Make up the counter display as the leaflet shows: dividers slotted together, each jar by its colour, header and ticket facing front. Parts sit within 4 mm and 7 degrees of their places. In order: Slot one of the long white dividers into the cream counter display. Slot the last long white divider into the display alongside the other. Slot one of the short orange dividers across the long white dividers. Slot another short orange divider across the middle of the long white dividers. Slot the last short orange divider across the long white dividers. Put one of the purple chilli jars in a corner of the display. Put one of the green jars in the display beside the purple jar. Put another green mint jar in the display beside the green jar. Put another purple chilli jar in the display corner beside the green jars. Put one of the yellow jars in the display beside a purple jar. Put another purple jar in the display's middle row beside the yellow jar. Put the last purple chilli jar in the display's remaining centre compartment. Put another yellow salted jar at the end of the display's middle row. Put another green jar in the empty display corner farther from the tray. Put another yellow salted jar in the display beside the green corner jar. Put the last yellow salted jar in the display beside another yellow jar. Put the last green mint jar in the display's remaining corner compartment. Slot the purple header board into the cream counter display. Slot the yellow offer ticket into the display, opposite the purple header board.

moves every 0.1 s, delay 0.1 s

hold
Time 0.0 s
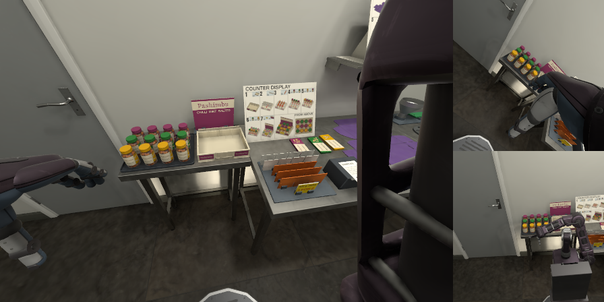C541 R448541271500600500480500598081t513490603i518589604m503590605r489590602l476588586e517479264

Re499502504
Re498504510
hold
hold
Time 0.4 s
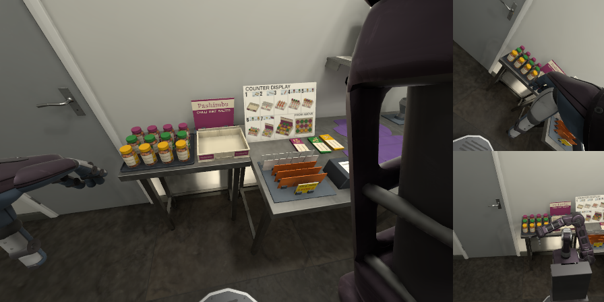C541 R448541271500600500480500598081t513490603i518589604m503590605r489590602l476588586e516480265

hold
hold
B503502499
B510506497
B519512495
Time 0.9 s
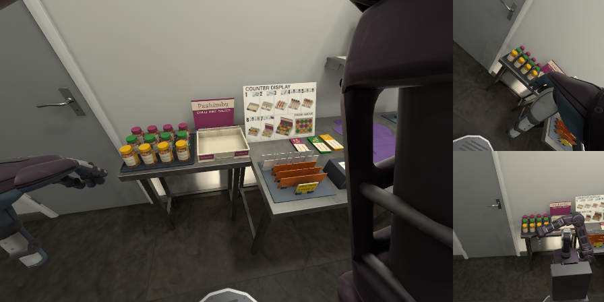C541 R448541271500600500480500598081t513490603i518589604m503590605r489590602l476588586e516480266

B529517493
B539523490
B546527488
B551530486
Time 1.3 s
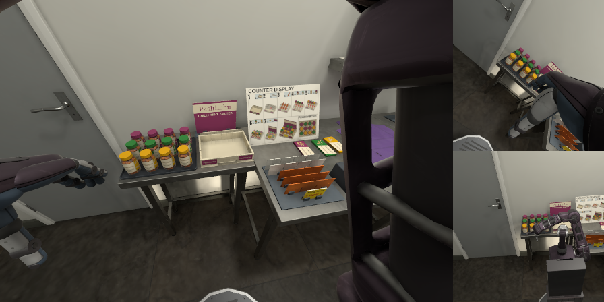C541 R447541272500600500480500598081t513490603i518589604m503590605r489590602l476588586e516480267

B555532486
B558534485
B558534485
B556533485
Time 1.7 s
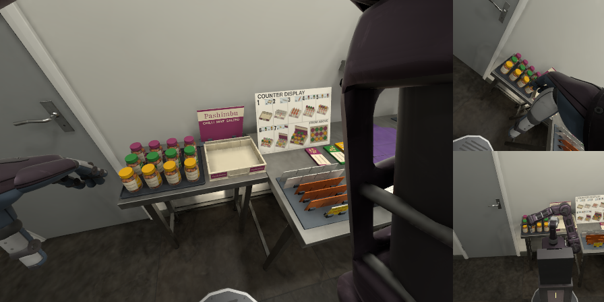C541 R448541271500600500480500598081t513490603i518589604m503590605r489590602l476588586e516480266

B553531486
B547528487
B542524489
B534520491
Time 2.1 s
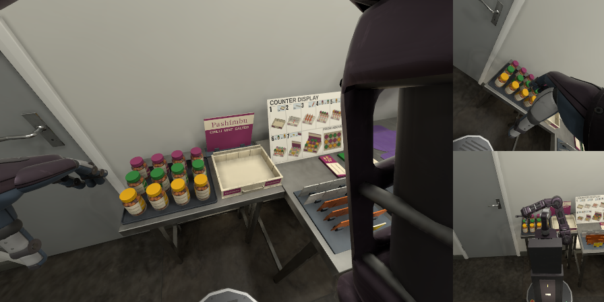C541 R448542271500600500480500598081t513490603i518589604m503590605r489590602l476588586e517480266

B525515494
B514509496
hold
hold
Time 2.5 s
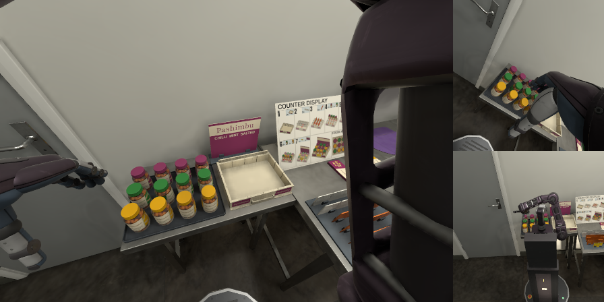C541 R448542271500600500480500598081t513490603i518589604m503590605r489590602l476588586e517480265

hold
hold
hold
R509503507t500507501i500492501m500492500r500492500l500494503
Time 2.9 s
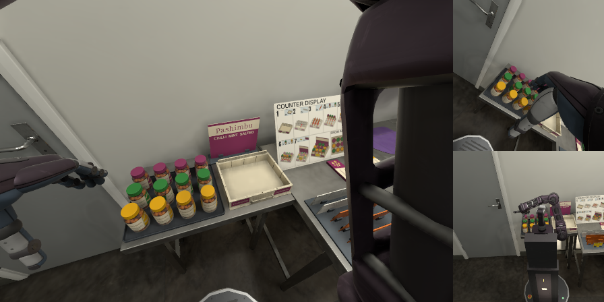C541 R448541271500600500480500598081t513490603i518589604m503590605r489590602l476588586e516480266

R521505512t500512501i500488501m500488500r500488500l500491504
R534507520500499500500t500512501i500487501m500488500r500488500l500492504e534493505
R542508525t500512500i500489500m500488500r500488500l500494503e542493504
R547510528t500512500i500489500m500488500r500488500l501485502e547498510
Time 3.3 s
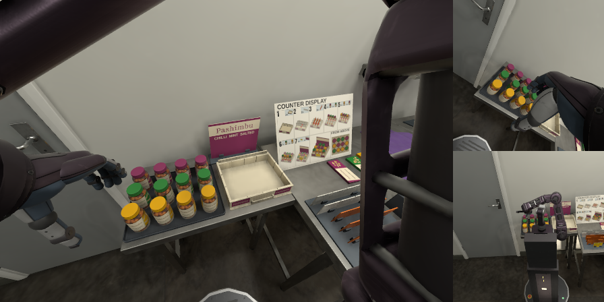C541 R455543276500600500479500598066t513500605i518577606m503579605r490579602l476580590e523479268

R548511528500499500500t500512500i500490500m500488500r500488500l501490502e549504517
R549512529t500512500i500489500m500488500r500488500l500488500
R549512529500499499500t500503500i500498500m500499500r500494500l500496500
R549512527t501516497i500491498m500496499r500495500l500494500
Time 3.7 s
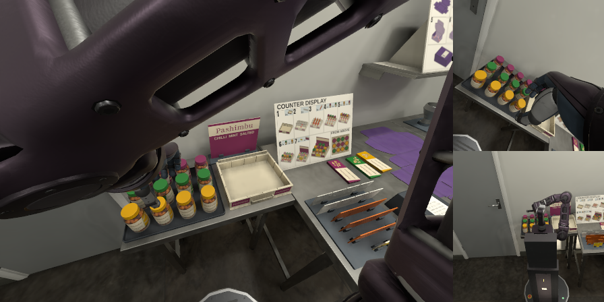C541 R474548287499600500478500598038t513514605i518565606m503564605r490565602l477567592e543480274

R549512527500499499500t500503500i500496500m500496500
R550513527t500501500i500498500m500497500e556524508
R550514527t501512497i500492499m500495499
R549514525501499499500t500499500i501500500m500499500
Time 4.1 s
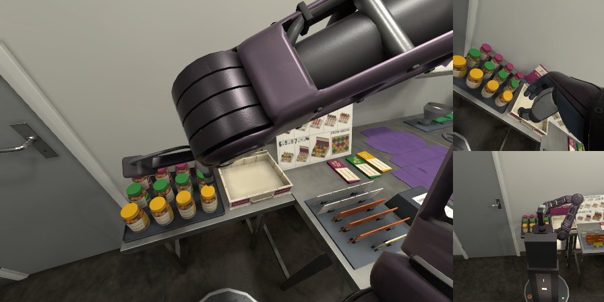C541 R494553298499600499477500597026t513521604i518559605m503560605r490560602l477562592e564488280

R549514525i500501500
R549514525501499499500
R550515524500499500500
R550515523
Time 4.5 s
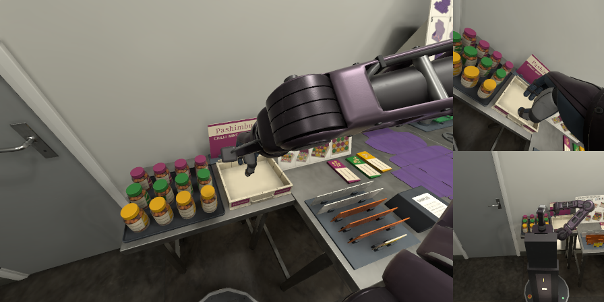C541 R516559309500600500475500597026t513521604i518559605m503559605r490560602l477561592e592509278

R550516523
R550516522501499499500
R550517521
R551518520500499499500
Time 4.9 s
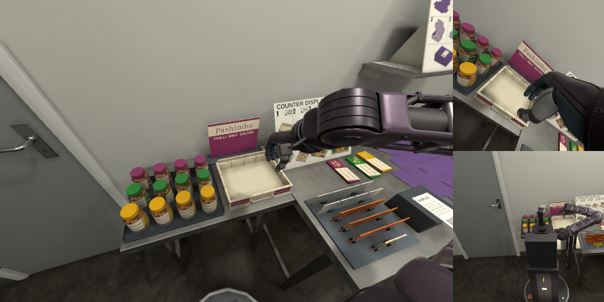C541 R533565317499600500474500597026t513520604i518559605m503559605r490560602l477561592e604525273

R551519519
R551520517500499499500
R551521516
R551522514e507531474
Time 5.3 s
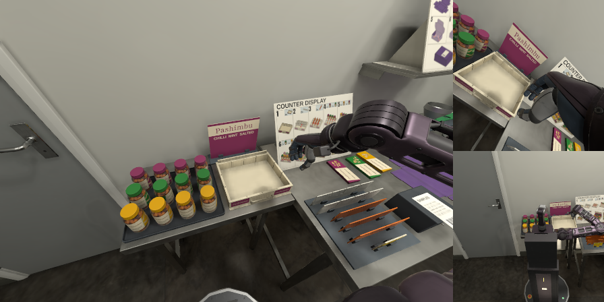C541 R557573326499600500472500596026t513520604i518559605m503559605r490560602l477561592e613550260

R551523512e505524474
R551524509501499499500e503516476
R551526507
R550528503500499499500
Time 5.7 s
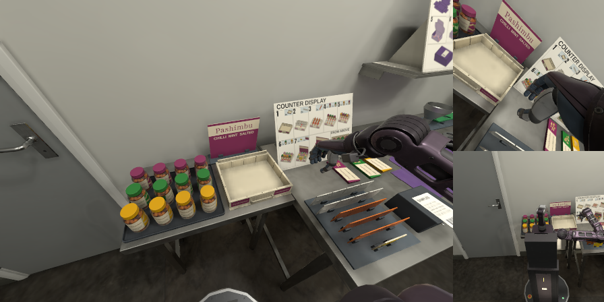C541 R575582330499600500471500596026t513520604i518559605m503559605r490560602l477561592e614556252

R548529499500499499500
R543529495
R536527493
R527522492e498513487
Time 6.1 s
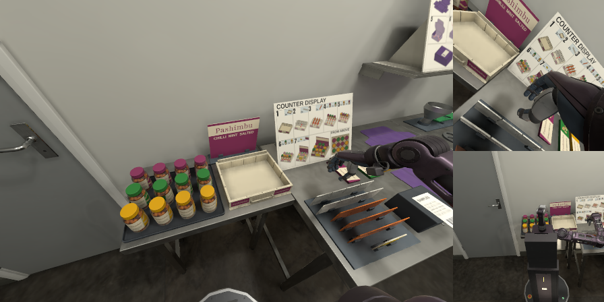C541 R594593330500600500470500595026t513520604i518559605m503559605r490560602l477561592e615561244

R519517493e498511490
R511512494500499500500
R507508495
R503504497
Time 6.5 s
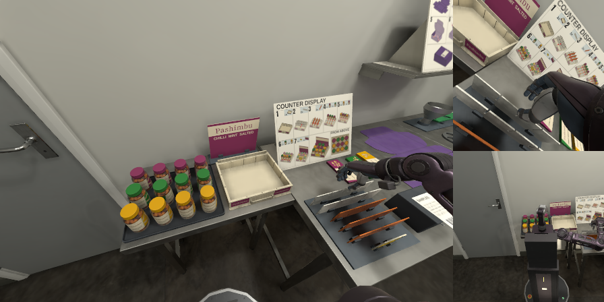C541 R603601327500600500469500595026t513520604i518559605m503559605r490560602l477561592e614565240

R501501499
hold
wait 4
R498499500
hold
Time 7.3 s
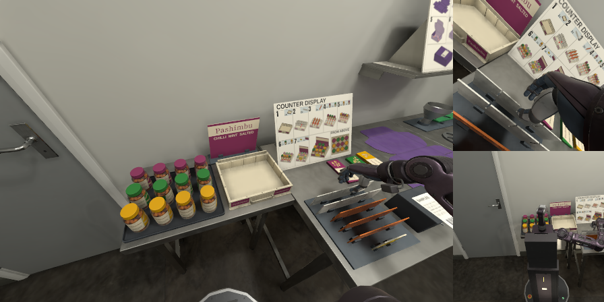C541 R604602326500600500469500595026t513520604i518559605m503559605r490560602l477561592e614566239

R498499500
hold
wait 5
R500507501502501500500t500504500i500496500m500495500r500495500l500496500
R501515502504501500500
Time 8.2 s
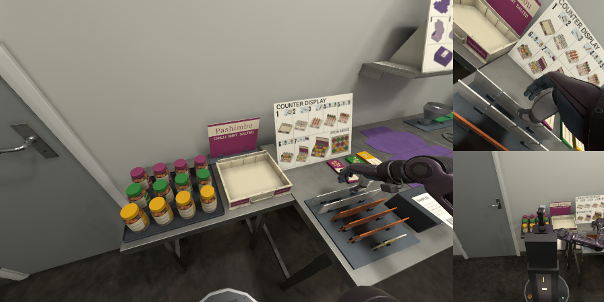C541 R604602326500600500469500595026t513520604i518559605m503559605r490559602l477561592e614566239

R501520501i500496500m500495500r500495500l500496500
R500520500t500503500i500495500m500495500r500494500l500495500
R499515500t500503500m500495500r500495500l500494500
R499510500i500495500m500495500r500494500l500494500
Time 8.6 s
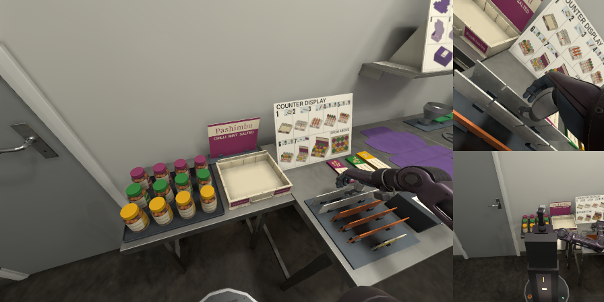C541 R604609327500600503470497595016t513525604i518553605m503552605r490552602l477555592e614567238

R499505500t500503500i500495500m500495500r500494500l500494500
Rt500503500i500495500m500495500r500494500l500494500
Rt500504500i500495500m500495500r500494500l500494499
Rt500504500i500495500m500495500l500495499
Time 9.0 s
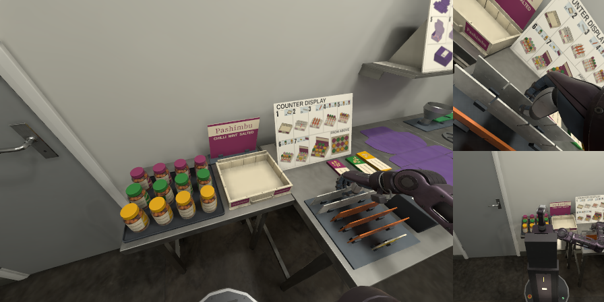C541 R604611327500600503470497595006t513528604i518547605m503546605r489545603l477548592e614567238

Rt500504500i500495500
Rt500504501
Rt500502499i500498499r500495499l500496500
R499498500t500505497i500497498m500498498
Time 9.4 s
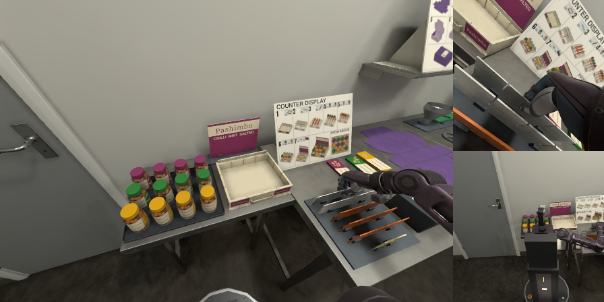C541 R604611327500600503470497595000t513531605i518544606m503543606r489543603l477544591e614567238

R499492500r500498499
R498483500t500509498i500496499m500495499r501498499e500501500
R495473500r501498499e500500501
R489468501t501509498i500498499r500499500e501497504
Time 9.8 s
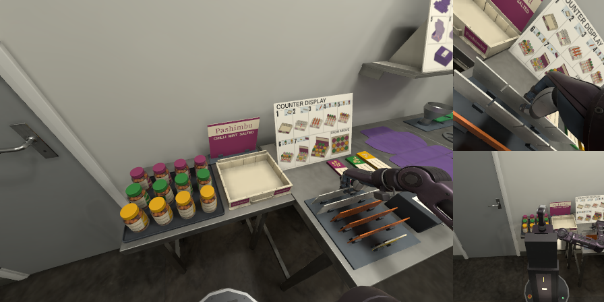C541 R604605327499600504470496595000t513530605i518541605m503541606r489540602l477540591e614567238

R473474504500499500500i499497499e502492507
R456484507499498500500e502490514
R445492509499497500500t500508498i499495498m501497498r501498499e502488519
R443496510500497500500e501487523
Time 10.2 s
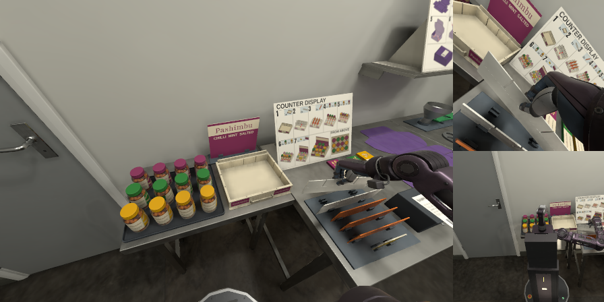C541 R592598329500600503468497595000t513531605i518543606m503541606r489540602l477540591e614564241

R442498509500497500500e501481526
R443497509e499475532
R443498509500498501500r500501500
R443497509500497501500
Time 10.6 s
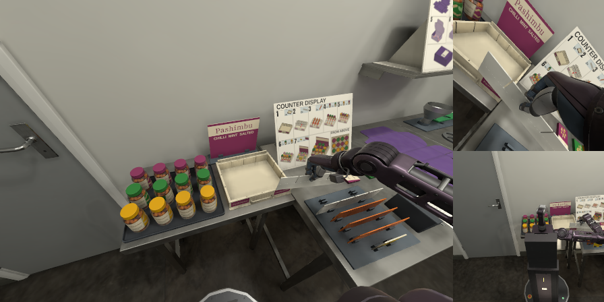C541 R570597333500600503465497594000t513531605i518543606m504541606r490539602l477540591e614557251

R443498509
R442497509500497500500
R443498510
R444497511500497501500
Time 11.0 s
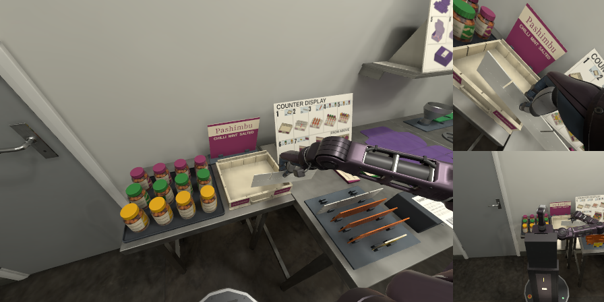C541 R548597336500600502462498592000t513531605i518543606m504541606r490540602l477540591e610546269

R447498518
R451499526499498501500
R461501532500498500500
R472501533500498500500
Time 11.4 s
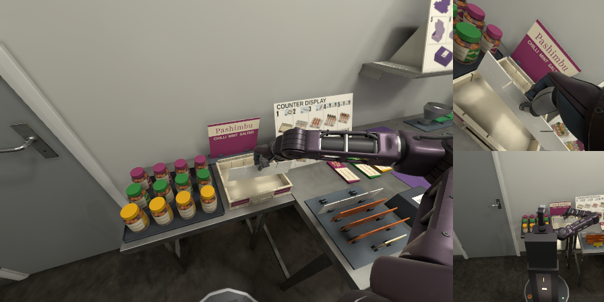C541 R528596344499600501459499591000t513531605i518543606m504541606r490540602l477540591e597538289

R483501529i500496499m500496498
R490500523
R495500516
R497500511
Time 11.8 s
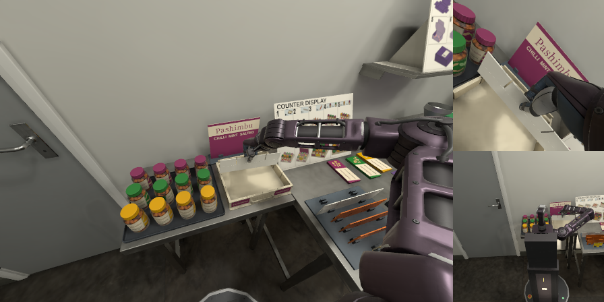C541 R521597355499600501458499591000t513531605i518543606m503541606r490540602l477540591e587536298

R498500506
hold
hold
hold
R500499499
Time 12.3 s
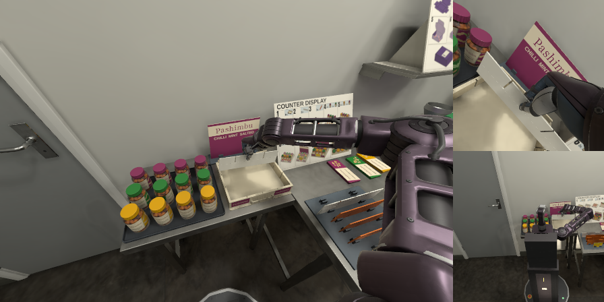C541 R521597358499600501458498591000t513531605i518543606m503541606r490540602l477540591e586536300

hold
R500500499501499499500
R501503498503498498500
R502505498504498498500
R502505498503499498500
R501503498502499499500
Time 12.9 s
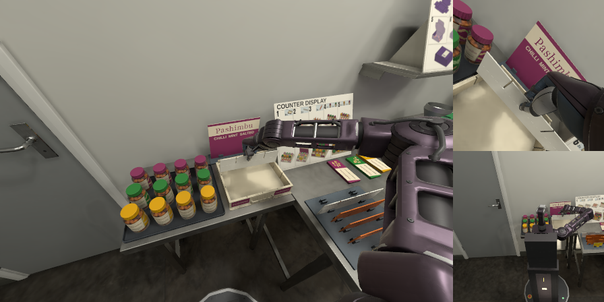C541 R521598358501600504456496590000t513531605i518543606m503541606r490540602l477540591e586537299

hold
hold
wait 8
R499501499
R499503500499500501500
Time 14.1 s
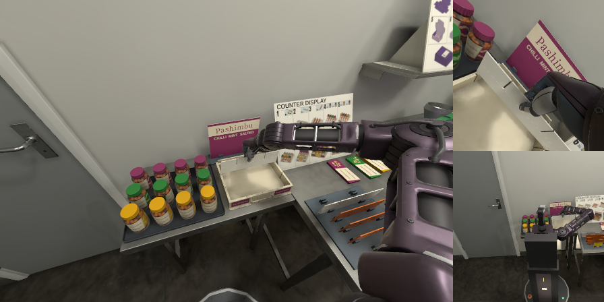C541 R522599357501600506455495589000t513531605i518543606m503541606r490540602l477540591e587538299

R499504500
R499503500500500502500
R500503498500501502500
R501502498500502501500
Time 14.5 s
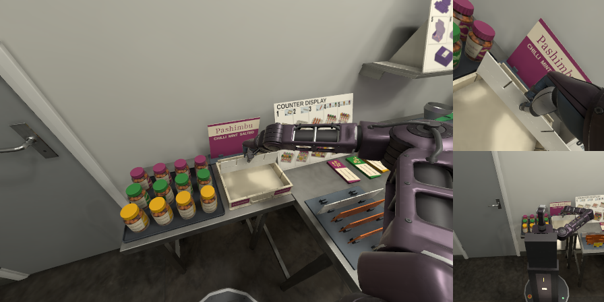C541 R522601358500600505455495589000t513531605i518543606m503541606r490540602l477540591e587539299

R501502499
R501503501
R500504501500500499500
R499504500501500498500
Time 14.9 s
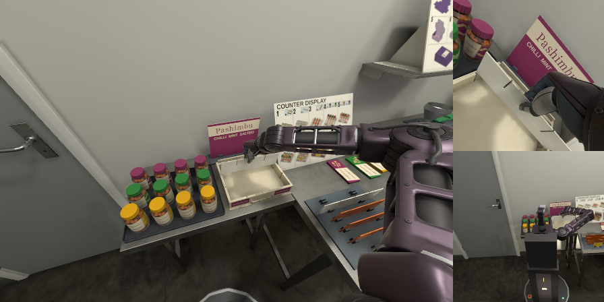C541 R522602358499600505457495590000t513531605i518543606m503541606r490540602l477540591e587540299

R499503498501499497500
R500503496501498497500
R499503497
R498504499500500498500
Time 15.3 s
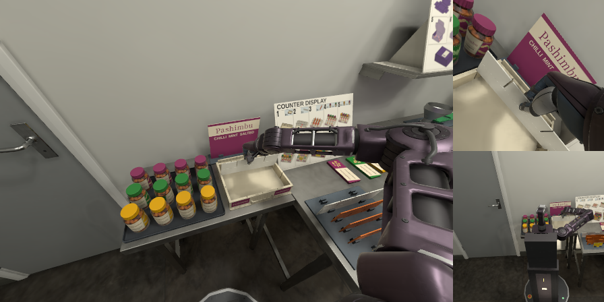C541 R522604357502600506456495590000t514531605i518543606m503541606r490540602l477540591e587540300

R498505500
R498505500
R499504499
hold
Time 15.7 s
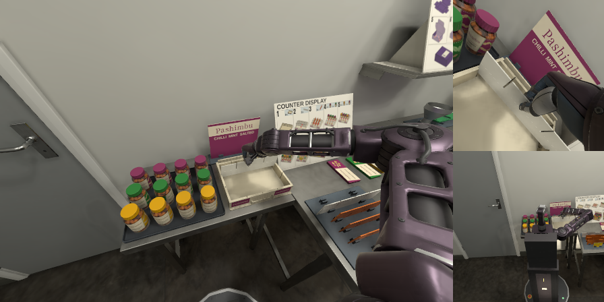C541 R522606357504600506456496590000t514531605i518543606m503541606r490540602l477540591e586541301

hold
hold
R499504499
R499510499
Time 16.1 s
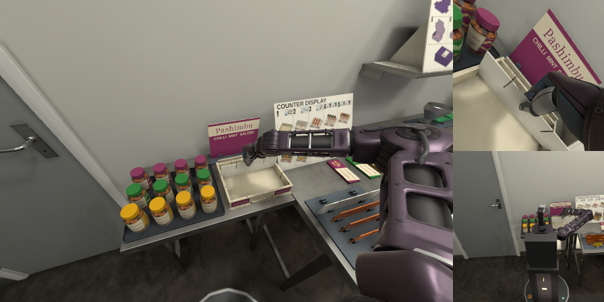C541 R522606357504600506456496590000t514531605i518543606m503541606r490540602l477540591e586541301

R499513499
R499512499
R499508499
R499505499
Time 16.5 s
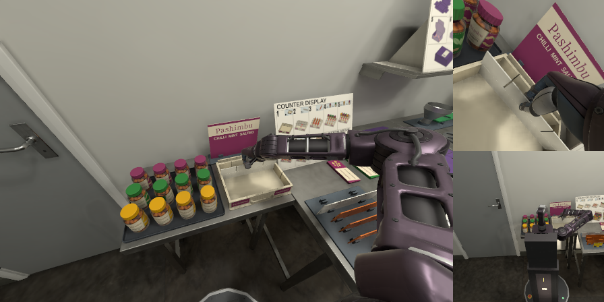C541 R522611357504600506455496589000t514531605i518543606m503541606r490540602l477540591e585544301

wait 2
Rt500506498m500497498
Rt500502500i500499500m500499500
Rt500499500i500501500m500501500r500501500l500501500
Rt500497500i500503500m500503500r500504500l500503500
Rt500495500i500508501m500505500r500506500l499505500
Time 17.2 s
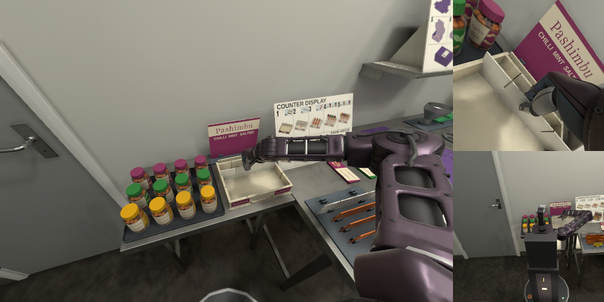C541 R522612357504600506456496590000t514530605i519543606m503541606r490540602l477540591e585544302

Rt500485499i501520499m500517500r500519501l499517501
Rt499489499i500521498m500515500r500516501l500514501
Rt499495499i499514498r500511500l500511500
Ri499502499r500504499l501507499
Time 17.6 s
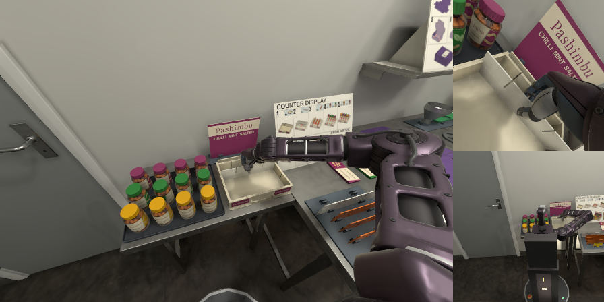C541 R522612357504600506456496590024t513519605i519557606m503555606r490555603l476554592e585544302

hold
Ri500496500l501503500
R499498500
R499497500
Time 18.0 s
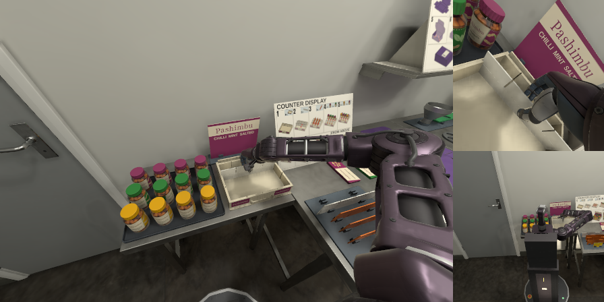C541 R522612357504600506456496590027t513519604i518560605m503558606r490559602l477561591e585544302

R499492499
R500486499
R500478499e503486496
R501471498
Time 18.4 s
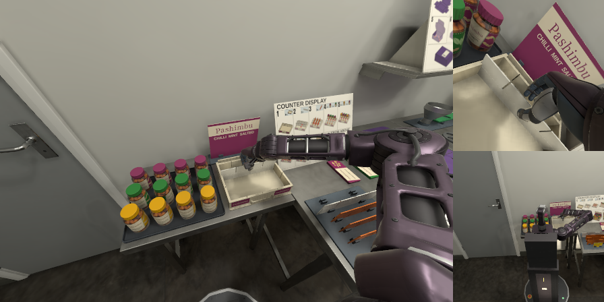C541 R522609357504600506456496589027t513520604i518559605m503558606r490559602l477561592e585543301

R508468494500501500500
R519471490499502501500
R535483484499503501500
R547495478499503501500
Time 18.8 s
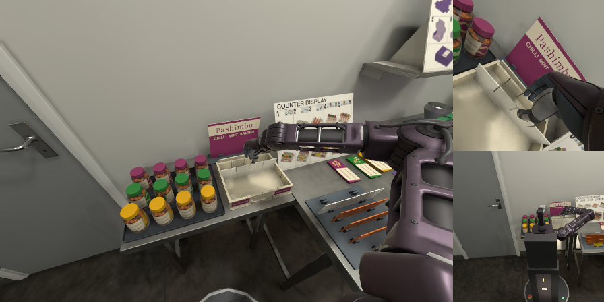C541 R525598356503600506457496590027t513520604i518559605m503558606r490559602l477561592e590537297

R554503474499503500500
R554504474499503500500
R553504475498503500500
R553504475498503501500
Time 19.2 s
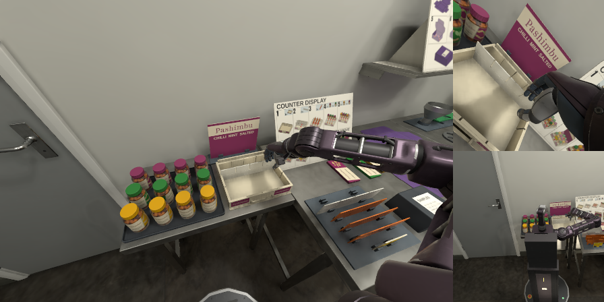C541 R545597347502600505461496592027t513520604i518559605m503558606r490559602l477561592e604542280

R554504475498503501500
R554504475
R554504475498503500500
R554503475498503500500e507526451
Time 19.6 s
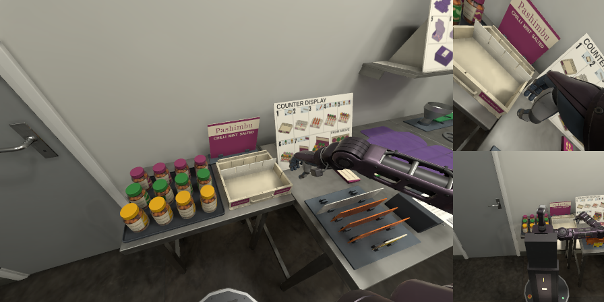C541 R567599337501600503464498593027t513520604i518559605m503558606r490559602l477561592e613551259

R554504475498503500500
R552504476499503500500
R549504477499503500500
R544503480499502500500
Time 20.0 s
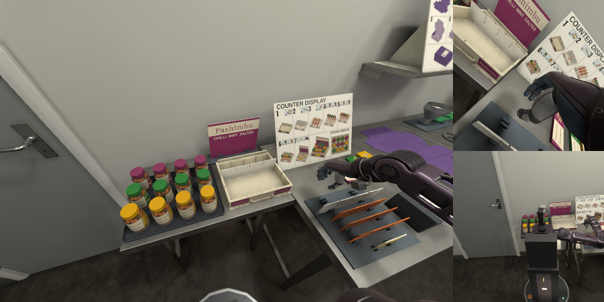C541 R588601327500600501468499595027t513520604i518559605m503558606r490559602l477561592e615561241

R535502484499501500500e497510482
R525502488
R516501493
R511501495
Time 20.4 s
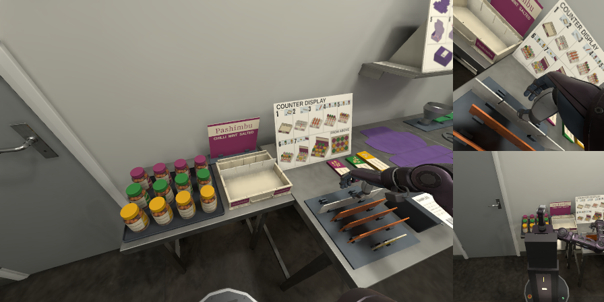C541 R603602320499600501470499595027t513520604i518559605m503558606r490559602l477561592e614565233

R506500497
R502500499
hold
hold
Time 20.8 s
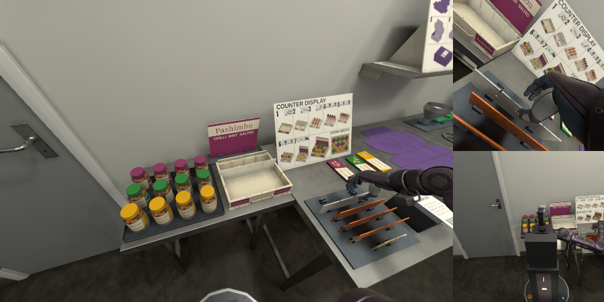C541 R607602319500600500470500595027t513520604i518559605m503558606r490559602l477561592e613565231

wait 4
R498500501
hold
hold
hold
R499508500501500500500t500504500i500496500m500494499r500496500l500495500
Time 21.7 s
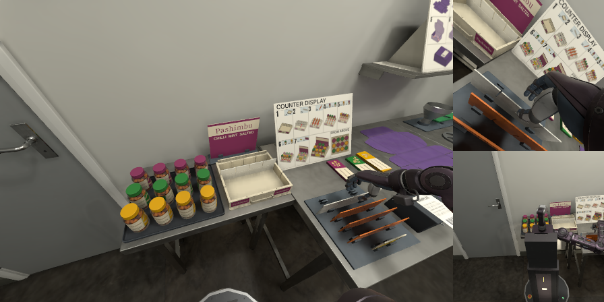C541 R606602319500600500470500595027t513520604i518559605m503558606r490559602l477561592e614565232

R499517499503500500500
R499520499t500504500i500496500m500494500r500496500l500495500
R499517499t500504500i500496500m500495500r500496500l500495500
R499512500i500496500m500496500r500496500l500495500e499505500
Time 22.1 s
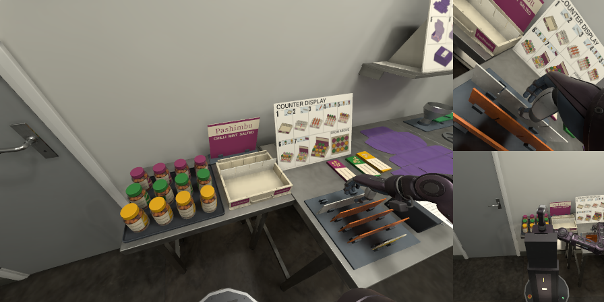C541 R606607319500600503470497595018t513523604i518555605m503553605r490556602l477556592e613566230

R499508500t500503500i500496500m500495500r500496500l500495500
R499504500t500504500i500495500m500495500r500496500l500495500
Rt500504500i500495500m500495500r500496500l500495500
Rt500504500i500495500m500495500r500496500l500494500
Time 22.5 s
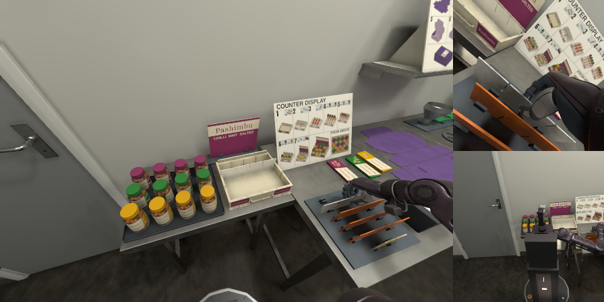C541 R606611319500600503470497595009t513527604i518550605m503547605r490551602l477550592e613567230

Rt500504500i500495500m500496500r500496500
Rt500504500i500495500r500495500
Rt500501500i500497500m500499500r500493500l500497500
Rt500504499i500498499m500498499r500493500l500496500
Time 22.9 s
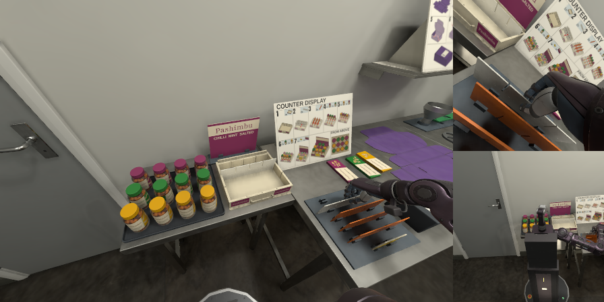C541 R606611319500600503470497595001t513531605i518544606m503543606r490546602l476544592e613567230

R499498500t500505498
R499490500t500508498i500497499m501496499r500499499l501497500
R497480501r500498499
R492470501t501507498
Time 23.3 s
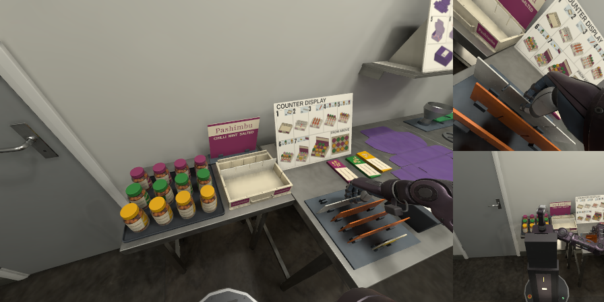C541 R606610319500600503470497595000t513531604i518543605m503543606r489541603l476541592e613567230

R482467502500499500500r500498499
R464476503500498500500m500497498e502495506
R448488505e502496512
R440495505499497500500e502496518
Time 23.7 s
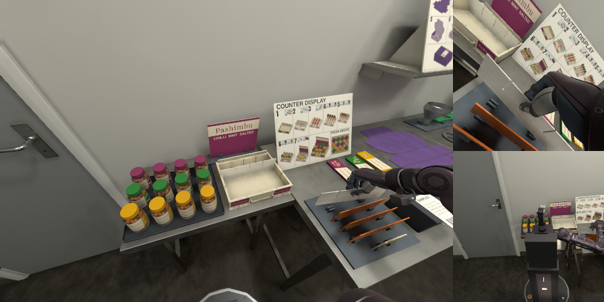C541 R597599320500600503468497595000t513531605i518544606m504542606r489540602l477540592e614564232

R438497505
R439498505500497501500
R439498505500497501500
R439497505500497501500
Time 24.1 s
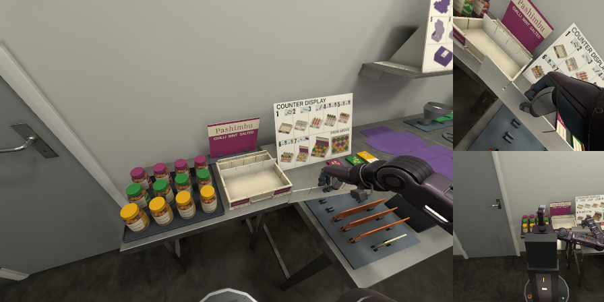C541 R573598322500600502465498594000t513531605i518544606m504542606r489540602l477540592e615559243

R439498504499497500500
R439498505
R439498507500498501500
R441498514500497501500
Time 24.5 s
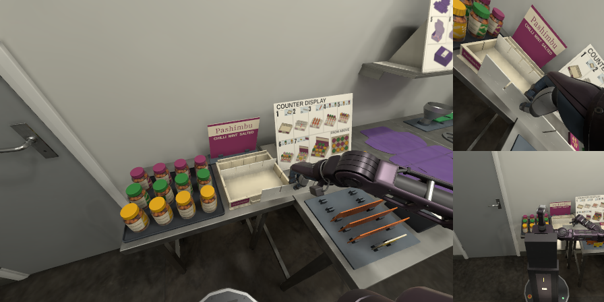C541 R553597323500600502462499593000t513531604i518544606m504542606r489540602l477540592e614552258

R446499522500497501500e469470562
R457501530500498500500
R468501533500498500500
R480501530
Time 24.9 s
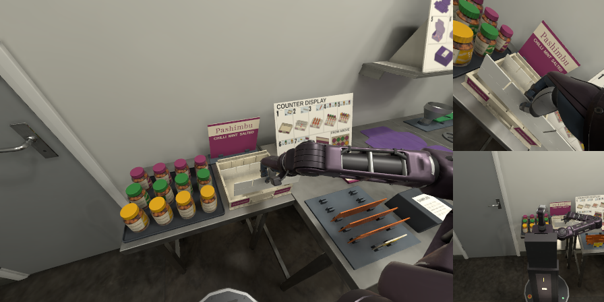C541 R530597332500600501458499591000t513531604i518544606m504542606r489540602l477540592e600539286

R488500524
R494500518
R496500512
hold
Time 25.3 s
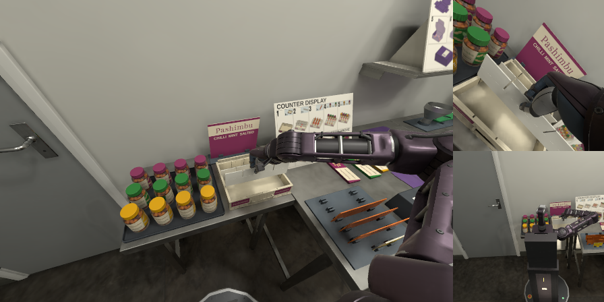C541 R526597341500600501458499591000t513531604i518544606m504542606r489540602l477540592e595538291

hold
hold
hold
hold
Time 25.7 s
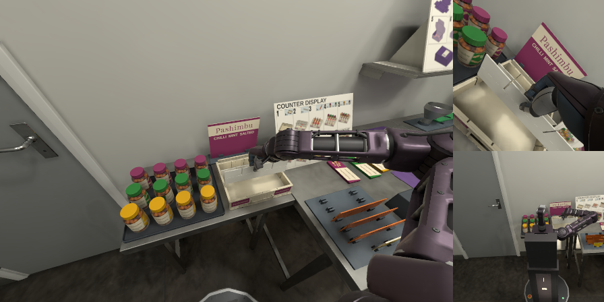C541 R526597343499600501458499591000t513531604i518544606m504542606r489540602l477540592e595538292

hold
R500500499
hold
hold
R499499499
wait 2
R499501499502499501500
R499504499504498503500
R499504499504498504500
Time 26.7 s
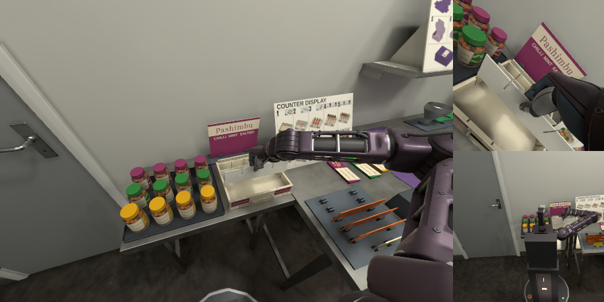C541 R526598343499600502457498590000t513531604i518544606m504542606r489540602l477540592e595538291

R500503499503498503500
hold
R499501499501499500500
hold
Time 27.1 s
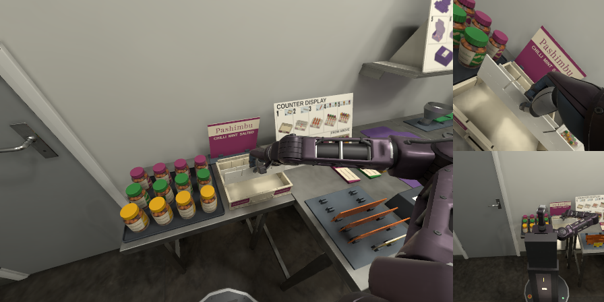C541 R526599343495600506455492589000t513531604i518544606m504542606r489540602l477540592e597540290

hold
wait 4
R500501500500500501500
R500503501
R500504501500500501500
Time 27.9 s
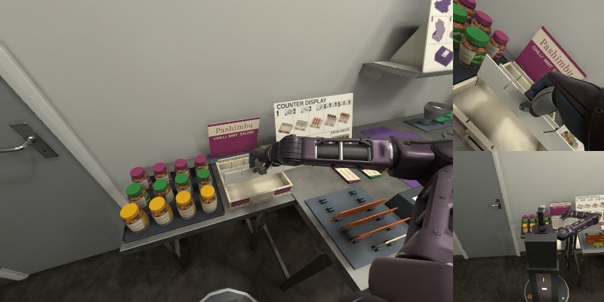C541 R526599343494600506455492589000t513531604i518544606m504542606r489540602l477540592e597541289

R500504500500500501500
R500503498500501502500
R501502498500502501500
R501502499
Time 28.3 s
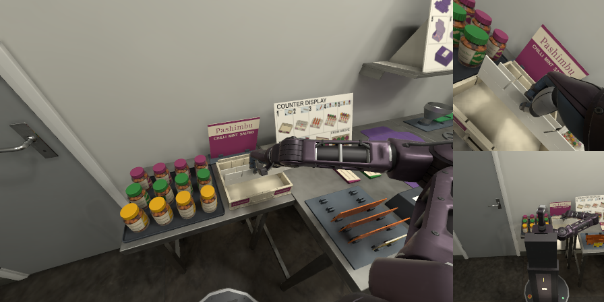C541 R526601343493600506455491589000t513531604i518544606m504542606r489540602l477540592e598542289

R501503501
R500504501500500499500
R499504500501500498500
R499504498501499497500
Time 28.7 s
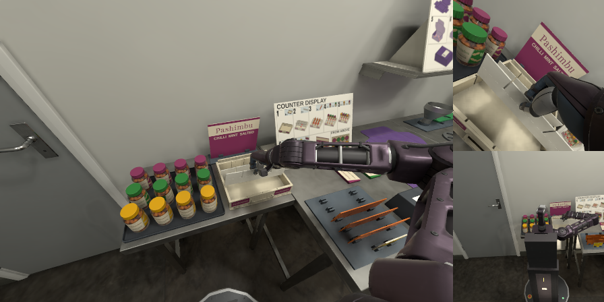C541 R526603343493600506457491590000t514532604i518544606m504542606r489540602l477540592e597542289

R499504497501498497500
R498503498t499506498m500498499
R497503499500500498500
R498504500500501499500
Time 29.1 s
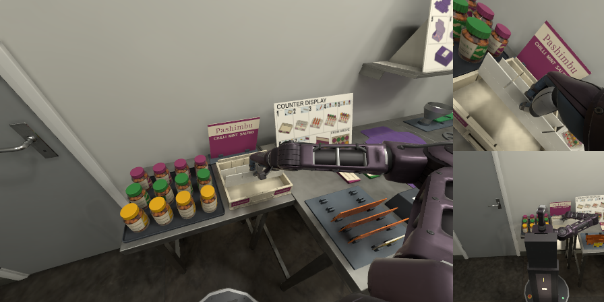C541 R526604343496600507455492589000t514532604i518544606m504542606r489540602l477540592e597543290

R498505500
R499504499
hold
hold
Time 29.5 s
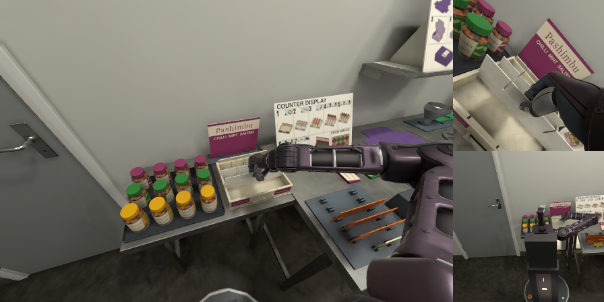C541 R526606343497600507455492589000t513531604i518544606m503542606r489540602l477540592e596543291

hold
R499505500e498498502
R499510500e497502503
R499513499e499504502
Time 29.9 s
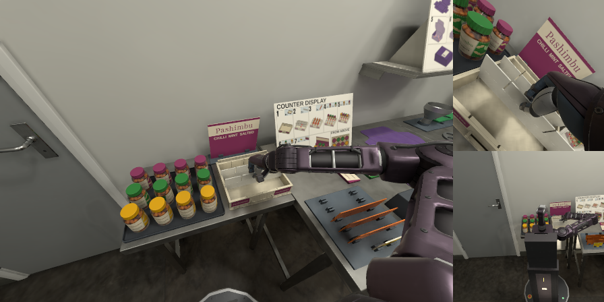C541 R526607343497600507455492589000t513531604i518544606m503542606r489540602l477540592e596544291

R499512499
R499509499
R499505500
R499502499
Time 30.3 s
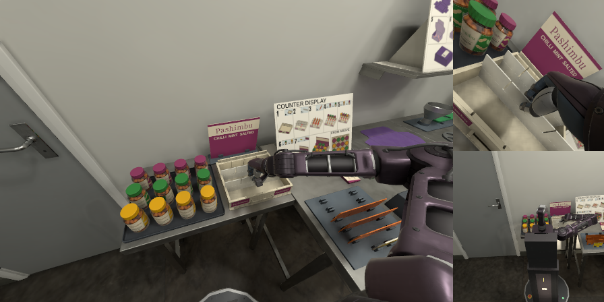C541 R526612343497600507455492589000t513531604i518544606m503542606r489540602l477540592e595545292

hold
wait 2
Rt499503499i500498499m500499499
Rt500499500i500499500m500499500
Rt500498500i500502500m500502500r500502500l500502500
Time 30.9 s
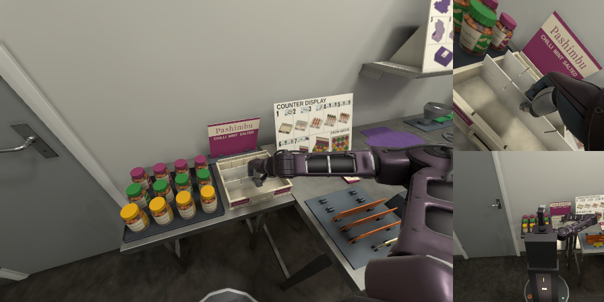C541 R526612343497600507455492589000t513531604i518544606m503542605r489540602l477540592e595545292

Rt500496500i500504500m500505500r500505500l500504500
Rt500490500i501513499m500513500r500512500l500512500
Rt500487500i500516500m500515500r500515501l499517501
Rt500493500i499511500m500512500r500511500l499514500
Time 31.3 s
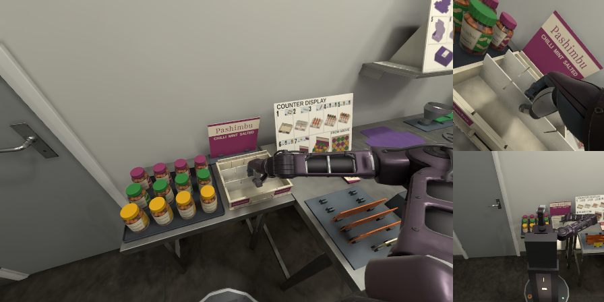C541 R526612343497600507455492589008t513527605i519548606m503547605r489545601l477544592e595545292

Rr500509500l499511500
Rl500506499
hold
hold
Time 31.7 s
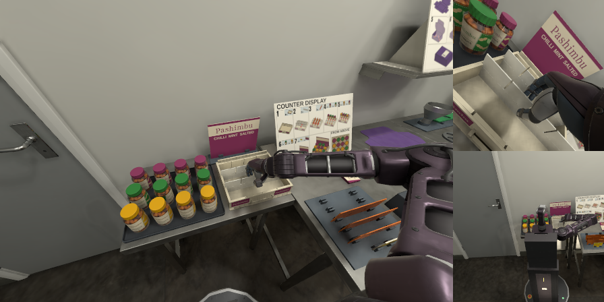C541 R526612343497600507455492589027t513519605i518559606m503559605r489558602l476560592e595546292

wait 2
R500499500
R500495500
R499490499
R499482499
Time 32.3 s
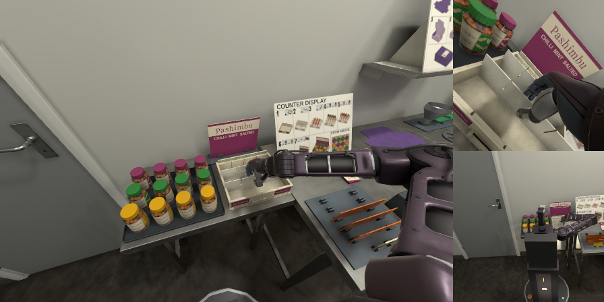C541 R526612343497600507455492589027t513520605i518559606m503559605r489559602l476561592e595545292

R499474499
R504469497500501500500
R512468494499502500500
R526476489499503499500
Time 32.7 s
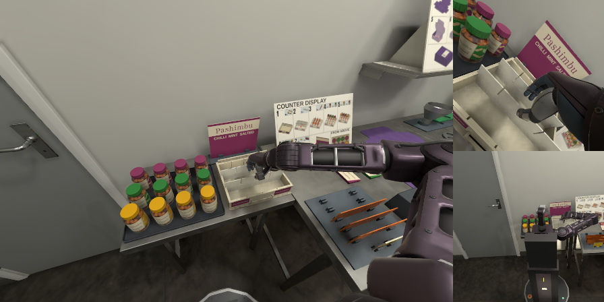C541 R526603342497600507456492589027t513520605i518559606m503559605r489559602l476561592e597542290

R540489484499503499500
R550500480498503499500
R553504479498504500500
R553504478498504499500
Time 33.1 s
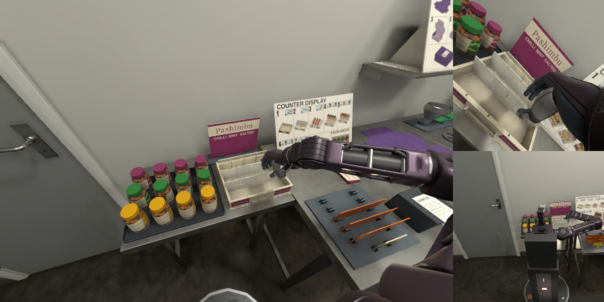C541 R541597337498600506459494591027t513520605i518559606m503559605r489559602l476561592e607544276

R552504479498504499500
R552504479498504499500e512529445
R553504479498504499500
R553504479498503499500
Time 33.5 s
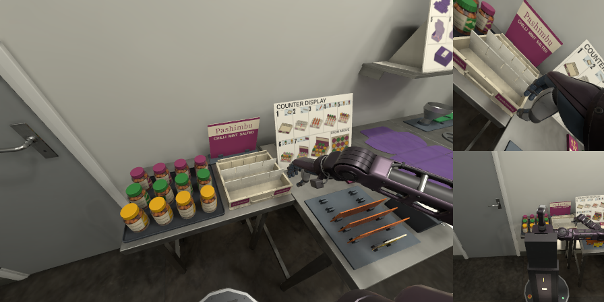C541 R562599329498600504465496593027t513520605i518559606m503559605r489559602l476561592e614554254

R553504479498503499500
R552504480498504499500e497517460
R552504480498504499500e495515465
R550504481498504499500e495511471
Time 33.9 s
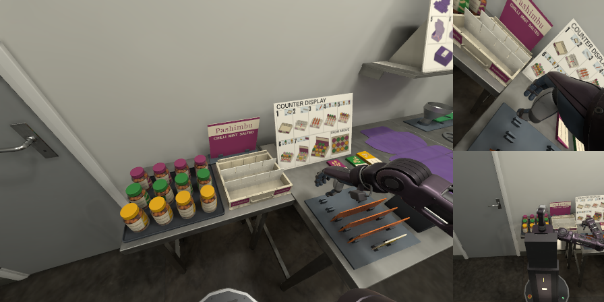C541 R586600319499600501470498595027t513520605i518559606m503559605r489559602l476561592e614564232

R546503483499503499500e495508477
R537503486499502499500e496506483
R528502489e497504489
R519502492e498503493
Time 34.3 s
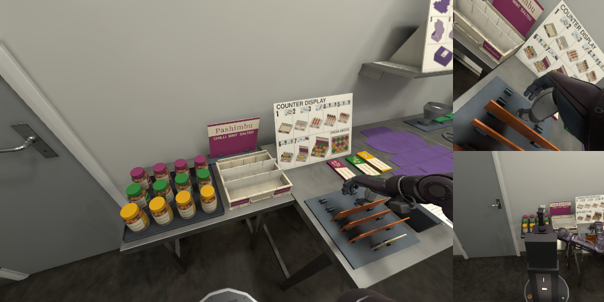C541 R602602314499600501473499596027t513520605i518559606m503559605r489559602l476561592e612567226

R514500495
R508500497
hold
hold
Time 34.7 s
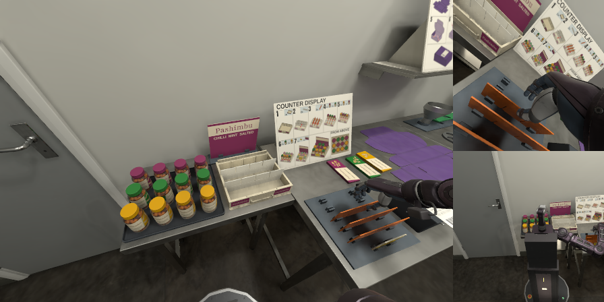C541 R608602311499600500473500596027t513520605i518559606m503559605r489559602l476561592e612568224

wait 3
R499500501
R498500502
hold
hold
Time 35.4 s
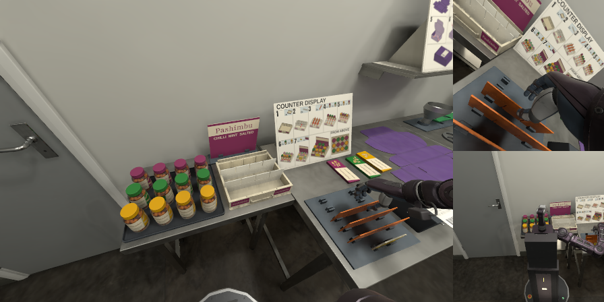C541 R608602311500600500473500596027t513520605i518559606m503559605r489559602l476561592e612568224

hold
R500508500501500500500t499506500i500494500m500495500r500496500l501495500
R500516499503500500500
R500519499t500506500i500493500m500494500r500496500l500495500
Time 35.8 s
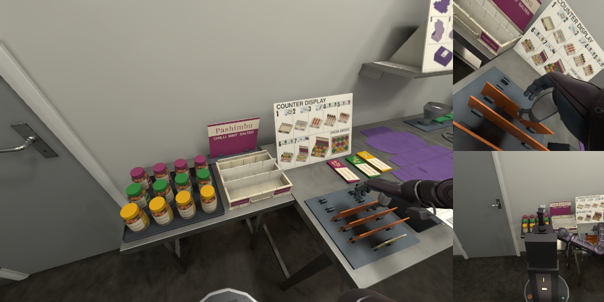C541 R608603311500600500473500596025t513521605i518558606m503558605r489559602l477561592e612568224

R499516499t500505500i500493500m500494500r500496500l500495500
R499512500t500504500i500493500m500494500r500496500l500495500
R499509501t500504500i500493500m500494500r500496500l500495500
Rt500505500i500493500m500494500r500496500l500495500
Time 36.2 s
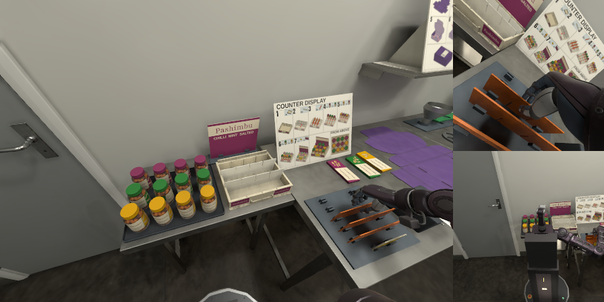C541 R608610311500600503473497596010t513528605i518549606m503550606r489553602l477554592e611569222

Rt500505500i500494499m500494500r500496500l500495500
R499500500t500505500m500495500r500496500l500495500
Rt500502499m500499499r500491500l500492500
Rt501507497i500496498m500499498r500490500l500492500
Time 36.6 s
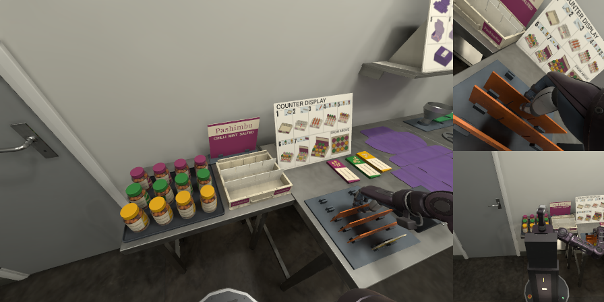C541 R608611311500600503473497596000t513531605i518544606m503544606r489548602l477548592e611569222

hold
Rt501508498i499495499m500498500r501499500
R499495500m500499500r501498499
R499487500e500501501
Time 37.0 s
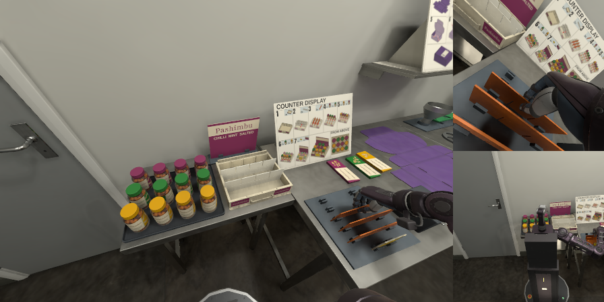C541 R608611311500600503473497596000t513530605i518542605m503543605r489542603l476541592e611569222

R498476501i500497499m500499499e501499502
R498467501e502495504
R497461502500497500500e504491507
R496461502500492500500e506483511
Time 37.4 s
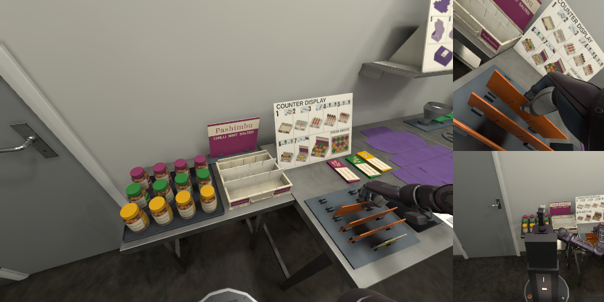C541 R608601311500600503473497596000t513531605i518543606m503543605r489541602l477540592e612568223

R491467505500486500500e507479514
R483474510500482500500e507479519
R477485515500480500500e506484522
R473493517500480500500
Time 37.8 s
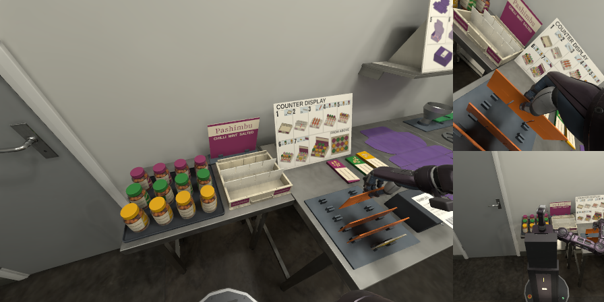C541 R605590313499600503458497591000t513532605i518543606m503543605r489541602l477540592e614562227

R472499518500480500500
R471501518500480500500
R471502518500480500500
R471502517500480499500
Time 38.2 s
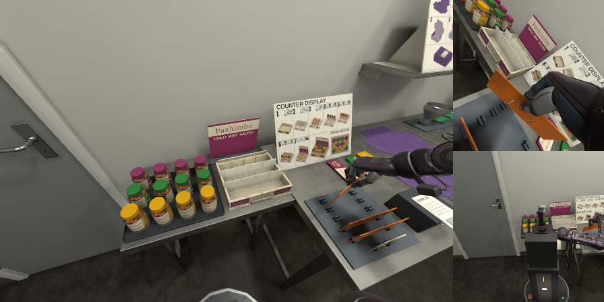C541 R595589319498600502434497575000t513532605i518543606m503543605r489541602l477540592e615558238

R472502517500480499500
R472502517500480500500
R471502517500480500500t499507497i499495498
R471501517500481500500
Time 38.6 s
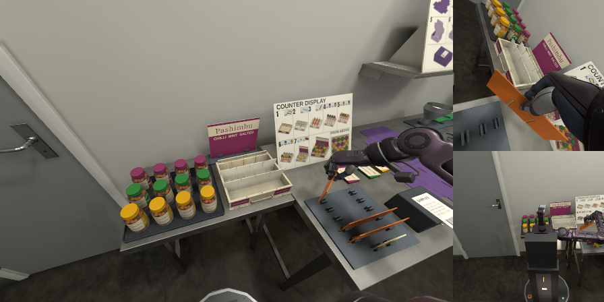C541 R584590326499600502416498554000t513532605i518543606m503543605r489541602l477540592e615553250

R471501517500481500500
R472502517501480500500
R472502517501480500500
R472502517500480500500
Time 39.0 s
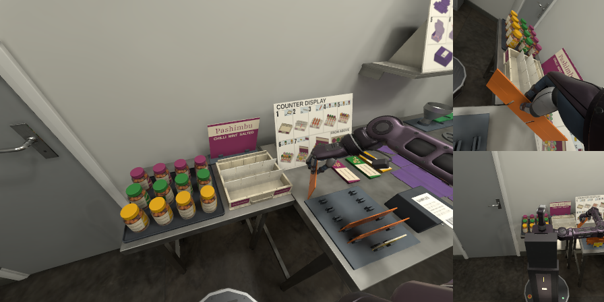C541 R573590333498600501405498530000t513531604i517543606m503543604r489541602l477540592e612548264

R472502517500480500500
R472502516500481500500
R471501516501481500500e478490535
R471501516501480500500
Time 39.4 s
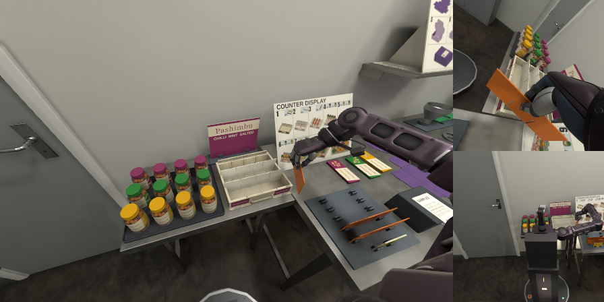C541 R562592340498600501400498503000t513531604i517543606m503543604r489541602l477540592e605545279

R472501517501480500500
R472502517500480500500
R473502515500482499500e468494533
R476501513500484499500e467485528
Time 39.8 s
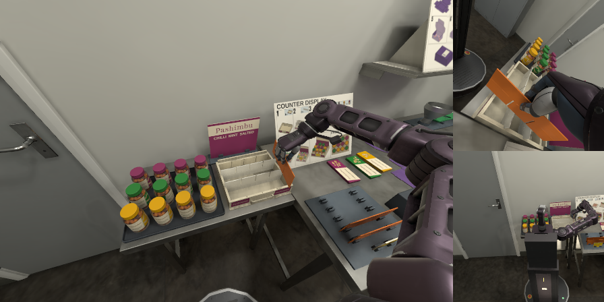C541 R551592347497600500403498476000t513531604i517543606m503543604r489541602l477540592e594542293

R481500510501489499500e473485521
R487499508501495500500e483493512
R492500504e491498507
R496500501e496500504
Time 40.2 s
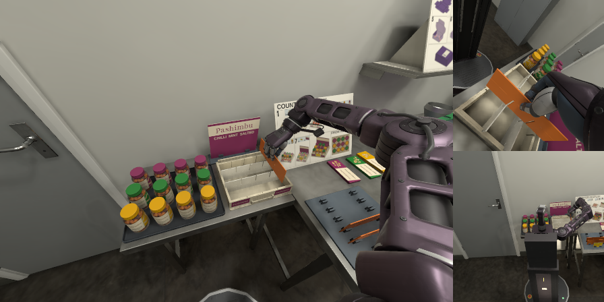C541 R544592351498600500408499460000t513531604i517543606m503543604r489541602l477540592e584538301

hold
hold
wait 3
R500499498
R500498497
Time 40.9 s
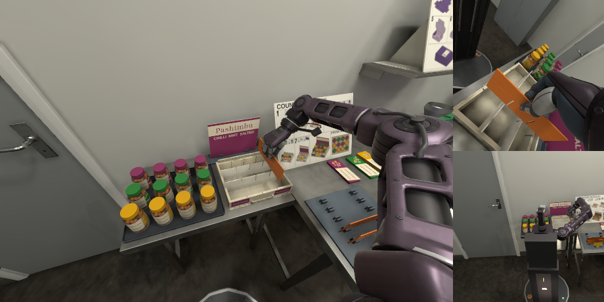C541 R543593352498600500408498461000t513531604i517543606m503543604r489541602l477540592e583538302

hold
R499499498
hold
hold
hold
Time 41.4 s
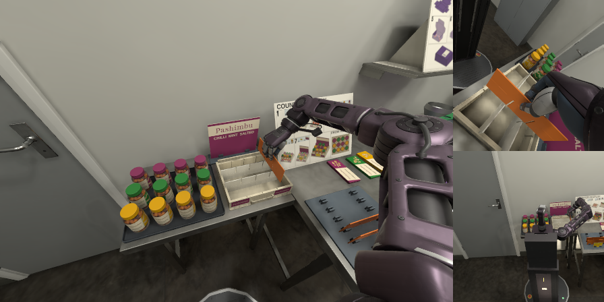C541 R543592351498600500408498461000t513531604i517543606m503543604r489541602l477540592e583537302

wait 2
R498502498498499501500e495498504
R497504498497499503500e492496506
R497504499497499502500e493498504
R499505499e498504502
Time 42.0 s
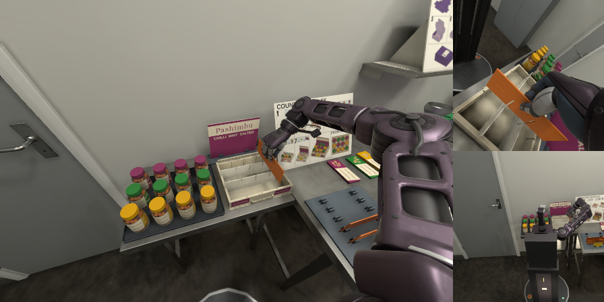C541 R542594351496600498409495460000t513531604i517543606m503543604r489541602l477540592e582537302

R500509498e501509501
R500512498
R499514499
R499514499
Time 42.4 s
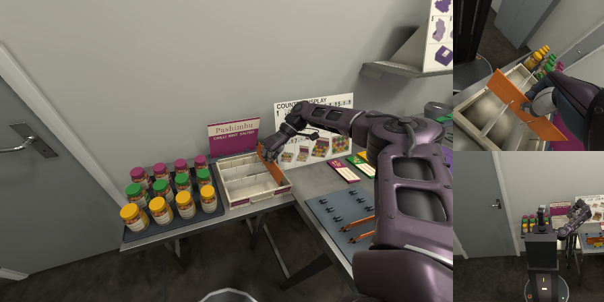C541 R542598351496600497409495460000t513531604i517543606m503543604r489541602l477540592e581539303

R499512499
R499509499
R499507499
R499506499
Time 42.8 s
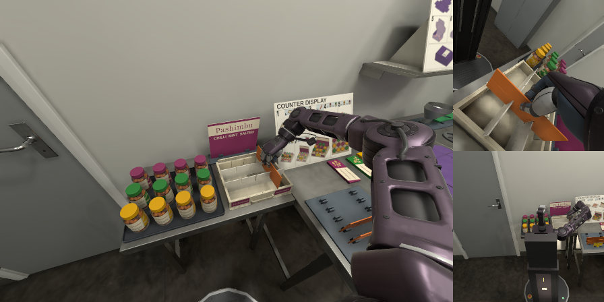C541 R542602351496600497409495460000t513531604i517543606m503543604r489541602l477540592e581541304

R499507499
R500507499
R500505498
hold
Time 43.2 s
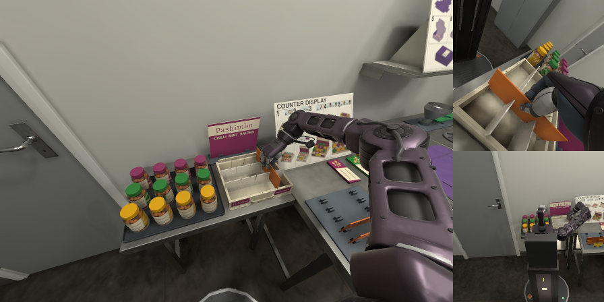C541 R542605351496600496409495460000t512531604i517543606m503543604r489541602l477540592e581543304

hold
hold
R499506499
R499512499
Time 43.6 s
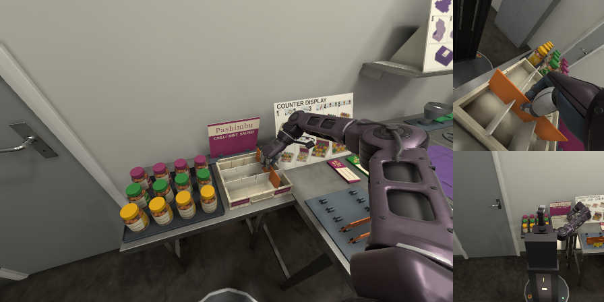C541 R542605351496600497409495460000t512531604i517543606m503543604r489541602l477540592e581543304

R499514499
R499512499
R499508499
R499505499
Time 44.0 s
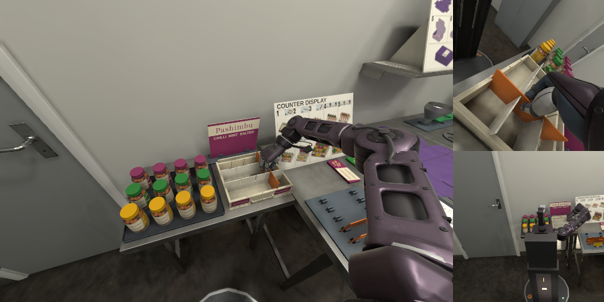C541 R542611351496600496409495460000t512531604i517543606m503543604r489541602l477540592e580546305

hold
hold
R500500499t501506499i500496499m500500501
Rt500502499i500498499m500500501r500499500
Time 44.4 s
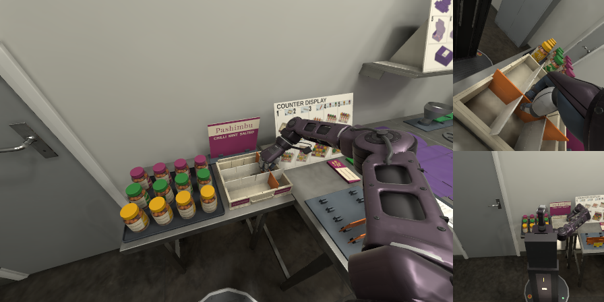C541 R542612351496600497409495460000t512531604i517543606m503543604r489541602l477540592e580547305

Rt500499500i500501500m500501500r500501500l500501500
Rt500497500i500506501m500503499r500503500l500503500
Rt500496500i500508501m500505499r500505500l499506501
Rt500487499i500517499m500514500r499520501l499519501
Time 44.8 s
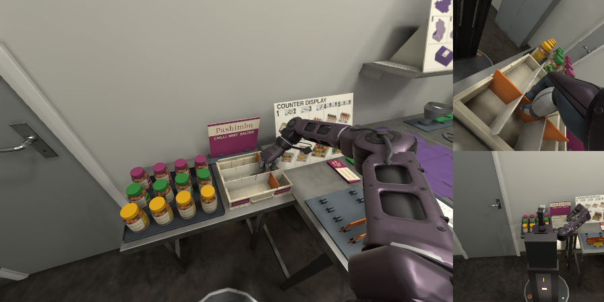C541 R542612351496600497409495460003t512529605i517544606m503545604r489542602l477541592e580547305

R499499499t500491500i500516499m500513501r500516500l500516500
Ri500511499
Ri501504499l501505499
Rl500504499
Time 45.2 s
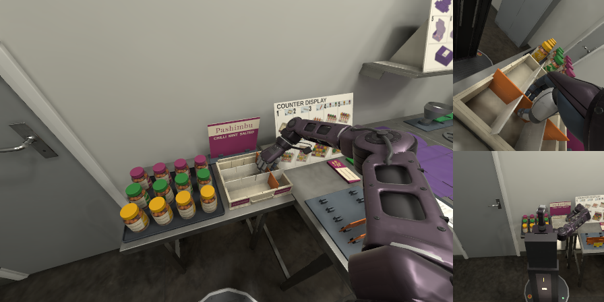C541 R542612351496600497409495460027t512520604i517560606m503558605r489559602l477558592e580547305

hold
hold
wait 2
R499498499
R499493499
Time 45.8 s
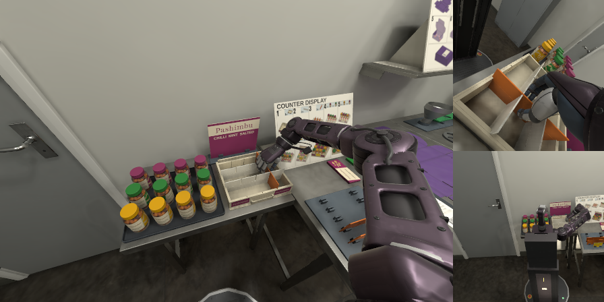C541 R542612351496600497409495460027t512519605i518559605m503558605r489559602l476561591e580547305

R499487499
R500479498
R500472498
R503469496500506500500
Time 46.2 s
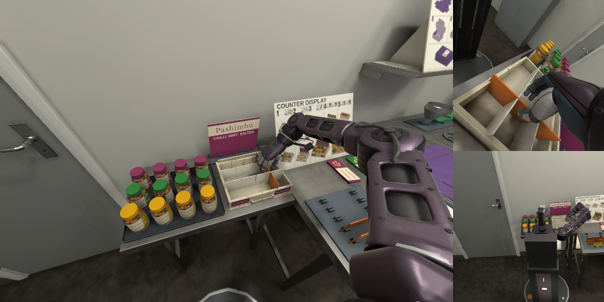C541 R542606351496600497409495460027t512519605i518559605m503558605r489559602l476561591e581545304

R507470493500514500500
R515480488500520500500
R522491483500521500500
R526499480500521499500
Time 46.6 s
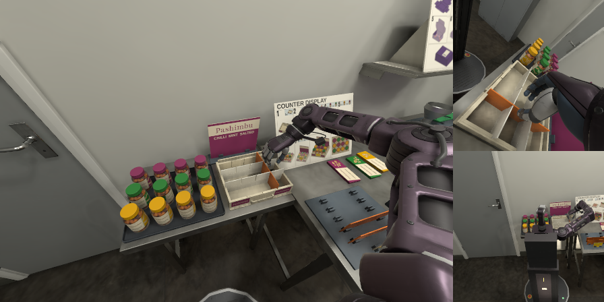C541 R546597348496600498403495478027t512520605i518559605m503558605r489559602l476561591e589540298

R526501479500521499500
R526502479499521499500
R526502479499520500500
R527502479500520500500
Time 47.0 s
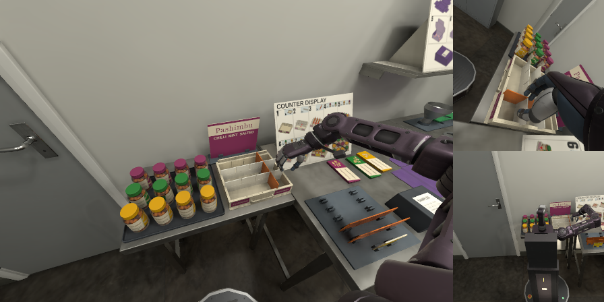C541 R557597340496600499400496507027t512520605i518559605m503558605r489559602l476561591e602541283

R527502480500521499500
R527502480499521499500
R526502480499520499500
R527502480500520499500
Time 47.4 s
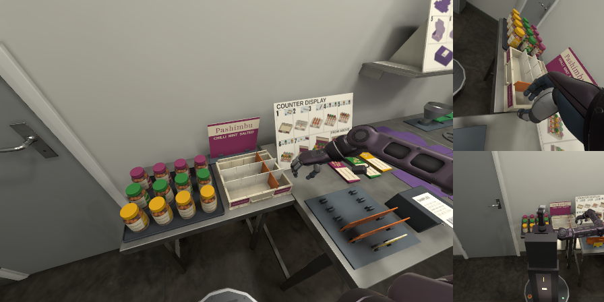C541 R568598333496600499406497535027t512520605i518559605m503558605r489559602l476561591e611548267

R527502480500521499500
R527502480500521499500
R526502480499520499500e504513461
R527502480499520499500e502510462
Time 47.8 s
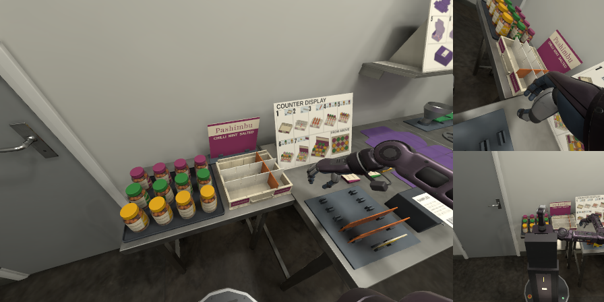C541 R579599325497600500420498560027t512520605i518559605m503558605r489559602l476561591e615556251

R527502480499521499500e500510463
R527503480500521499500e498512464
R526503480500521499500e496512467
R526502481499520499500
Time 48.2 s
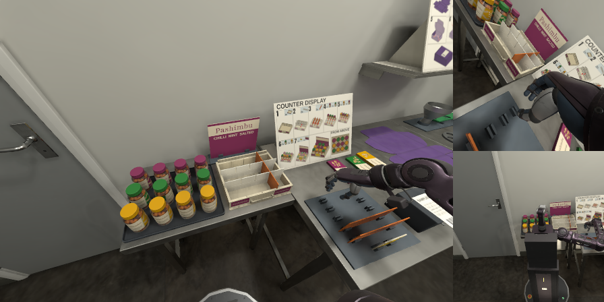C541 R590600317498600501440498580027t512520605i518559605m503558605r489559602l476561591e615560236

R526502481499520499500
R526502481499520499500
R526502481500520499500
R524502482500514499500
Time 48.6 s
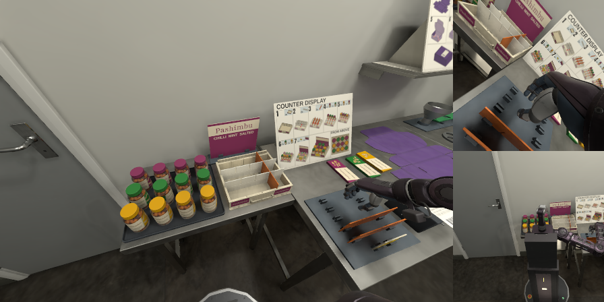C541 R601601309499600500465500594027t512520605i518559605m503558605r489559602l476561591e613563224

R521502484e494506484
R516502488e496505491
R512501492e497504494
R506500496
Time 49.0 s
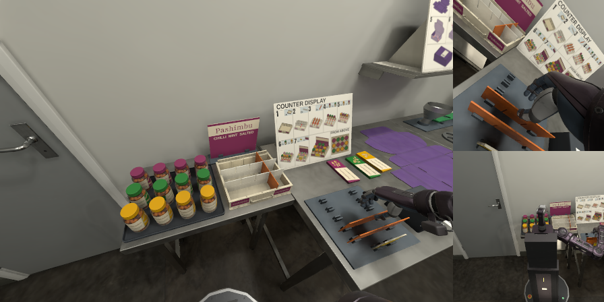C541 R609602303500600500473500596027t512520605i518559605m503558605r489559602l476561591e610565216

hold
R499500500
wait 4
R499500502
R498500503
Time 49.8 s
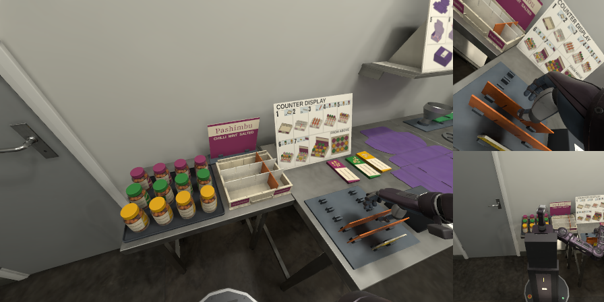C541 R610602302500600500473500596027t512520605i518559605m503558605r489559602l476561591e610566215

hold
hold
hold
R500506499501500500500t500506500i500496500m500495500r500495500l500494500
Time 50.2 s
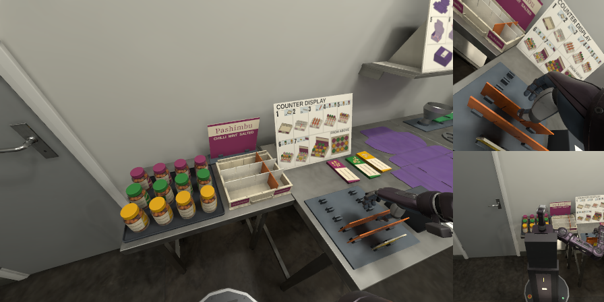C541 R610603303500600500473500596027t512520605i518559605m503558605r489559602l476561591e610566216

R500513498502500501500
R500518498t500506500i500496500m500495500r500494500
R499518499t500505500i500496500m500495500r500494500l501495500
R499515500t500505500i500496500m500495500r500494500l500495500
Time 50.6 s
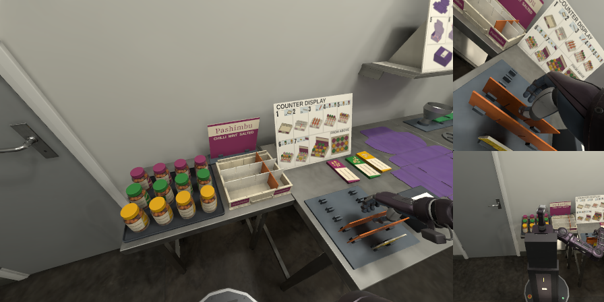C541 R611608303499600502473498596016t512525605i518555605m503553605r489553602l476556591e609567215

R499510500t500505500i500496500m500495500r500494500
Rt500505500i500495500m500495500r500494500l500496500
Rt500505500i500496500m500495500r500494500l500495500
R499500501t500505500i500495500m500494500
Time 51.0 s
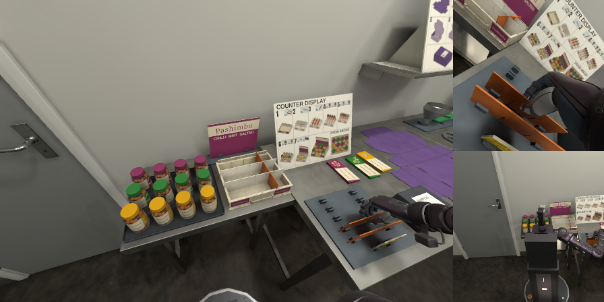C541 R611611302499600502473498596005t512531605i518550605m503547605r489546603l477550591e609568214

Ri500495500r501499499l500495500
Rt500500499i500495500m500499499
Rt500502499i500496500m500498499r500498499l500497500
Rt501509498i499499499m501497499r500499500l500495500
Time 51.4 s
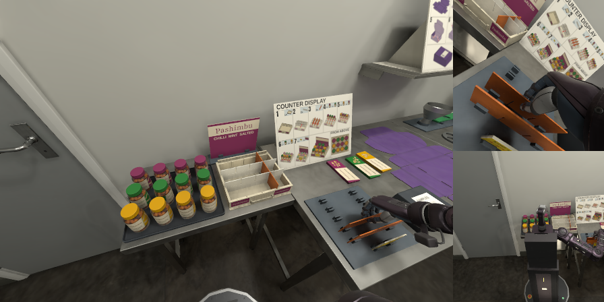C541 R611611302499600502473498596000t512532605i518545606m503544606r490545602l477545592e609568215

R499495500t501511497i499499499
R499487500r500499500e500501500
R498476501m500497498l502499500
R498466501r500498499l502498499
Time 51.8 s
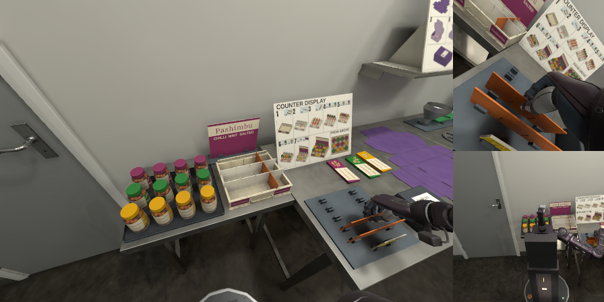C541 R611607302499600502473498596000t513533605i517545605m504544606r489544603l476542592e609567214

R496460502500497500500t500509497l501498499
R493459503500491500500t500507498i500496498
R486465508500485500500e508482514
R477475513500482500500e509479519
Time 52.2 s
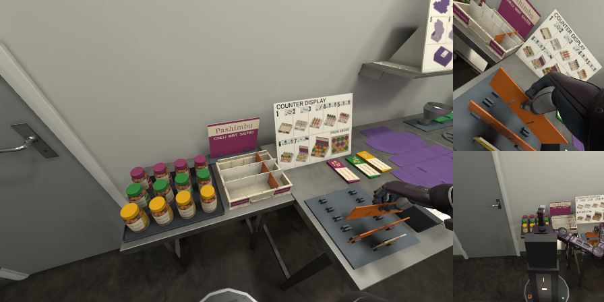C541 R609593303499600502466498594000t513534605i517546605m503544606r489543602l477540591e610564216

R469487517500480500500e509479524
R465496519500480500500e507489525
R464501520500480500500
R464501520500480500500
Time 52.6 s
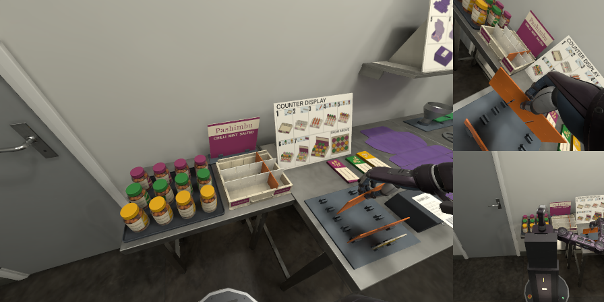C541 R597589309499600502442498582000t513534605i517546605m503544606r489542602l477540591e614557225

R464502519500480500500
R464502519500480500500
R464502519500480500500
R464502519501480500500
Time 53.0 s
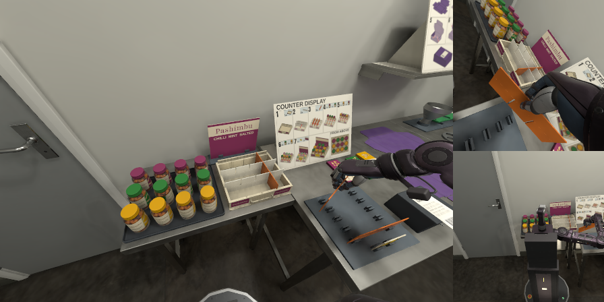C541 R584590317498600501422498562000t513534605i517546605m503544606r489543602l477540591e615555238

R464502519501480500500
R465502519500480500500
R464502519500480500500
R464502519500480500500t499507498m500497499
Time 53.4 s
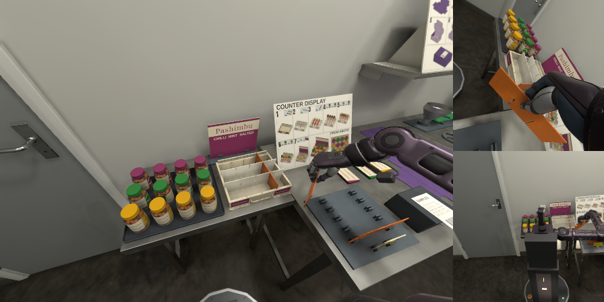C541 R568591325498600501407498535000t513534605i517546605m503544606r489542602l477540591e614550257

R464501518501480500500
R464501518501480500500
R464502518500480500500
R464502519500480500500
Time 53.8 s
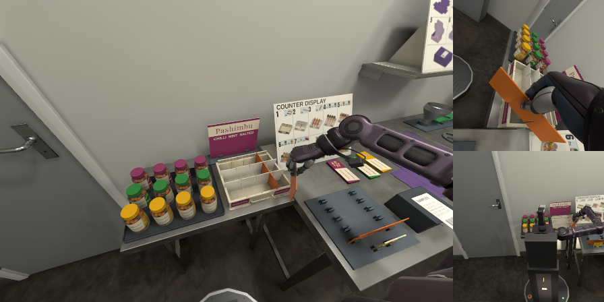C541 R554592333498600501400498508000t513534605i517546605m503544606r489543602l477540591e607547275

R464502519501480500500
R465501518501480500500e472493539
R464501517500480500500
R465501517501481500500
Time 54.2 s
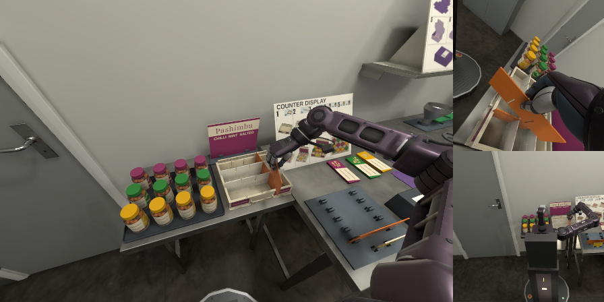C541 R542592339498600500401498484000t513534605i517546605m503544606r489543602l477540591e600545287

R468502516501483500500
R474501513501486500500
R480500510500491500500
R485500506
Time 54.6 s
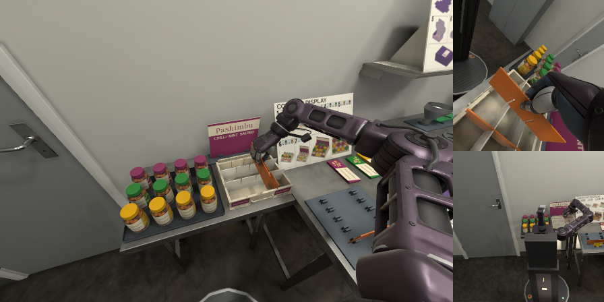C541 R530592346498600500408498461000t513534605i517546605m503544606r489543602l477540591e585544301

R490500503
R495499501501500500500
hold
Rt498507497
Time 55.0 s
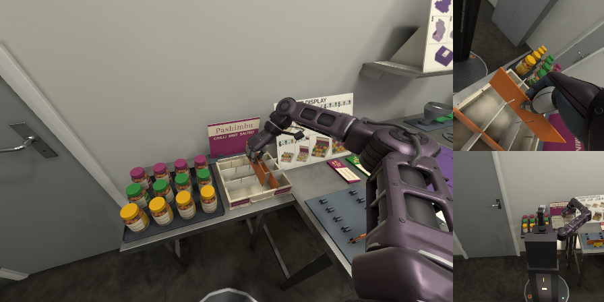C541 R527592347498600500408498461000t513534605i517546605m503544606r489543602l477540591e583544303

hold
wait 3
R500499498
R500499497
hold
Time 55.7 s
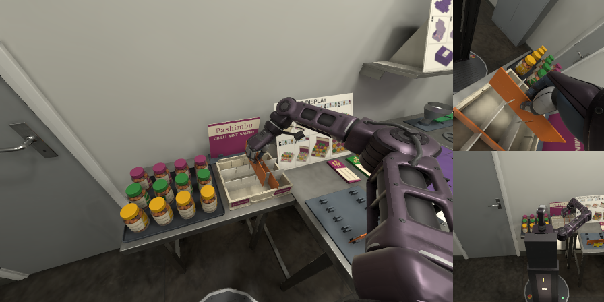C541 R528592347497600500408498461000t512534605i517546605m503544606r489543602l477540591e583544303

hold
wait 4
R500504499501497500500
R501509499502494501500
R501513499
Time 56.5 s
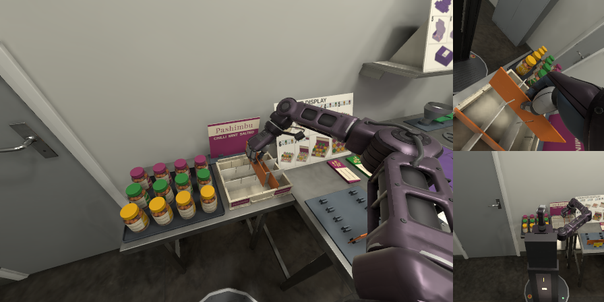C541 R528593347497600501409498460000t512534605i517546605m503544606r489543602l477540591e583545303

R500514499
R499515499e499505501
R499514499e498503502
R499512499
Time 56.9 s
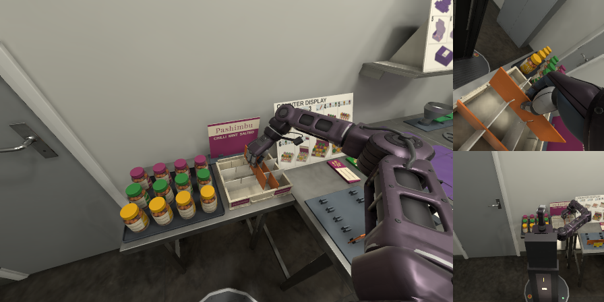C541 R528599347496600502410498456000t512534605i517546605m503544606r489543602l477540591e583547303

R500508499
R500507499
R500506499
R499507499
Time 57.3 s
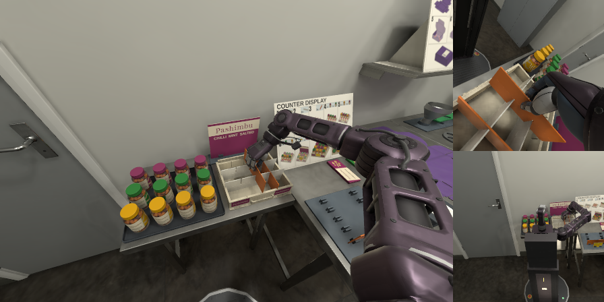C541 R528603347496600502410498456000t512534605i517546605m503544606r489543602l477540591e582549303

R499507499
R499505499
hold
hold
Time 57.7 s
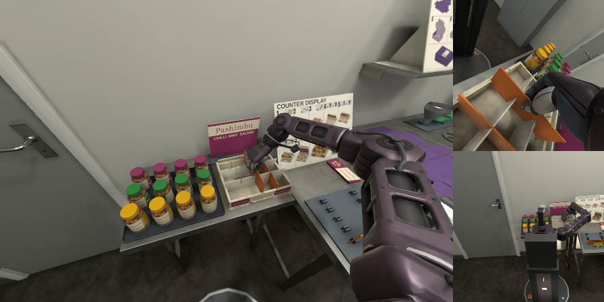C541 R528606347496600502410498456000t512534605i517546605m503544606r489543602l477540591e582550304

R499499499500499500500
hold
hold
R500506499
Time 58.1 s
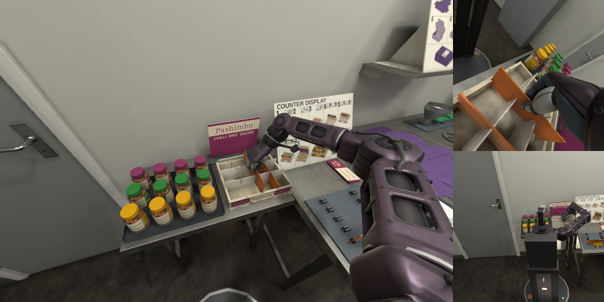C541 R528606347496600502411497455000t512534605i517546605m503544606r489543602l477540591e582550304

R500512499
R499514499
R499512499
R499508499
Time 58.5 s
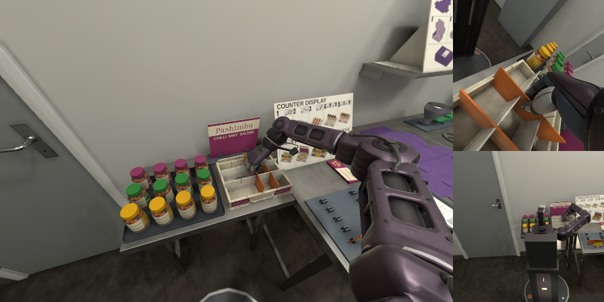C541 R528609347496600502411497455000t512534605i517546605m503544606r489542602l477540591e582552304

R499505499
R499502499
hold
hold
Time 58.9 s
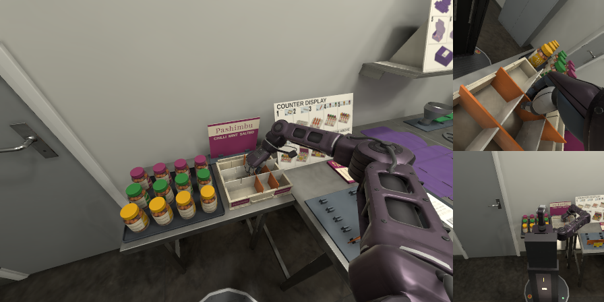C541 R528612347496600502411497455000t512534605i517546605m503544606r489542602l477540591e581553304

Rt500503499i500498499m500498499
R500500499t500501500i500501500m500500501
Rt500498500i500502500m500502500r500502500l500502500
Rt500496500i500504500m500505500r500505500l499504500
Rt500489500i500511500m500513499r500513500l499511500
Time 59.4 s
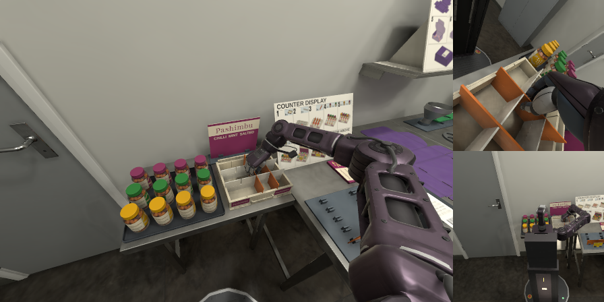C541 R528612347496600502411497455002t512532605i517548605m503545606r489543601l477541591e581553304

Rt500487500i500515500m500513499r500511500l499518501
Ri500512500m500510499r500509500l500513501
Rt500495500i500508500r500506501l500508500
Ri500505500l501505499
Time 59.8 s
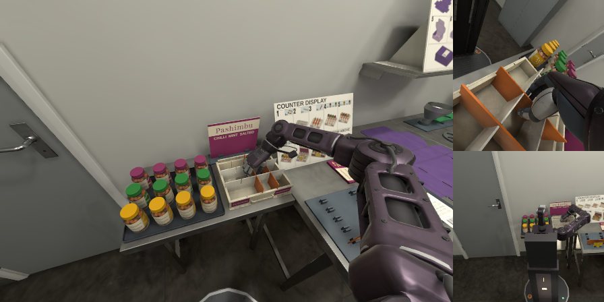C541 R528612347496600502411497455027t512520605i517561605m503558605r489556602l476557592e581553304

hold
Ri501502500r500501500
Ri501501501
R499495498
R499489498
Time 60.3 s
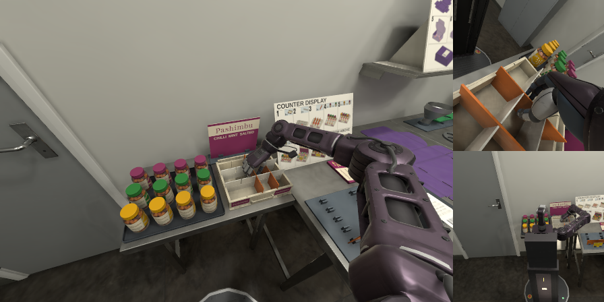C541 R528612347496600502411497455029t512519605i517563605m503559605r489559602l477561591e581553304

R499481498i501500500
R500474499i501499500e503486499
R503469497500504500500i500496500
R507468495500512500500i499495500
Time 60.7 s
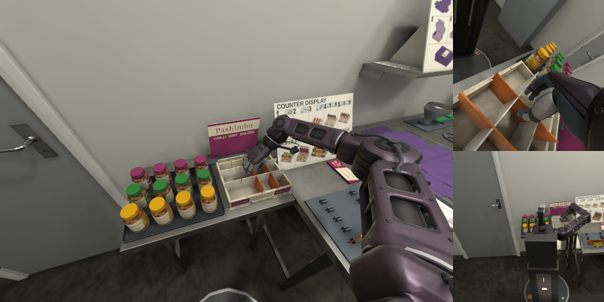C541 R528606347496600502411497455030t512519605i518563606m503559605r489559602l477561591e582550304

R515476489500518500500
R524487484499520500500
R530497480499519500500
R532501479499519500500
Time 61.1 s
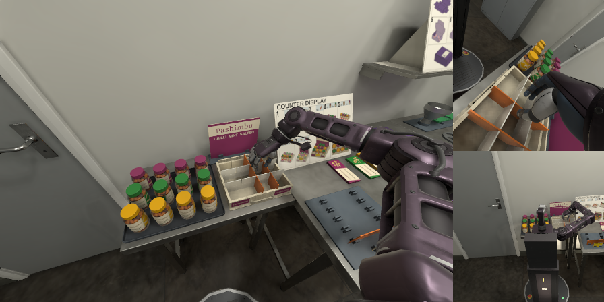C541 R534597343497600502403498474027t512519605i517559606m503559605r489559602l477561591e592546296

R531502478500520500500
R531502479499520500500
R531502479499520500500
R531502479499520500500
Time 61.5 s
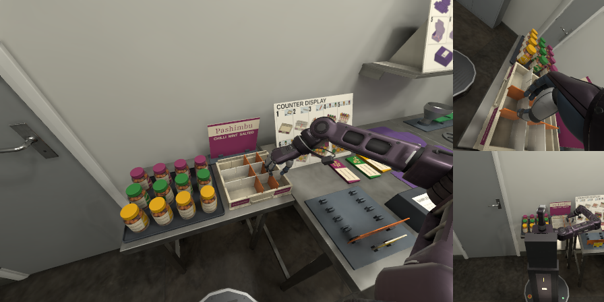C541 R546598335497600502400497501027t512519605i517559606m503559605r489559602l477561591e604547280

R531502479499520499500
R531502479499519499500
R531502480499519500500
R531502480499520500500e510509456
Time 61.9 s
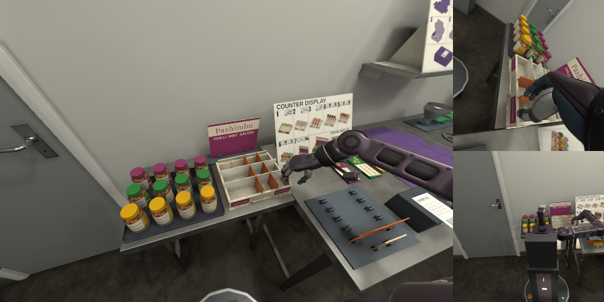C541 R559598327499600502404498528027t512519605i517559606m503559605r489559602l477561591e612550264

R531502480499520500500e507511457
R531502479500520500500
R531502479500520500500
R531502480499520499500
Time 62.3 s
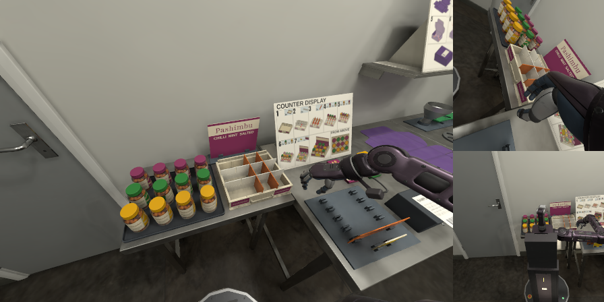C541 R572599320498600502415498553027t512519605i517559606m503559605r489559602l477561591e615553246

R531502481499519499500
R531502481499519500500
R532502480499520500500
R532501480499520499500e494504466
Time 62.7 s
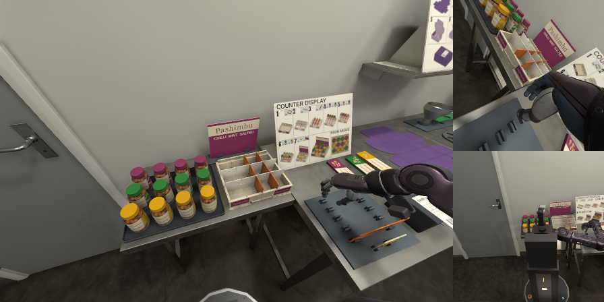C541 R585600312499600501433498574027t512519605i517559606m503559605r489559602l477561591e615555231

R531502480499520499500e492506468
R530502480499519500500e491505469
R531502480499519500500
R530503481499518499500
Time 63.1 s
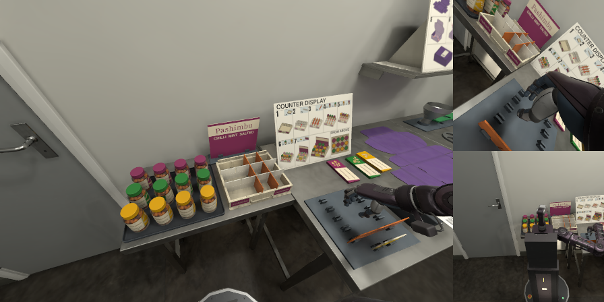C541 R598601304499600501456499590027t512519605i517559606m503559605r489559602l477561591e612557217

R527502483500514499500
R523501486
R518501489500502500500
R513501492
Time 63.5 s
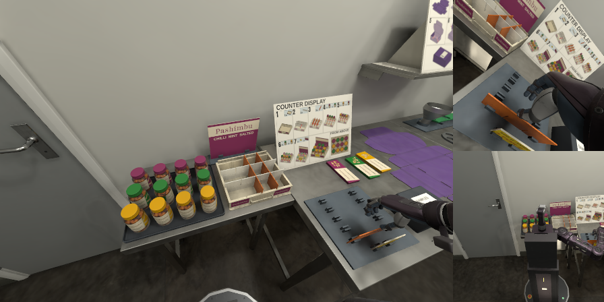C541 R609602297500600500473500596027t512519605i517559606m503559605r489559602l477561591e609557209

R507500496
R502500498
R500500500
hold
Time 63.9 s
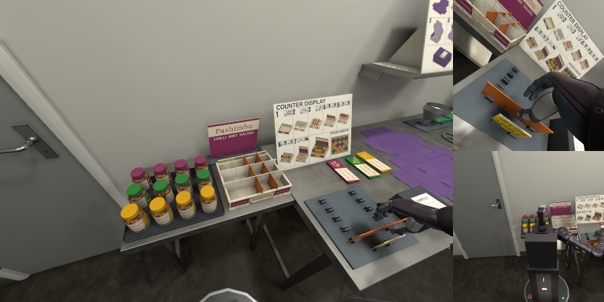C541 R613603294500600500473500596027t512519605i517559606m503559605r489559602l477561591e608558207

hold
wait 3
R498500502
hold
R498500502
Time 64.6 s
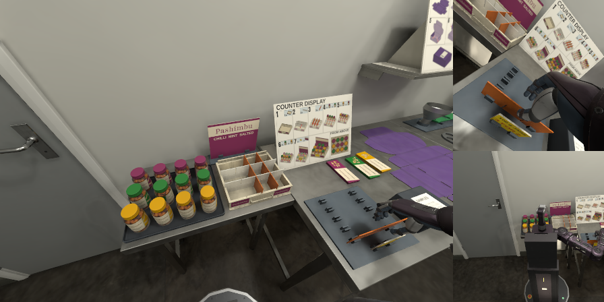C541 R613603294500600500473500596027t512519605i517559606m503559605r489559602l477561591e608558208

hold
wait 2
R499506499501500500500t500506500i500494500m501495501r500495500l500495500
R500513498502500500500
R500518499t500506500i500493500m500495500r500495500l500495500
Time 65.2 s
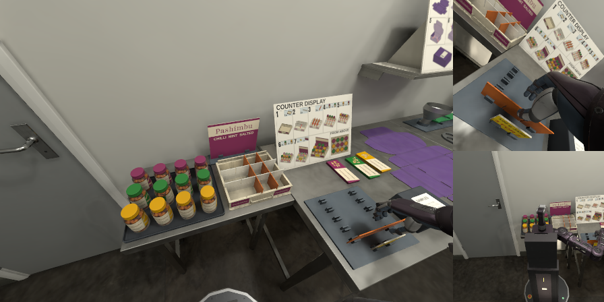C541 R613604294500600501473499596025t512520605i517558606m503558605r489558602l477561591e608558208

R500519500t500506499i500493499m500494499r500494500l500495500
R499515501t500506500i500493500m500494500r500495500l500496500
R499510501t500505500i500494500m500495500r500494500l500495500e500506501
Rt500504500i500495500m500495500r500494500l500496500e500506501
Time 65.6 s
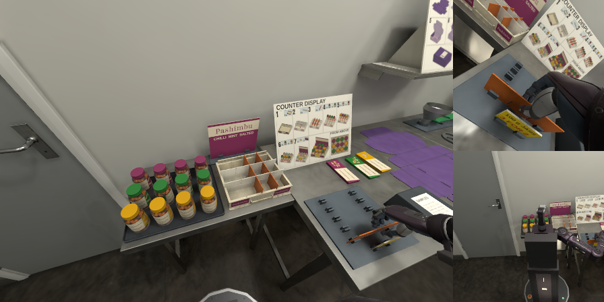C541 R613611294500600502473498596009t512528605i517548605m503551605r489551602l477554591e607560207

Rt500505500i500495500m500494500r500494500l500496500
Rt500505500m500494500r500495500l500496500
R498500500t500502499m500500499r500494500l500493500
Rt501506497i500496498m500500499l500492500
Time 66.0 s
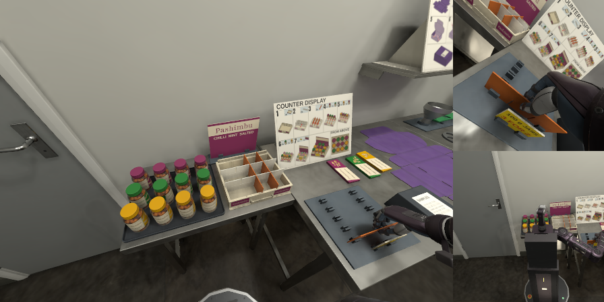C541 R613611294500600502473498596000t512532605i517544606m503545606r489544603l477549591e607561207

Rt501507497i500496498r501497499
Rt501509497i500495498m500498499r501496498l500496500
R499495500t501508498i500496499l500499500
R499487500m500499500r501497499l501500500
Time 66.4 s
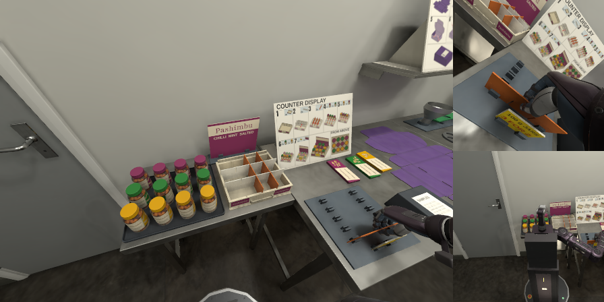C541 R613611294500600502473498596000t512532605i518543605m503545605r489543603l476542592e607561207

R499476500l501499500
R499465501
R496458503500497500500
R490456505500491500500
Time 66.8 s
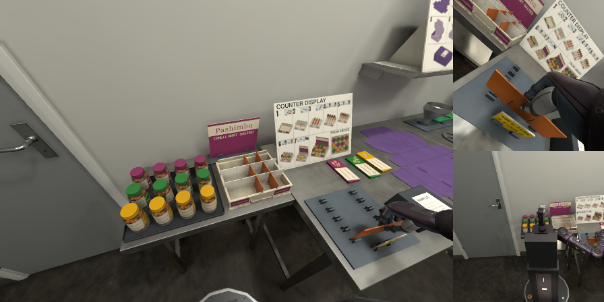C541 R613603294500600502473498596000t513532605i518544606m503544605r490542603l477541592e608558207

R480463510500485500500
R470477515500481500500e509499522
R461490520500479500500
R458498521500480500500
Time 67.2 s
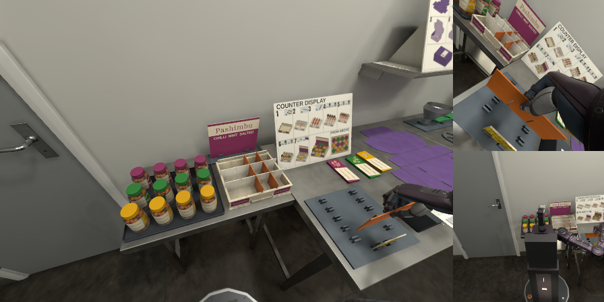C541 R606589297499600502457498590000t513532605i518544606m503544605r490541603l477541592e610555212

R457501521500480500500
R456502521500480500500
R457502521500480500500
R457502521500480500500
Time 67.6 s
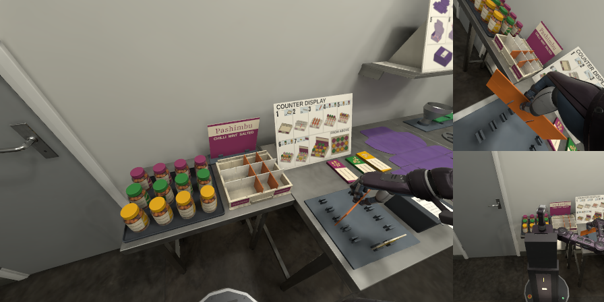C541 R590589305499600502434498575000t513532605i518544606m503544605r490541603l477541592e614554224

R457502521500479501500
R457502521500480501500
R456502521500480500500
R457502521501480500500
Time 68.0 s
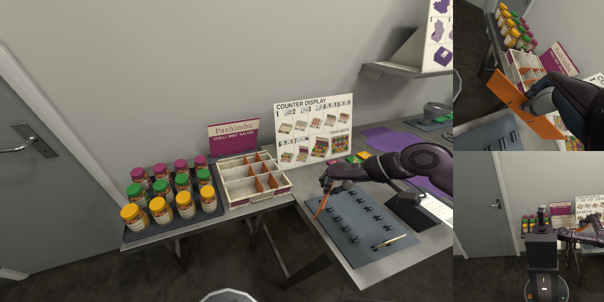C541 R573590313498600501415498553000t513532605i518544606m503544605r490541603l477541592e616552241

R457502521501480500500
R457502521500480500500
R457502520500480500500i499494498
R457502520500480500500
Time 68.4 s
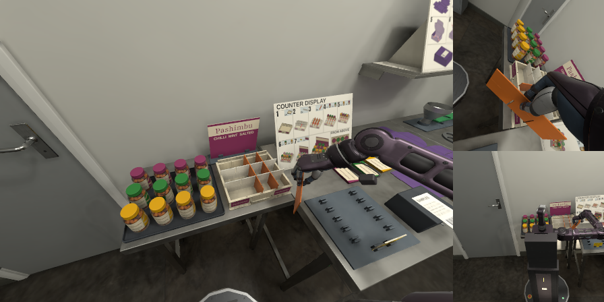C541 R556591322498600501404498528000t513532605i518544606m503544605r490541603l477541592e613549260

R457502520501480500500
R457502520501480500500e473494548
R457502520501480500500e470493546
R457501520500480500500
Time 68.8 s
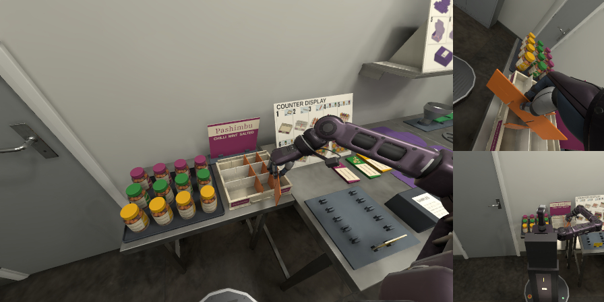C541 R540592330498600501400498500000t513532605i518544606m503544605r490541603l477541592e604548280

R458501520500480500500
R459501519500481500500
R463502517501483500500
R470501513501487500500
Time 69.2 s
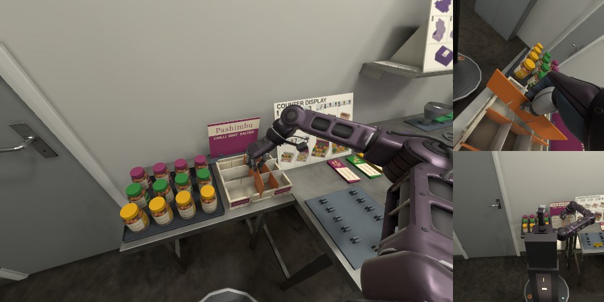C541 R524592338498600499404498473000t513532605i518544606m503544605r490541603l477541592e589546298

R479500509501492500500
R485500505501496500500
R491500503
hold
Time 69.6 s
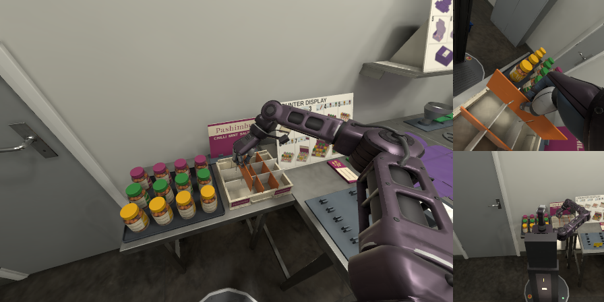C541 R514593342498600500408498461000t513532605i518544606m503544605r490541603l477541592e579547305

hold
R499499499
hold
hold
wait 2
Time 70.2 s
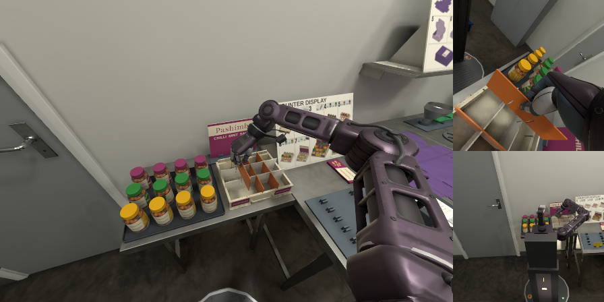C541 R513593343498600500408499460000t513532605i518544606m503544605r490541603l477541592e578547306

R500499497
hold
hold
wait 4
R499503499498500501500
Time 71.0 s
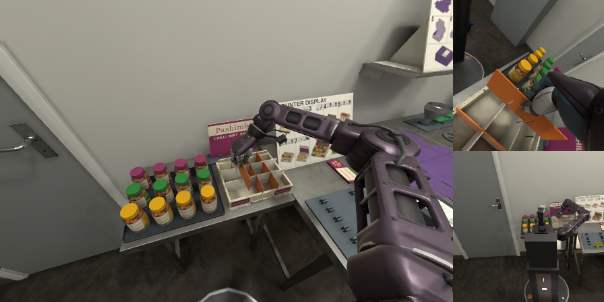C541 R513593342498600500408499460000t513532605i518544606m503544605r490541603l477541592e579547306

R498507499497500502500
R498511500
R499513500
R499514499500500500500
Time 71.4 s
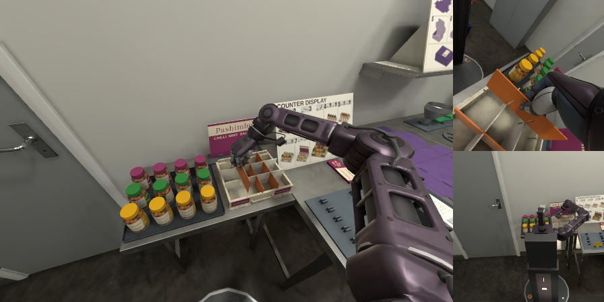C541 R513596343496600497408496460000t513532605i518544606m503544605r490541603l477541592e578549306

R499514498e500504500
R499512499e499501501
R499508499
R499507499
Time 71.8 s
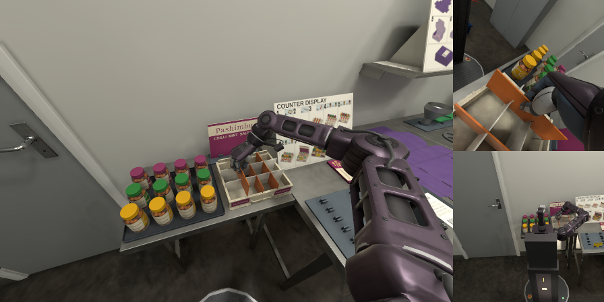C541 R513601343496600497408496460000t513532605i518544606m503544605r490541603l477541592e578550306

R499507499
R500508499
R500507499
hold
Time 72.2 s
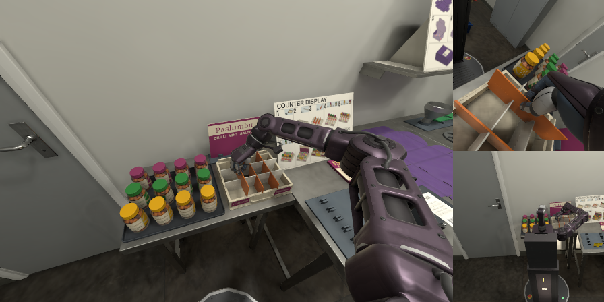C541 R513604343496600497408496460000t513532605i518544606m503544605r490541603l477541592e577551307

R499501499
R499500499
hold
hold
R499505499
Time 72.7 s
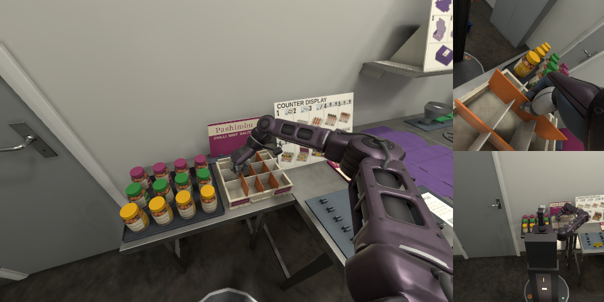C541 R513605343496600497408496460000t513532605i518544606m503544605r490541603l477541592e577552307

R499511499
R499514499
R499512499
R499509498
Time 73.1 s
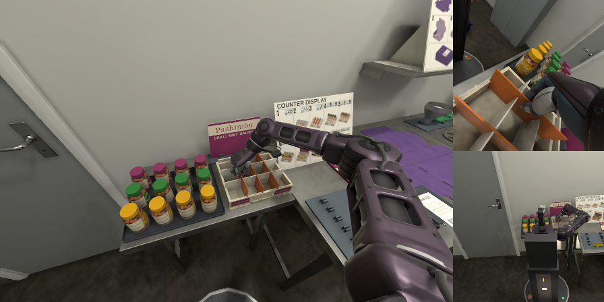C541 R513608343496600497408496461000t513532605i518544606m503544605r490541603l477541592e577554307

R500505499
R500502499
hold
hold
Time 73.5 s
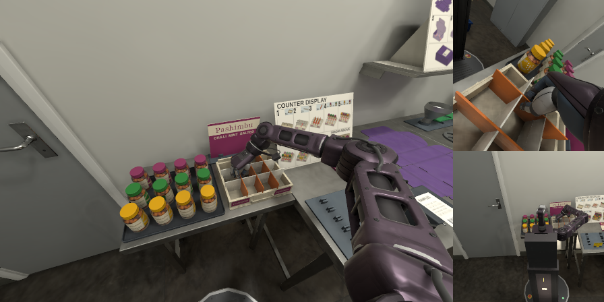C541 R513611343496600497408496460000t513532605i518544606m503544605r490541603l477541592e577555307

hold
Rt500505499i500496499
Rt500502500i500499500r500499500
R499499499t500499500i500501500m500501500r500501500l500501500
Rt500497500i500503500m500504500r500504500l500503500
Rt500495499i500505500m500506500r500506500l500505500
Rt500486499i500518499m500513500r500516500l500516501
Rt500490499i500520498m500512500r500515500l500518500
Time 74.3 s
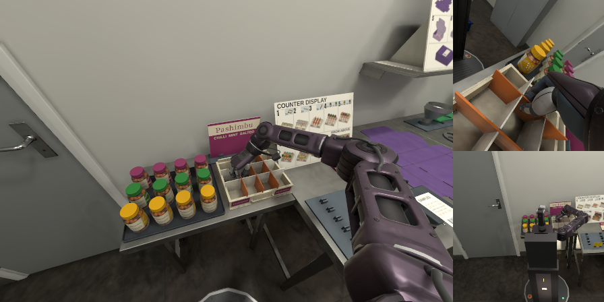C541 R513611343496600497408496460004t513529605i518544606m503547605r490544603l477543592e577555307

Rt500493500i500513498r500510499l500513500
Rt500499500i500503499r500504499l500507499
hold
Rr500501500
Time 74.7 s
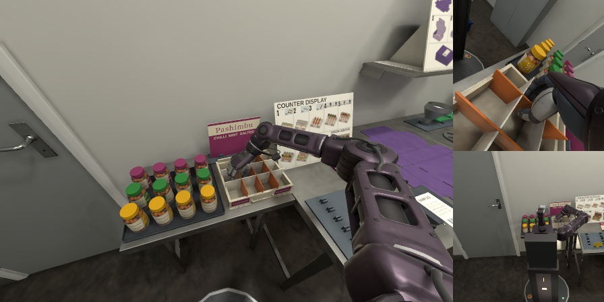C541 R513611343496600497408496460028t513519604i518561605m503559605r490558602l477560592e577555307

Ri500499500
R499498499
R499493499
R500486499
R500477499
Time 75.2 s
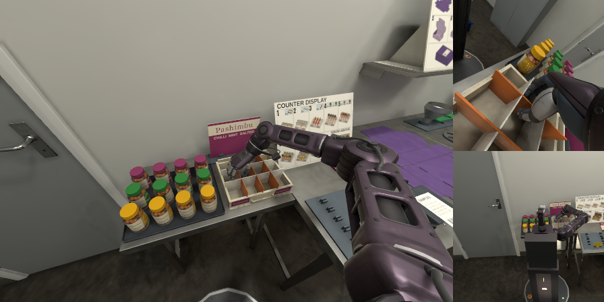C541 R513610342496600497408496460027t513520604i518559605m503559605r490559602l477561592e577555307

R499470499500501500500
R498465499500507500500e508482496
R497463500500514499500e510480494
R490466502500518499500e506480496
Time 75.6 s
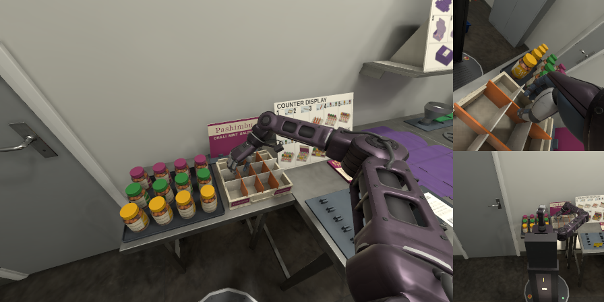C541 R513600343496600498407496463027t513520604i518559605m503559605r490559602l477561592e578550306

R480472506500519499500e497483501
R471483510500520499500e490486505
R465492513500520499500e484490508
R463500513500520499500e478491511
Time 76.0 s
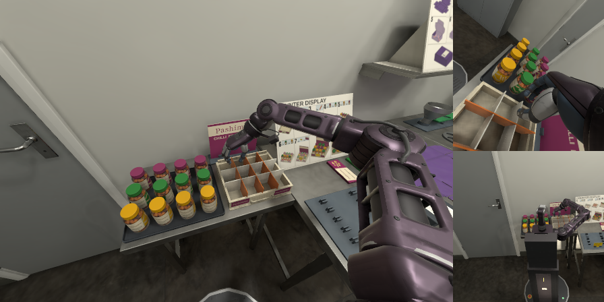C541 R505589346498600498400497492027t513520604i518559605m503559605r490559602l477561592e576543307

R462502513501519499500
R462504513501519499500
R462505513501519499500
R464506513501519499500
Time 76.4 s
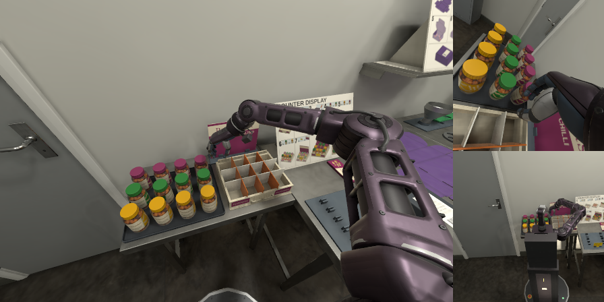C541 R492589351499600499401499515027t513520604i518559605m503559605r490559602l477561592e568540310

R465506513501519499500
R470506511501516500500
R476505508501513500500e476490504
R484503505501509500500e483491502
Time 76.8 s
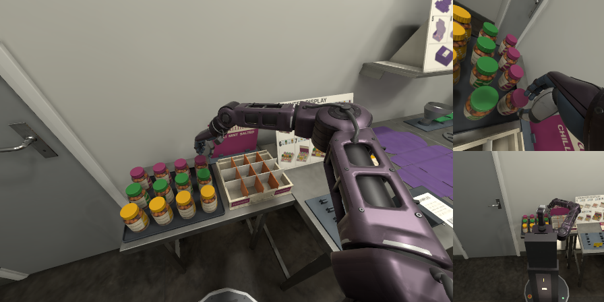C541 R479592356500600499408500539027t513520604i518559605m503559605r490559602l477561592e556537314

R488502503501506499500e486495502
R493501502
hold
R499500499
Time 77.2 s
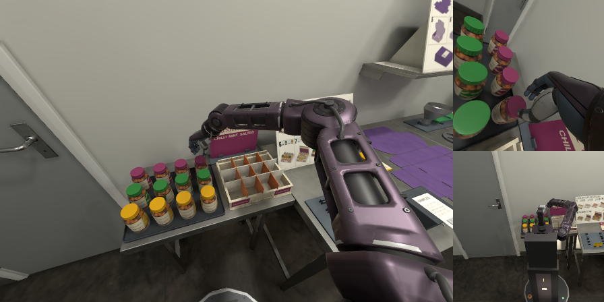C541 R474593358500600500412500547027t513520604i518559605m503559605r490559602l477561592e550535315

hold
hold
Rt500499501i500501501
R499499499500501500500t499493501i500509502m500505501r500496498l500498500
Rt499482501i501518501m501515502r501482487l502488496
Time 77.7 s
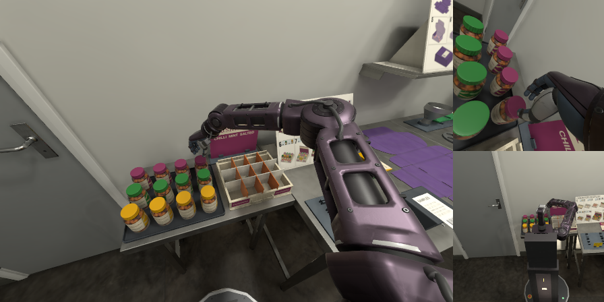C541 R474593358500600500412500547028t513519605i518560606m503559605r490559602l477561592e550535315

Rt500475499i502525499m501524501r501476473l505474483
Rt501476497m502525499r502480461l505474468
Rt501485497i501512497r501492467l502485467
Rr501498484l500496477
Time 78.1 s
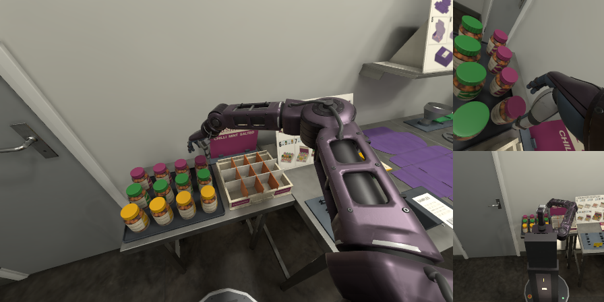C541 R474593358500600500412500548074t512496605i519584606m504582606r491535575l482536575e550535315

Rl500500489
Rr500500498
Rr500501497l501500497
hold
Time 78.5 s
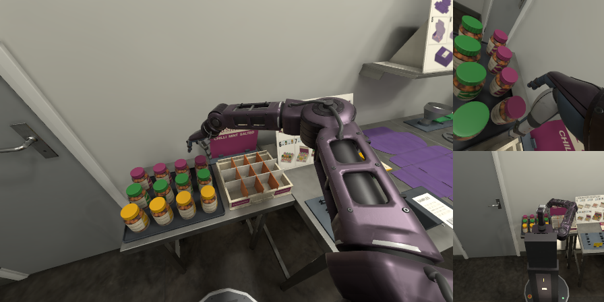C541 R474593358500600500412500548081t513489603i519585605m505589605r492533558l482532551e550535315

hold
R500513498t499506502i501500500m500496501
R500524498t499516502i501490500m500487500
R500526498
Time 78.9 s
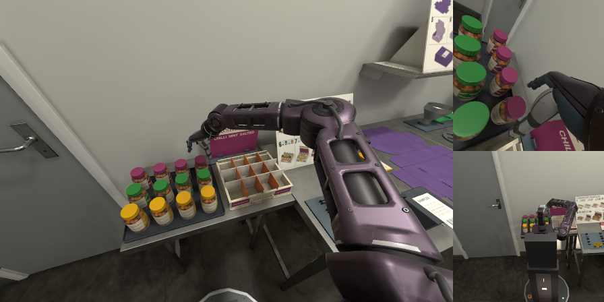C541 R474595358500600500412500548081t513490603i519585606m505589605r492534556l482532550e550536315

R499517499t500511500m500489500
R499508499t500502499i500499499m500495500
R499502499m500499500
Rt500506500i499496500m500497500r500500498
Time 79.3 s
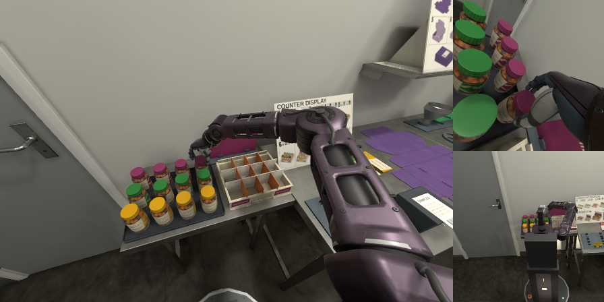C541 R474603358500600500412500548057t512505605i520575606m505575605r492534556l482532550e550540316

Rt500501500i500497500m500499500r500500499
Ri500498500
Rt500505500i500495500m500495500r500500501
Rt500505500
Ri500495500m500495500
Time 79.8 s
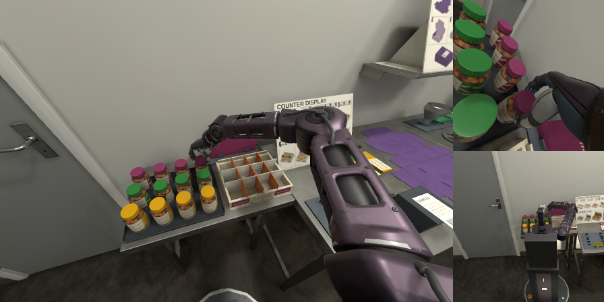C541 R474603358500600500412500548052t512507604i520572605m505572605r492534555l482532550e550540316

Rt500504500i500495500m500495500
Rt500504500i500495500m500495500
Rt500499500i500498500m500495500
Rt500503500m500499500
Rt501511499i500496500m500496499r500500498l500501499
Rt501519497i499492499m500494498l500500498
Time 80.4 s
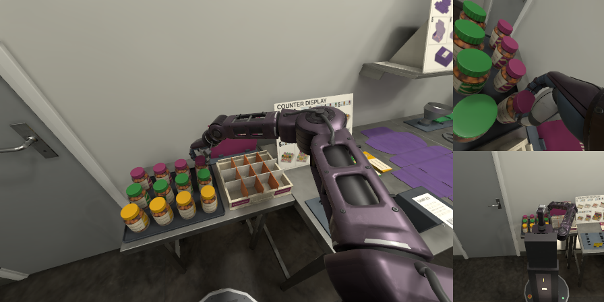C541 R474603358500600500412500548042t512511605i520566606m505565606r492534556l482532550e550540316

Rt501519497i499491499m500492498r500500497
R500494499t501519496i499489498m500490497l501500498
R500485499r500500498l501500498
R502472499r500500498e506484496
R506460498t502519496r500500498l500500498e509477494
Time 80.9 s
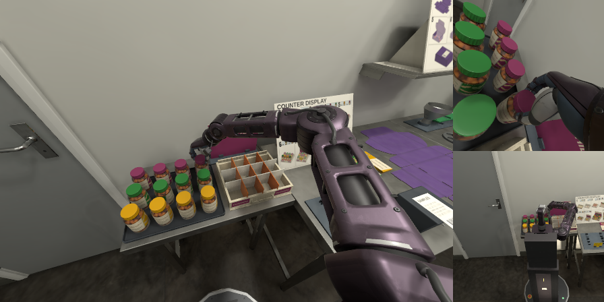C541 R474601358500600500412500548039t512513604i520565605m505565605r492534552l483533547e550539315

R517457496
R531462494r500500498l500500498
R544474496500499500500
R553487499
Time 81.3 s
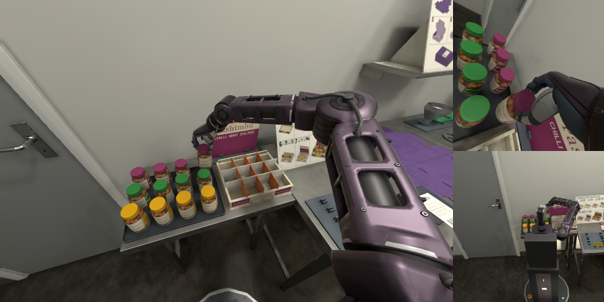C541 R481585357500600500412500548039t513513604i520565605m505565605r492533550l482533545e558531312

R557496504r500501498l500501499e543506484
R557500507e538508484
R556500511e532509485
R556501514e528512486
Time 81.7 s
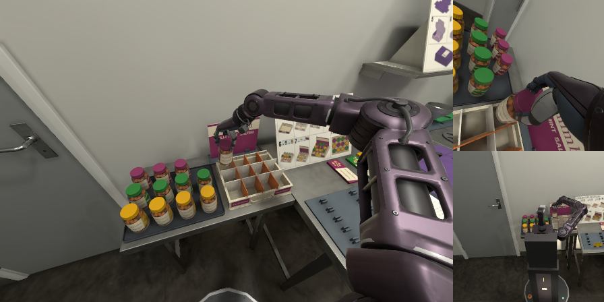C541 R502582358500600500412500547039t513513604i520565605m505565605r492534548l482534544e574532306

R555501516e523511487
R555500517r499501499l500501499
R552500516
R547500515
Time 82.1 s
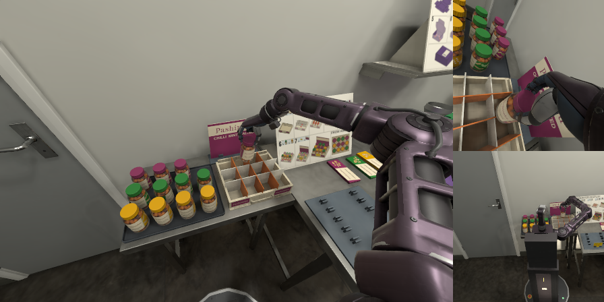C541 R524583365500600500412500547039t513513604i520565605m505565605r492534548l482534543e584536301

R539500513
R529500509
R520499506
R514499504
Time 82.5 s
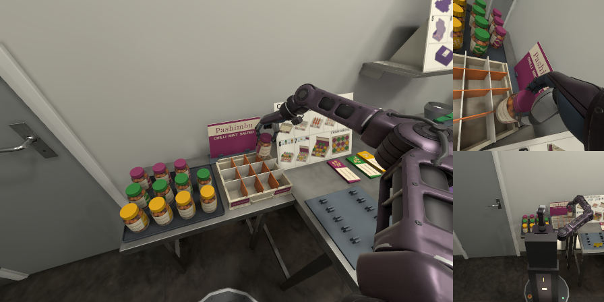C541 R540583370500600500412500547039t513513604i520565605m505565605r491535547l482535543e586540300

R508498502
R503499500
hold
hold
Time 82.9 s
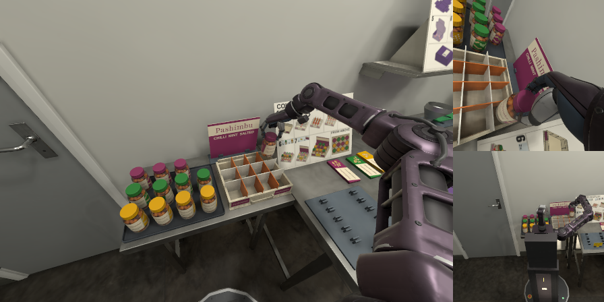C541 R545583372500600500412500547039t513513604i520565605m505565605r491535547l482535543e586540300

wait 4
R498500498
R498503498
R498510498e501501499
R499516499
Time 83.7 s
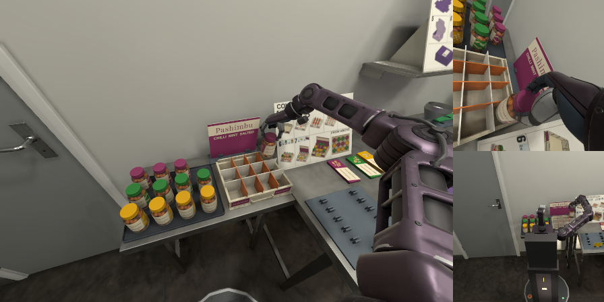C541 R544584371500600500412500547039t513513604i520565605m505565605r491535547l482535543e586541300

R499524499
R499531499
R500531499
R500526499
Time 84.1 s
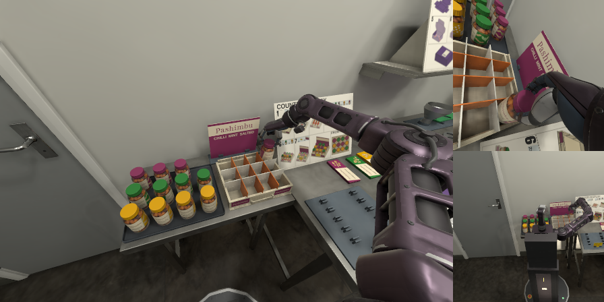C541 R544593371500600500412500547039t513513604i520565605m505565605r491535547l482535543e586544300

R499518498
R499511498
R499505499
hold
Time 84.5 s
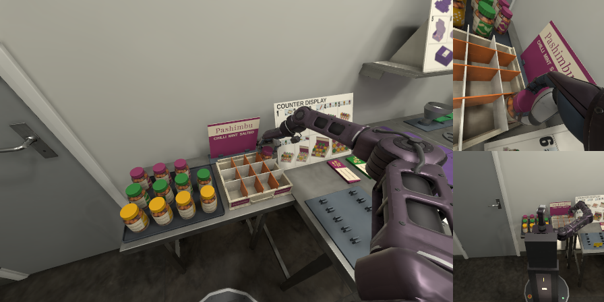C541 R544602371500600500412500547039t513513604i520565605m505565605r491535547l482535543e586548300

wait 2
Rt501510499i499495499m500495499
R499499498t500501500i500500501m500499500
Rt500498500i500502500m500502500
Rt500496500i500504500m500504500
Rt500493500i500508499m500508500r500500501l500500501
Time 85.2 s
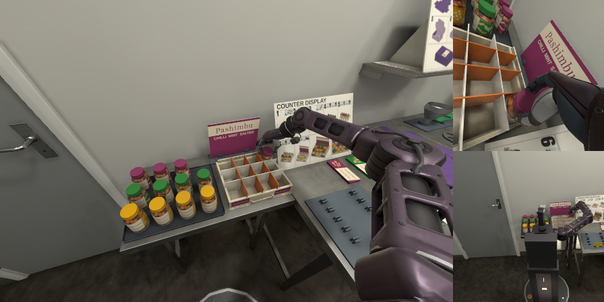C541 R544602371500600500412500547043t512511604i520566606m505566605r491535547l482535543e586548300

Rr500499505l500499504
Rt500497500i500504500m500504500r500499504
Rl500499502
R499498499r500500502l501498503
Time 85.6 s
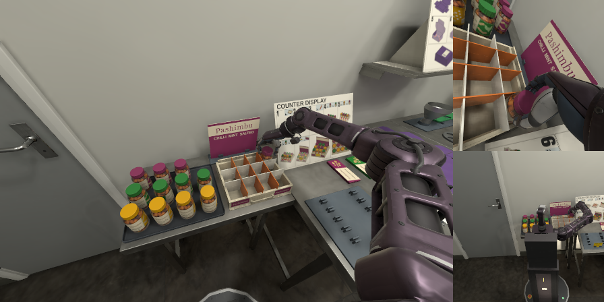C541 R544602371500600500412500547056t512505604i520574605m505573605r491534551l482534546e586548300

Rl501499503
R499494499r500500502l501499502
R499488499r500500502l500500501
R500481499l500500501
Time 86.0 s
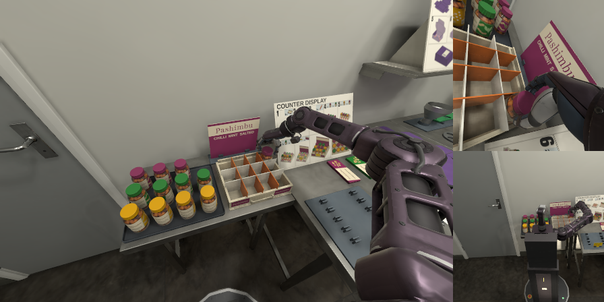C541 R544601371500600500412500547056t512505604i520573605m505573605r491534553l482532549e586548300

R499476499r500500502e500486499
R492475495e501484498
R478476489
R464483482
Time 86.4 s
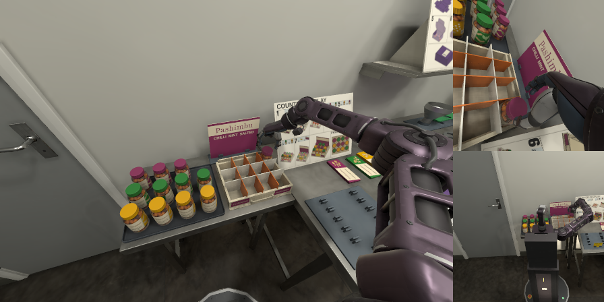C541 R543592370500600500412500547056t512505604i520573605m505573605r492534555l482532550e587543300

R453491476
R447498472
R445500471e491489505
R444502472e486487508
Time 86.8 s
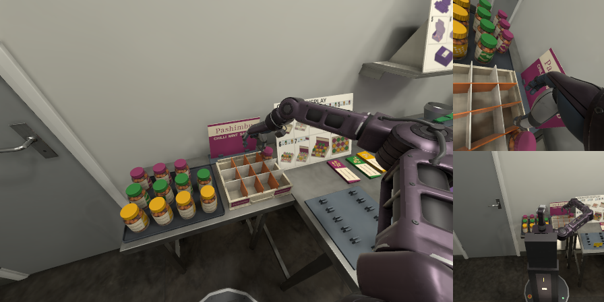C541 R525589361500600500412500547055t512505604i520573605m505573605r492534555l482532550e586540300

R444503472
R444504471
R445505472500501500500
R447505472e470488514
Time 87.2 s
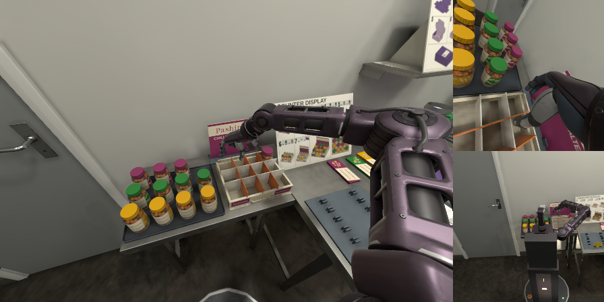C541 R500591349501600500412500548055t512505604i520573605m505573605r492534555l482532550e576534305

R451505474e469489513
R459504478500500501500e471492511
R468503483e477495508
R478502489e484497505
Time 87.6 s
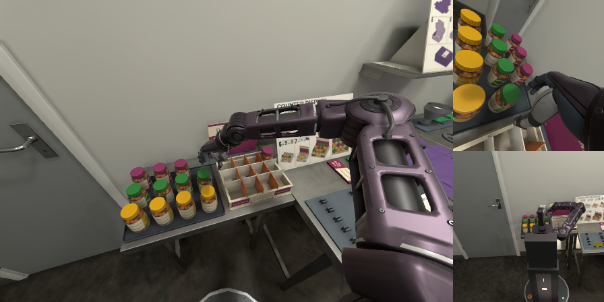C541 R485593341500600500412500548055t512505604i520573605m505573605r492534555l482532550e567531309

R485501492
R490501494
hold
hold
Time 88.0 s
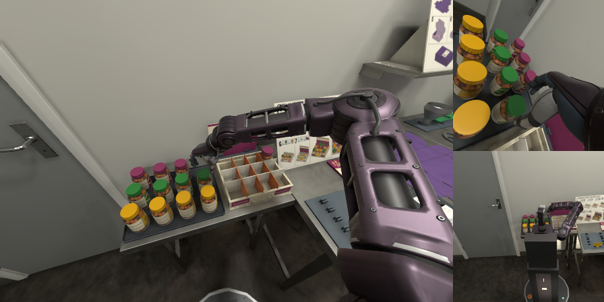C541 R479593339500600500412500548055t512505604i520573605m505573605r492534555l482532550e562529311

hold
hold
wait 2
R499512500
R499524501
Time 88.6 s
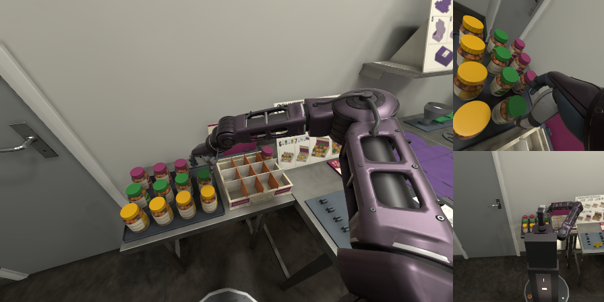C541 R479593339500600500412500548055t512505604i520573605m505573605r492534555l482532550e562530311

R499525501
R500517500
R500508498
hold
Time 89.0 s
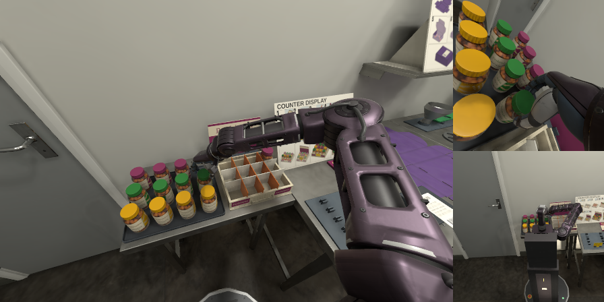C541 R479602339500600500412500548055t512505604i520573605m505573605r492534555l482532550e561534312

R499500499
hold
hold
hold
Rt500505500i500495500m500495500
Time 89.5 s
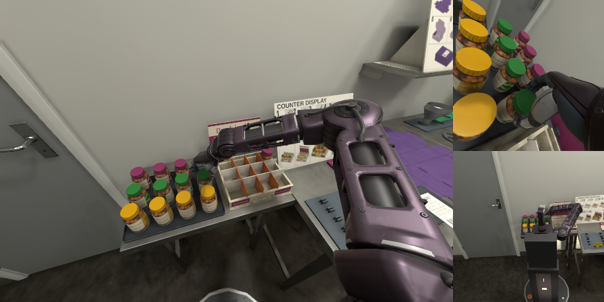C541 R479602339500600500412500548055t512505604i520573605m505573605r492534555l482532550e561535312

hold
Rt500505500m500495500
Rt500504500i500495500m500495500
Rt500504500i500495500m500495500
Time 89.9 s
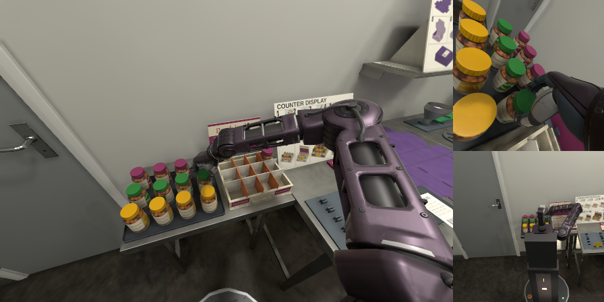C541 R479602339500600500412500548046t512510604i520569605m505568605r492534555l482532550e561535313

Rt500504500i500495500m500495500
Rt501500500i499499500m500499500
Rt501508499i499497499m500497499r500500499
Rt501515498i499494499m500494498r500500497l501501498
Rt501520497i499491499m500492498
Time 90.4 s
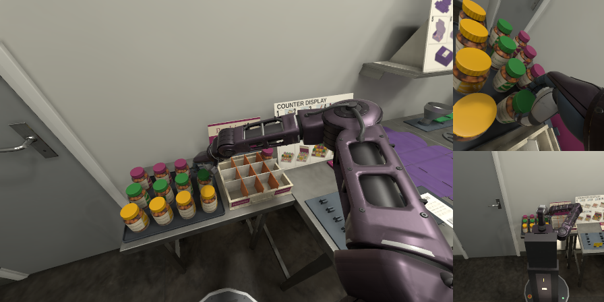C541 R479602339500600500412500548041t513511604i520566605m505565605r492534555l482532550e561535312

R499498499t501518497
R499490499t501519497i499489499m500491498r500500498l500500498
R500480499i499489498r500500498
R503467500r500500498l500500498e504480494
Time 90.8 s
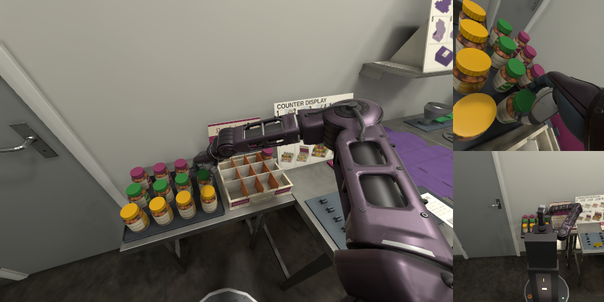C541 R479601339500600500412500548040t513513605i520565606m505564605r492534552l483533547e561534312

R507460503
R519460510t501519496r500500498l500501498
R531467517
R542480522
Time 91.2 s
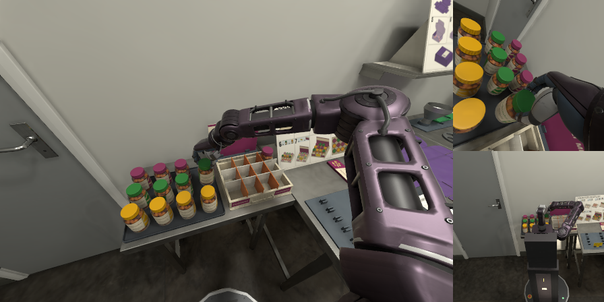C541 R483588341500600500412500548039t512512605i520565605m506564605r492534550l482533545e565528309

R546491524i499491499r500501498l500501499
R547499525
R547500526e522511490
R548500526
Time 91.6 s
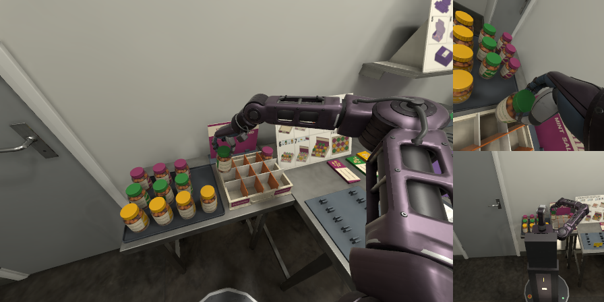C541 R500583351500600500412500548039t512513604i520565605m506564605r492535548l482535544e577531305

R547500526
R543500523
R536500519i499490498r500501499l500500499
R528500515
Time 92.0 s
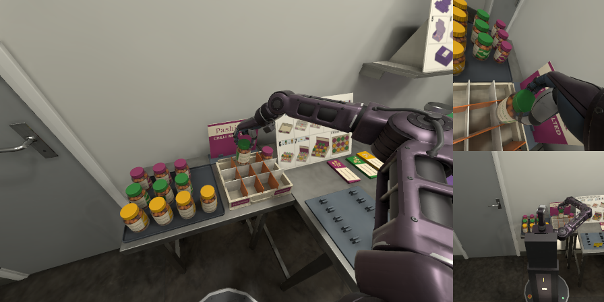C541 R519583361499600500412500548039t512513604i520565606m506564605r492535548l482535543e583536301

R521500511
R514499507
R510499504
R505499502
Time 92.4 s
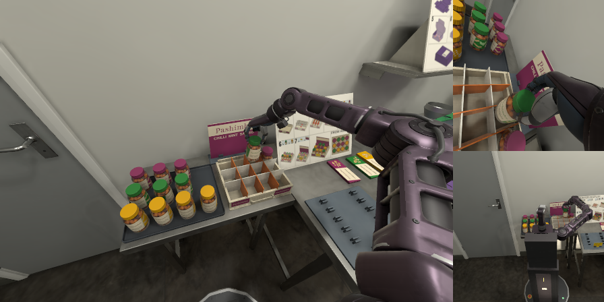C541 R529583366500600500412500548039t512513604i520565605m506564605r492536547l481535543e585538301

hold
hold
hold
hold
hold
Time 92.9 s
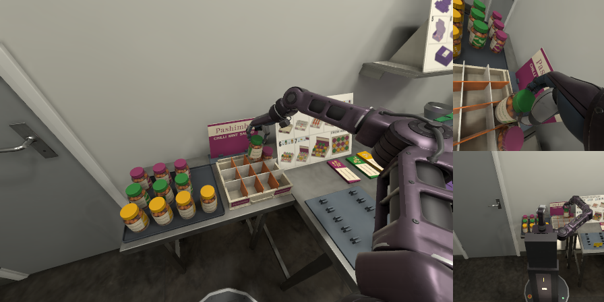C541 R530583367500600500412500548039t512513604i520565605m506564605r492536547l481535543e585539301

hold
R499508499e500500500
R499517499
R499527499
R499532499
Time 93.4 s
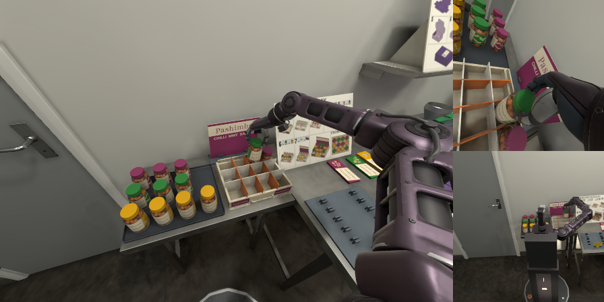C541 R530588367500600500412500548039t512513604i520565605m506564605r492536547l481535543e585539301

R499531499
R499526499
R500518499
R500512498
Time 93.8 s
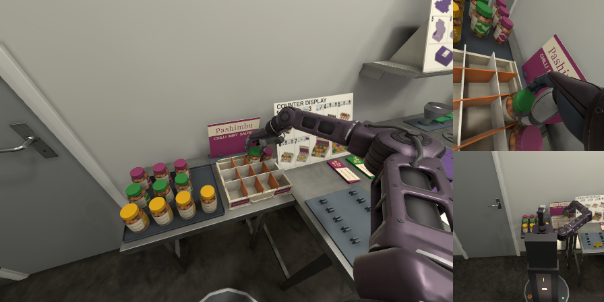C541 R530601367500600500412500548039t512513604i520565605m506564605r492536547l481535543e584546302

R499505499
hold
R499499499
hold
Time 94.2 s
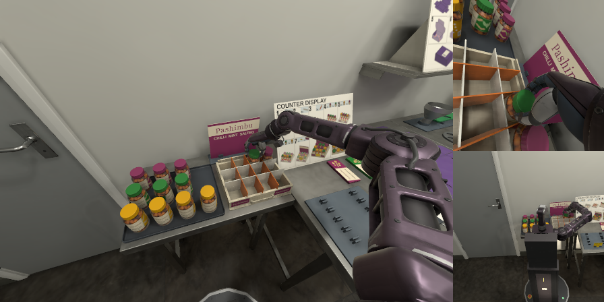C541 R530602367500600500412500548039t512513604i520565605m506564605r492536547l481535543e584546302

hold
Rt502514498i499493499m499493498
Rt501505500i500498500m500498500
Rt500499500i500501500m500501500
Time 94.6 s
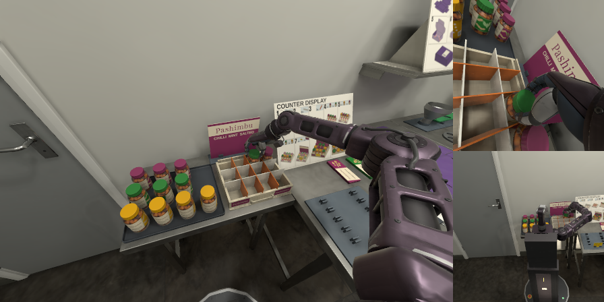C541 R530602367500600500412500548040t512512604i520565605m505564605r492536547l481535543e584546302

R499498499t500497500i500503500m501503500
Rt500495500i500505500m500505500
Rt500493500i500508500m500509500r500500503l500499503
Rt500496500i500505500m500506500r500499503
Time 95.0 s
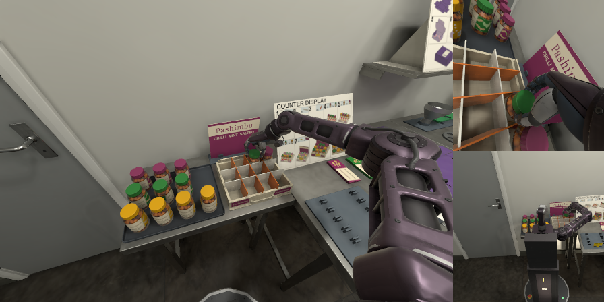C541 R530602367500600500412500548048t512508605i521569605m506568605r492536547l481535543e584546302

Rr500498506l501499505
Ri499500500r500500504l501499502
Rr500500503l500500501
R499497499r500500502l500500501
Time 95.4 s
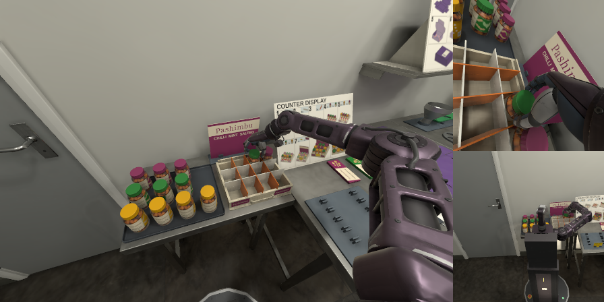C541 R530602367500600500412500548055t512505605i520573605m506573605r492534553l482533547e584546302

R499492499
R499485499r500500502
R500478499l500500501e501487498
R498474498r500500501l500500501
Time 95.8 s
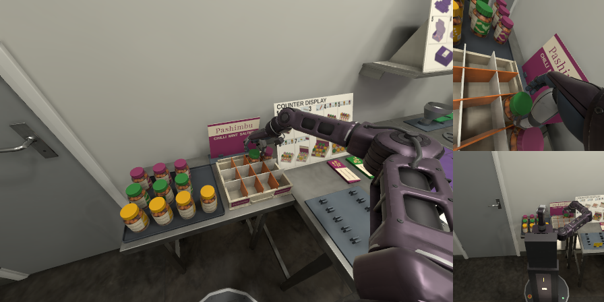C541 R530598367500600500412500548055t512505605i520573605m506573605r492534555l482533548e584545302

R487475492l500500501
R474479486
R461487480l501499501
R452494477
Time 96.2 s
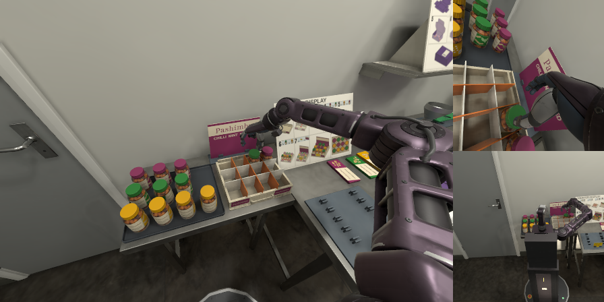C541 R523589364500600500412500548055t512505605i520573605m506573605r492534555l482533549e584540302

R448499475e483487509
R448501474e480486510
R448501474e476486511
R448502474e473489512
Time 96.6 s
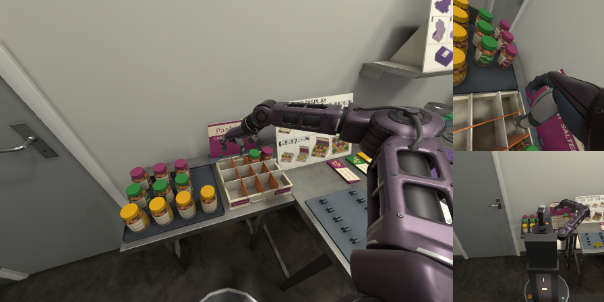C541 R504589355500600500412500548055t512505605i520573605m506573605r492534555l482532550e578535305

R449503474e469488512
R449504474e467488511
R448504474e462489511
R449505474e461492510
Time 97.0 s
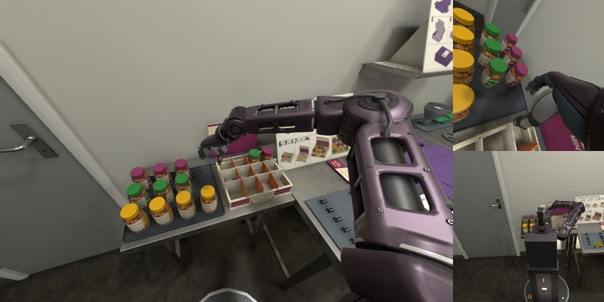C541 R481591344500600500412500548055t512505605i520573605m506573605r492534555l482532550e562529311

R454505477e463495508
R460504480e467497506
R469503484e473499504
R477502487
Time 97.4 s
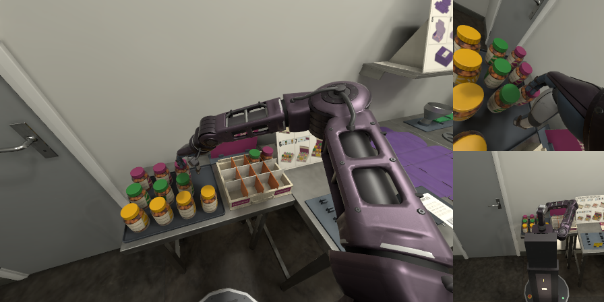C541 R467593337500600500412500548055t512505605i520573605m506573605r492534555l482532550e551527313

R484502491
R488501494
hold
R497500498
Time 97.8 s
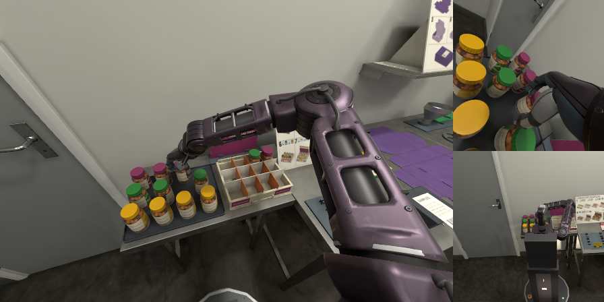C541 R460593334500600500412500548055t512505605i520573605m506573605r492534555l482532550e544527314

hold
hold
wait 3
R509499502
R519499505
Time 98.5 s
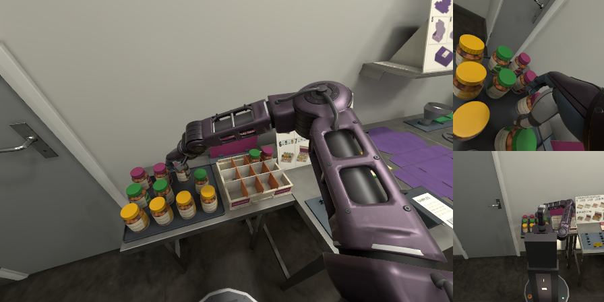C541 R460593334500600500412500548055t512505605i520573605m506573605r492534555l482532550e544527314

R527499508
R528499508
R524499507e521499496
R518499505e515498496
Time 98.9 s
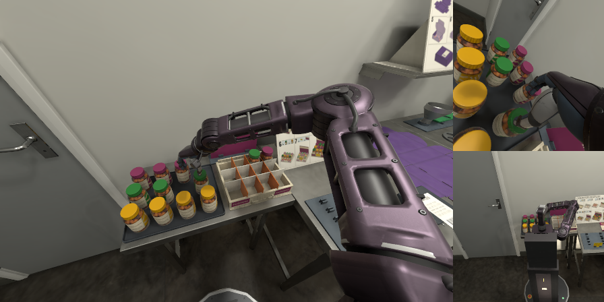C541 R471593337500600500412500548055t512505605i520573605m506573605r492534555l482532550e552528313

R512500503
R509500502
R505499501
hold
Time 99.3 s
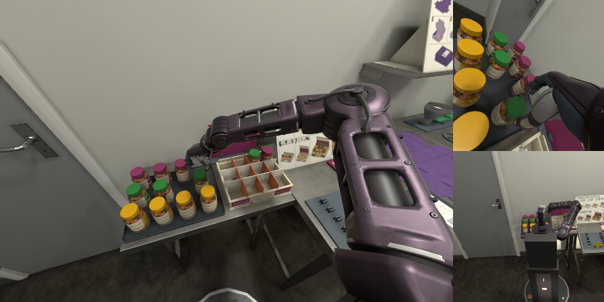C541 R476593339500600500412500548055t512505605i520573605m506573605r492534555l482532550e557528312

hold
hold
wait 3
R499513499
R499525499
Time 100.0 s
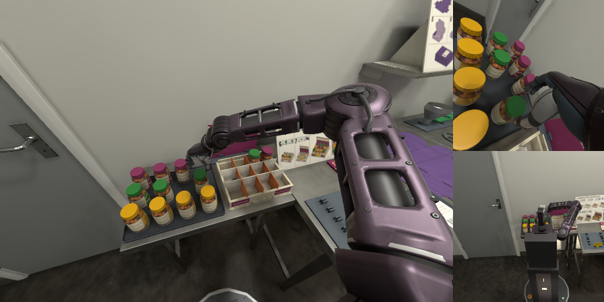C541 R476593339500600500412500548055t512505605i520573605m506573605r492534555l482532550e558528311

R500526499
R500517499
R500508499
hold
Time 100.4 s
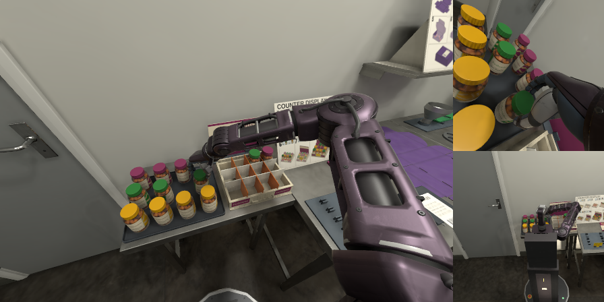C541 R476601339500600500412500548055t512505605i520573605m506573605r492534555l482532550e557533313

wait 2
Rt500504500i500496500m500495500
hold
Rt500504500i500496500m500495500
Rt500504500i500495500m500495500
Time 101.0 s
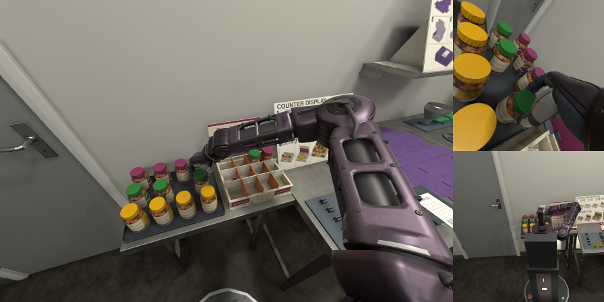C541 R476602339500600500412500548050t512508605i520570605m506570606r492534555l482532550e557533313

Rt500504500i500495500m500495500
Rt500504500i500495500m500494500
Rt500499500i500495500m500497500
Rt501506500i500498500m500497499
Rt501514498i500495499m499495498r500500498l500501498
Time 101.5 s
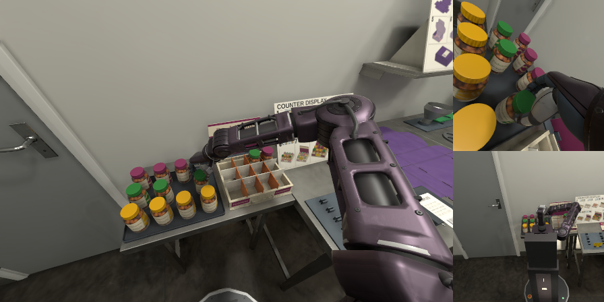C541 R476602339500600500412500548042t512509605i520564606m506564606r492534555l482532550e557533313

Rt502521496i499493498m499493497l500500498
R499494499m500492498r500500497
R500483500t501519496i499490498m500490497l501500498
R505470502i499489499r500500498e507483494
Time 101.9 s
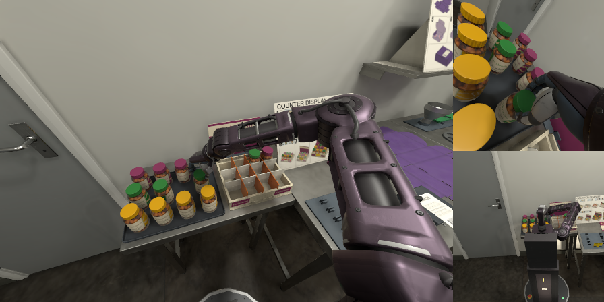C541 R476601339500600500412500548040t513513604i520566605m505564605r492534553l482533548e557533313

R512460506t500518497r500500498l501500498e514478490
R523459513r500500498l500500498
R535465521
R545477527m500490498r500500498l500500498
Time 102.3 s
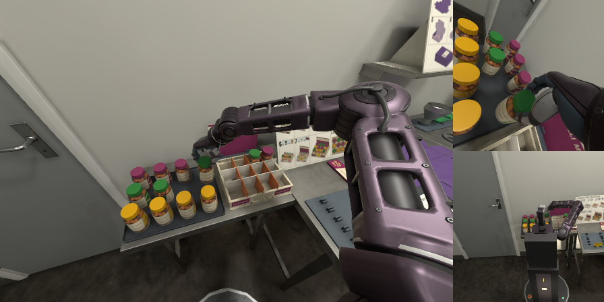C541 R483587343500600500412500548039t512512604i520565606m505564605r492534551l483533545e563526310

R549489530
R549497530
R547500529r499501498l500501499e521513492
R540500524
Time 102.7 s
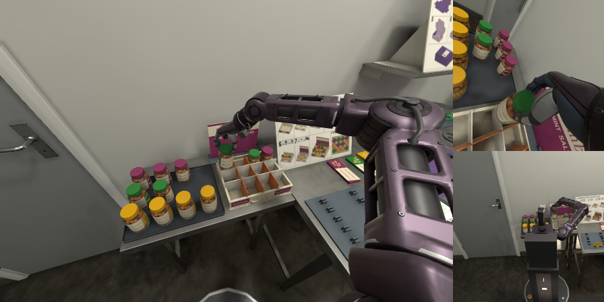C541 R502583355500600500412500548039t512512604i520564606m505564605r492534549l483533544e575531306

R530500518
R521500512
R514500508500500499500
R508499504
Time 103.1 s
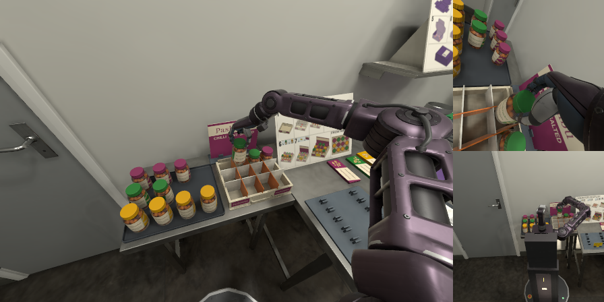C541 R514583362500600500412500548039t512512604i520564606m505564605r491535548l482534543e579535304

R503498501
hold
R499499499
hold
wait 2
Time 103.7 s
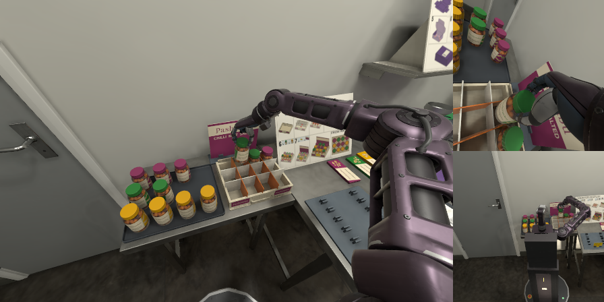C541 R515583363500600500412500548039t512512604i520564606m505564605r491535547l482534543e580535304

Rt502520496r500501499l500501500
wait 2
R499508499
R498518499
R498528499
R499531499e499511503
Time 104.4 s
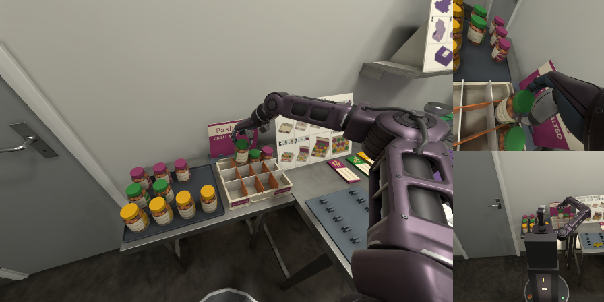C541 R515587363500600500412501548039t512512604i520564606m505564605r491536547l482535543e579536304

R499531499
R499526498
R499519498
R500512499
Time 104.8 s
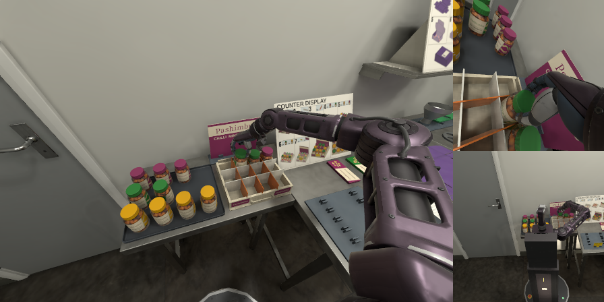C541 R515599363500600500412501548039t512512604i520564606m505564605r491536547l482535543e579541305

hold
hold
hold
R499499498t502518497m500491498
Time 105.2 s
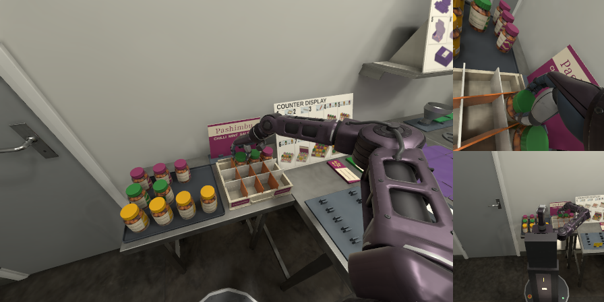C541 R515602363500600500412500548039t512512604i520564606m505564605r491536547l482535543e579543305

Rt501509499i499495499m500496499
Rt500499500i500501500m500501500
R499498499t500498500i500503500m500502500
Rt500496500i500504500m500504500
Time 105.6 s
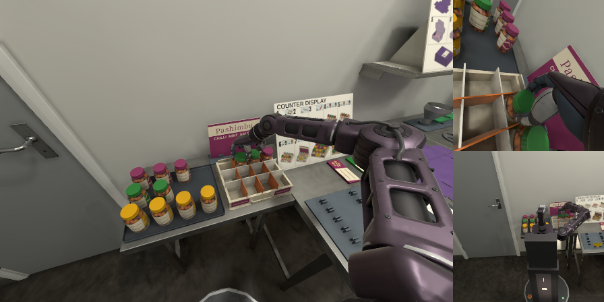C541 R515602363500600500412500548042t512510605i520565606m505565606r491536547l482535543e579543305

Rt500493500i500508500m500509500r500500501l500500501
Rt500494500i500506500r500499503l500499503
Rt500498500m500505500r500497504l501498504
Rr500499505l501499504
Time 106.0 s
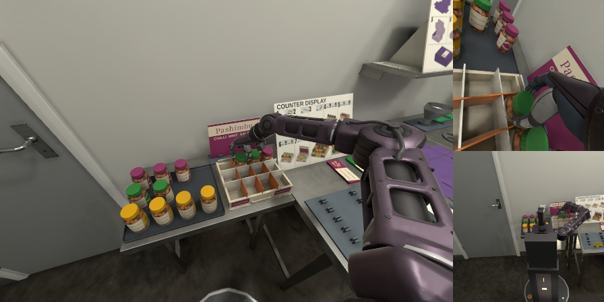C541 R515602363500600500412500548056t512504605i520573606m505573606r492535549l482534545e579543305

Rl500500503
R500499499r500501503l500500503
R500494499r500500502
R500488499r500500502
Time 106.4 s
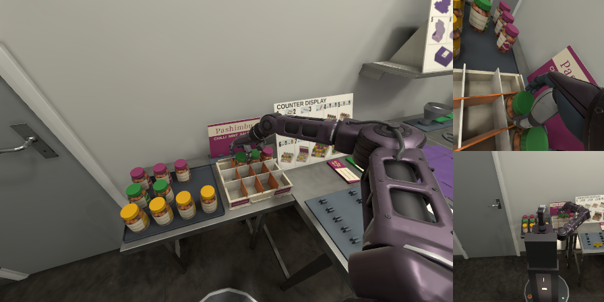C541 R515601363500600500412501548055t512505605i520573606m505573606r492534554l482533549e579543305

R499481499
R499475499
R489474497
R475476494e488483504
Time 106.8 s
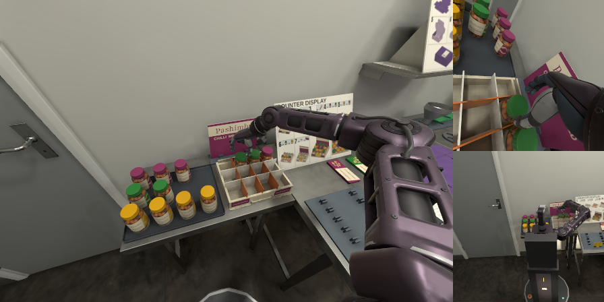C541 R515594363500600500412500548055t512505605i520573606m505573606r492534555l482533550e579541305

R458484492e477484510
R446492490e469486513
R440499489e462489515
R439502489e459491514
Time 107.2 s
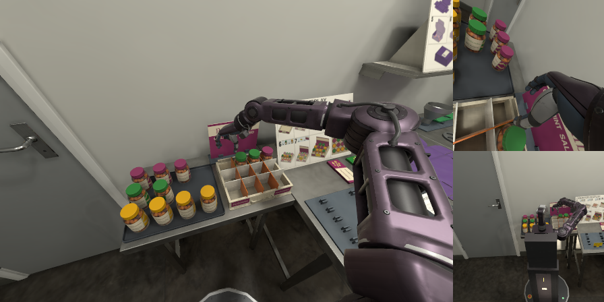C541 R495589360501600500412501548055t512505605i520573606m505573606r492534555l482533550e567533310

R439504489e456495513
R439505488e455496510
R442506489e453498508
R446506490e456500505
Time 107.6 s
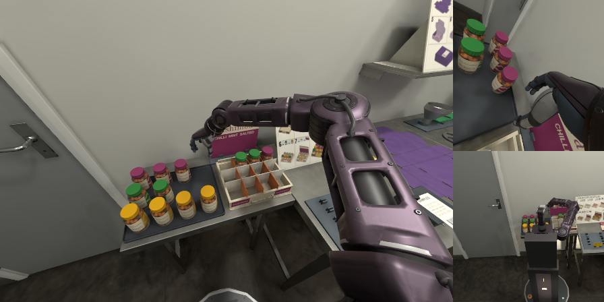C541 R474591356501600499412501548055t512505605i520573606m505573606r492534555l482533550e554532314

R455505491e462502503
R466504493501500501500e471503502
R476502495e481502500
R484501496e486501500
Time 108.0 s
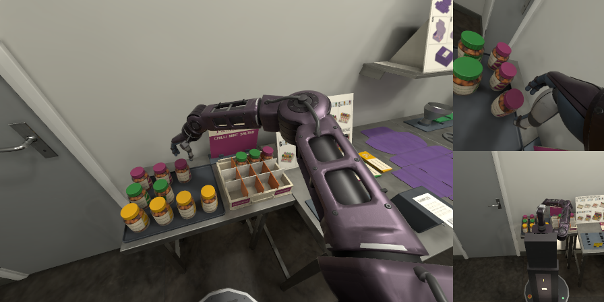C541 R458593353500600500412500548055t512505605i520573606m505573606r492534555l482533550e538532315

R490501497
hold
hold
hold
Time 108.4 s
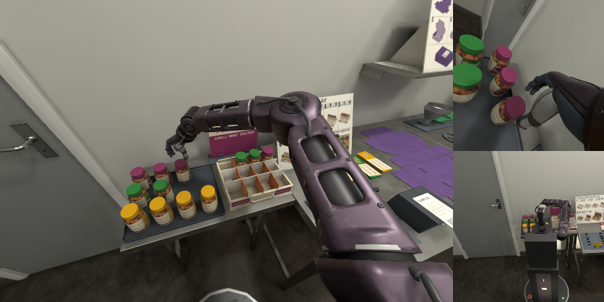C541 R455593353500600500412500548055t512505605i520573606m505573606r492534555l482533550e534532315

hold
R499499499
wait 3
R500513498
R500524498
R500526498
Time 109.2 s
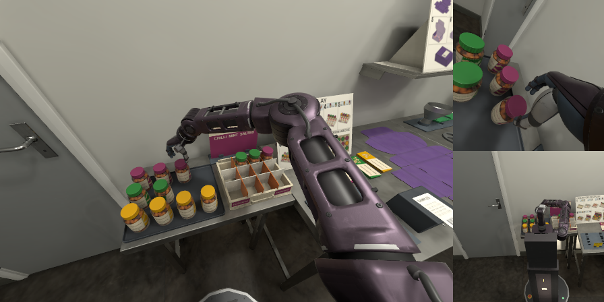C541 R455596353500600500412500548055t512505605i520573606m505573606r492534555l482533550e534533315

R499517498
R499508498
hold
hold
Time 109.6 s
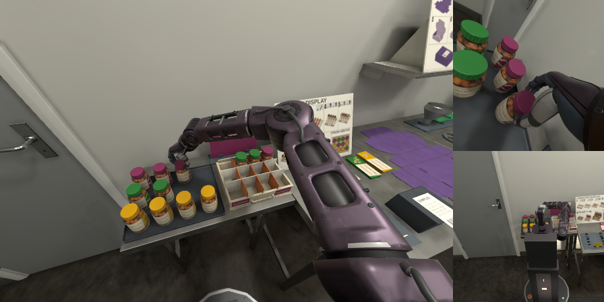C541 R455602352500600500412500548055t512505605i520573606m505573606r492534555l482533550e533537316

hold
Rt500505500i500496500m500495500
hold
Ri500496500m500495500
Rt500504500i500496500m500494500
Rt500504500i500496500m500494500
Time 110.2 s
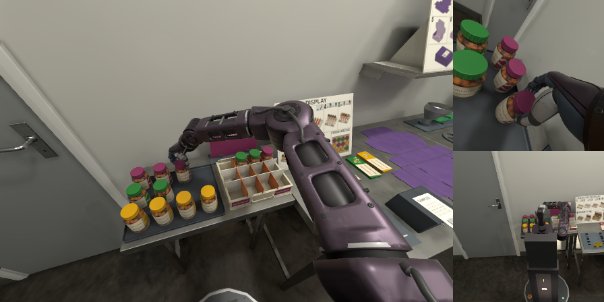C541 R455602352500600500412500548045t512510605i520568606m505567606r492534555l482533550e533537316

Rt500504500i500495500m500494500
Rt500499500i500495500m500500499
Rt500501500i500499500m500498499
Rt501509499i500497499m500495498
Rt501517498i499495499m500492498r500500498l500500498
Rt501520497i499492499m500491498l501500498
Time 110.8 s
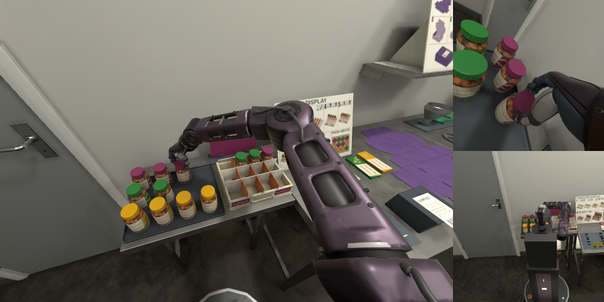C541 R455602352500600500412500548042t513510605i520565606m505565605r492534555l482533550e533537316

Ri499492499m500491498r500500498
R500494499t501519496i499490498m500489497r500500498l501500498
R500486499r500500498
R503475500r500500498l500500498
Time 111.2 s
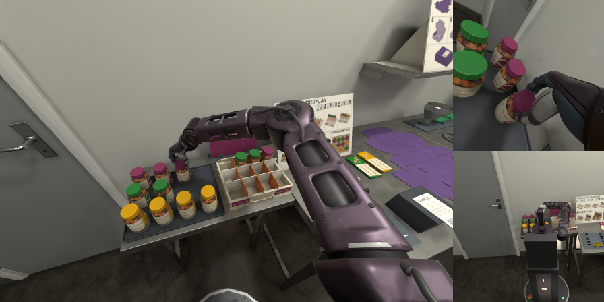C541 R455600352500600500412500548039t513512604i520564605m505564605r492534552l483533547e534536316

R509465500e510480497
R519462501i499491499m500490498r500500498l500500498
R531464503
R542473505
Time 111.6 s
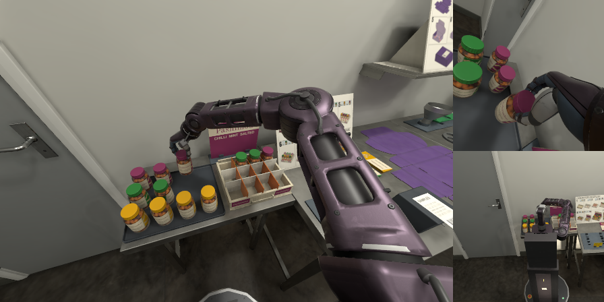C541 R460589353500600500412500548039t513512604i520564605m505564605r492534550l482533545e538530315

R549483506r500501498l500501499
R552492506e544499492
R552498506e542503491
R549500506e538504490
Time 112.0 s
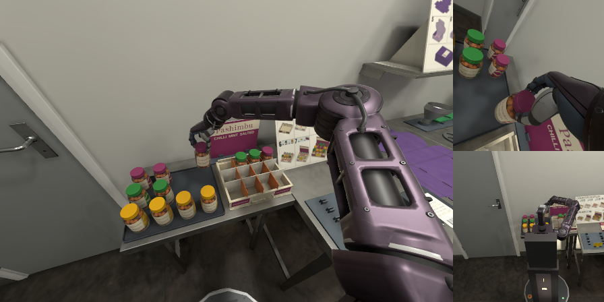C541 R479583356500600500412499548039t513512604i520564605m505564606r492535548l482534544e555528312

R543500505
R535500504r500501499l500501499
R526500502
R518500501
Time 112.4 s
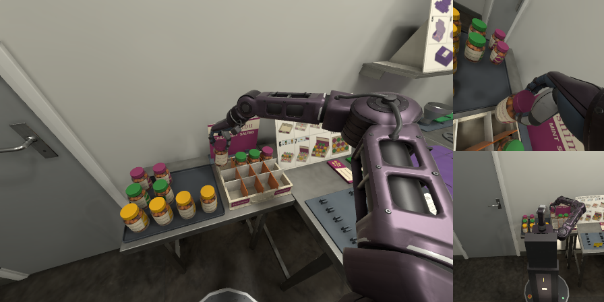C541 R496583358500600500412500548039t513512604i520564605m505564606r492535548l482535543e568530308

R512499501
R508499500
hold
hold
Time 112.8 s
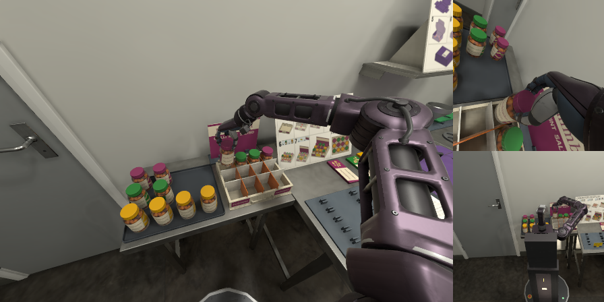C541 R501583359500600500412500548039t513512604i520564605m505564606r492536547l482535543e573532307

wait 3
R499499499
hold
hold
R498501500
R498503501
R498509500
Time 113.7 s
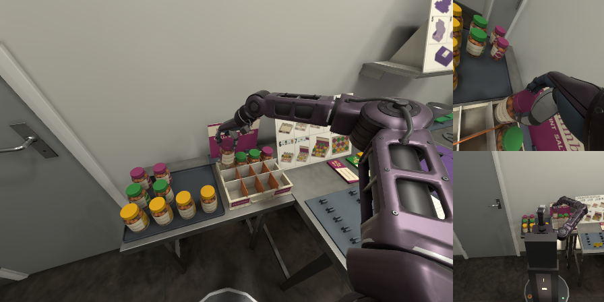C541 R501583359500600500412500548039t513512604i520564605m505564606r492536547l482535543e572532307

R499516499
R499526499
R500531499e499512503
R500531499
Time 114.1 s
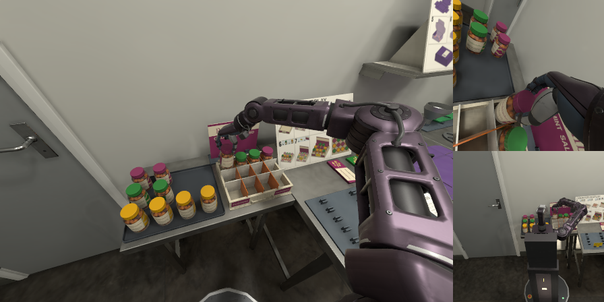C541 R500590359500600500412500548039t513512604i520564605m505564606r492536547l482535543e572535308

R499526498
R499519498
R499512499
R499505499
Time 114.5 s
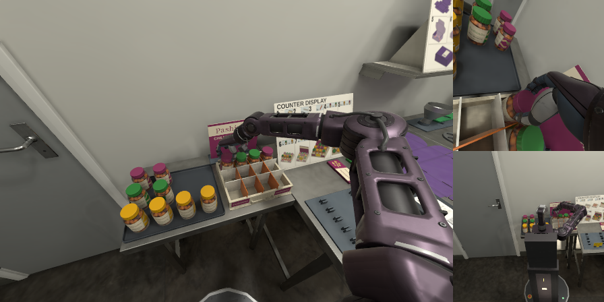C541 R500601359500600500412500548039t513512604i520564605m505564606r492536547l482535543e571539309

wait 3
Rt501514498i499493499m500492498
Rt500505500i500498500m500497500
R499499499t500499500i500501500m500501500
Rt500497500i500503500m500503500
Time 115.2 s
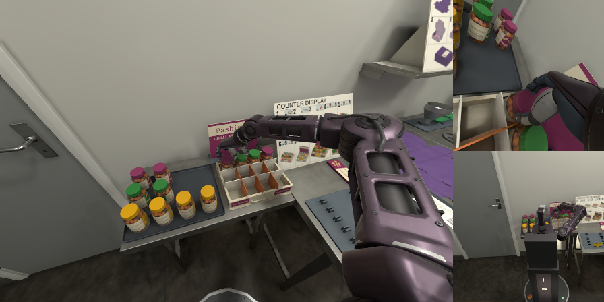C541 R500602359500600500412500548041t513511605i520565606m505564606r492536547l482535543e571540309

Rt500496500i500505500m500505500
Rt500493500i500508500m500509500r500500501l500499503
Rt500495500i500506500m500507500r500498505
Rt500498500r500499504l500498505
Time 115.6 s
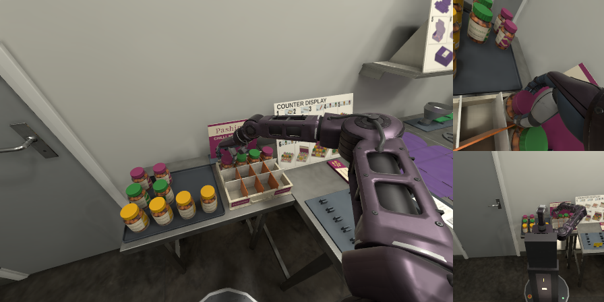C541 R500602359500600500412500548053t513506605i520571606m505571606r492536548l482534544e571540309

R500499499t500501500m500500499l500500503
Rr500500502l500500502
R500497499l500500501
R499491499r500500502l500500501
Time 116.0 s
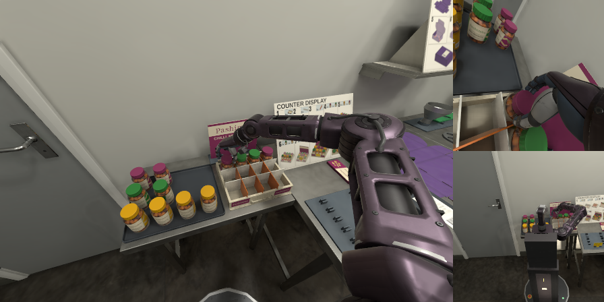C541 R500602359500600500412500548055t513505605i520573606m505573605r492534552l481534548e571540309

R499485499
R499478499r500500503l501499502
R498475497
R494475486e503482495
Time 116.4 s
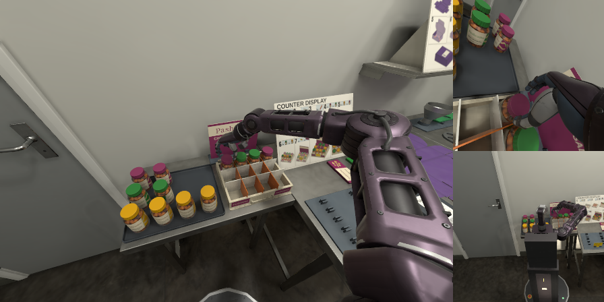C541 R500596359500600500412500548055t513506605i520573606m505572605r492534555l482533550e572538309

R490478474
R485487461
R481496452
R479503448
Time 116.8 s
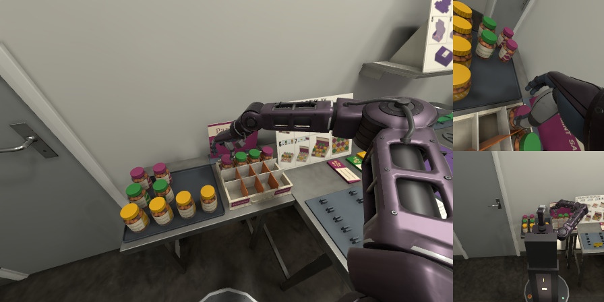C541 R496589348500600501412500548055t513506605i520573606m505573605r492534556l482532550e573531306

R479506448e495486498
R481507453
R483507459
R487505469
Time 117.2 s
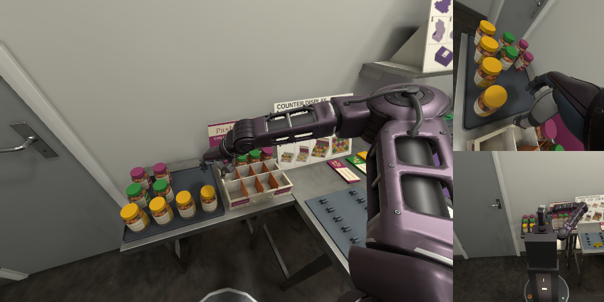C541 R489591329500600501412500548055t513506605i520573606m505573605r492534556l482532550e572526306

R491504477
R493503484
R495503488
hold
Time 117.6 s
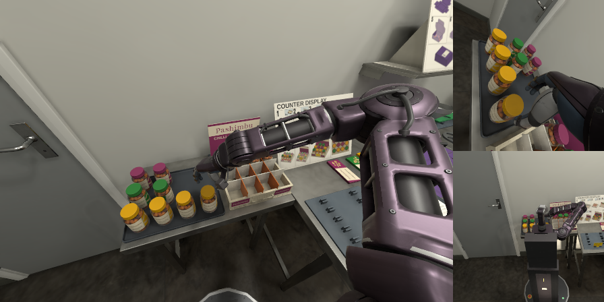C541 R485593321500600500412500548055t513506605i520573606m505573605r492534556l482532550e570526307

R498500497
hold
R499500499
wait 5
R499512499
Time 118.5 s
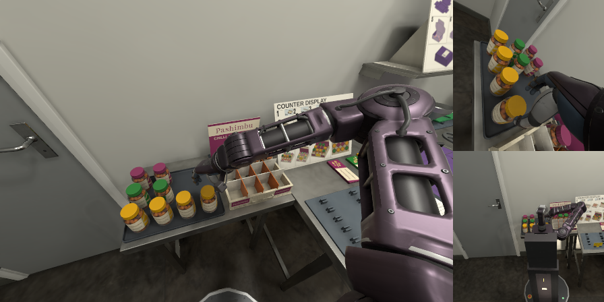C541 R485593320500600500412500548055t513506605i520573606m505573605r492534556l482532550e569527307

R499524500
R499525500
R499517500
R499508499
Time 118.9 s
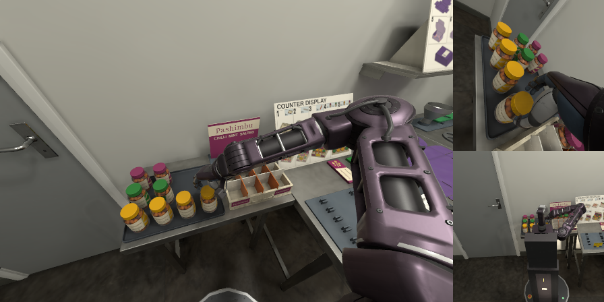C541 R485601320500600500412500548055t513506605i520573606m505573605r492534556l482532550e568532309

Re499498500
hold
hold
hold
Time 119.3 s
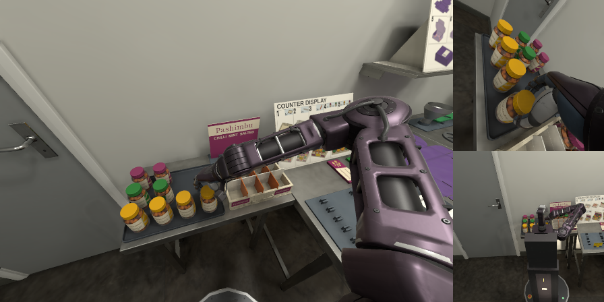C541 R485602320500600500412500548055t513506605i520573606m505573605r492534556l482532550e568532309

Rt500505500i500496500m500495500
hold
Ri500496500m500495500
Rt500504500i500495500m500495500
Rt500504500m500495500
Rt500504500i500495500m500495500
Rt500499500i500495500m500501500
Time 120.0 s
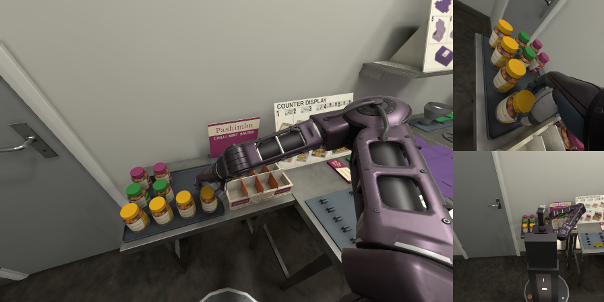C541 R485602320500600500412500548042t513511605i520566606m505566605r492534556l482532550e568532309

Rt500503500i499498500m500499500
Rt500511499i499496499m500496499r500500498l500501498
Rt501519497i499493499m500492498l501500498
R499495499t501519497i499492499m500491498r500500497l501500498
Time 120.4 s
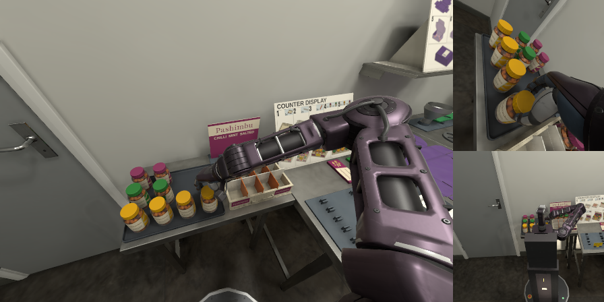C541 R485602320500600500412500548041t513512605i520565606m505565605r492534555l482533549e568532309

R499485499t501519496i499490498m500490497l501500498
R501472500t501516497i499491498m500491498r500500498l500500498
R505460502r500500498l500500498
R515458508t501518497i499491499r500500498l500500498
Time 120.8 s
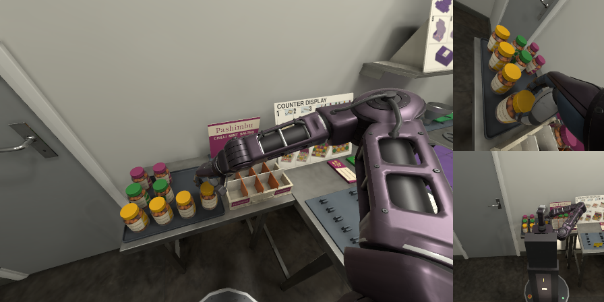C541 R485595320500600500412500548040t513512604i520565605m506564605r492534552l483533547e569529308

R529463516t502519497m499491498r500500498
R541476523r499500498l500500498
R547488527r499500498
R549497528e534514480
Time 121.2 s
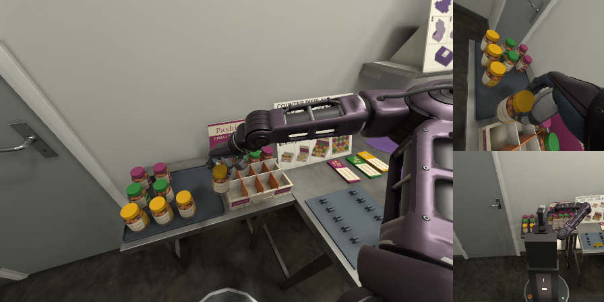C541 R498582327500600500412500548039t513513605i520565606m505564605r492534550l482533545e579523300

R549500528e530515481
R549500528500500499500t501519496i499490498r500501499l500501499e526516482
R550501528e522518484
R551501528e518516486
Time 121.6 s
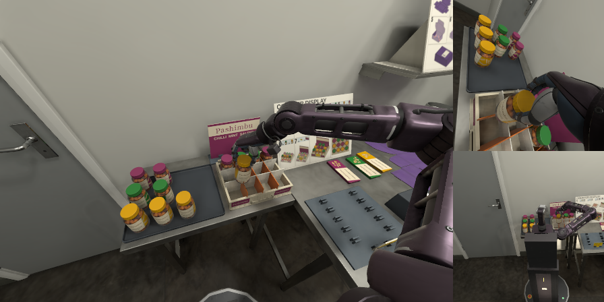C541 R518582339500600500412500548039t513513605i520565605m505564605r491534548l482533544e591529292

R550500528e514514489
R547499527t500519496r500501499l500501499e509511493
R543500524e506508495
R536500520
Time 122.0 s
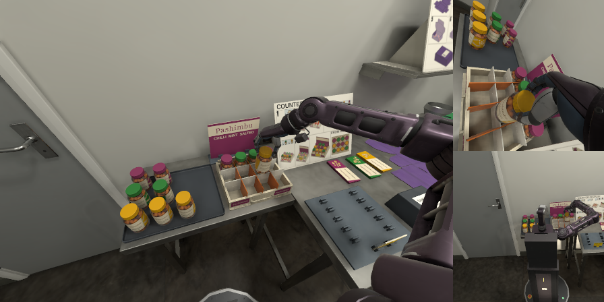C541 R537583350500600499412500548039t513513605i520565605m505564605r492535548l482534543e597535288

R527500515
R518499510
R512499507
R507499504
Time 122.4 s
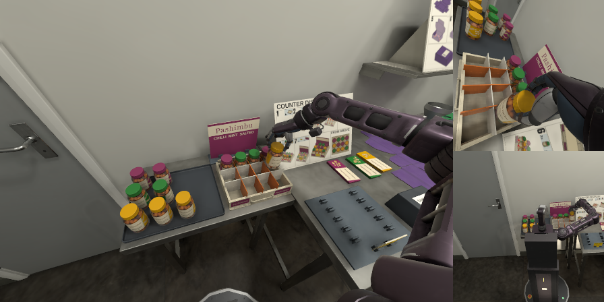C541 R548583356500600500412500548039t512513604i520565605m505564605r492535547l482535543e598537287

R503499501
hold
hold
R499499499
hold
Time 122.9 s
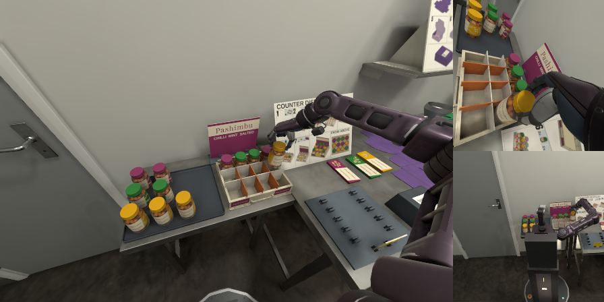C541 R549583357500600500412500548039t512513604i520565605m505564605r492535547l482535543e598537288

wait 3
R498501500
R498503501
R498509500
R499516499
R499525499
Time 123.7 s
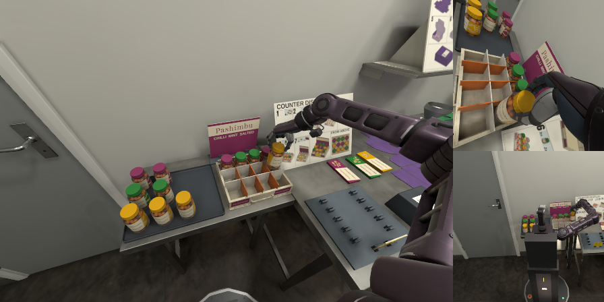C541 R549586357500600500412500548039t512513604i520565605m505564605r492535547l482535543e598538288

R499531499
R499531499
R499526499e499506502
R500518499
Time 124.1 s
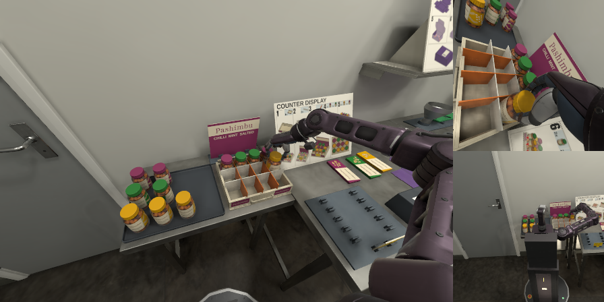C541 R549598357500600500412500548039t512513604i520565605m505564605r492535547l482535543e597542289

R499511499
R499505499
R499501499
hold
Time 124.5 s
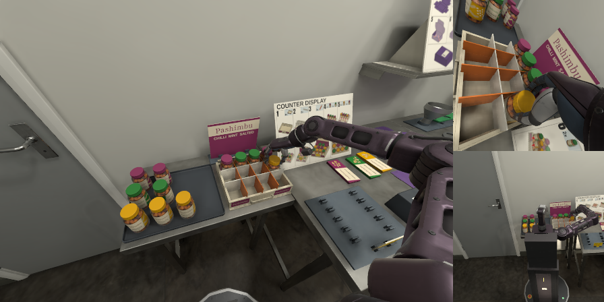C541 R549602357500600500412500548039t512513604i520565605m505564605r492535547l482535543e597543290

hold
Rt501510499i499495500m500495499
Rt500499500i500499500m500499500
Rt500498500i500502500m500502500
Rt500496500i500504500m500504500
Rt500494500i500508500m500508500r500500501l500500501
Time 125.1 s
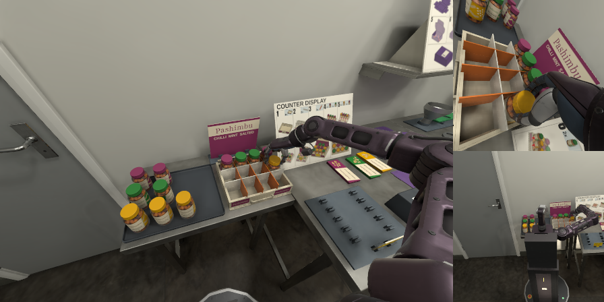C541 R549602357500600500412500548043t512510605i520566605m505566605r492535547l482535543e597543290

Rr500498503l501499504
Rt500497500r500499505l500499503
R499498499i500501500m501502500r500499503l501499505
Rr500500502
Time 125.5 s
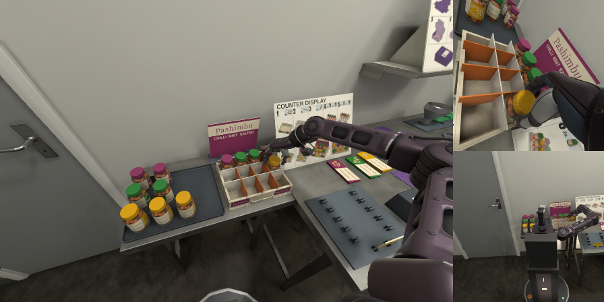C541 R549602357500600500412500548055t512505605i520573606m505572605r492534550l482534545e597543290

Rt500501500r500500502l500499503
R499495499
R499489499r500500502l500500501
R499481499r500500502
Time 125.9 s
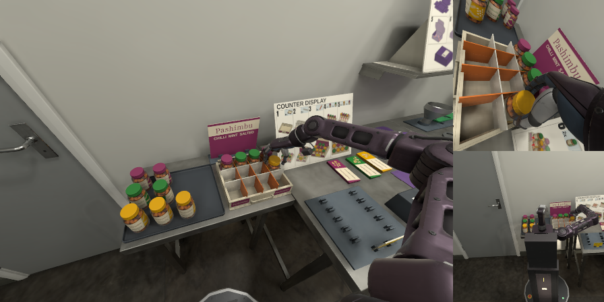C541 R549601357500600500412500548055t512505605i520573606m506573605r492534553l482533549e597543290

R499476499l501500501
R492474499
R478476498r500500501
R462483496e488486511
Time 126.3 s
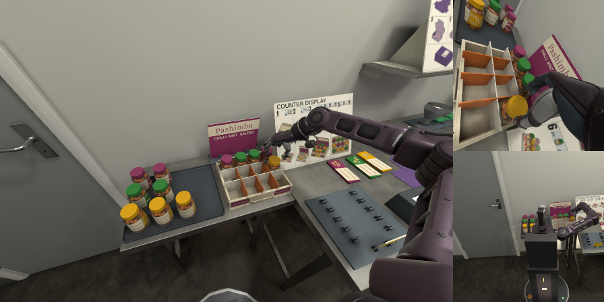C541 R548593357500600500412500548055t512506605i520573606m506573605r492534555l482533550e597540289

R450491495
R444497494
R441499494
R442500494e471486521
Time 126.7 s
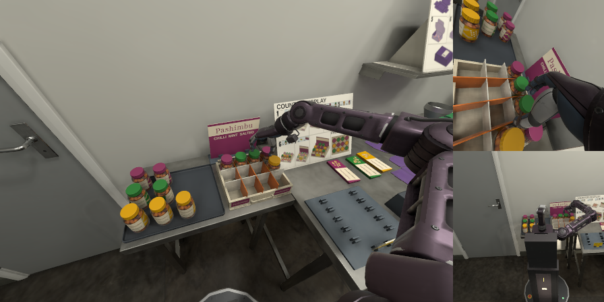C541 R531589356500600500412501548055t512506605i520573606m506573605r492534555l482533550e591535294

R441500494
R441500493
R441501493
R442501493e458487518
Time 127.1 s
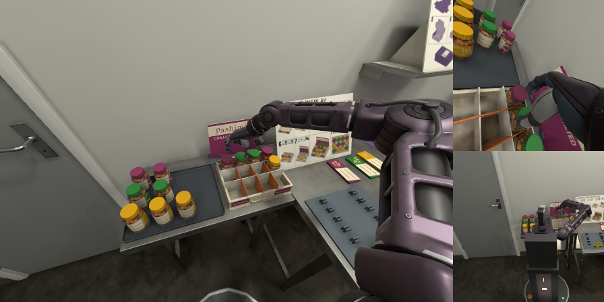C541 R508589354501600500412501548055t512506605i520573606m506573605r492534556l482533550e578530303

R442501494e455487516
R442501494e452491515
R442503494e452495512
R442503494e450497510
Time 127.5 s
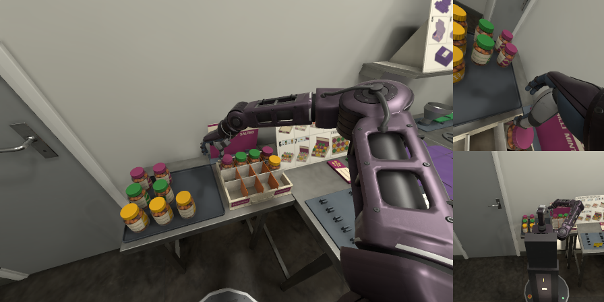C541 R485590351501600499412501548055t512506605i520573606m506573605r492534556l482533550e561525310

R442503494e448500508
R442503493e449503505
R442504493e450511504
R445503494e455516502
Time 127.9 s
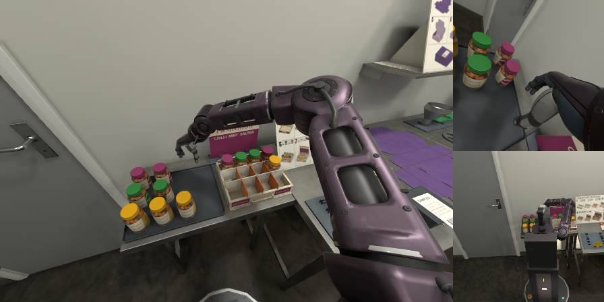C541 R459591349501600499412501548055t512506605i520573606m506573605r492534556l482533550e535527314

R451503495
R459502495
R469502496
R478501497
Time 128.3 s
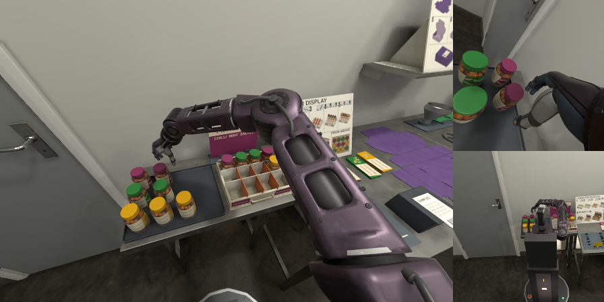C541 R443593347501600499412501548055t512506605i520573606m506573605r492534556l482533550e523531313

R485501498
R490500498
hold
hold
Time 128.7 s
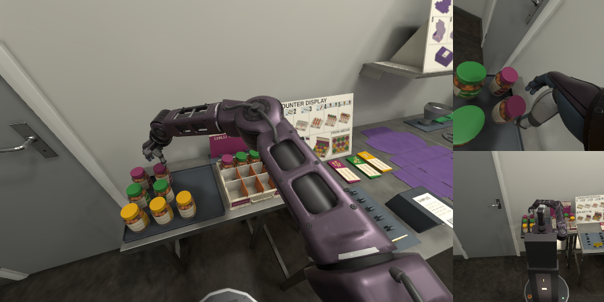C541 R436593347500600500412501548055t512506605i520573606m506573605r492534556l482533550e517534312

hold
hold
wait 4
R501506499
R502512499
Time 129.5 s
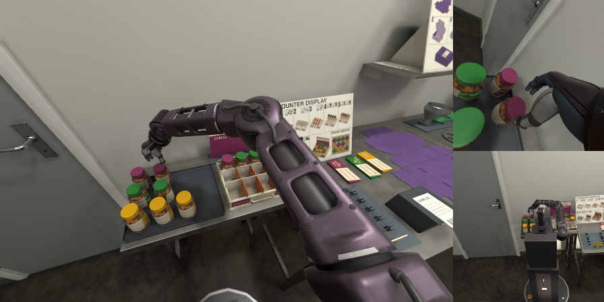C541 R436593347500600500412500548055t512506605i520573606m506573605r492534556l482533550e517534312

R502516499
R501517499e498505500
R500516498e497505500
R499513498
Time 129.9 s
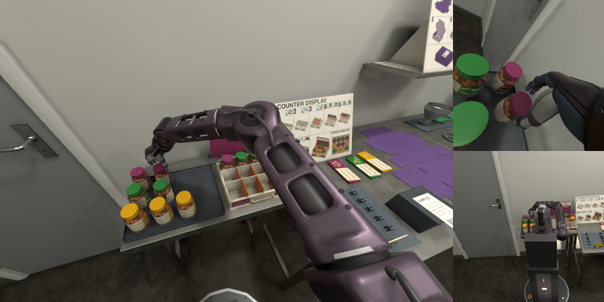C541 R436600347500600500412500548055t512506605i520573606m506573605r492534556l482533550e516536313

R500508499
hold
hold
hold
Rt500505500i500496500m500495500
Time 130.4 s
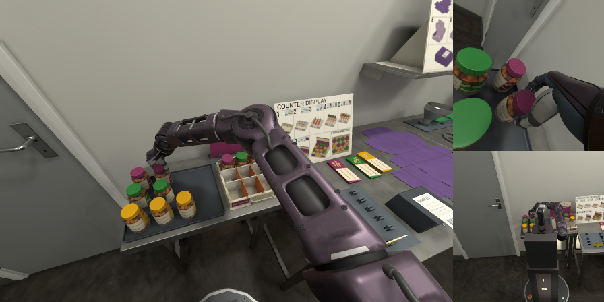C541 R436603347500600500412500548055t512506605i520573606m506573605r492534556l482533550e516538313

hold
Ri500496500m500495500
Rt500504500i500495500m500495500
Rt500504500i500495500m500495500
Rt500504500i500495500m500495500
Rt500502500i500499500m500499500
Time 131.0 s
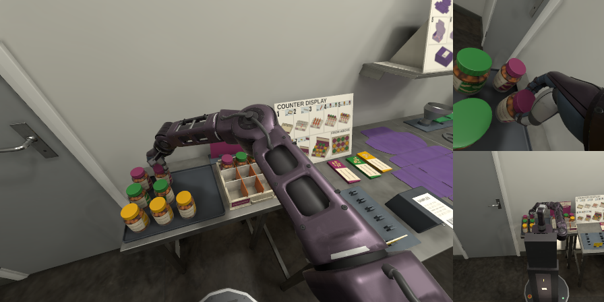C541 R436603347500600500412500548042t512511605i520566606m506566605r492534556l482533550e516538313

Rt501510499i499496499m500497499r500500499l500500499
Rt501517497i499493499m500494498r500500497l500500498
Rt502519497i499491499m499492498
R499498499t501519496i499490498m499490497l501500498
R499489499i499489498r500500498l501500498
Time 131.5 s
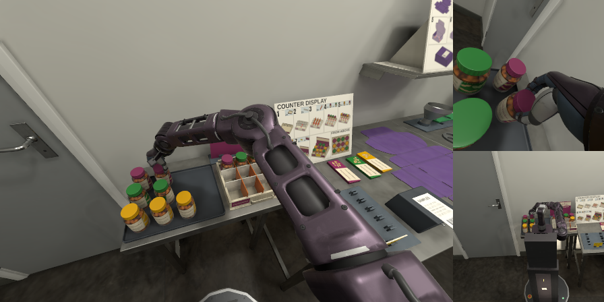C541 R436603347500600500412500548040t513513605i520566605m505565605r492534553l482533548e516538313

R500478498r500500498
R504466497r500500498l500500498
R509457496
R518455492r500500498l500500498e523468497
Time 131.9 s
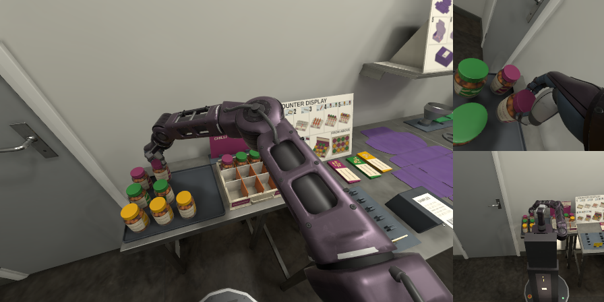C541 R437593346500600500412500548039t512513604i520565605m505564605r492534551l483533546e518534312

R530458488e534464496
R542470484
R549483482500500500500m501491498r500501498l500501499
R554493484
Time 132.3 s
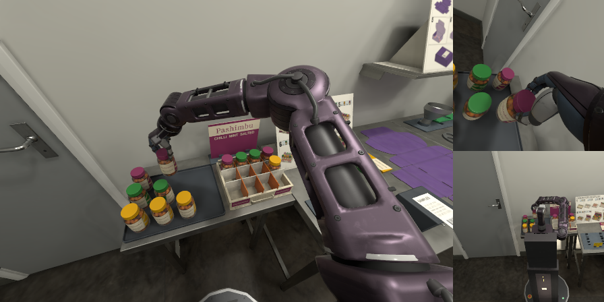C541 R450579342500600500412500548039t512513604i520565605m505564605r492534549l482533545e530521311

R556498488e554489492
R557500494e554495491
R557500498r499501499l500501499e553500489
R557500503e553507488
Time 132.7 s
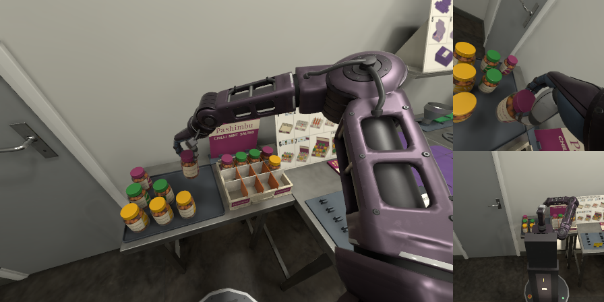C541 R472578338499600501412499548039t512513604i520565605m506565605r492534548l482534544e551516308

R557500507e552511486
R557500510e549515485
R557500512e545517484
R555500513e541518483
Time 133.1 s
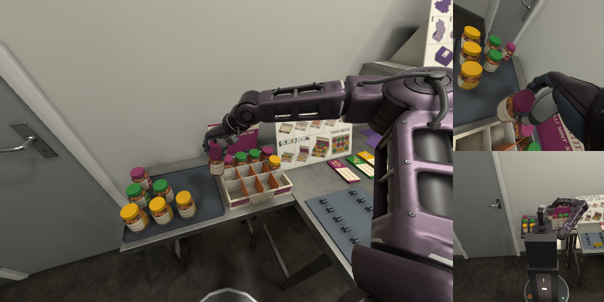C541 R494578341499600500412499548039t512513604i520565605m506565605r491535547l482535543e572519303

R555500514e537518482
R555500515e533518481
R553500514e528517482
R549500513e523515484
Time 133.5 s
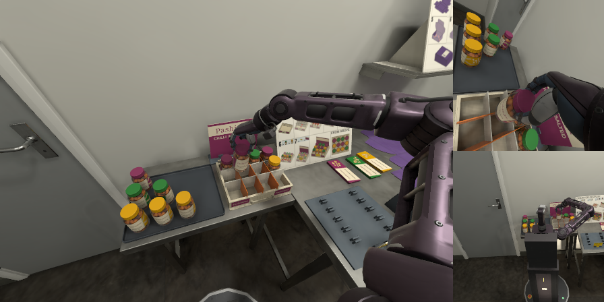C541 R516578347499600500412499548039t512513604i520565605m506565605r491535547l482535543e586527296

R543502511e518513487
R532506508e512510491
R521509506
R511509503
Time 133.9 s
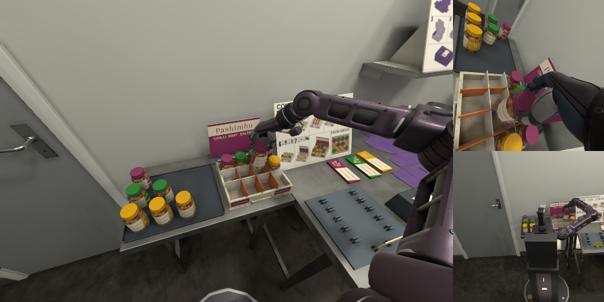C541 R532580352499600500412500548039t512513604i520565605m506565605r491535547l482535543e594532291

R505508501
R501505500
hold
hold
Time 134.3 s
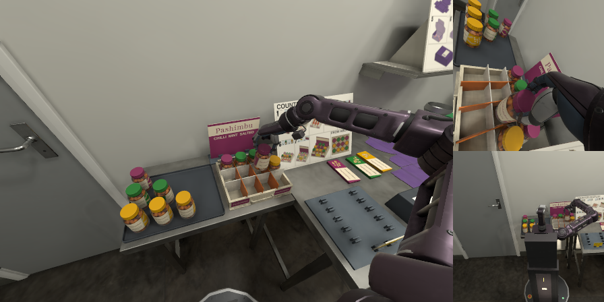C541 R534583353500600500412500548039t512513604i520565605m506565605r491535547l482535543e595534290

hold
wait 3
R499509499
R499519498
R499529498
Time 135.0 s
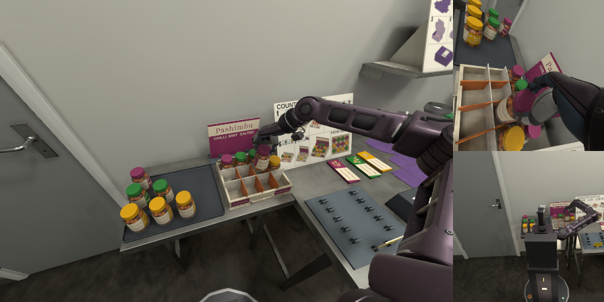C541 R534585353500600500412500548039t512513604i520565605m506565605r491535547l482535543e595534291

R499532499
R499531499
R499526499
R499519499
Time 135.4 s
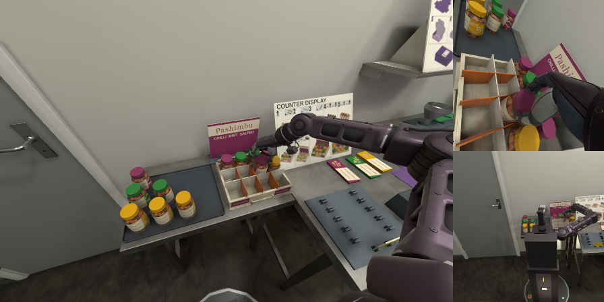C541 R534598353500600500412500548039t512513604i520565605m506565605r491535547l482535543e595539292

R499512499e499501501
R500505499
hold
Rt503519497r500501500
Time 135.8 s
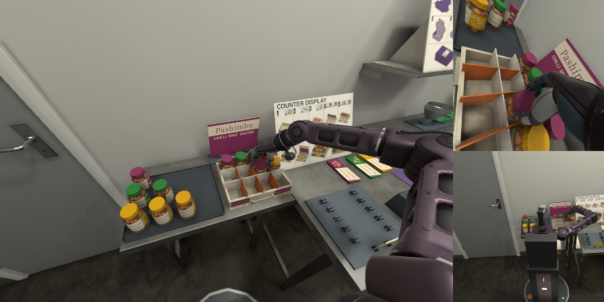C541 R534602353500600500412500548039t512513604i520565605m506565605r491535547l482535543e594540293

hold
R499499499
Rt501510498i499495499m500495499
Rt499500500i500500501m500501500r500499500
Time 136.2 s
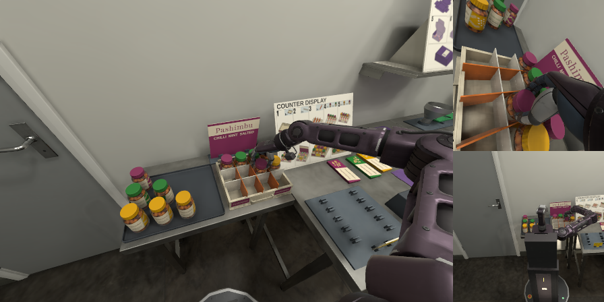C541 R534602353500600500412500548040t513513605i520565605m506564605r491536547l482535543e594540292

Rt499498500i500502500m500502500
R499499499t499496500i500504500m500504500
Rt500493500i500507500m500507500r500500501l500500501
Rt500494500i500506500m500507500r500498503l500499503
Rt500497500i500503500m500504500r500499505
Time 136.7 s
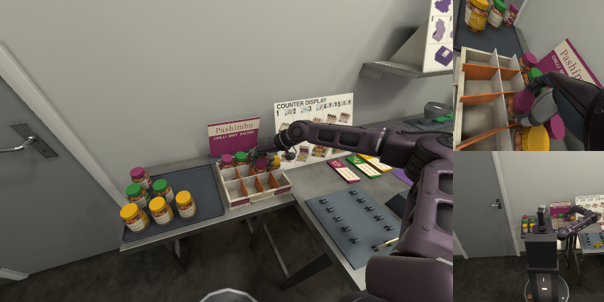C541 R534602353500600500412500548048t512508605i520570605m506569605r491535547l482535543e594540293

Rl501499504
R499499499r500500502l500500503
R499498499r500500502
R499494499
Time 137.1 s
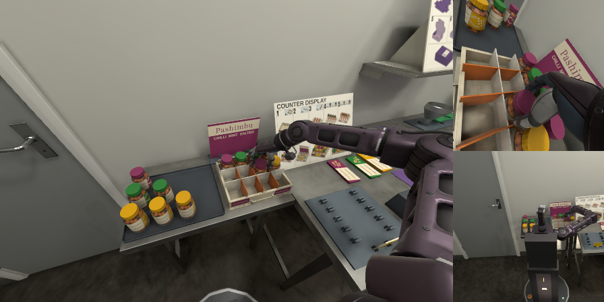C541 R534602353500600500412500548055t512505605i520573605m506573605r492534552l482534548e594540292

R499489499r500500502l500500501
R499482499r500500502
R500476499
R492474498l501499501
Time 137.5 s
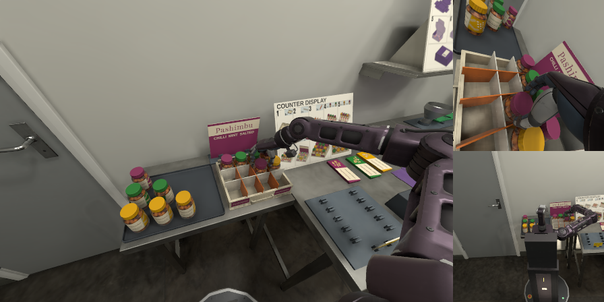C541 R534598352500600500412500548055t512505605i520573605m506573605r492534554l481534549e595539292

R478476497
R461482496e483483513
R449490495
R442497494
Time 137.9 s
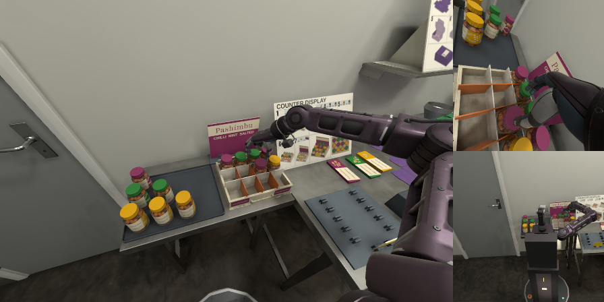C541 R527589352500600500412500548055t512505605i520573605m506573605r492534555l482533550e592534294

R440500493
R440500493e461485522
R440500493e456484521
R439500493e453486519
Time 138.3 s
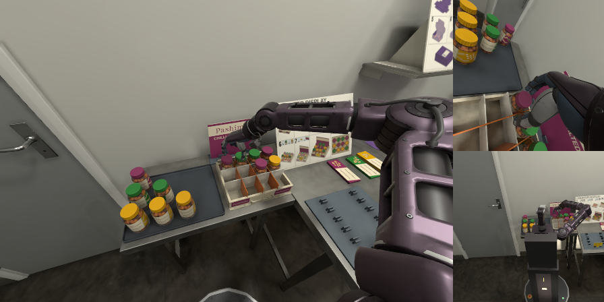C541 R504589350500600500412500548055t512505605i520573605m506573605r492534555l482533550e578529303

R440500493e452490517
R440501493e450492514
R440501493e448495512
R440502493e447498509
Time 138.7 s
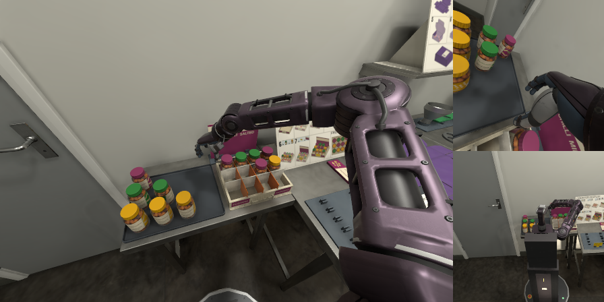C541 R480589347500600500412500548055t512505605i520573605m506573605r492534555l482533550e558524310

R440502493e446501506
R439503493e448510505
R440503494e450516503
R441503494
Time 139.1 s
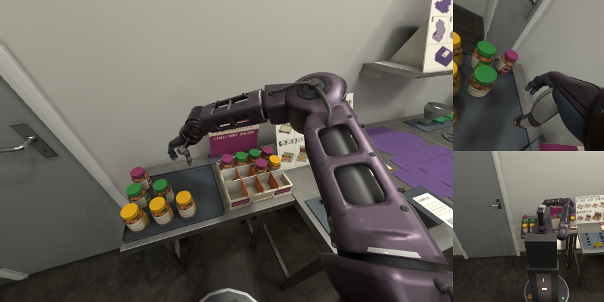C541 R454590345500600500412501548055t512505605i520573605m506573605r492534555l482533550e532527313

R441504494
R442503493
R447503494e453529491
R456502495e461530490
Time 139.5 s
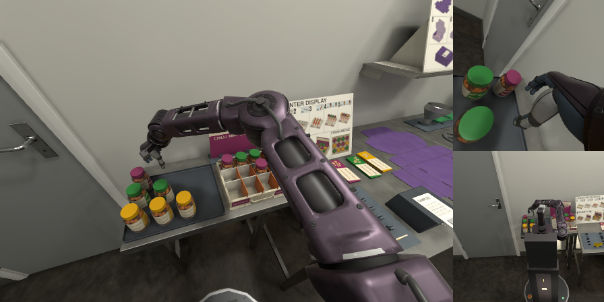C541 R434592343500600499412501548055t512505605i520573605m506573605r492534555l482533550e516532312

R467503497e469527490
R477502498e477517490
R485501498e484513493
R491500498
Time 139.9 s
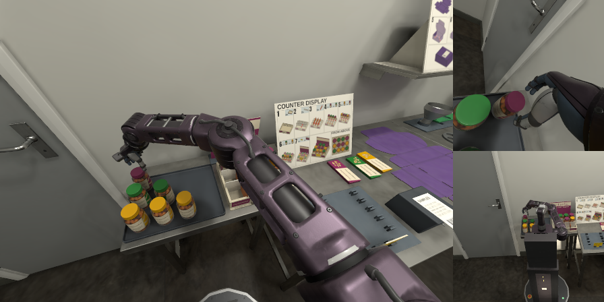C541 R419593341500600500412500548055t512505605i520573605m506573605r492534555l482533550e503542308

R496500499
hold
hold
hold
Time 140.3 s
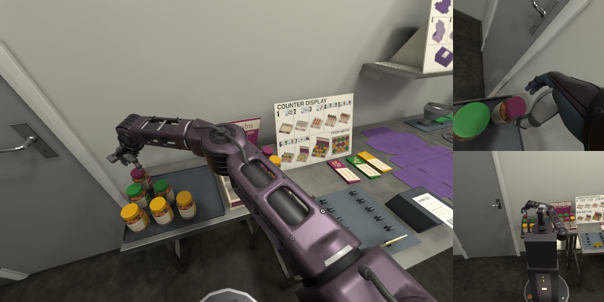C541 R417593341500600500412500548055t512505605i520573605m506573605r492534555l482533550e500544306

hold
hold
R501499500
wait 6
R500513499e499513501
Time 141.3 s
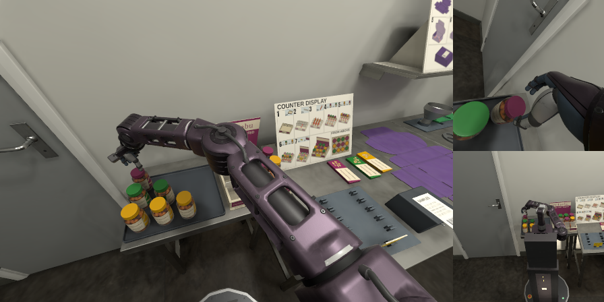C541 R417593341500600500412500548055t512505605i520573605m506573605r492534555l482533550e500544307

R500525498
R500526498
R500517499
R500508499e499513500
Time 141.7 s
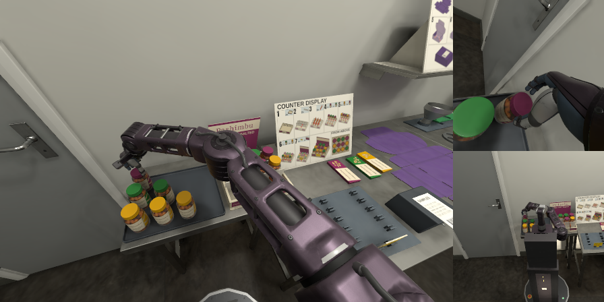C541 R417600341500600500412500548055t512505605i520573605m506573605r492534555l482533550e500550307

hold
R501500499
hold
hold
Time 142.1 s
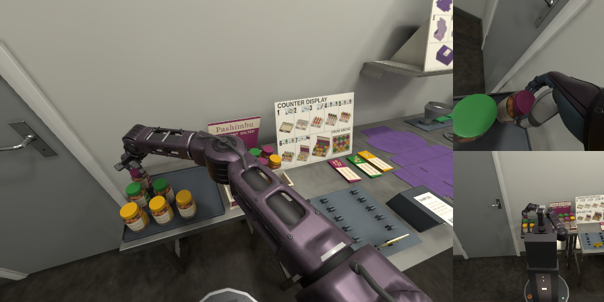C541 R417601341500600500412500548055t512505605i520573605m506573605r492534555l482533550e500552307

hold
Rt500505500i500495500m500495500
hold
Rm500495500
Rt500504500i500495500m500495500
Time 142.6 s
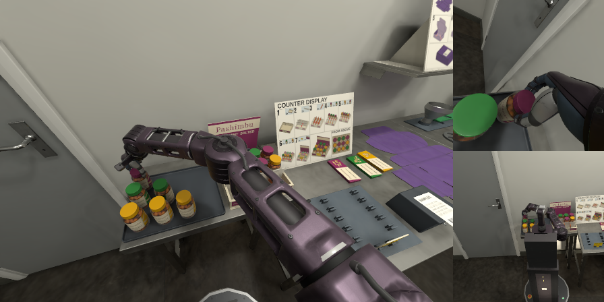C541 R417601341500600500412500548047t512509605i520569605m506569605r492534555l482533550e501552307

Rt500504500i500495500m500495500
Rt500504500i500495500m500495500
Rt500503500i499499500m500499500
Rt501510499i499496499m499497499r500500499l500500499
Rt502518497i499493499m499494498r500500497l500500498
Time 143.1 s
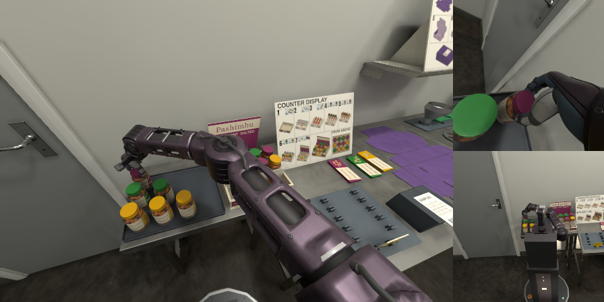C541 R417601341500600500412500548042t512511605i520565606m506565605r492534555l482533550e500552307

Rt502519497i499491499m499492498
R500494499t501519496i499490498m500490497l501500498
R500483499i499489498r500500498l501501498
R501470499r500500498
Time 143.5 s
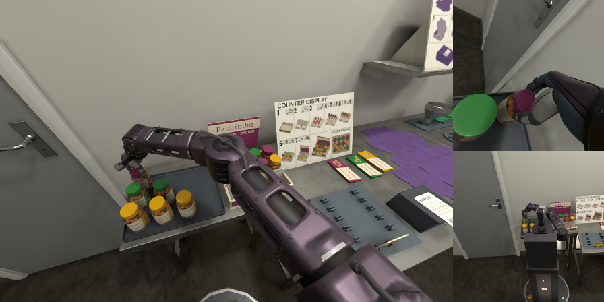C541 R417600341500600500412500548039t513513604i520565605m505565605r492533552l482533547e501552307

R504457499m500491498r500500498l500500498
R512450500
R523449501r500500498l500500498
R537458502e539473514
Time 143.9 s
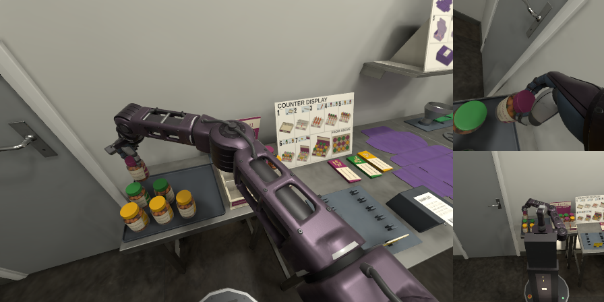C541 R420584341500600500412500548039t512513604i520565605m505564605r492533550l482533545e503544308

R549470502e551478516
R557483503r500501499l500501499e559486515
R560493503e561495512
R561498504e560500508
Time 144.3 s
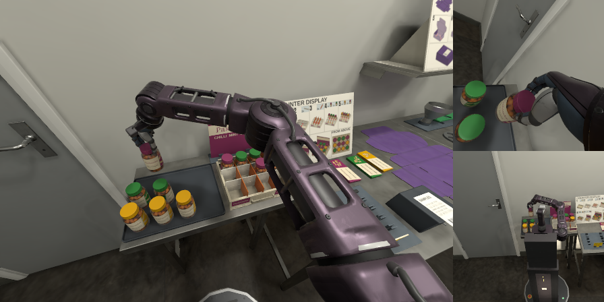C541 R439573343500600501412499548039t512513604i520565605m505564605r492534549l482534544e522535314

R561500503e560501503
R561501503r500501499l500501499e557502499
R561500503e557504495
R561500503e555505491
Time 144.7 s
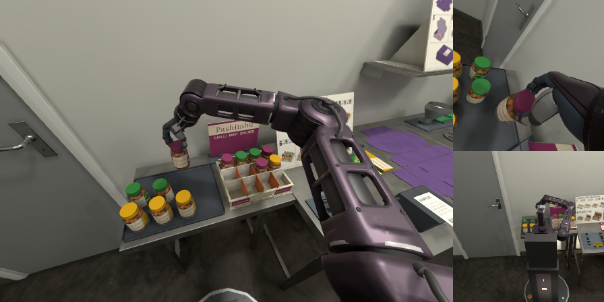C541 R463573344499600501412499548039t512513604i520565605m505564605r492535548l482535543e545535315

R560501503e552507488
R560501503t500519497r499501499e551506484
R560500504
R560500504
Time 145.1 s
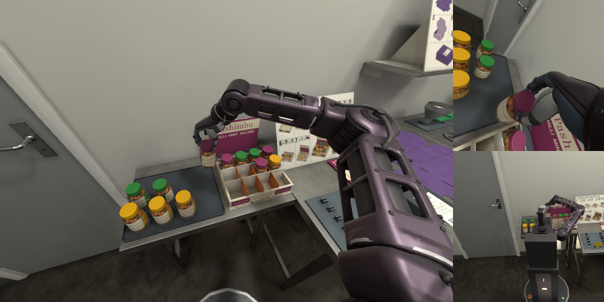C541 R487573346499600501412499548039t512513604i520565605m505564605r492536547l482536543e566537311

R560500503
R557503503
R552507503
R540513502
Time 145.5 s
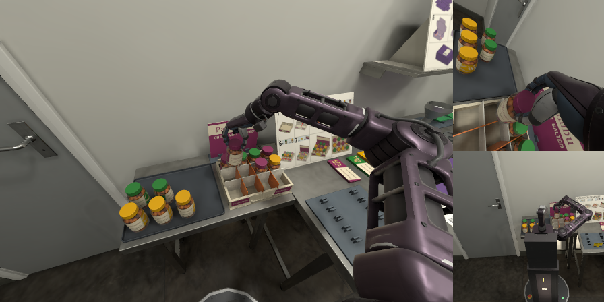C541 R510574348499600500412499548039t511513604i520564605m505564605r491536547l482536543e583541302

R525517501
R511517500t503519497e508504493
R504514499
R501509499
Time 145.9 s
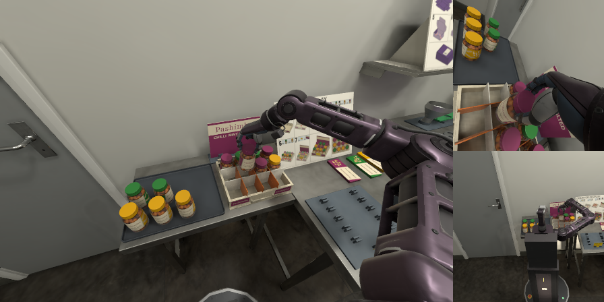C541 R519580348500600500412500548039t511513605i520564605m505564605r491536547l482536543e591544297

hold
R499501499
hold
hold
hold
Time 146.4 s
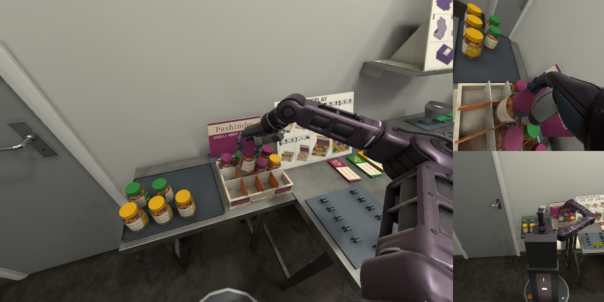C541 R520582348500600500412500548039t512513605i520564605m505564605r491536547l482536543e591545296

hold
R498499498
hold
hold
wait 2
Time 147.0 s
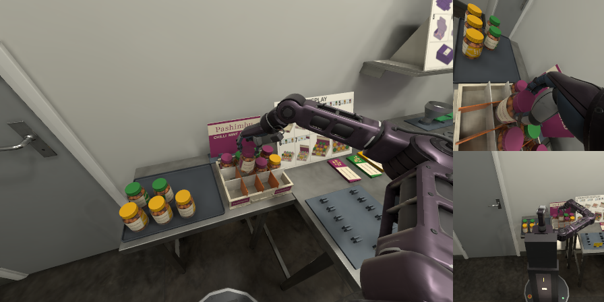C541 R519582348500600500412500548039t512513605i520564605m505564605r491536547l482536543e591545296

hold
hold
R500508499
R500518499t501519496
R500528499
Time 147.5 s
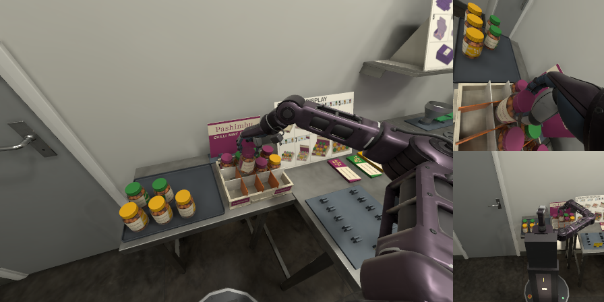C541 R520584348500600500412500548039t512513605i520564605m505564605r491536547l482536543e591545296

R499531499
R499530499
R499526499
R500519499
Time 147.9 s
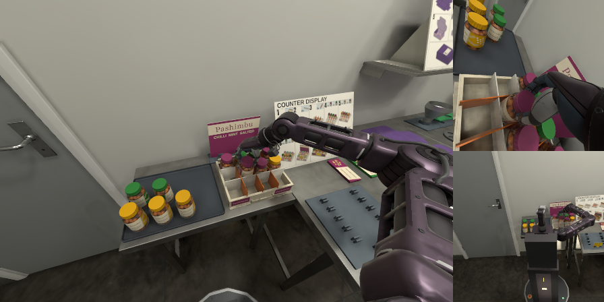C541 R520596348500600500412500548039t512513604i520564605m505564605r491536547l482536543e591550296

R500512499
R499505499
hold
hold
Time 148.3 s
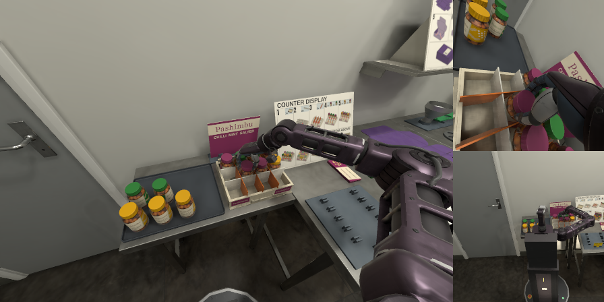C541 R520601348500600500412500548039t512513604i520564605m505564605r491536547l482536543e591552296

hold
Rt500510499i499495500m500495499
Rt501500500i500499500m500499500
Rt500498500i500502500m500502500
Rt500496500i500504500m500504500
R500499499t500494500i500508500m500508500r500500501l500500501
Rm500507500r500498505l500498504
Rt501497500i500504500r500499504l500499503
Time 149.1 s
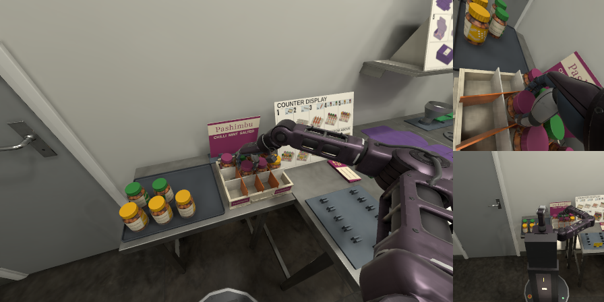C541 R520600348500600500412500548051t512507605i520571606m505570605r491536547l481536543e592552296

Rm500501500r501498504l501498504
R499499499r500499504l500500502
hold
R499495499r500501503l500500501
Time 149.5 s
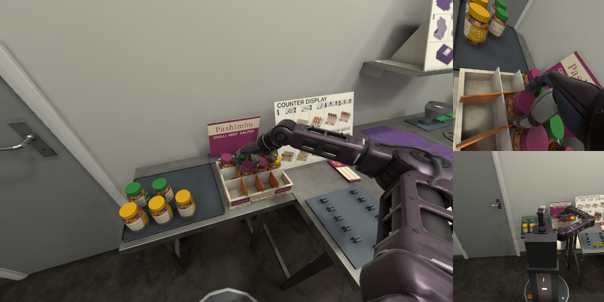C541 R520600348500600500412500548055t513505605i520573606m505573605r492534552l482534547e592552296

R499489499r500500502l500500501
R499481499r500500501
R499476499l501499502
R493474496e498488501
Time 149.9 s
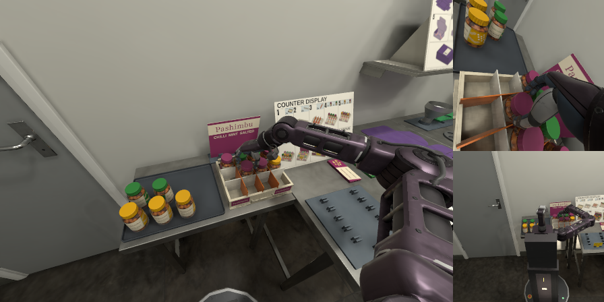C541 R520597348500600500412500548055t513505605i520573606m505573605r492534555l481534548e592551296

R483477489e495487504
R470483481
R460491475
R454497472
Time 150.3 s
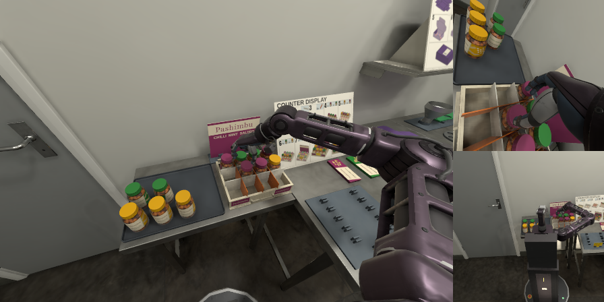C541 R514588345500600500412500548055t513505605i520573606m505573605r491534555l482533550e590546298

R452501470
R452503469
R453504470
R453505470e467496519
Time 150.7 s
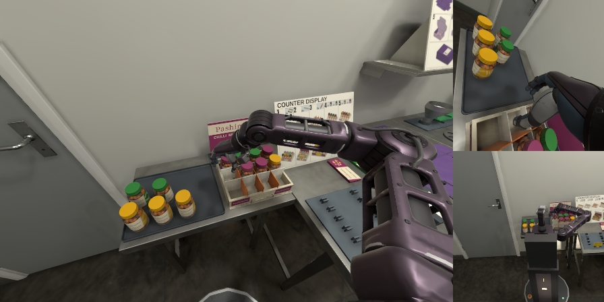C541 R496587333500600500412500548055t513505605i520573606m505573605r491534555l482533550e581545305

R453505470
R456505472
R461505475
R468504479
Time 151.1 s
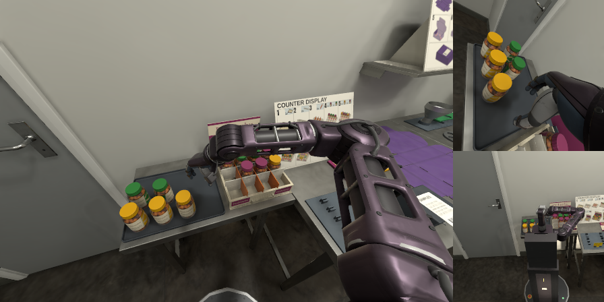C541 R478590322500600500412500548055t513505605i520573606m505573605r491534555l482533550e566545312

R476503484
R483503488
R488502492
R492501495
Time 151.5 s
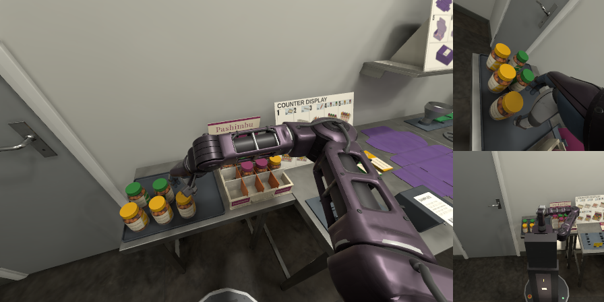C541 R468592316500600500412500548055t513505605i520573606m505573605r491534555l482533550e556546315

R495500497
hold
hold
hold
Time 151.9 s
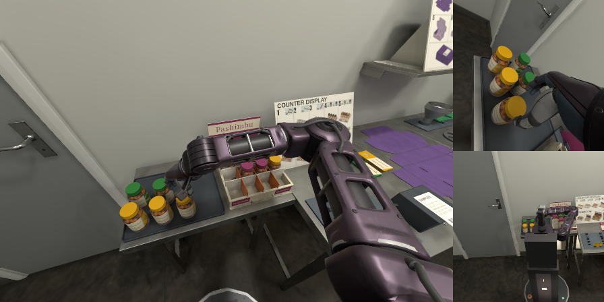C541 R466592314500600500412500548055t513505605i520573606m505573605r491534555l482533550e553546316

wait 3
R500512499
R500523499
R500525499
R500517500
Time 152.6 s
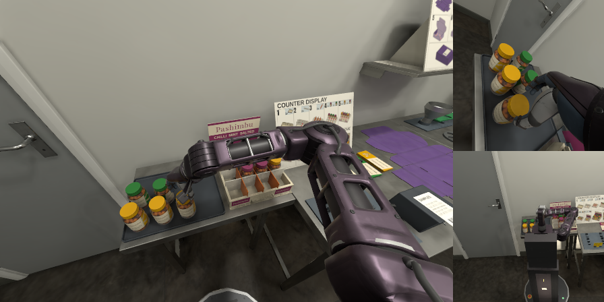C541 R466596314500600500412500548055t513505605i520573606m505573605r491534555l482533550e553549316

R500508499
hold
hold
R499500499
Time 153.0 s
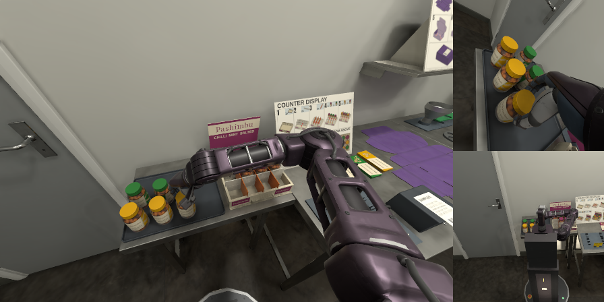C541 R466601314500600500412500548055t513505605i520573606m505573605r491534555l482533550e553552316

hold
Rt500505500i500496500m500495500
hold
Ri500496500m500495500
Rt500504500i500495500m500495500
Rt500504500m500495500
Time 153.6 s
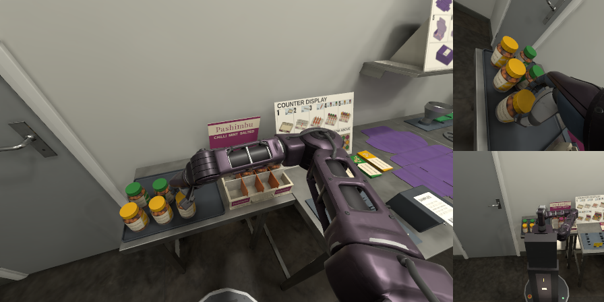C541 R466601314500600500412500548045t513510605i520568606m505567605r491534555l482533550e553553316

Rt500504500i500495500m500495500
Rt500499500i500498500m501500500
Rt500506499i500497499m500497499
Rt501514498i499494499m500494498r500500498l500500498
Rt501520497i499492499m500491498
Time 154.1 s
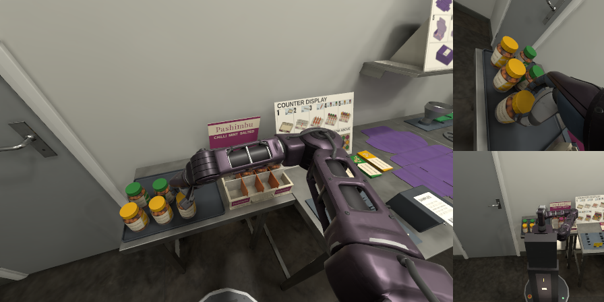C541 R466601314500600500412500548042t513510605i520566606m505565605r491534555l482533550e553552316

R499495499t501518497r500500497l501500498
R500485500t501519497i499490499m500490498l501501498e500487501
R503474502r500500498
R507464505i499490498r500500498l500500498
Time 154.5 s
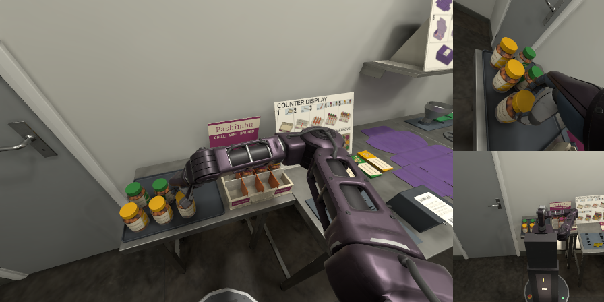C541 R466599314500600500412500548040t513513604i520565605m505564605r492533553l483533547e554551316

R516462512r500500498l500500498
R526465519
R535474526r500500498l500500498
R541485530
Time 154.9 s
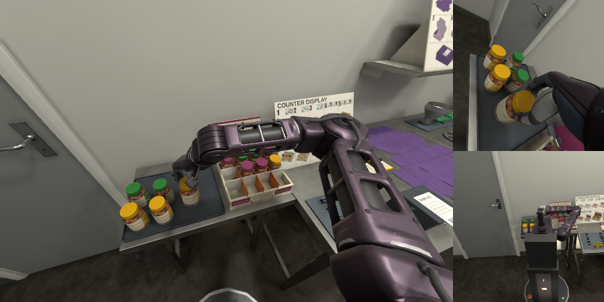C541 R473585319500600500412500548039t513512605i520565605m505564605r492533550l482534545e561542314

R543493532
R544498533r500501499l500501499e535503483
R541500531e529501484
R536500527500500499500
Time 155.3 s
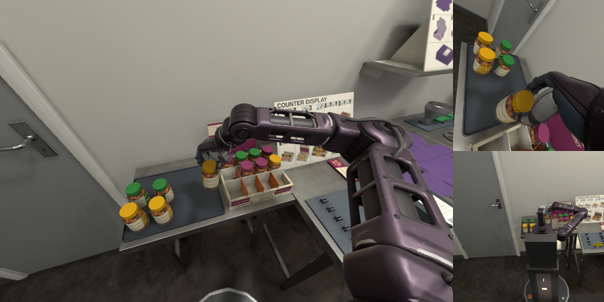C541 R489581332500600500412500548039t513512605i520565605m505564605r492533549l482534544e575542307

R529500521
R522500516t502519496r500501499l500501499
R515500511
R511500508
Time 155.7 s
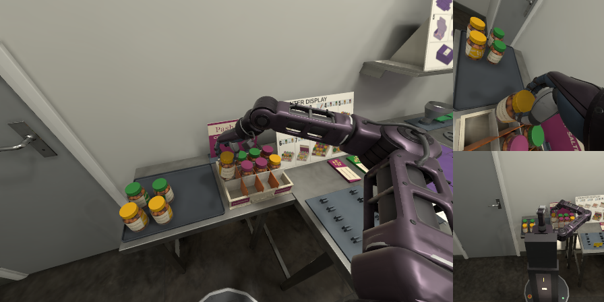C541 R502582341500600500412500548039t513512605i520565605m505564605r492534548l482535543e582543303

R506500505
Rr499501499
R500499499
hold
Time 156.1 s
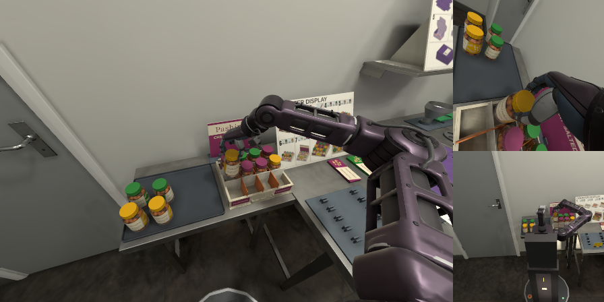C541 R505582344500600500412500548039t513513604i520565605m505564605r492535547l482535542e584544302

hold
hold
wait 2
R499500501
R499503502
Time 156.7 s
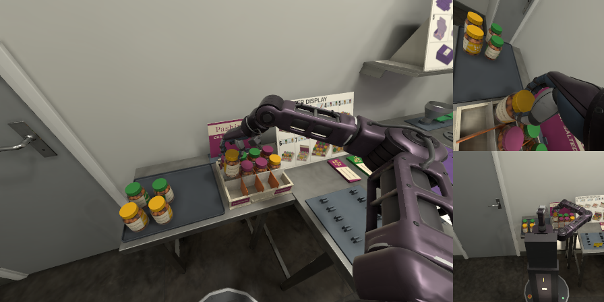C541 R505582344500600500412500548039t513513604i520565605m505564605r491536547l481535542e584544302

R499509501
R499516499
R499525499
R499531499
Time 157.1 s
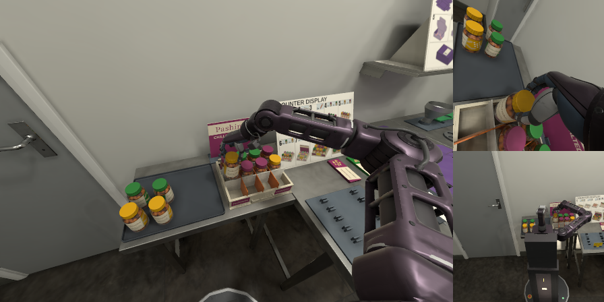C541 R505586345500600500412500548039t513513604i520565605m505564605r491536547l481535542e584546302

R499531499
R500526499
R500519498
R500512499
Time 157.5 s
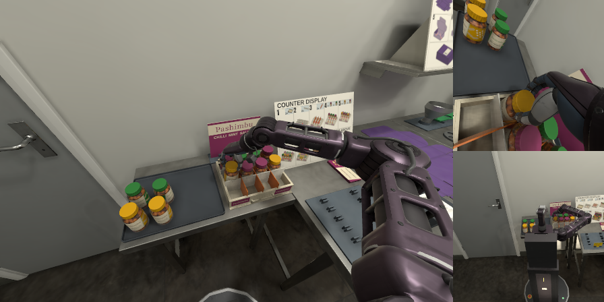C541 R505598345500600500412501548039t513513604i520565605m505564605r491536547l481535542e584551302

R499505499
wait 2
Rt500514498i499493499m500493498
Rt500505500i500498500m500497500
R499499499t500499500i500501500m500501500
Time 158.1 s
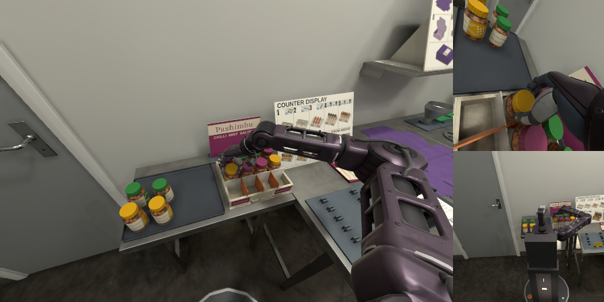C541 R505600345500600500412501548040t513512605i520565605m505564605r491536547l481535542e584553302

Rt500497500i500503500m500503500
Rt500496500i500505500m500505500
Rt500493500i500508500m500509500r500500503l500499503
Rt499496500i500505500m500507500r500499503l501497503
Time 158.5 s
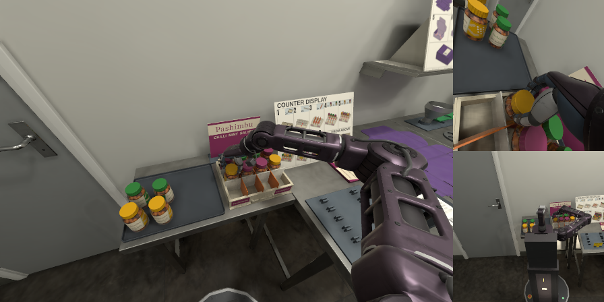C541 R505600345500600500412500548048t513508605i521569605m505568606r491536547l481535542e584553302

Rm500504500r501498506l500499504
Rr500500503l501498503
R499499499i499500500r500500503
R499497499t500501500r500500502l501499502
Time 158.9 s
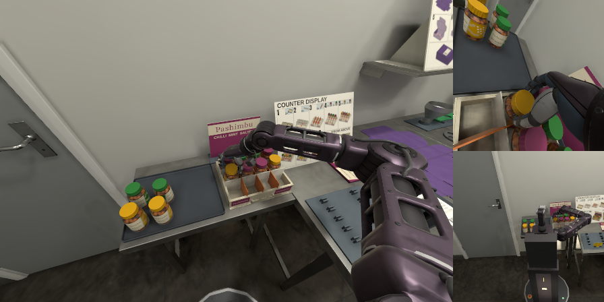C541 R505600345500600500412500548056t513505605i521573605m506573606r492535552l482533547e584553302

R499491499
R500485499r500500502l500500501e502491499
R500479499l500500501e501488500
R497475498r500500501e500488500
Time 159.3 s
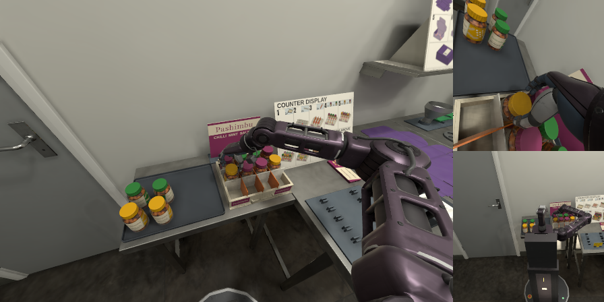C541 R505597345500600500412500548055t513506605i520573605m506573606r492534554l482532549e584551302

R486475495e493490505
R473479492l500501501e485489510
R459487488e474490516
R451495485
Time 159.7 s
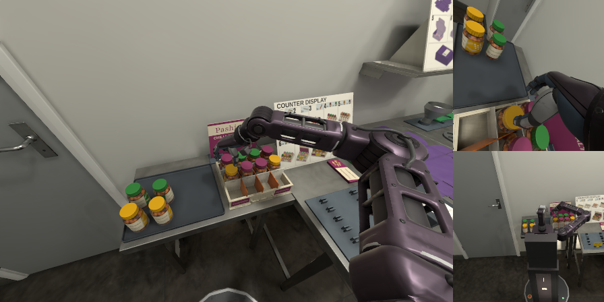C541 R498588343500600500412500548055t513506605i520573605m506573606r492534555l482533550e581547304

R447500484
R446502483
R446503483
R447504483
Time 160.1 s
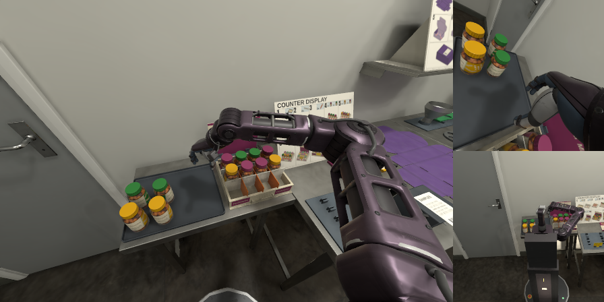C541 R478588337501600500412501548055t513506605i520573605m506573606r492534555l482533550e566545312

R447505483e453500511
R447506483e451499508
R452505485e455501505
R459505487e461503502
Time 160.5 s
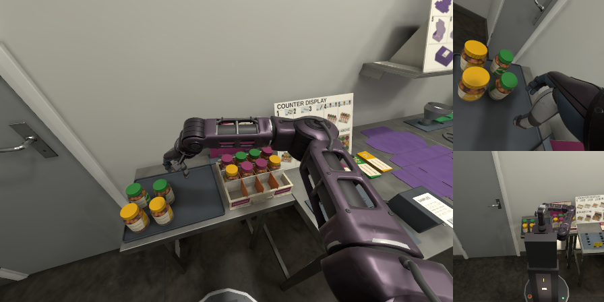C541 R457591331501600499412501548055t513506605i520573605m506573606r492534555l482533550e547545317

R469503490e472500500
R477503492
R484500494
R488501495
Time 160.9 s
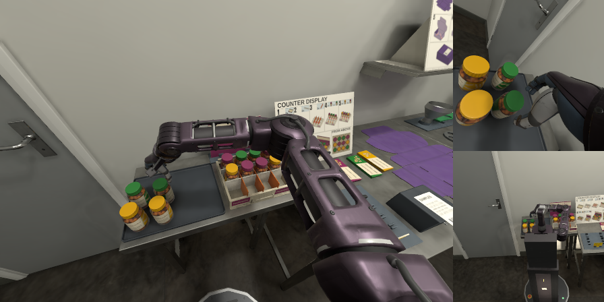C541 R446591327501600500412501548055t513506605i520573605m506573606r492534555l482533550e535545317

R493501497
hold
hold
hold
hold
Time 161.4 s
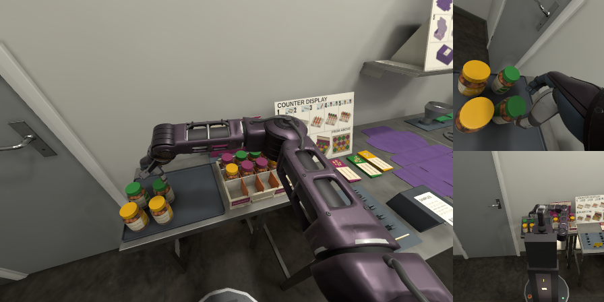C541 R444591326500600500412501548055t513506605i520573605m506573606r492534555l482533550e532545317

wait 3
R500512499500500501500
R500524499
R500525499
R500517499501501500500
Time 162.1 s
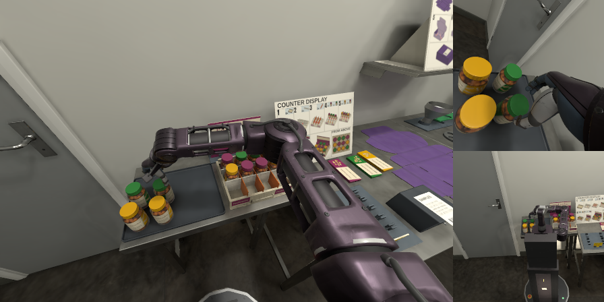C541 R444596326500600500412500548055t513506605i520573605m506573606r492534555l482533550e532548317

hold
R500503498
hold
hold
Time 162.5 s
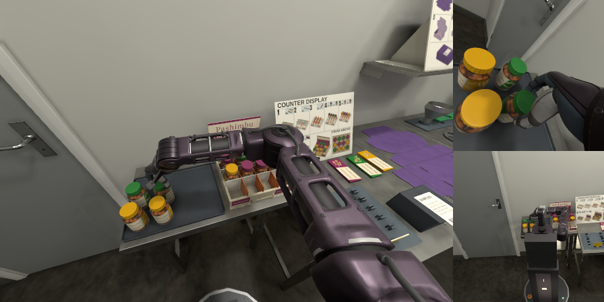C541 R444600326500600500413500549055t513506605i520573605m506573606r492534555l482533550e532551317

hold
Rt500504500i500495500m500495500
hold
Rt500504500i500495500m500495500
Rt500504500i500495500m500494500
Rt500504500i500495500m500494500
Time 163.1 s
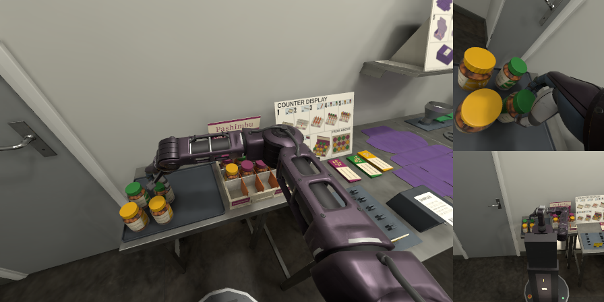C541 R444600326500600500413499549047t513509605i520569605m505569606r492534555l482533550e532551317

Rt500504500i500495500m500494500
Rt500501500i500499500m500499499
Rt500508499i500497499m500497498l500500499
Rt501516498i500494499m500494498r500500498l501500498
Rt501519497i499492499m500491498
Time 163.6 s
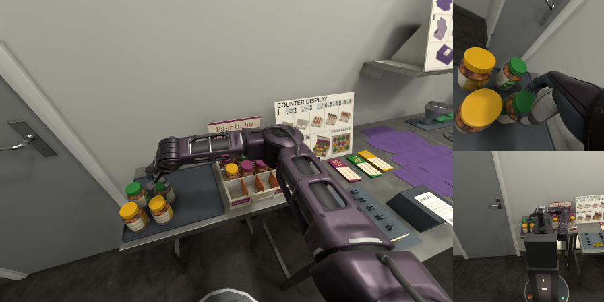C541 R444601326500600500413500549041t513512605i520565605m506565605r492534555l482533549e532551317

R499494499r500500498l501500498
R499484499t501519497i499490499m499489498r500500498l500500498
R500471499r500500498
R502459498t501519496r500500498l500500498
R510454496r500500498e510470499
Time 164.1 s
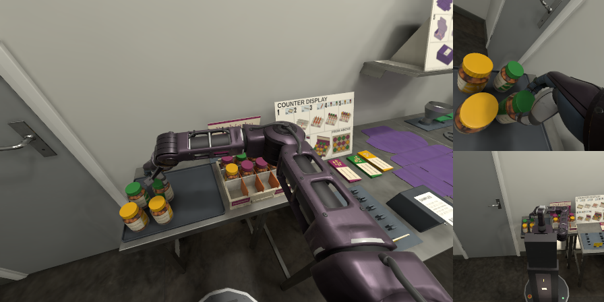C541 R444595326500600500413500549040t513512605i520565605m505564606r492534552l482533547e532548317

R522455493
R536464489r500500498l500501498
R548479486
R555491487
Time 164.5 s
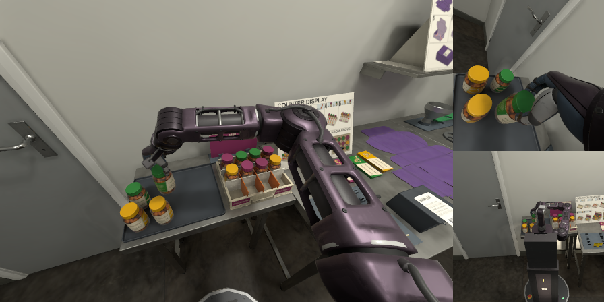C541 R454578324499600501413499549039t513512604i520565606m505564606r492534550l482534545e545537316

R557497490r500501498l500501499
R558499494
R558501498e557504481
R558501503e557504476
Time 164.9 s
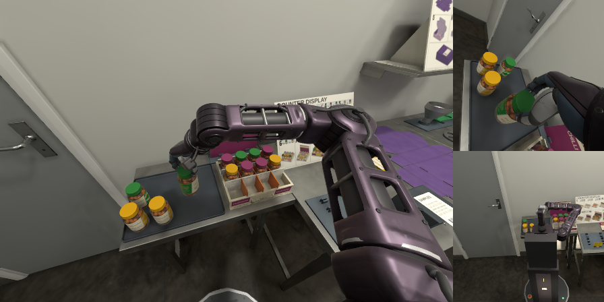C541 R474576321499600501413499549039t513512604i520565606m505564606r492535548l482535543e562538313

R557500507e554504472
R557500510r499501499l500500499
R556500512
R556500515
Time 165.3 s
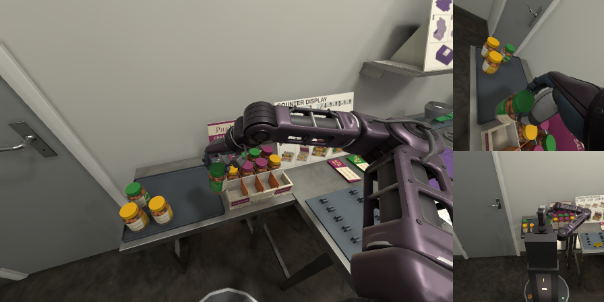C541 R496576323499600501413499549039t513512604i520565606m505564606r492535547l482535543e583540302

R555499517
R554500517
R554500518
R555499518
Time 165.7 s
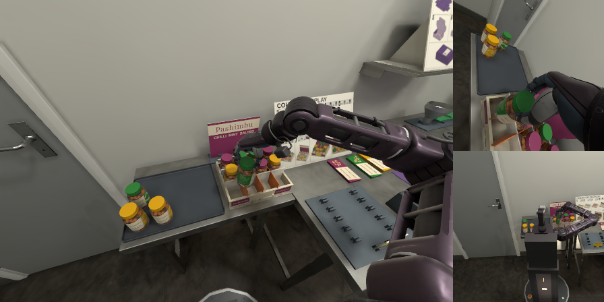C541 R519577330499600500413499549039t513512604i520565606m505564606r491536547l481535542e598544289

R554499518
R551500517
R546502516
R537504513
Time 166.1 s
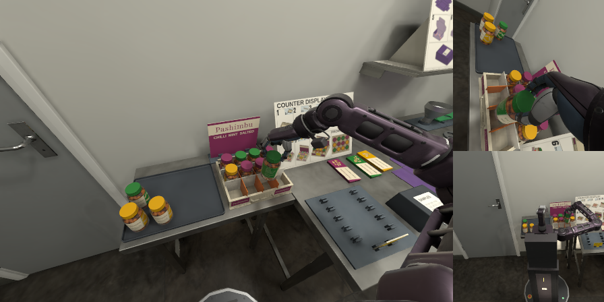C541 R540577337499600500413499549039t513512604i520565606m505564606r491536547l481535542e605546279

R527507509
R517509506
R508510503
R503507501
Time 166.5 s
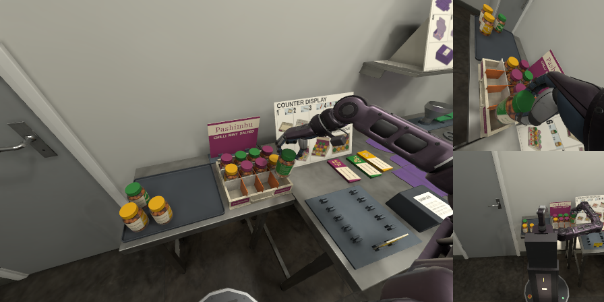C541 R552580341499600500413499549039t513512604i520565606m505564606r491536547l481535542e607548276

R500504499
hold
hold
hold
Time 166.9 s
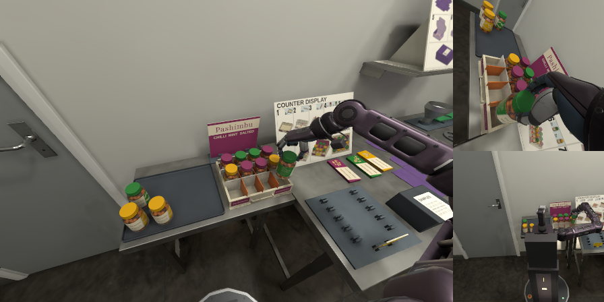C541 R554582342500600500413499549039t513512604i520565606m505564606r491536547l481535542e607548275

hold
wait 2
R497501501
R496503502
R497510502
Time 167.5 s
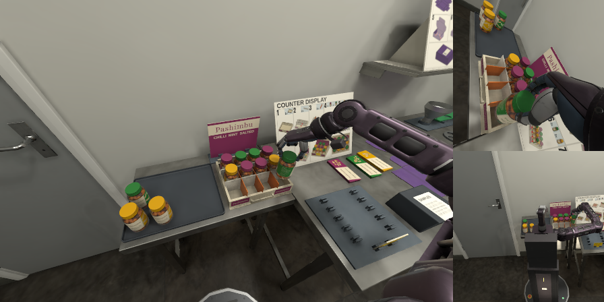C541 R553582342500600500413499549039t513512604i520565606m505564606r491536547l481535542e607548276

R499516501
R499525499i498490498m501491497e502502499
R499531499e502504498
R499531499e501504499
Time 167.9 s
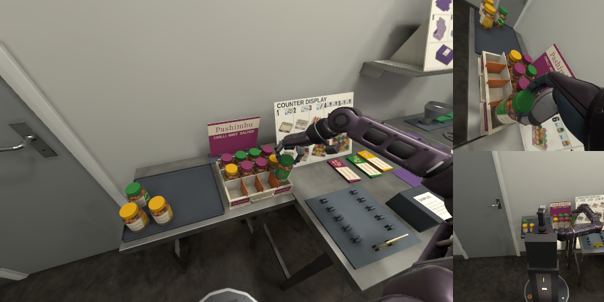C541 R553589343500600500413500549040t513512604i520565605m505564606r491536547l481535542e607549276

R500527499
R499518499
R499511499
R499505499
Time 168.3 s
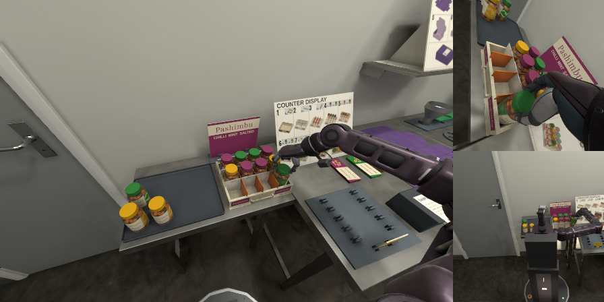C541 R553599343499600500413499549040t513512604i519564605m506564605r491536547l481535542e607551276

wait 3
Rt500510499i500495499m500495499
Rt501500500i500499500m500499500
Rt500498500i500502500m500502500
Rt500496500i500504500m500504500
R499499500t500494500i500508500m500510500r500500501l500500501
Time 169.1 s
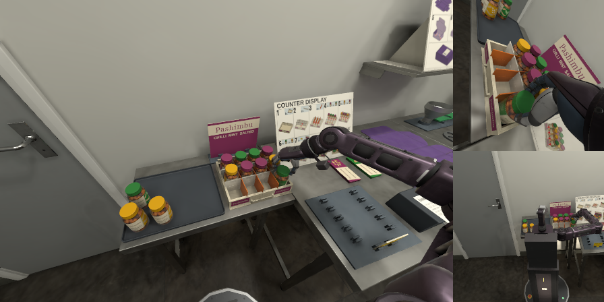C541 R553601343500600500413499549043t513510605i519565605m506564606r491536547l481535542e607551276

Rr500498505l500499502
Rt500498500m500505500r500499504l501498505
Rr501498504l501499503
R499499499r500500504
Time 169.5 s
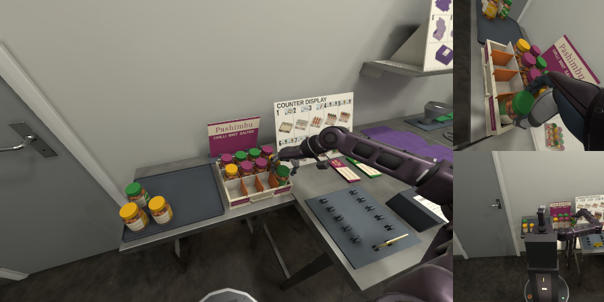C541 R553601343500600500413499549056t513505605i519573605m506574606r491534551l482533546e607551276

Rr500500504l500500501
R499495499
R499489499l500500501
R499482499r500500501l500500501
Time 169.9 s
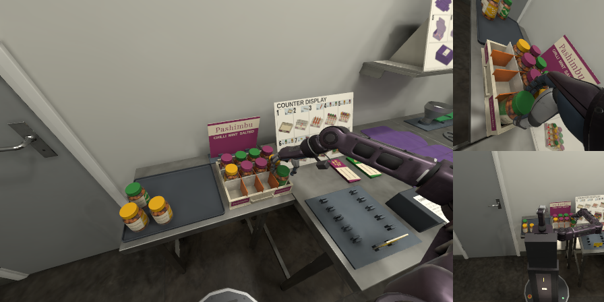C541 R553600343500600500413499549056t513505605i519573605m506574606r491534554l482533547e607551276

R499476499l500500501
R492474497l500500501
R479477493l501500501
R465484489l501500501
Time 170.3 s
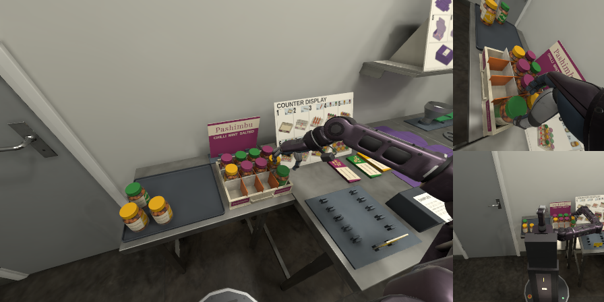C541 R551591342500600501413499549055t513505605i519573605m506574606r491534555l481533548e606549276

R453492485
R447497483l500500501
R445499482
R445500483
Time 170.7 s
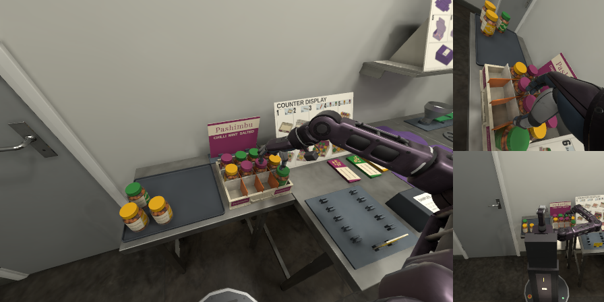C541 R536588337500600500413500549055t513505605i519573605m506574606r491534556l482533549e604549281

R445500483
R445501482
R445501482
R444501481e465490531
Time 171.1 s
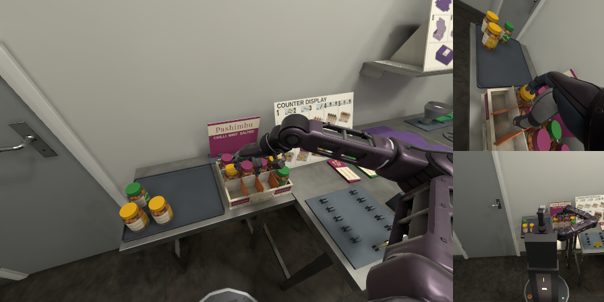C541 R512588330500600500413500549055t513505605i519573605m506574606r491534556l482533550e592549295

R445502482e462489531
R446502482e457494530
R445503482e452500529
R445503482500499500500e450499526
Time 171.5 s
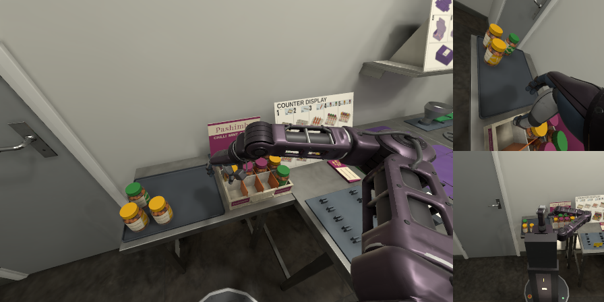C541 R493589324500600500413500549055t513505605i519573605m506574606r491534556l482533550e580546305

R446504482
R446504482
R446503482
R449504482
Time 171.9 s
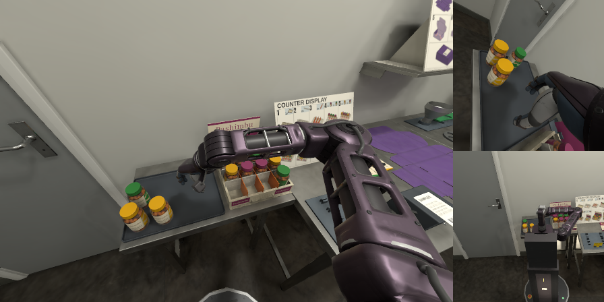C541 R472590317501600500412500548055t513505605i519573605m506574606r491534556l482533550e559546314

R454504484
R462503487e459499502
R471502490
R480501493
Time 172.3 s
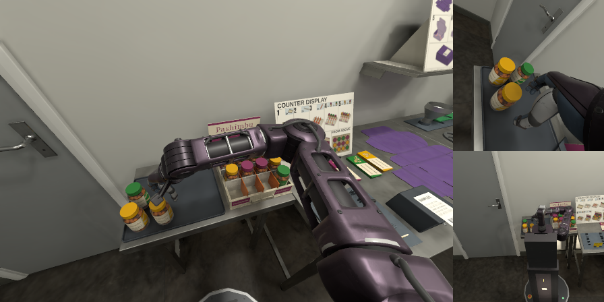C541 R454591311501600500412501548055t513505605i519573605m506574606r491534556l482533550e540547317

R486500494
R491500496
R495500498
hold
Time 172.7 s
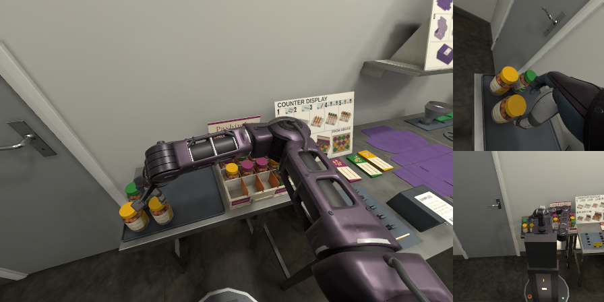C541 R447591309500600500412500548055t513505605i519573605m506574606r491534556l482533550e533546317

hold
hold
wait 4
R500512499
R500524499500501500500
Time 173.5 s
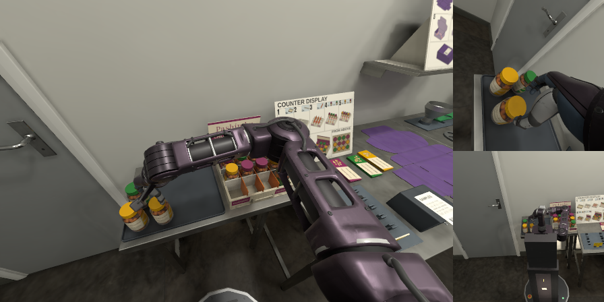C541 R447591309500600500412500548055t513505605i519573605m506574606r491534556l482533550e533546317

R500525499
R500517499e501507500
R500508499e501501500
hold
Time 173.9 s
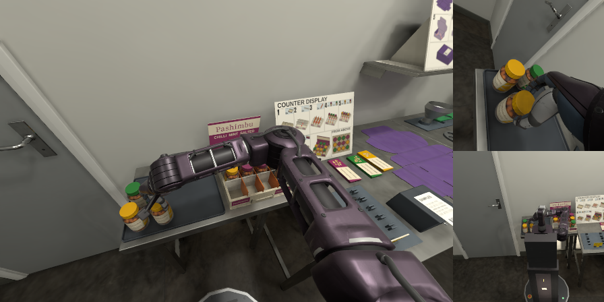C541 R447601309500600500413500549055t513505605i519573605m506574606r491534556l482533550e533553317

R499501499
hold
hold
Rt500505500i501495500m500495500
hold
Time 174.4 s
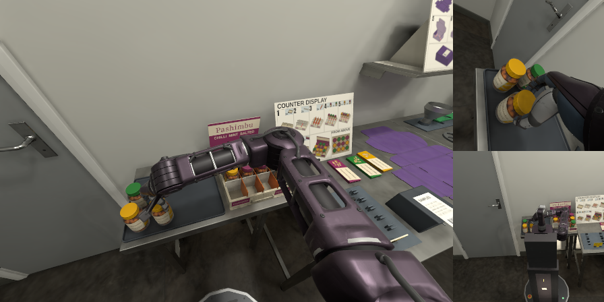C541 R447602309500600500413500549055t513505605i519573605m506573606r491534556l482533550e533553317

Ri500495500m500495500
Rt500504500i500495500m500494500
Rt500504500i500495500m500494500
Rt500504500i500495500m500494500
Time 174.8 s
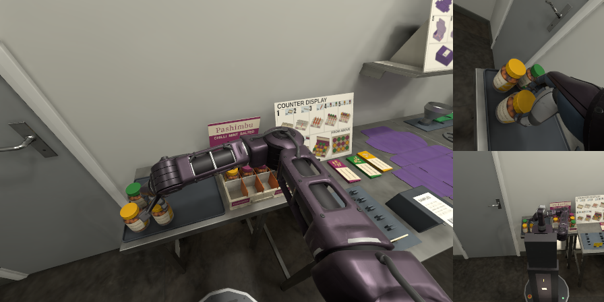C541 R447601309500600500413500549043t513511605i520567605m506566606r491534556l482533550e533553317

Rt500502500i500499500m500498499
Rt500510499i499497500m499496499r500500499l501500499
Rt501517497i499494499m499493498r500500497l501500498
Rt501519497i499492499m499491498
R500494499t501519496i499490498m500489497l500500498
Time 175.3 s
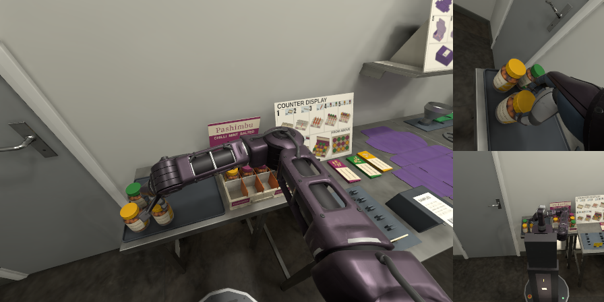C541 R447602309500600500413500549040t513513604i520565605m505565606r492534554l482533548e533553317

R501485499i499489498r500500498l500500498
R504472500r500500498
R508462500r500500498l500500498
R519458500
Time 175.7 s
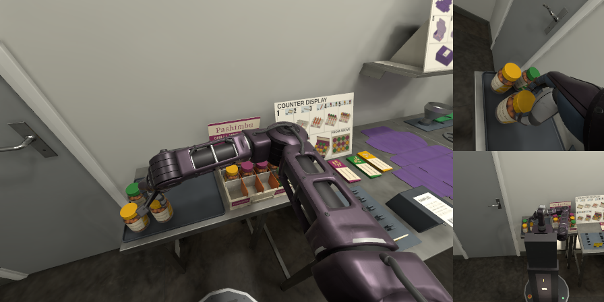C541 R448594309500600500413500549039t513512604i520564605m505564605r492534551l482533546e534550317

R533463500r500500498l500501498
R546474502
R554487505e556493493
R556496508r500501498l500501499e559497488
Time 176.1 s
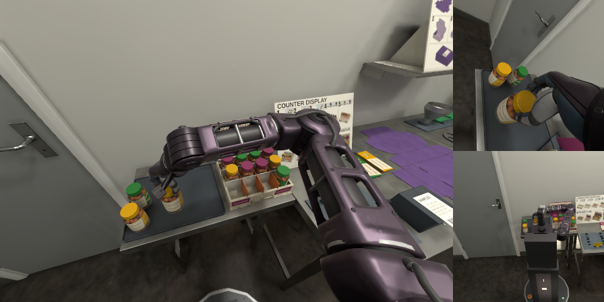C541 R462582310500600500413499549039t513512604i520564605m505564605r492534549l482534544e546542316

R556500511
R556501514
R555500517499500499500
R554500519
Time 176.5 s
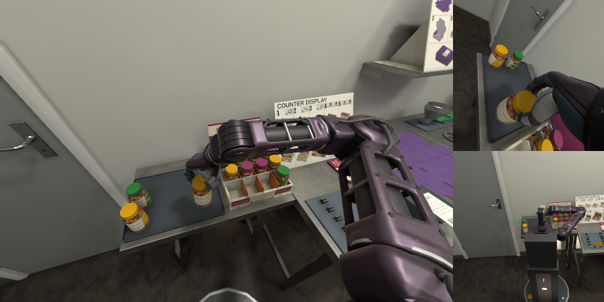C541 R485582315499600500413499549039t513512604i520564605m505564605r492535548l482535543e570542310

R553500520
R553501521r500501499e545503466
R552501522
R552500523
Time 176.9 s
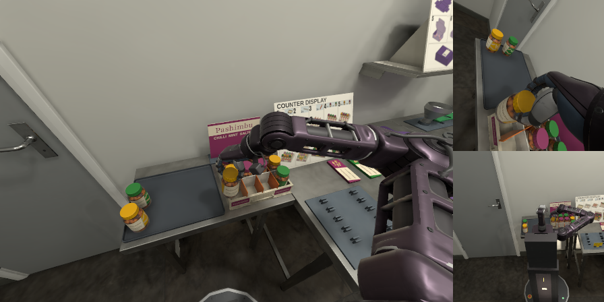C541 R506582323500600499413500549039t513512604i520564605m505564605r492535547l482535543e589545298

R552500522
R550500522
R545500520
R537500516
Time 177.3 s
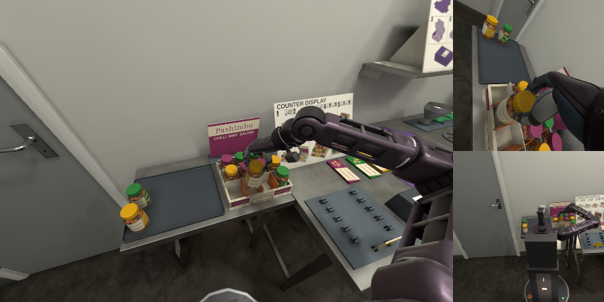C541 R526583332500600499413500549039t513512604i520564605m505564605r492536547l482535543e600547286

R527500512
R519500508
R513499506
R508499503
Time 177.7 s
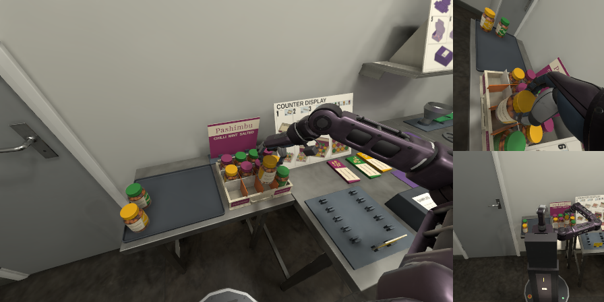C541 R537583337500600499413500549039t513512604i520564605m505564605r492536547l482535543e604548281

hold
R500499500
hold
hold
hold
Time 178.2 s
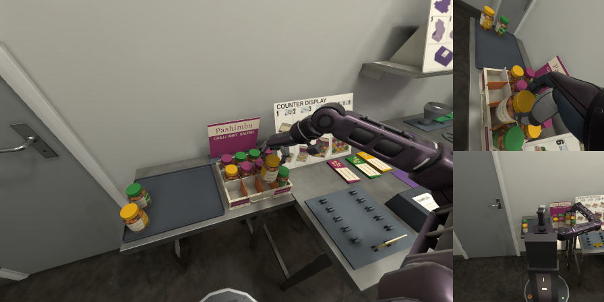C541 R539583338500600499413500549039t513512604i520564605m505564605r492536547l482535543e604548281

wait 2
R498509499
R498520499
R498530500
R499533500
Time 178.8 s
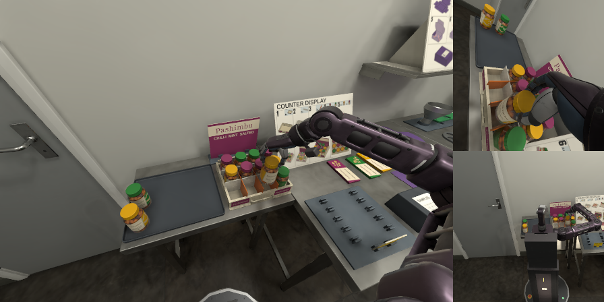C541 R538587338500600499413501549039t513512604i520564605m505564605r492536547l482535543e604549281

R499531499
R499526499
R499518499
R499512499
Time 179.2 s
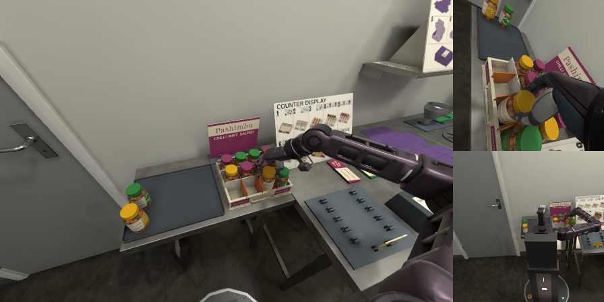C541 R538599338500600499413501549039t513512604i520564605m505564605r492536547l482535543e604552280

hold
hold
hold
hold
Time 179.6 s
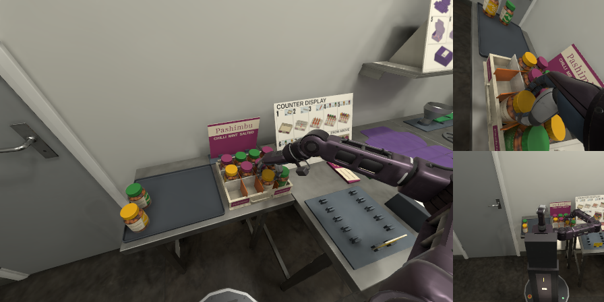C541 R538602338500600500413500549040t512512604i520564605m505564605r492536547l482535543e604553280

hold
Rt500515498i499493499m500493498
Rt500505500i500498500m500498500
Rt500499500i500501500m500501500
Rt500497500i500503500m500503500
Rt500495500i500505500m500505500
Rt500493500i500508500m500509500r500500503l501498502
Rt500496500i500506500m500506500r500499503l500499502
Rt500499500i500503500r500499506l500499505
Rl500499504
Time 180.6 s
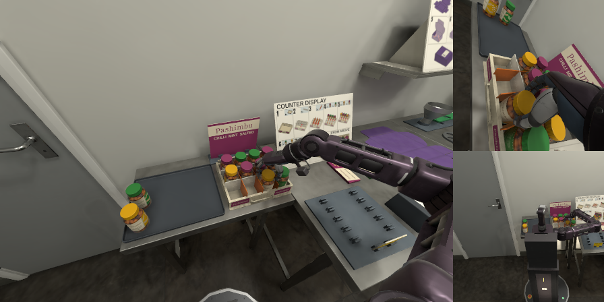C541 R538602338500600499413500549055t512505604i520572605m505573605r492535549l482534545e604553280

R499499500l500500503
R499497500r500500502
R499491499l500500501
R499485499
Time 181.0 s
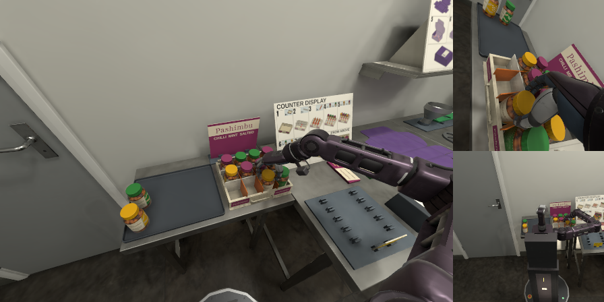C541 R538601338500600499413500549055t512506604i520573605m505573605r492534554l482533549e604553280

R500479499r500499501l501499501e502491499
R497475499
R486475495
R471478491
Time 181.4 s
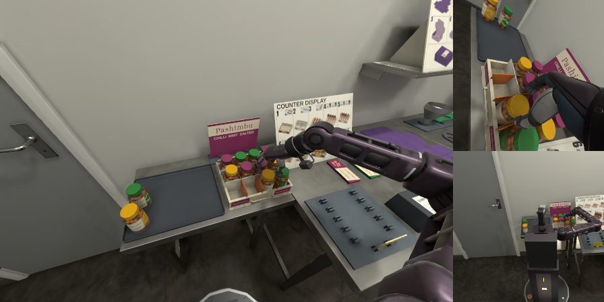C541 R538594338500600500413500549055t512506604i520573605m505573605r492534555l482533550e604550280

R457487487
R448494484
R444499482
R443500481e471495531
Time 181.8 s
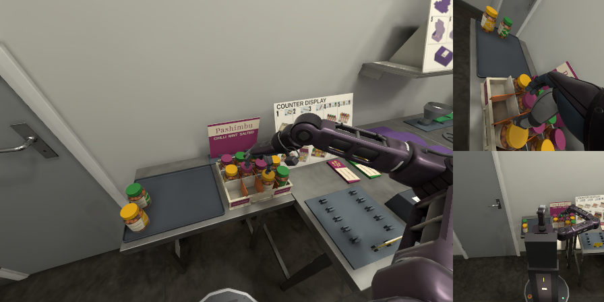C541 R523589333501600500413501549055t512506604i520573605m505573605r492533555l482532550e599549287

R443500481
R443500482
R443501482
R443501481
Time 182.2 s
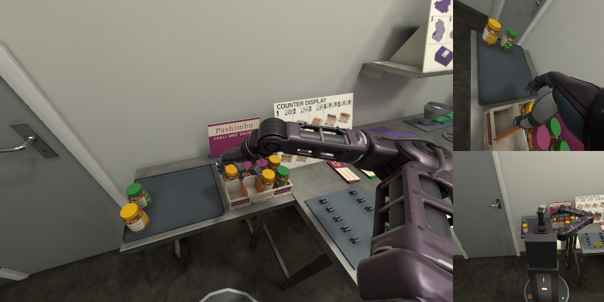C541 R501589326501600500413501549055t512506604i520573605m505573605r492533555l482532550e587547300

R443502481
R443502481
R443502482e446500521
R443502482e442497516
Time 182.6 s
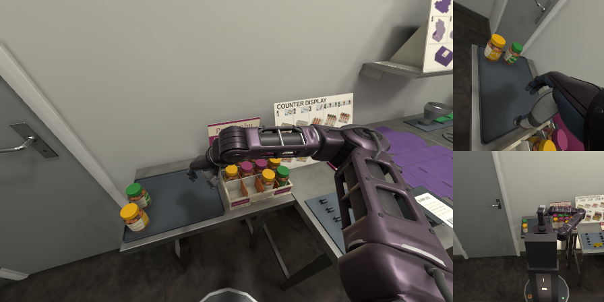C541 R479589319501600499413501549055t512506604i520573605m505573605r492533555l482532550e567548312

R444504481
R444505481
R444502482501499501500
R444504482
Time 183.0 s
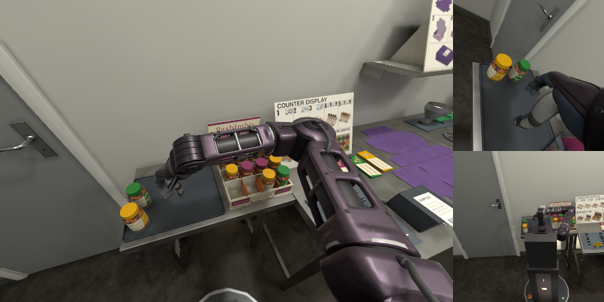C541 R457590312501600499413501549055t512506604i520573605m505573605r492533555l482532550e544547317

R448504482
R455503484
R465502488e463500492
R474502491e474498493
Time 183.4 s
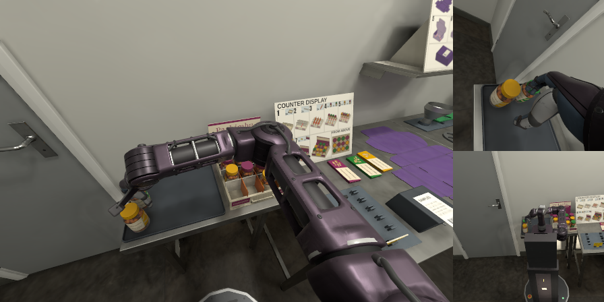C541 R437592306501600500412501548055t512506604i520573605m505573605r492533555l482532550e522548315

R482502494
R488501496
R493500498
hold
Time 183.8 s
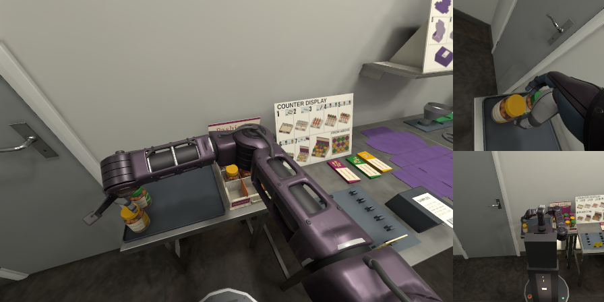C541 R429593303500600500412500548055t512506604i520573605m505573605r492533555l482532550e514549313

hold
hold
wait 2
R501500499
hold
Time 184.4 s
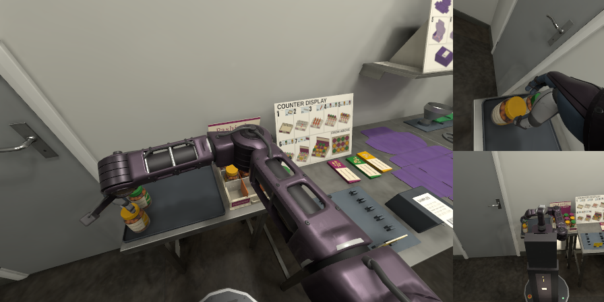C541 R428593303500600500412500548055t512506604i520573605m505573605r492533555l482532550e514549313

hold
hold
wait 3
R501512500
R501524500
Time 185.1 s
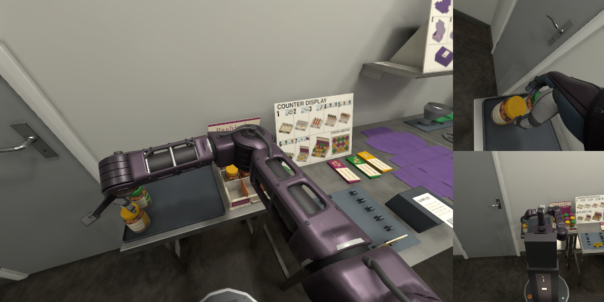C541 R428593303500600500412500548055t512506604i520573605m505573605r492533555l482532550e514549313

R501525499
R500517499
R500508499
hold
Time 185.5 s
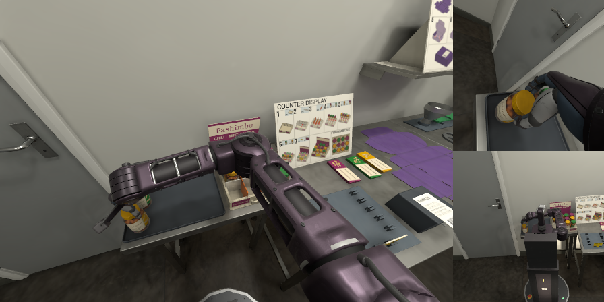C541 R428602303500600500412500548055t512506604i520573605m505573605r492533555l482532550e514554313

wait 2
Rt500505500i500495500m500495500
hold
Rt500505500i500495500m500495500
Rt500504500i500495500m500495500
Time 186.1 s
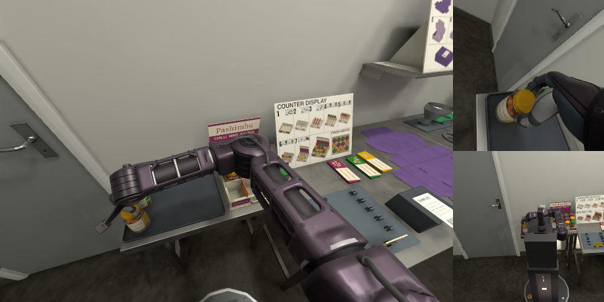C541 R428602303500600500412500548044t512511605i520567605m505567606r492533555l482532550e514555313

Rt500504500i500495500m500495500
Rt500504500i500499500m500495500
Rt501500500m500499500
Rt501508499i499496499m500497499
Rt501514498i499492499m500494498r500500498l500500498
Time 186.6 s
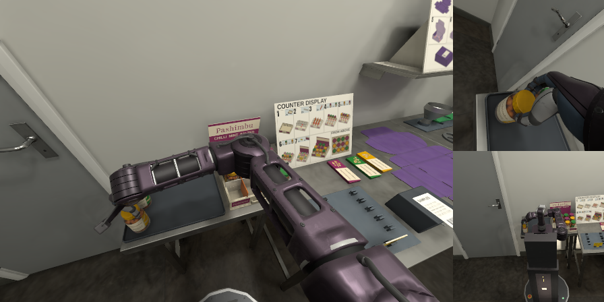C541 R428602303500600500412500548043t513511605i520567605m505565606r492533555l482532550e514555313

Rt501519497i499490499m500491498
R500494499m500492498r500500497l501500498
R500484499t501519496i499490498m500490497l501500498
R504471500r500500498
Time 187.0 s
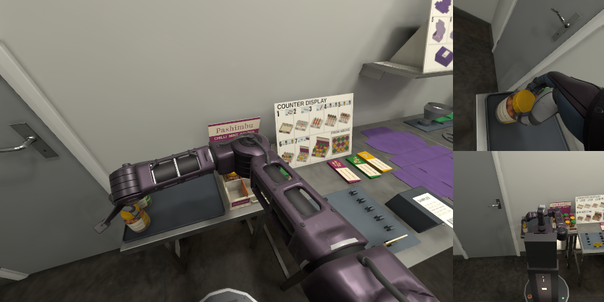C541 R429601303500600500412500548040t513513604i520565605m505564605r492533553l483532548e514554313

R510460500r500500498l500500498
R523458501e522461505
R537464501i499490499m500491498r500500498l500500498e535460506
R550475503e546473506
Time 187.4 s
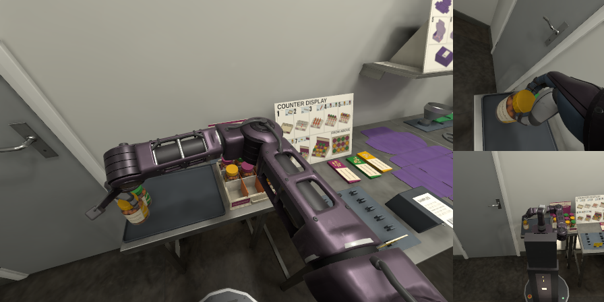C541 R435587304500600500412500548039t513513604i520565605m505564605r492533551l483533546e518545314

R556488505r500501498l500501498e555491506
R559497509e560499503
R559500513e563502499
R558501516e564504494
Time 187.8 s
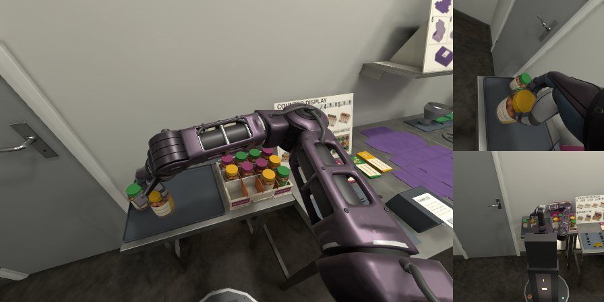C541 R456582307499600500412499548039t512513604i520565605m505564605r492534549l482533544e539538316

R557501518r499501499l500501499e564505489
R557501519e562504483
R556501520e558508479
R555500521e557511475
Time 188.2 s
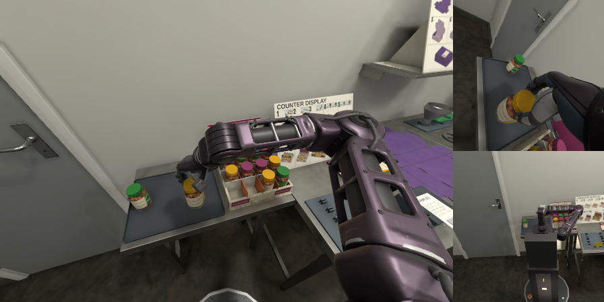C541 R482583315499600500412499548039t512513604i520565605m505564605r491535548l482534543e570541310

R554501522r500501499l500501500
R554501523
R554500523
R552500522
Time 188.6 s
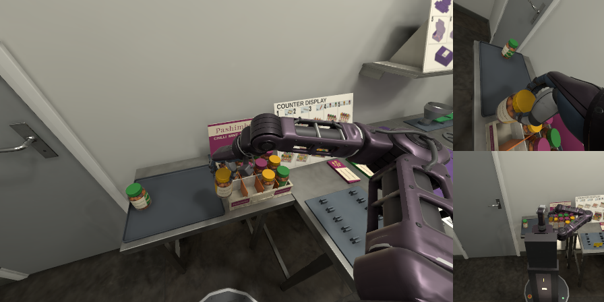C541 R501583323499600500412500548039t512513604i520565605m505564605r491536547l482535543e585544302

R547500520
R540500517
R530500513
R520499509
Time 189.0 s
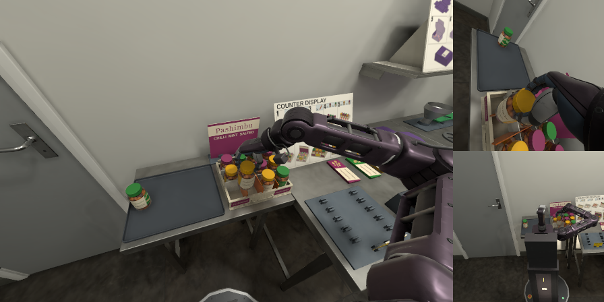C541 R519583331499600500412500548039t512513604i520565605m505564605r491536547l482535543e597547290

R513499506
R508499503500501499500
hold
hold
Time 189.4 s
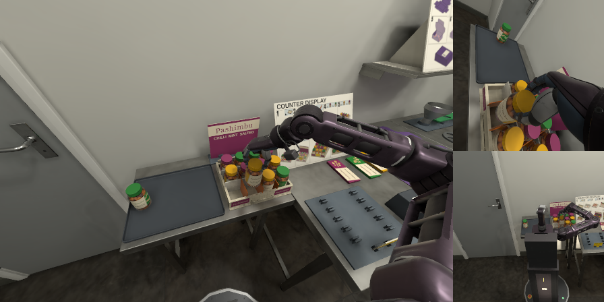C541 R524583334500600500413500548039t512513604i520565605m505564605r491536547l482535543e599547287

hold
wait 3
R498499499
hold
hold
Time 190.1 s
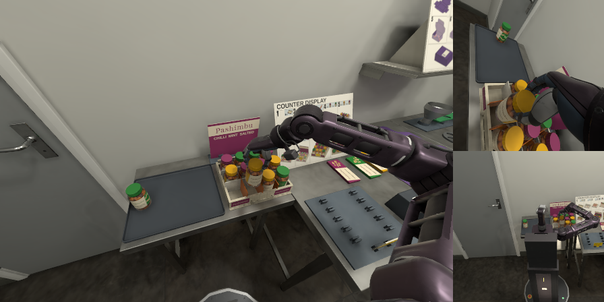C541 R524583334500600500413500549039t512513604i520565605m505564605r491536547l482535543e599547287

hold
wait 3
R499509499
R498518499
R498528499
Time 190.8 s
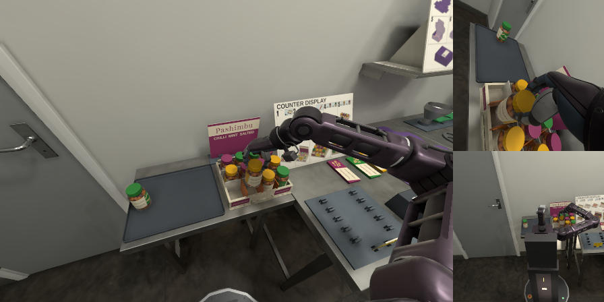C541 R524587334500600500413500549039t512513604i520565605m505564605r491536547l482535543e600548287

R499532499e501507499
R500531499
R500526499
R499518499
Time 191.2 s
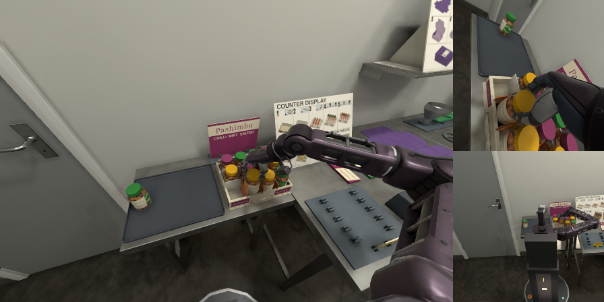C541 R524597333500600500413501549039t512513604i520565605m505564605r491536547l482535543e600551287

R499512499
hold
R499502499
hold
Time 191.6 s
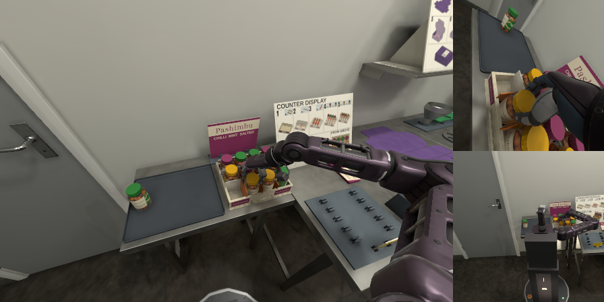C541 R524602334500600500413500549039t512513604i520565605m505564605r491536547l482535543e600553287

hold
Rt500514498i499492499m500493498
Rt500505500i500497500m500497500
R499499499t500499500i500501500m500501500
Rt500497500i500503500m500503500
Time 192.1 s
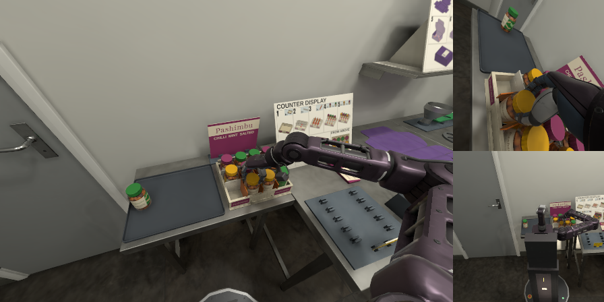C541 R524602334500600500413500549041t512512604i520565606m505565606r491536547l482535543e599553287

Rt501496500i500505500m500505500
Rt501493500i500508500m500509500r500500503l500499503
Rt501495500i500505500m500506500r500499503
Rt500498500r500498506l501498505
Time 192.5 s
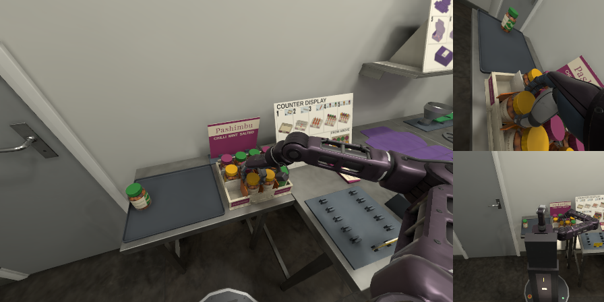C541 R523602333500600500413500549055t513505604i520573606m505573606r492535549l481535545e600553287

Rr500500503l500499502
R499499500r500500503
R499497500r500500502l500500501
R499492499
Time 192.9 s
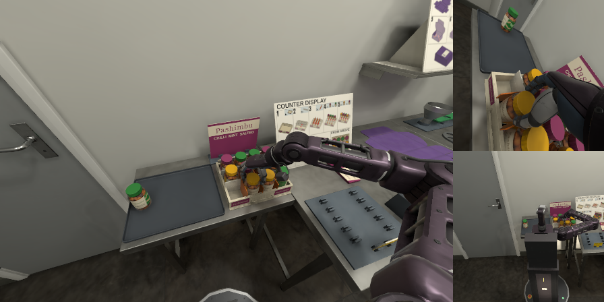C541 R523602334500600500413500549055t513505604i520573606m505573606r492535553l481533547e599553287

R500485499r500500502
R500479499l500500501
R497475499r500500501l500500501
R485475498
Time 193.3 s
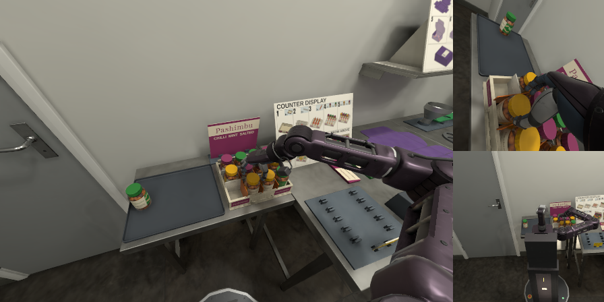C541 R524595333500600500413500549055t513505604i520573606m505573606r492534555l482533548e600551287

R471478497l501500501
R456487495
R447494494e467493532
R442499493
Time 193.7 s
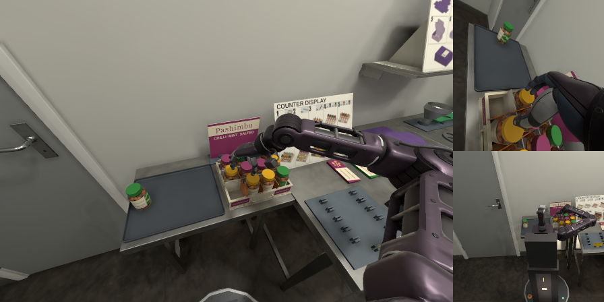C541 R511588332501600500413501549055t513505604i520573606m505573606r492534555l482533549e594549293

R441500493
R442501492
R442501493
R443501492
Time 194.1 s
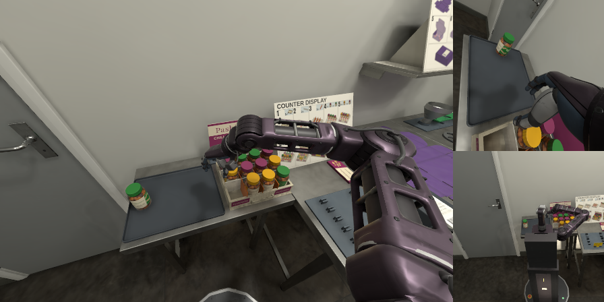C541 R486588329501600500413501549055t513505604i520573606m505573606r492534555l482533549e573547309

R442501492e448498520
R442502492e447497516
R442503493
R442504493501499501500
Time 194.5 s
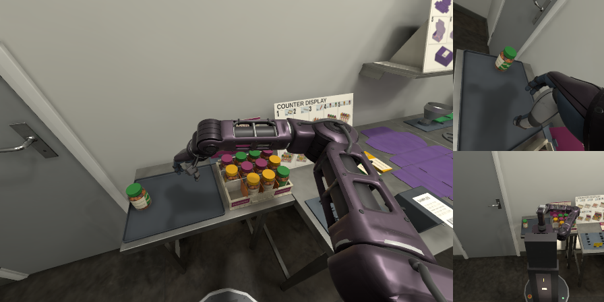C541 R466589327501600499413501549055t513505604i520573606m505573606r492534555l482533549e557546315

R442504493
R443503493
R443503493e444500496
R448504493
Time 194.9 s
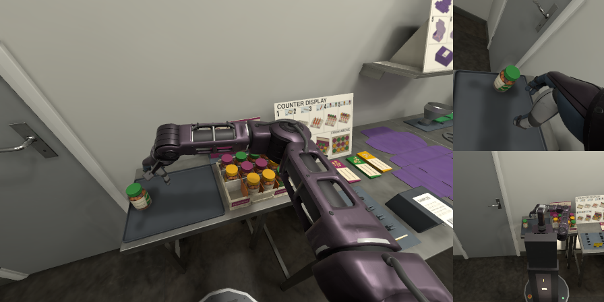C541 R444591325500600500412501548055t513505604i520573606m505573606r492534555l482533549e534548317

R454503494
R465503496
R475502497
R483501498
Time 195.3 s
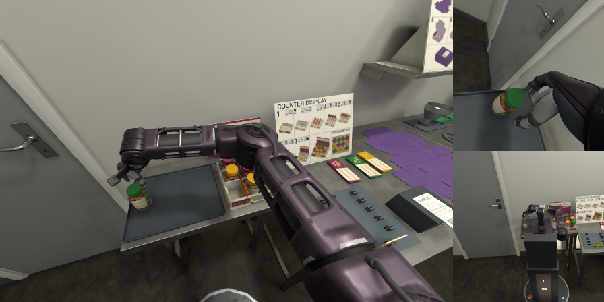C541 R427592323501600500412501548055t513505604i520573606m505573606r492534555l482533549e516548314

R488500498
R493500499
hold
hold
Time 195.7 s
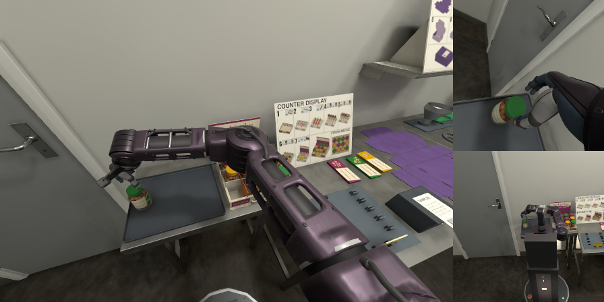C541 R423593322500600500412500548055t513505604i520573606m505573606r492534555l482533549e511549312

hold
hold
hold
R501500499
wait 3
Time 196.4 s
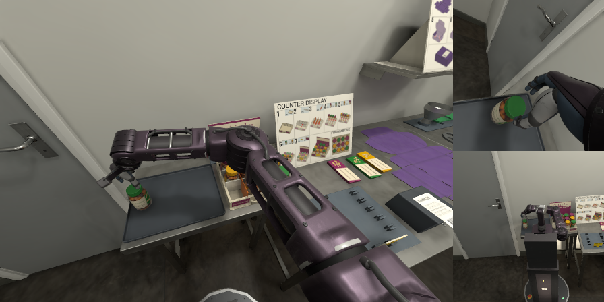C541 R423593322500600500412500548055t513505604i520573606m505573606r492534555l482533549e511549312

hold
hold
R500499499
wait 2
R500512498
R500523498
R500525498
R500517499
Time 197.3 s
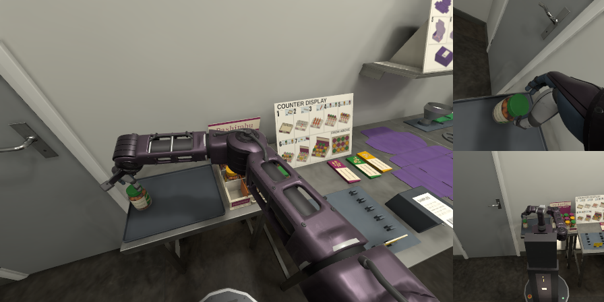C541 R423597322500600500412500548055t513505604i520573606m505573606r492534555l482533549e511552312

R500508499
hold
hold
hold
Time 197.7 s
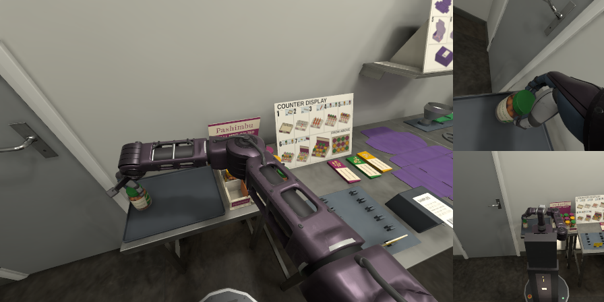C541 R423602322500600500412500548055t513505604i520573606m505573606r492534555l482533549e511555312

Rt500505500i500496500m500495500
hold
Rt500505500i500496500m500495500
Rt500505500i500496500m500495500
Rt500504500i500495500m500495500
Rt500504500i500495500m500494500
Rt500501500i500499500m500499500
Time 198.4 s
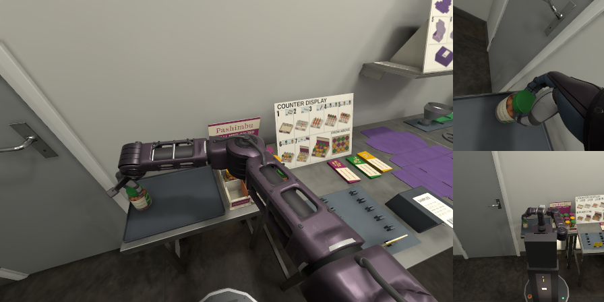C541 R423602322500600500412500548042t513511605i520566606m505566606r492534555l482533549e511555312

Rt500508499i499497499m500497498
Rt501515498i499494499m500494498r500500497l500500498
Rt501519496i499491498m500491497
R500494498t501518497
R501484498t501519497i499490499m500490498r500500498l501500498e500489501
R504471498r500500498e504480503
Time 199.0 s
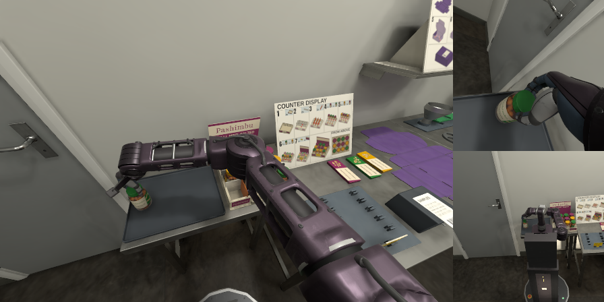C541 R423601322500600500412500548040t513513604i520566605m505565605r492534553l482533548e511554312

R509460498r500500498l500500498e508473503
R521458496e519474506
R535463493t501519496r500500498l500500498
R548474492
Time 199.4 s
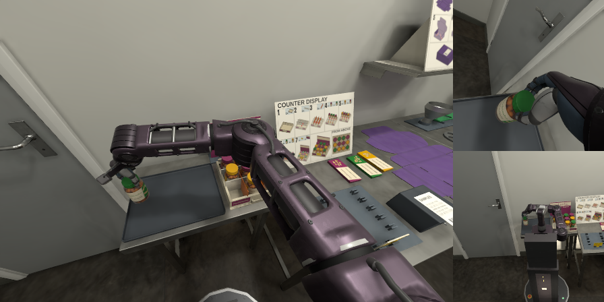C541 R427587321500600500412500548039t513513605i520565606m505565605r492534551l482533545e516544313

R555489493
R559497497r500501498l500501499
R559501500499500499500
R560501503e559500497
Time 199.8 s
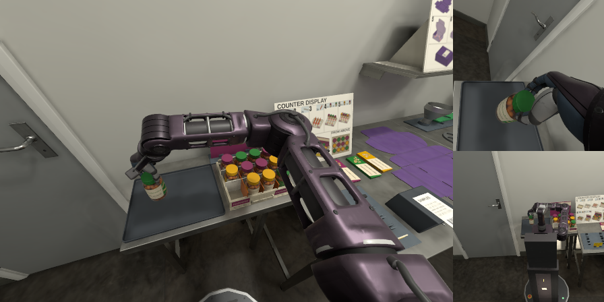C541 R447581319499600501412499548039t513513605i520565606m505565605r492534549l482534544e535542317

R559501505
R559500507
R559501508
R559501510
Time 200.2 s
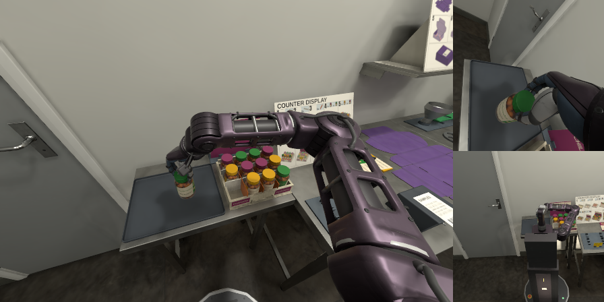C541 R470581321500600500412500548039t513513605i520565606m505565605r492535548l482534543e558543314

R558501511e555503475
R555501510e548501473
R551501509
R541501507
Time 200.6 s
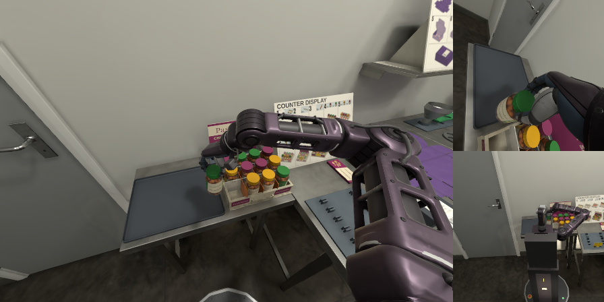C541 R493582326500600500412500548039t512513605i520565606m505565605r492535548l482534543e580545305

R531500506
R522500505
R515499503
R509499502
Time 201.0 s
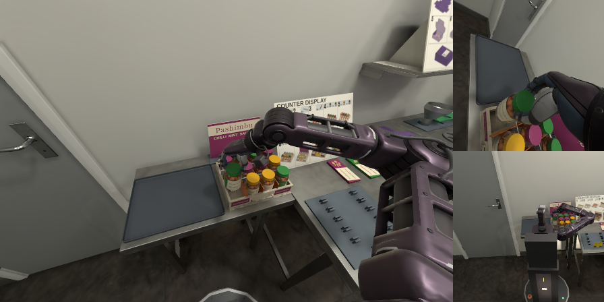C541 R507583329500600500412500548039t512513605i520565606m505565605r492535548l482534543e590546297

R504499500
hold
hold
hold
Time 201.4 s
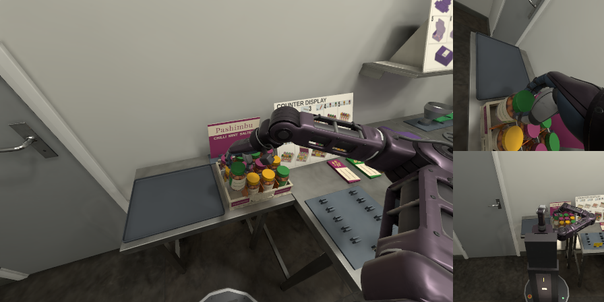C541 R510582329500600500412500548039t512513605i520565606m505565605r492535548l482534543e592546295

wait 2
R498500499
hold
R498499499t502519496r500501499l500501499
hold
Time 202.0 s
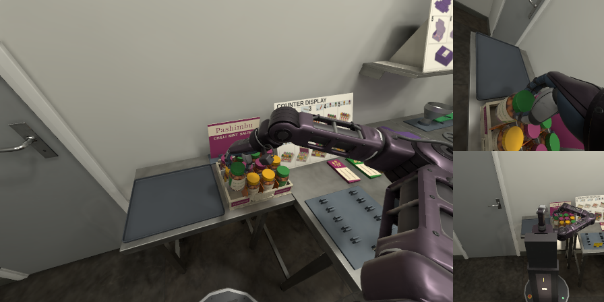C541 R509583329500600500412500548039t512513605i520565606m505565605r492535548l482534543e592546296

hold
hold
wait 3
R499509499
R500519499
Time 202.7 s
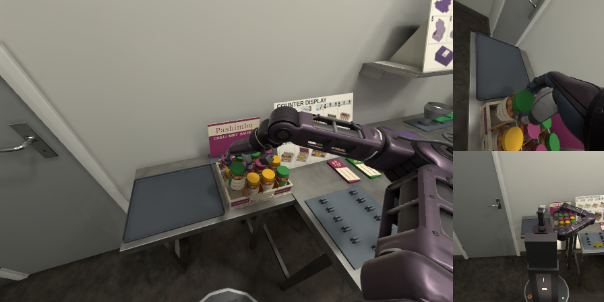C541 R509582329500600500412500548039t513513605i520565606m505565605r492536547l482535542e592546296

R500529499
R499532499
R499531499
R499526499
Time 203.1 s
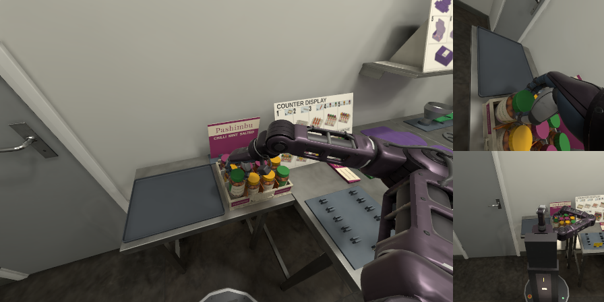C541 R509592329500600500412500548039t513513605i520565606m505565605r492536547l482535542e592551295

R499519499
R499512499
R499505499
hold
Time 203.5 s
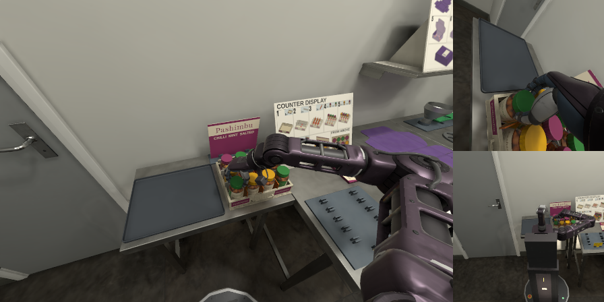C541 R509601329500600500412500548039t513513605i520565606m505565605r492536547l482535542e592554295

hold
Rt501510499i499495499m500495499
Rt500499500i500499500m500499500
Rt500498500i500502500m500502500
Rt500496500i500504500m500504500
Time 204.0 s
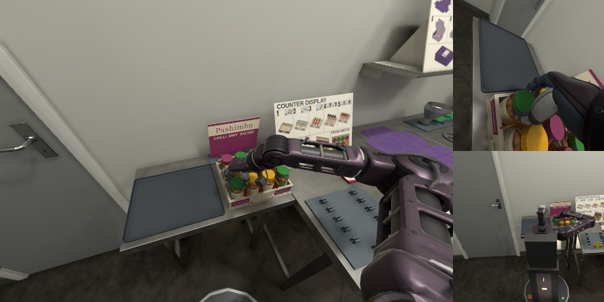C541 R509601329500600500412500548041t513512605i520566605m505565606r492536547l482535542e592555295

Rt500495500i500507500m500507500r500500501l500500501
Ri500505500r500497503l501497503
Rt500498500i500502500m500502500r500498505l500499504
Rr500499503l500499505
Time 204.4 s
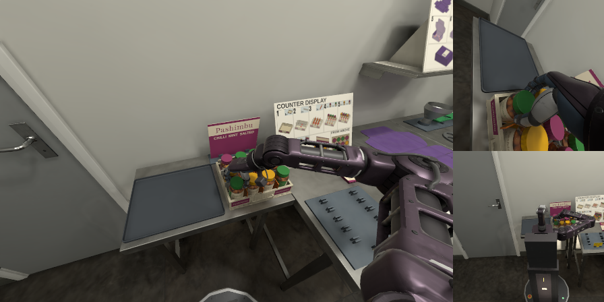C541 R509601329500600500412500548053t513507605i520572606m505572606r492534549l482534544e592555295

Rr500500502l500500504
R499498500r500500502l501499503
R499495500
R499489499r500500502l500500501e500493500
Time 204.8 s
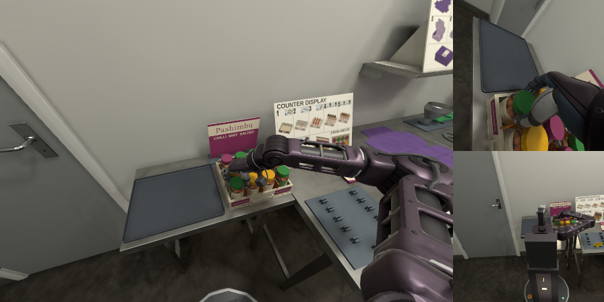C541 R509601329500600500412500548052t513507605i520572606m505571606r492534552l482533549e592555295

R499482499r500500502l500500501e501488500
R500476499
R500470499500502500500
R499463500500504500500r500500501
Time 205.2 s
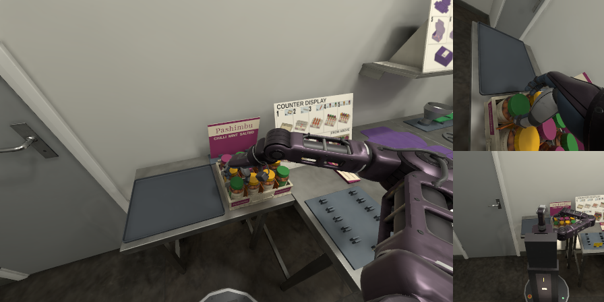C541 R509595329500600500412500548052t513507605i520572606m505571606r492533554l482533550e592551295

R499457505500508500500
R499453513500512500500
R499457525500516500500
R498468537500517500500
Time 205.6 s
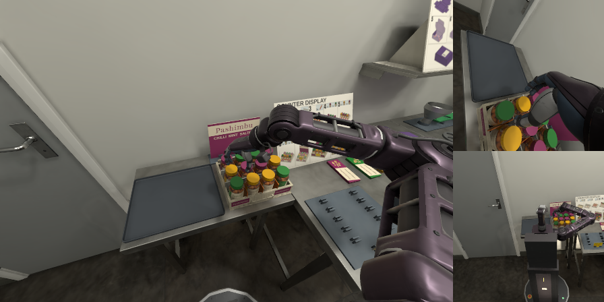C541 R509579332500600500418500557052t513507605i520572606m505571606r492533555l482533550e591545296

R498480548500518500500
R499492553500518500500e478493516
R500498555501518499500e476494516
R500501556501518499500e474495516
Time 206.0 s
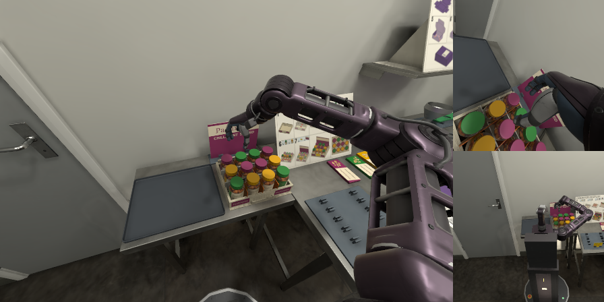C541 R509570349500600499433501575052t513507605i520572606m505571606r492533555l482533550e584540302

R499502555501518500500
R499502555501518500500
R499502551502517499500
R499502545502515499500
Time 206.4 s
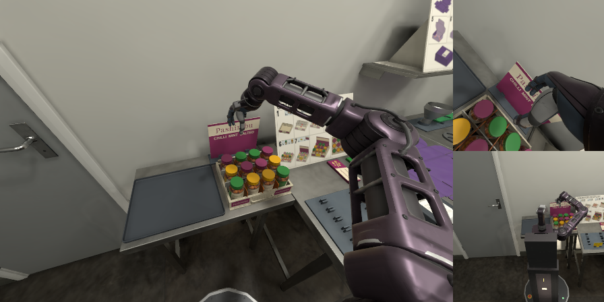C541 R509570371499600499453501589052t513507605i520572606m505571606r492533555l482533550e572539309

R500501537502512499500
R500501527501508500500
R500500519501505500500
R499500514
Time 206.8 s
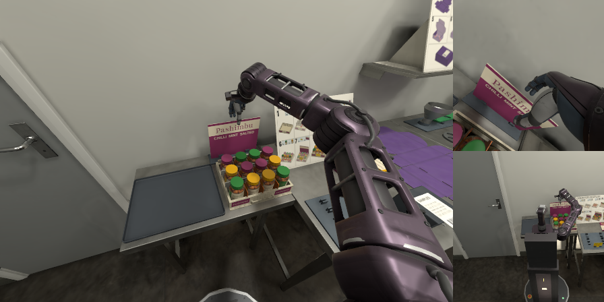C541 R510570386500600499469501595052t513507605i520572606m505571606r492533555l482533550e560539313

R499500509
hold
hold
hold
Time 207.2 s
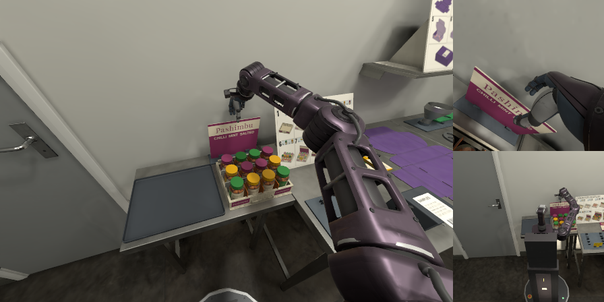C541 R509571390500600499471500596052t513507605i520572606m505571606r492533555l482533550e555539314

hold
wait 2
R500507502499501499500t500511500i500489500m500488500
R500514505497501499500
R500519504t500511500i500489500m500487500
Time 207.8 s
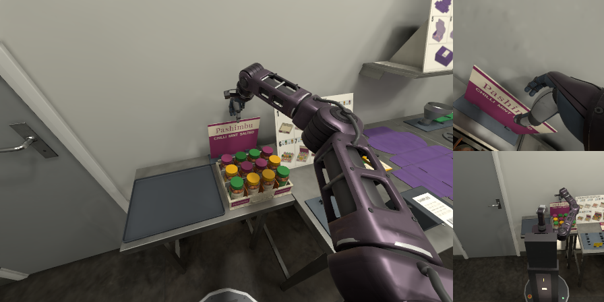C541 R510572391500600499472501596042t513512605i520566606m505565606r492533555l482533550e555539315

R499518501t500510500i499494500
R500515499t500504500i500494500m500495500
R500510499t500504500
R499504499t500503499i500496499m500497499
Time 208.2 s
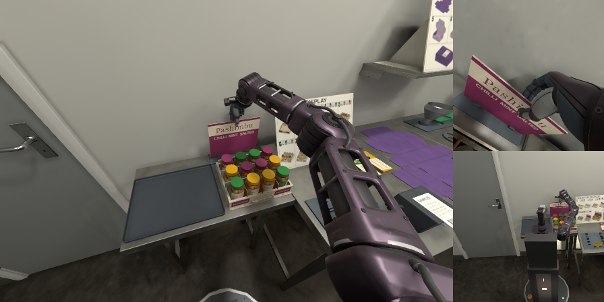C541 R510580392501600497472503596022t513522605i520556606m505555606r492533555l482533550e553543315

Rt500502500i500499500m500500499
hold
Rm500501500
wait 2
Rt500506500i500494500m500496501
Rm500496500
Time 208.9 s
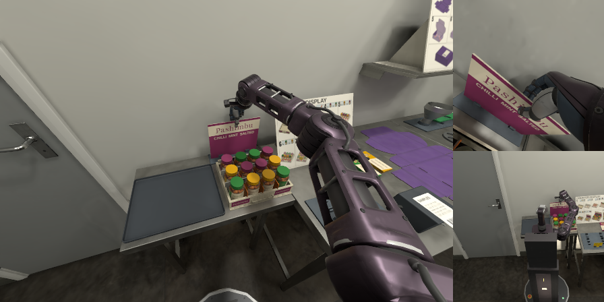C541 R510580392501600497472503596019t513524605i520555606m505555605r492533555l482533550e553544315

Rt500507500i500493500m500495500
Rt500506500i500493500m500494500
Rt500506500i500493500m500495500
Rt500506499i499494499m500495500
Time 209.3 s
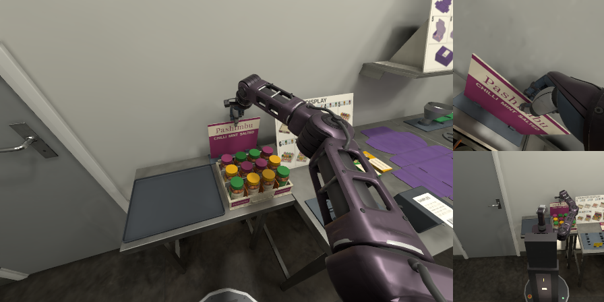C541 R510580392501600497472503596004t513531605i521547606m505548606r492533555l482533550e553544315

R499498498t500502499i499497499m500494500
R499492499t500506498i499495498m500498499
R500484499t501511496i499494498m500498498r500501498l500500498e498489500
R499475498501500500500t501513496r500500497l501500498
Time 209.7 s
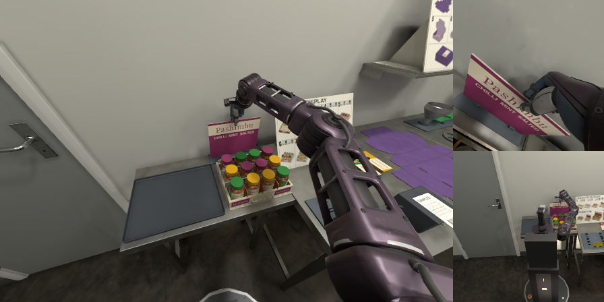C541 R510578392501600497472503596000t513532605i520544606m505545606r492533555l482533550e553543315

R500468496i498494498m500497498
R505465488502500500500t501511496r500500498l501500498
R512466480503500501500m499495498r500500498
R517478473503500502500
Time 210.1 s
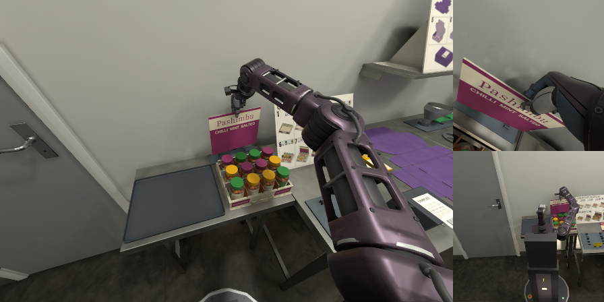C541 R511567390501600499472501596000t512534605i520544606m506547605r492534552l483533547e555538314

R518493471502500501500r500500498l500500498
R514502475502500501500
R510504480t502510497r499500498l500500498e525501489
R507503485
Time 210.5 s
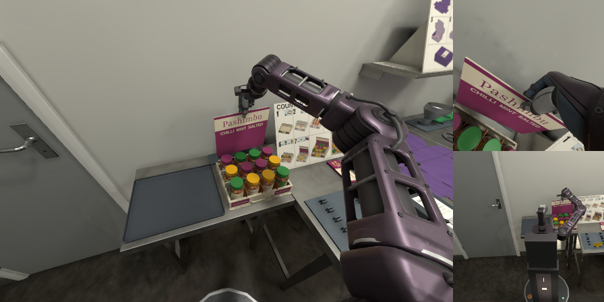C541 R518564379498600503472497596000t512534605i520544606m505546605r492534550l483533545e571537309

R505501489500500500500r500501498l500501498
R503500494
hold
hold
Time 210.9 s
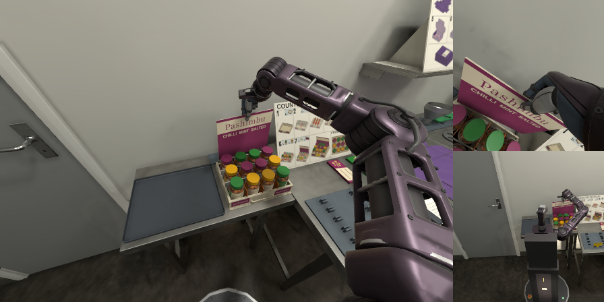C541 R519565377498600503472496596000t512534605i520544606m505546605r492534548l482534544e574536307

Rm500495497r499501499l500501499
hold
hold
hold
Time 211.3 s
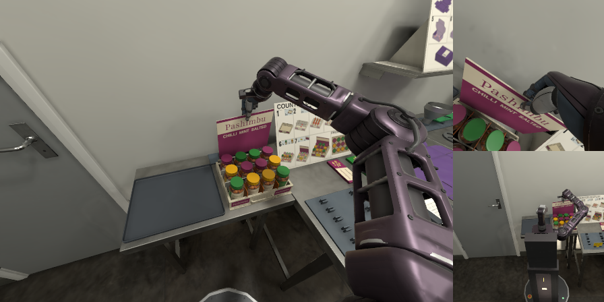C541 R519565377498600503472497596000t513533605i520544606m505546605r491535547l482535543e574536307

hold
hold
R501502491500504502500
R504505485500508505500
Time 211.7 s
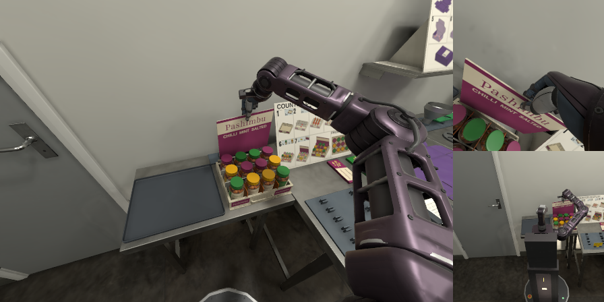C541 R519565377498600503472497596000t513533605i520544606m505546605r491535547l482535543e574536307

R507506488499507506500
R508506497499504506500
R503505504499501504500
R499505506499500502500
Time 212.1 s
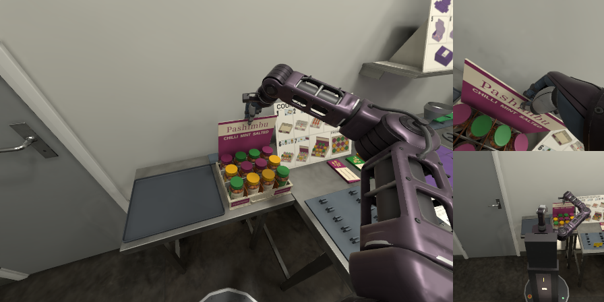C541 R522567374491600503481496598000t513533605i520544606m505546605r491535547l482535543e579539305

R497507504
R498511500
R500508499
R500503498
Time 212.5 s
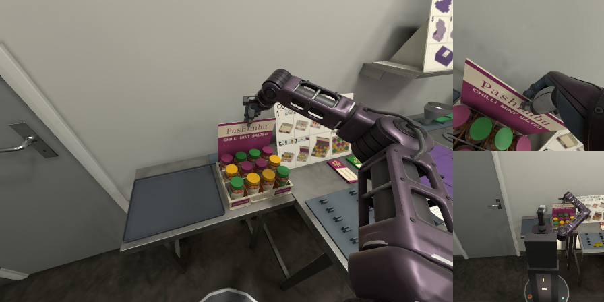C541 R522571375490599501480497598000t513533605i520544606m505546605r491535547l482535543e579540305

hold
hold
R499499499
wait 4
R503499500500500501500
R506501501500500502500
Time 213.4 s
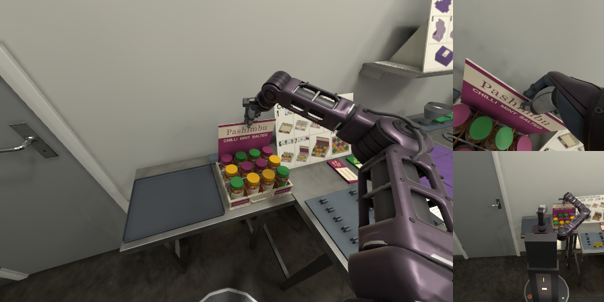C541 R522572375490599502480496598000t513533605i520544606m505546605r491535547l482535543e579541305

R505504501
R500508499500500500500
R495512497501500498500t502511496m500496498r500501500
R492514495501500497500
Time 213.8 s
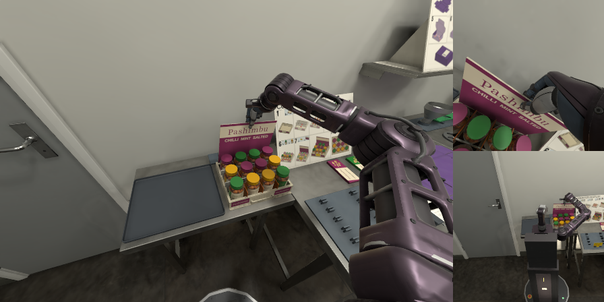C541 R523573376488599501480496598000t513533605i520544606m505546605r491535547l482535543e580542305

R492515495501500496500
R493514496501500497500
R495510497501500498500
R497506498
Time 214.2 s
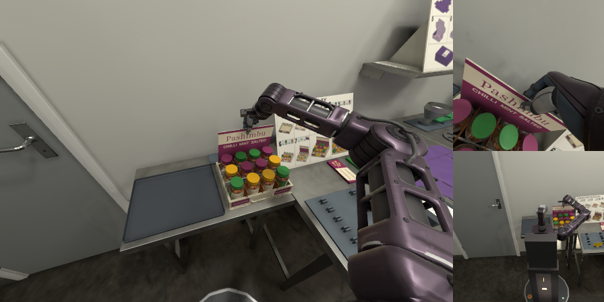C541 R521579375493600503480496598000t513534605i520544606m506546605r491536547l482535543e579544305

R498503498
hold
hold
hold
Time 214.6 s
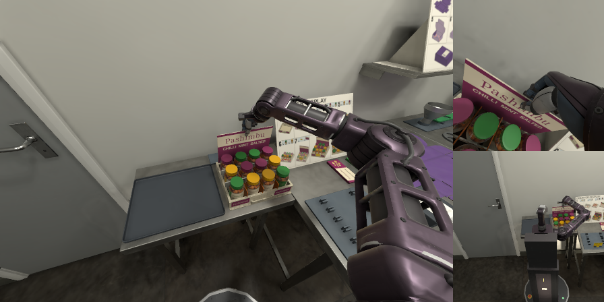C541 R520581375493600503480495598000t513534605i520544606m506546605r491536547l482535543e579545306

R499501499500500499500t501505498i499497499m500498499
R499500499t500499500i500499500m500499500
Rt500498500i500502500m500502500
Rt500496500i500506500m500505500
Rt500491500i500512499m500511500r500500501l500500501
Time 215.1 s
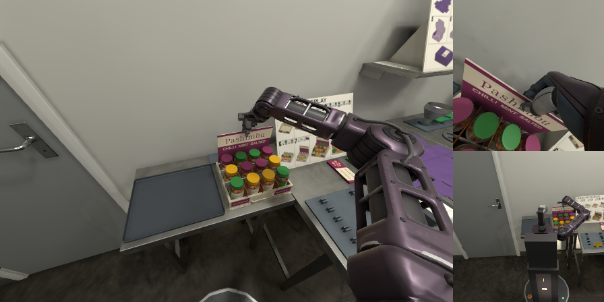C541 R520581375494600503480495598002t512531605i520545606m506547605r491536547l482535543e579545306

Rt500486499i501518498m500512500r500500503l500498504
Rt500490500i500512499m500508501r500499503l500499504
Rt500495500i500506499m500503500r500498505
Ri499500500r500499503l501499503
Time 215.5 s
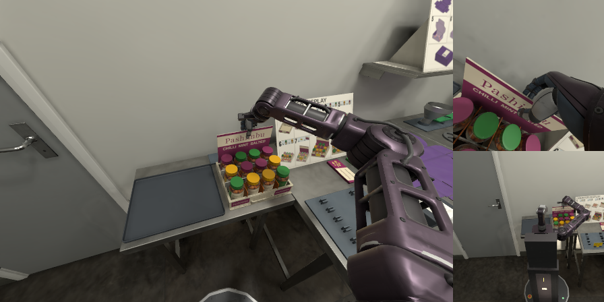C541 R520581375494600503480496598027t512520605i521560606m506559605r492535550l482533546e579545306

Rr500500503
R500499499r500500502l501499502
hold
R500495499r500500501l500500501
R499489499r500500501
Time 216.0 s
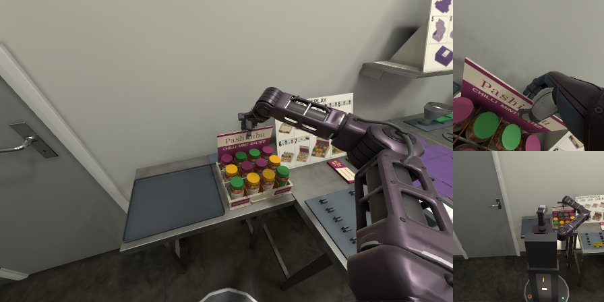C541 R520581375494600503480496598027t513519605i520559605m506558605r492534554l482532549e579545306

R499481499e500490499
R499472499e498486500
R499474498e499487499
R499484498
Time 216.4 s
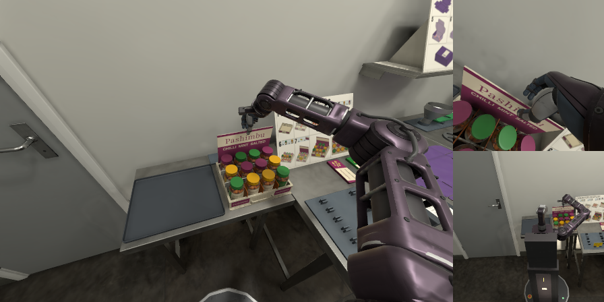C541 R520575375494600503480495598027t513519605i520559605m506558605r492534555l482532550e578542306

hold
hold
hold
R499499499 B499499496
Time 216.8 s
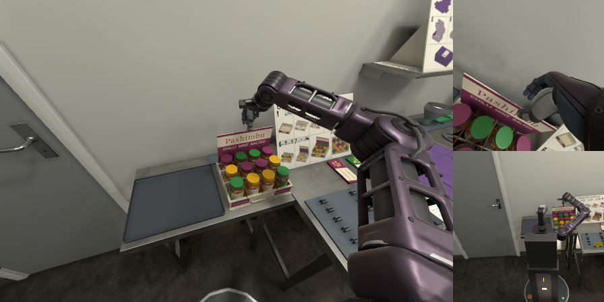C541 R520571374494600503480496598027t513519605i520559605m506558605r492534555l482532550e578540306

B495498485
B489497468
B484495452
B481494441
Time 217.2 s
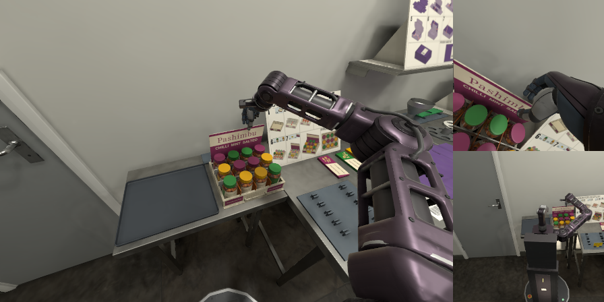C541 R521571374494600503480496598027t513519605i520559605m506558605r492534555l482532550e576540307

B478494434
B477494431
B478494433
B481494441
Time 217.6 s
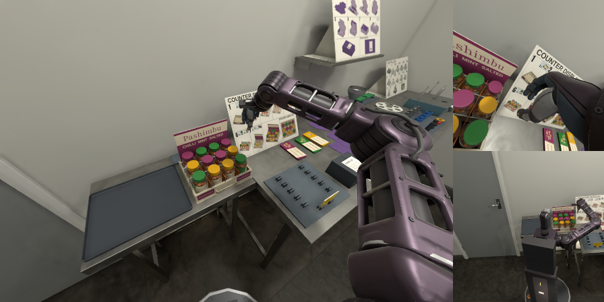C541 R520571374494600503480495598027t513519605i520559605m506558605r492534555l482532550e575540309

B484495451
B489496466
B495498483
hold
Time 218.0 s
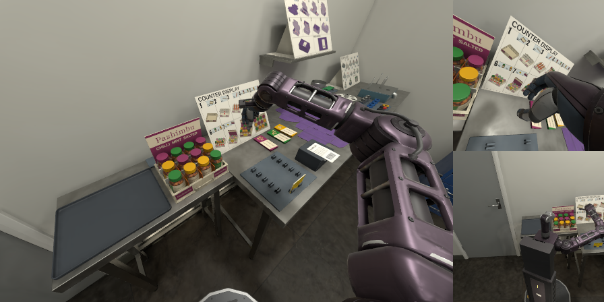C541 R520571375494600504480495598027t513519605i520559605m506558605r492534555l482532550e576540307

hold
hold
hold
hold
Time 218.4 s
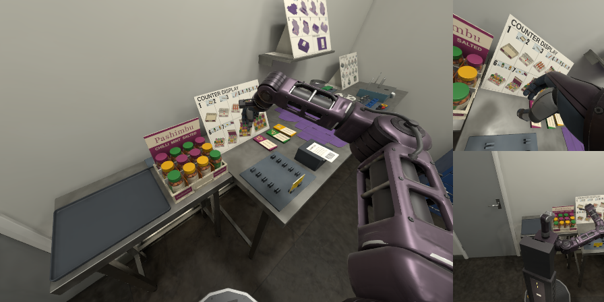C541 R520571375494600503480496598027t513519605i520559605m506558605r492534555l482532550e578540306

hold
hold
R505499488500498500500
R512499477501495500500
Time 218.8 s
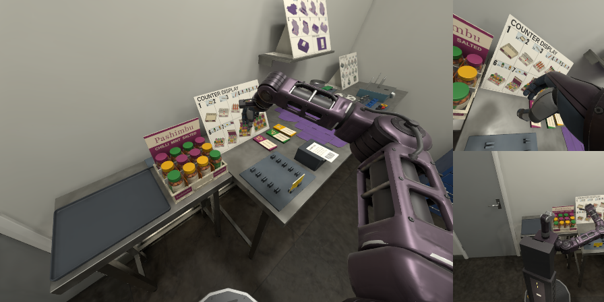C541 R520571374494600503480496598027t513519605i520559605m506558605r492534555l482532550e578540306

R524506468502492500500
R532514466502490499500
R539522467501489499500
R542527469501489499500
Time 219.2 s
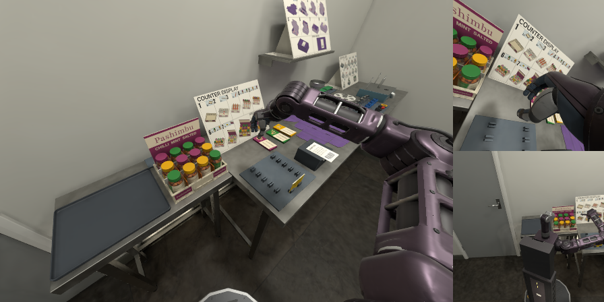C541 R530575363494600505469493595027t513519605i520559605m506558605r492534555l482532550e590543297

R543530471501488500500
R543531472502488500500
R543532473502488499500
R542532475501489499500
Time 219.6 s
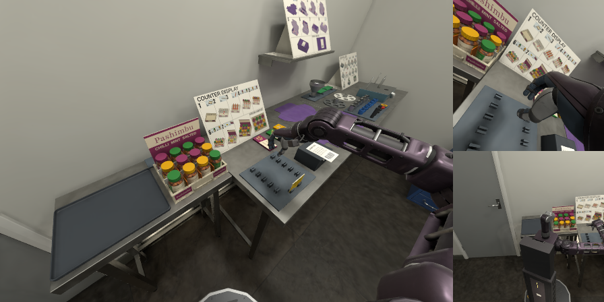C541 R547587352494600507454491589027t513519605i520559605m506558605r492534555l482532550e604549280

R539530477501490499500
R535527480501491500500
R527521484501493500500
R520516489501494500500
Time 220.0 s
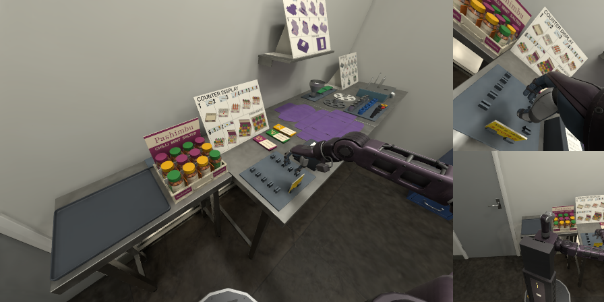C541 R563598343493599508443490581027t513519605i520559605m506558605r492534555l482532550e611550265

R514511492500496499500
R509507495500497499500
R505503497
hold
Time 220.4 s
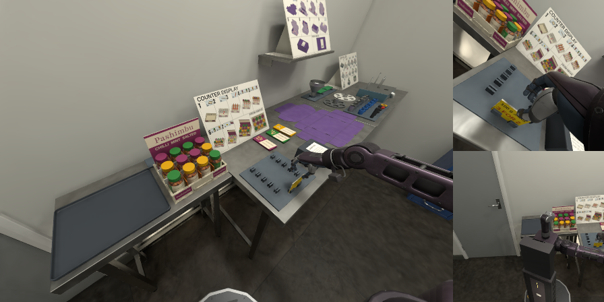C541 R568602340494599508439490578027t513519605i520559605m506558605r492534555l482532550e613550260

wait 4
R498500500
hold
hold
hold
R501506498t500503499i500499500m500499500
R503513496501501501500t501508498i500497499m499497499r500500499l500501499
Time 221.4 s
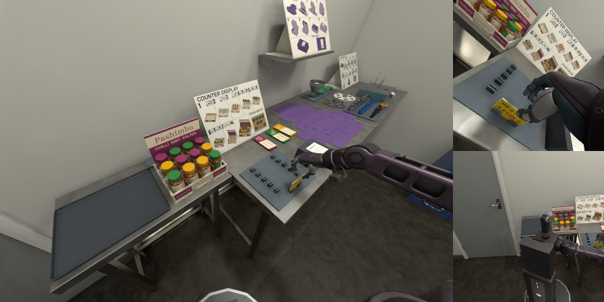C541 R568603340494599508438490578027t513519605i520559605m506558605r492534555l482532550e613550260

R503518497t500502500i500499500m499500500r500499501l500500501
R501519498t500505500i500498500m500498500r500499500l500501500
R499515500t500506499i500497500m500497500r500500498l501500498
R499510500t500500501i500497500m500498500r500500501l501500500
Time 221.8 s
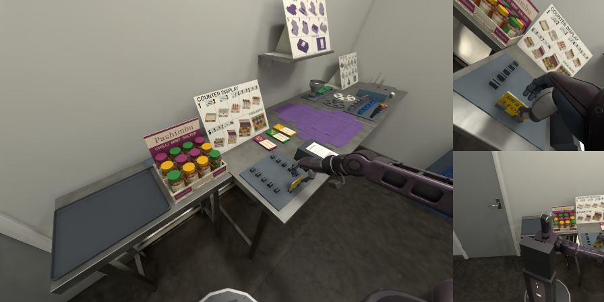C541 R569609340493599509439488579021t513524604i520558605m505557605r492534555l482533550e613551260

R499504500t500501500i500499500r500500501l500500501
R499502499t500496501m500500501
Rt500498500
hold
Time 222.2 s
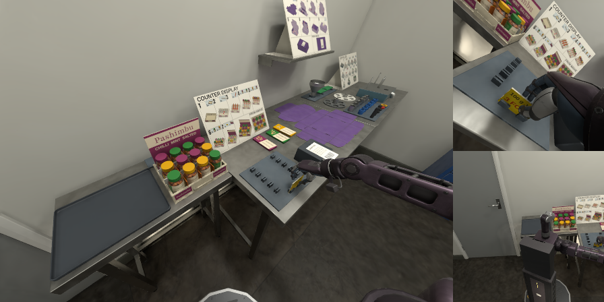C541 R569612340493599509439488579017t513526604i520555605m505555605r492534555l482533550e613551260

hold
Rt500505500i500496500m500494500
R499499500t500505500
Ri500496500m500494499
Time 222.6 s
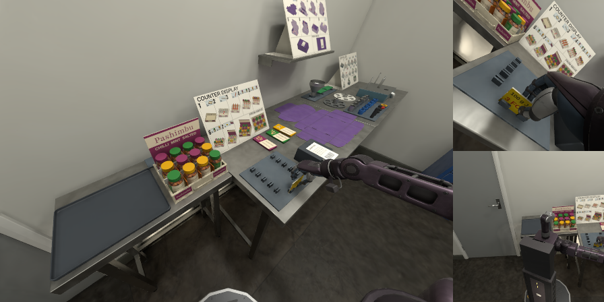C541 R569612339493599509439488579014t513526604i520554605m505552606r492534555l482533550e613551260

Rt500504500i500496500m500494499
Rt500504500i500496500m500495500
Rt500504500i500496500m500496500
Rt500504500i500495500m500496500
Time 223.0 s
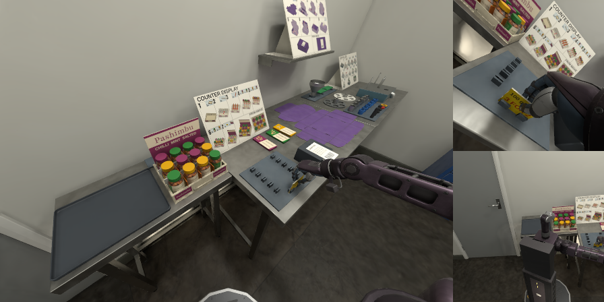C541 R570612340493599509439488579004t513531605i520549605m505545605r492534555l482533550e613551260

Rt500499500i500495500m500499500
Rt500499500i500495500
Rt500505499i500499500m500498499
Rt501511497i499499499m500496498r500500498l501500498
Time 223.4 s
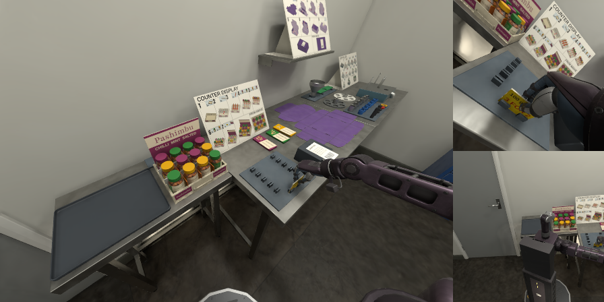C541 R570612340493599509439488579002t513530605i520544606m505544606r492534555l482533550e613551260

Rt501512496i499498498m500495497
R499496500i499496498m500494497r500500497
R499488499l500500498
R498477499r500500498
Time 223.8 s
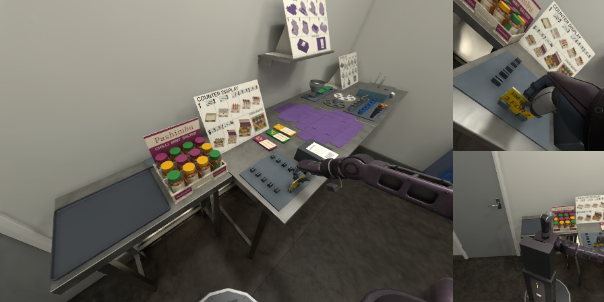C541 R570611340493599509439488579000t513533604i520545605m506544605r492534553l482533548e613551260

R496468499500500501500r500500498l500500498
R485468498501499502500
R467477496502499503500r500500498l501501498
R452489494502499504500
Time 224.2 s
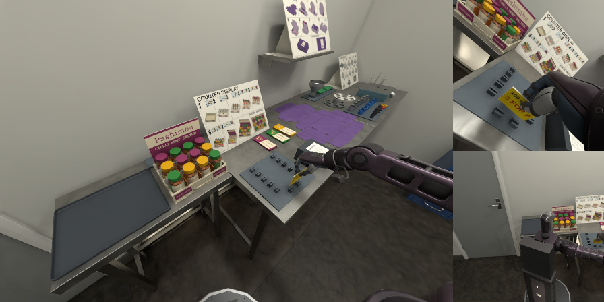C541 R566600339491599510439487578000t513533604i520545605m506544605r492533551l482533546e613550258

R444498493502499505500r500500498l500500498
R443503493502498505500
R443504493503498505500
R442505492503498505500r500501499l500501499e489505530
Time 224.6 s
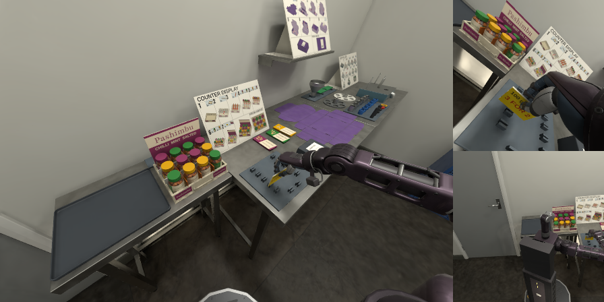C541 R542599336484598513439480576000t513533604i520545605m506544605r492533549l482533544e611552267

R442505492503499505500
R443504492503499505500
R443505492502499505500
R444504493502498505500r499501499l500501499
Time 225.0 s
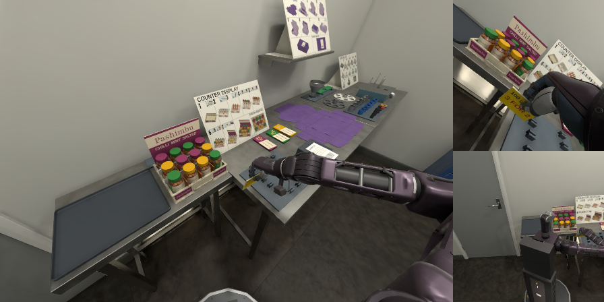C541 R522601334478596516439474575000t513533604i520545605m506544605r492534548l482534543e606554277

R443505493503498505500e470518537
R443505496503499505500
R443506501503499505500
R448506509503499504500
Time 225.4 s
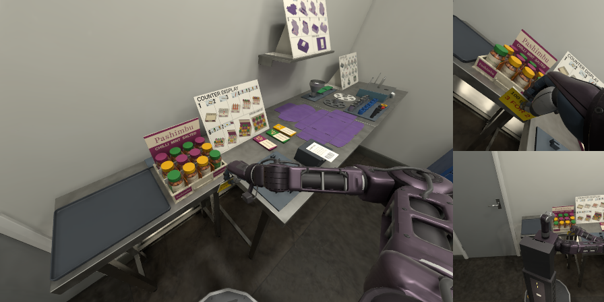C541 R500603332472594519439467572000t513533604i520545605m506544605r491535547l482535542e594561292

R454506514503499504500
R464504516502499503500
R474504514
R483503511
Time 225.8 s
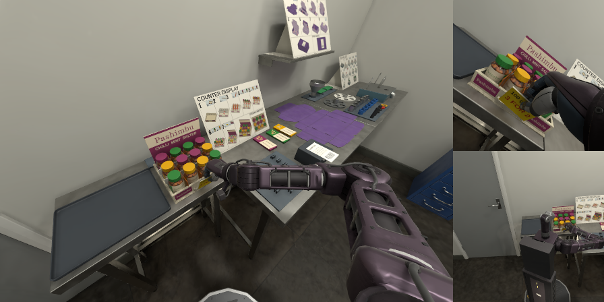C541 R483605337467592521440463570000t513533604i520545605m506544605r491535547l482535542e580569302

R488501508
R492500505
hold
hold
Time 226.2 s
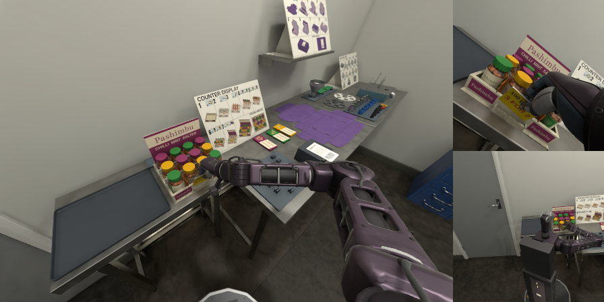C541 R479606340467592521440463570000t513533604i520545605m506544605r491535547l482535542e574570305

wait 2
R499500499
hold
R500500499
R500500499
Rt501509497m498493497r500501500
hold
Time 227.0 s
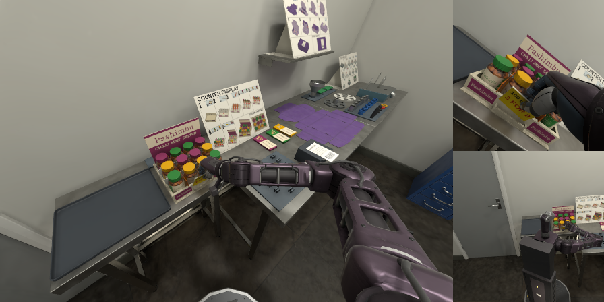C541 R479606341467592521440462570000t513533604i520545605m506544605r491535547l482535542e574570305

hold
Rm500495498
hold
hold
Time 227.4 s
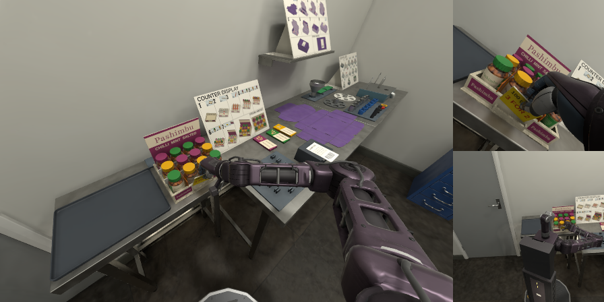C541 R479606341467592521440462570000t513533604i520545605m505543606r491536547l482535542e574570305

R500499499500498498500e500492502
R501497499499495495500
R500497500498494494500
R498500501
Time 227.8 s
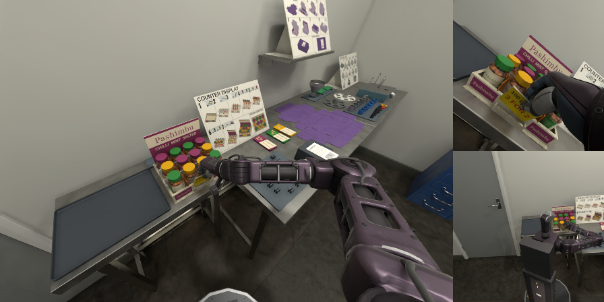C541 R479605340470593519435465568000t513533604i520545605m505543606r491536547l482535542e574567306

R497502502
R496504503
R497504502
R497505501
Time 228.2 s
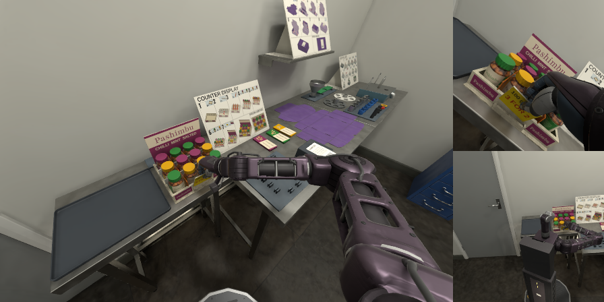C541 R478607342471594517433467567000t514533604i520545605m505543606r491536547l482535542e573566307

R499505500
R499505500
R501504501
R502502502t499510497m499495497
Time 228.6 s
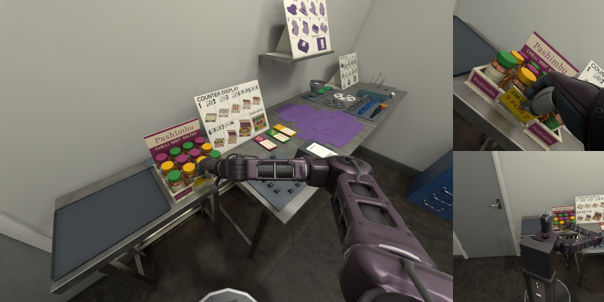C541 R478609342471594517433468567000t514533604i520545605m505543606r491536547l482535542e572567307

R503500503501500499500
R500501501503501497500
R496502498504501494500
R494503496505501494500
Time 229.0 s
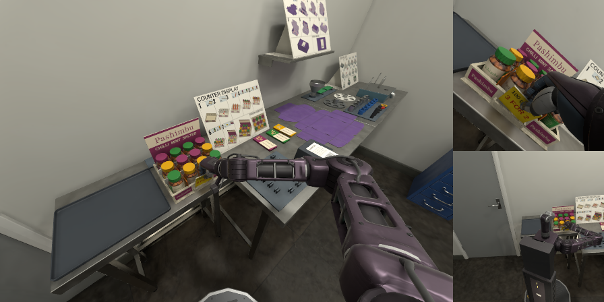C541 R479609343474594519433468567000t513533605i520545605m504543605r491536547l482535542e572567307

R494503497505501494500
R495504498504501496500
R496504500
R496504500
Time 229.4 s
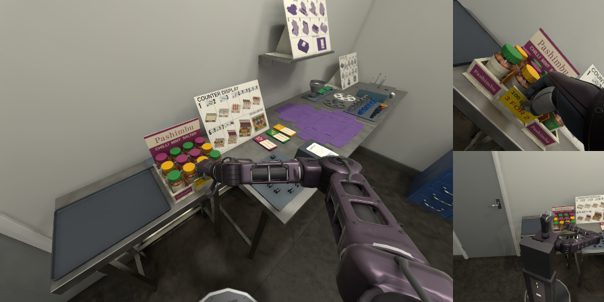C541 R477611343481595525432469566000t513533605i520545605m504543605r491536547l482535542e569568308

R496504501
R497504501
hold
hold
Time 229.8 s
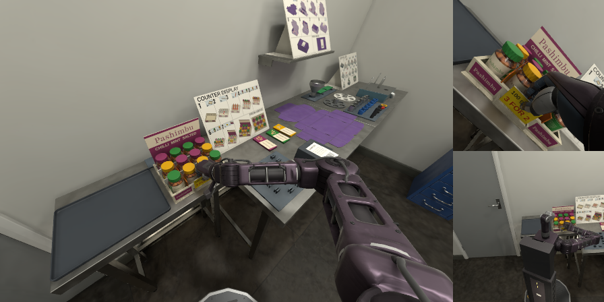C541 R476612343481595525432468566000t513533605i520545605m504543605r491536547l482535542e568569309

hold
Rt500506498i499498499m500497498
Rt500501500i500499500m500499500
Rt500498500i500502500m500502500
Rt500496500i500504500m500504500
Rt500494500i500506500m500508500r500499501l500499501
Rt500494499i500505500m500509500r500499504l501498502
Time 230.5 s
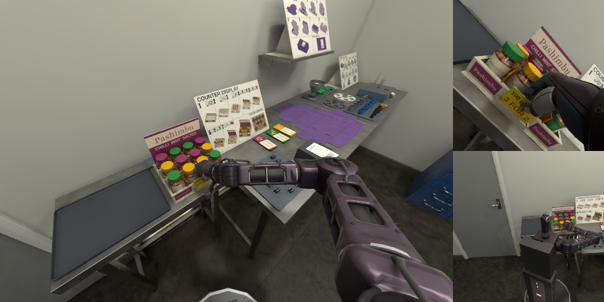C541 R476612343481595525432468566003t513530605i520547605m504544605r491536547l482535542e567570309

Rt500497500m501509500r500499503l500499503
Rt500500499m501509501r500499506l501498504
R498498500t500501500i500502500m501509501l500499505
R497495500m502509502
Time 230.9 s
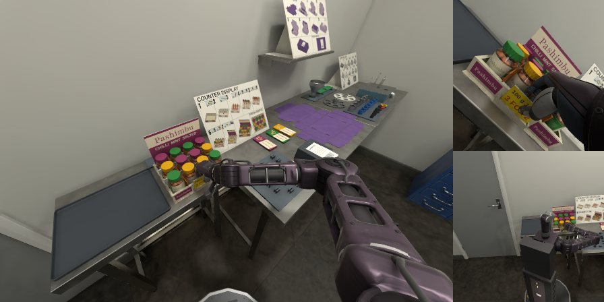C541 R476613343481595525432468566012t513526605i520551605m505549603r491534551l482534546e567570309

R497491500m502509502r500500502
R497485499l500500501
R500479495m501508503
R506472488m501507503e510481500
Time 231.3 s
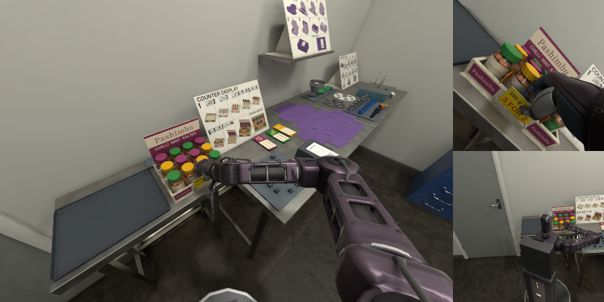C541 R476610343481595525432469566013t513526604i520552605m505552604r492534555l482533549e568568309

R510474484
R508484489i500499500m500497500
R503494496m499494499
hold
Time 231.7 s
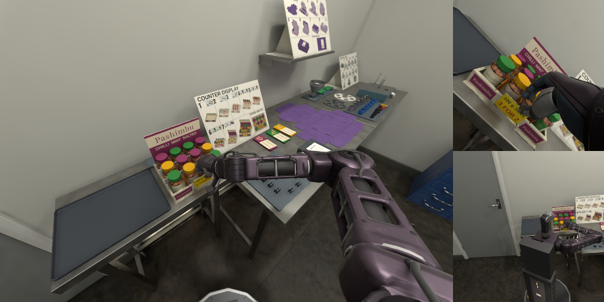C541 R480601339480595526432468566016t513526604i520553605m506558607r492534555l482533550e572562309

Rm499496499
R500499498t500496500i500504500m500503499
R504491493t500485500i500516500m500515499
R510481485t500485500m500515500
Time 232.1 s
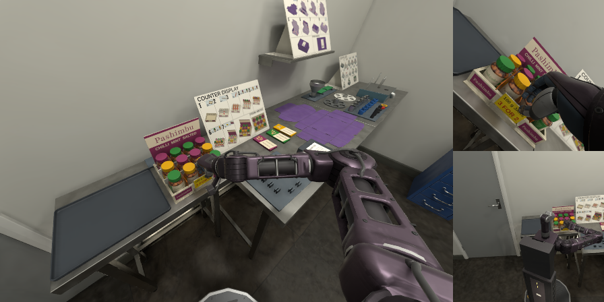C541 R480601339481595525432469566017t513525604i520554605m505554605r492534555l482533550e573562308

R516472478
R519467474
R519468475
R516471477
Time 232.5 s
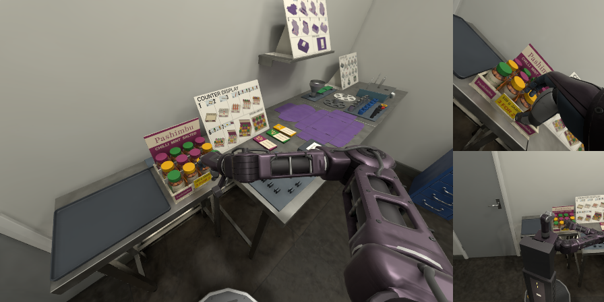C541 R486590331480595526432468566044t513511604i520567605m505568605r492534555l482533550e580555305

R512477482e513481493
R509483486e509484493
R505490492e506490496
R502495496e503496498
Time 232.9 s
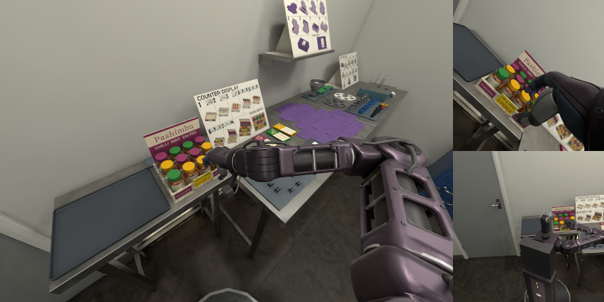C541 R491581325481595526432468566044t513511604i520568605m505568605r492534555l482533550e584550303

Re501499499
hold
hold
hold
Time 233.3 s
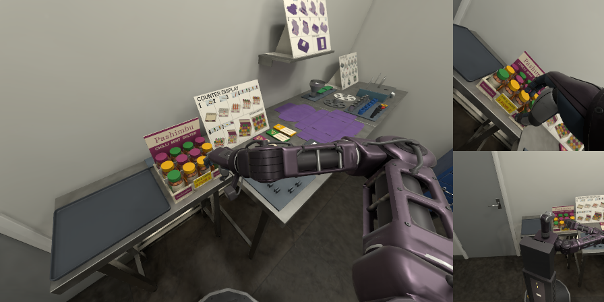C541 R492581324481595525432468566044t513511604i520568605m505568605r492534555l482533550e584549302

hold
hold
hold
hold
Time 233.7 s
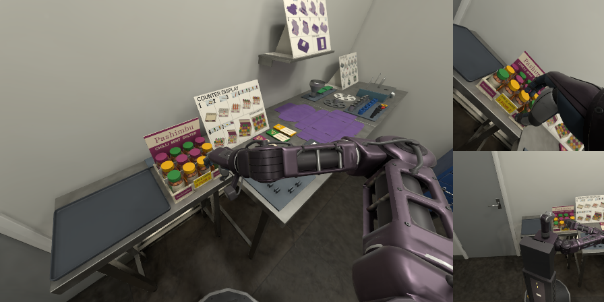C541 R492581324481595525432469566044t513511604i520568605m505568605r492534555l482533550e584549302

hold
hold
hold
hold
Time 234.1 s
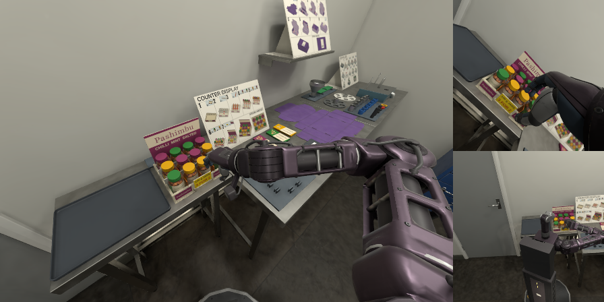C541 R492581324481595525432469566044t513511604i520568605m505568605r492534555l482533550e584549302

done
